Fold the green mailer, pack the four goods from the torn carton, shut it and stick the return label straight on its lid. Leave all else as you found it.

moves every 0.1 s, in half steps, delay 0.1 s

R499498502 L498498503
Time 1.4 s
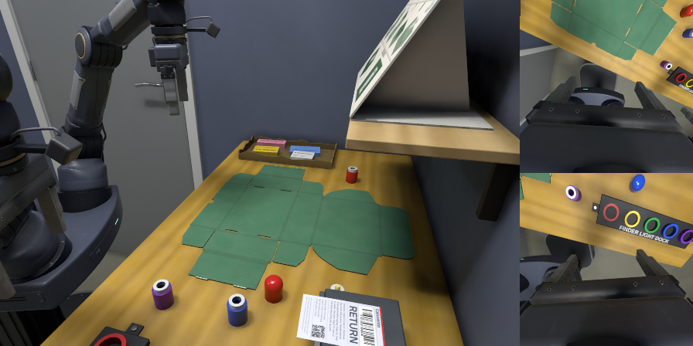C527 R428576328500600500505500400110e354515355 L458551421500600500505500400110e400523465

R499492502 L498492503e500494500
R499478502e500480500 L499480502e500480500
R496462502e500464500 L497464501e500464500
R496456502e500456500 L497456501e500456500
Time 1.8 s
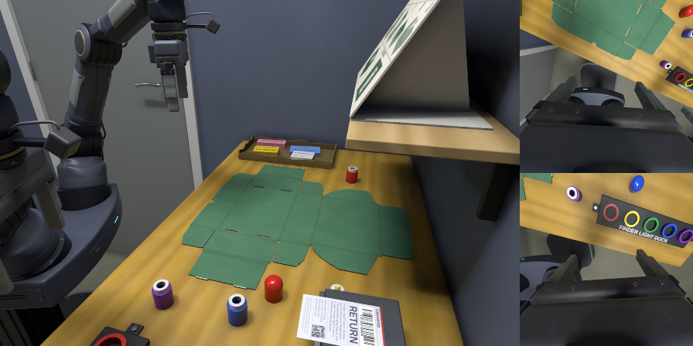C527 R428573328500600500505500400110e354513355 L458548421500600500505500400110e400521465

R497460501e500460500 L498458503e500460500
R499472502e502472501 L498472503e500472500
hold
hold
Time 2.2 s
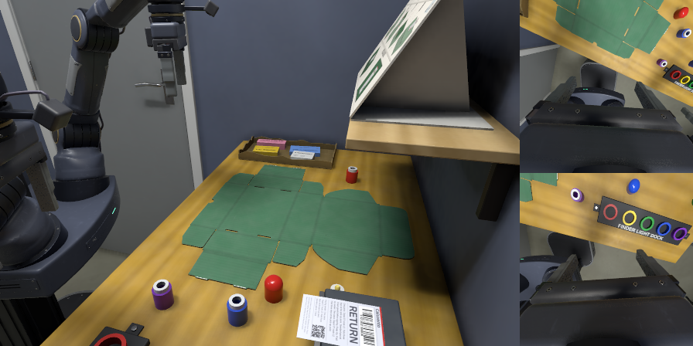C527 R428566328500600500505500400110e354505355 L458541421500600500505500400110e400513465

hold
hold
hold
B505505493
B514513480
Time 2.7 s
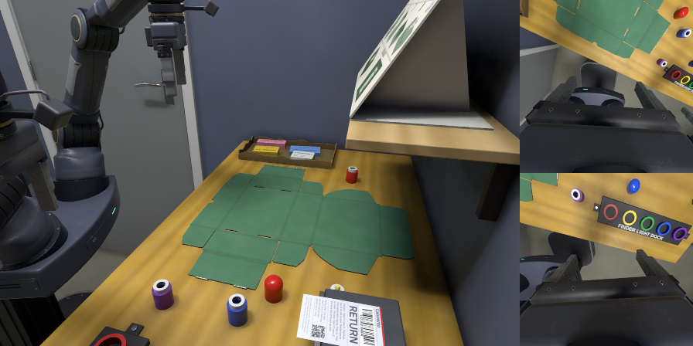C527 R428567328500600500505500400110e354505355 L458541421500600500505500400110e400513465

B526523464
B536531452
B544537442
B547539437
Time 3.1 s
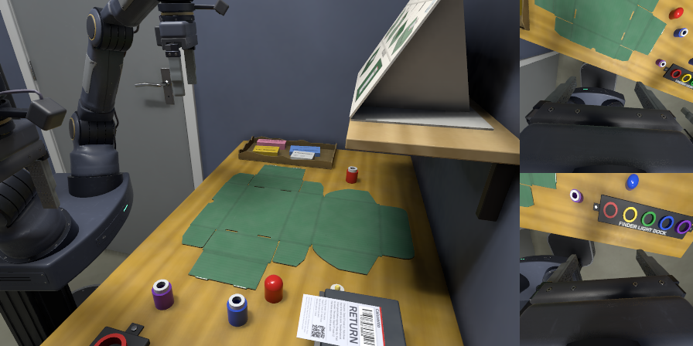C527 R427566330500600500496500400110e356505364 L465541420500600500496500400110e412513469

B548540435
B544536441
B539532448
L497498501 B529525460
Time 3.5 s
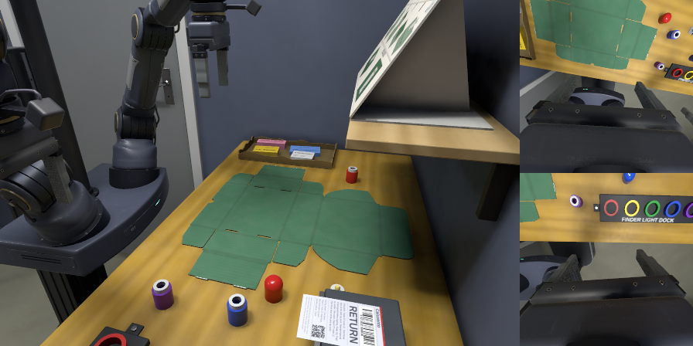C527 R427566334500600500478500402110e363505379 L480541416500600500478500402110e437513473

B518516475
B507506489
hold
hold
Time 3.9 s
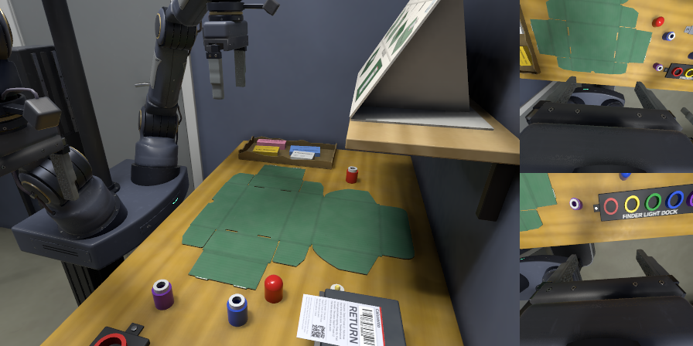C527 R426566335500600500470500405110e367505386 L487541412500600500470500405110e448513473

hold
hold
hold
hold
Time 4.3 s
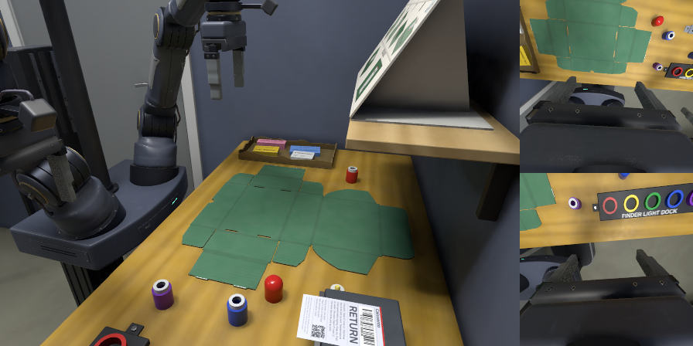C527 R426567335500600500470500405110e367505386 L487541412500600500470500405110e448513473

R504500505500500500460 L503504507500500500460
R538514519500500500460 L522526527500500500460
R573530535500500500460 L547552552500500500460
R593538544 L559566567500500500460
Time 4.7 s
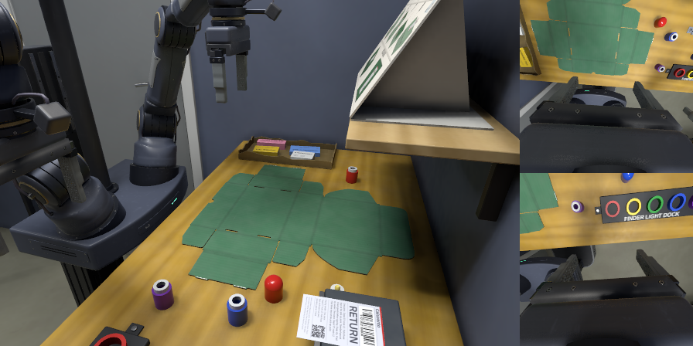C527 R431569337500600500470500405110e368505385 L490545415500600500470500405096e448512475

R594540543498500499460 L559568567498500499460
R594538543499500497460 L557566566498500499460
R593538544501500498460 L558566564500500500460
R592538543500500500460 L558566564500500500460
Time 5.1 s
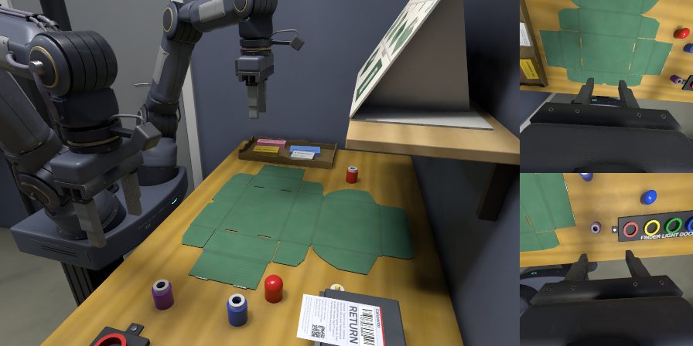C527 R451577345500600500470500405070e380505380 L503560428500600500470500405038e451510486

R591538541498500499460 L558566564500500500469
R593538542499500497460 L557566566
R594538543499500497460 L558568564
R591538541500500500473 L557566561
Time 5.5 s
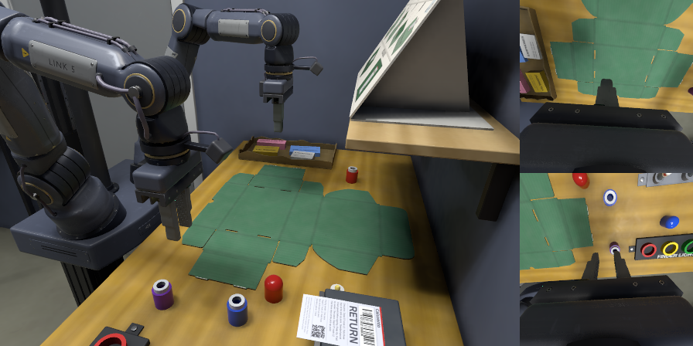C527 R471586354500600500470500405020e396507376 L515574441499600500470500405000e456511492

R590538542 L556566563
R590538542 L556566563
R593538542 L558566564
R589538539499500497500 L555566562
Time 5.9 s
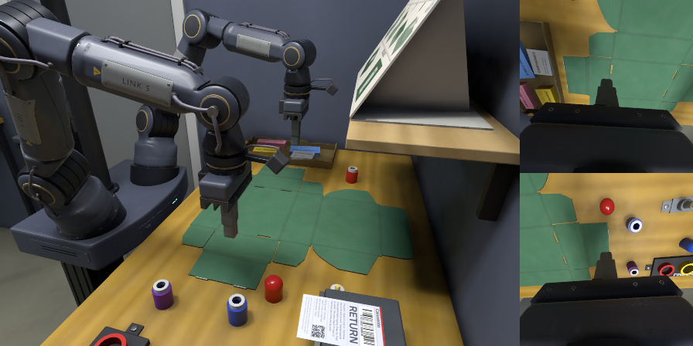C527 R491594362499600500470500405000e415512375 L528588454499600500470500405000e462514496

R586542537 L553570558
R572556530 L546578546
R554572520 L537586530
R533588508 L524594514499500497500
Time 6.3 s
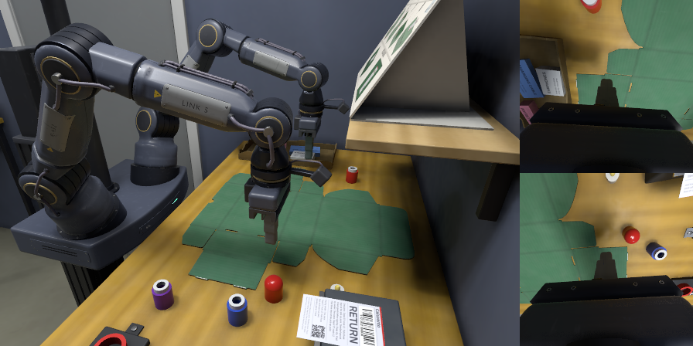C527 R508605369500600500470500405000e432521377 L539604465499600500470500405000e471520498

R519594501 L515596503
R507574497 L507574500
R501542498 L503540499
R498514499 L497512501
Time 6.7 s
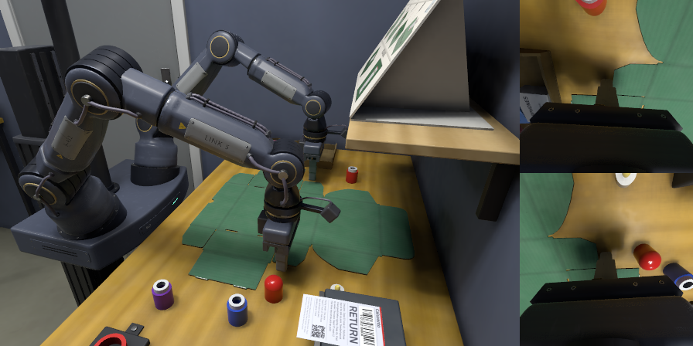C527 R512622369500600500470500405000e441529377 L542622466500600500470500405000e478527496

hold
hold
R497502508 L494502491
R498498513 L492498483
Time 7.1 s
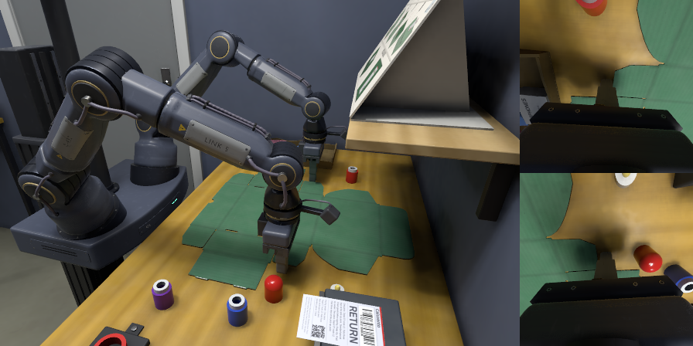C527 R512622369500600500470500405000e441529377 L542622466501600500470500405000e478528496

R500498514 L492498480
L495496489
R499490504 L496490492
R500480507 L496480492
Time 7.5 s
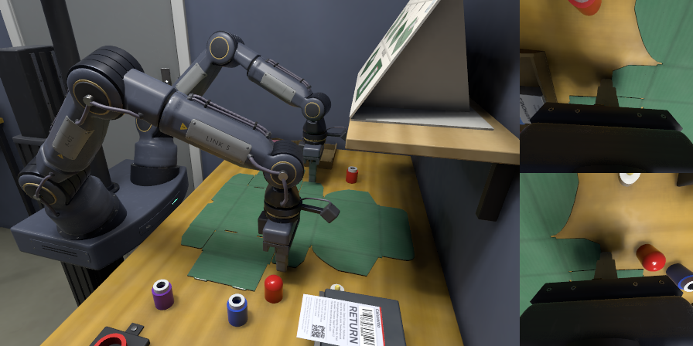C527 R512622370500600499470499405000e441529377 L542622464501600501470501405000e478528494

R500468510 L494468491
R501460516 L495460487
R504452522503500499500 L491452477496500502500
R508448534506500499500 L487448467493500503500
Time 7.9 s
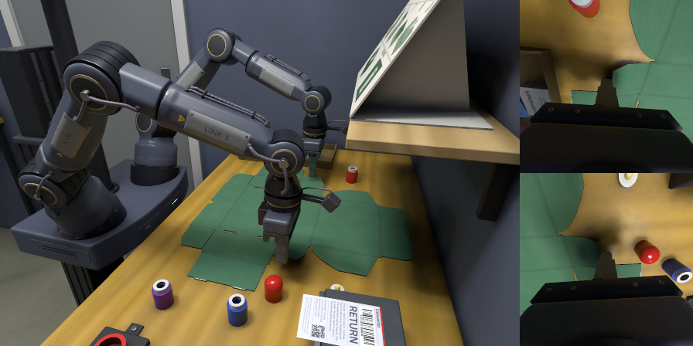C527 R512616371500600499470499405000e440527378 L541616463501600501470501405000e476526494

R512454547509500497500 L482454452491500503500
R515464559511498495500 L479464442491502503500
R519480568512498496500 L477480431488502504500
R519492568511500498500 L479492432489500502500
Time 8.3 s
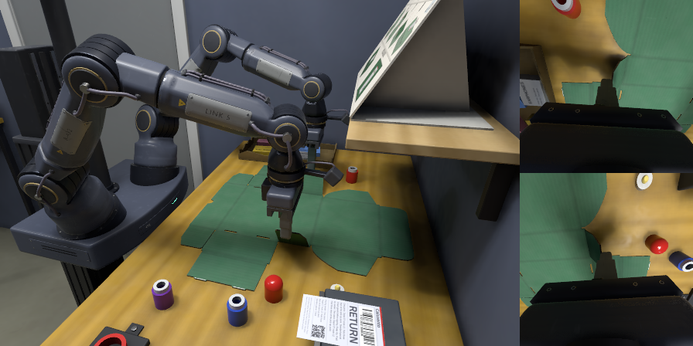C527 R515607380502600504470505405000e439525380 L538607454499600496470495405000e474524493

R518504563509500497500 L480504438491500503500
R517516560509500497500 L479516442491500503500
R514530551508500498500 L482530452492500502500
R511538544507500497500 L485538458494500501500
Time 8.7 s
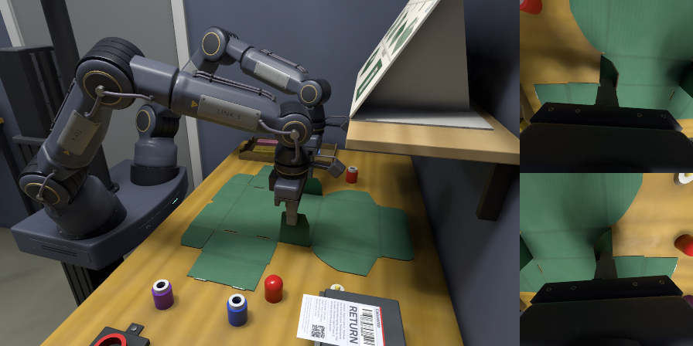C527 R519609393504599511470512405000e442526383 L534609441497599489470488405000e474525490

R506538531 L489538470497500501500
R504536519 L492536480
R501530513 L495530489
R500520507 L496520495
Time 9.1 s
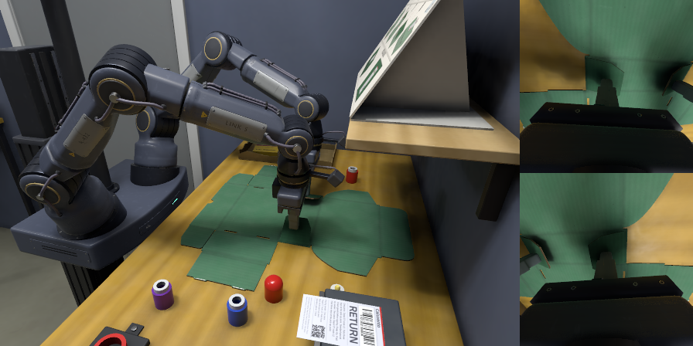C527 R521618399504599513470514406000e445529385 L532617435496599487470486406000e476528486

R499510502 L497510501
L497502501
hold
hold
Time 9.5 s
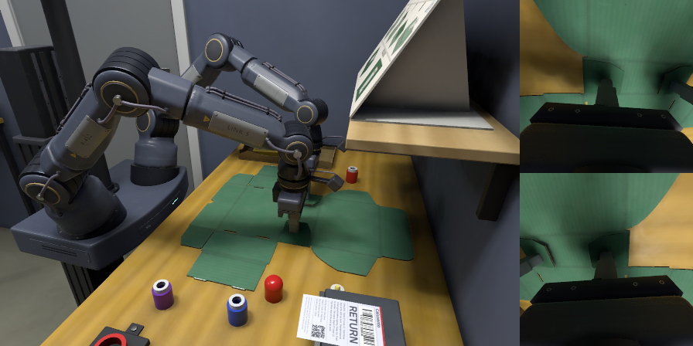C527 R521620399504599513470514406000e446530385 L532620434496599487470486406000e477529485

hold
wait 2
R499498502
hold
R499492502 L499494502
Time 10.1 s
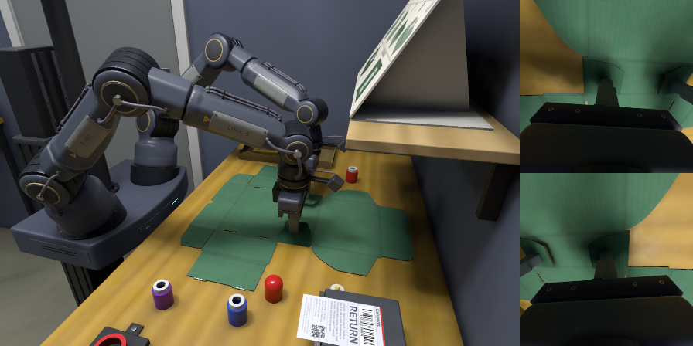C527 R521620399504599513470514406000e446530385 L532619434496599487470486406000e477529485

R497462498 L499464504
R496428492 L502428508
R492412480 L504410519
R489416470 L508414530
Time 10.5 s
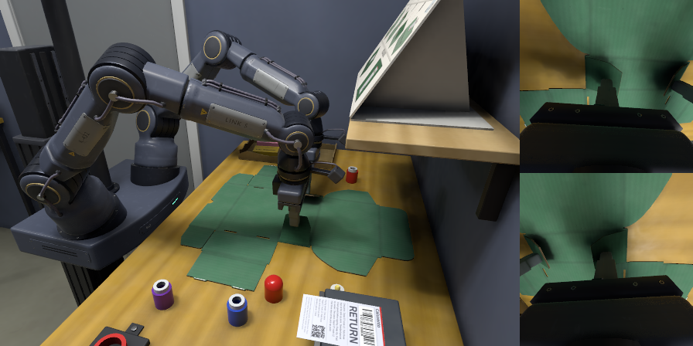C527 R521612398505599513470514406000e444528385 L532613435496599487470486406000e475527487

R491448477 L506448523
R496480492 L500480510
hold
L499500502
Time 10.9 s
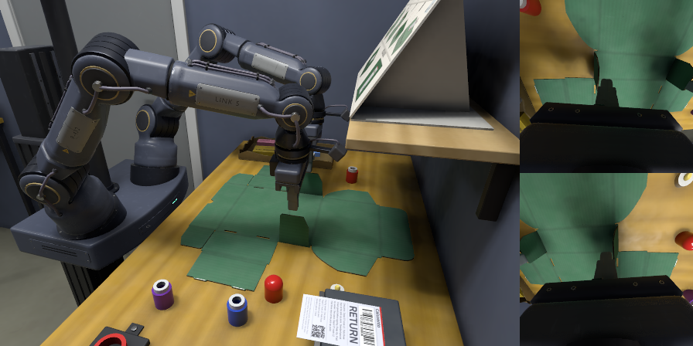C527 R519601394505599513470514406000e440525384 L534601439496599487470486406000e473524490

hold
hold
R497498501
L496498502
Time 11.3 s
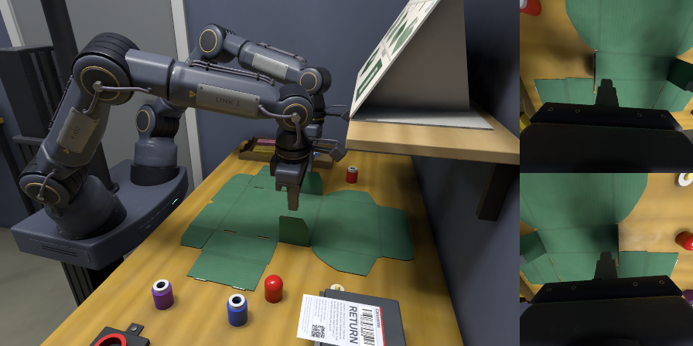C527 R519601394504599513470514406000e440525384 L534601440496599487470486406000e473524490

hold
L497498501
hold
hold
R457504524497472498500 L490498508508526496500
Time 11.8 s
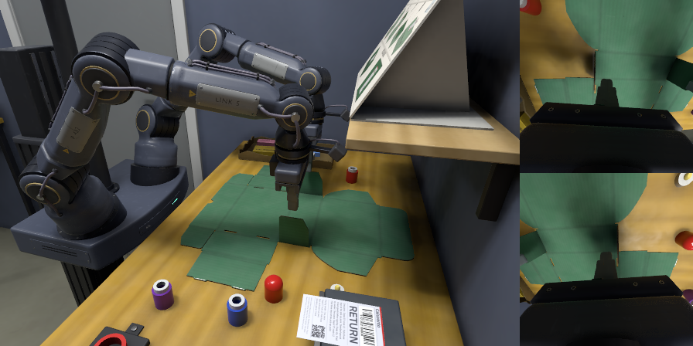C527 R519601394504599513470514406000e440525384 L534601440496599487470486406000e473523490

R418508546495442497500 L483496515513552492540
R401508556493428495500 L477494513516564491540
R404510555494428498500 L482496509516566491540
R404512555494428498500 L484500501509568494540
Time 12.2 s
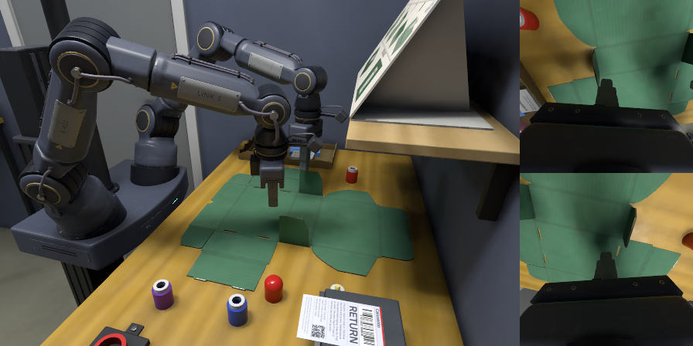C527 R506603402503599511503511401000e432518383 L531601442498600495443495418000e471522490

R402512554494430498500 L486500495502568497540
R403510553492430497500 L488498492501566498540
R405510554492430497500 L488500489500568500540
R404512555495428497500 L487500487500570500540
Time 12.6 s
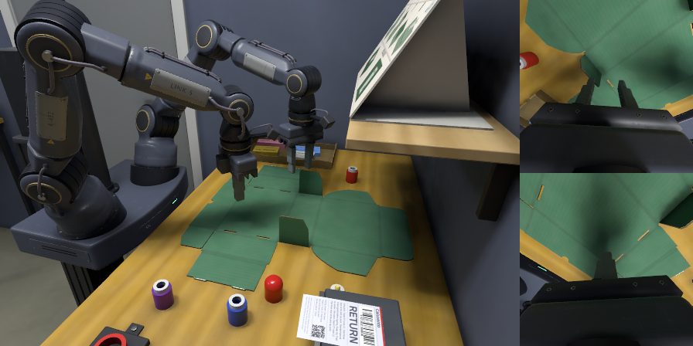C527 R486605413500600507552506415000e421512383 L528601441500600500411500454051e471522491

R405512554495428497500 L487500487500568500540
R406516552494428498500 L487500487500568500531
R418524546494434498500 L488504489500566500500
R447552531496458499500 L490526490500552500500
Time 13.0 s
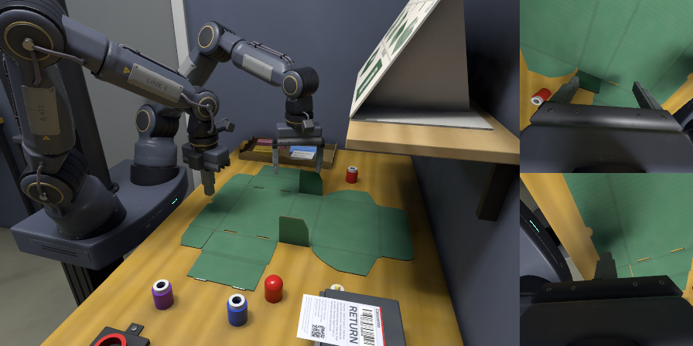C527 R467608425500600502588501452000e413508384 L526601438500600500400500503108e472523492

R474574516 L493554493500534500500
R491562506502498501500 L497584493500516500500
R497532501 L498594496
R498512499 L495574497
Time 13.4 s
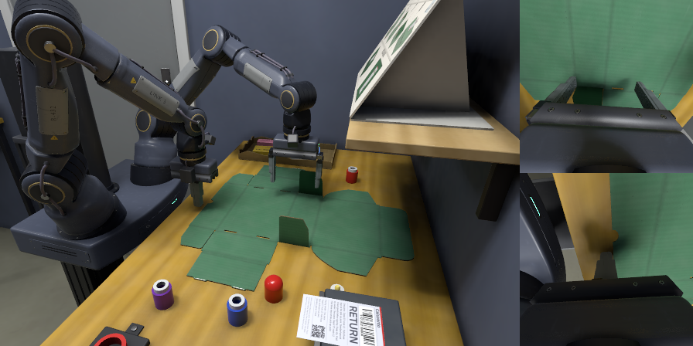C527 R460621429500600500595500470000e419510387 L525611436500600500405500530110e476526491

L496542499
L499524502498500499500
R500500500 L499524502
R508500498 L498526503
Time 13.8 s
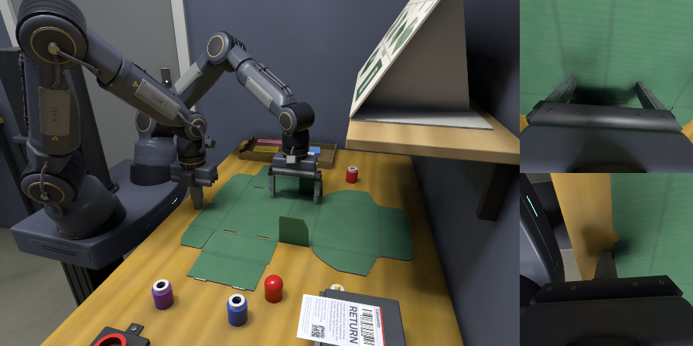C527 R460622429500600500595500470000e420510387 L524621436500600500405500530110e478529490

R515500496
R515500496
hold
hold
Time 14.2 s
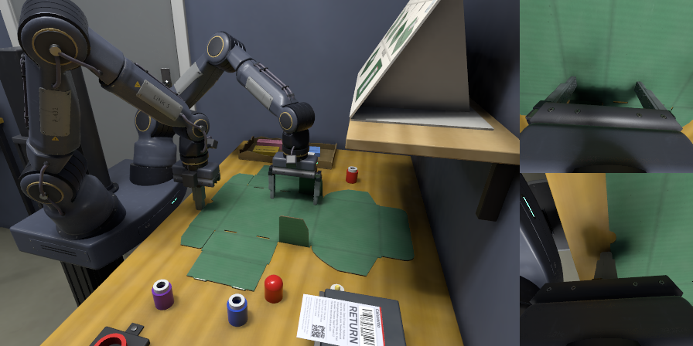C527 R461622429500600501595501470000e421511387 L524621436500600499405500530110e479530490

R507498497
R508496496
R508490496
R508482498
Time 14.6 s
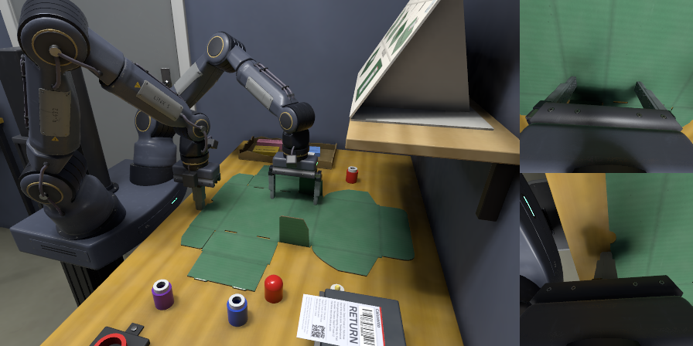C527 R461622428499600501595501470000e421511386 L525621436500600499405500530110e479530490

R511472498
R514464497
R521458495
R528454495
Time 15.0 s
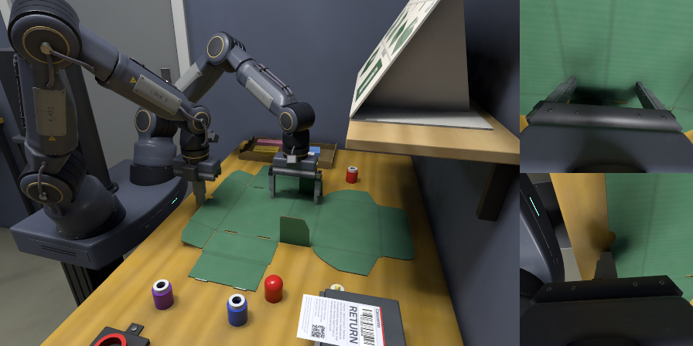C527 R462617428499600501595501470000e419510385 L525621436500600499405500530110e479530490

R537452492
R547454488
R559464485
R568478481
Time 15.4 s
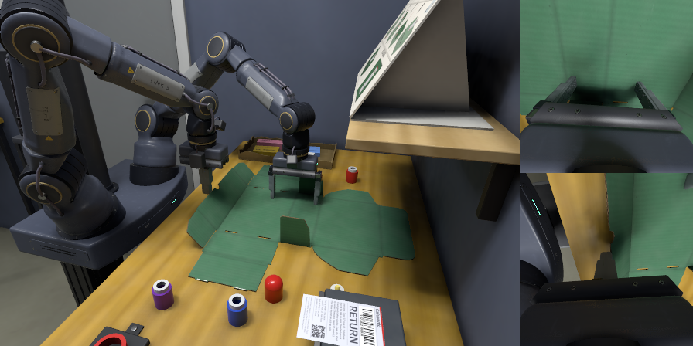C527 R468607426498600500595502470000e416509384 L525621436500600499404500529110e479530490

R572496479
R570510480
R564522481
R556530482
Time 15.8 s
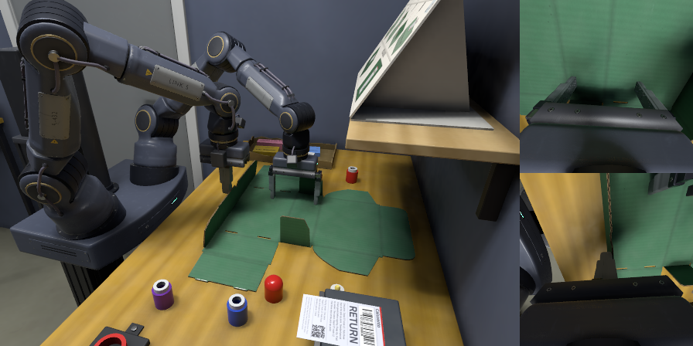C527 R482606422499600501595501470000e422512384 L525621436500600499404500530110e479530490

R546542486
R535544488
R519532494
hold
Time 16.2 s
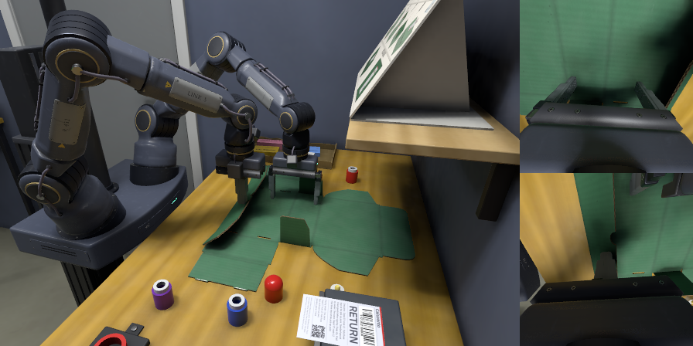C527 R490612419500600501595500470000e430517384 L525621436500600499404500530110e479530490

hold
L496526502
hold
R501508498
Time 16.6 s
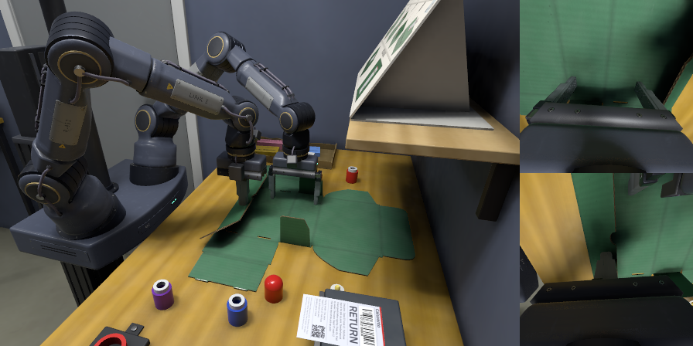C527 R491613419500600501595500470000e431518384 L525621436500600499404500530110e479530490

R482486505
R460462512
R437458518
R425468521
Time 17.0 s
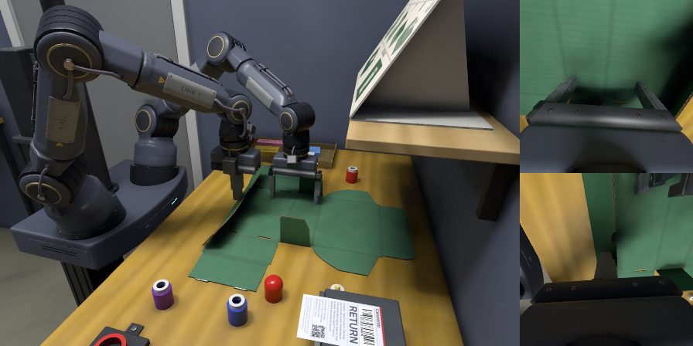C527 R486608421500600501595500470000e427515384 L525621436500600499404500530110e478530490

R421486516
R427496508
R453500502
R481500499
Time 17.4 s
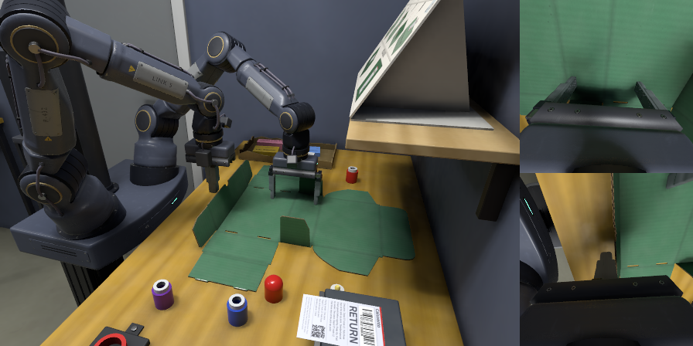C527 R471606423500600500595500470000e416510383 L525621436500600499404500530110e479530490

hold
hold
hold
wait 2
R502500501
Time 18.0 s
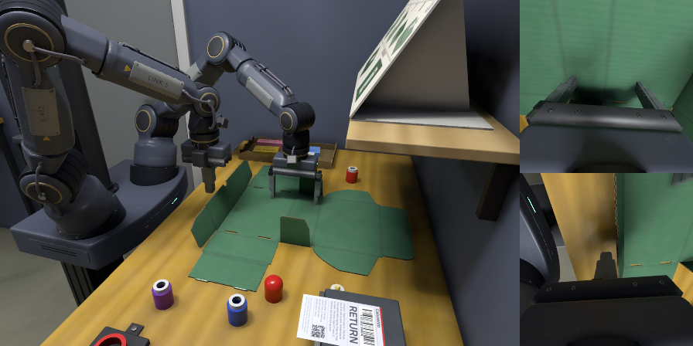C527 R470606423500600501595500470000e414509383 L525621436500600499404500530110e478530490

hold
hold
hold
R478512475496500492540
R458524452494500484540
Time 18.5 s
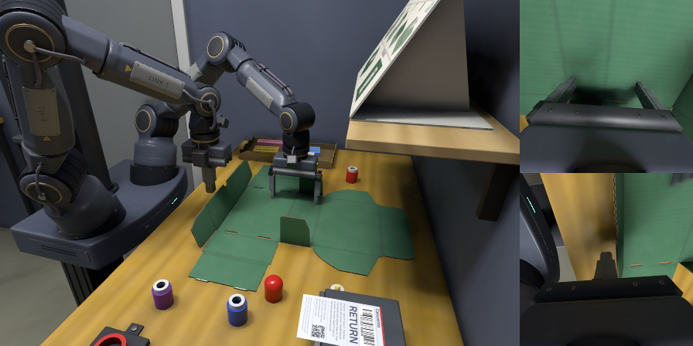C527 R470606423500600501595500470000e414509383 L525621436500600499404500530110e478530490

R449528441495500479540
R448528438495498479540
R450528439494498481540
R455528438494500481540
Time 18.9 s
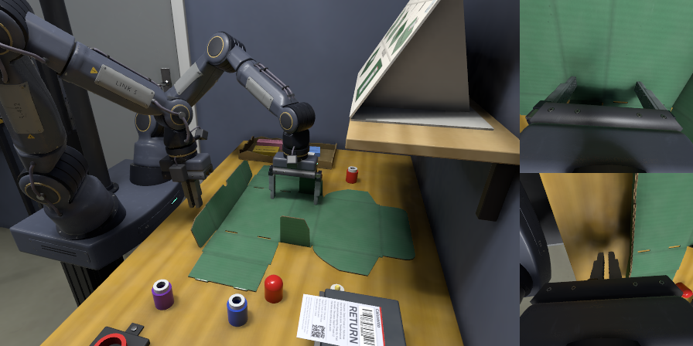C527 R461611412513599496595486471015e400506381 L525621436500600500404500530110e479530490

R484526431493500478531
R518520428494500481500
R543510440496500488500
R557502459498500496505
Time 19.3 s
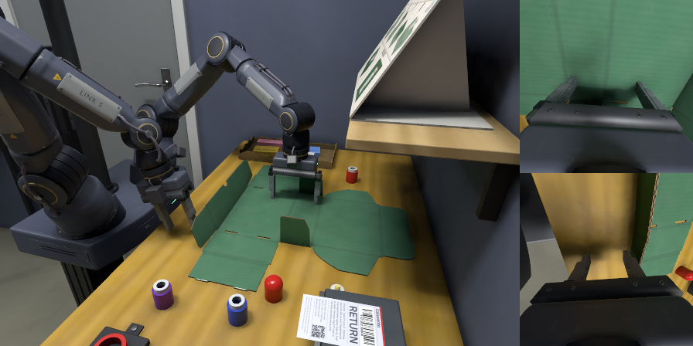C527 R457617398527596492592472472060e391505379 L525621436500600500404500530110e479530490

R563496485
R563496504499500504515
R549494521502500508500
R532494531504500515500
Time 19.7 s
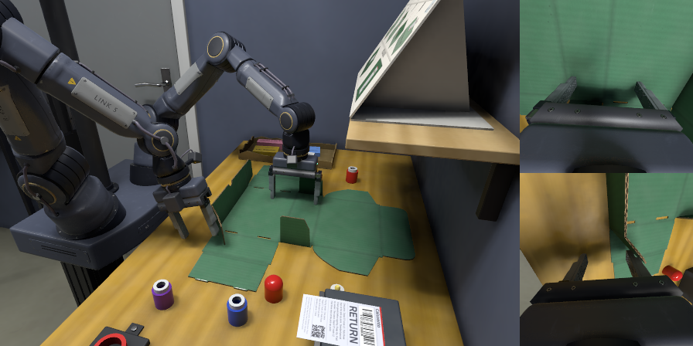C527 R469617393528596492592471472079e400507378 L525621436500600500404500530110e479530490

R522492539507500522500
R521492544509500526500
R516492547510500528500
R511492551508500527500
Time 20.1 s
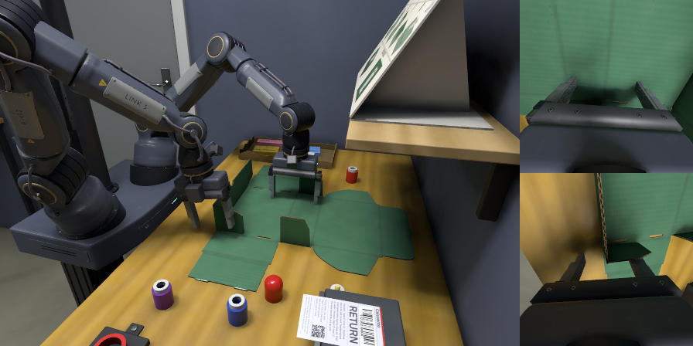C527 R475615400514599496595486471080e410510377 L525621436500600500404500530110e478530490

R501494552506500519500
R496498545502500508485
R505500535e520508506
R518500527
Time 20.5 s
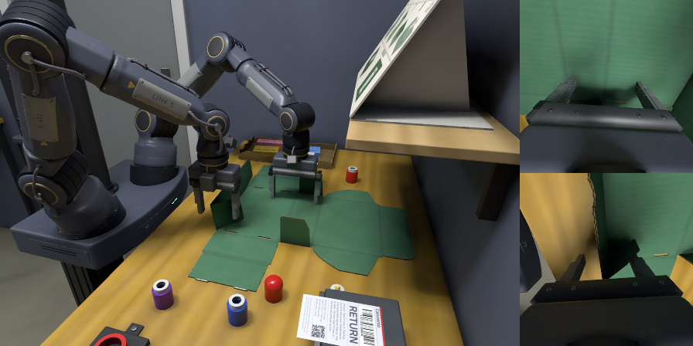C527 R476614410500600500596500470080e419512379 L525621436500600500404500530110e478530490

R514502515
R505500506
hold
R498500499501500498460
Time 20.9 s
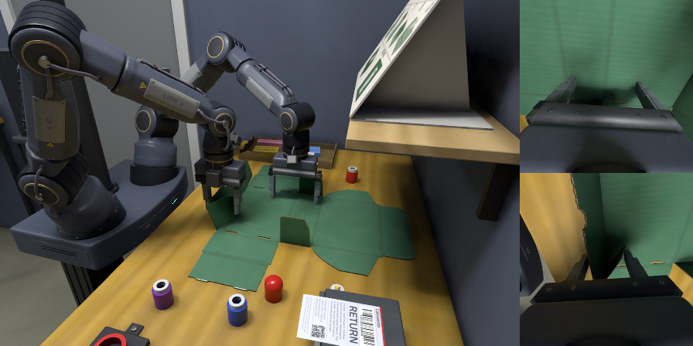C527 R478614414500600500596500471065e422514380 L525621436500600500404500530110e478530490

R498500499500500500460
R500500500500500500460
R500500500500500500473
hold
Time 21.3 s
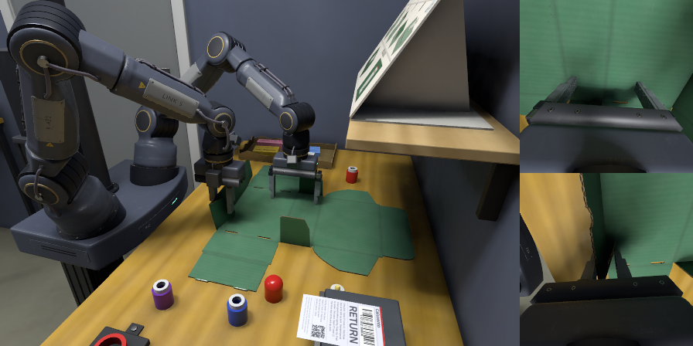C527 R478614414500600500596500471025e422514380 L525621436500600500404500530110e478530490

hold
hold
hold
hold
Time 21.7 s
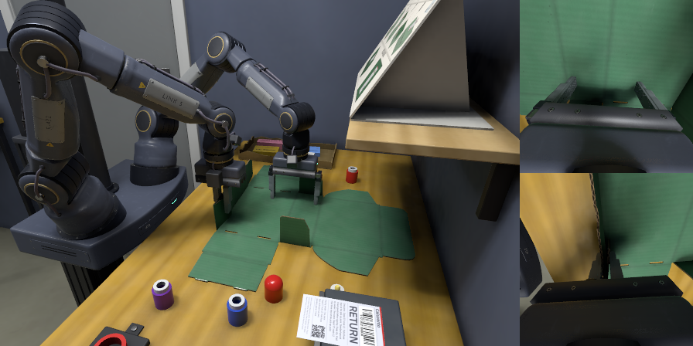C527 R479614414501600500595499470011e422514380 L525621436500600499404500530110e478530490

hold
R500500500500500500500
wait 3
R497500501500500500514
hold
hold
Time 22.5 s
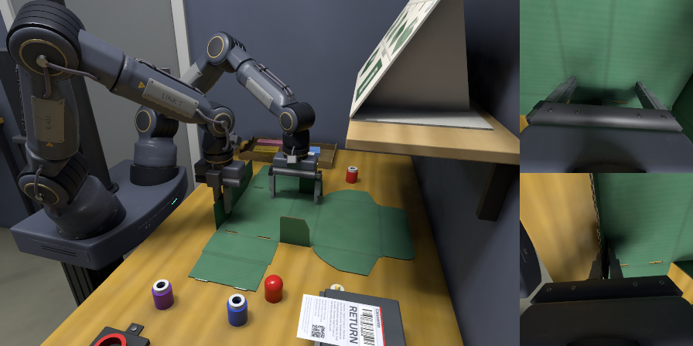C527 R479615414502600500595498470011e421514380 L525621436500600500404500530110e478530490

hold
hold
hold
R499486502501500503500
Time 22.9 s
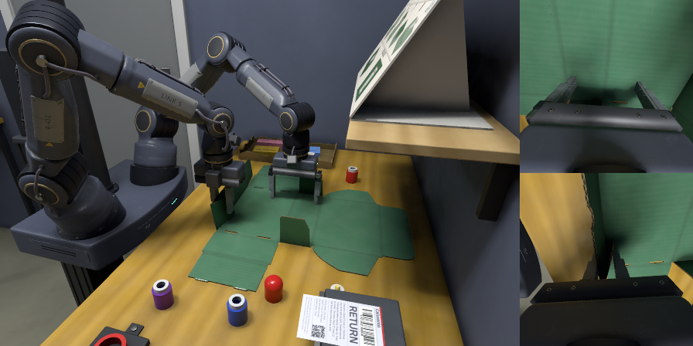C527 R479615413501600500595499470025e421513380 L525621436500600500404500530110e478530490

R499458502
R497432501
R497422501
R516436501500498500540 L496510502
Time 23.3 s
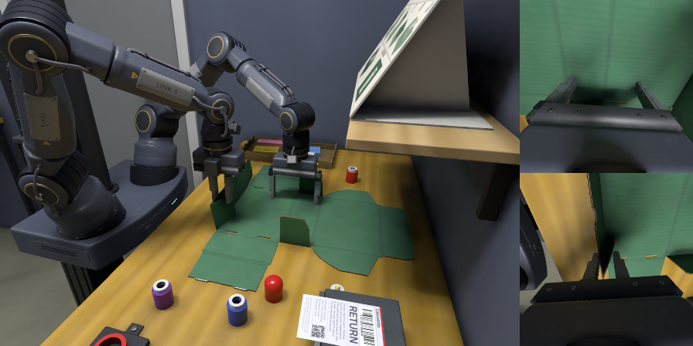C527 R478605413500600500595500470025e418512380 L525621436500600500404500530110e478530490

R562468499500500500540 L496466502
R587506494499500502540 L496418502
R574544495500500500540 L499386502
R544574499500500500540 L483394510498500499460
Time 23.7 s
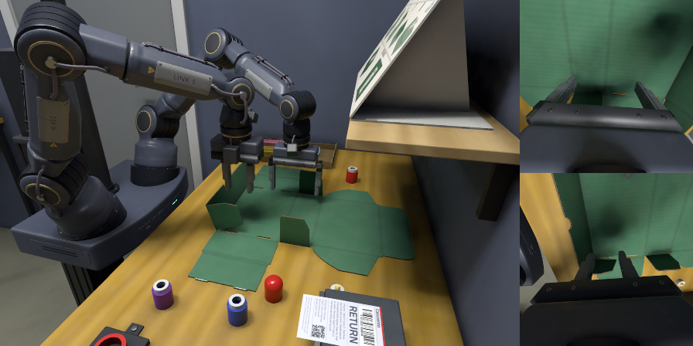C527 R491601413500600500596500471052e422514381 L525611436500600500405500530110e476527491

R518600498500500500531 L458428529499500497460
R503602499 L433464551499500494460
R497576501 L418488563498500492460
R497548501 L411496570497500491471
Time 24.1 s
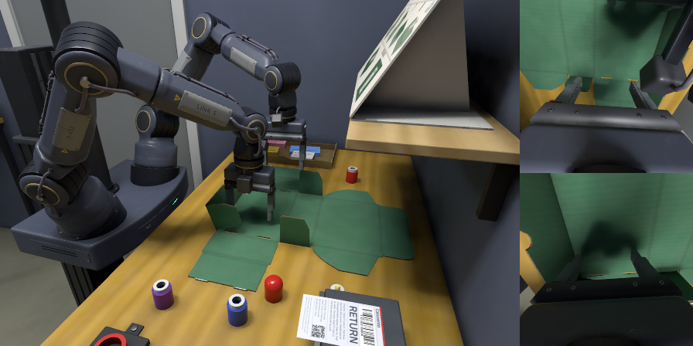C527 R495620412499600500596501471090e434521382 L515598443503600499405503530082e467517499

L407498572498500492500
L411502570497500493500
R496520499 L408502570497498493500
R496520499500500500500 L411500570498498492500
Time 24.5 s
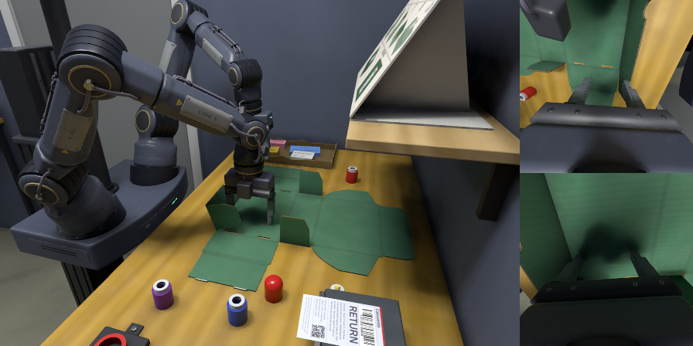C527 R495621412500600500596500471089e436522382 L496598458510599496405511530060e450508515

L409498569498500492500
L419510561498500492500
L447538546496500488500
L474568531496500485500
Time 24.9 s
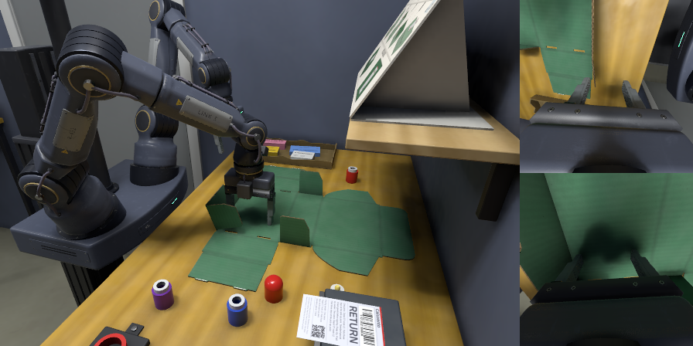C527 R495621412500600500596500471089e436522382 L479600472517598494406518529060e430505529

L497592515496500481500
L512590503495500482500
L529552496
L544512492
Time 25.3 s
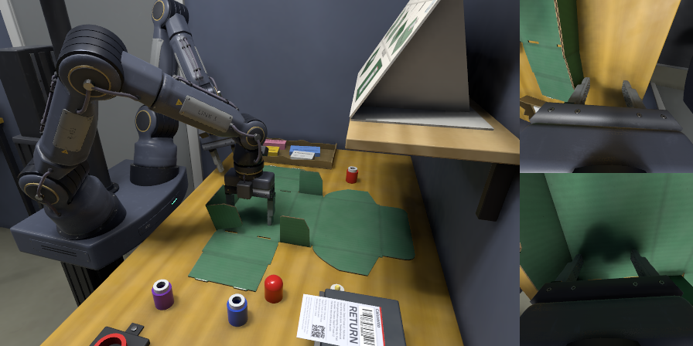C527 R495621412500600500596500471089e436522382 L479617474529595491409530528060e433505527

L552498492
L550496488500500500505
L550496473501500503500
L542494461501500506520
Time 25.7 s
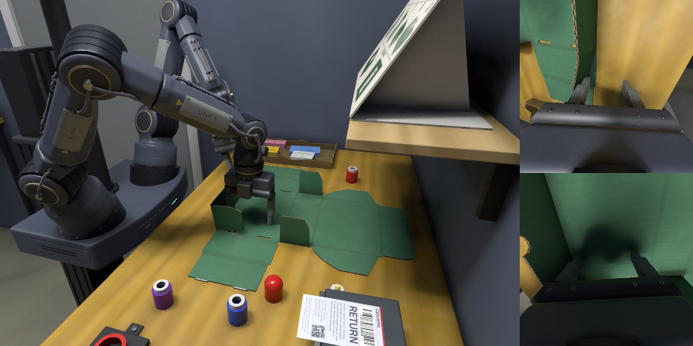C527 R495621412500600500596500471089e436522382 L489617472529595491409530528060e440506524

L522494457503500509500
L506494456506500516500
L494492455507500522500
L490492454508500527500
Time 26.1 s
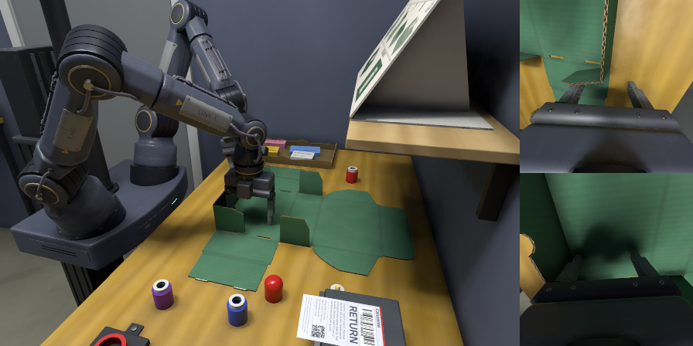C527 R495621412500600500596500471089e436522382 L494616463519598494406520529079e449508518

L485492451508500530500
L478492451508500527500
L472496459
L475498469502500504485
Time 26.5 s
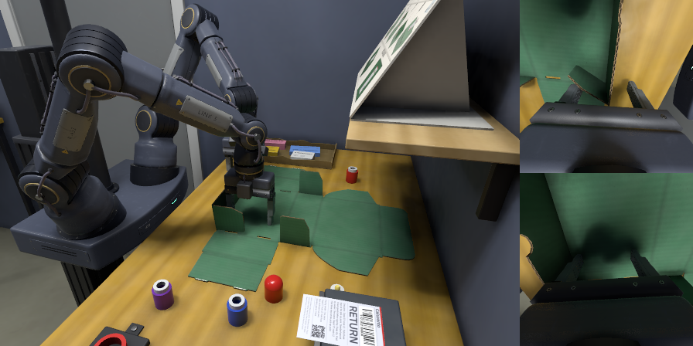C527 R495621412500600500596500471089e436522382 L490614453500600500404500529080e458512511

L487500469
L500500471
L502500482
hold
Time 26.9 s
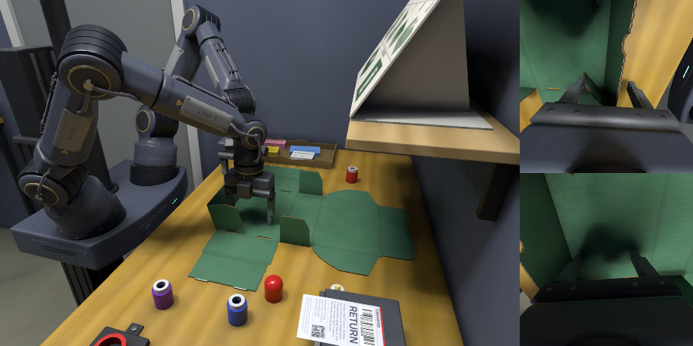C527 R495621412500600500596500471089e436522382 L488615447500600501404500529080e460512506

hold
hold
L500500500500502500460
L500500500500500500460
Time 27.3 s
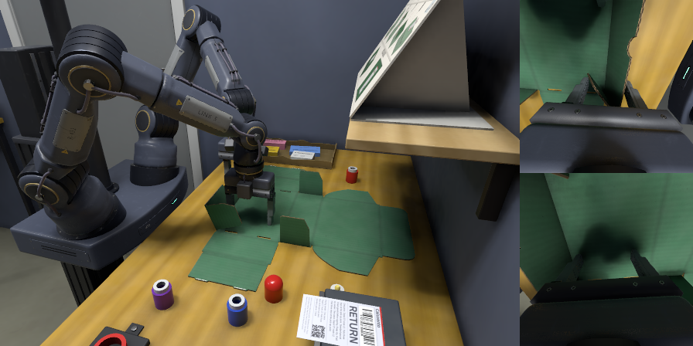C527 R495621412500600500596500471089e436522382 L488614447500600500404500529058e460513506

L499500502500500500490
L499500502500500500490
L500500500500500500490
L500498500500500500490
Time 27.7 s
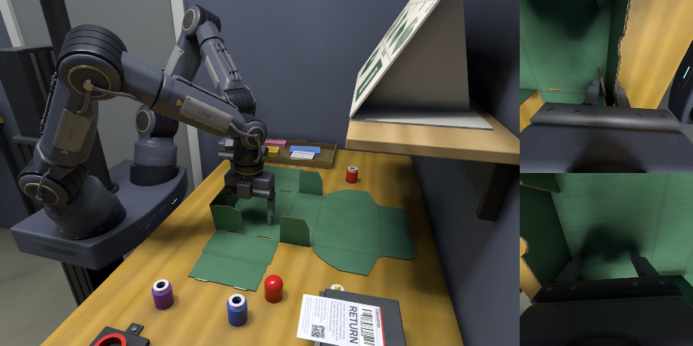C527 R495621412500600500596500471089e436522382 L488615447500600500404500529025e460513506

L500498500500500500481
hold
hold
hold
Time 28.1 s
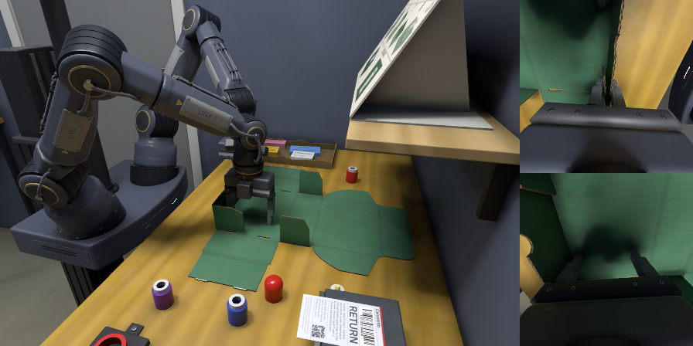C527 R495621412500600500596500471089e436522382 L489614447500600500404500529012e460513506

L493500503
hold
hold
L500500500500500500500
hold
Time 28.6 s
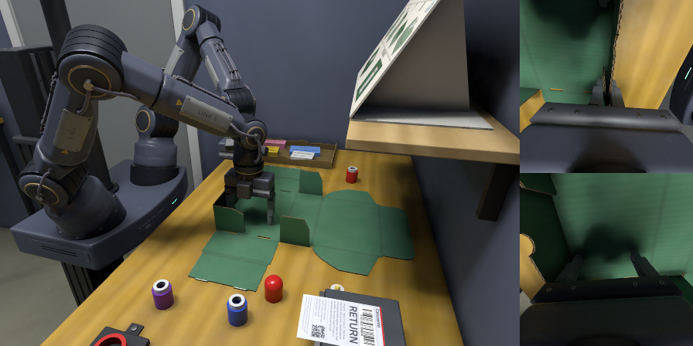C527 R495621412500600500596500471089e436522382 L489614447501600500404501529011e460512506

hold
L497498501
L497498501500500500514
hold
hold
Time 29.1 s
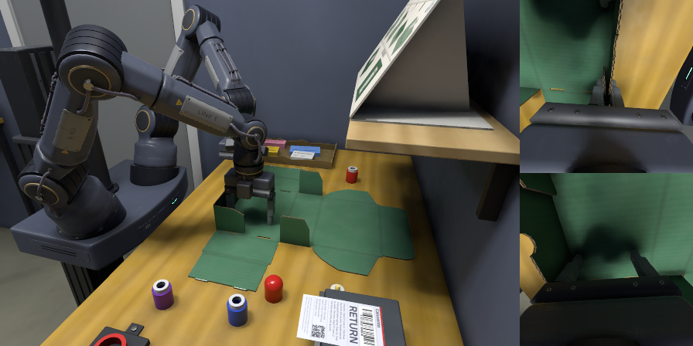C527 R495621412500600500596500471089e436522382 L489614447502600499404502529011e460512506

hold
hold
L497480501501500503500
L496452502
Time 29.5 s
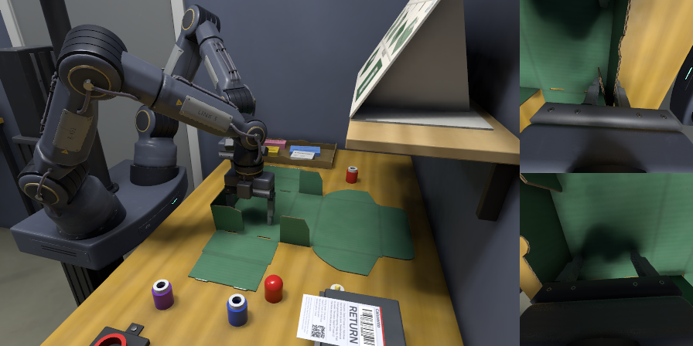C527 R495621412500600500596500471089e436522382 L489614447502600500404502529025e460512506

L496430502
L497424501499500502540
L527442499499502502540
L570474497500502500540
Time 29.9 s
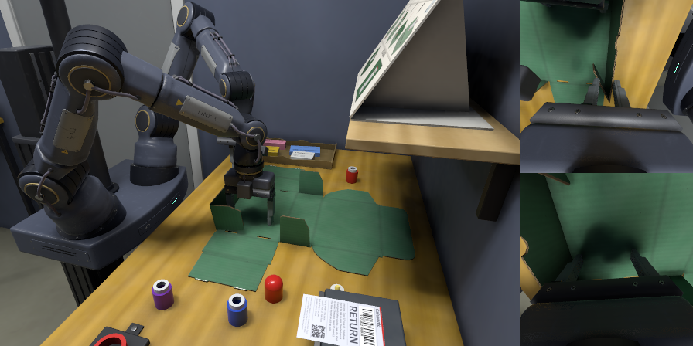C527 R495621412500600500596500471089e436522382 L488602447500600499404500529025e455510510

L602500497502500501540
L612506496502498501540
L612504496500500500540
L610504495499500497540
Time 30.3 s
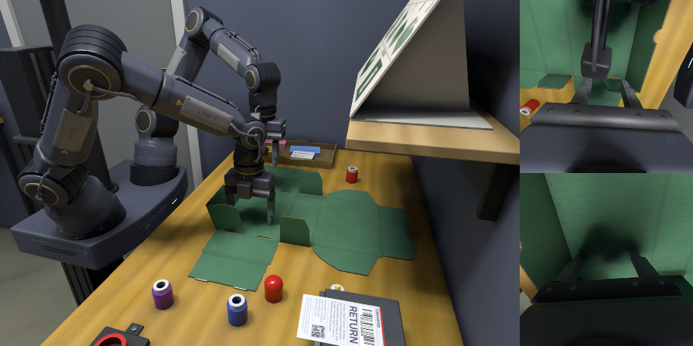C527 R495621412500600500596500471089e436522382 L507599446499600500404499529060e463515506

L607510496499500497540
L594518497501500498534
L566546499
L529582500
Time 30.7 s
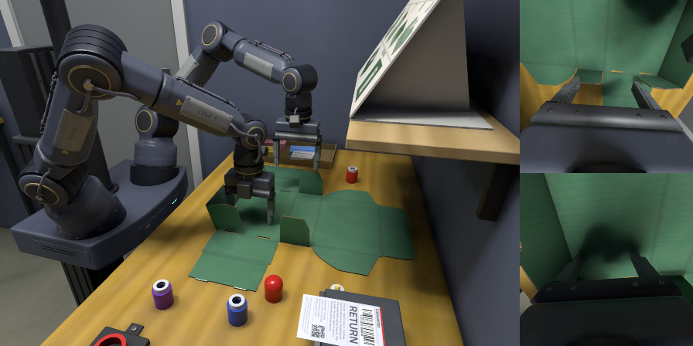C527 R495621412500600500596500471089e436522382 L529601445499600500404499530105e475524499

L501576503498500499500
L488536504
L485498504500500500500
L484480501501500503500
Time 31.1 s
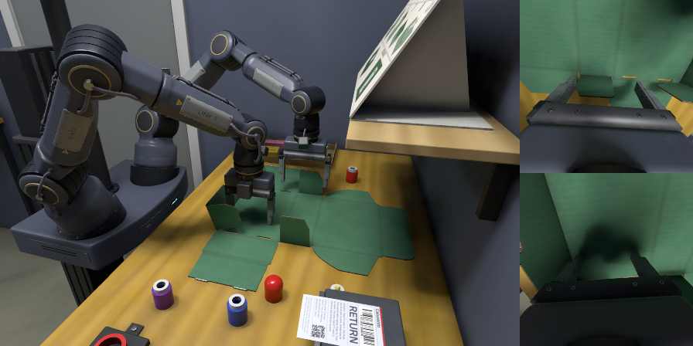C527 R495621412500600500596500471089e436522382 L532614446500600500404500530110e479529497

L479472503503500507500
L474464506504500512500
L464462510504500515500
L460464512504500512500
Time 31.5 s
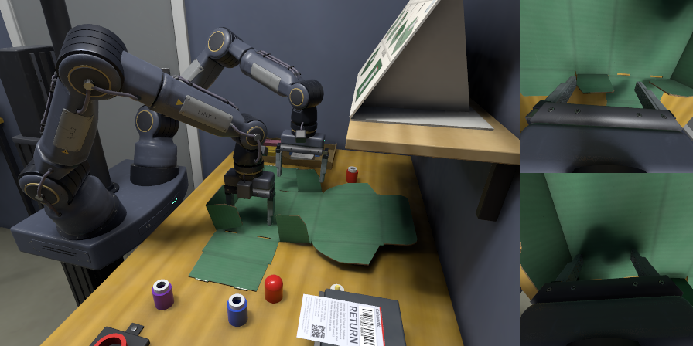C527 R495621413500600500596500471090e436522382 L529608446497600501404496529110e477527498

L453468512504500512500
L450476512503500509500
L447484514
L445492516
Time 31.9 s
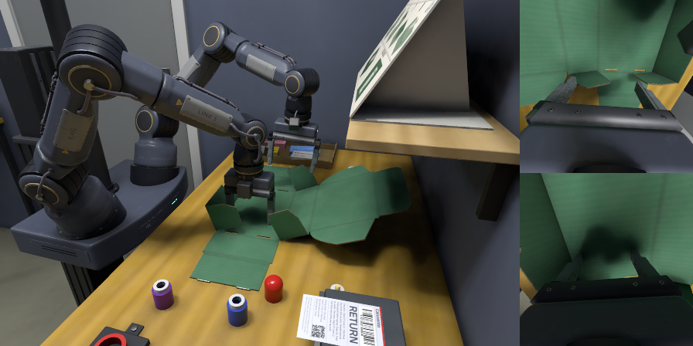C527 R495621413500600500596500472090e436522382 L522602449491600502405491529110e474523501

L448500515500500500500
L449506514499500497496
L458514512499500497500
L467520509499500497478
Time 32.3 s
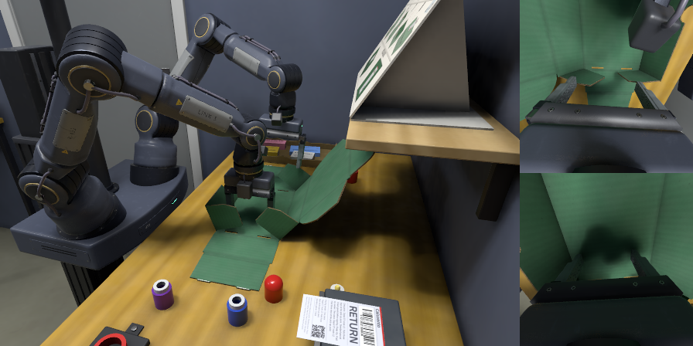C527 R495621413500600500596500472090e436522382 L513600451494600502405494529110e467517506

L479524505
L489524502501500503482
L494526501
L496528502501500503492
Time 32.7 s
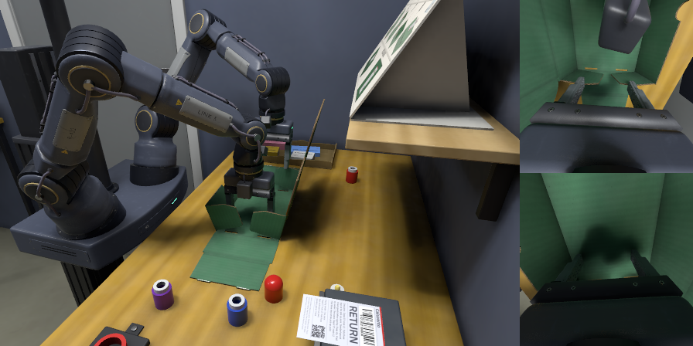C527 R495621413500600500596500472090e436522382 L509603452497600501404497529074e464515508

L496532502
L495532504
L493532503
hold
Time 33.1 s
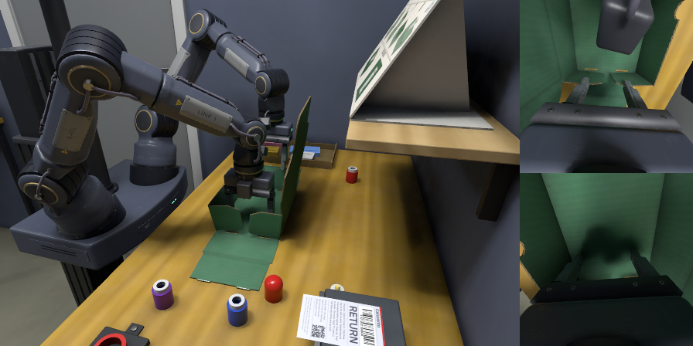C527 R495621413500600500596500472090e436522382 L509604452498600500404498529064e464515508

hold
L493532503502500504493
L492530504
L491530503
L489528505
hold
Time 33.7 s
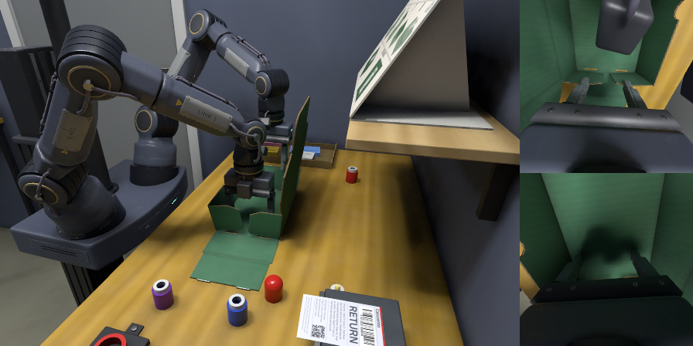C527 R495621413500600500596500472090e436522382 L509604453497600500404497529063e464516508

hold
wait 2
L493524503501500503491
hold
L496526502
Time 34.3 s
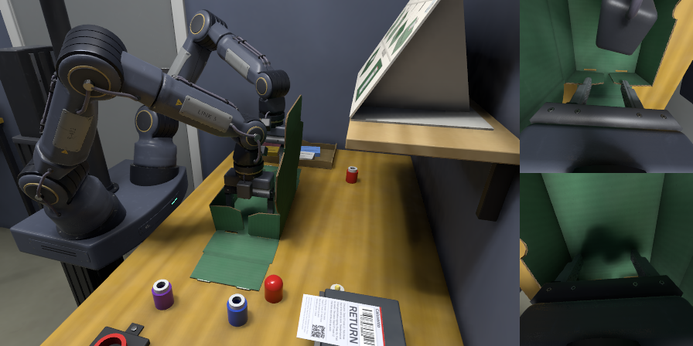C527 R495621413500600500596500472090e436522382 L509604453497600500404497529055e465516508

L499526502
L496522502
hold
hold
hold
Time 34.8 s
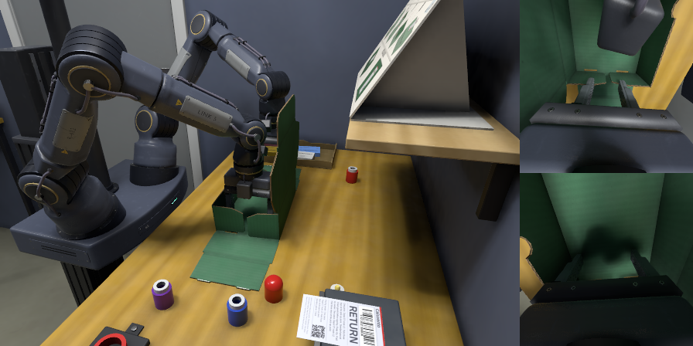C527 R495621413500600500596500472090e436522382 L509605452497600500404497529045e465516508

hold
L496522502502500501497
L496522502499500497500
L499524502499500494500
L496522502501500496500
hold
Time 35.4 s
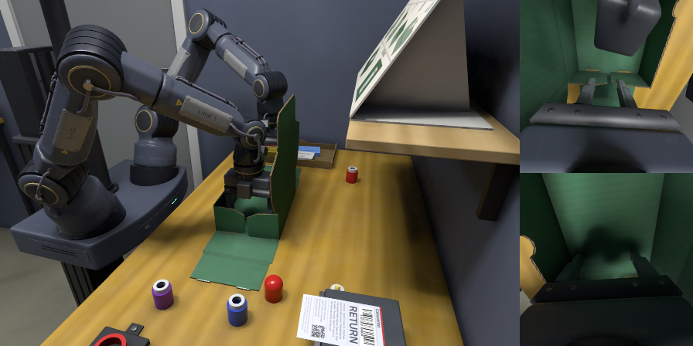C527 R495621413500600500596500472090e436522382 L509605452502600499404502529040e464515508

hold
R496478499500502500460
R494434501500502500460
R492400504501500498460
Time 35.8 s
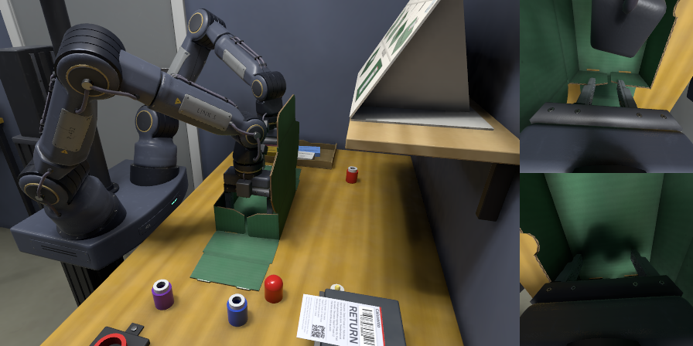C527 R495618412500600500596500471090e435522381 L509605452502600499404502529040e463515508

R486396500
R479422478500512500460
R475448451499532502460
R470476426499550502460
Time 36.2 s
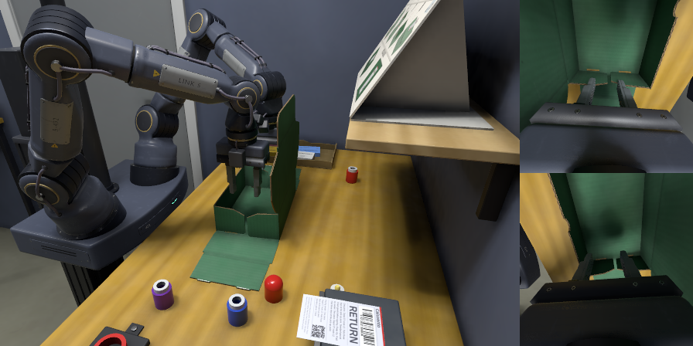C527 R492600410501600501594500466050e425515381 L509605452502600499404502529040e463515508

R468492415500560500460
R470500409500566500460
R475504413500566500461
R481512414500568500500
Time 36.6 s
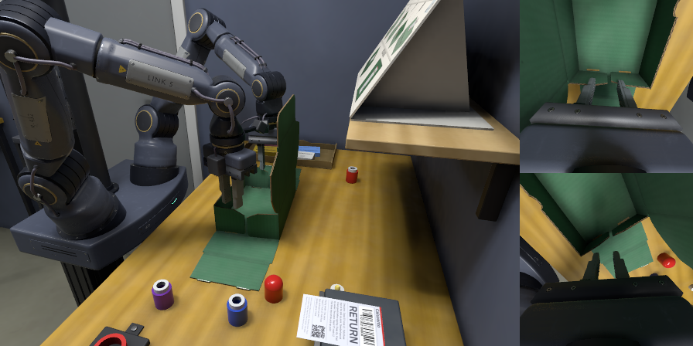C527 R486598392500600500570500429017e415512377 L509605452502600499404502529040e463515508

R487518421500566500500
R492520424499564502500
R494522423499566502500
R495524426500568500500
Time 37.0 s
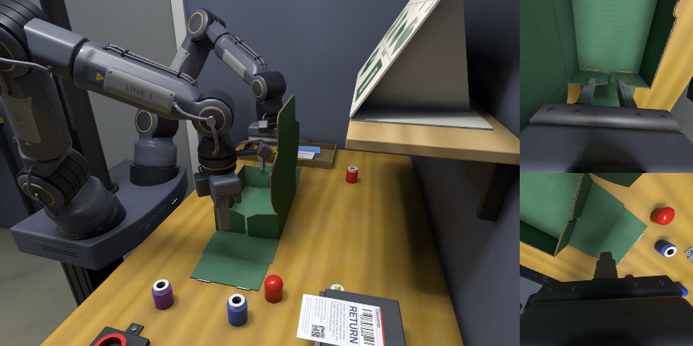C527 R483602375500600500529500404000e411511375 L509605452502600499404502529040e463515508

R495526429498566499500
R496528432498560499500
R496538439500554500500
R496562463500534500500
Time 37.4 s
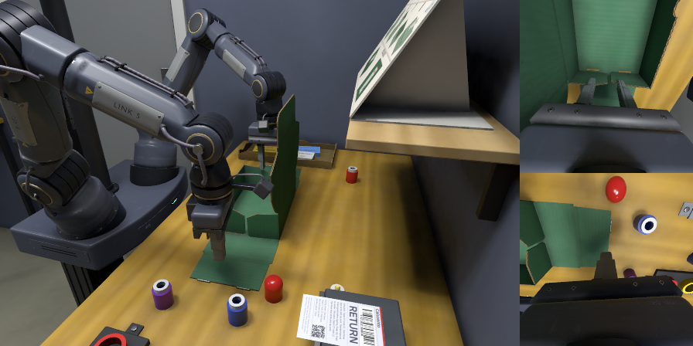C527 R482608360501600500483500401000e413513373 L509605452502600499404502529040e463515508

R497582486
R497566501
R499534504
R502510511
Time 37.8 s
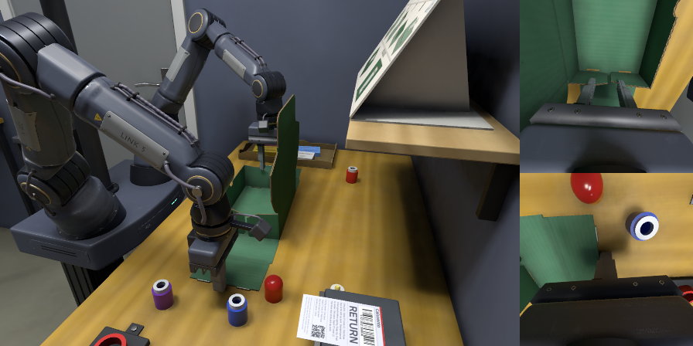C527 R482621357500600500473500404000e419517370 L509605452502600500404502529040e463515508

R504502515
R501500513500500500500
hold
R500500507
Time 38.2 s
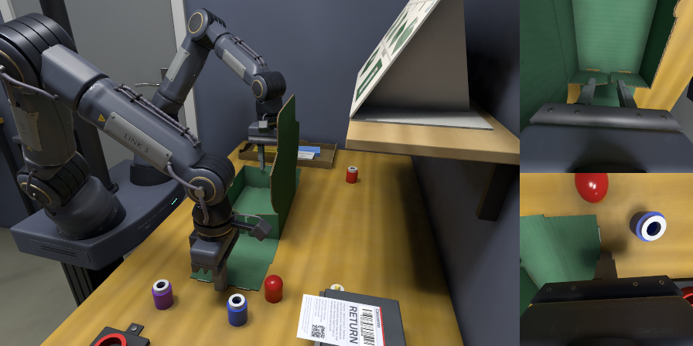C527 R482622358500600499473499404000e420517371 L509605452502600500404502529040e463515508

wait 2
R500498510
R502496511
R501488513
R501478513
R503468517
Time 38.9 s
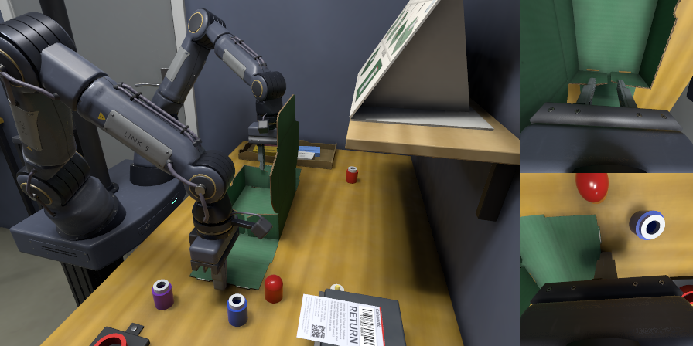C527 R482621358500600499473499404000e420517371 L509605452502600500404502529040e463515508

R506460519
R507454525
R507452532
R510454538
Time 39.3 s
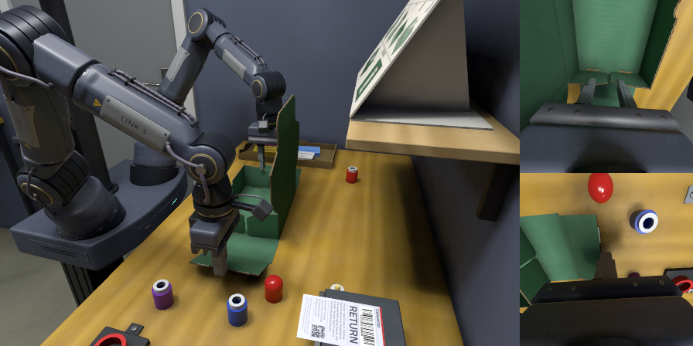C527 R483613361500600499473499404000e417515373 L509605452502600500404502529040e463515508

R511462541503498499526
hold
R504498515501500498540
R502508508501500498540
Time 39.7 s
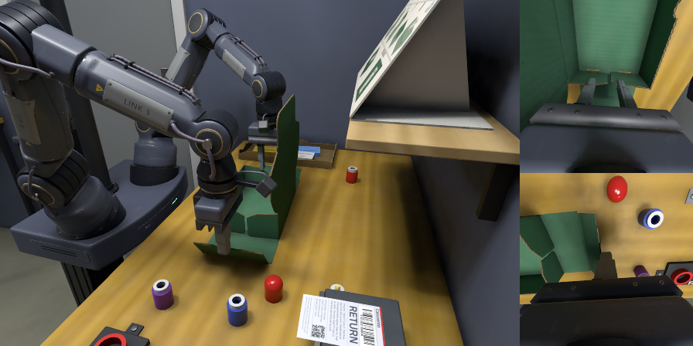C527 R484606366500600499474499404000e415513375 L509605452502600499404503529040e463515508

R502514511501500498540
R502514508500500500540
R502512508500500500538
R502494511
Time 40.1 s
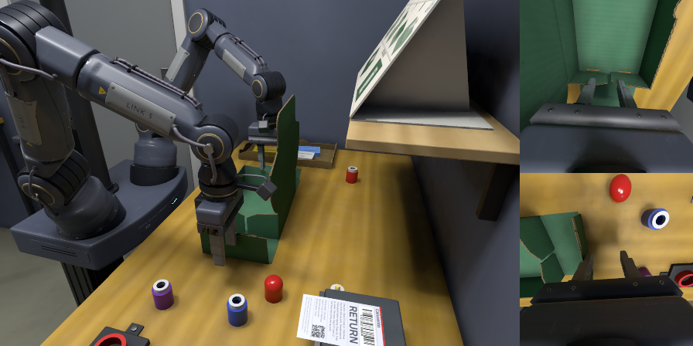C527 R484609367500600499473500404058e416513375 L509605452502600499404502529040e463515508

R501476516500500500515
R506462526
R508460537
R513464552507498497500
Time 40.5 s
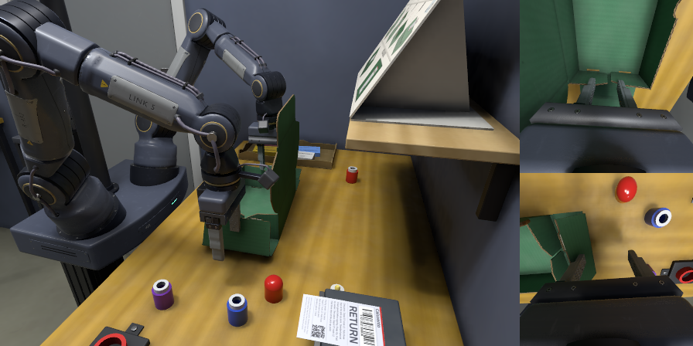C527 R485604371500600499473500404080e415512376 L509605452502600499404502529040e463515508

R516472565512500496500
R518488573518500495500
R518502576522500496500
R518518573523500494500
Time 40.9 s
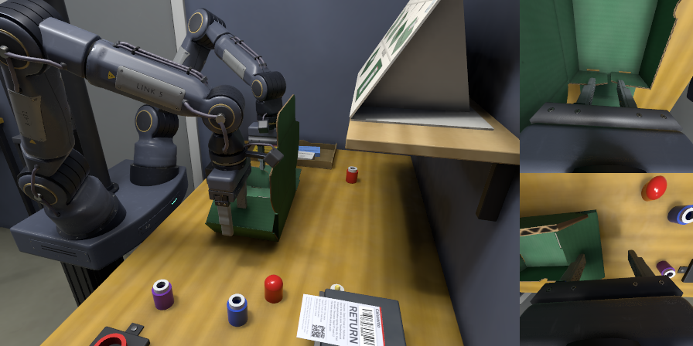C527 R489600384503600509474509404080e415511378 L509605452502600499404503529040e463515508

R517528567522500493484
R515520552512500489500
R513510538503500485468
R516504530496500478500
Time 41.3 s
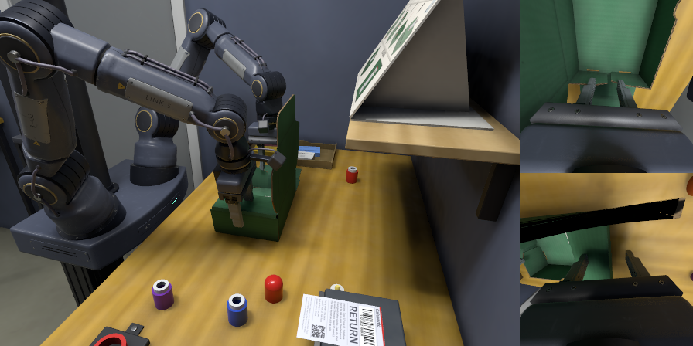C527 R493604396509597521475522406063e418513378 L509605452502600499404502529040e463515508

R517508524491500474491
R516510516483500471500
R514510507476502471497
R513510502472506471500
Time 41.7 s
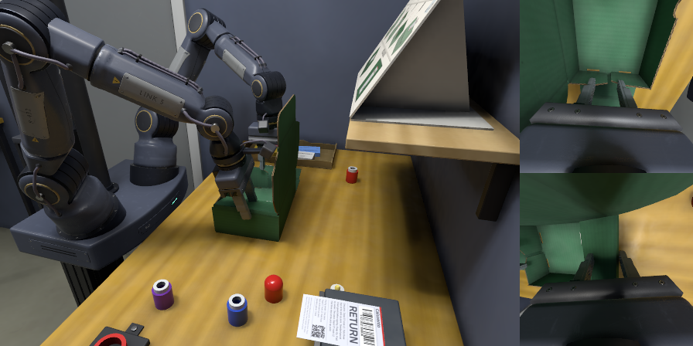C527 R496605400527596512478518404045e414510381 L509605452503600499404503529041e463515508

R513508499472508471500
R507506500482504480500
R503502499493502493500
hold
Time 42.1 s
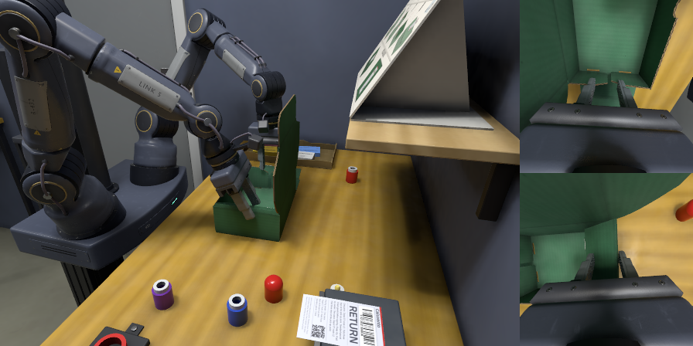C527 R498607401542591496477507403044e412507388 L510605452503600499404503529041e463515508

hold
R506510495487504487495
R508518491481506475490
R503524495485504480500
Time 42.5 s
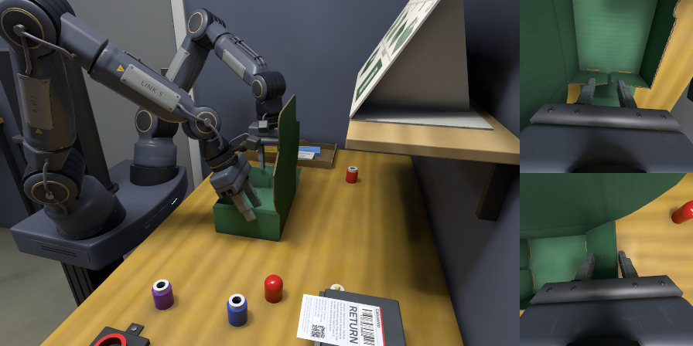C527 R499608400548587490475503403044e412506391 L510605452503600499404503529041e463515508

R499530494493502493494
R498536496
R498536496500500500488
R497522491
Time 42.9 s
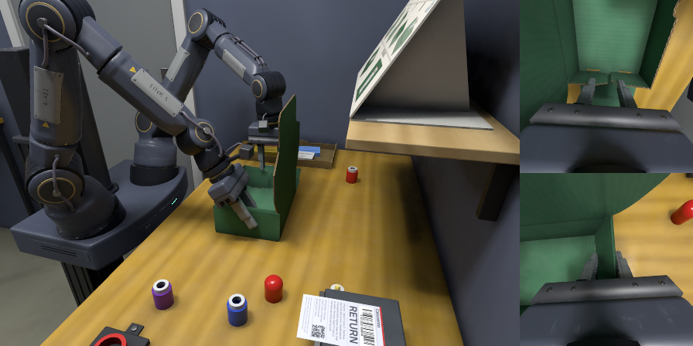C527 R499614398553584485473499404028e416506402 L510605452503600499404503529041e463515508

R497512493502500501490
R496510492501500503490
R496506492501500503491
R497504493
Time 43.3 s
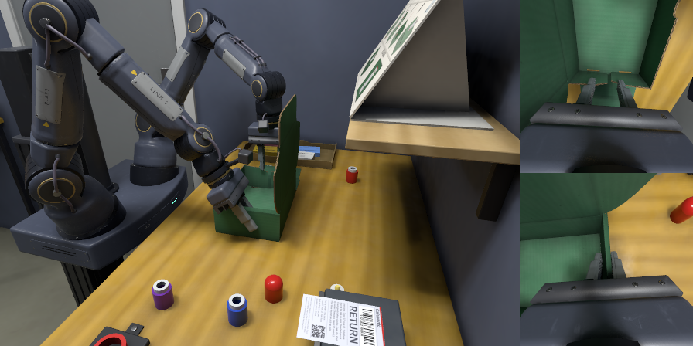C527 R498615397553583486474500404016e417506402 L510605452503600499404503529041e463515508

R499506494
R499512494498500499494
R501522496498500496500
R502528497497502493500
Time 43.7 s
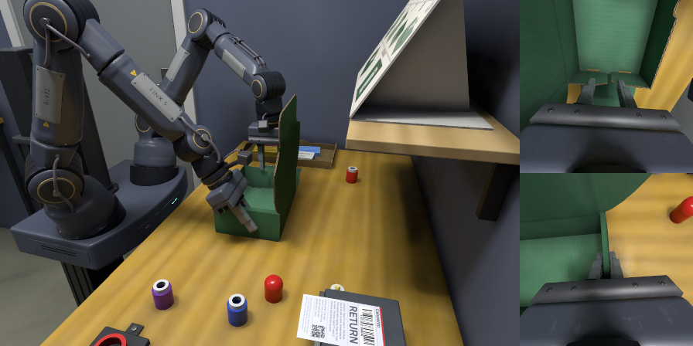C527 R498615396554583486474500403011e417506402 L510605452503600499404503529041e463515508

R504528498497502493500
R504520498498500496500
R503518499499500497496
R503516499499500497508
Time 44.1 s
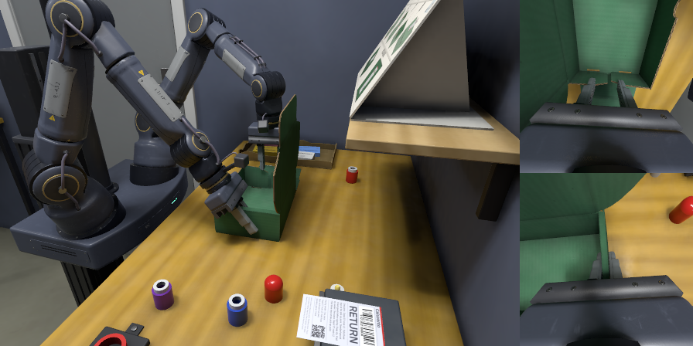C527 R498617396557581484473500404009e419507414 L510605452503600499404503529041e463515508

hold
hold
hold
hold
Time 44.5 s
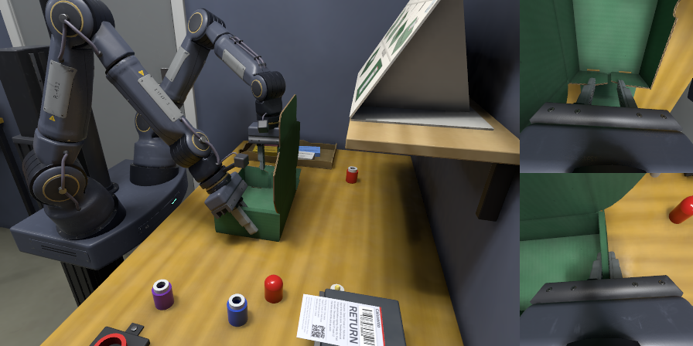C527 R498617396557580484473500404009e419507414 L510605452503600499404503529041e463515508

hold
hold
R503518499e519518564
R504520501e525524587
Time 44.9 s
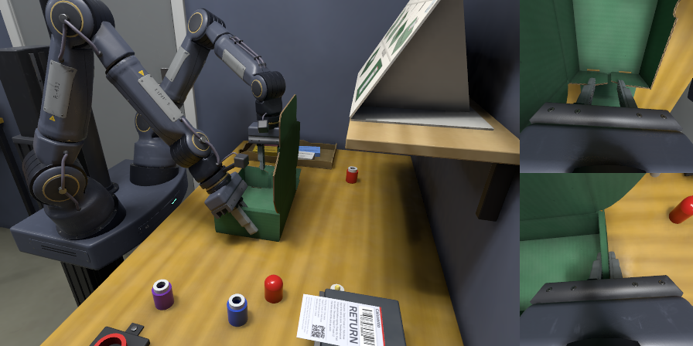C527 R498617396557581484473500404009e419507414 L510605452503600499404503529041e463515508

R506520499499500494500e529532614
Re526532617
Re524532603
Re524530592
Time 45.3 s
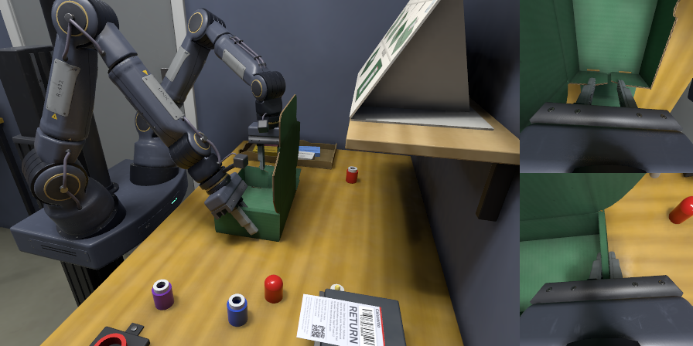C527 R499617396558580484473500404009e419508418 L510605452503600499404503529041e463515508

Re524530589
Re523530586
Re523528584
Re523528586
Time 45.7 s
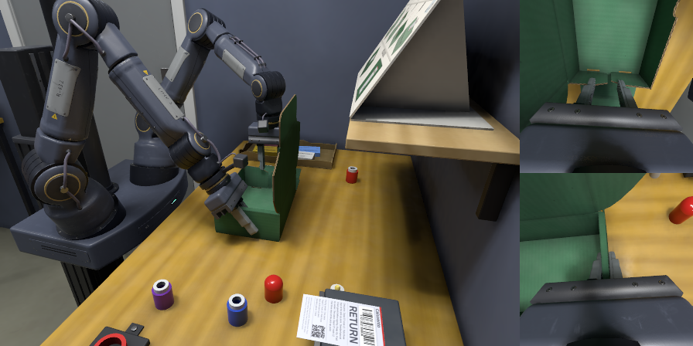C527 R499617396558580484473500404009e419508418 L510605452503600499404503529041e463515508

Re524528585
Re524528582
Re524530585
R506522499499500494500e528538601
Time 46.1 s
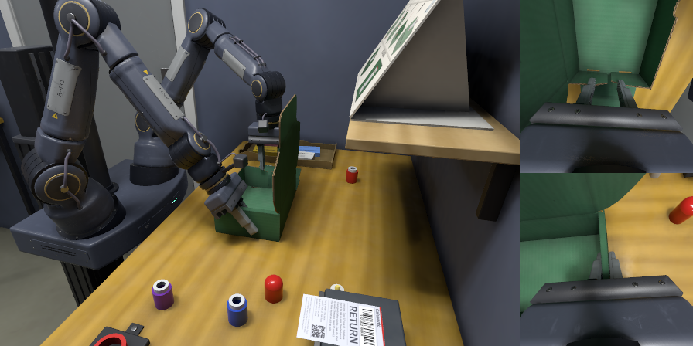C527 R499617396558580484473500404009e419508419 L510605452503600499404503529041e463515508

R506522499497500493500e531546621
Re531546621
Re529544610
Re527542591
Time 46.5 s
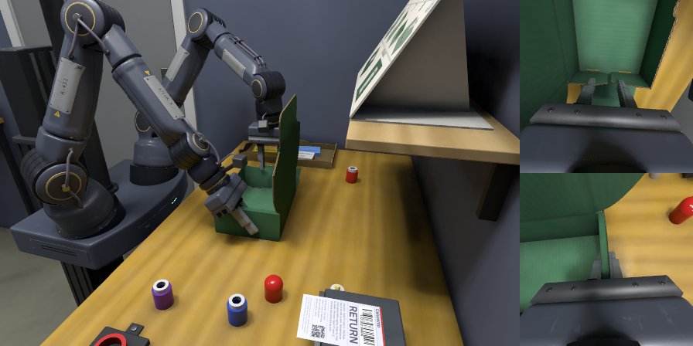C527 R499617396559579484473501404009e420509424 L510605452503600499404503529041e464515508

Re527540589
Re528540590
Re528540587
Re526540586
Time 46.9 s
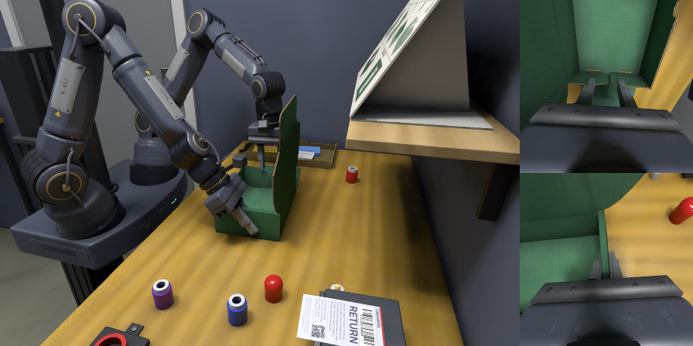C527 R499617396559579484473500404009e420509424 L510605452503600499404503529041e464515508

Re527540584
R503526499499500497510e528534572
R496530502501500506505e521510502
R498516503502498508500 L495522504501500506505
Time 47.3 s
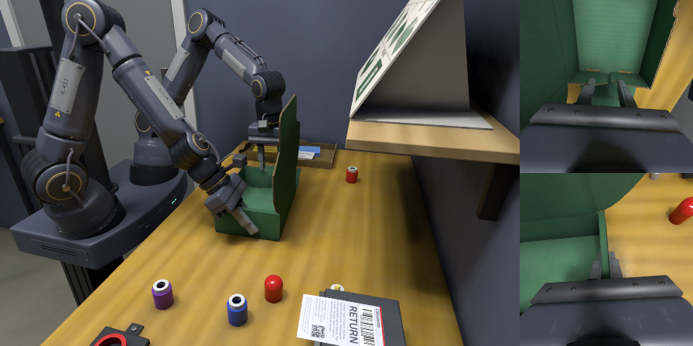C527 R499617396559579484473500404009e420509424 L510605452503600499404503529041e464515508

R498512503502500511500 L493522503503500507500
R501498503503500509500e496502400 L493520503503500507500
R503486499e491504436 L493520503503500509500
R506484499498498499500e491500474 L493520503503502509500
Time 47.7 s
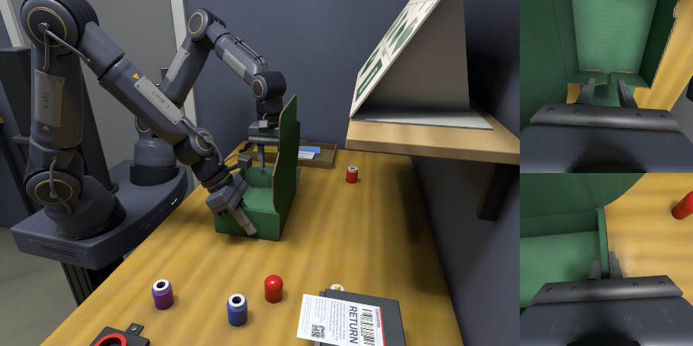C527 R498617396552584486473500404010e418507398 L509605452502600499404502529042e463515508

Re495498494 L493520503502502508500
hold
hold
hold
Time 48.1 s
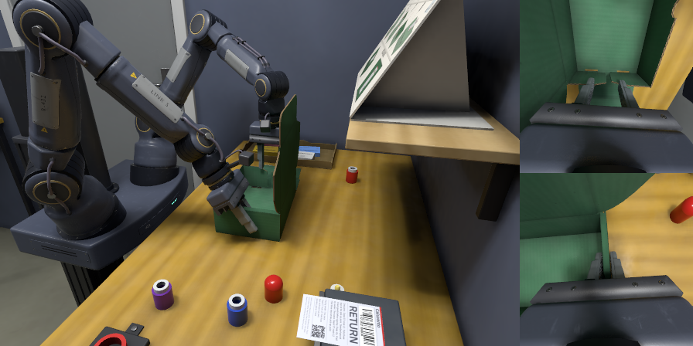C527 R498616396552584486474500403014e417508395 L509605452499600500404499529044e464516508

hold
hold
R500498500500500500494
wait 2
R498500499
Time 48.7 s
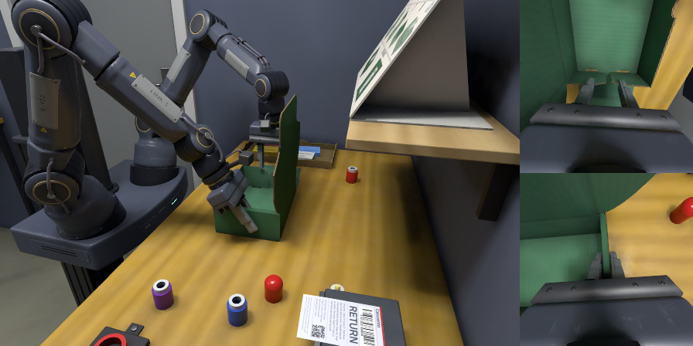C527 R498615396553584486474500403014e417507395 L509605452499600500404499529044e464516508

R499500502
hold
R499502502
R502510501499500497500
R503518499498502492500
R507522497497502491500e522504556
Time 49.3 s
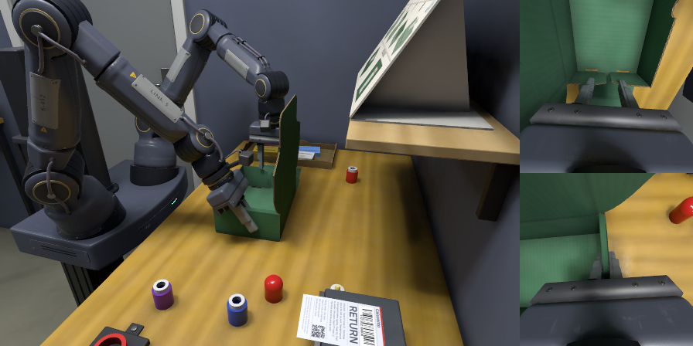C527 R498615396553583485474500403009e417507396 L509605452499600500404499529045e465516508

R506520499498500492500e522506549
R504518501e517506531
Re515506520
hold
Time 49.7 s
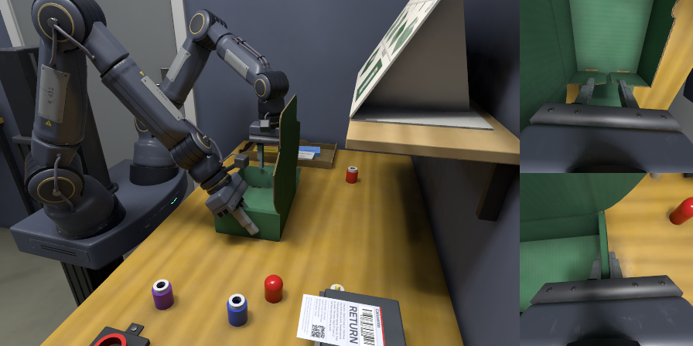C527 R499617396558580484473500404010e419507406 L509605452499600500404499529045e465516508

hold
hold
R501502498500500500500e500500500 L501502498500500500500
hold
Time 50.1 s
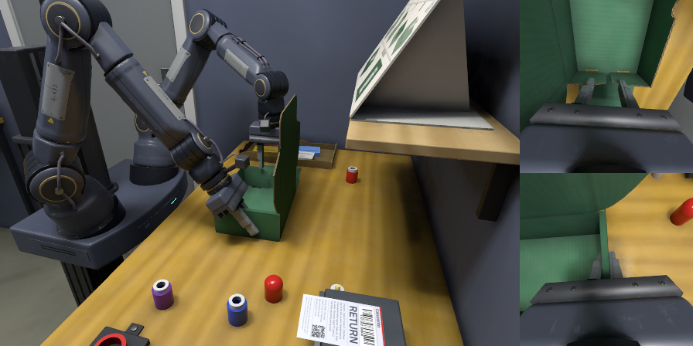C527 R499617396558580484475499403010e420507409 L509605452499600499404499530045e465516508

L501502498
hold
R528494512493486488500
R528492512
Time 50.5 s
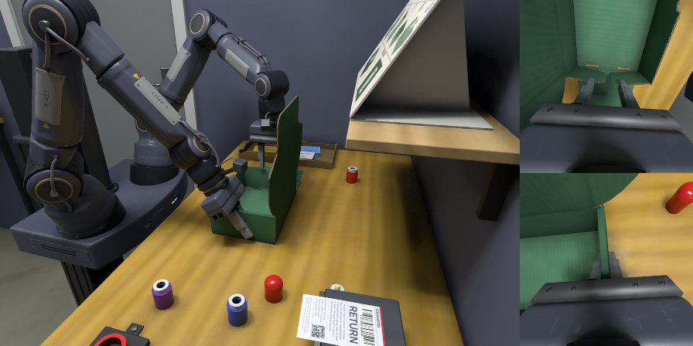C527 R496618394553584484469501405010e418507399 L510605452500600499404500529045e465515508

R501500498500500500500e500500500 L503500499500500500500
R501500498
hold
hold
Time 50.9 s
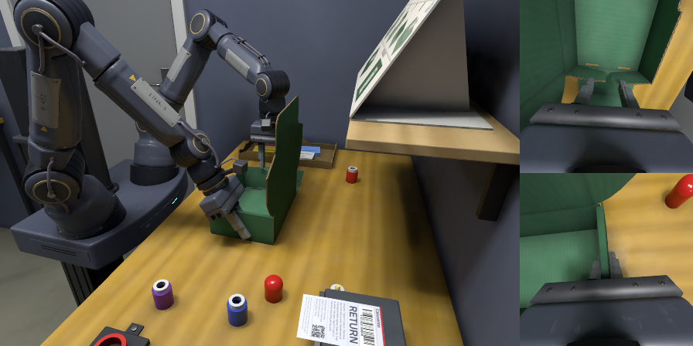C527 R494619394549586484468502405010e417507395 L510605452499600499404500529046e464515508

hold
R512490501
R512484501
R512482501
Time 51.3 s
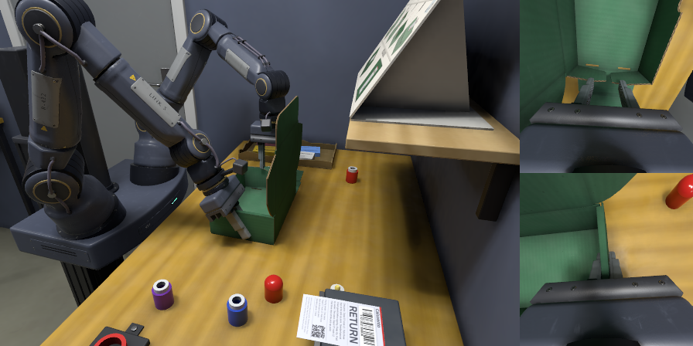C527 R494619394549586485469501405010e417507396 L510605452499600499404500529046e464515508

hold
hold
hold
hold
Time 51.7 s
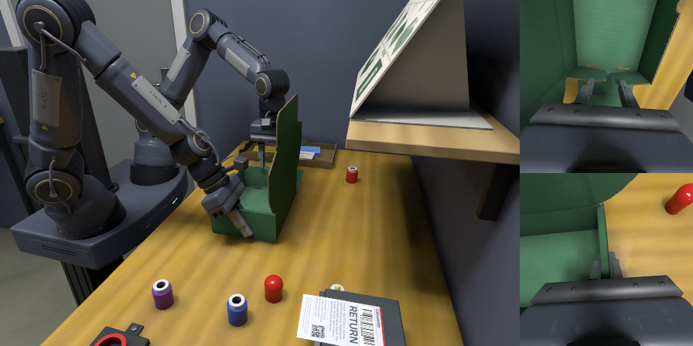C527 R495617394551584484470500405010e417507397 L510604452500600499404500529046e464515508

R503500499 L478480511500496500460
R503506499 L463460526503488499460
R500504500 L473462542503466499460
L495484553500444500500
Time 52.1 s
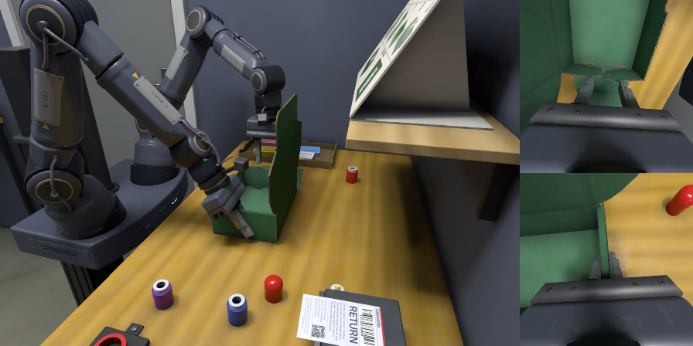C527 R496618394552584484470501404010e417507398 L507600454500600500403500526046e460512511

L510500560499432502460
L514504561500428500500
L518508558500428500500
L523512559500430500500
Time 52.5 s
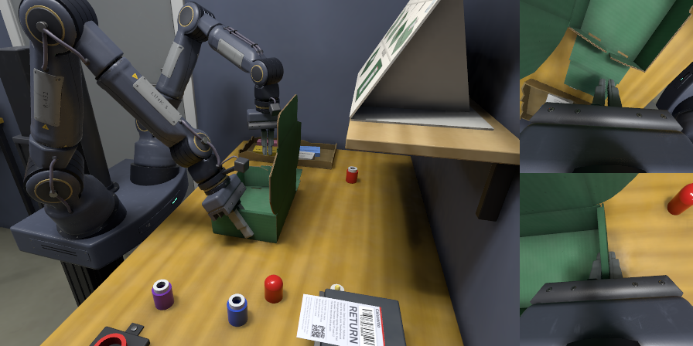C527 R496618395552584485471501404010e418507397 L508599466500600500402500481001e454510516

L526518557500430500500
L529522556500430500500
L534524557500430500500
L533524559502430501500
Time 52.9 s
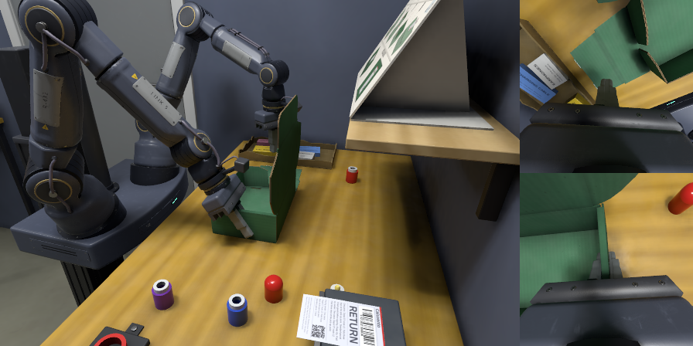C527 R496618395551585485471501404010e418507397 L513602478500600499424500435000e454510517

L530528555500430500500
L528538548501436498500
L517564531501460498500
L507586512500484500500
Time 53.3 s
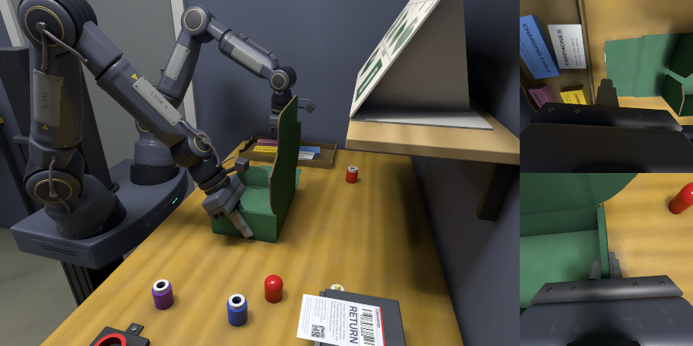C527 R496618395551585485471501404010e418507397 L520609490500600500464500407000e457512517

L499570502
L497536498
L494510491
L493502485
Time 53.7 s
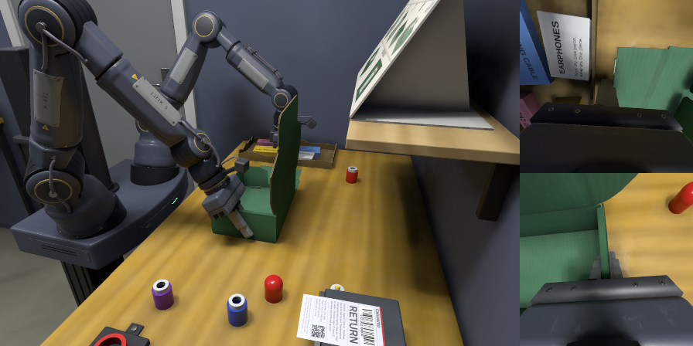C527 R496618395551585485471501404010e418507397 L521622491500600500471500404000e464515515

hold
L497502491
hold
hold
L497502491
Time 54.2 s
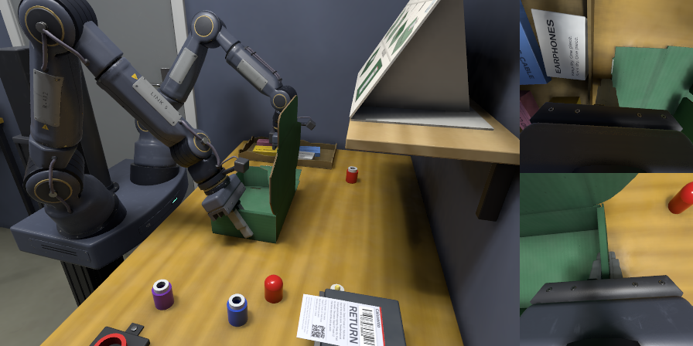C527 R496618395551585485471501404010e418507397 L521622490500600500471500404000e464515514

R503500495 L496502488
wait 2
L489500488
L484498489497500501500
L484490489
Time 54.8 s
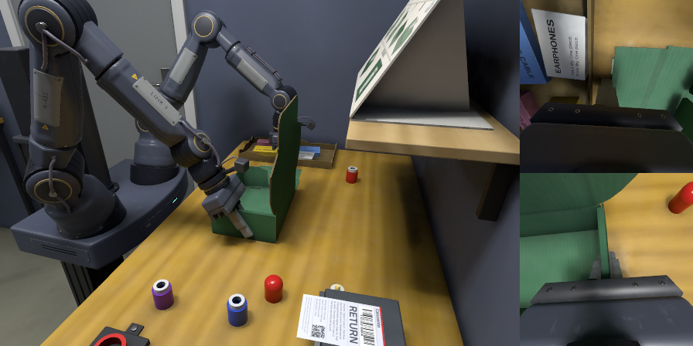C527 R496618395551585485471501404010e418507397 L521622490500600501471501404000e464515514

L488480489
L491468484
L492460480
L490454476
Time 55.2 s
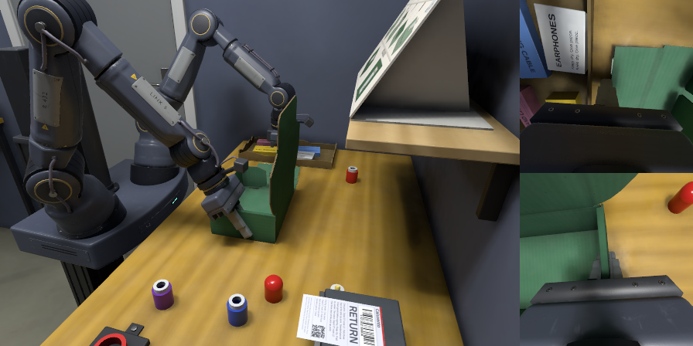C527 R495618395551585485471501404010e417507397 L519619490500600501472501404000e461514515

L489452470
L488454465
L486462464499500502526
L489478473
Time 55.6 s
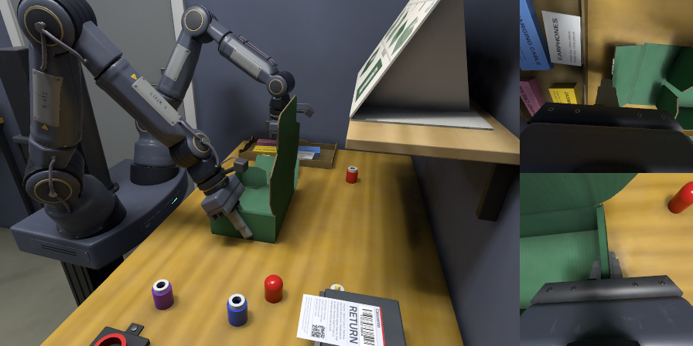C527 R495618395551585485471501404010e418507397 L518610485500600500472500404000e457511515

L493494485500502500540
L496508492497502501540
L495512494497502501540
L495514494500500500530
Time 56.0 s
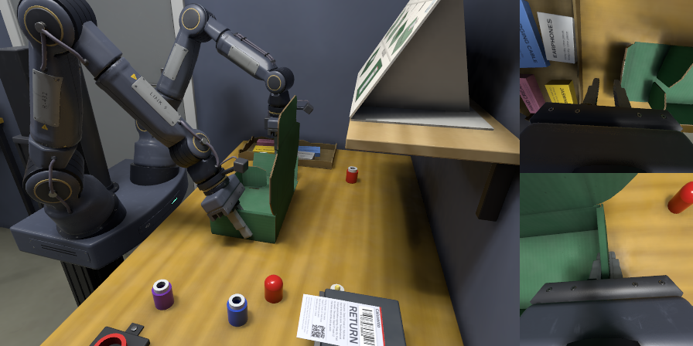C527 R495618395551585485471501404010e418507397 L517608482500600500472500404033e456511514

L496510492500500500527
L495494489
L493476485500502500506
L491464474
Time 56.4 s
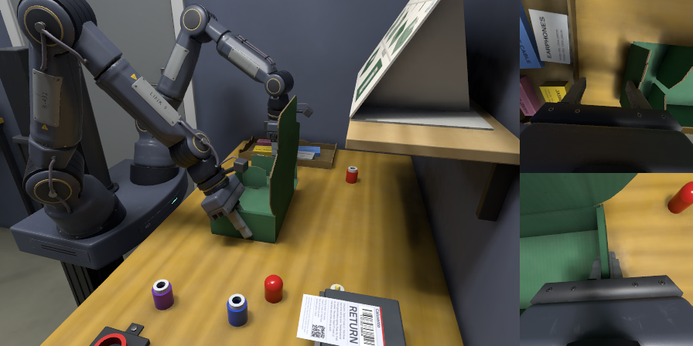C527 R495618395551585485471501404010e418507397 L516609481500600499472499404074e457511514

L487458462
L485462448494500501500
L480472438488500504500
L478488429482500505500
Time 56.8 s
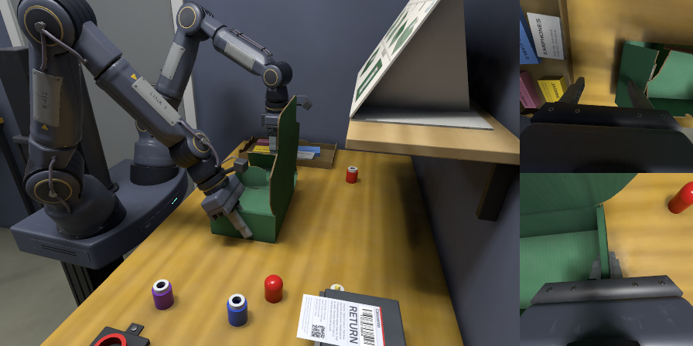C527 R495618395551585486471501404010e418507397 L514602474500600499471499404080e455510513

L477502428478500507500
L477518428477500509500
L479528435478502507483
L485522448485502497500
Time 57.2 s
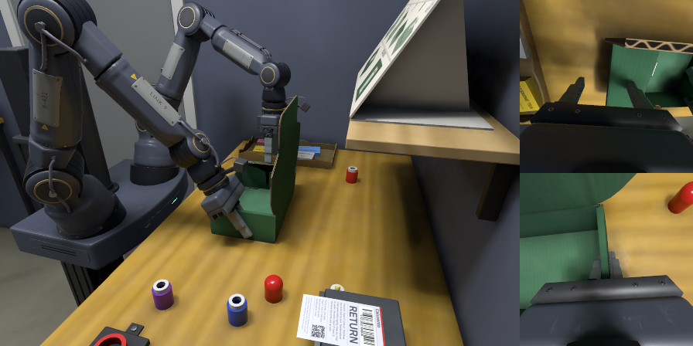C527 R495618395551585486472501404010e418507397 L510601459495599484472483405080e456510511

L491510460491500489467
L498504467493500478500
L504508473495500472487
L506510480499498466500
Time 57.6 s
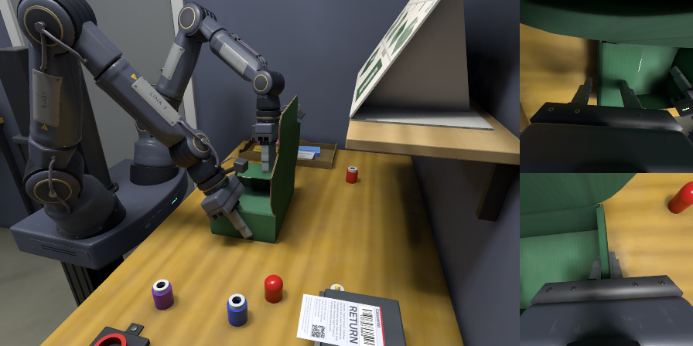C527 R495618395551585486471501404010e418507397 L508604450501597476470477407047e456510510

L508510488505496465497
L511508495510494461500
L512508496511494459500
L507506497506496473500
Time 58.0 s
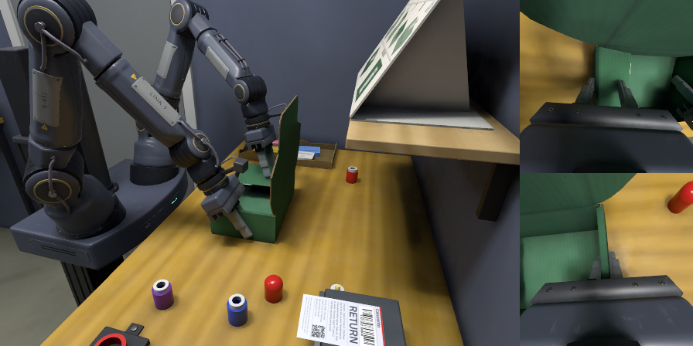C527 R495618395551585485471501404010e418507397 L509606447526594478468487406043e450507507

L503502499502498489500
hold
hold
L508510503502494482496
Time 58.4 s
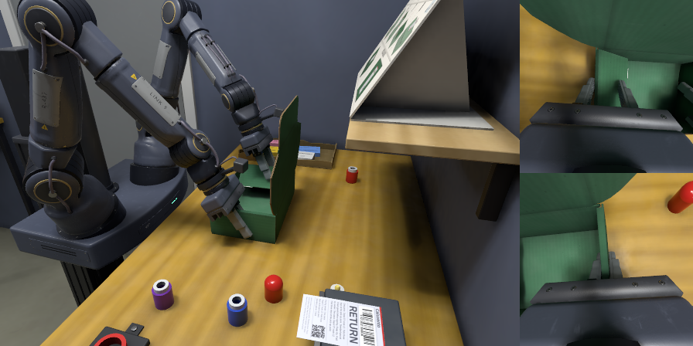C527 R495618395551585485471501404010e418507397 L510607446538591481468493405043e447506503

L511518502504492469491
L505526503503496475500
L503530507502498489490
L500534507501500498497
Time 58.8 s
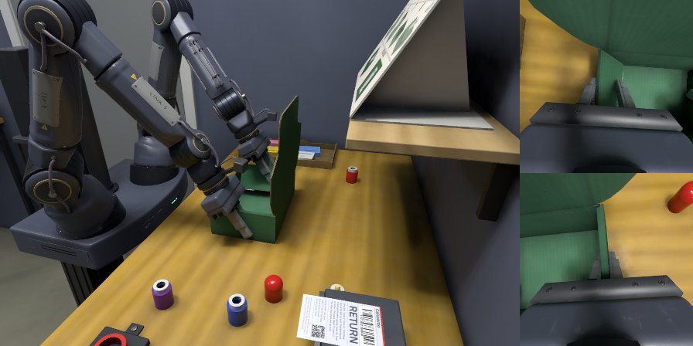C527 R495618395551585485471501404010e418507397 L512610447551584484471499404035e442505494

L500532507502500501490
L500520510500500500488
L502508508500500500490
L502502508
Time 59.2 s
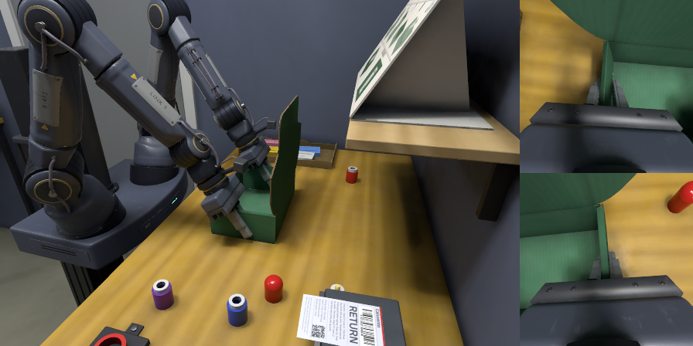C527 R495618395551585485471501404010e418507397 L512615448552584484471500404021e442506487

L502502508502500501492
L502500508
L501502506500500500500
L502510504499500497500
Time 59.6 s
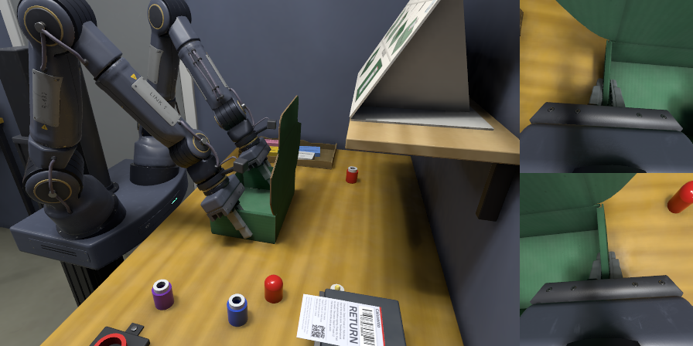C527 R495618395551585485471501404010e418507397 L513616449552584484471500404012e442506487

L502518504499500497497
L501522503501500498500
L501522503
L501520503
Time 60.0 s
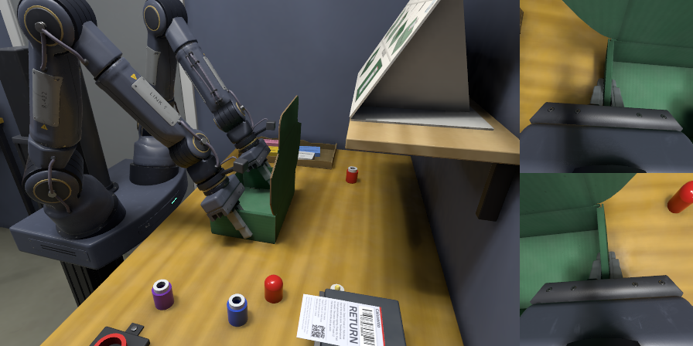C527 R495618395551585485471501404010e418507397 L513617450554583484471500404010e440506483

hold
hold
L502514501
hold
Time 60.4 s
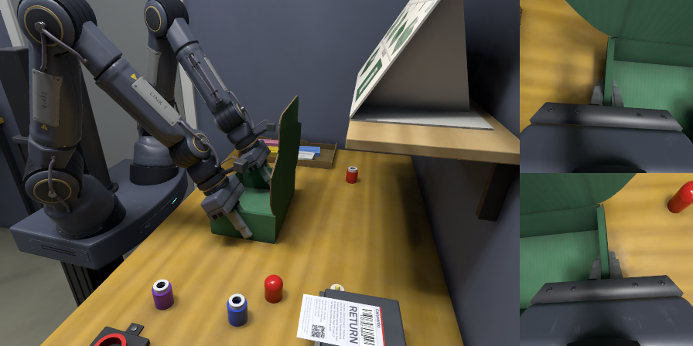C527 R495618395551585485471501404010e418507397 L513617450553583484472500404009e441506483

hold
hold
hold
hold
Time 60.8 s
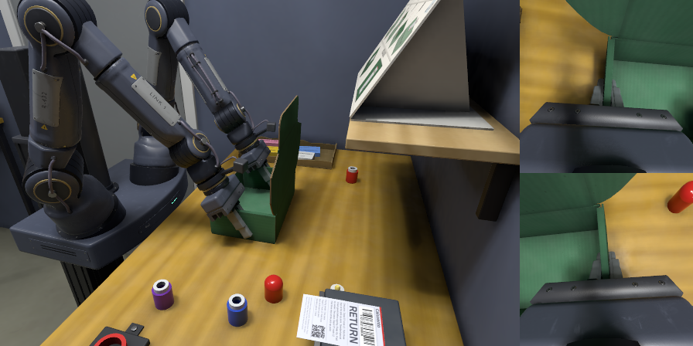C527 R495618395551585485471501404010e418507397 L513618450553583484472500404009e441506484

L502516501
L502520501
hold
hold
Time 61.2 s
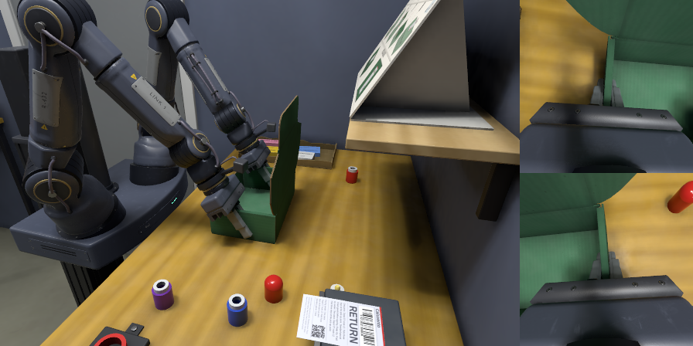C527 R495618395551585485471501404010e418507397 L513618450553583484472500404010e442507483

hold
hold
R507492497499502494521 L502506501499502497521
R507486497 L502496501
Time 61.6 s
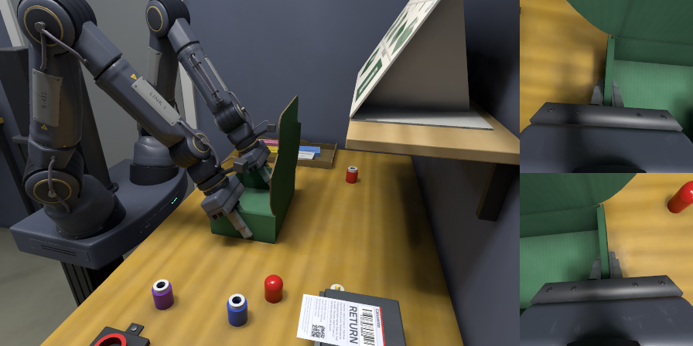C527 R495618395551585485471501404010e418507397 L513618450553584484472500404009e442507484

R507484497 L503492499
hold
hold
R500498500498500499500
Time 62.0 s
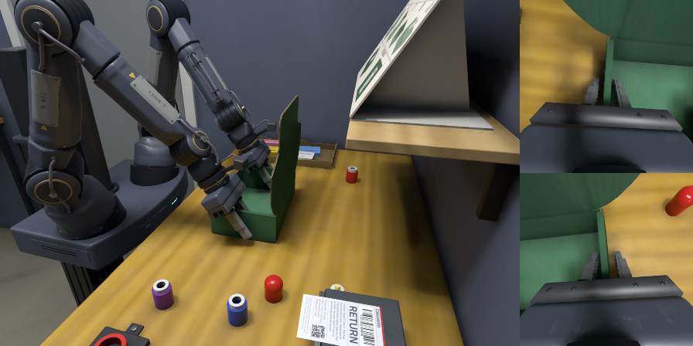C527 R496617394553584485470501405031e416507397 L513617450553583484471500404030e441506485

hold
hold
L499500502
hold
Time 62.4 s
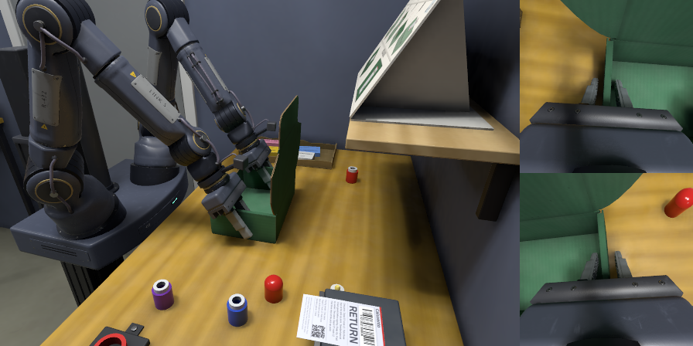C527 R496617394553583484470501405031e417506398 L513617450553583484471500404030e441506484

hold
hold
R488456504501500503500 L488458504502498504500
R477414506502500508540 L476416510503500507540
R467396499505498513540 L471400521503506509540
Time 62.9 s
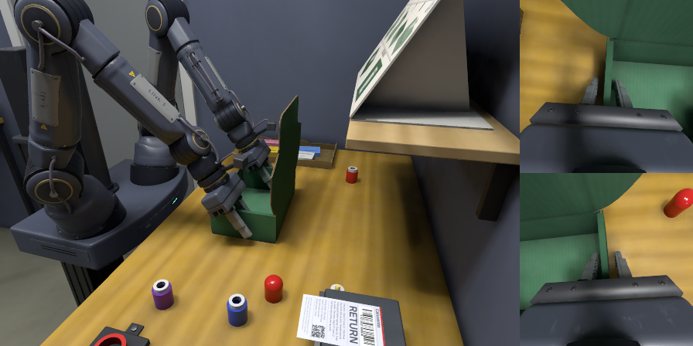C527 R496614394552584484470500405031e414506395 L512615450552584485471500404030e441505489

R462412484510496517540 L475424534508516513540
R462428457519496525540 L485456553515534513540
R459442436526494533540 L492486572518552512540
R457448425531494536540 L496502587520562514540
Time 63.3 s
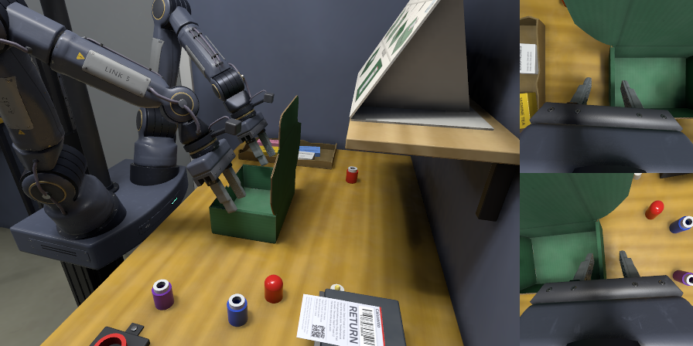C527 R488595391542590491472504404055e396504383 L508598457544588484460503408062e437503514

R454448422534494535540 L496504591523564513527
R452446421534494535527 L496502594523566513500
R454448425532494534500 L496502591523566513500
R469464450520496524500 L496504594523566513500
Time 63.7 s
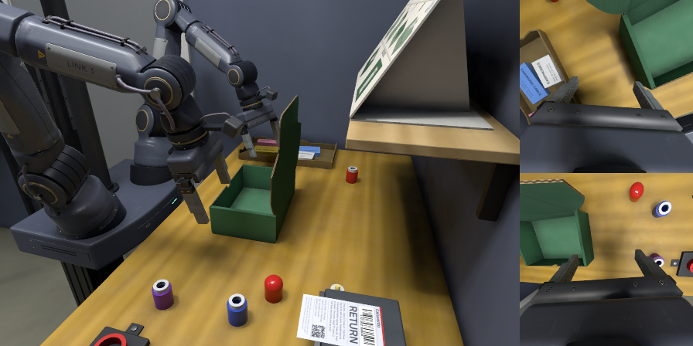C527 R479584375518597515473520406110e394506378 L507599475527594482424509436103e435504525

R488488479508498510500 L496504594523566513500
L495502599523566513500
L497504597523564513500
R498500499 L497506593523564513500
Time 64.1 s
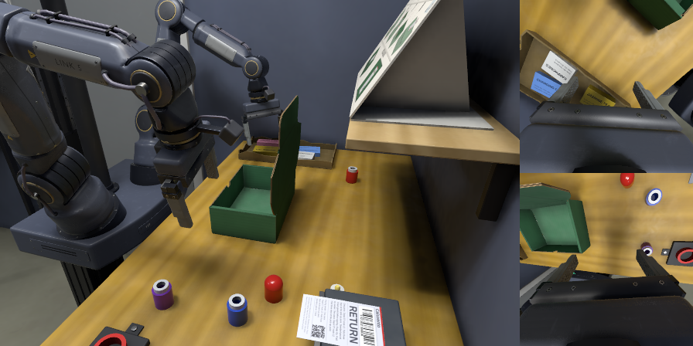C527 R475579369508596525473526407110e397507376 L507599495510599488402508479103e436505527

L498510584521560512500
L498526559514540507500
L499542530
L499534509
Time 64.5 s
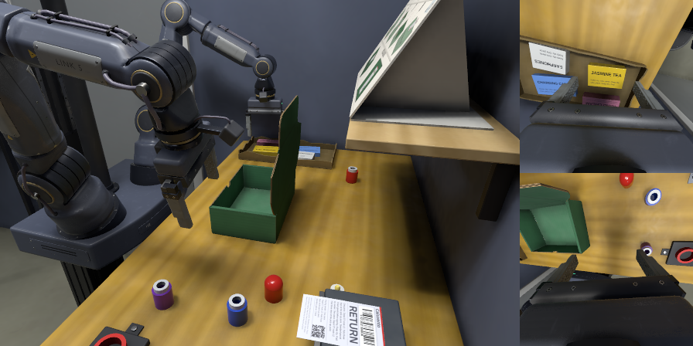C527 R475579368508597525473526407110e397507376 L507602512500600499402500519103e440506527

hold
hold
hold
hold
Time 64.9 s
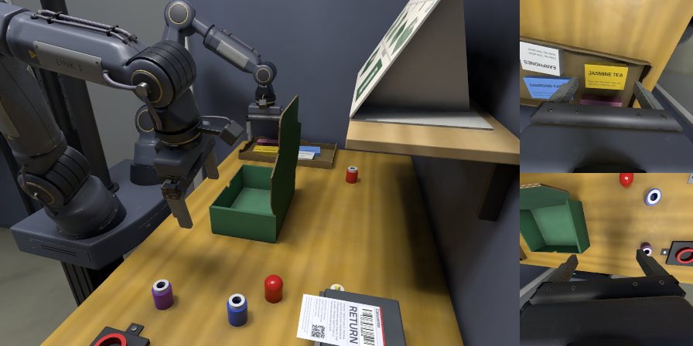C527 R475579368507597525473526407110e397507376 L507607513500600500402500520103e442507527

hold
R496500499 L499498497
hold
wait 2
L499516502
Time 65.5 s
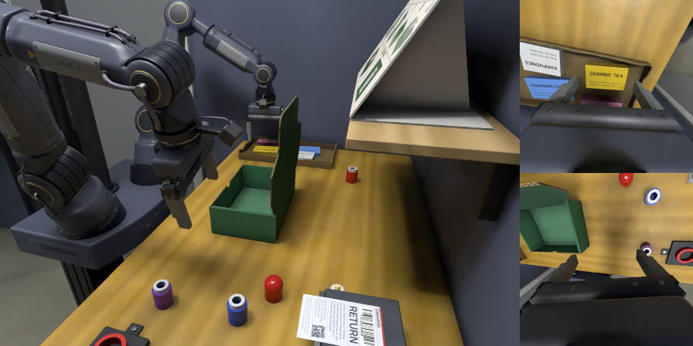C527 R475579368508597525473526407110e397507376 L507607513500600500402500520103e442507526

L499534502
L499548502
L498548499
L498540499
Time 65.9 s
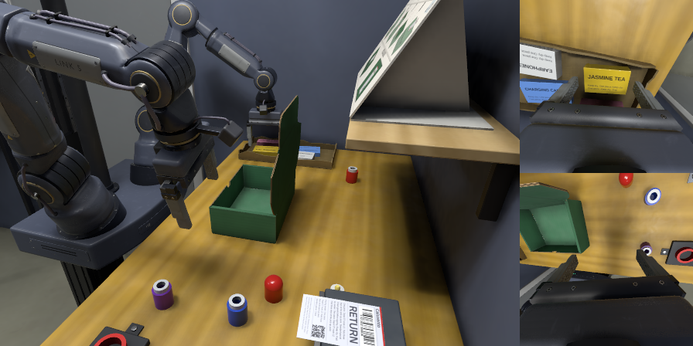C527 R475579368507597525473526407110e397507376 L507613513500600500402500520103e445508526

L499526502500500500497
L499514502500500500496
hold
L498498499499500497497
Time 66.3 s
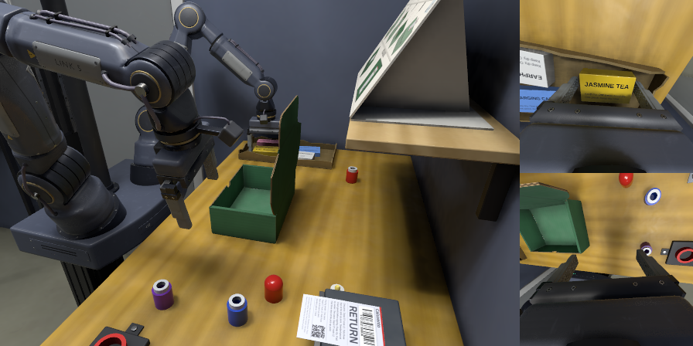C527 R475579368508597525473526407110e397507376 L507619513499600500402499520099e449509525

hold
L497498501500500500497
hold
L499500502500500500497
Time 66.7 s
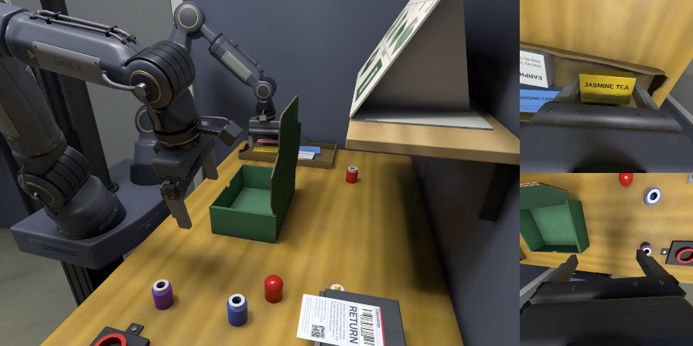C527 R475579368508597525473526407110e397507376 L507619513500600500402500520093e449509525

hold
L498498499500500500497
L498498499
hold
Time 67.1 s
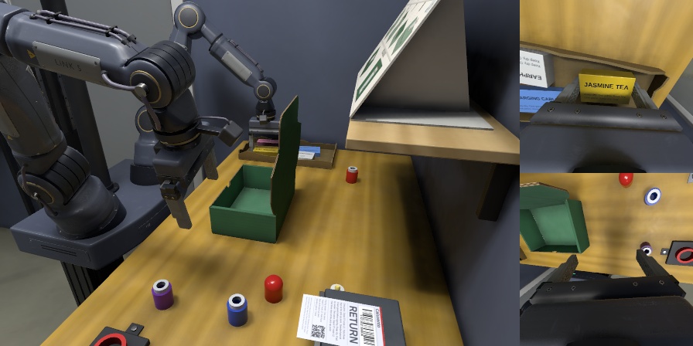C527 R475579368507597525473526407110e397507376 L507619513500600500402500520089e449509525

L499492502
L499454502
L498416499
L497400491
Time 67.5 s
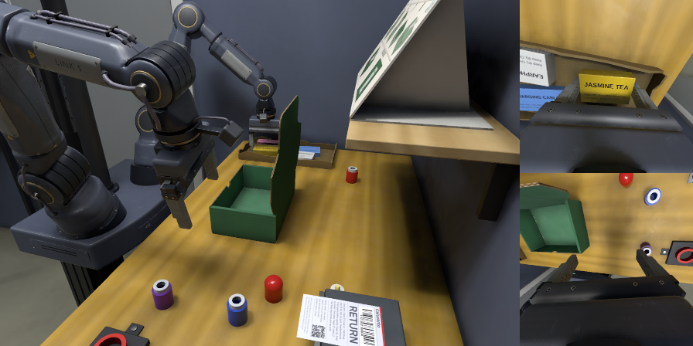C527 R475579368507597525473526407110e397507376 L507616513500600500402500520089e447508525

L497412479500498500500
L496436453500484500500
L493462429500466500500
L489484410500456500500
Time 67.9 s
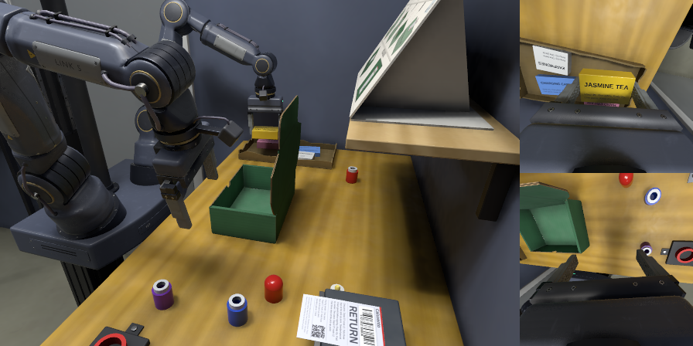C527 R475579368507597525473526407110e397507376 L507598508500600500401500516089e438506527

L488494397500454500500
L487498392500454500500
L488500390500454500500
L487500394500454500500
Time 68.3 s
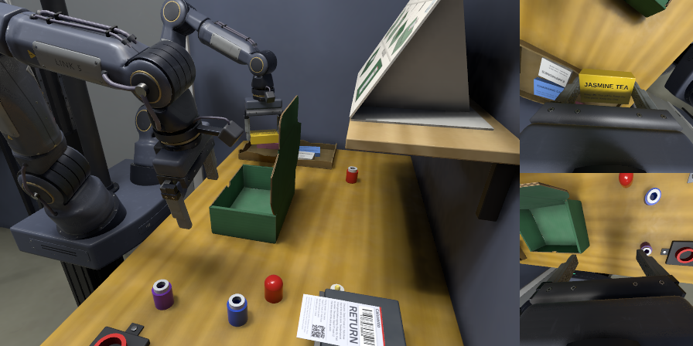C527 R475579368507597525473526407110e397507376 L505596487500600500401500484089e442506522

L489498393498454499500
L489498393498452499500e523502438
L489498396497454501500
L487498394499454502500
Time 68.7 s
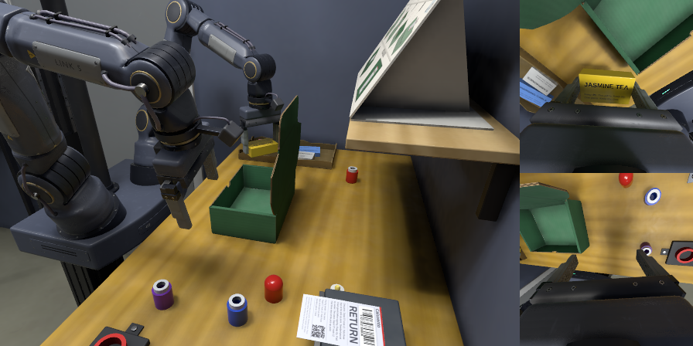C527 R475579368507597525473526407110e397507376 L502596465500600501412501452089e447506511

L489498393500454500500
L489500393498454499500
L489500393498454499500
L489498396500454500500
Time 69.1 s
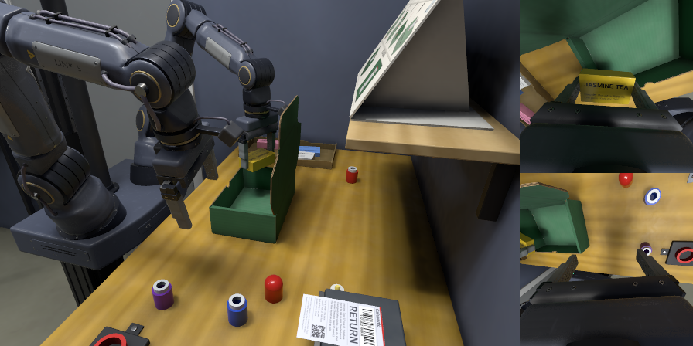C527 R475579368508597525473526407110e397507376 L500596442500600500433500426089e451508496

L489498396500454500500
R499498502 L487498394498454499500
L489498403498458499500
L493498439498472499500
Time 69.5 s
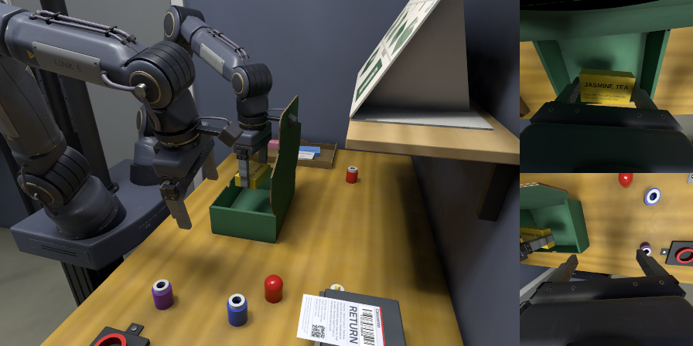C527 R475579368508597525473526407110e397507376 L498596419500600501461501408089e453513479

L497500479
hold
hold
hold
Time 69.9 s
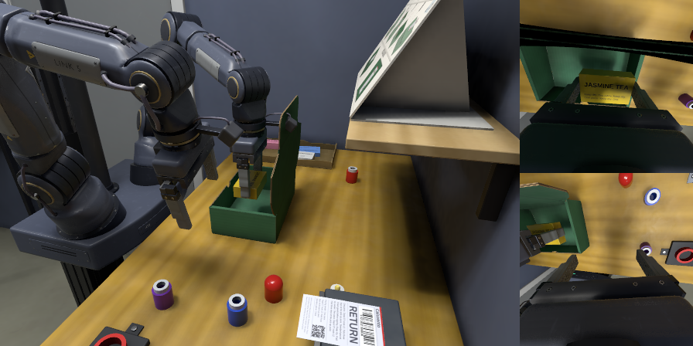C527 R475579368508597525473526407110e397507376 L497596411500600500473500404089e452515472

hold
L499498504
hold
L499498504
hold
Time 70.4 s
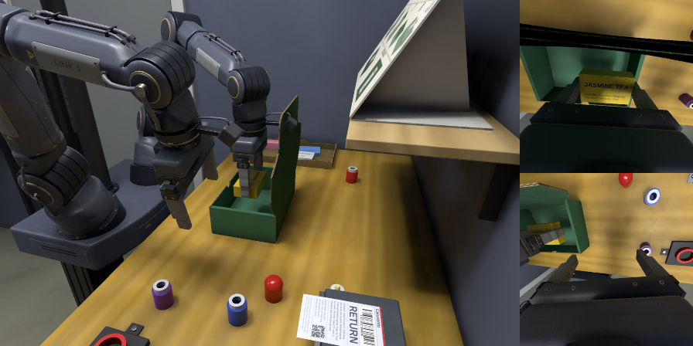C527 R475579368508597525473526407110e397507376 L497596412500600500472500404089e452515473

hold
hold
L499538502
L501578503
L499600504
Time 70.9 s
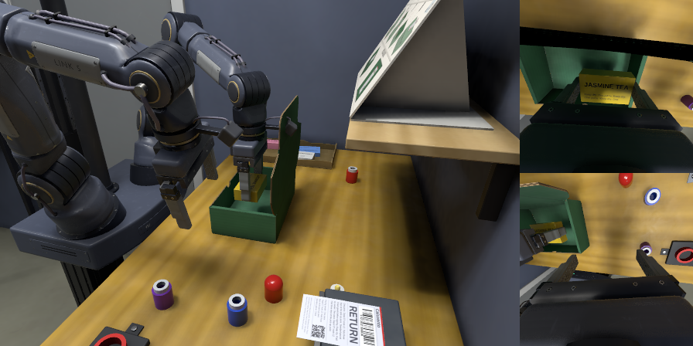C527 R475579368508597525473526407110e397507376 L497602412500600500472500404089e453516472

L499590502
L499564502
L499536502500500500513
hold
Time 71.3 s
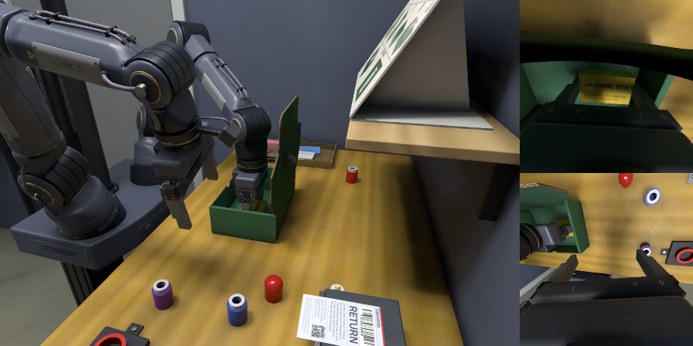C527 R475579368508597525473526407110e397507376 L497618412500600500473500404089e457520467

L498502503
hold
L499498502
hold
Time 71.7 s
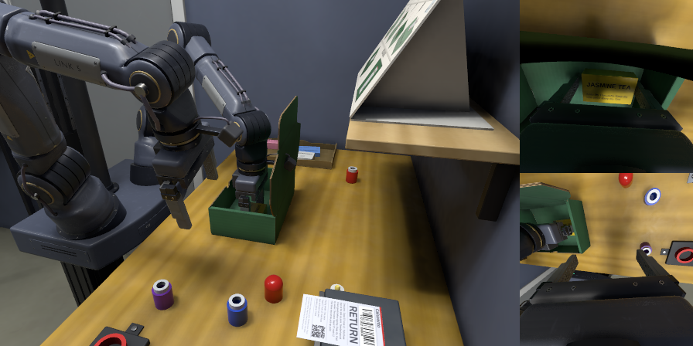C527 R475579368508597525473526407110e397507376 L497619412500600500472500404102e457521467

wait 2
L499454502
L499410502
L498388506
L499404519500498500487
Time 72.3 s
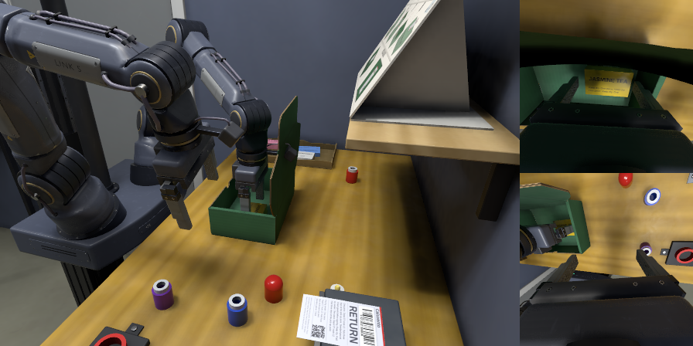C527 R475579368507597525473526407110e397507376 L497610412500600500472500404102e455518469

L502434547500482500500
L505468578500466500500
L506490601500456500500
L507500609500454500500
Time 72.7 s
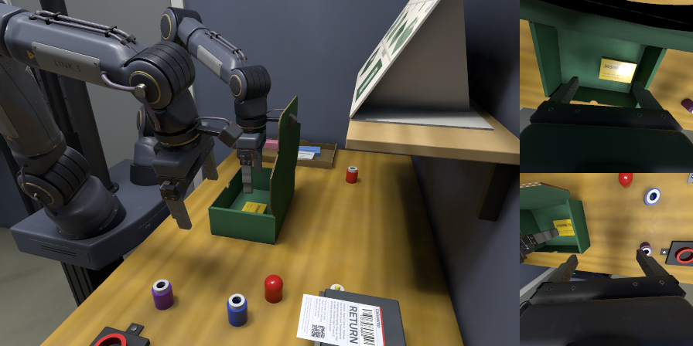C527 R475579368507597525473526407110e397507376 L498596421500600500484500401102e451512479

L506504611500454500500
L506504611502454501500
L509504611502454501500
L516504608500454500500
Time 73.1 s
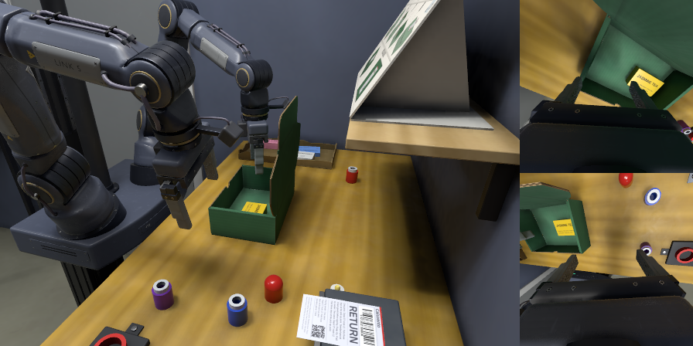C527 R475579368507597525473526407110e397507376 L500597443500600500518500402089e447507492

L525504605500452500500
L537504598500454500500
L550504590500454500500
L560504585500454500500
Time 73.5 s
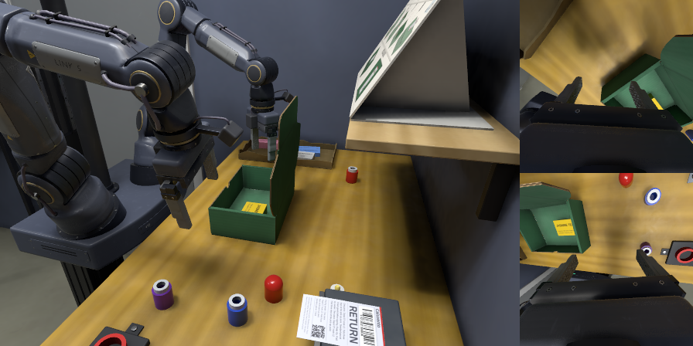C527 R475579368508597525473526407110e397507376 L505598465500600500550500413089e445505502

L570504582503454499500e531512490
L575504578503454499500e540518484
L578504578500454500500e548524487
L579504579498454499500
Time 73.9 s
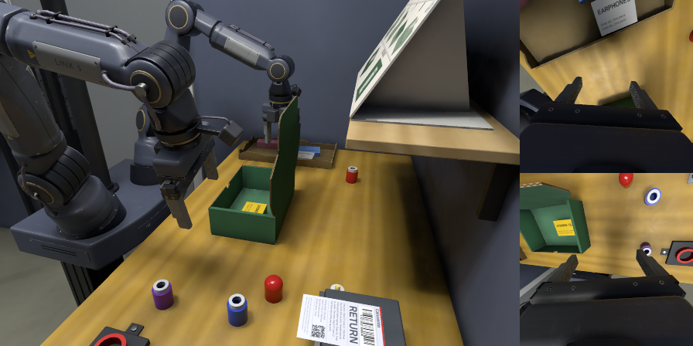C527 R475579368508597525473526407110e397507376 L519599482500600500576500435089e451507501

L574506575501454498500
L567512565501458498500
L542528541500474500500
L520542521
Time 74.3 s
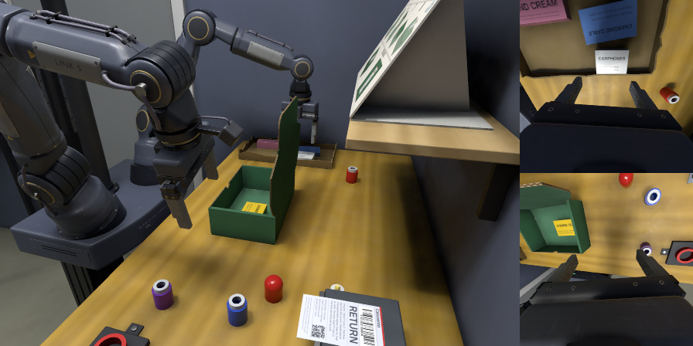C527 R475579368508597525473526407110e397507376 L535601497500600500593500462089e462514500

L504532505
L499512502499500497500
hold
hold
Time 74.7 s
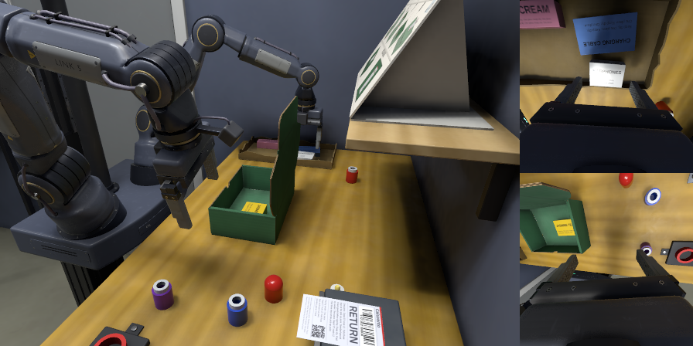C527 R475579368508597525473526407110e397507376 L538607500500600500594500467089e466517499

hold
hold
L497498498
L498498496
hold
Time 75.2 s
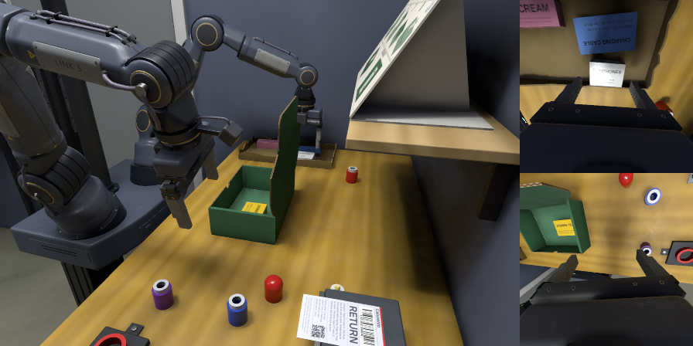C527 R475579368507597525473526407110e397507376 L538607499500600500594500467089e466516500

hold
hold
L499516502500494500500
L502534501500488500500
L502548501
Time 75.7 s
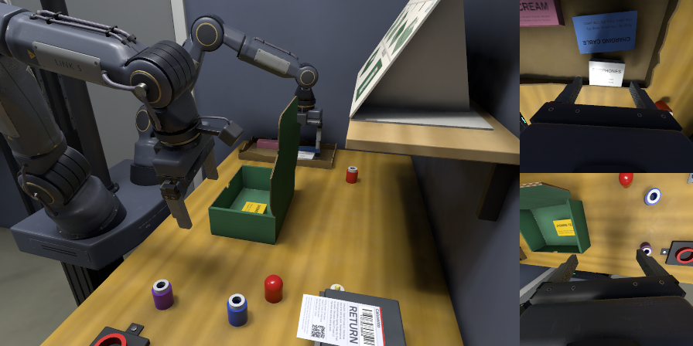C527 R475579368508597525473526407110e397507376 L538608499500600500595500468089e466517499

L499552502
L497542501
L497528501500500500497
L499512502500500500496
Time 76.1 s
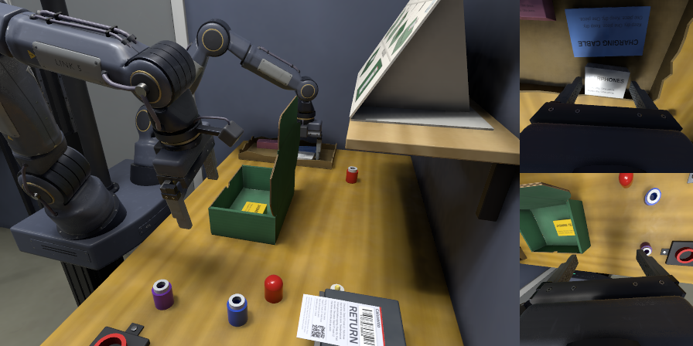C527 R475579368507597525473526407110e397507376 L539618499500600500596500472089e470520498

hold
hold
hold
L497498501500500500497
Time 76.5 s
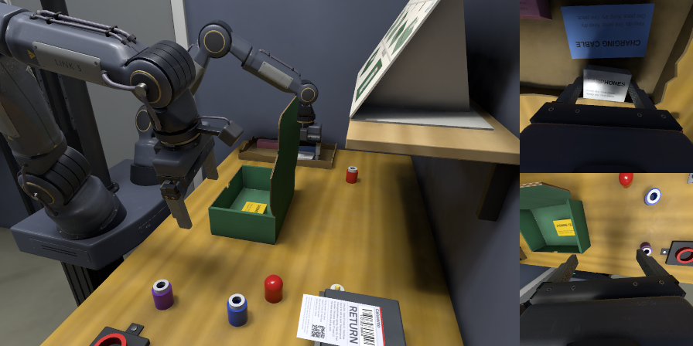C527 R475579368508597525473526407110e397507376 L539620499500600500596500472085e471521497

hold
L498498499500500500497
hold
L499500502500500500497
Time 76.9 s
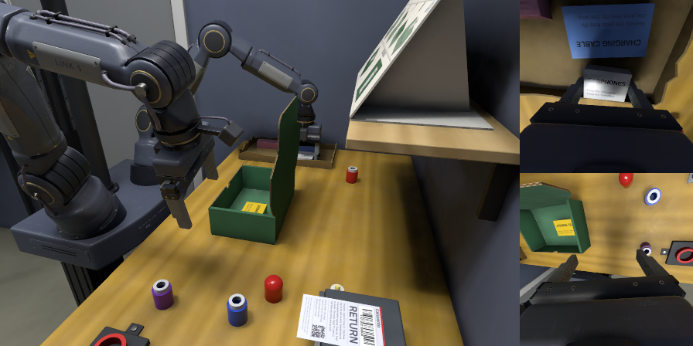C527 R475579368507597525473526407110e397507376 L538620499500600500596500472079e471521497

L499500502
L499498502500500500497
hold
L497498501
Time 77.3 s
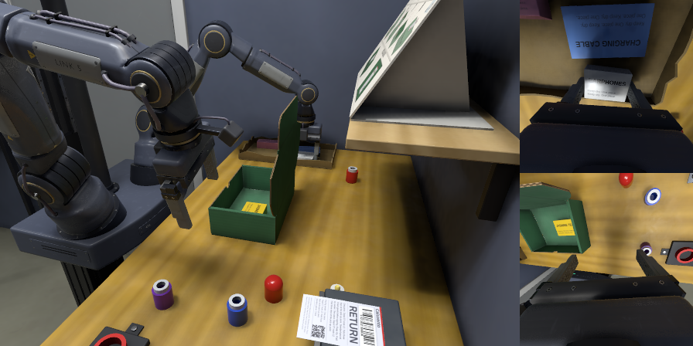C527 R475579368507597525473526407110e397507376 L539620499500600500596500472075e471521497

L497492501
L497454501
L498412499
L493398493
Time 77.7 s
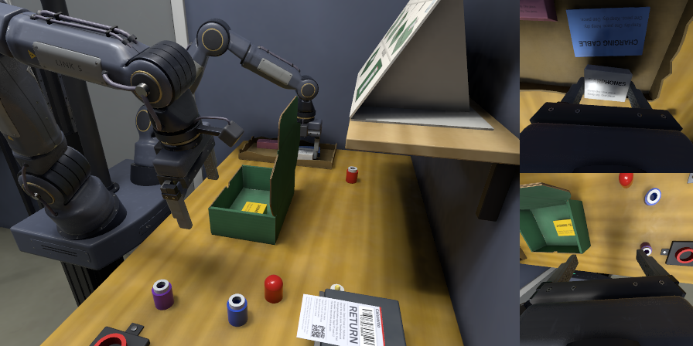C527 R475579368507597525473526407110e397507376 L538614499500600500596500472074e470520498

L481410485500504500500
L462438467500520500500
L443464449500536500500
L428482431500546500500
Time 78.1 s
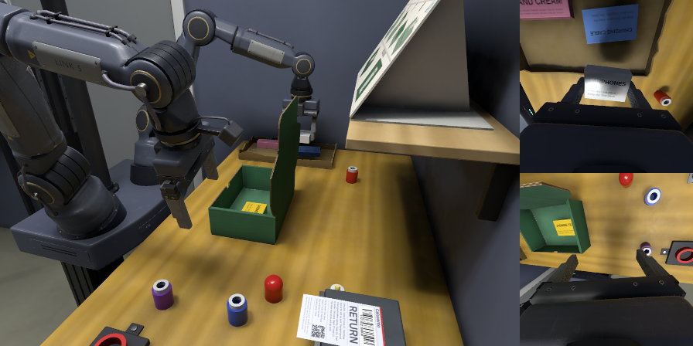C527 R475579368507597525473526407110e397507376 L533598494500600500593500463074e461513500

L420490426500548500500
L420496426500548500500
L419496423500548500500
L425496422500546500500
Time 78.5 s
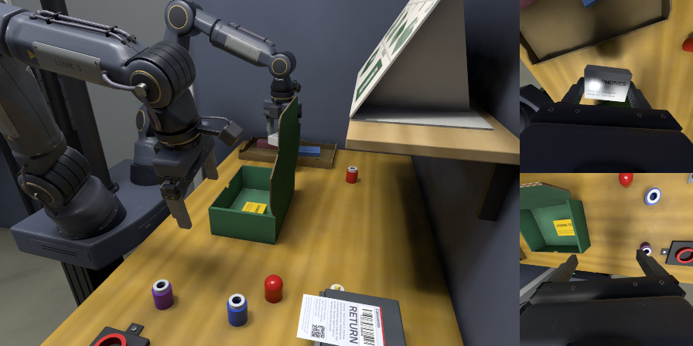C527 R475579368507597525473526407110e397507376 L517596479501600500575500434074e449507502

L428496417499548502500
L441498413499548502500
L451498408500548500500
L466500404500546500500
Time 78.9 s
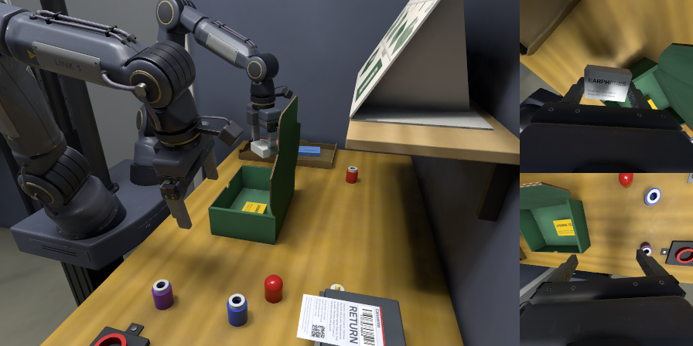C527 R475579368507597525473526407110e397507376 L503596461500600500548500412074e444505502

L475500398500548500500
L485502395499546502500
L489502393499546502500
L491502392500546500500
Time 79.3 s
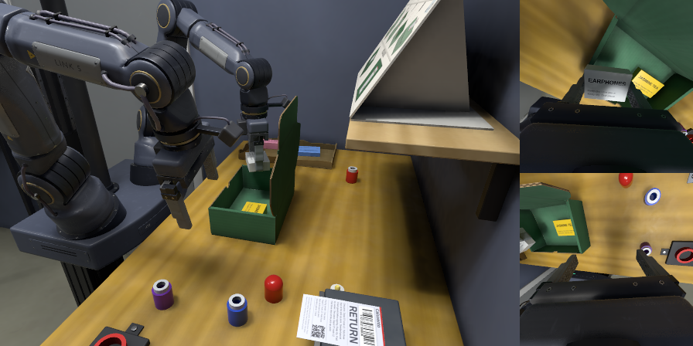C527 R475579368508597525473526407110e397507376 L499596439500600500515500401074e446507491

L491500389498548499500
L492500388498548499500
L493500401500544500500
L494500435500530500500
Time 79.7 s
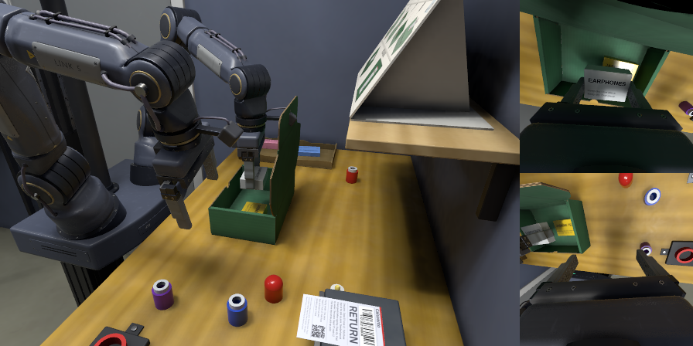C527 R475579368508597525473526407110e397507376 L497596416500600500481500402074e451512477

L497500476
hold
hold
hold
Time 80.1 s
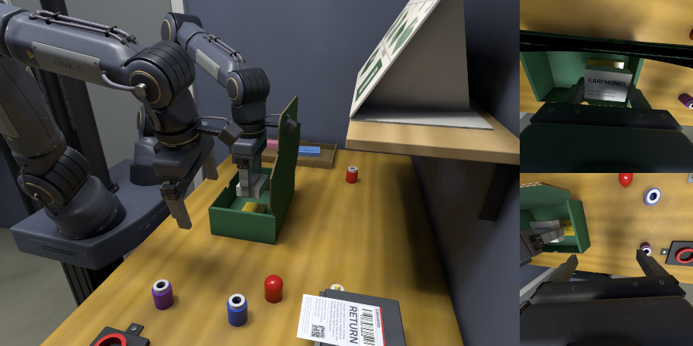C527 R475579368508597525473526407110e397507376 L496597410500600500472500404074e453516471

hold
L499498504
L500498507
hold
hold
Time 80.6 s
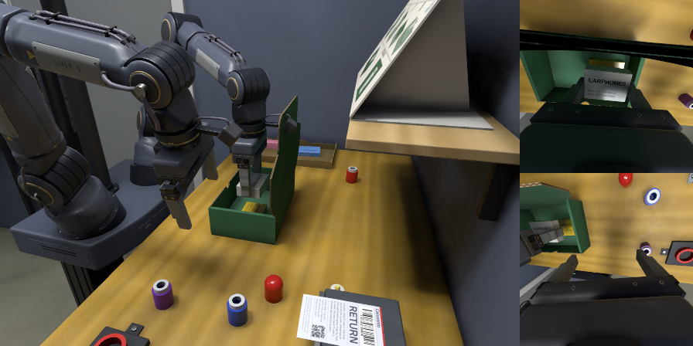C527 R475579368508597525473526407110e397507376 L497597411500600500473500404074e453516472

hold
L499524502
L499550502
L499566502e508514481
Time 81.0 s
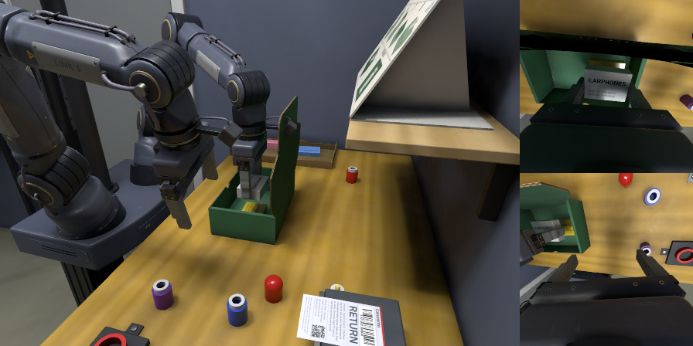C527 R475579368508597525473526407110e397507376 L497600411500600500473500404074e453516472

L499560502e508514481
L498544503e506510487
L498530503500500500513
hold
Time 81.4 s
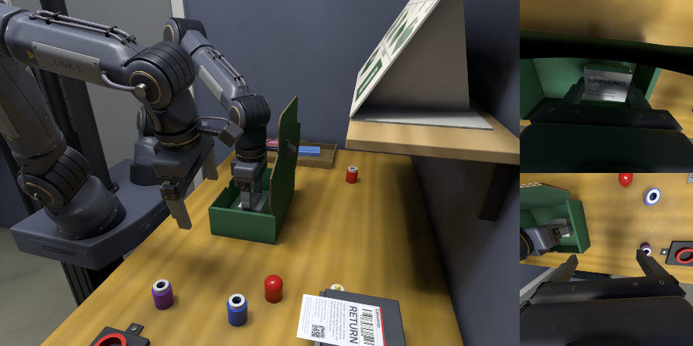C527 R475579368508597525473526407110e397507376 L497612411500600500473500404074e455519468

L499502502
hold
hold
hold
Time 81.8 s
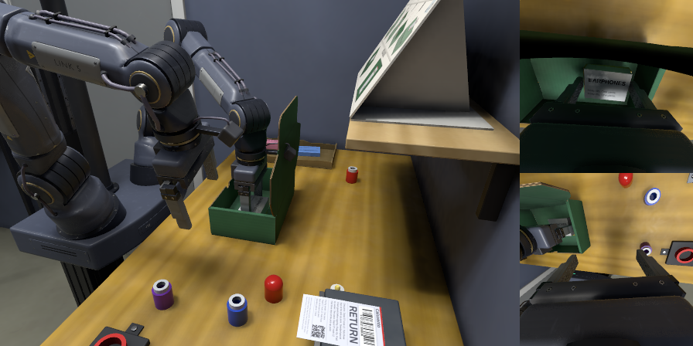C527 R475579368508597525473526407110e397507376 L497613411500600501473501404087e455519468

hold
hold
L499456502
L499416504498500499486
L503410521
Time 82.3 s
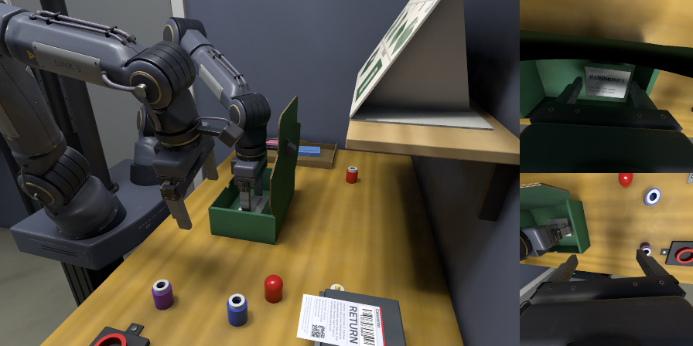C527 R475579368507597525473526407110e397507376 L497607411500600500473500404087e455518468

L511436544
L521468572499498497500
L525490595
L525504605498498496500
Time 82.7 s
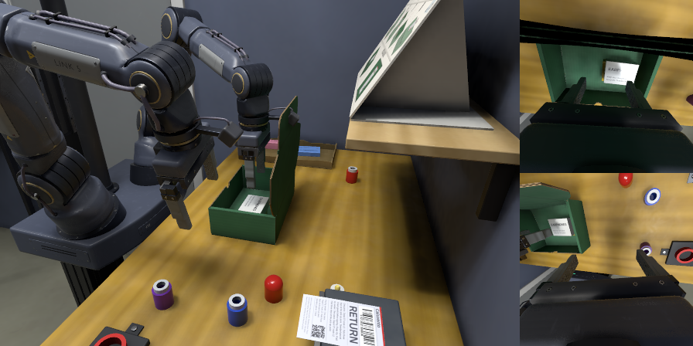C527 R475579368507597525473526407110e397507376 L500596422502600499473500404073e452513478

L527504606499498494500
L527504606
L528504604501498496500
L531504604499498494500
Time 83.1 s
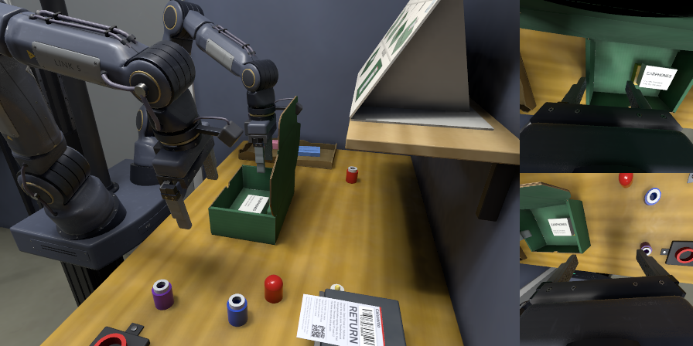C527 R475579368508597525473526407110e397507376 L506597444505600499474500403073e450508492

L532502602499498494500
L536502603501498496500
L540502598499498497500
L544504598498496496500
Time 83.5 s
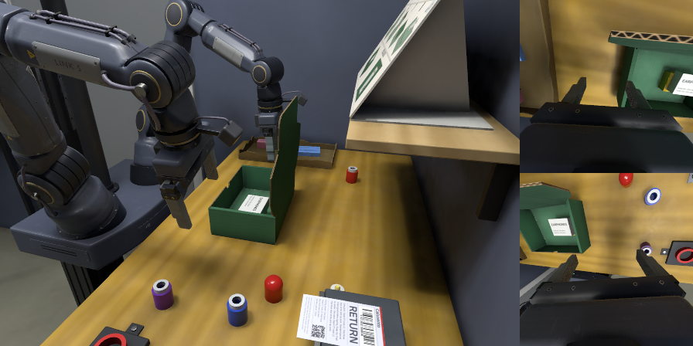C527 R475579368508597525473526407110e397507376 L513598464508600498475500403073e449506503

L546502595499498494500
L548502593499498494500
L551500596501498496500
L551502598501498496500
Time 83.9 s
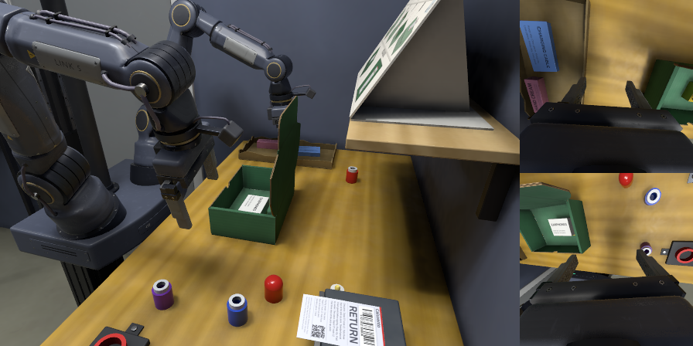C527 R475579368508597525473526407110e397507376 L524599484511599497477499403073e450507511

L549502594499498494500
L549502594499498494500
L549502594499498494500
L547506590499498494500
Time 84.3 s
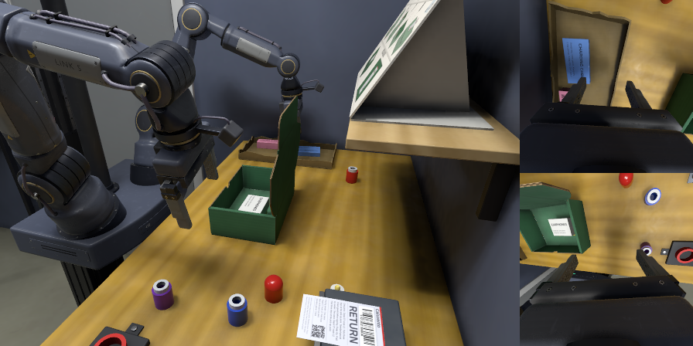C527 R475579368508597525473526407110e397507376 L535599504514599496478500402073e454510515

L542510577499498494500
L527528550
L511540522
L501532506
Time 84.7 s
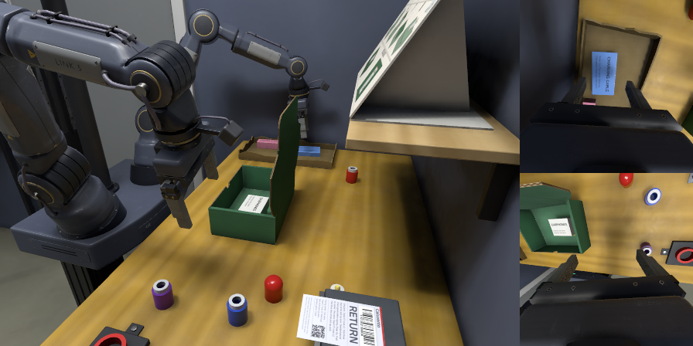C527 R475579368508597525473526407110e397507376 L542604518517598496479499402073e460514519

hold
hold
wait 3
L498498499
L498498496
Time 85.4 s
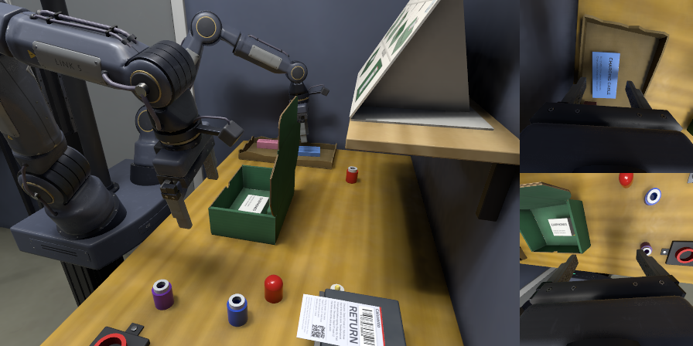C527 R475579368507597525473526407110e397507376 L543606518517598496479500402073e462515519

hold
hold
hold
L496516502500498490500
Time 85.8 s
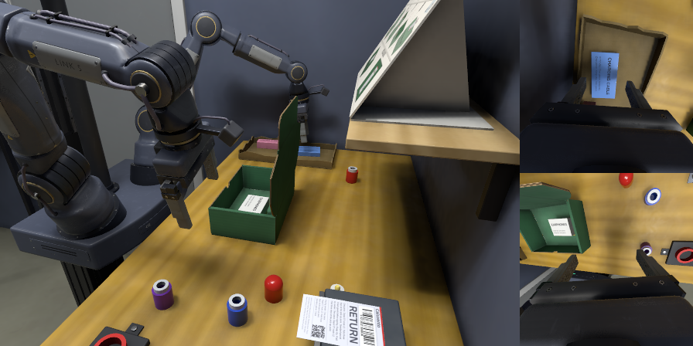C527 R475579368507597525473526407110e397507376 L543606517517598496479500402073e462515519

L492534504497496483500
L491548503497496486500
L496552502
L498546499
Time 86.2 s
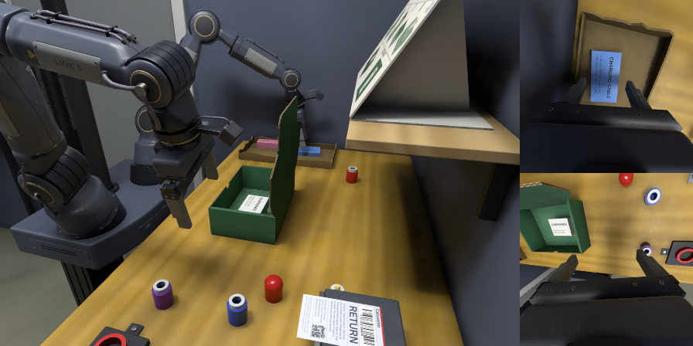C527 R475579368508597525473526407110e397507376 L542612518525597495481500402073e460514520

L498530499
L497514501
hold
hold
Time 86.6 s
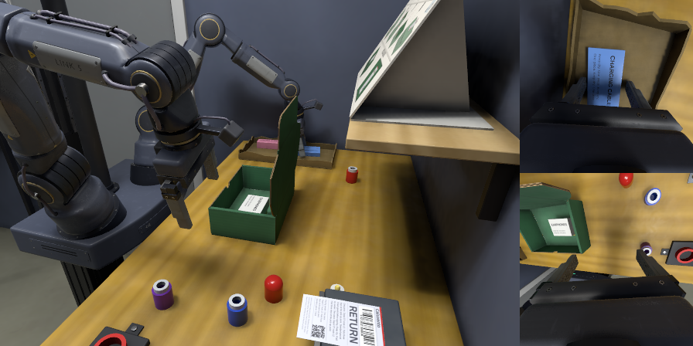C527 R475579368507597525473526407110e397507376 L542620518525597495482500402073e464516520

L498498499500500500497
L498498499500500500496
hold
L499498502500500500497
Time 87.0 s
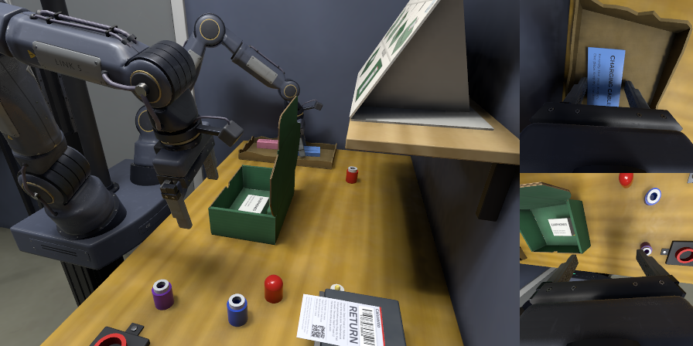C527 R475579368507597525473526407110e397507376 L542620518525597495482500402069e464516520

hold
L499498502498500499497
hold
L497498501500500500497
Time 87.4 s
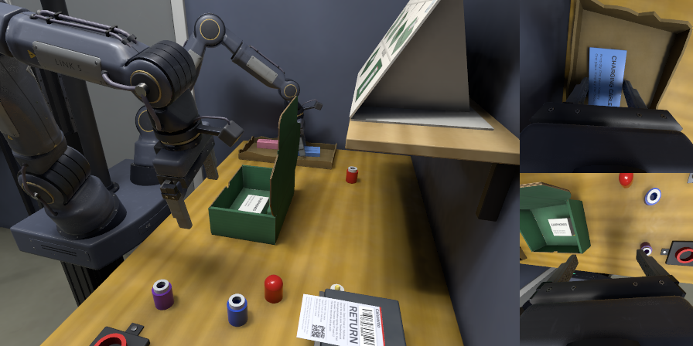C527 R475579368507597525473526407110e397507376 L542620518525597495482499402063e464516520

hold
L498498499500500500497
hold
hold
L499492502
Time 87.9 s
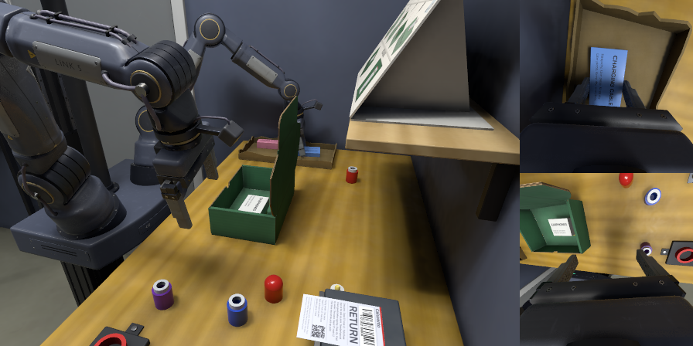C527 R475579368507597525473526407110e397507376 L542620518525597495482499402059e464516520

L500452500
L498410499
L490394490
L481410478
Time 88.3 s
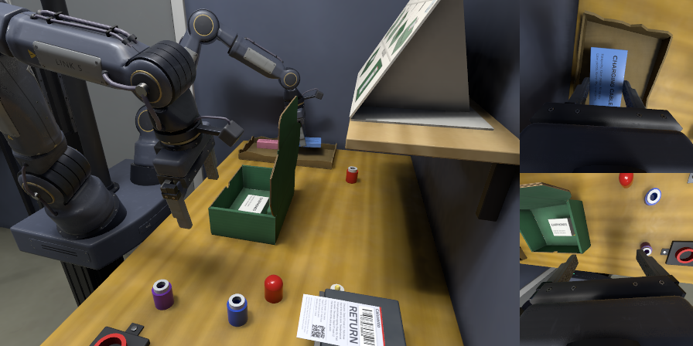C527 R475579368507597525473526407110e397507376 L542608518525597495482499402059e459514520

L468440454500502500500
L453464434
L440484418500504500500
L434492409
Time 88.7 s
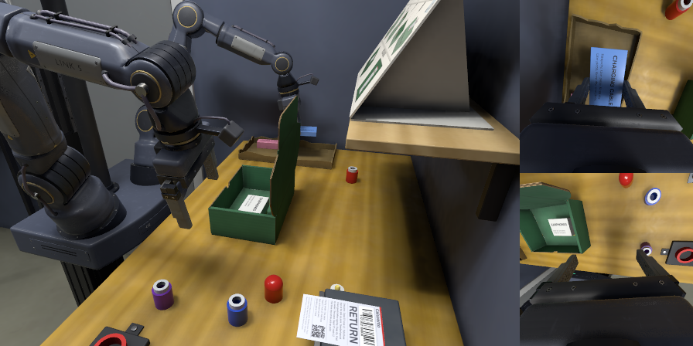C527 R475579368507597525473526407110e397507376 L534597507526597494481499402059e449508520

L431498406500504500500
L432498408
L434496406500504500500
L434496406
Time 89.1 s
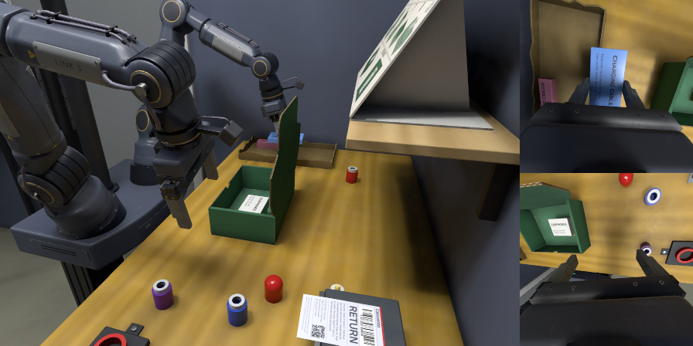C527 R475579368507597525473526407110e397507376 L520596488526596494478500402059e441505520

L434498406499504502500
L437498404499504502500e492494473
L449498404500504500500
L461500398
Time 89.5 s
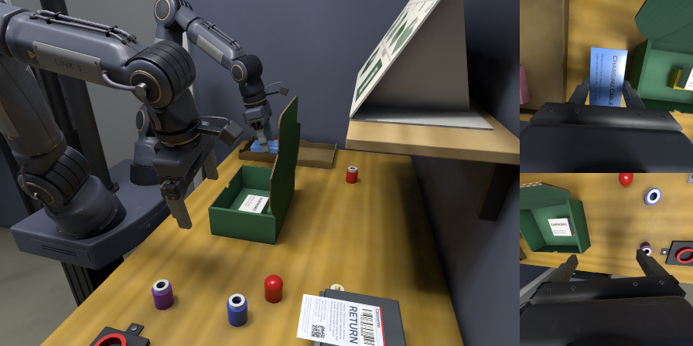C527 R475579368507597525473526407110e397507376 L507596468525597494476500403059e438504517

L474500393500504500500
L484502389
L491502389499504502500
L496504393
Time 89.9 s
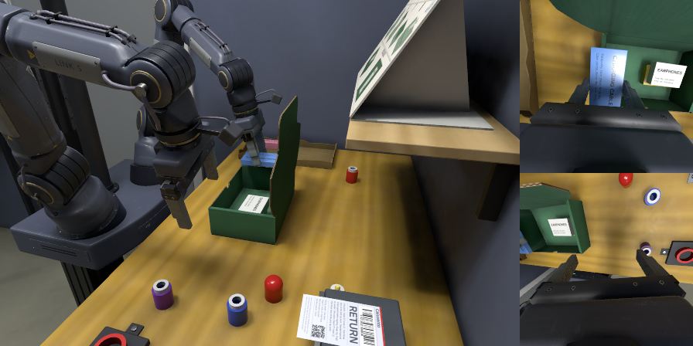C527 R475579368508597525473526407110e397507376 L502596445525597494474500404059e441504504

L499502434498502499500
hold
hold
hold
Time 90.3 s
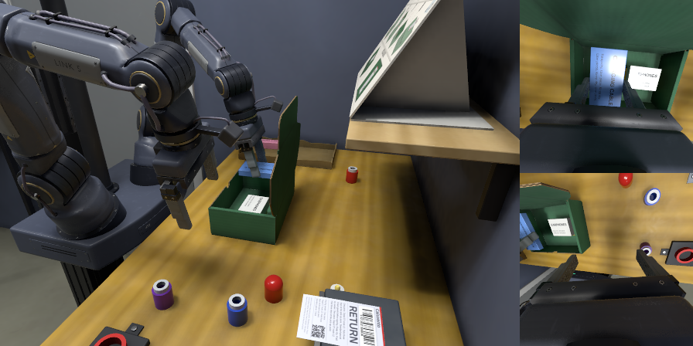C527 R475579368508597525473526407110e397507376 L502597433525597493472500404059e444505493

hold
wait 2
L499498504
hold
hold
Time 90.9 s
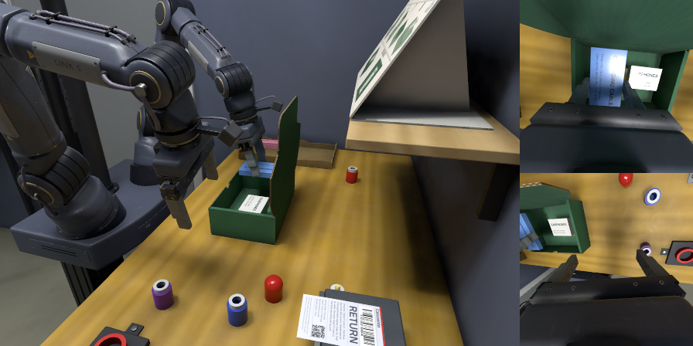C527 R475579368508597525473526407110e397507376 L502597434525597493472500404059e444505494

hold
L498540503
L498580503
L498598503
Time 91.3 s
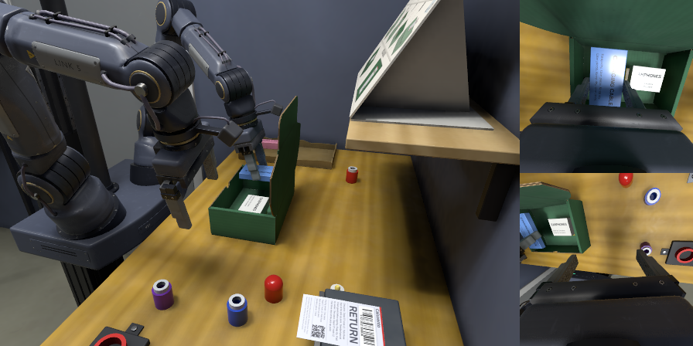C527 R475579368508597525473526407110e397507376 L502602434525597493472500404059e445506493

L499588502
L498566503
L499536502500500500513
L497512501
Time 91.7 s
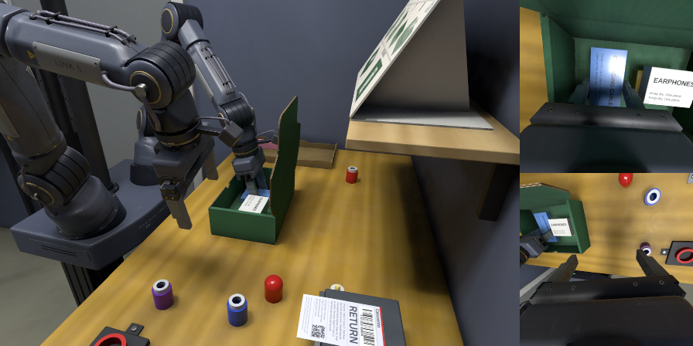C527 R475579368508597525473526407110e397507376 L502619434525597493472500404059e450510485

hold
hold
L499498502
hold
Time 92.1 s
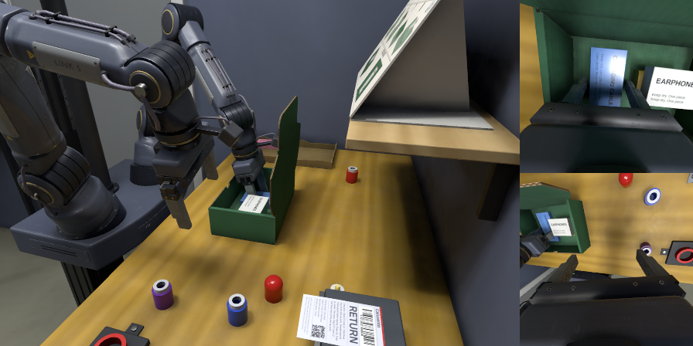C527 R475579368508597525473526407110e397507376 L502620434525597493472500404072e451510484

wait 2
L499456502
L499412502
L499392504
L498404513500500500475
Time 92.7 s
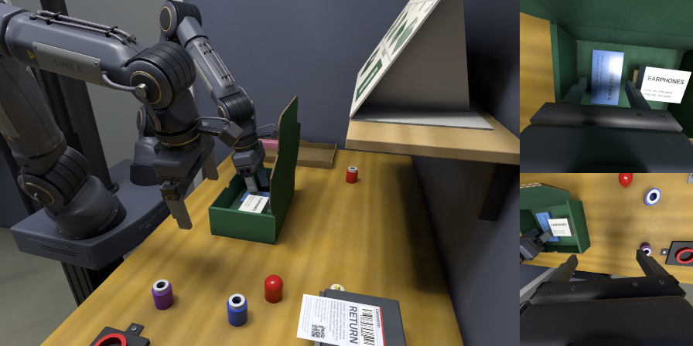C527 R475579368507597525473526407110e397507376 L502611434525597493472500404072e448508488

L500430539503500502500
L500462570505498503500
L502488596508498506500
L501500608507498507500
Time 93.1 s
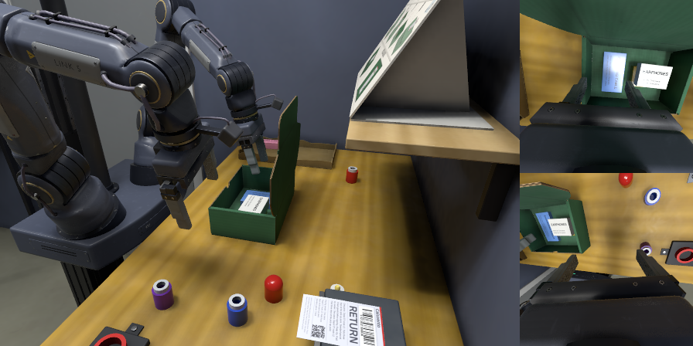C527 R475579368507597525473526407110e397507376 L502596442524597494473501404064e443505499

L502504610507498507500
L501504612510498507500
L502504610510498507500
L502504610508496506500
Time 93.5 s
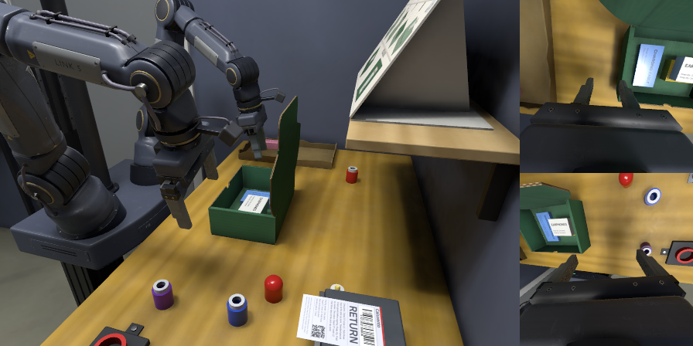C527 R475579368507597525473526407110e397507376 L503597464519598500474505404047e440504511

L502504610508496506500
L502504610510498507500
L502504610510498507500
L500504609510498507500
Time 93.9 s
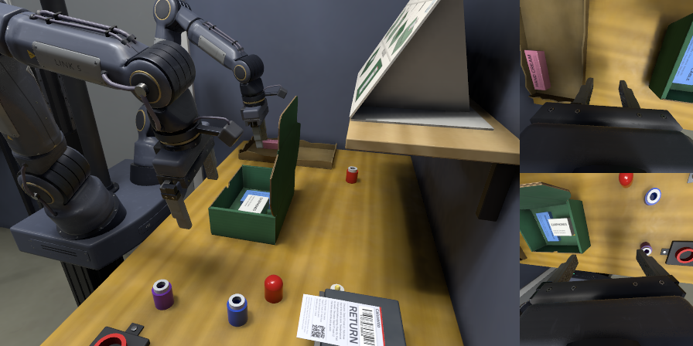C527 R475579368508597525473526407110e397507376 L504598487515599506475510404047e436504520

L500504609508498506500
L502504610508498506500
L501504608508496506500
L501504608511496505500
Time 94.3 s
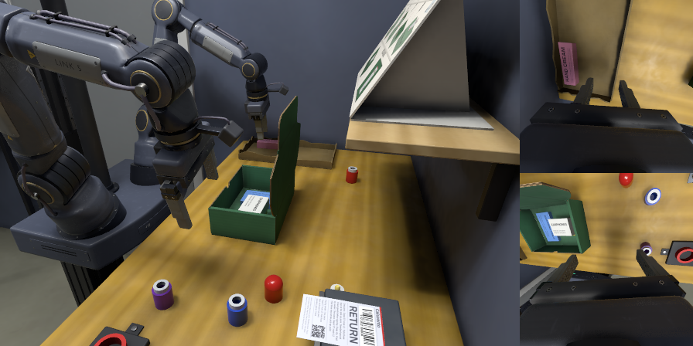C527 R475579368508597525473526407110e397507376 L504599510510599512476514404047e433504525

L502506603511498505500
L502512593508498506500
L500528560
L498540528
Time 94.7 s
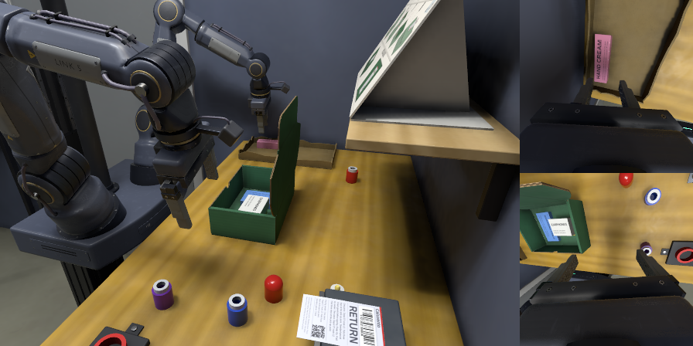C527 R475579368508597525473526407110e397507376 L505601531505598519477519405047e434505527

L498530506
hold
L498500499
hold
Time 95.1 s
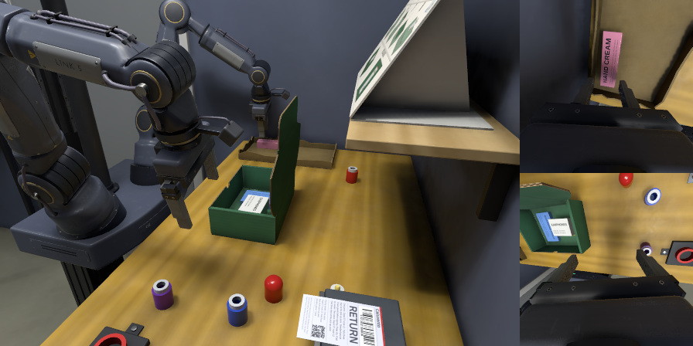C527 R475579368507597525473526407110e397507376 L505607535505598519477520405047e437505525

hold
hold
L498500499
L498500496
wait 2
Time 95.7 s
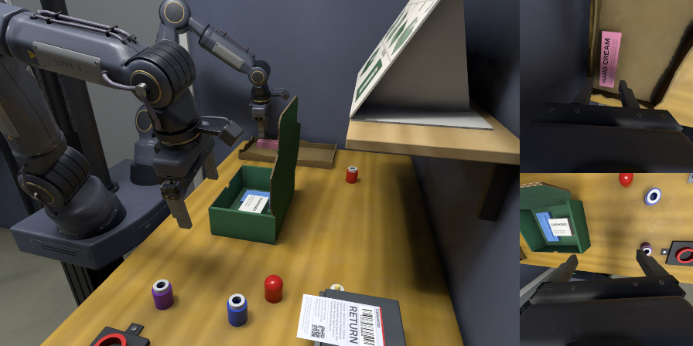C527 R475579368507597525473526407110e397507376 L505607534505598519477520405047e438505525

L499498502
hold
L502508501503502499500
L507524500506502499500
L507528500506502499500
L503516499
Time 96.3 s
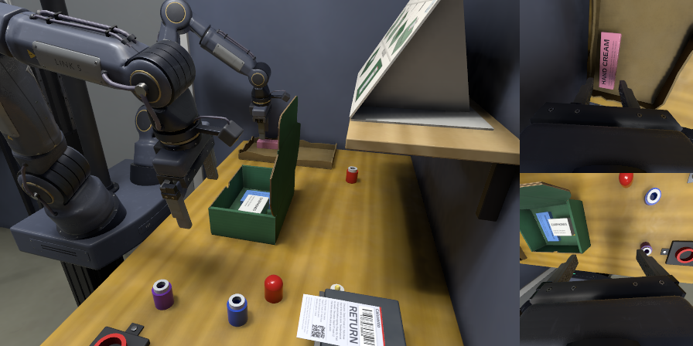C527 R475579368508597525473526407110e397507376 L506609534505598521476522405047e440506524

hold
hold
L499498502
L499500502
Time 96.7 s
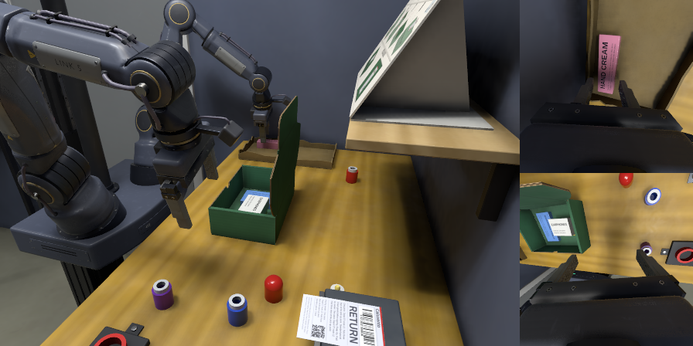C527 R475579368508597525473526407110e397507376 L507611534506597522476523406047e442506523

L499506502
L497510501
L498512499
L498510499e511500488
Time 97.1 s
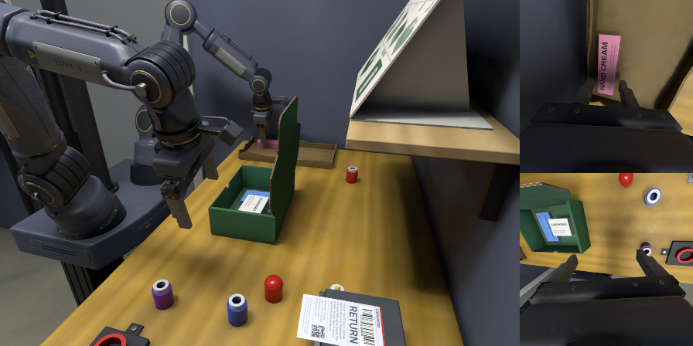C527 R475579368507597525473526407110e397507376 L507613534506597522476523406047e442506523

L497510501
L498510499
L499512502
L500512500
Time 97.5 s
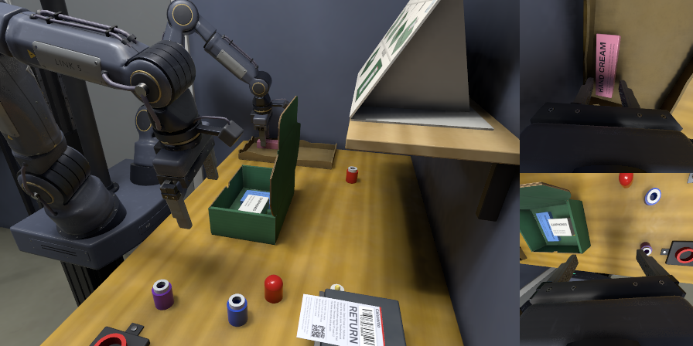C527 R475579368508597525473526407110e397507376 L507615534506597522476523406047e444506521

L497510501
L497510501
L499510502
hold
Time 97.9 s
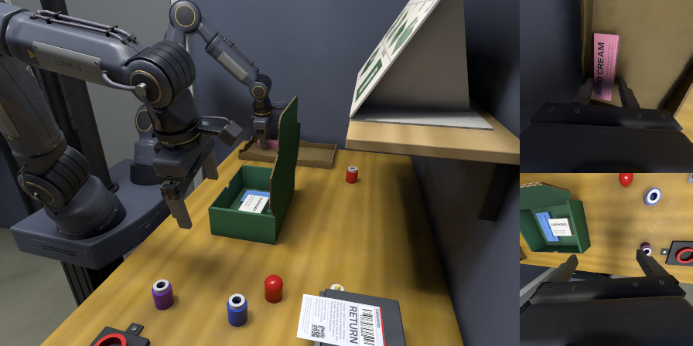C527 R475579368507597525473526407110e397507376 L506618534506597522476523406047e446507520

hold
hold
L498498499500500500497
hold
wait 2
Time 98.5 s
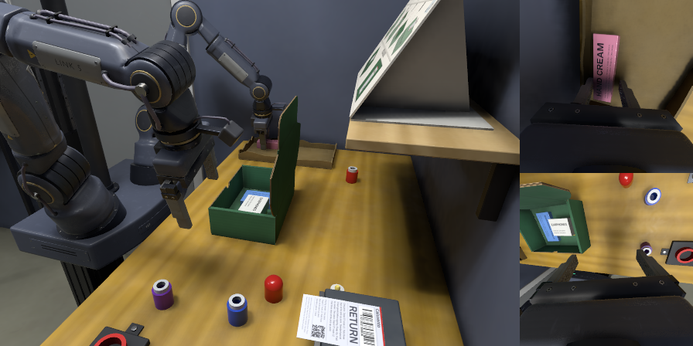C527 R475579368507597525473526407110e397507376 L507619534505597522476523406047e447507520

L497500501500500500497
hold
L497500501500500500497
hold
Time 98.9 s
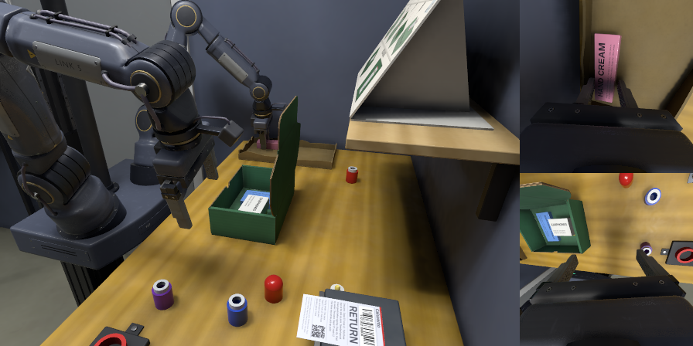C527 R475579368507597525473526407110e397507376 L507619534505597523476523406039e447507520

L500498500500500500497
hold
L497500501498500499497
L497500501
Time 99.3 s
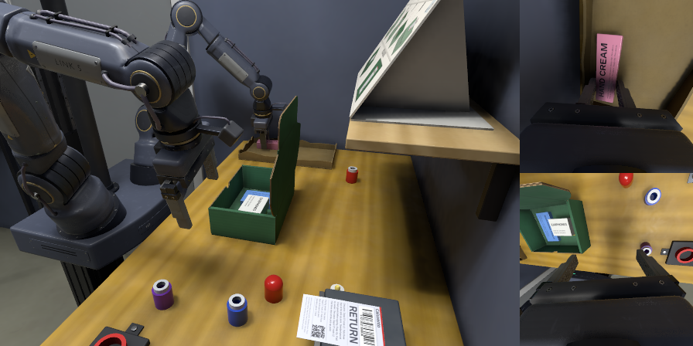C527 R475579368507597525473526407110e397507376 L507619534505597522476523406037e447507520

L497480501500500500500
L499440502
L499408497
L498400489
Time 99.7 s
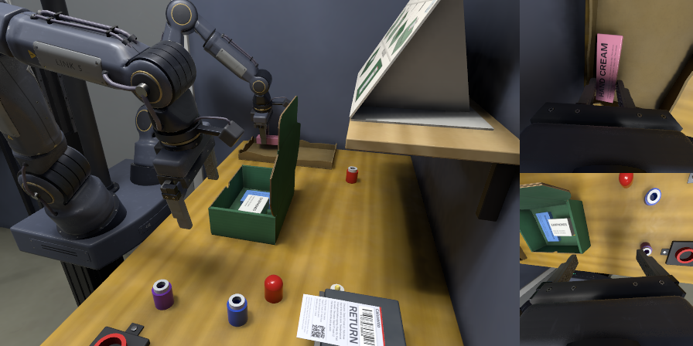C527 R475579368507597525473526407110e397507376 L507611534506597522476523406036e443506522

L496418471
L495448448
L493470422
L490486406500502500500
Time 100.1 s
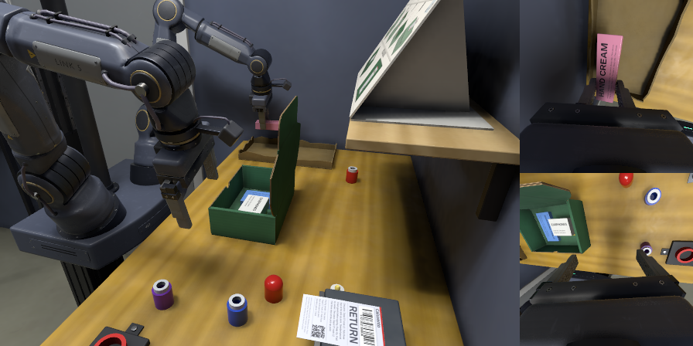C527 R475579368507597525473526407110e397507376 L506596527506597522476523406036e434504526

L489496396
L487500394
L487500394
L489500393500502500500
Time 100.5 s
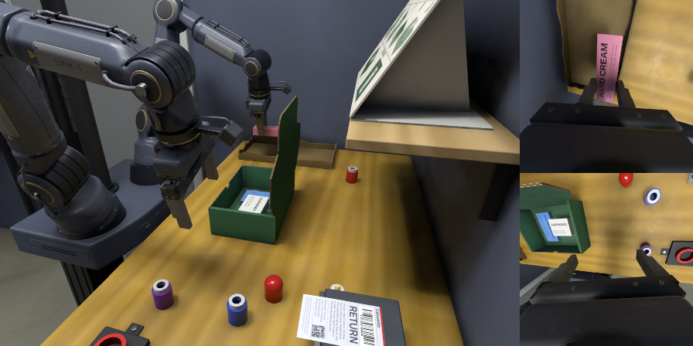C527 R475579368507597525473526407110e397507376 L504595505506597522475523406036e436504522

L490500394
L489498396
L489498396
L489498393
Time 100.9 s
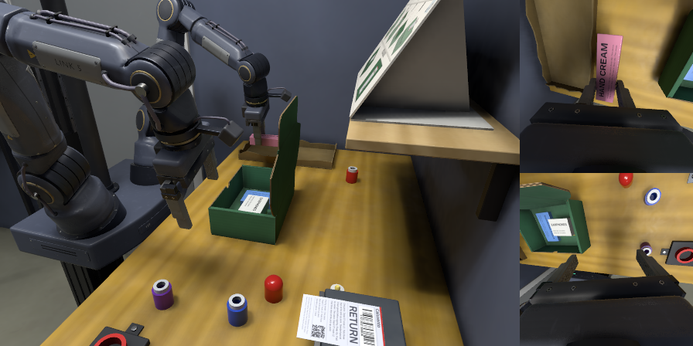C527 R475579368507597525473526407110e397507376 L502595483506597523475524406036e441504513

L489500396
L489500396498502499500
L489498396e514512430
L489498396
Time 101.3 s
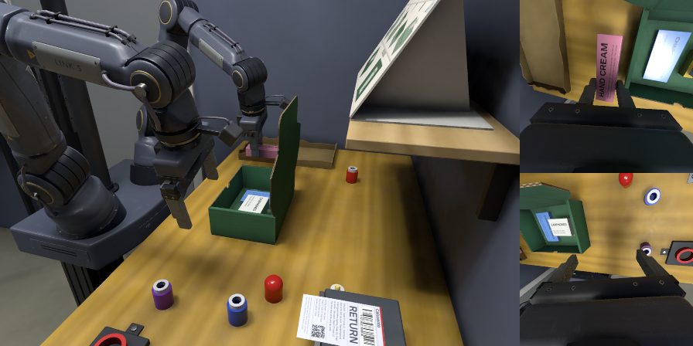C527 R475579368508597525473526407110e397507376 L499596460506597522474523406036e445505500

L488498397
L491500397500502500500
L491500414
L495500458
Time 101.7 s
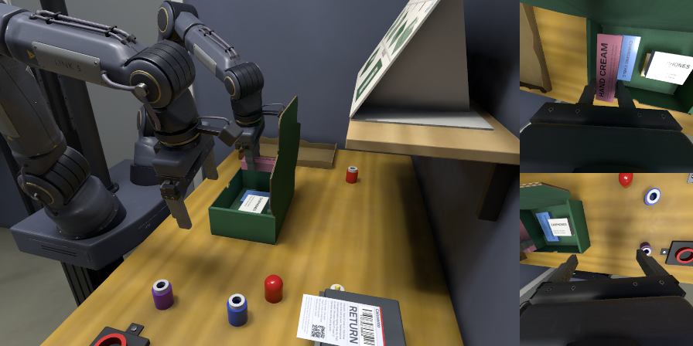C527 R475579368508597525473526407110e397507376 L497596438507597523473524407036e448509484

hold
hold
hold
hold
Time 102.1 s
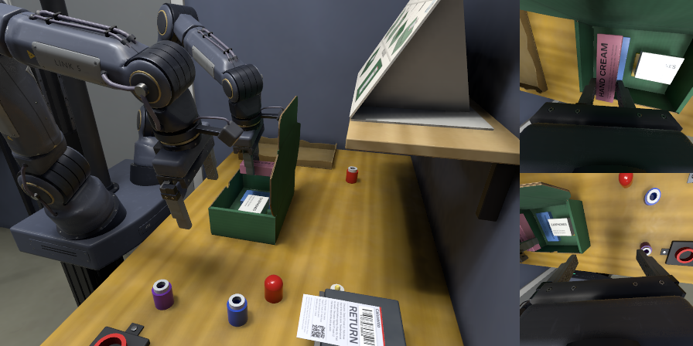C527 R475579368508597525473526407110e397507376 L497596435507597523473524407036e449510480

hold
L499498504
L498498506
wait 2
L499498502
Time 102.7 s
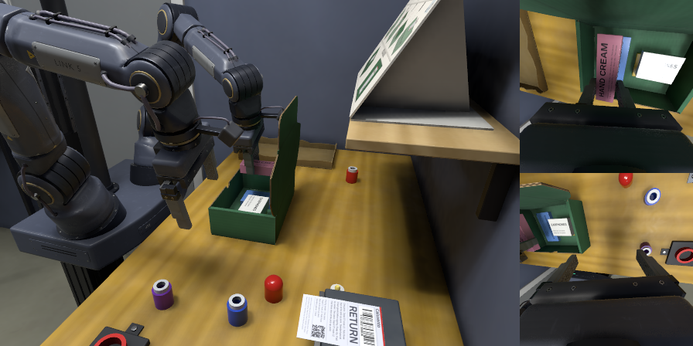C527 R475579368508597525473526407110e397507376 L497596436507597523473523407036e449510481

L499502502
L499528502
L499558502
L499576502
L499574502
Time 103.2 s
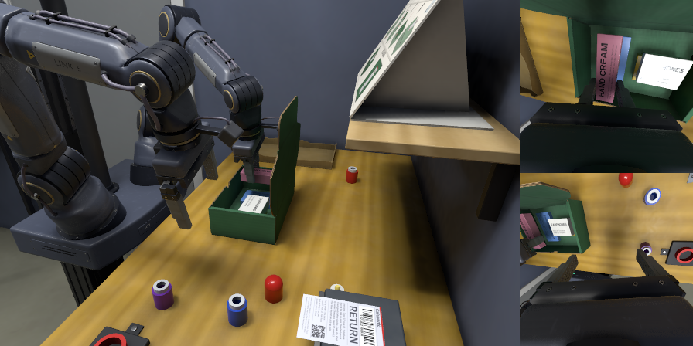C527 R475579368508597525473526407110e397507376 L497604435507597523473524407036e450511479

L499556502
L499534502498500499513
L498514503
hold
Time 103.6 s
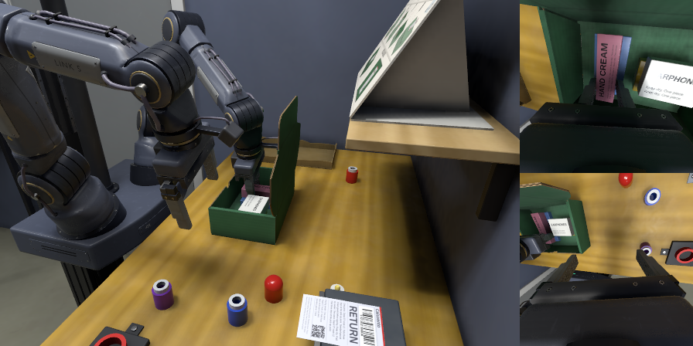C527 R475579368508597525473526407110e397507376 L497615436507597522473523407036e453514475

L499498502
hold
hold
hold
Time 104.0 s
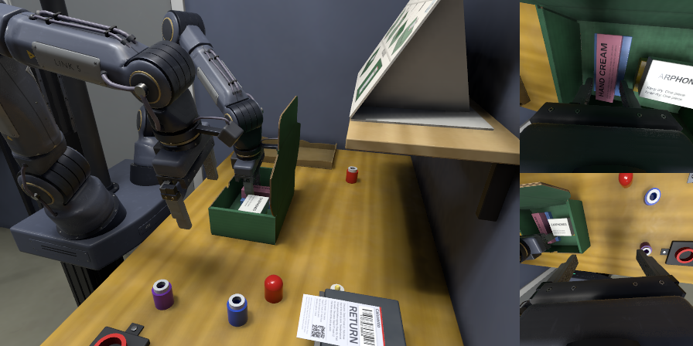C527 R475579368508597525473526407110e397507376 L497615436507597522473523406049e453515475

hold
L499452502
L499408502500500500460
L500382500500500500460
L504386501497500501460
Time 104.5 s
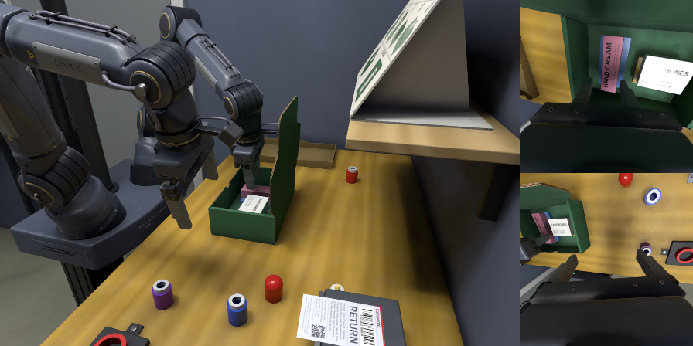C527 R475579368508597525473526407110e397507376 L497603435507597522473523406049e451512478

L512390496492500497500
L519392494486502493460
L523392491482502490500
L526388491480502491500
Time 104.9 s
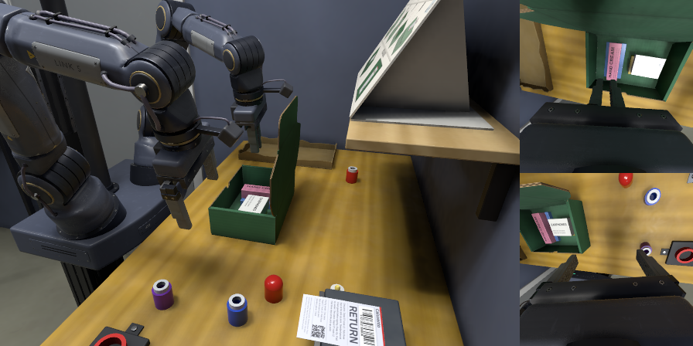C527 R475579368507597525473526407110e397507376 L500580434510598515473517405005e447508485

L527388489480502491500
L527392489481502489500
L531398487481502489500
L539412486484500491500
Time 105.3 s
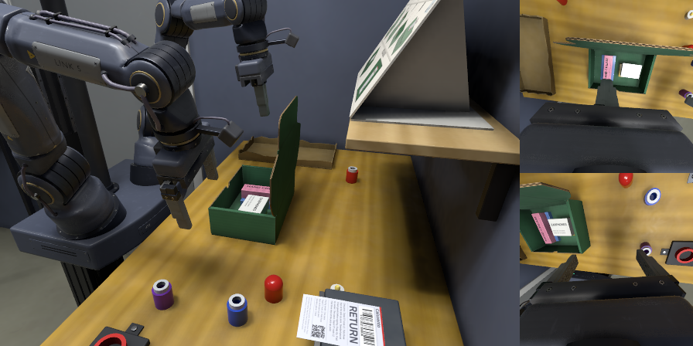C527 R475579368508597525473526407110e397507376 L506557432517599501473505404000e445506490

L563446482489500495500
L577484480
L558506486
L523512494
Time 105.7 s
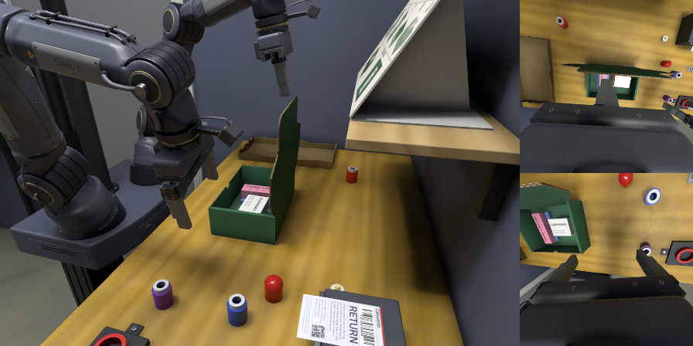C527 R475579368508597525473526407110e397507376 L519547427520598494472500404000e451510485

L502510501
L498512503
hold
hold
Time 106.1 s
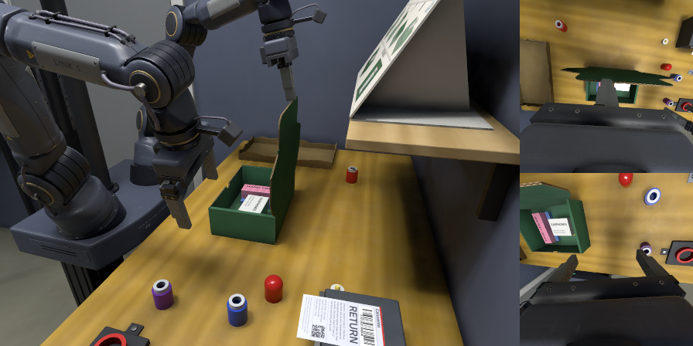C527 R475579368508597525473526407110e397507376 L520549427520598494472500404000e453512483

hold
L492506504
L484506506
L476508510
L472512510
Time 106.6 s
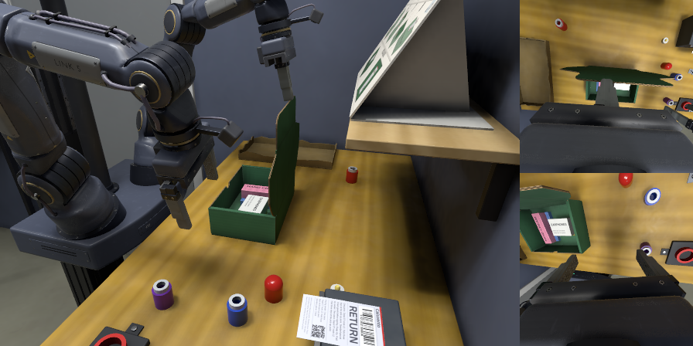C527 R475579368508597525473526407110e397507376 L518550427521598494472500404000e452511484

L465520512
L462528513
L462542513
L465556512502500501500
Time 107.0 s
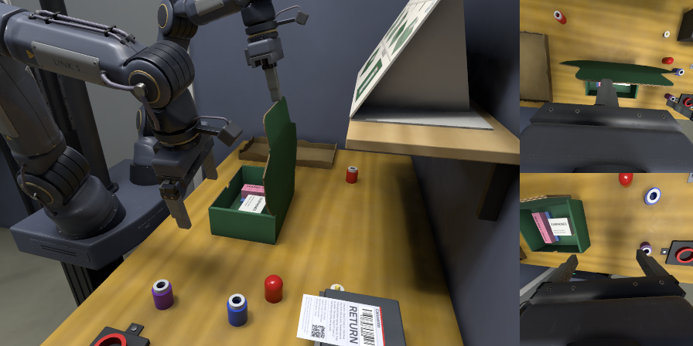C527 R475579368508597525473526407110e397507376 L511550429522597493472499404000e447507490

L472566510500500493500
L480560508496500481500
L484552506494500474500
L489550505493500475500
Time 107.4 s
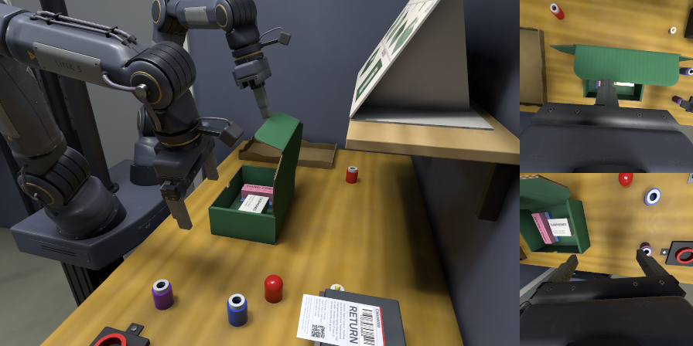C527 R475579368507597525473526407110e397507376 L506562431530595491472500404000e441504497

L499548502493500475500
L507542500494500477500
L510536500495500479500
L510530500496500485500
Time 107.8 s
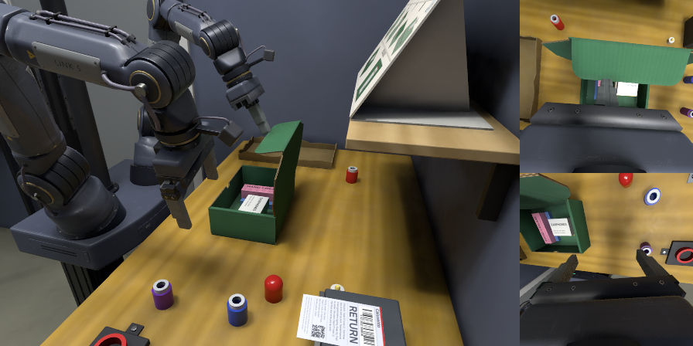C527 R475579368508597525473526407110e397507376 L507571431546588487472500404000e437502502

L506516499497500491500
L502502501499500497500
L492476504504500512500
L485452507508500527500
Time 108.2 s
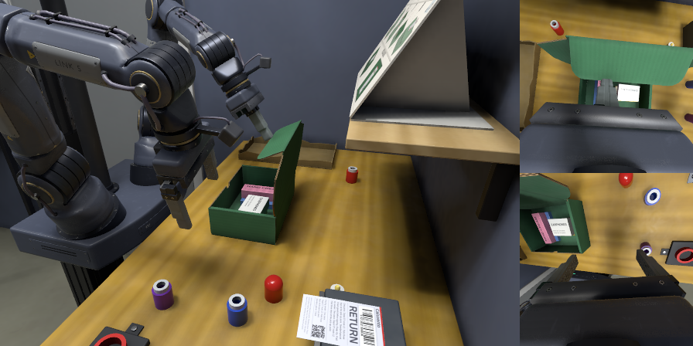C527 R475579368508597525473526407110e397507376 L507573431550585486472500404000e436502502

L489436505510500538500
L498430506512500540500
L499430530509500533500
L493436556504500522500
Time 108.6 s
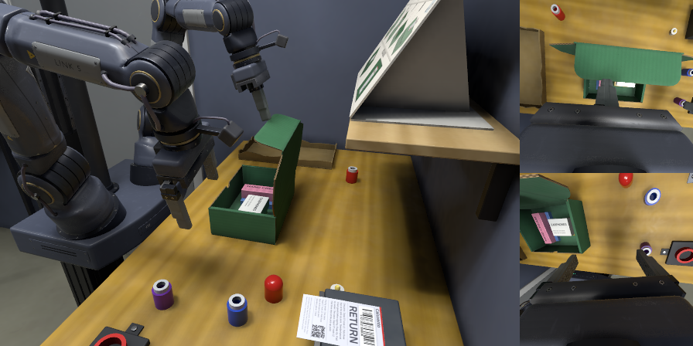C527 R475579368508597525473526407110e397507376 L506560432527596493473500404000e440504498

L492458548502500511500
hold
hold
L499500502
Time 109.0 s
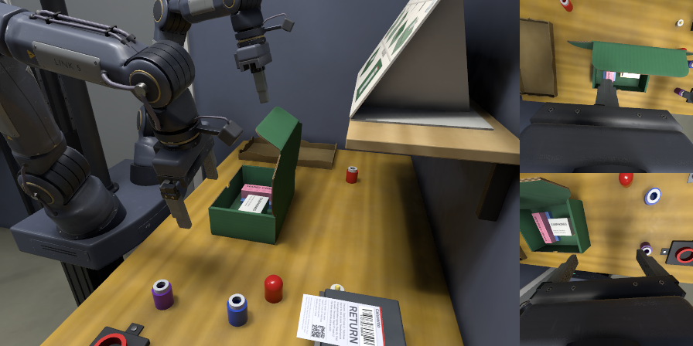C527 R475579368508597525473526407110e397507376 L505554439520598494473500404000e441504500

R503498499498502496500 L502500508498500499540
R528498488493504475500 L521508541490500490540
R556496475487506452500 L544518574479500481540
R572494469484506438500 L557520597473500476540
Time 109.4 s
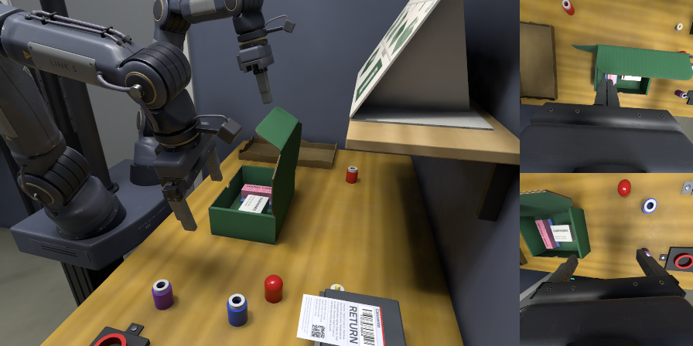C527 R479579366518596522474526407110e396507377 L509555444524597490473497404007e441504503

R574492466484506435500 L559520598471500475540
R574490466484508435500 L557522597471500475540
R571490467484508435500 L556522592474500475540
R561490474485506444500 L550524573480500476540
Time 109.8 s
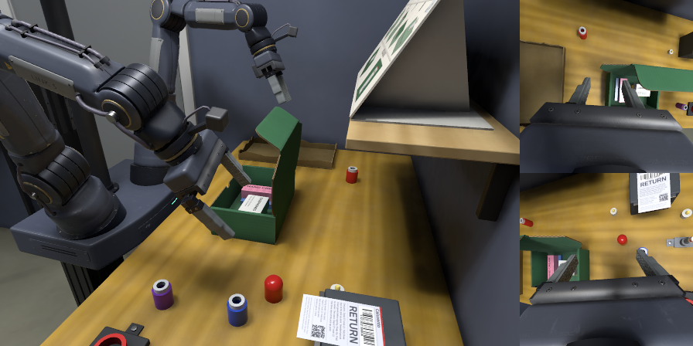C527 R494578359559580509481525405110e389506377 L521560464540587471471482406065e433504522

R552494477487506452500 L546528553484500474538
R546496483489506459500 L543532539486500474500
R540504488492504473500 L543536529488500472500
R536514498 L544540521490500469500
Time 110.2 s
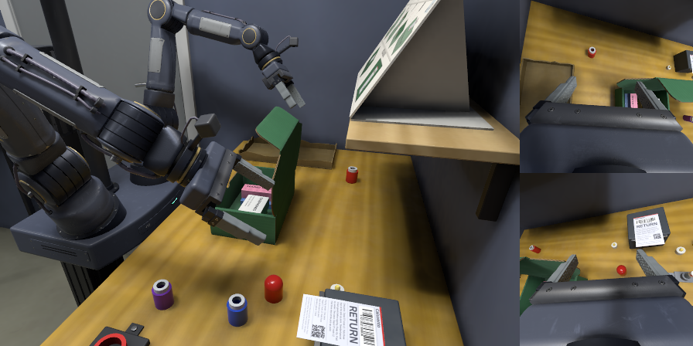C527 R505577355582557501485523404110e390507374 L531566474554574461466476409110e429504528

R537516506 L545544516489500466500
R544522511 L547546506493500471500
R551530513 L553548490495498479500
R544526511 L553550469498498489500
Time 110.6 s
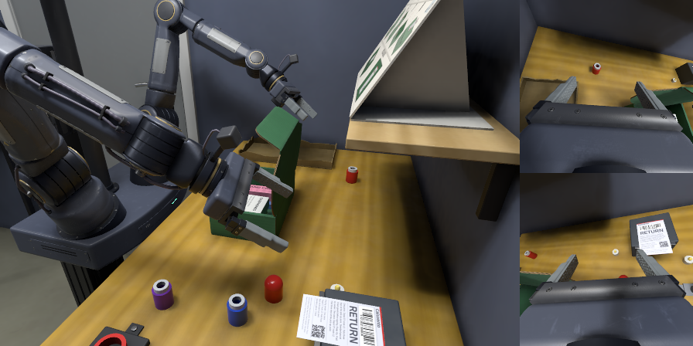C527 R514582356583556500485522403110e397510370 L541576476568559456462478410110e435505527

R522512507 L551548457
L533530462
L516512480
hold
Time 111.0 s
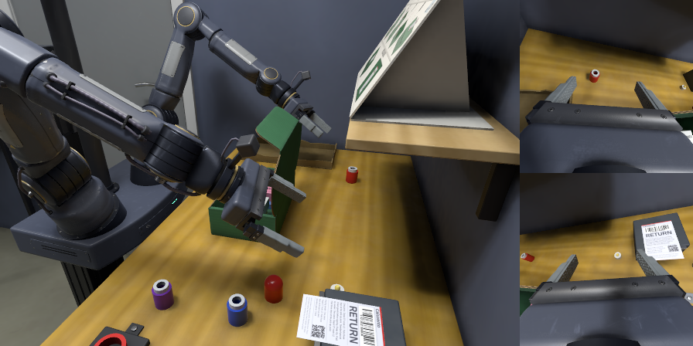C527 R519585357583556500485522404110e403512368 L551585469570556457462479410110e449509525

hold
hold
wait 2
L497498498
hold
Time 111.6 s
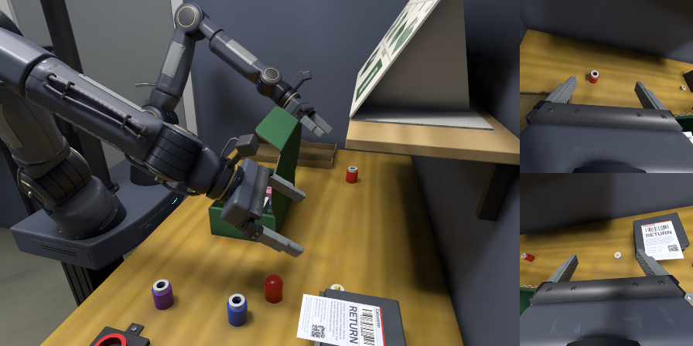C527 R519585357583556500485522404110e403512368 L551585468570556457462479410110e450510524

hold
hold
R490498508 L487498498
R480498515 L476498496
R475498515 L472498498
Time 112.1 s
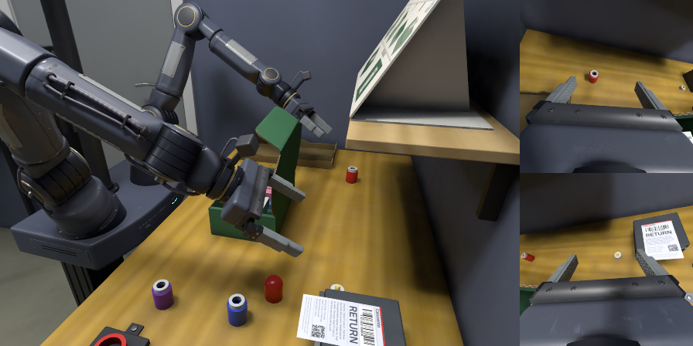C527 R518585357583556500485522404110e402512368 L550585468570556457462479410110e450509524

R477498513 L473498501
R473498515500500500500 L468500500
R466498521 L461500500
R466498525 L458500498500502500500
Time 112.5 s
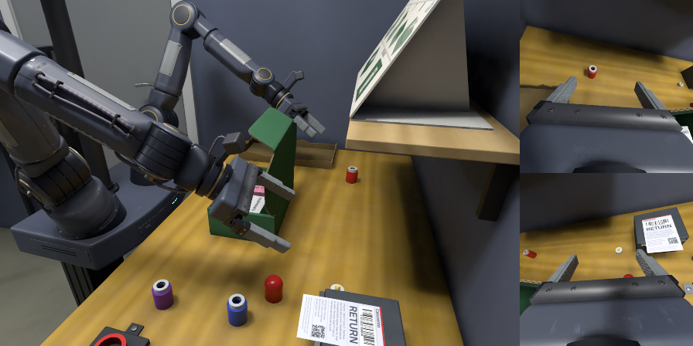C527 R513585360583556500485522404109e398511368 L545584468571556457462479410109e446508526

R467500531 L457500492
R468500539 L454502486
R473500547 L454500476
R477500545 L458502476
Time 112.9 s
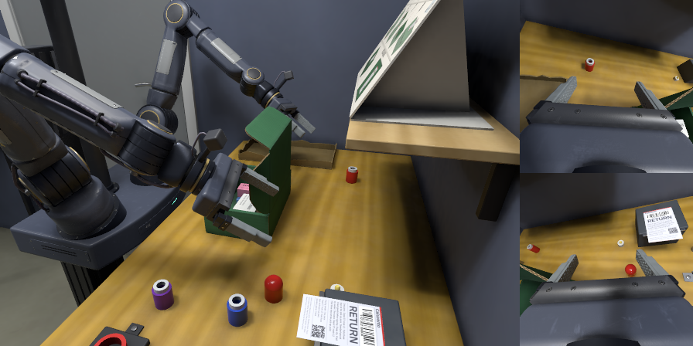C527 R506584364583556500485522404109e391510369 L536584468570556456461479411109e440507529

R481500545 L462500474
R488500543 L469502471
R494500540 L474502470
R499500533 L479502471
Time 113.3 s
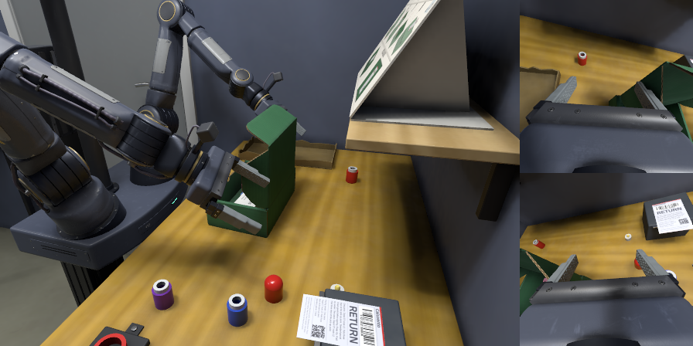C527 R503584373583556500485522404110e389508372 L529584463571556456462479410109e437506527

R500500524 L486500478
R500500514 L493500485
hold
hold
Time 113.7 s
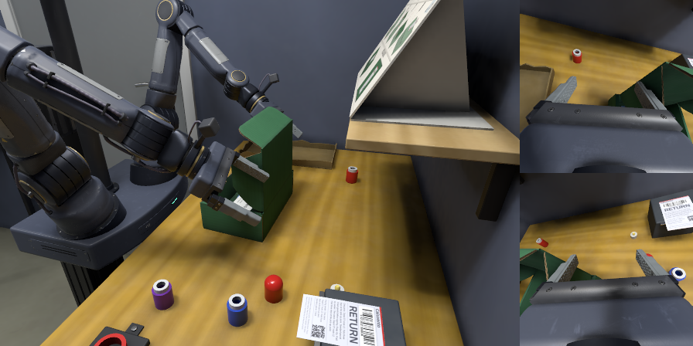C527 R503584377583556500485522404109e390507374 L527584459571556457462479410109e437505525

hold
hold
R481500514499510502500 L506500492502512501500
R462500520499520504500 L514500490502522504500
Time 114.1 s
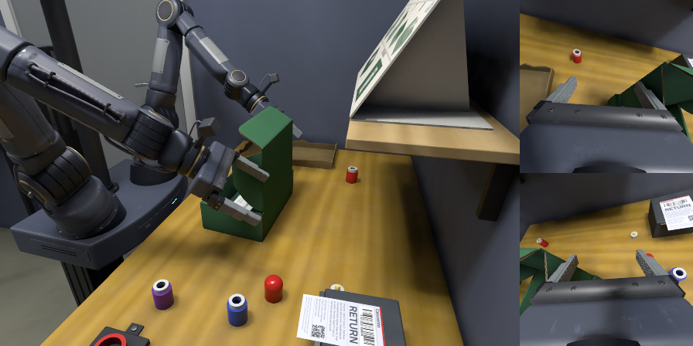C527 R503584377583556499484522404109e390507374 L527584459570556456461479410109e437505525

R459504521502518508500 L506506495502520508500
R473506515505508511500 L491508496503510509500
R482506512505502511500 L481506499505504511500
R486506510505500511500 L481506499505502511500
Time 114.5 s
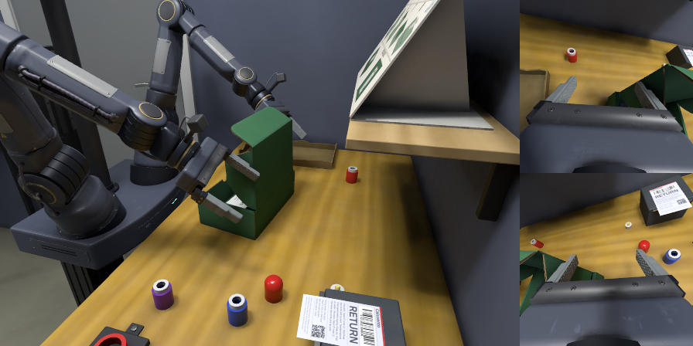C527 R496585380579560492473522406109e385505379 L528585459563560451454478414109e438505524

R483506510504498512500 L479508503505502513500
R479512512506498516500 L474514502506504516500
R475516515509496518500 L471520504507506522500
R474522516511494522500 L467526506507506525500
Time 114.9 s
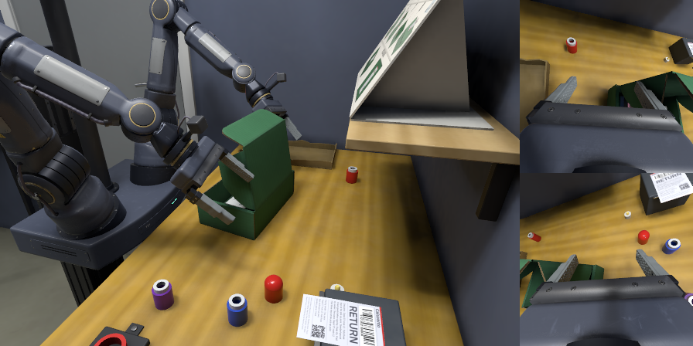C527 R492587381573568495471524407109e384505379 L524586460557567452456476414109e434503519

R470532518515494527500 L464536507508506530500
R466542521516494533500 L459546506511506537500
R464552521517494536500 L462552506514506539500
R466560518512496535500 L465554505516504533500e525500447
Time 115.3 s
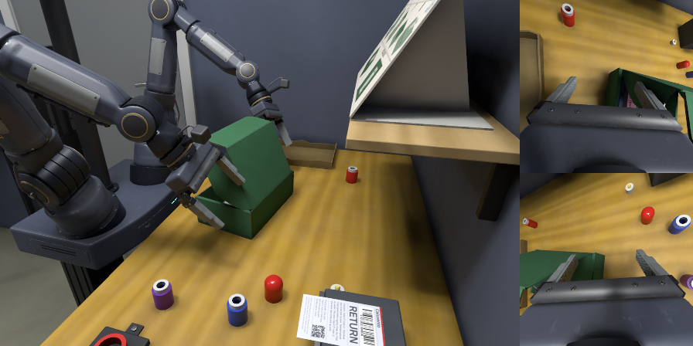C527 R486592384560580506469530410110e384505378 L517593463539580454460470414109e434503516

R474556514505498525500e532510478 L474552506511502522500
R480550511e527510478 L482546505
R485536507 L489530505503502502500
hold
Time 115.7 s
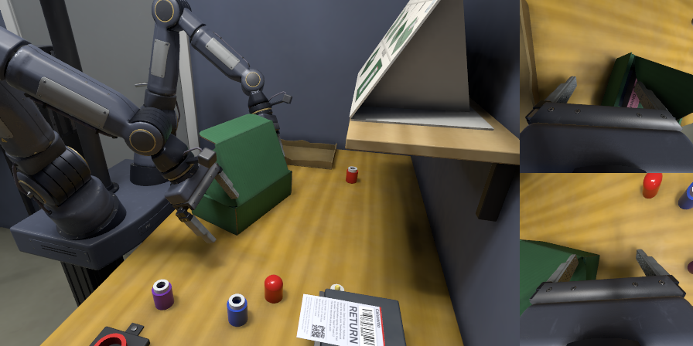C527 R482602386550586511465531412110e388507375 L513603464527587459463470412110e439503509

R491514503497496505500
R497504501 L500496500
R503486499 L504480498
R508466498 L509462497
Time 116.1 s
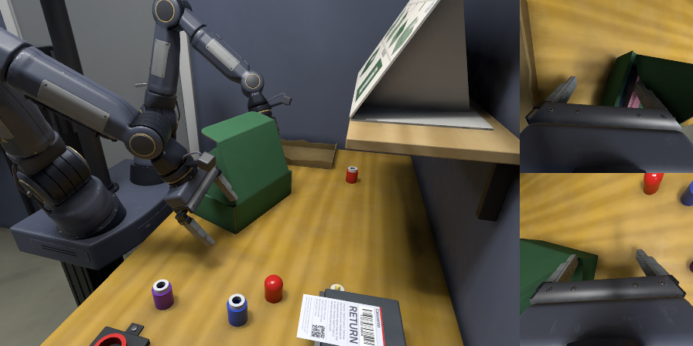C527 R482603387549587511465531411110e389507374 L513603464527587459462470412110e439503509

R515454496e491502496 L513456495
R517456492e494504491 L519458494
R509472477e494504491 L520472509
R494482467499500502500e487502494 L518482527499500502500
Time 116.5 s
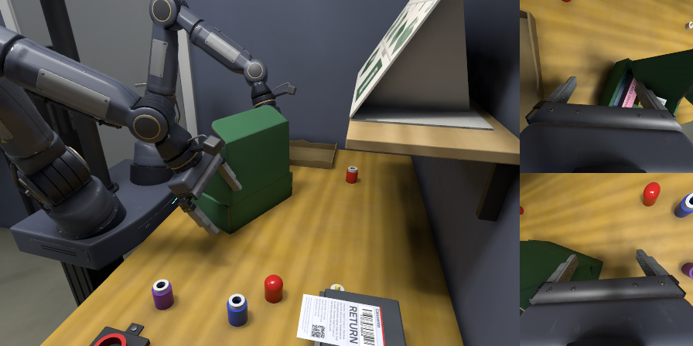C527 R485595385548587511466530411110e387507373 L516595463527587459462471412110e437503509

R470474462503500517500e482502495 L502474547507500515500
R452458467509502533500e482504490 L485458558514500529500
R459464479510502528500e491506489 L484464545514498526500
R481486492504500512500 L492486519
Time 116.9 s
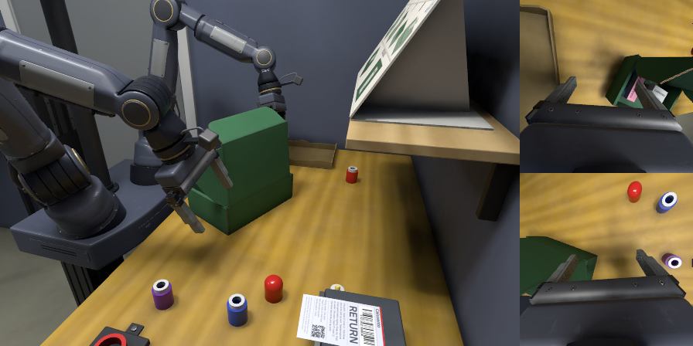C527 R478589378535593514461528412110e384508372 L516589473516592465466472410110e437503509

L498498503
hold
hold
hold
R526490476491498474500e484498506 L488504489501514491460
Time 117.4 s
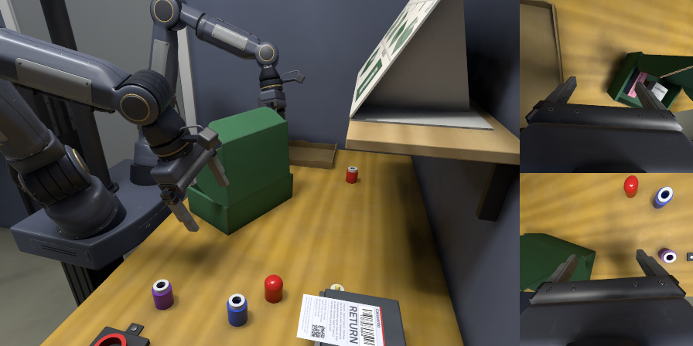C527 R477588378533593514461527412110e384508371 L516588473514593466467472410110e438503509

R553480451479496449500e475494512 L476510479505530482460
R563474439475496437500e475498505 L470512472506536477460
R564474442475496437500e480512479 L472514474506536477500
R566480446476496440500e493526454 L475514473506534477460
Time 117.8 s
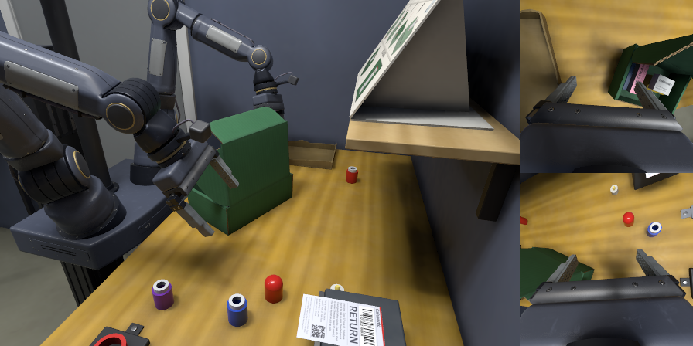C527 R486585370557582506470527408110e380508373 L513590470518592466450479416103e435502512

R567484456478496446500e513526453 L474514470506534477460
R560498480486496464500e538514470 L479514474504524483460
R550514501e553504490 L488514479504512491500
R546522510 L492512483505504493500
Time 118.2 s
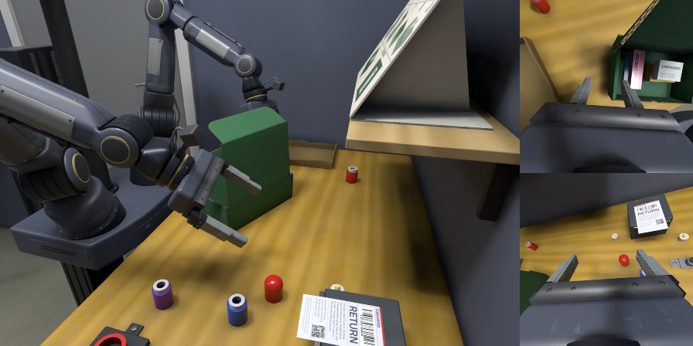C527 R499583361582557497482522404110e382512364 L508593464524591465430491429049e432502514

R542522507498500499500 L494514481505502493500
R524512504 L496522473505498493500
L498530467505496493500
L496542473505496496500
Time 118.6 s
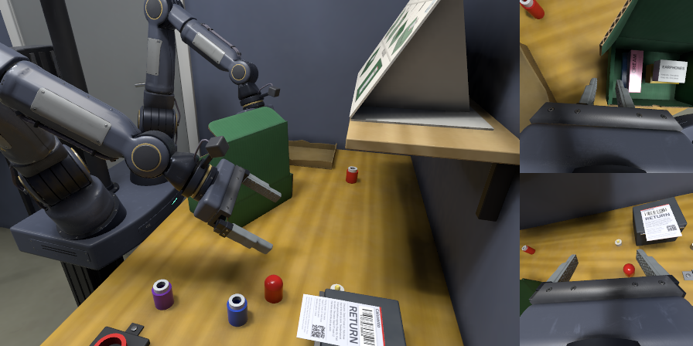C527 R508587362583556497483521404110e393512365 L507597459527591468429496430034e433502510

R497498501 L496548488502498497500
L498552499
L499550502500500500474
L499532502
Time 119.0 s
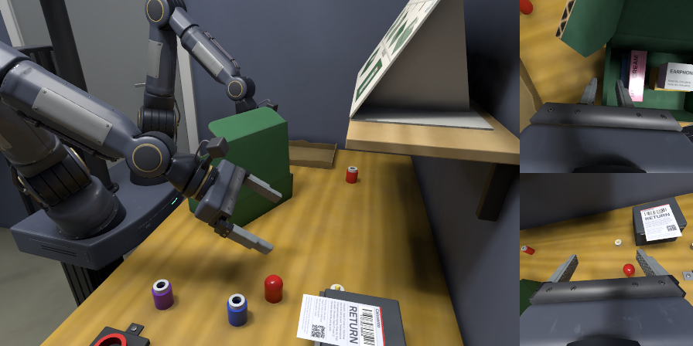C527 R508587362583556497482521404110e393512366 L507607456530591470430500428034e437503502

hold
hold
hold
hold
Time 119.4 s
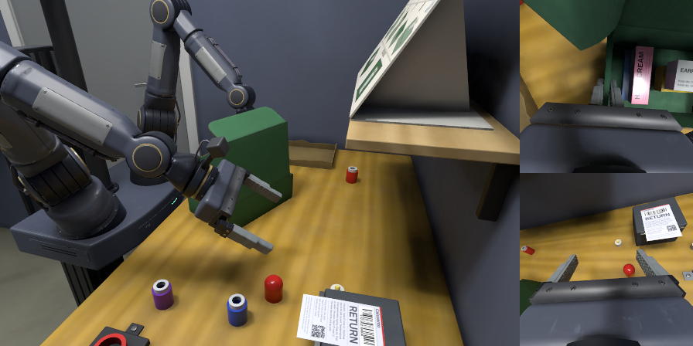C527 R508587362583556497482521404110e393512366 L507611456530591470430500428009e440503501

L498498499500498500500
L499498497500490500497
L501498496500484500506
L502498497500480500500
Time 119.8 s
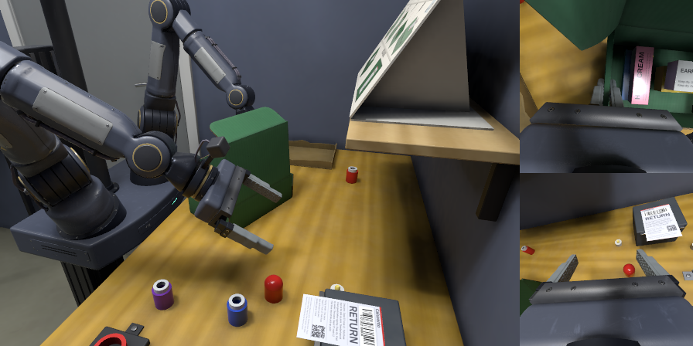C527 R508587362583556497482521404110e393512366 L507611455531591472433500425009e439503500

L502498497500478500500
L501498496500478500500
L499498497501478498500
L499498497501478498500
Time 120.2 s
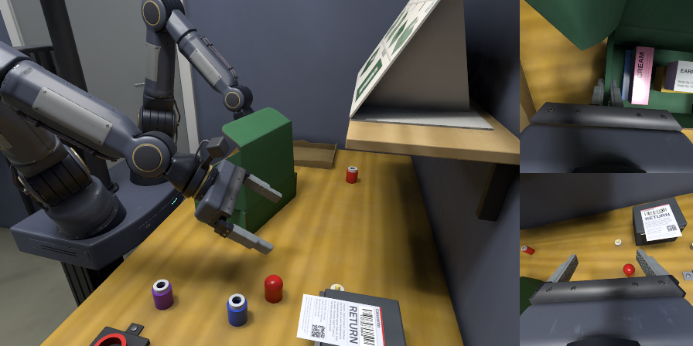C527 R508587362583556497482521404110e393512366 L507611454535591477446500416009e436503493

L499498497500480500500
L501498496498480499500
L501498498500478500500
L501498496500478500500
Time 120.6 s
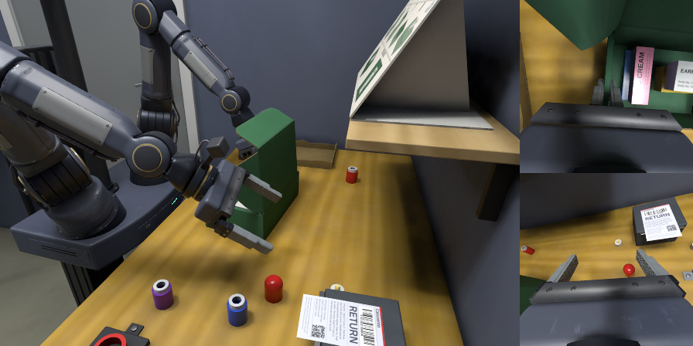C527 R508587362583556497482521404110e393512366 L508611453538591483459500409009e433504486

L499498497500480500500
L500498500500488500500
hold
L499498502
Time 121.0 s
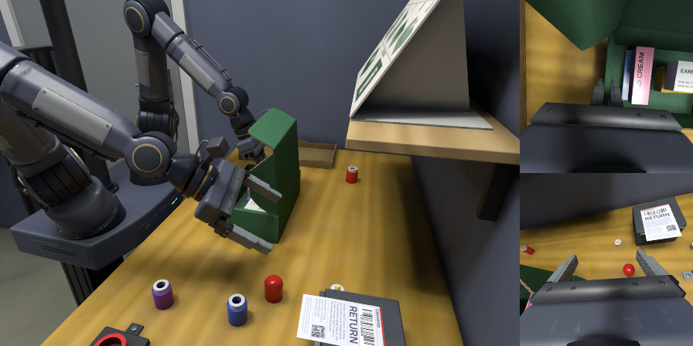C527 R508587362583556497482521404110e393512366 L508611452540591487470500405009e430505479

hold
L499498502501500498523
hold
hold
hold
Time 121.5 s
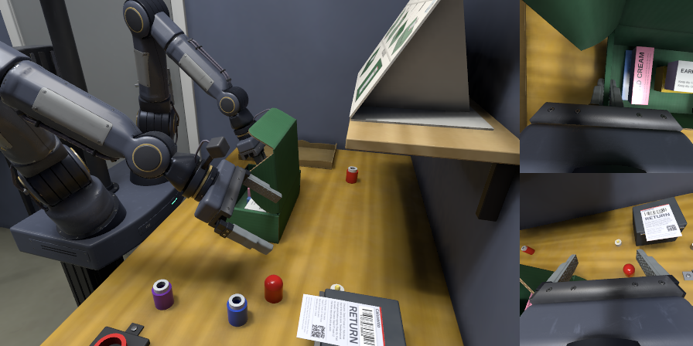C527 R508587362583556497482521404110e393512366 L508611452540591487469500405009e429505479

hold
hold
hold
hold
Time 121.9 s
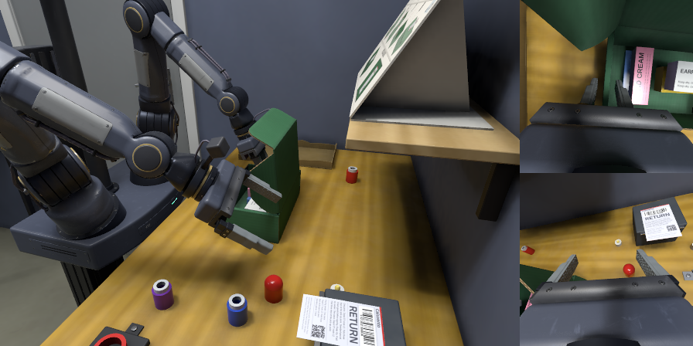C527 R508587362583556497482521404110e393512366 L508611452540591487470500405032e429505479

R495496504 L499492502500500500540
R479482517497500491500 L497456505500500500540e472492512
R463466526495500482500 L495418514497500498540e452482538
R470466523 L498416545485502490529e458474590
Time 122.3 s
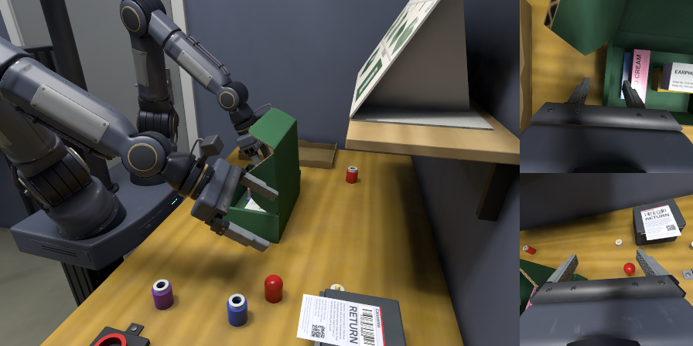C527 R505586364585552497483521404110e392510369 L508605453541591487469500405068e427504480

R487486508499502494500 L503440570478504483500e474478623
L503474556485502487500e482490575
L500492524e484498506
Le484504460
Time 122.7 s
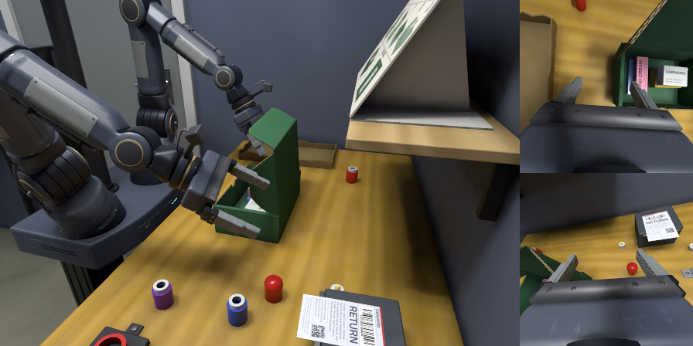C527 R503583366587548495484520403110e389507374 L508594463548585476467492406089e420500499

Le483506447
Le483508447
Le484510445
Le485514441
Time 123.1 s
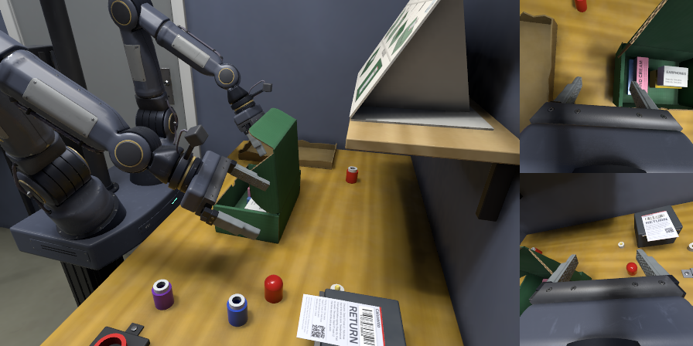C527 R503583365587549495484521404110e389507374 L508594463548585477468493406089e416501490

Le485516437
Le486522432
Le486528428
Le490534423
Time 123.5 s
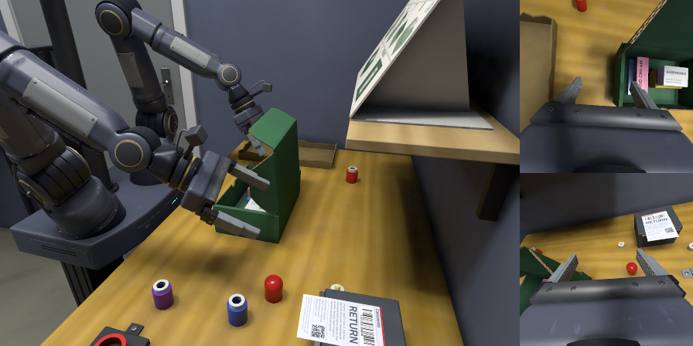C527 R503583365587549495484521404110e389507374 L508595463548585477468493406089e413505476

L502494511495500497520e495526443
L512476542485502487500e507486532
L529458568475504476500e520452616
L556450560470506465500e537448666
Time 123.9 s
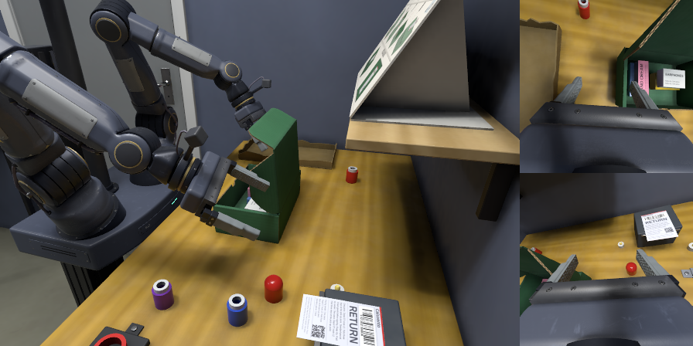C527 R503583365587549496484521404110e389507374 L510591468553580471466488407093e412508469

L579450537472506459500e555466678
L590454521475504459500e569488651
L591460509479502464500e572502576
L574484488487500477500
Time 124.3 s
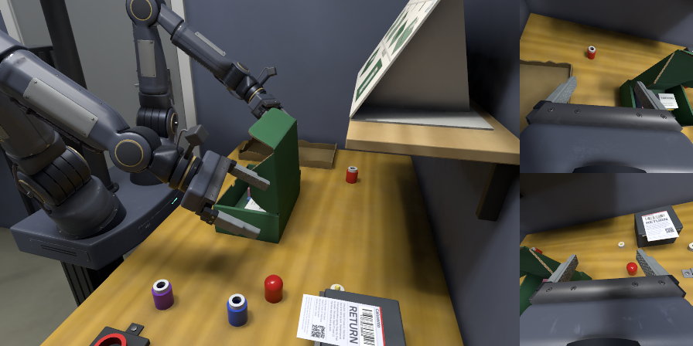C527 R503583366587549495484520404110e389507374 L527582475570555455459480411109e423500503

R499500502 L553510466
R503500514 L522514457
R505498528 L500506461
R507496536e516490526 L488500468
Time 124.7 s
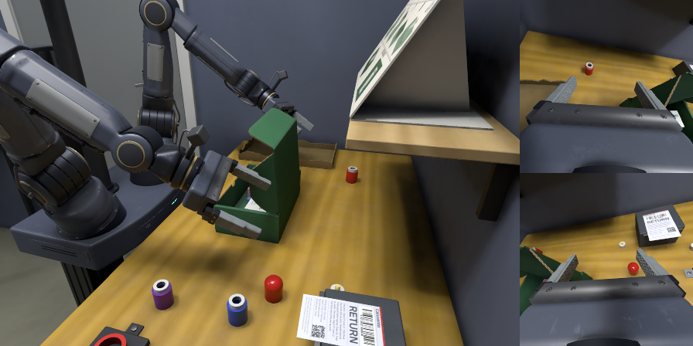C527 R503583367587549495483521404110e390507375 L536582469573549453457479412109e434502496

R508498537e520488531 L485500468
R511498537e521490529 L488500468
R509498533e518492527 L490500469
R506498523e512494521 L491498477
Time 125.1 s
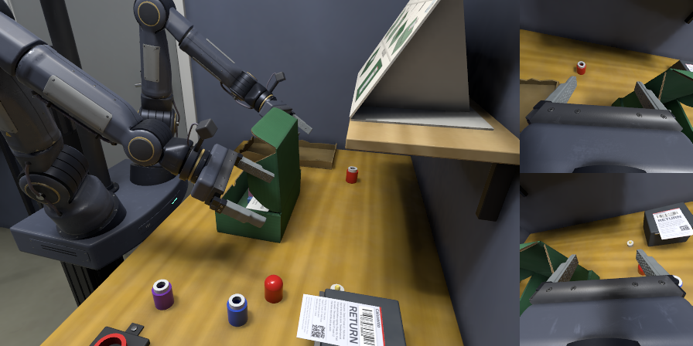C527 R506583375587549496484521404110e393505380 L534583462573549453457479412109e432502491

R505498518e509496516 L491498484
R503498514e508498513 L493498488
R503498514e507498512 L495498489
Re506498509 L495498489
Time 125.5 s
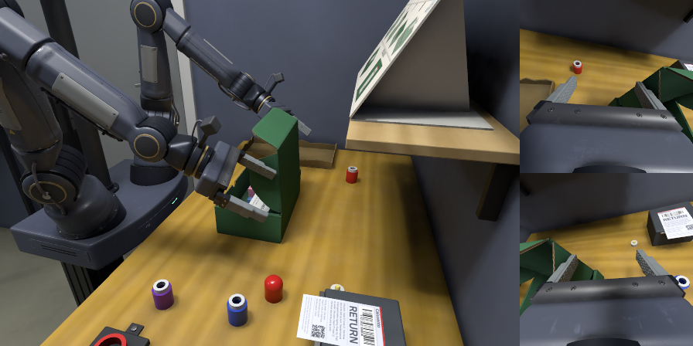C527 R506583378587549495483520404109e395504384 L533583459574549453458480412109e430503489

hold
hold
hold
R490504510503498509500 L485504497503502509500
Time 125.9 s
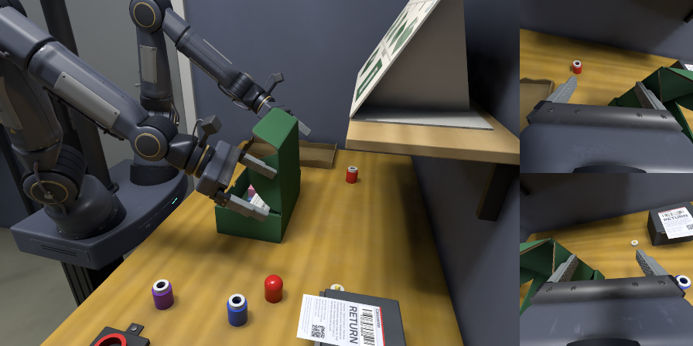C527 R507583378587549495483520404109e395504385 L533583459574549454458480412108e430503489

R481510514506496519500 L474508499505502518500
R471516517507496525500 L466514501507502525500e493492560
R470520516508496527500 L466518501507504525500e490496522
R465528515510496531500e486512464 L463526501507506529500e490500479
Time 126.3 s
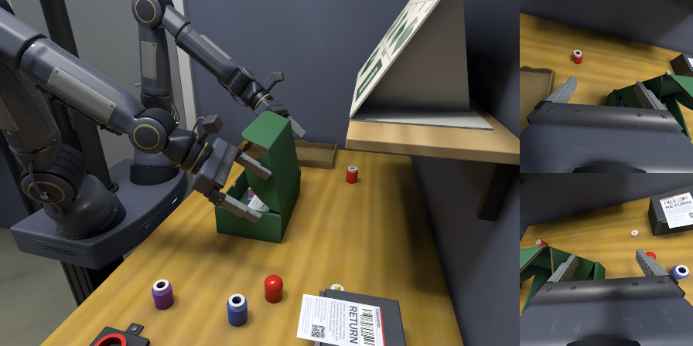C527 R503584379581559498481523404109e392504382 L528584461567560456461477411108e429501498

R464538517513494533500e494514462 L460536502508508534500e494506445
R474532514511494527500e503512475 L468532500507506529500
R488518511e503506488 L484520499506504516500
hold
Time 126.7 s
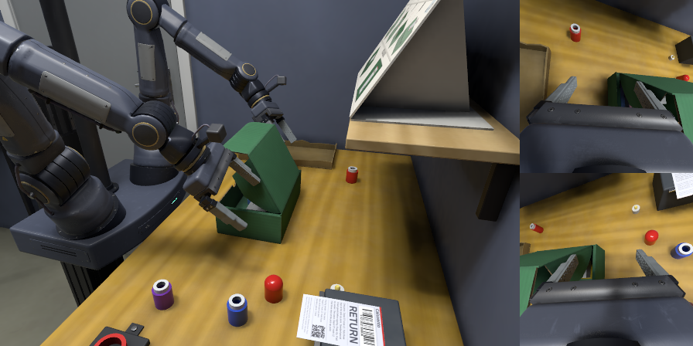C527 R497590381568573506479528406109e390506376 L522589462553572456463472411109e427501493

hold
R484522509503496517500 L481524499506502516500
R469540513510496531500e516510480 L464542502510502531500
R467552513513496538500e528516470 L463552501513502538500
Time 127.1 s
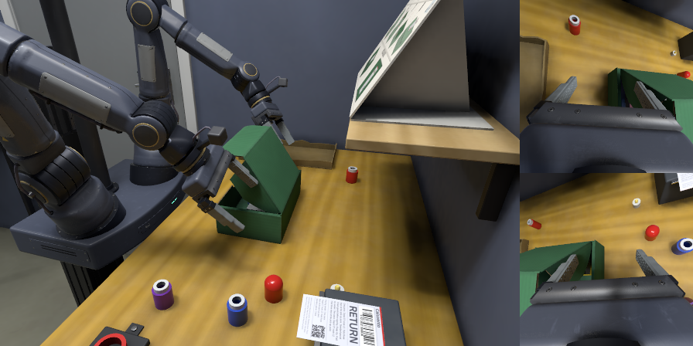C527 R494592382564577508478528407109e390507375 L520592463547577456465471411108e428502490

R472554512510498536500e533518469 L468554500512502535500
R482548512504498522500e531516473 L478550500509502523500
R488540511500498510500e522514479 L483544500
R493532507e516512484 L488534499
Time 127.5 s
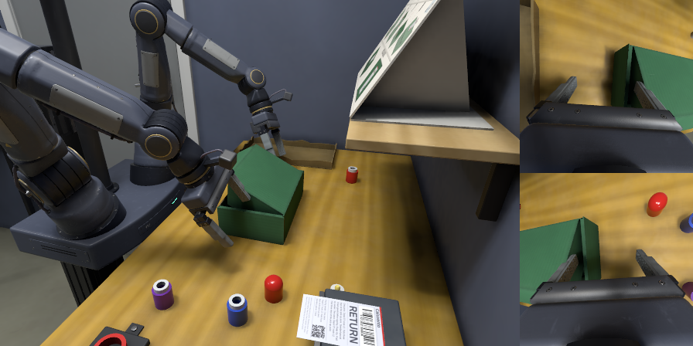C527 R490602383548587514473530408109e395510370 L515601464531587461470470409108e432505480

R495524507e512510486 L492524497
R498512506 L495512497
hold
hold
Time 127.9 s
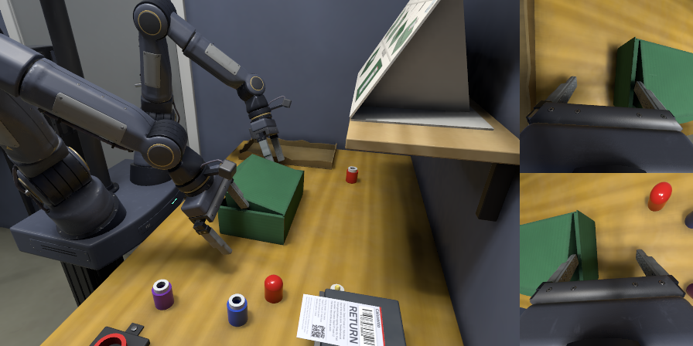C527 R489606384547587514473530408109e397512367 L514605464531587461470470409109e435506479

L497502498
R499496504 L497498498
R502476504500500500500 L502476497
R506454502500502500500e483498500 L509454494500504500500
R513444499e485500494 L513442492500504500500
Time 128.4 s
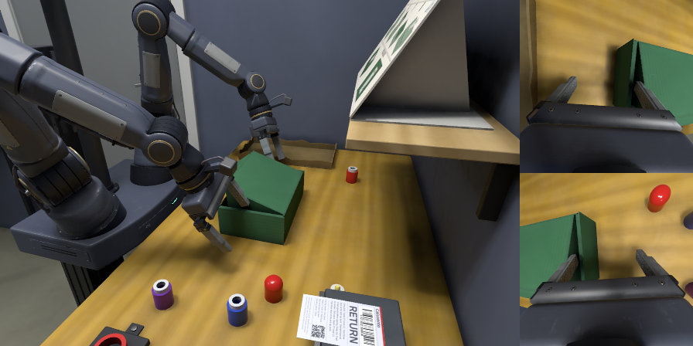C527 R489603383547587514473530408109e396511367 L515602464531587462470471409109e434506479

R517448497e491504492 L517448492
R509462484e492506487 L519464508
R494478469501498503500e487508484 L514478526501500503500
R471470461504500519500e484508481 L498472549508500517500
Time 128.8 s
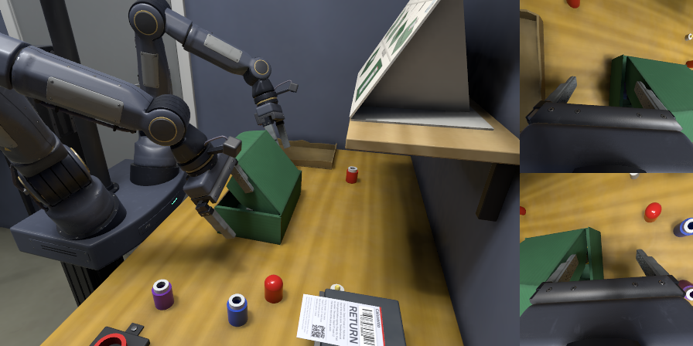C527 R492595381547587514472529409110e393512366 L519594464530587461469471410109e432506479

R454456464506502533500e488510482 L482462558513500531500
R464464478505502525500e493508488 L482470544510498524500
R482484490502500511500 L491486520504498512500
L498498503501500503500
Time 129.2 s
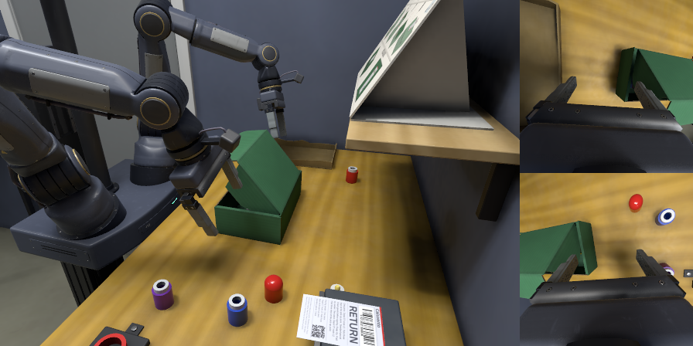C527 R485588375532593517467528410110e390513363 L516588473517593467474472408109e434506478

hold
L499500502
hold
R498498503
L498500503
hold
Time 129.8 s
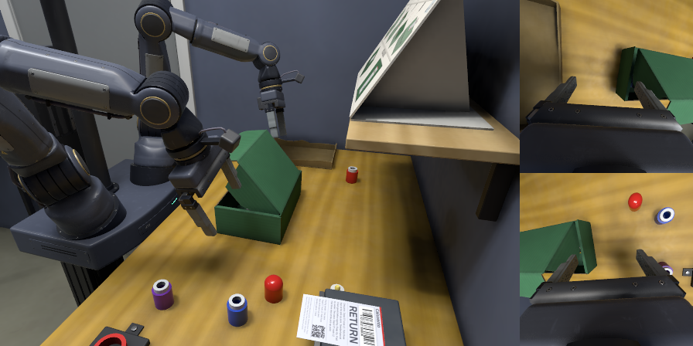C527 R485588375532593517467528410110e390513363 L517588473516593467474472408109e435506478

hold
L499498502
R499498502
hold
R500498500498502499500
R504498498497506498500
R511498495496510495500
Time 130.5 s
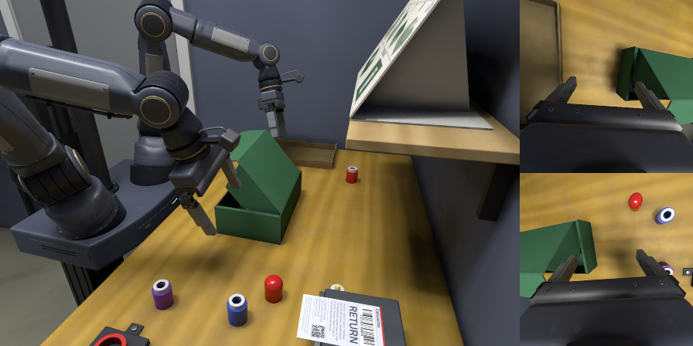C527 R485588375532593516467527410110e390513363 L517588473516593467474472408109e435506478

R516498494496512492500
R521498495493514488500e501502496
R526496494493518485500e501502496
R531492494494520481500e501500498
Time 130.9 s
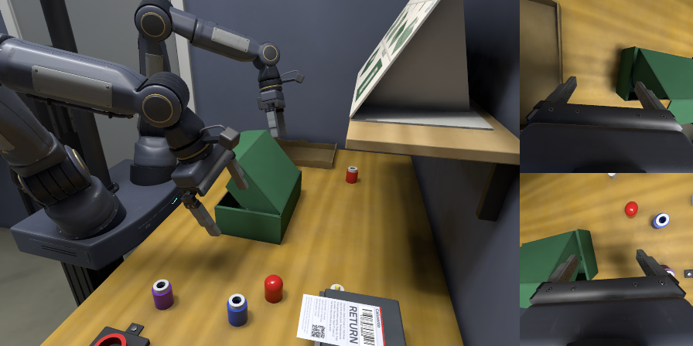C527 R488588373538592510461526412110e390513363 L517588473516593467474472408109e435506478

R537486496494520477500e502500501
R540480501495520472500e502500501
R545472509497518469500e501498503
R548464518500514464500e501498506
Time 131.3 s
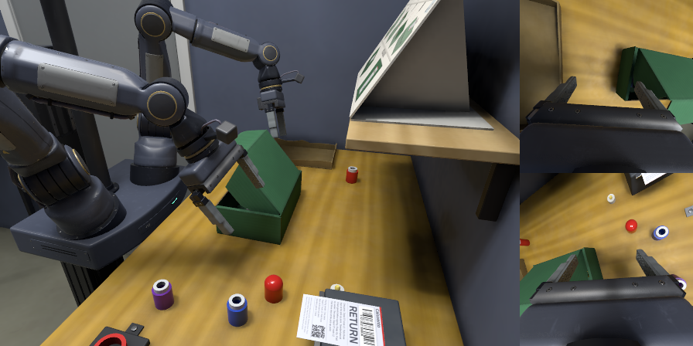C527 R496586372553585500453529417110e391513363 L517588473516593467474472408109e435506478

R551452528502508458500e498496506
R551440539504502455500e497494508
R546430553504492452500e495492511
R536426564503482453500e493492514
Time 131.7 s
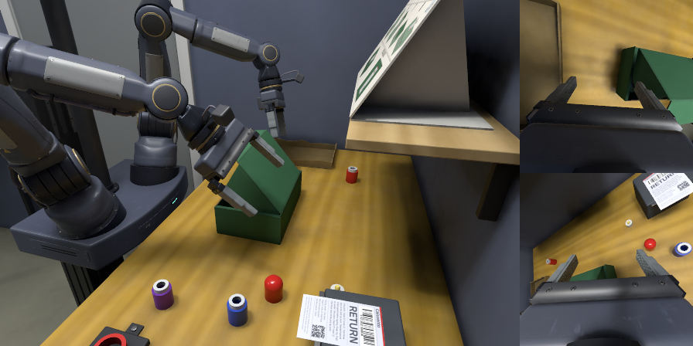C527 R507576377574567496457543420110e390512365 L517588473516593467474472408109e435506478

R526422569496472456500e489490519
R511424568487466462500
R499428569478460468500
R487436569470458472500
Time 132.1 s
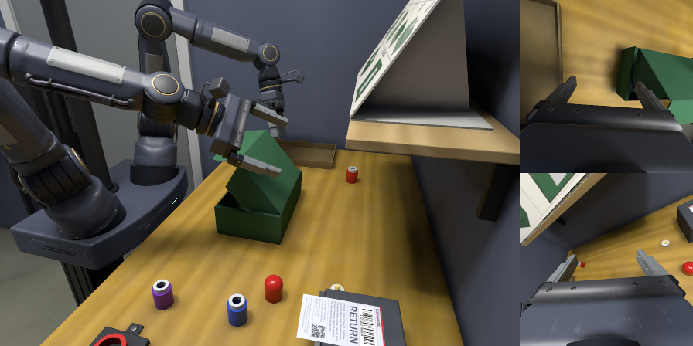C527 R513561391591541510487550414110e388510369 L517588473516593467474472408109e435506478

R477448562465456476500
R468462558459454482500
R458478551452456489500
R453494540451460493500
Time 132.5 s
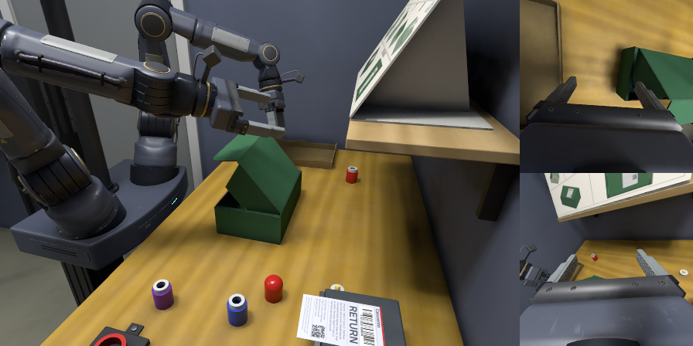C527 R509550404590531531523527406110e383507375 L517588473516593467474472408109e435506478

R448506530450462499500
R444518518451464505500
R442526504453470509500
R441532491453474512500
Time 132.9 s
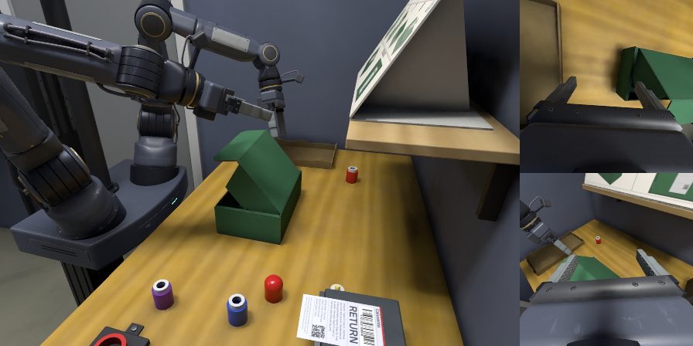C527 R499551411580543542548494413110e376505381 L517588473516593467474472408109e435506478

R441534479454480514500e472498520
R444532469455484516500
R447528464460488516500
R450526456462492517500
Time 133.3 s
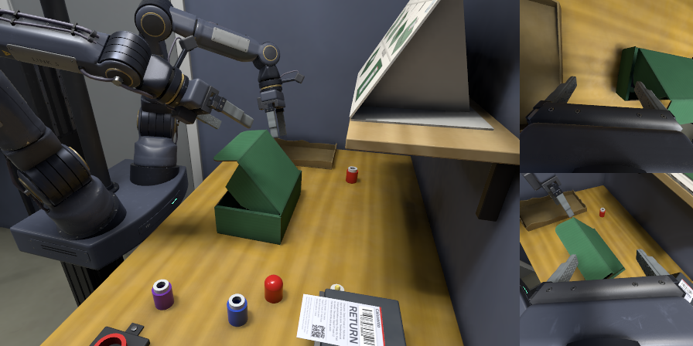C527 R487558407569563536563473427110e370504386 L517588473516593467474472408109e435506478

R455520457467494516500e480502511
R459516457471498514500e483502508
R464510461474500514500e485502507
R470508465478500511500e490502508
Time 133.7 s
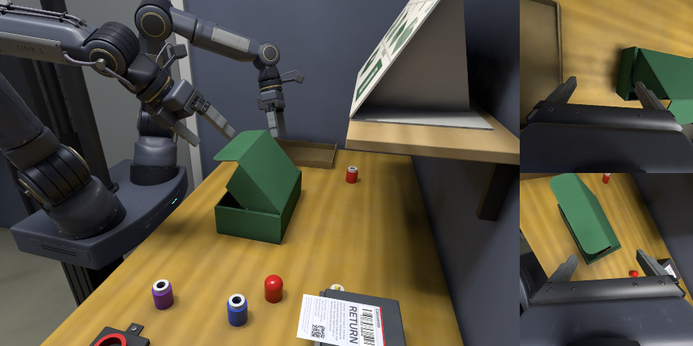C527 R478563398560577522569464438110e365504390 L517588473516593467474472408109e435506478

R476504471483500508500e491502506
R482502480488500507500
R488500489493502503500
hold
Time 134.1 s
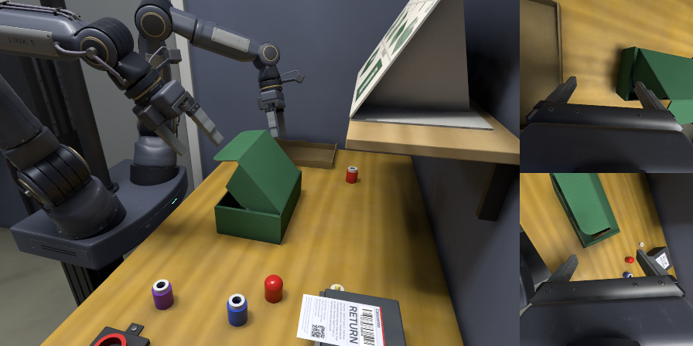C527 R473564392554583511572461442110e363505391 L517588473516593467474472408109e435506478

R497500501500500500500
hold
hold
R514502522497494515462 L498502492499526494480
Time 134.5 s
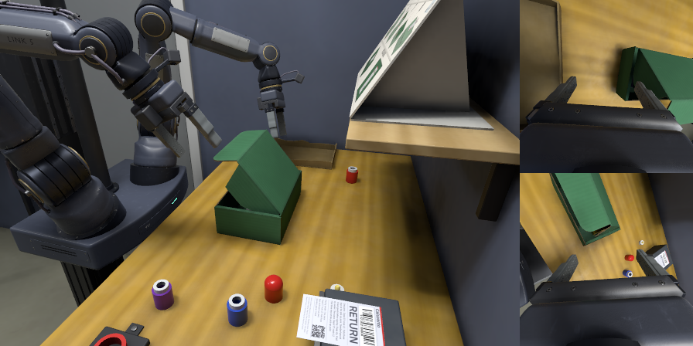C527 R472564391554584510572461443110e363505391 L517588473516593467474472408109e435506478

R531504543494488530500 L498506482496550488500
R541506553494484537500 L501508477497562483500e518494534
R539506553494484537500 L499508477497562483500e520498528
R537506552494486537500 L496506478496562485500e522500525
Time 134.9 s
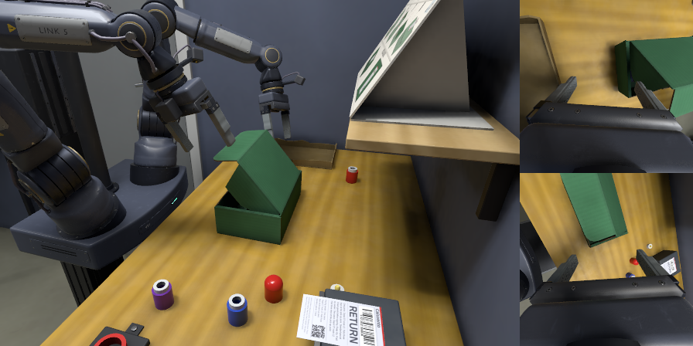C527 R478565398537592511582473449109e378505380 L517589470512592462447474420103e438505484

R537506552494486537500 L496506478496562485500e525502524
R537504552494484537500 L496508478497562483500e526506518
R535504551494484537500 L496508478497562483500e528508512
R535504551494484537500 L495506479494562484500e529510508
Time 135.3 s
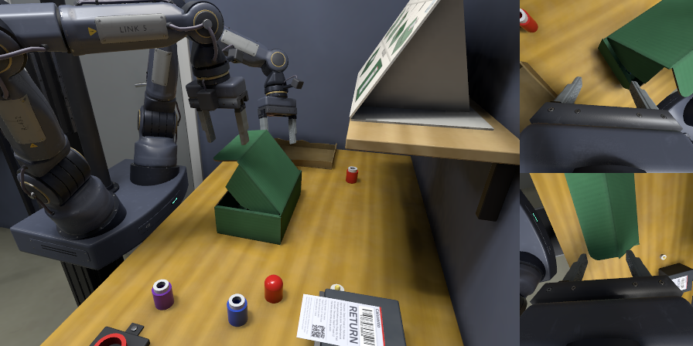C527 R486566408510599510591495459072e408512371 L516591465504590456414480452090e443506488

R534506550495486535500 L496508481494562484500
R528512551496490527500 L496508481496562485500
R522518549497494515500 L495508479497560483500
R515522542 L493510478497558483500
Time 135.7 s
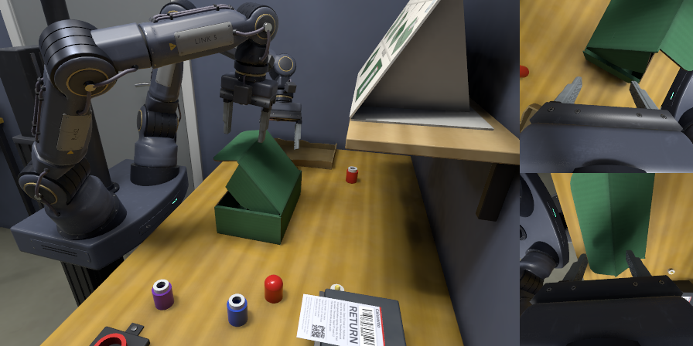C527 R494568419485599506593517468072e434521379 L516593461493588453401490496090e449508490

R511528534 L492518473497554486500e527514485
R505532518 L491532467498532492500e523516474
R499532504 L487546462499512497500e515514471
R498520499 L489540473
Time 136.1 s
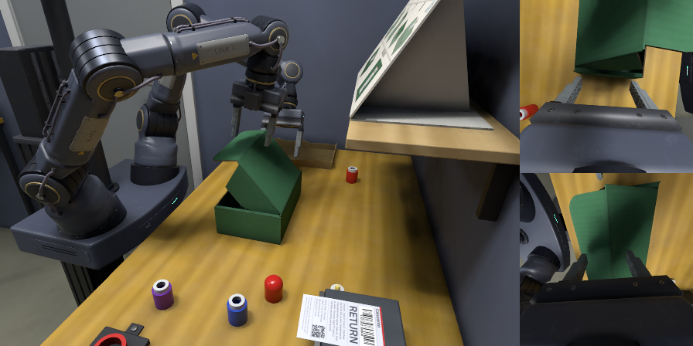C527 R496574426482598505593519469072e439524383 L515597455485588456405500531089e453510487

L493528488
L497520501
R497498501 L499520502
L499520502
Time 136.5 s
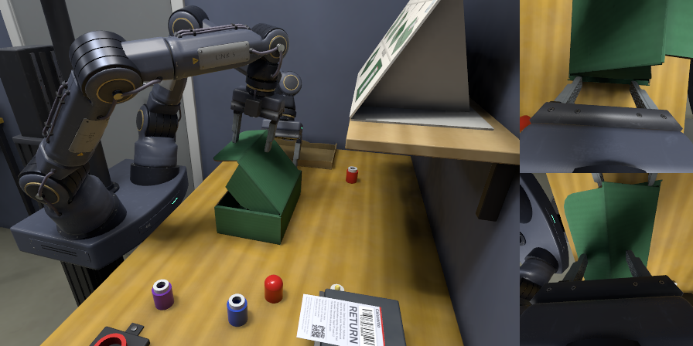C527 R496577426482598506593519469072e440524383 L514603451485588455405501532089e455512485

hold
hold
hold
hold
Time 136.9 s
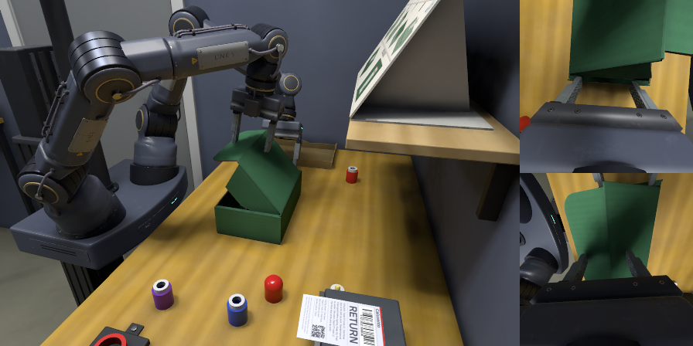C527 R496577426482598506593519469072e440524383 L514604451485587454405501532089e456512486

R500498500
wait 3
R507516497499498494500
R512532493496498488492
R512530493495498487500
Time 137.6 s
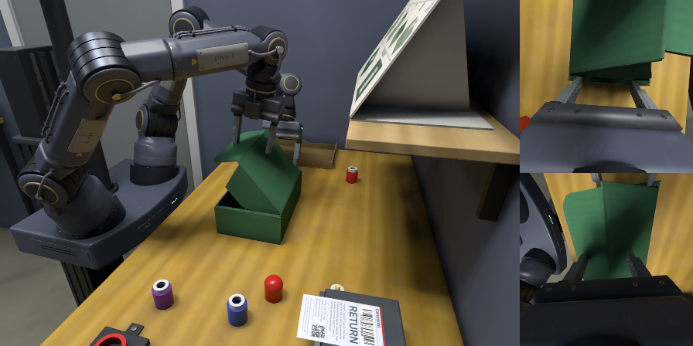C527 R497579425485599505594516470072e440525382 L514604451485587454405501532089e456512486

R511522495496500488485
R511514495496500488500
R509512497498500489500
hold
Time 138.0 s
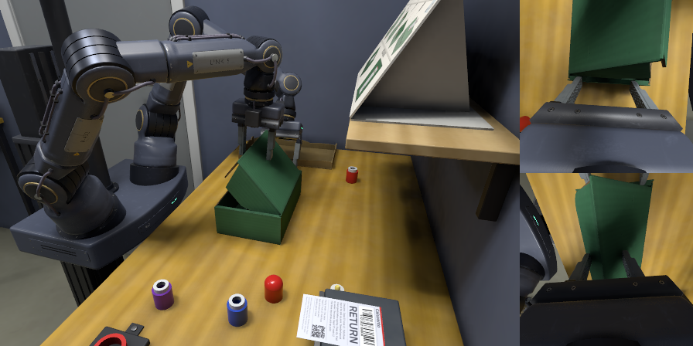C527 R499583425493600502595507470058e438524381 L514604451485587454405501532089e456512486

hold
R501500498498500499500
R501500498498500499496
hold
R497506501497500491500
R491518503493500478500
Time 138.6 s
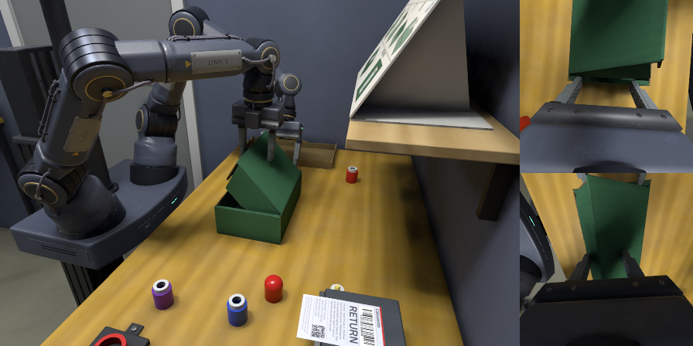C527 R500584424495600502595505470058e437523381 L514604451485587454405501532089e456512486

R482526505492500470500
R482530505489500466500
R485530504489500466500
R486532503489500466500
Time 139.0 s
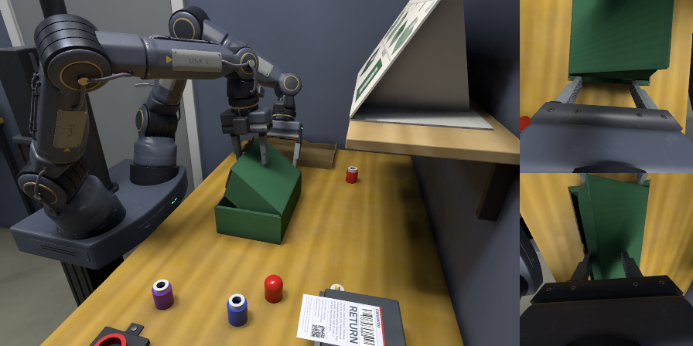C527 R497588425513599496594486470054e429518379 L514604451485587454405501532089e456512486

R488534504489500466500
R491534503488500468500
R489530505492500480506
R487522505501498503500
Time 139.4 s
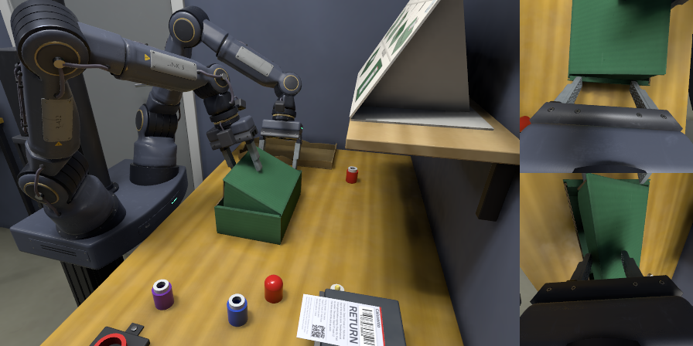C527 R494595426536592488588462472054e422513381 L514604451485587454405501532089e456512486

R485520504507498525510
R485520504511500534500
R487520505511500537500
R491518503511500534500
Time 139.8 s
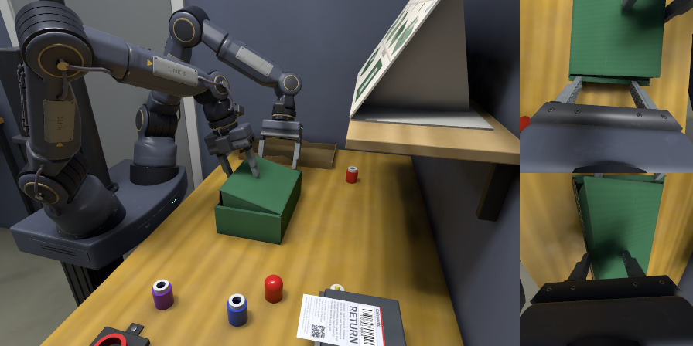C527 R491599427527596491591471471065e424515380 L514604451485587454405501532089e456512486

R493518503508500527500
R496518502506500516500
R496518502
R499516502
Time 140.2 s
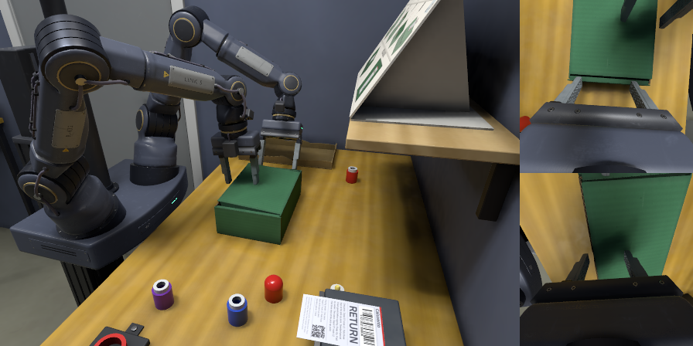C527 R490603427510599497595490469065e430519379 L514604451485587454405501532089e456512486

R499512502
R499508502
R499484502
R499446502
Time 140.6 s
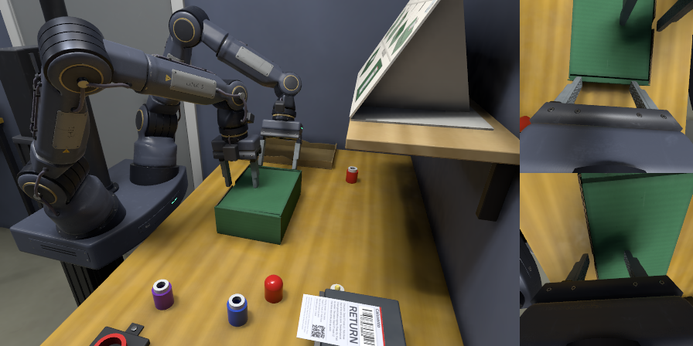C527 R490605427510599497595490469065e431519379 L514604451485587454405501532089e456512486

R499432502
R497458501
R499490502499500502500
hold
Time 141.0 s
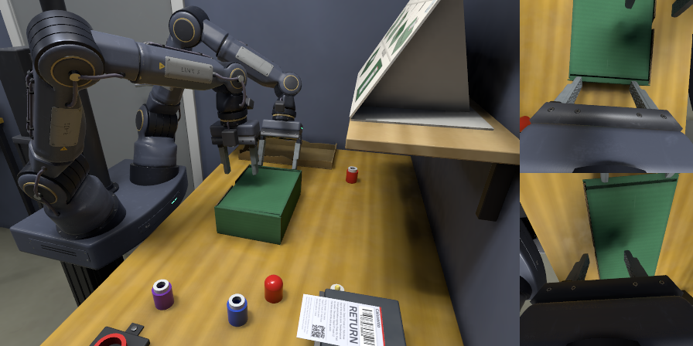C527 R490595427509600498595491470065e428517379 L514604451485587454405501532089e456512486

R500500500
R501486488499500497475 L502504508506494502460
R504464469498498492500 L509478523509486504460
R508460442495498482500 L514458526512470508460
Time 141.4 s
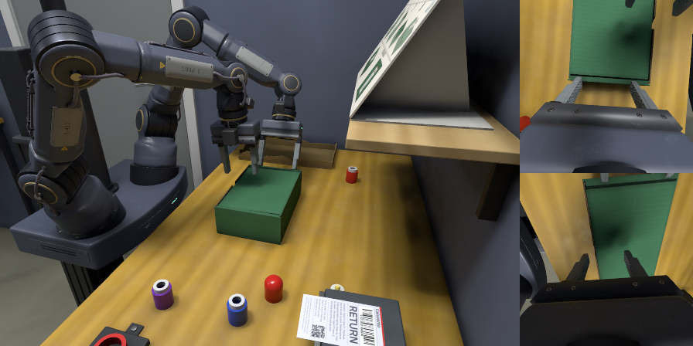C527 R490594427509600497595490470065e427517379 L514604452485588454405500531090e455512486

R510476415494498474500e438482467 L514458519514452512460e475490483
R514494398492498470500 L515472510517438514468
R517500390491498467500 L517480507518434517500
R516500395491498467500 L515480510518436517500
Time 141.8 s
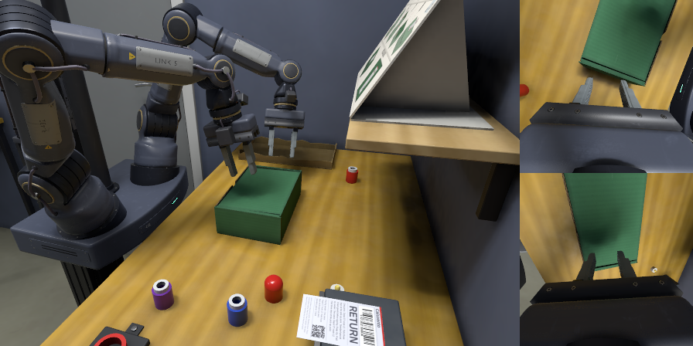C527 R493589410525596493592474472040e414513373 L517597456492591460400491499049e451510483

R515498394491500467500 L514482512518436517500e488510458
R515498394491500467500 L515480510519436515500e491514453
R515498394491498467500 L513480509518434517500e496516453
R515496394489498466500 L515480510518434517500
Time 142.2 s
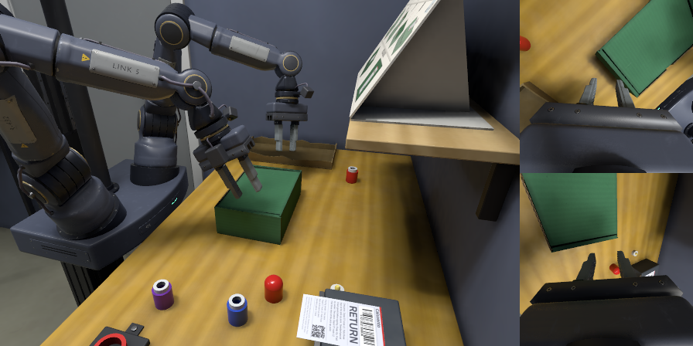C527 R496589388547587487583451475040e399510371 L521593458497595469414482453035e448512476

R515496396490498469500 L515482510518436517500
R516494395491498467500 L512482511518434517500
R515494394491500467500 L512480511518434517500e513528460
R512494409492500470500 L509484508514448512500e514526469
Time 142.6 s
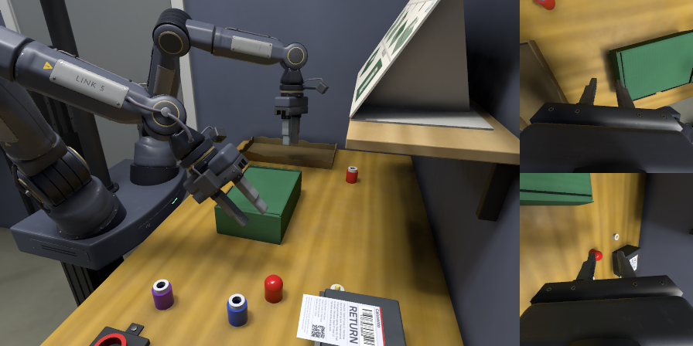C527 R500589365566573483570432480040e392509370 L524589460497598481448482417035e448516467

R507496440495498479500 L504492505508474506500
R506494460495498487500
R504494466495500489500
R504496466498500489500
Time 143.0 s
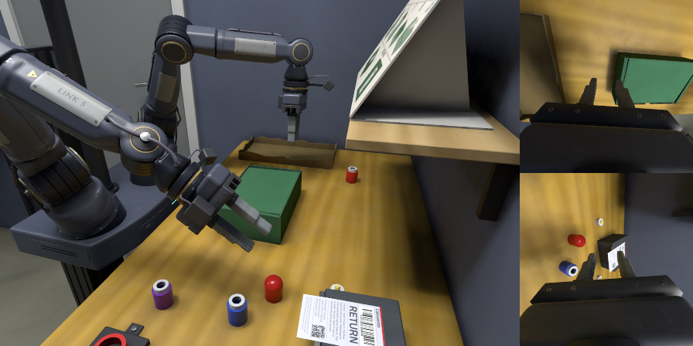C527 R501588350577560480558420484040e391509370 L525586461496599487470487405035e450519463

R504498466498500489500
R506498460495500487500
R507496454495500482500
R508496450495498479500
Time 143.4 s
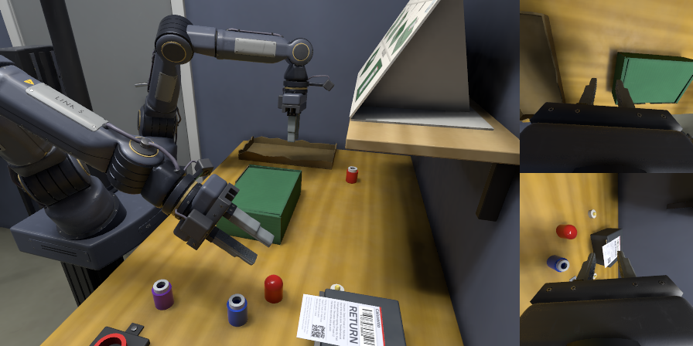C527 R503588343581554479552416486040e389514362 L525586461496599487470486406035e450519463

R511498449494500481500
R518510456495500487500
R526528469e510568439
R531542480e523570445
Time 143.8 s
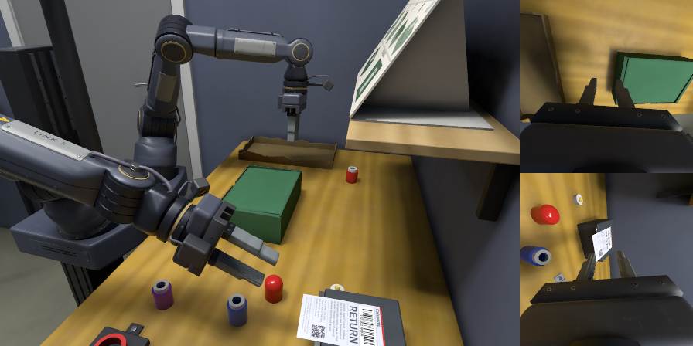C527 R505589332587543478542410489040e384528346 L525586461496599487470486406035e450519463

R531544490e528562456
R520528499e521536476
Re510512492
hold
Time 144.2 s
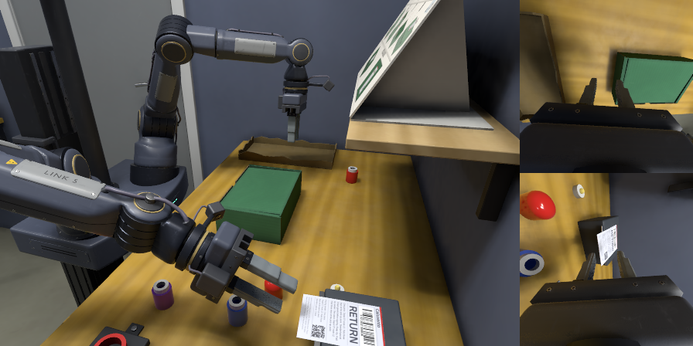C527 R511597329588543478541410490040e389539337 L525587461496599487470487406035e450519463

hold
R499498502
hold
hold
R498496503
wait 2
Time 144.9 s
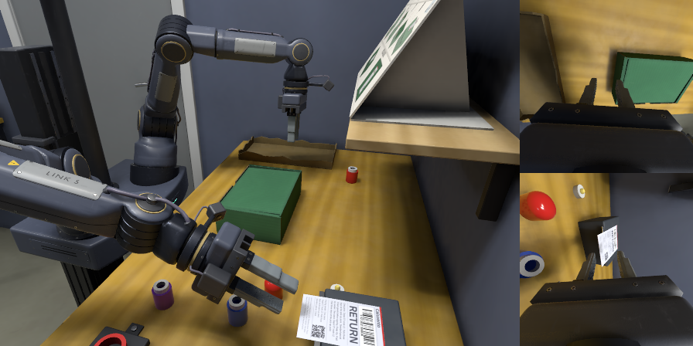C527 R511597329588543478541410490040e389539337 L525587461496599487470486406035e450519463

hold
R522510496
R542520488
R545522487
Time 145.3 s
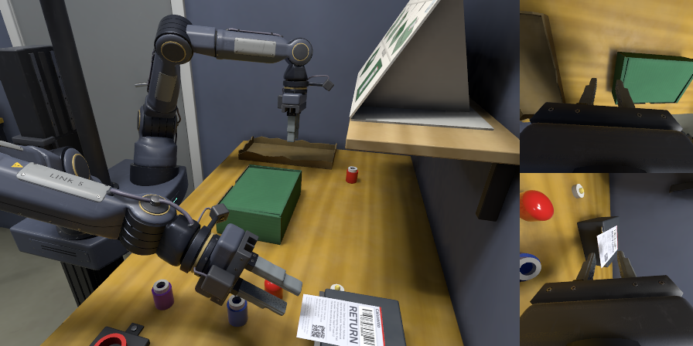C527 R514599328588543478541410490040e390540337 L525586461496599487470486406035e450519463

R529512493
R513504499
hold
hold
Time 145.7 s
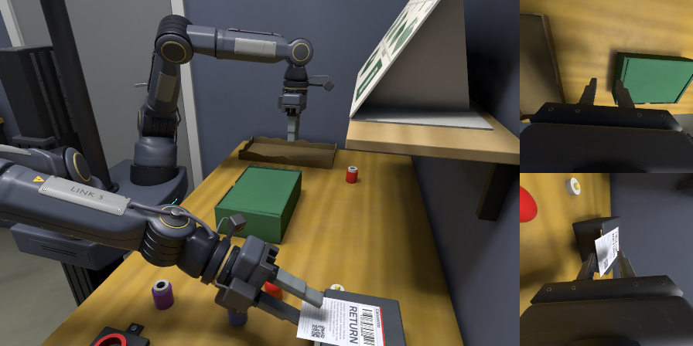C527 R520601327588543478541410490040e397544335 L525587461496599487470487406035e450519463

R499498502500500500460
hold
hold
hold
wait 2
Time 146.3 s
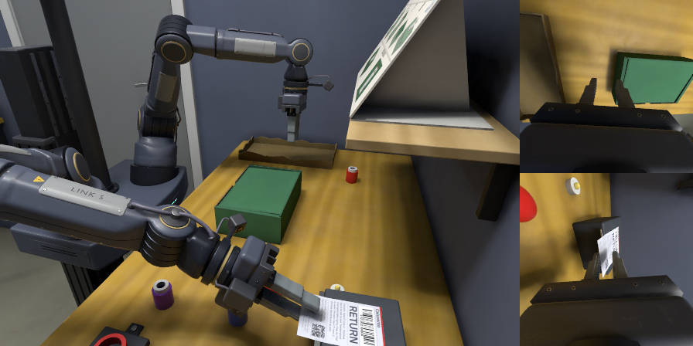C527 R520601327588543478542410490014e397544335 L525587461496599487470486406035e450519463

hold
hold
R498500503500500500500
hold
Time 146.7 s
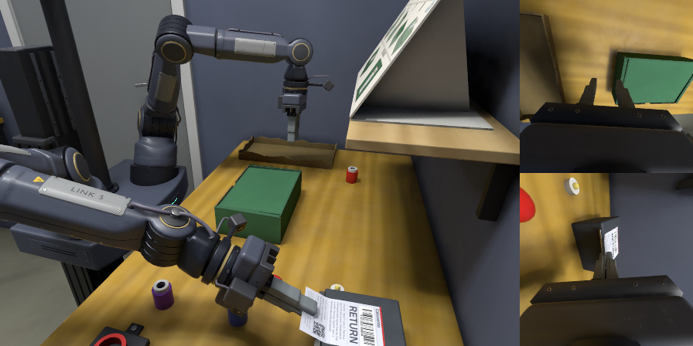C527 R520601326588542478541409490000e397544335 L525587461496599487470486406035e450519463

hold
R495478504
R489454505
R481436506
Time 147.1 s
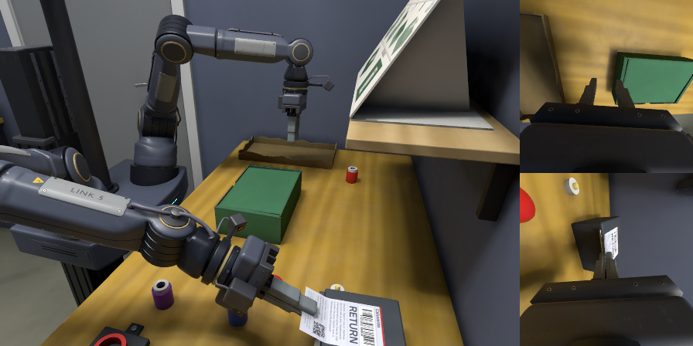C527 R520600326588542478541409490000e397544335 L525587461496599487470487406035e450519463

R476436510
R470438518 L499500502
R466442532
R467462559500502500500
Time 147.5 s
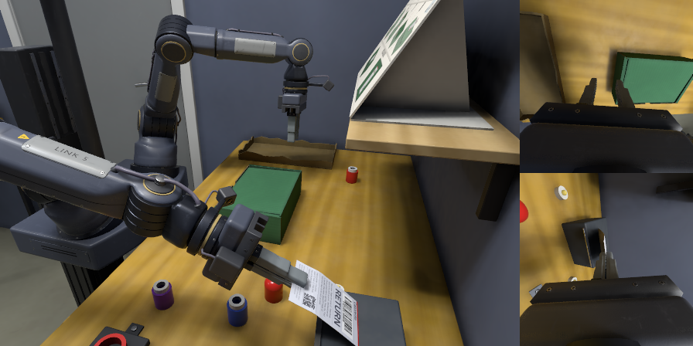C527 R515587329588542478541409490000e392530344 L525587461496599487470487406035e450519463

R474478587e485472526
R479492605500502500500e496480519
R480494610
R479496609500502500500
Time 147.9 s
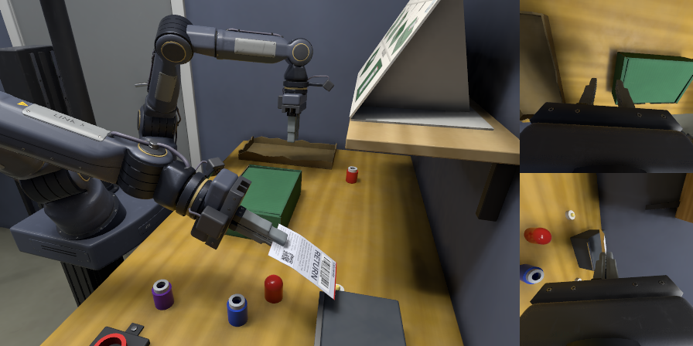C527 R510582344588542477541409489000e388523351 L525587461496599487470487406035e450519463

R479494612500502500500
R480496610500502500500
R481496613
R479496612500502500500
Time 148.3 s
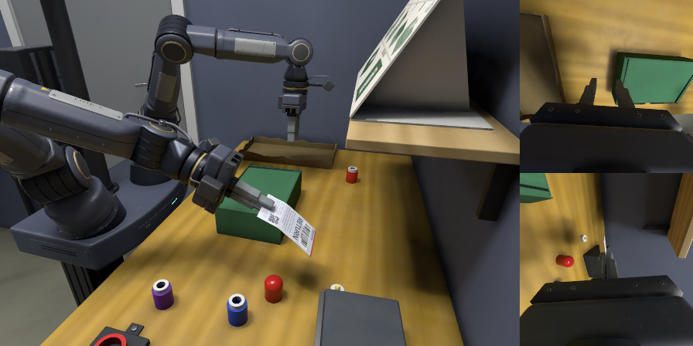C527 R506581367587542475541409489000e391520354 L525587461496599487470486406035e450519463

R479496612
R480496610500502500500
R481496608500502500500
R480496610500502500500
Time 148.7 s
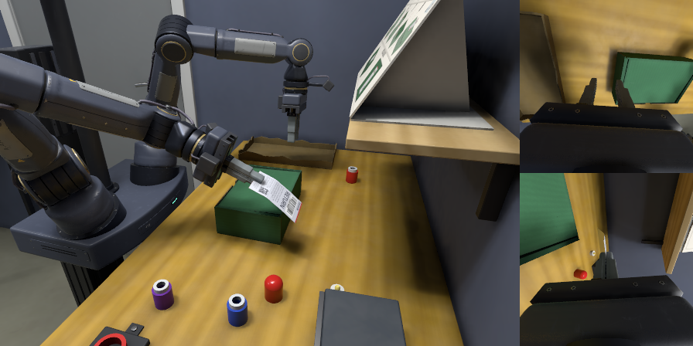C527 R502581390587542474540409488000e402519357 L525587461496599487470487406035e450519463

R480496610500502500500e592514532
R480498603e591514541
R482502594500502500500e587514550
R487512561
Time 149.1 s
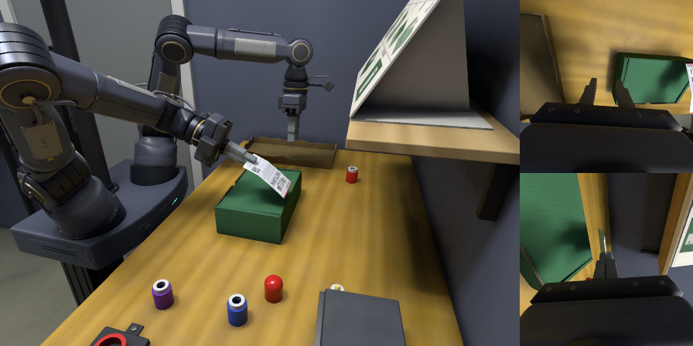C527 R498581412587542473540409487000e420521364 L525587461496599487470486406035e450519463

R494522530
R497516508
hold
hold
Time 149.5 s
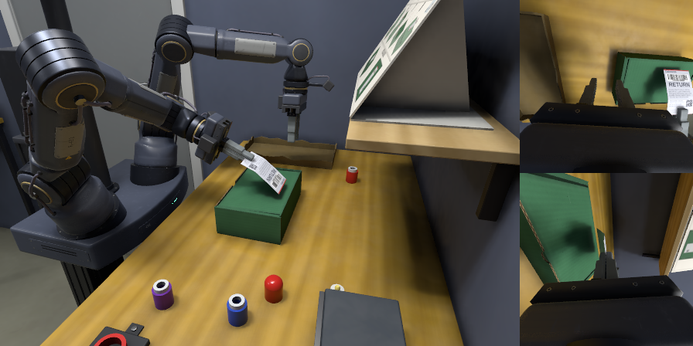C527 R497584421586542472540409487000e429523370 L525587461496599487470486406035e450519463

hold
hold
hold
R497512501 L485504458503500499500
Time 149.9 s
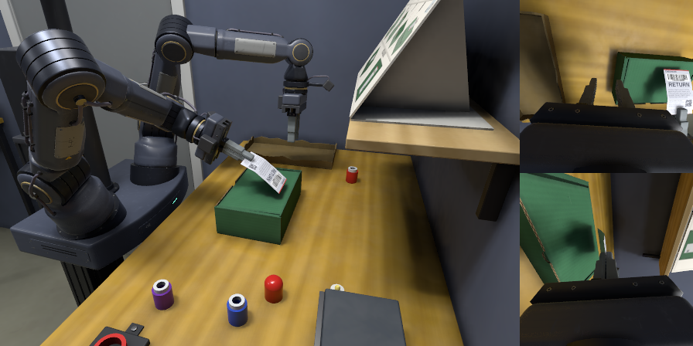C527 R497584421586542472540409487000e429523370 L525587461496599487470486406035e450519463

R496524502 L471510415507500497500
R491530503498502496500 L463512387509502497500e460524441
R485528504498502492500 L465512391509500497500e465528442
R481532506495500489500 L466512394508500498500e470532448
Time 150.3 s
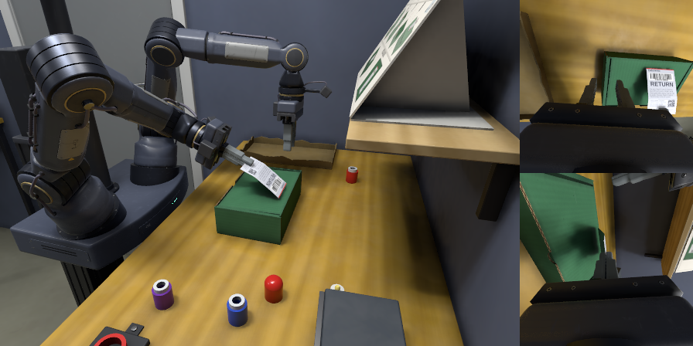C527 R496588421587541472539409487000e433525371 L521588446497600491469491405035e445521456

R481534506496500488500 L464512393507500497500e473532450
R485536507495500487500 L465512396508502496500e478536454
R487534505496500485500 L467512400508502496500e483536457
R491526503496500488500 L479508439506500499500
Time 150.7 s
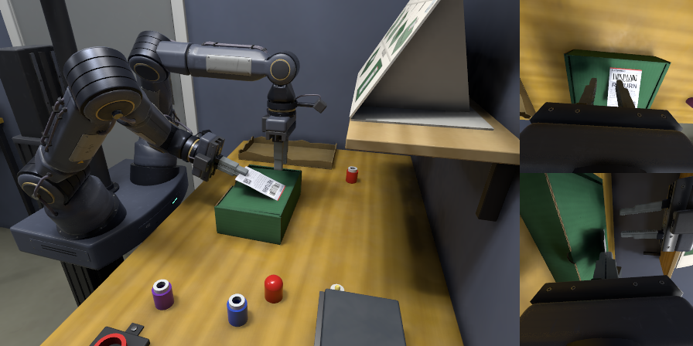C527 R493595422590533470531406490000e442530376 L514591424499600497469497405035e438528446

R495516504497500491500e524512526 L491502477
R498506503
R498502503
hold
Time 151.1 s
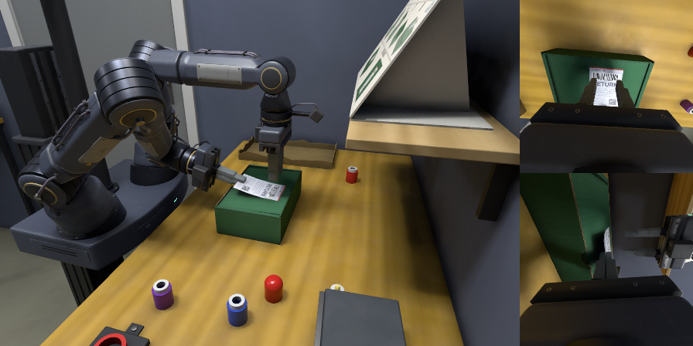C527 R492599422592526470525403492000e448534381 L511592416500600500469500405035e437531442

hold
L499534504
L499566504
L499560502
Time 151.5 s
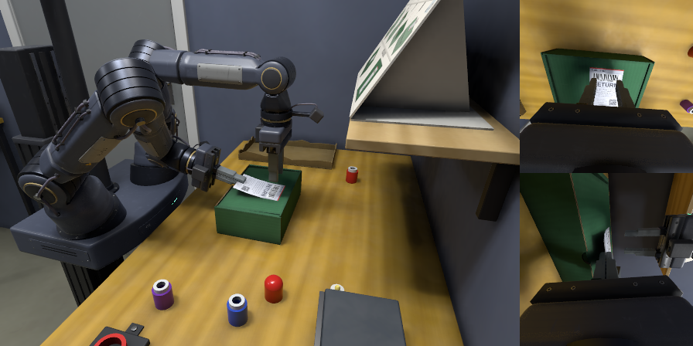C527 R492599422592526470525403492000e448534381 L511594416500600500469500405035e437532442

L499528502
L499514502
L499512502
R499494502e493490503 L499512502
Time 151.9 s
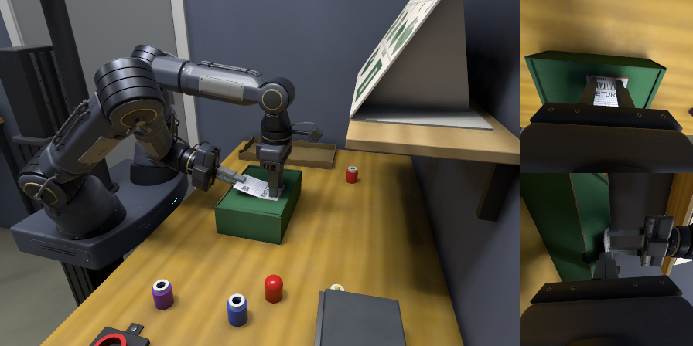C527 R492599422592526470525403492000e448534381 L511603416500600500469500405035e437534440

R499490502500500500513e487482505
Re489484505
hold
hold
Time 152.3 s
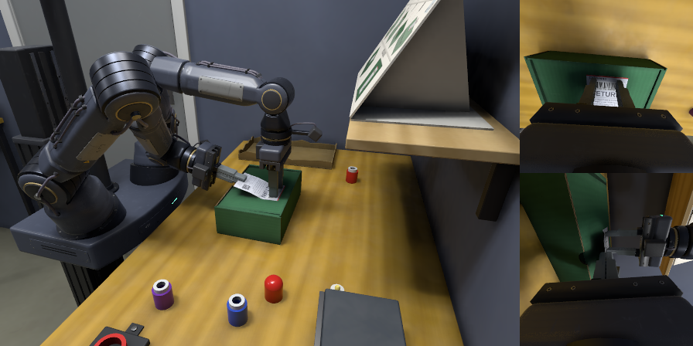C527 R492598422592526470525403492000e446532382 L511603416500600500469500405035e437534440

hold
hold
R493498503
R481496506
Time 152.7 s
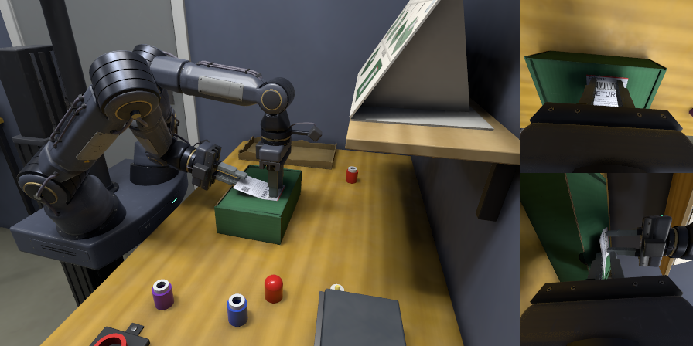C527 R492598422592526470525403492013e446532382 L511603416500600500469500405035e437534440

R472494510e494484523
R467492513e488472535
R465490505499500502540e476464527 L499508502
R465482466504500512540e429450469 L499498502
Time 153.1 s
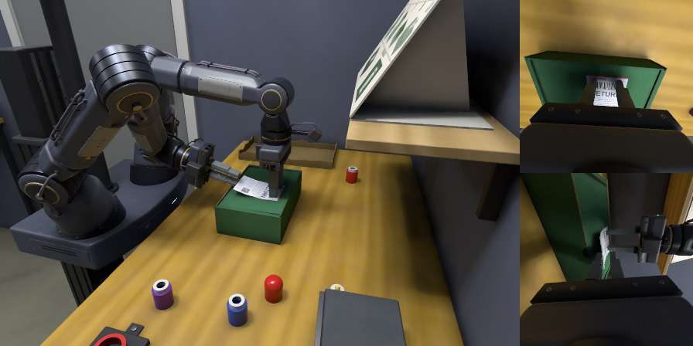C527 R487597424592526470525403492013e445529386 L511603416500600500469500405035e437534440

R467474429507500522540e367430411 L493486503
R466470411509500526540 L469486510e468486500
R464472417507500525540 L440490520e440476503
R466474426507500522534 L440500520e444480503
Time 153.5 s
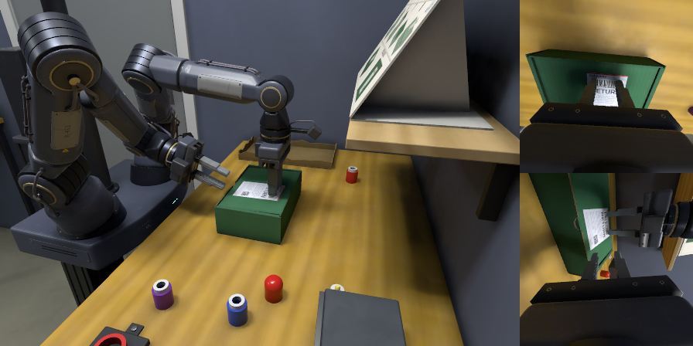C527 R481593412588538471537408488036e421516374 L509602417500600500469500405035e435532440

R469476428507500522500 L469506513
R472478435506500523500 L494510505
R476478440505500521500 L501510503
R477480448506500516500 L499508502
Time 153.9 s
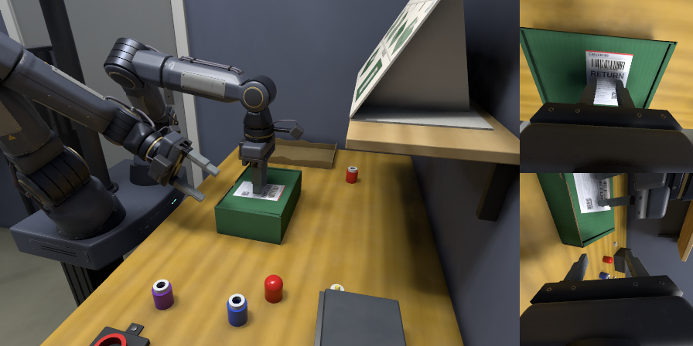C527 R474589396580554473551416484070e379505380 L501603419500600500469500405035e428530441

R478482454506498516500 L500508500
R482482459505498513500 L499510502
R490486476
L499508502
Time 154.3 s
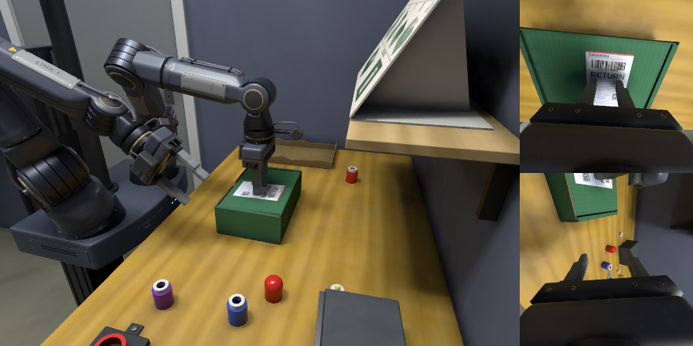C527 R469584386574563476560422480070e361504395 L501603419500600500469500405035e428530441

R500500500 L499496502
L493484503
L465484512
L436492522e437478510
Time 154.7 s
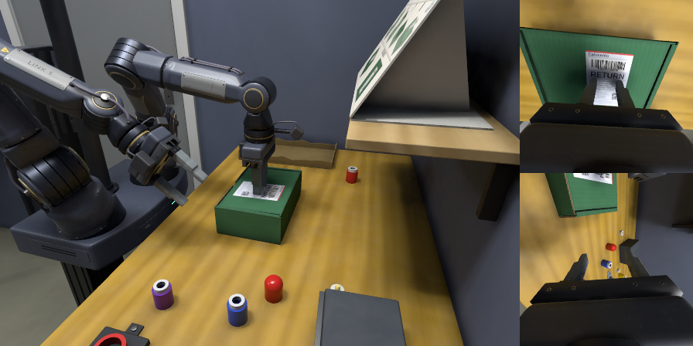C527 R469584384573564476561423480070e360505396 L501602419500600500469500405035e427530441

L446506519
L477512509
L498518503500500500500
L499516502
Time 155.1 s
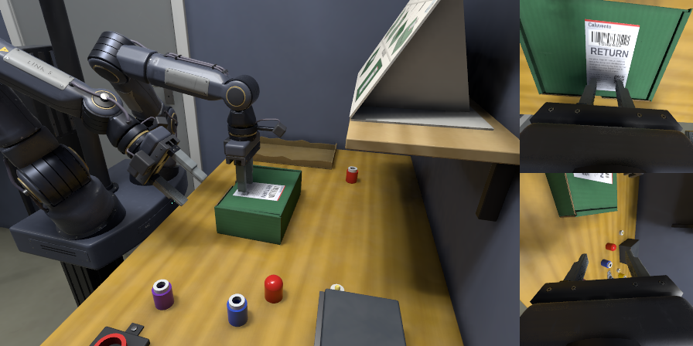C527 R469584384573564476561423480070e360505396 L492603422500600500469500405035e419527443

hold
hold
hold
hold
L499472504
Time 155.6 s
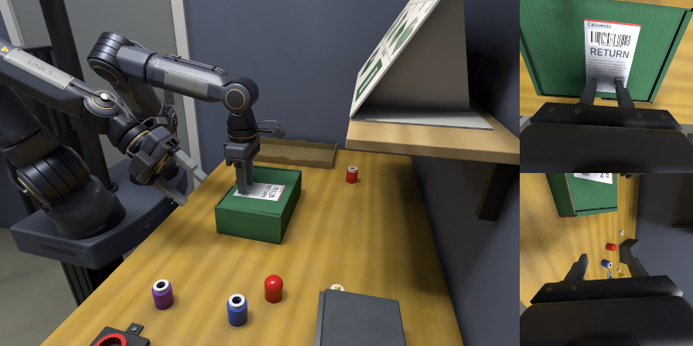C527 R469584384573564476561423480070e360505396 L492604422501600500469500405035e418527442

L501434513499500502540
L510424538500500500540e501472530
L515442566500500500540e506472531
L520458584500500500540e511470534
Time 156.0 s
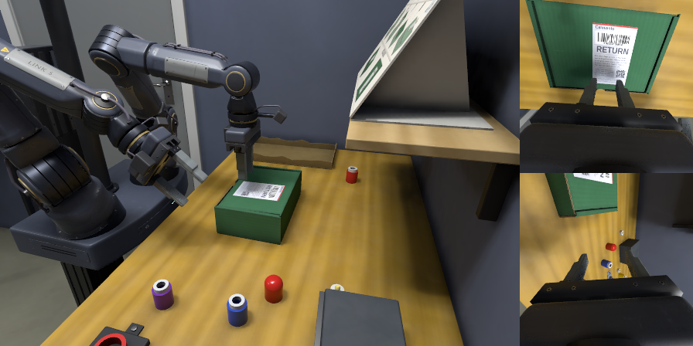C527 R469584384573564476561423480070e360505396 L493594425500600500469500405035e418523447

L523462593500500500540e514468539
L523466598500500500535e517470538
L523466598e519472540
L522466595e519474540
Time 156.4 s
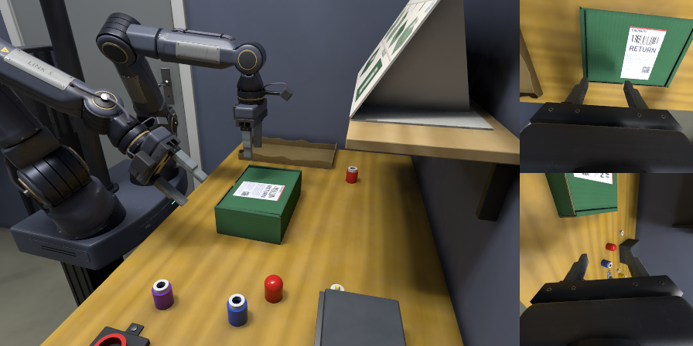C527 R469584384573564476561423480070e360505396 L498586443500600499469499405073e421517454

L522468595e522476539
L522468595e523478540
L521470590e523482540
L512480557
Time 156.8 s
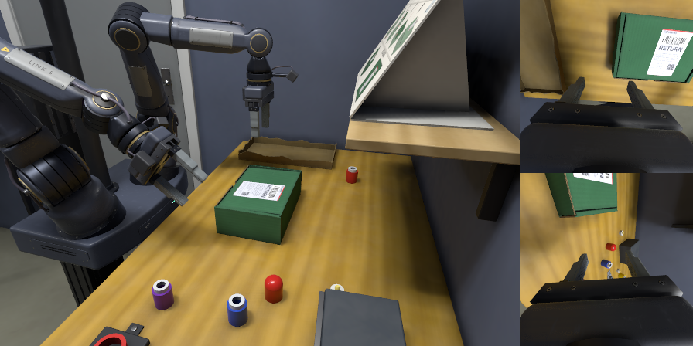C527 R469584384573564476561423480070e360505396 L503579463500600499469499405080e425511463

hold
L499498502
hold
hold
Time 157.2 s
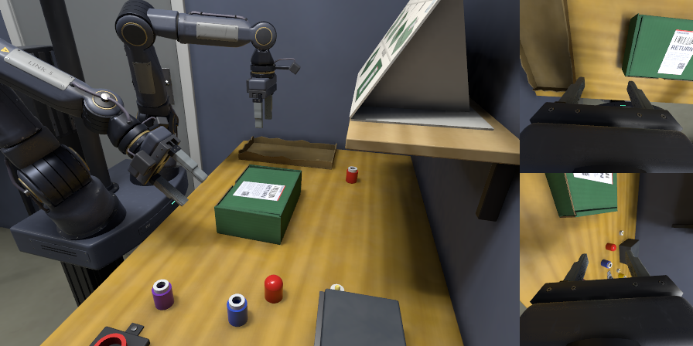C527 R469584384573564476561423480070e360505396 L505577470500600499469499405080e427510466

hold
hold
L498500499
hold
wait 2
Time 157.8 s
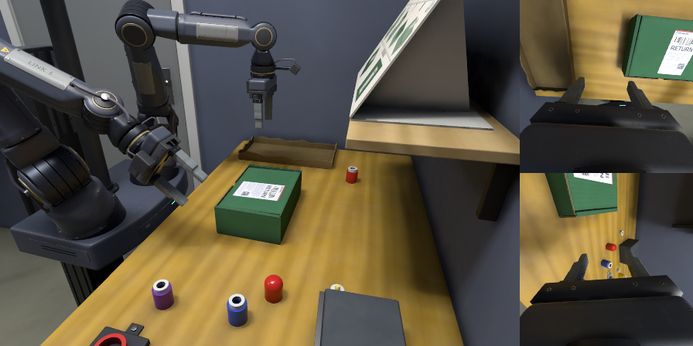C527 R469584384573564476561423480070e360505396 L505577470500600499469500405080e427510466

hold
hold
hold
hold
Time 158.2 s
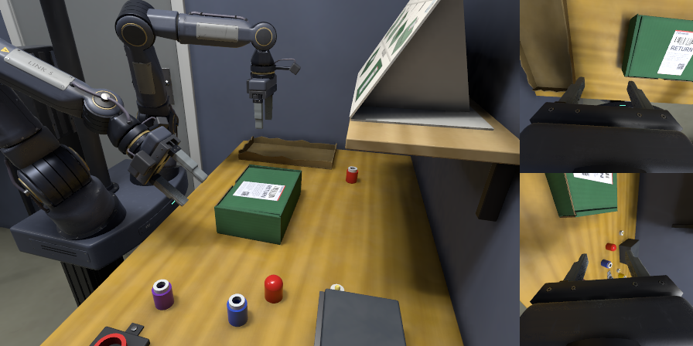C527 R469584384573564476561423480070e360505396 L505577470500600500469500405080e427510466

hold
hold
hold
hold
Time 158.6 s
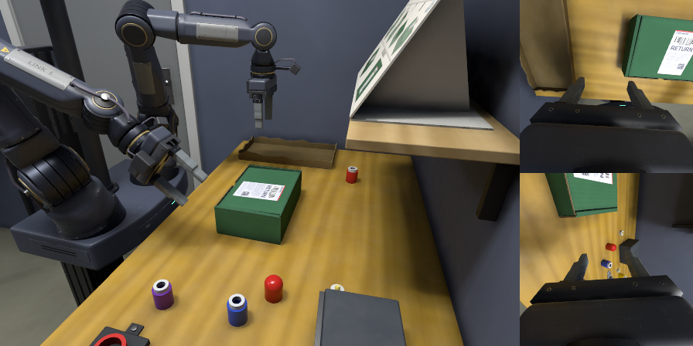C527 R469584384573564476561423480070e360505396 L505577470500600499469500405080e427510466

done
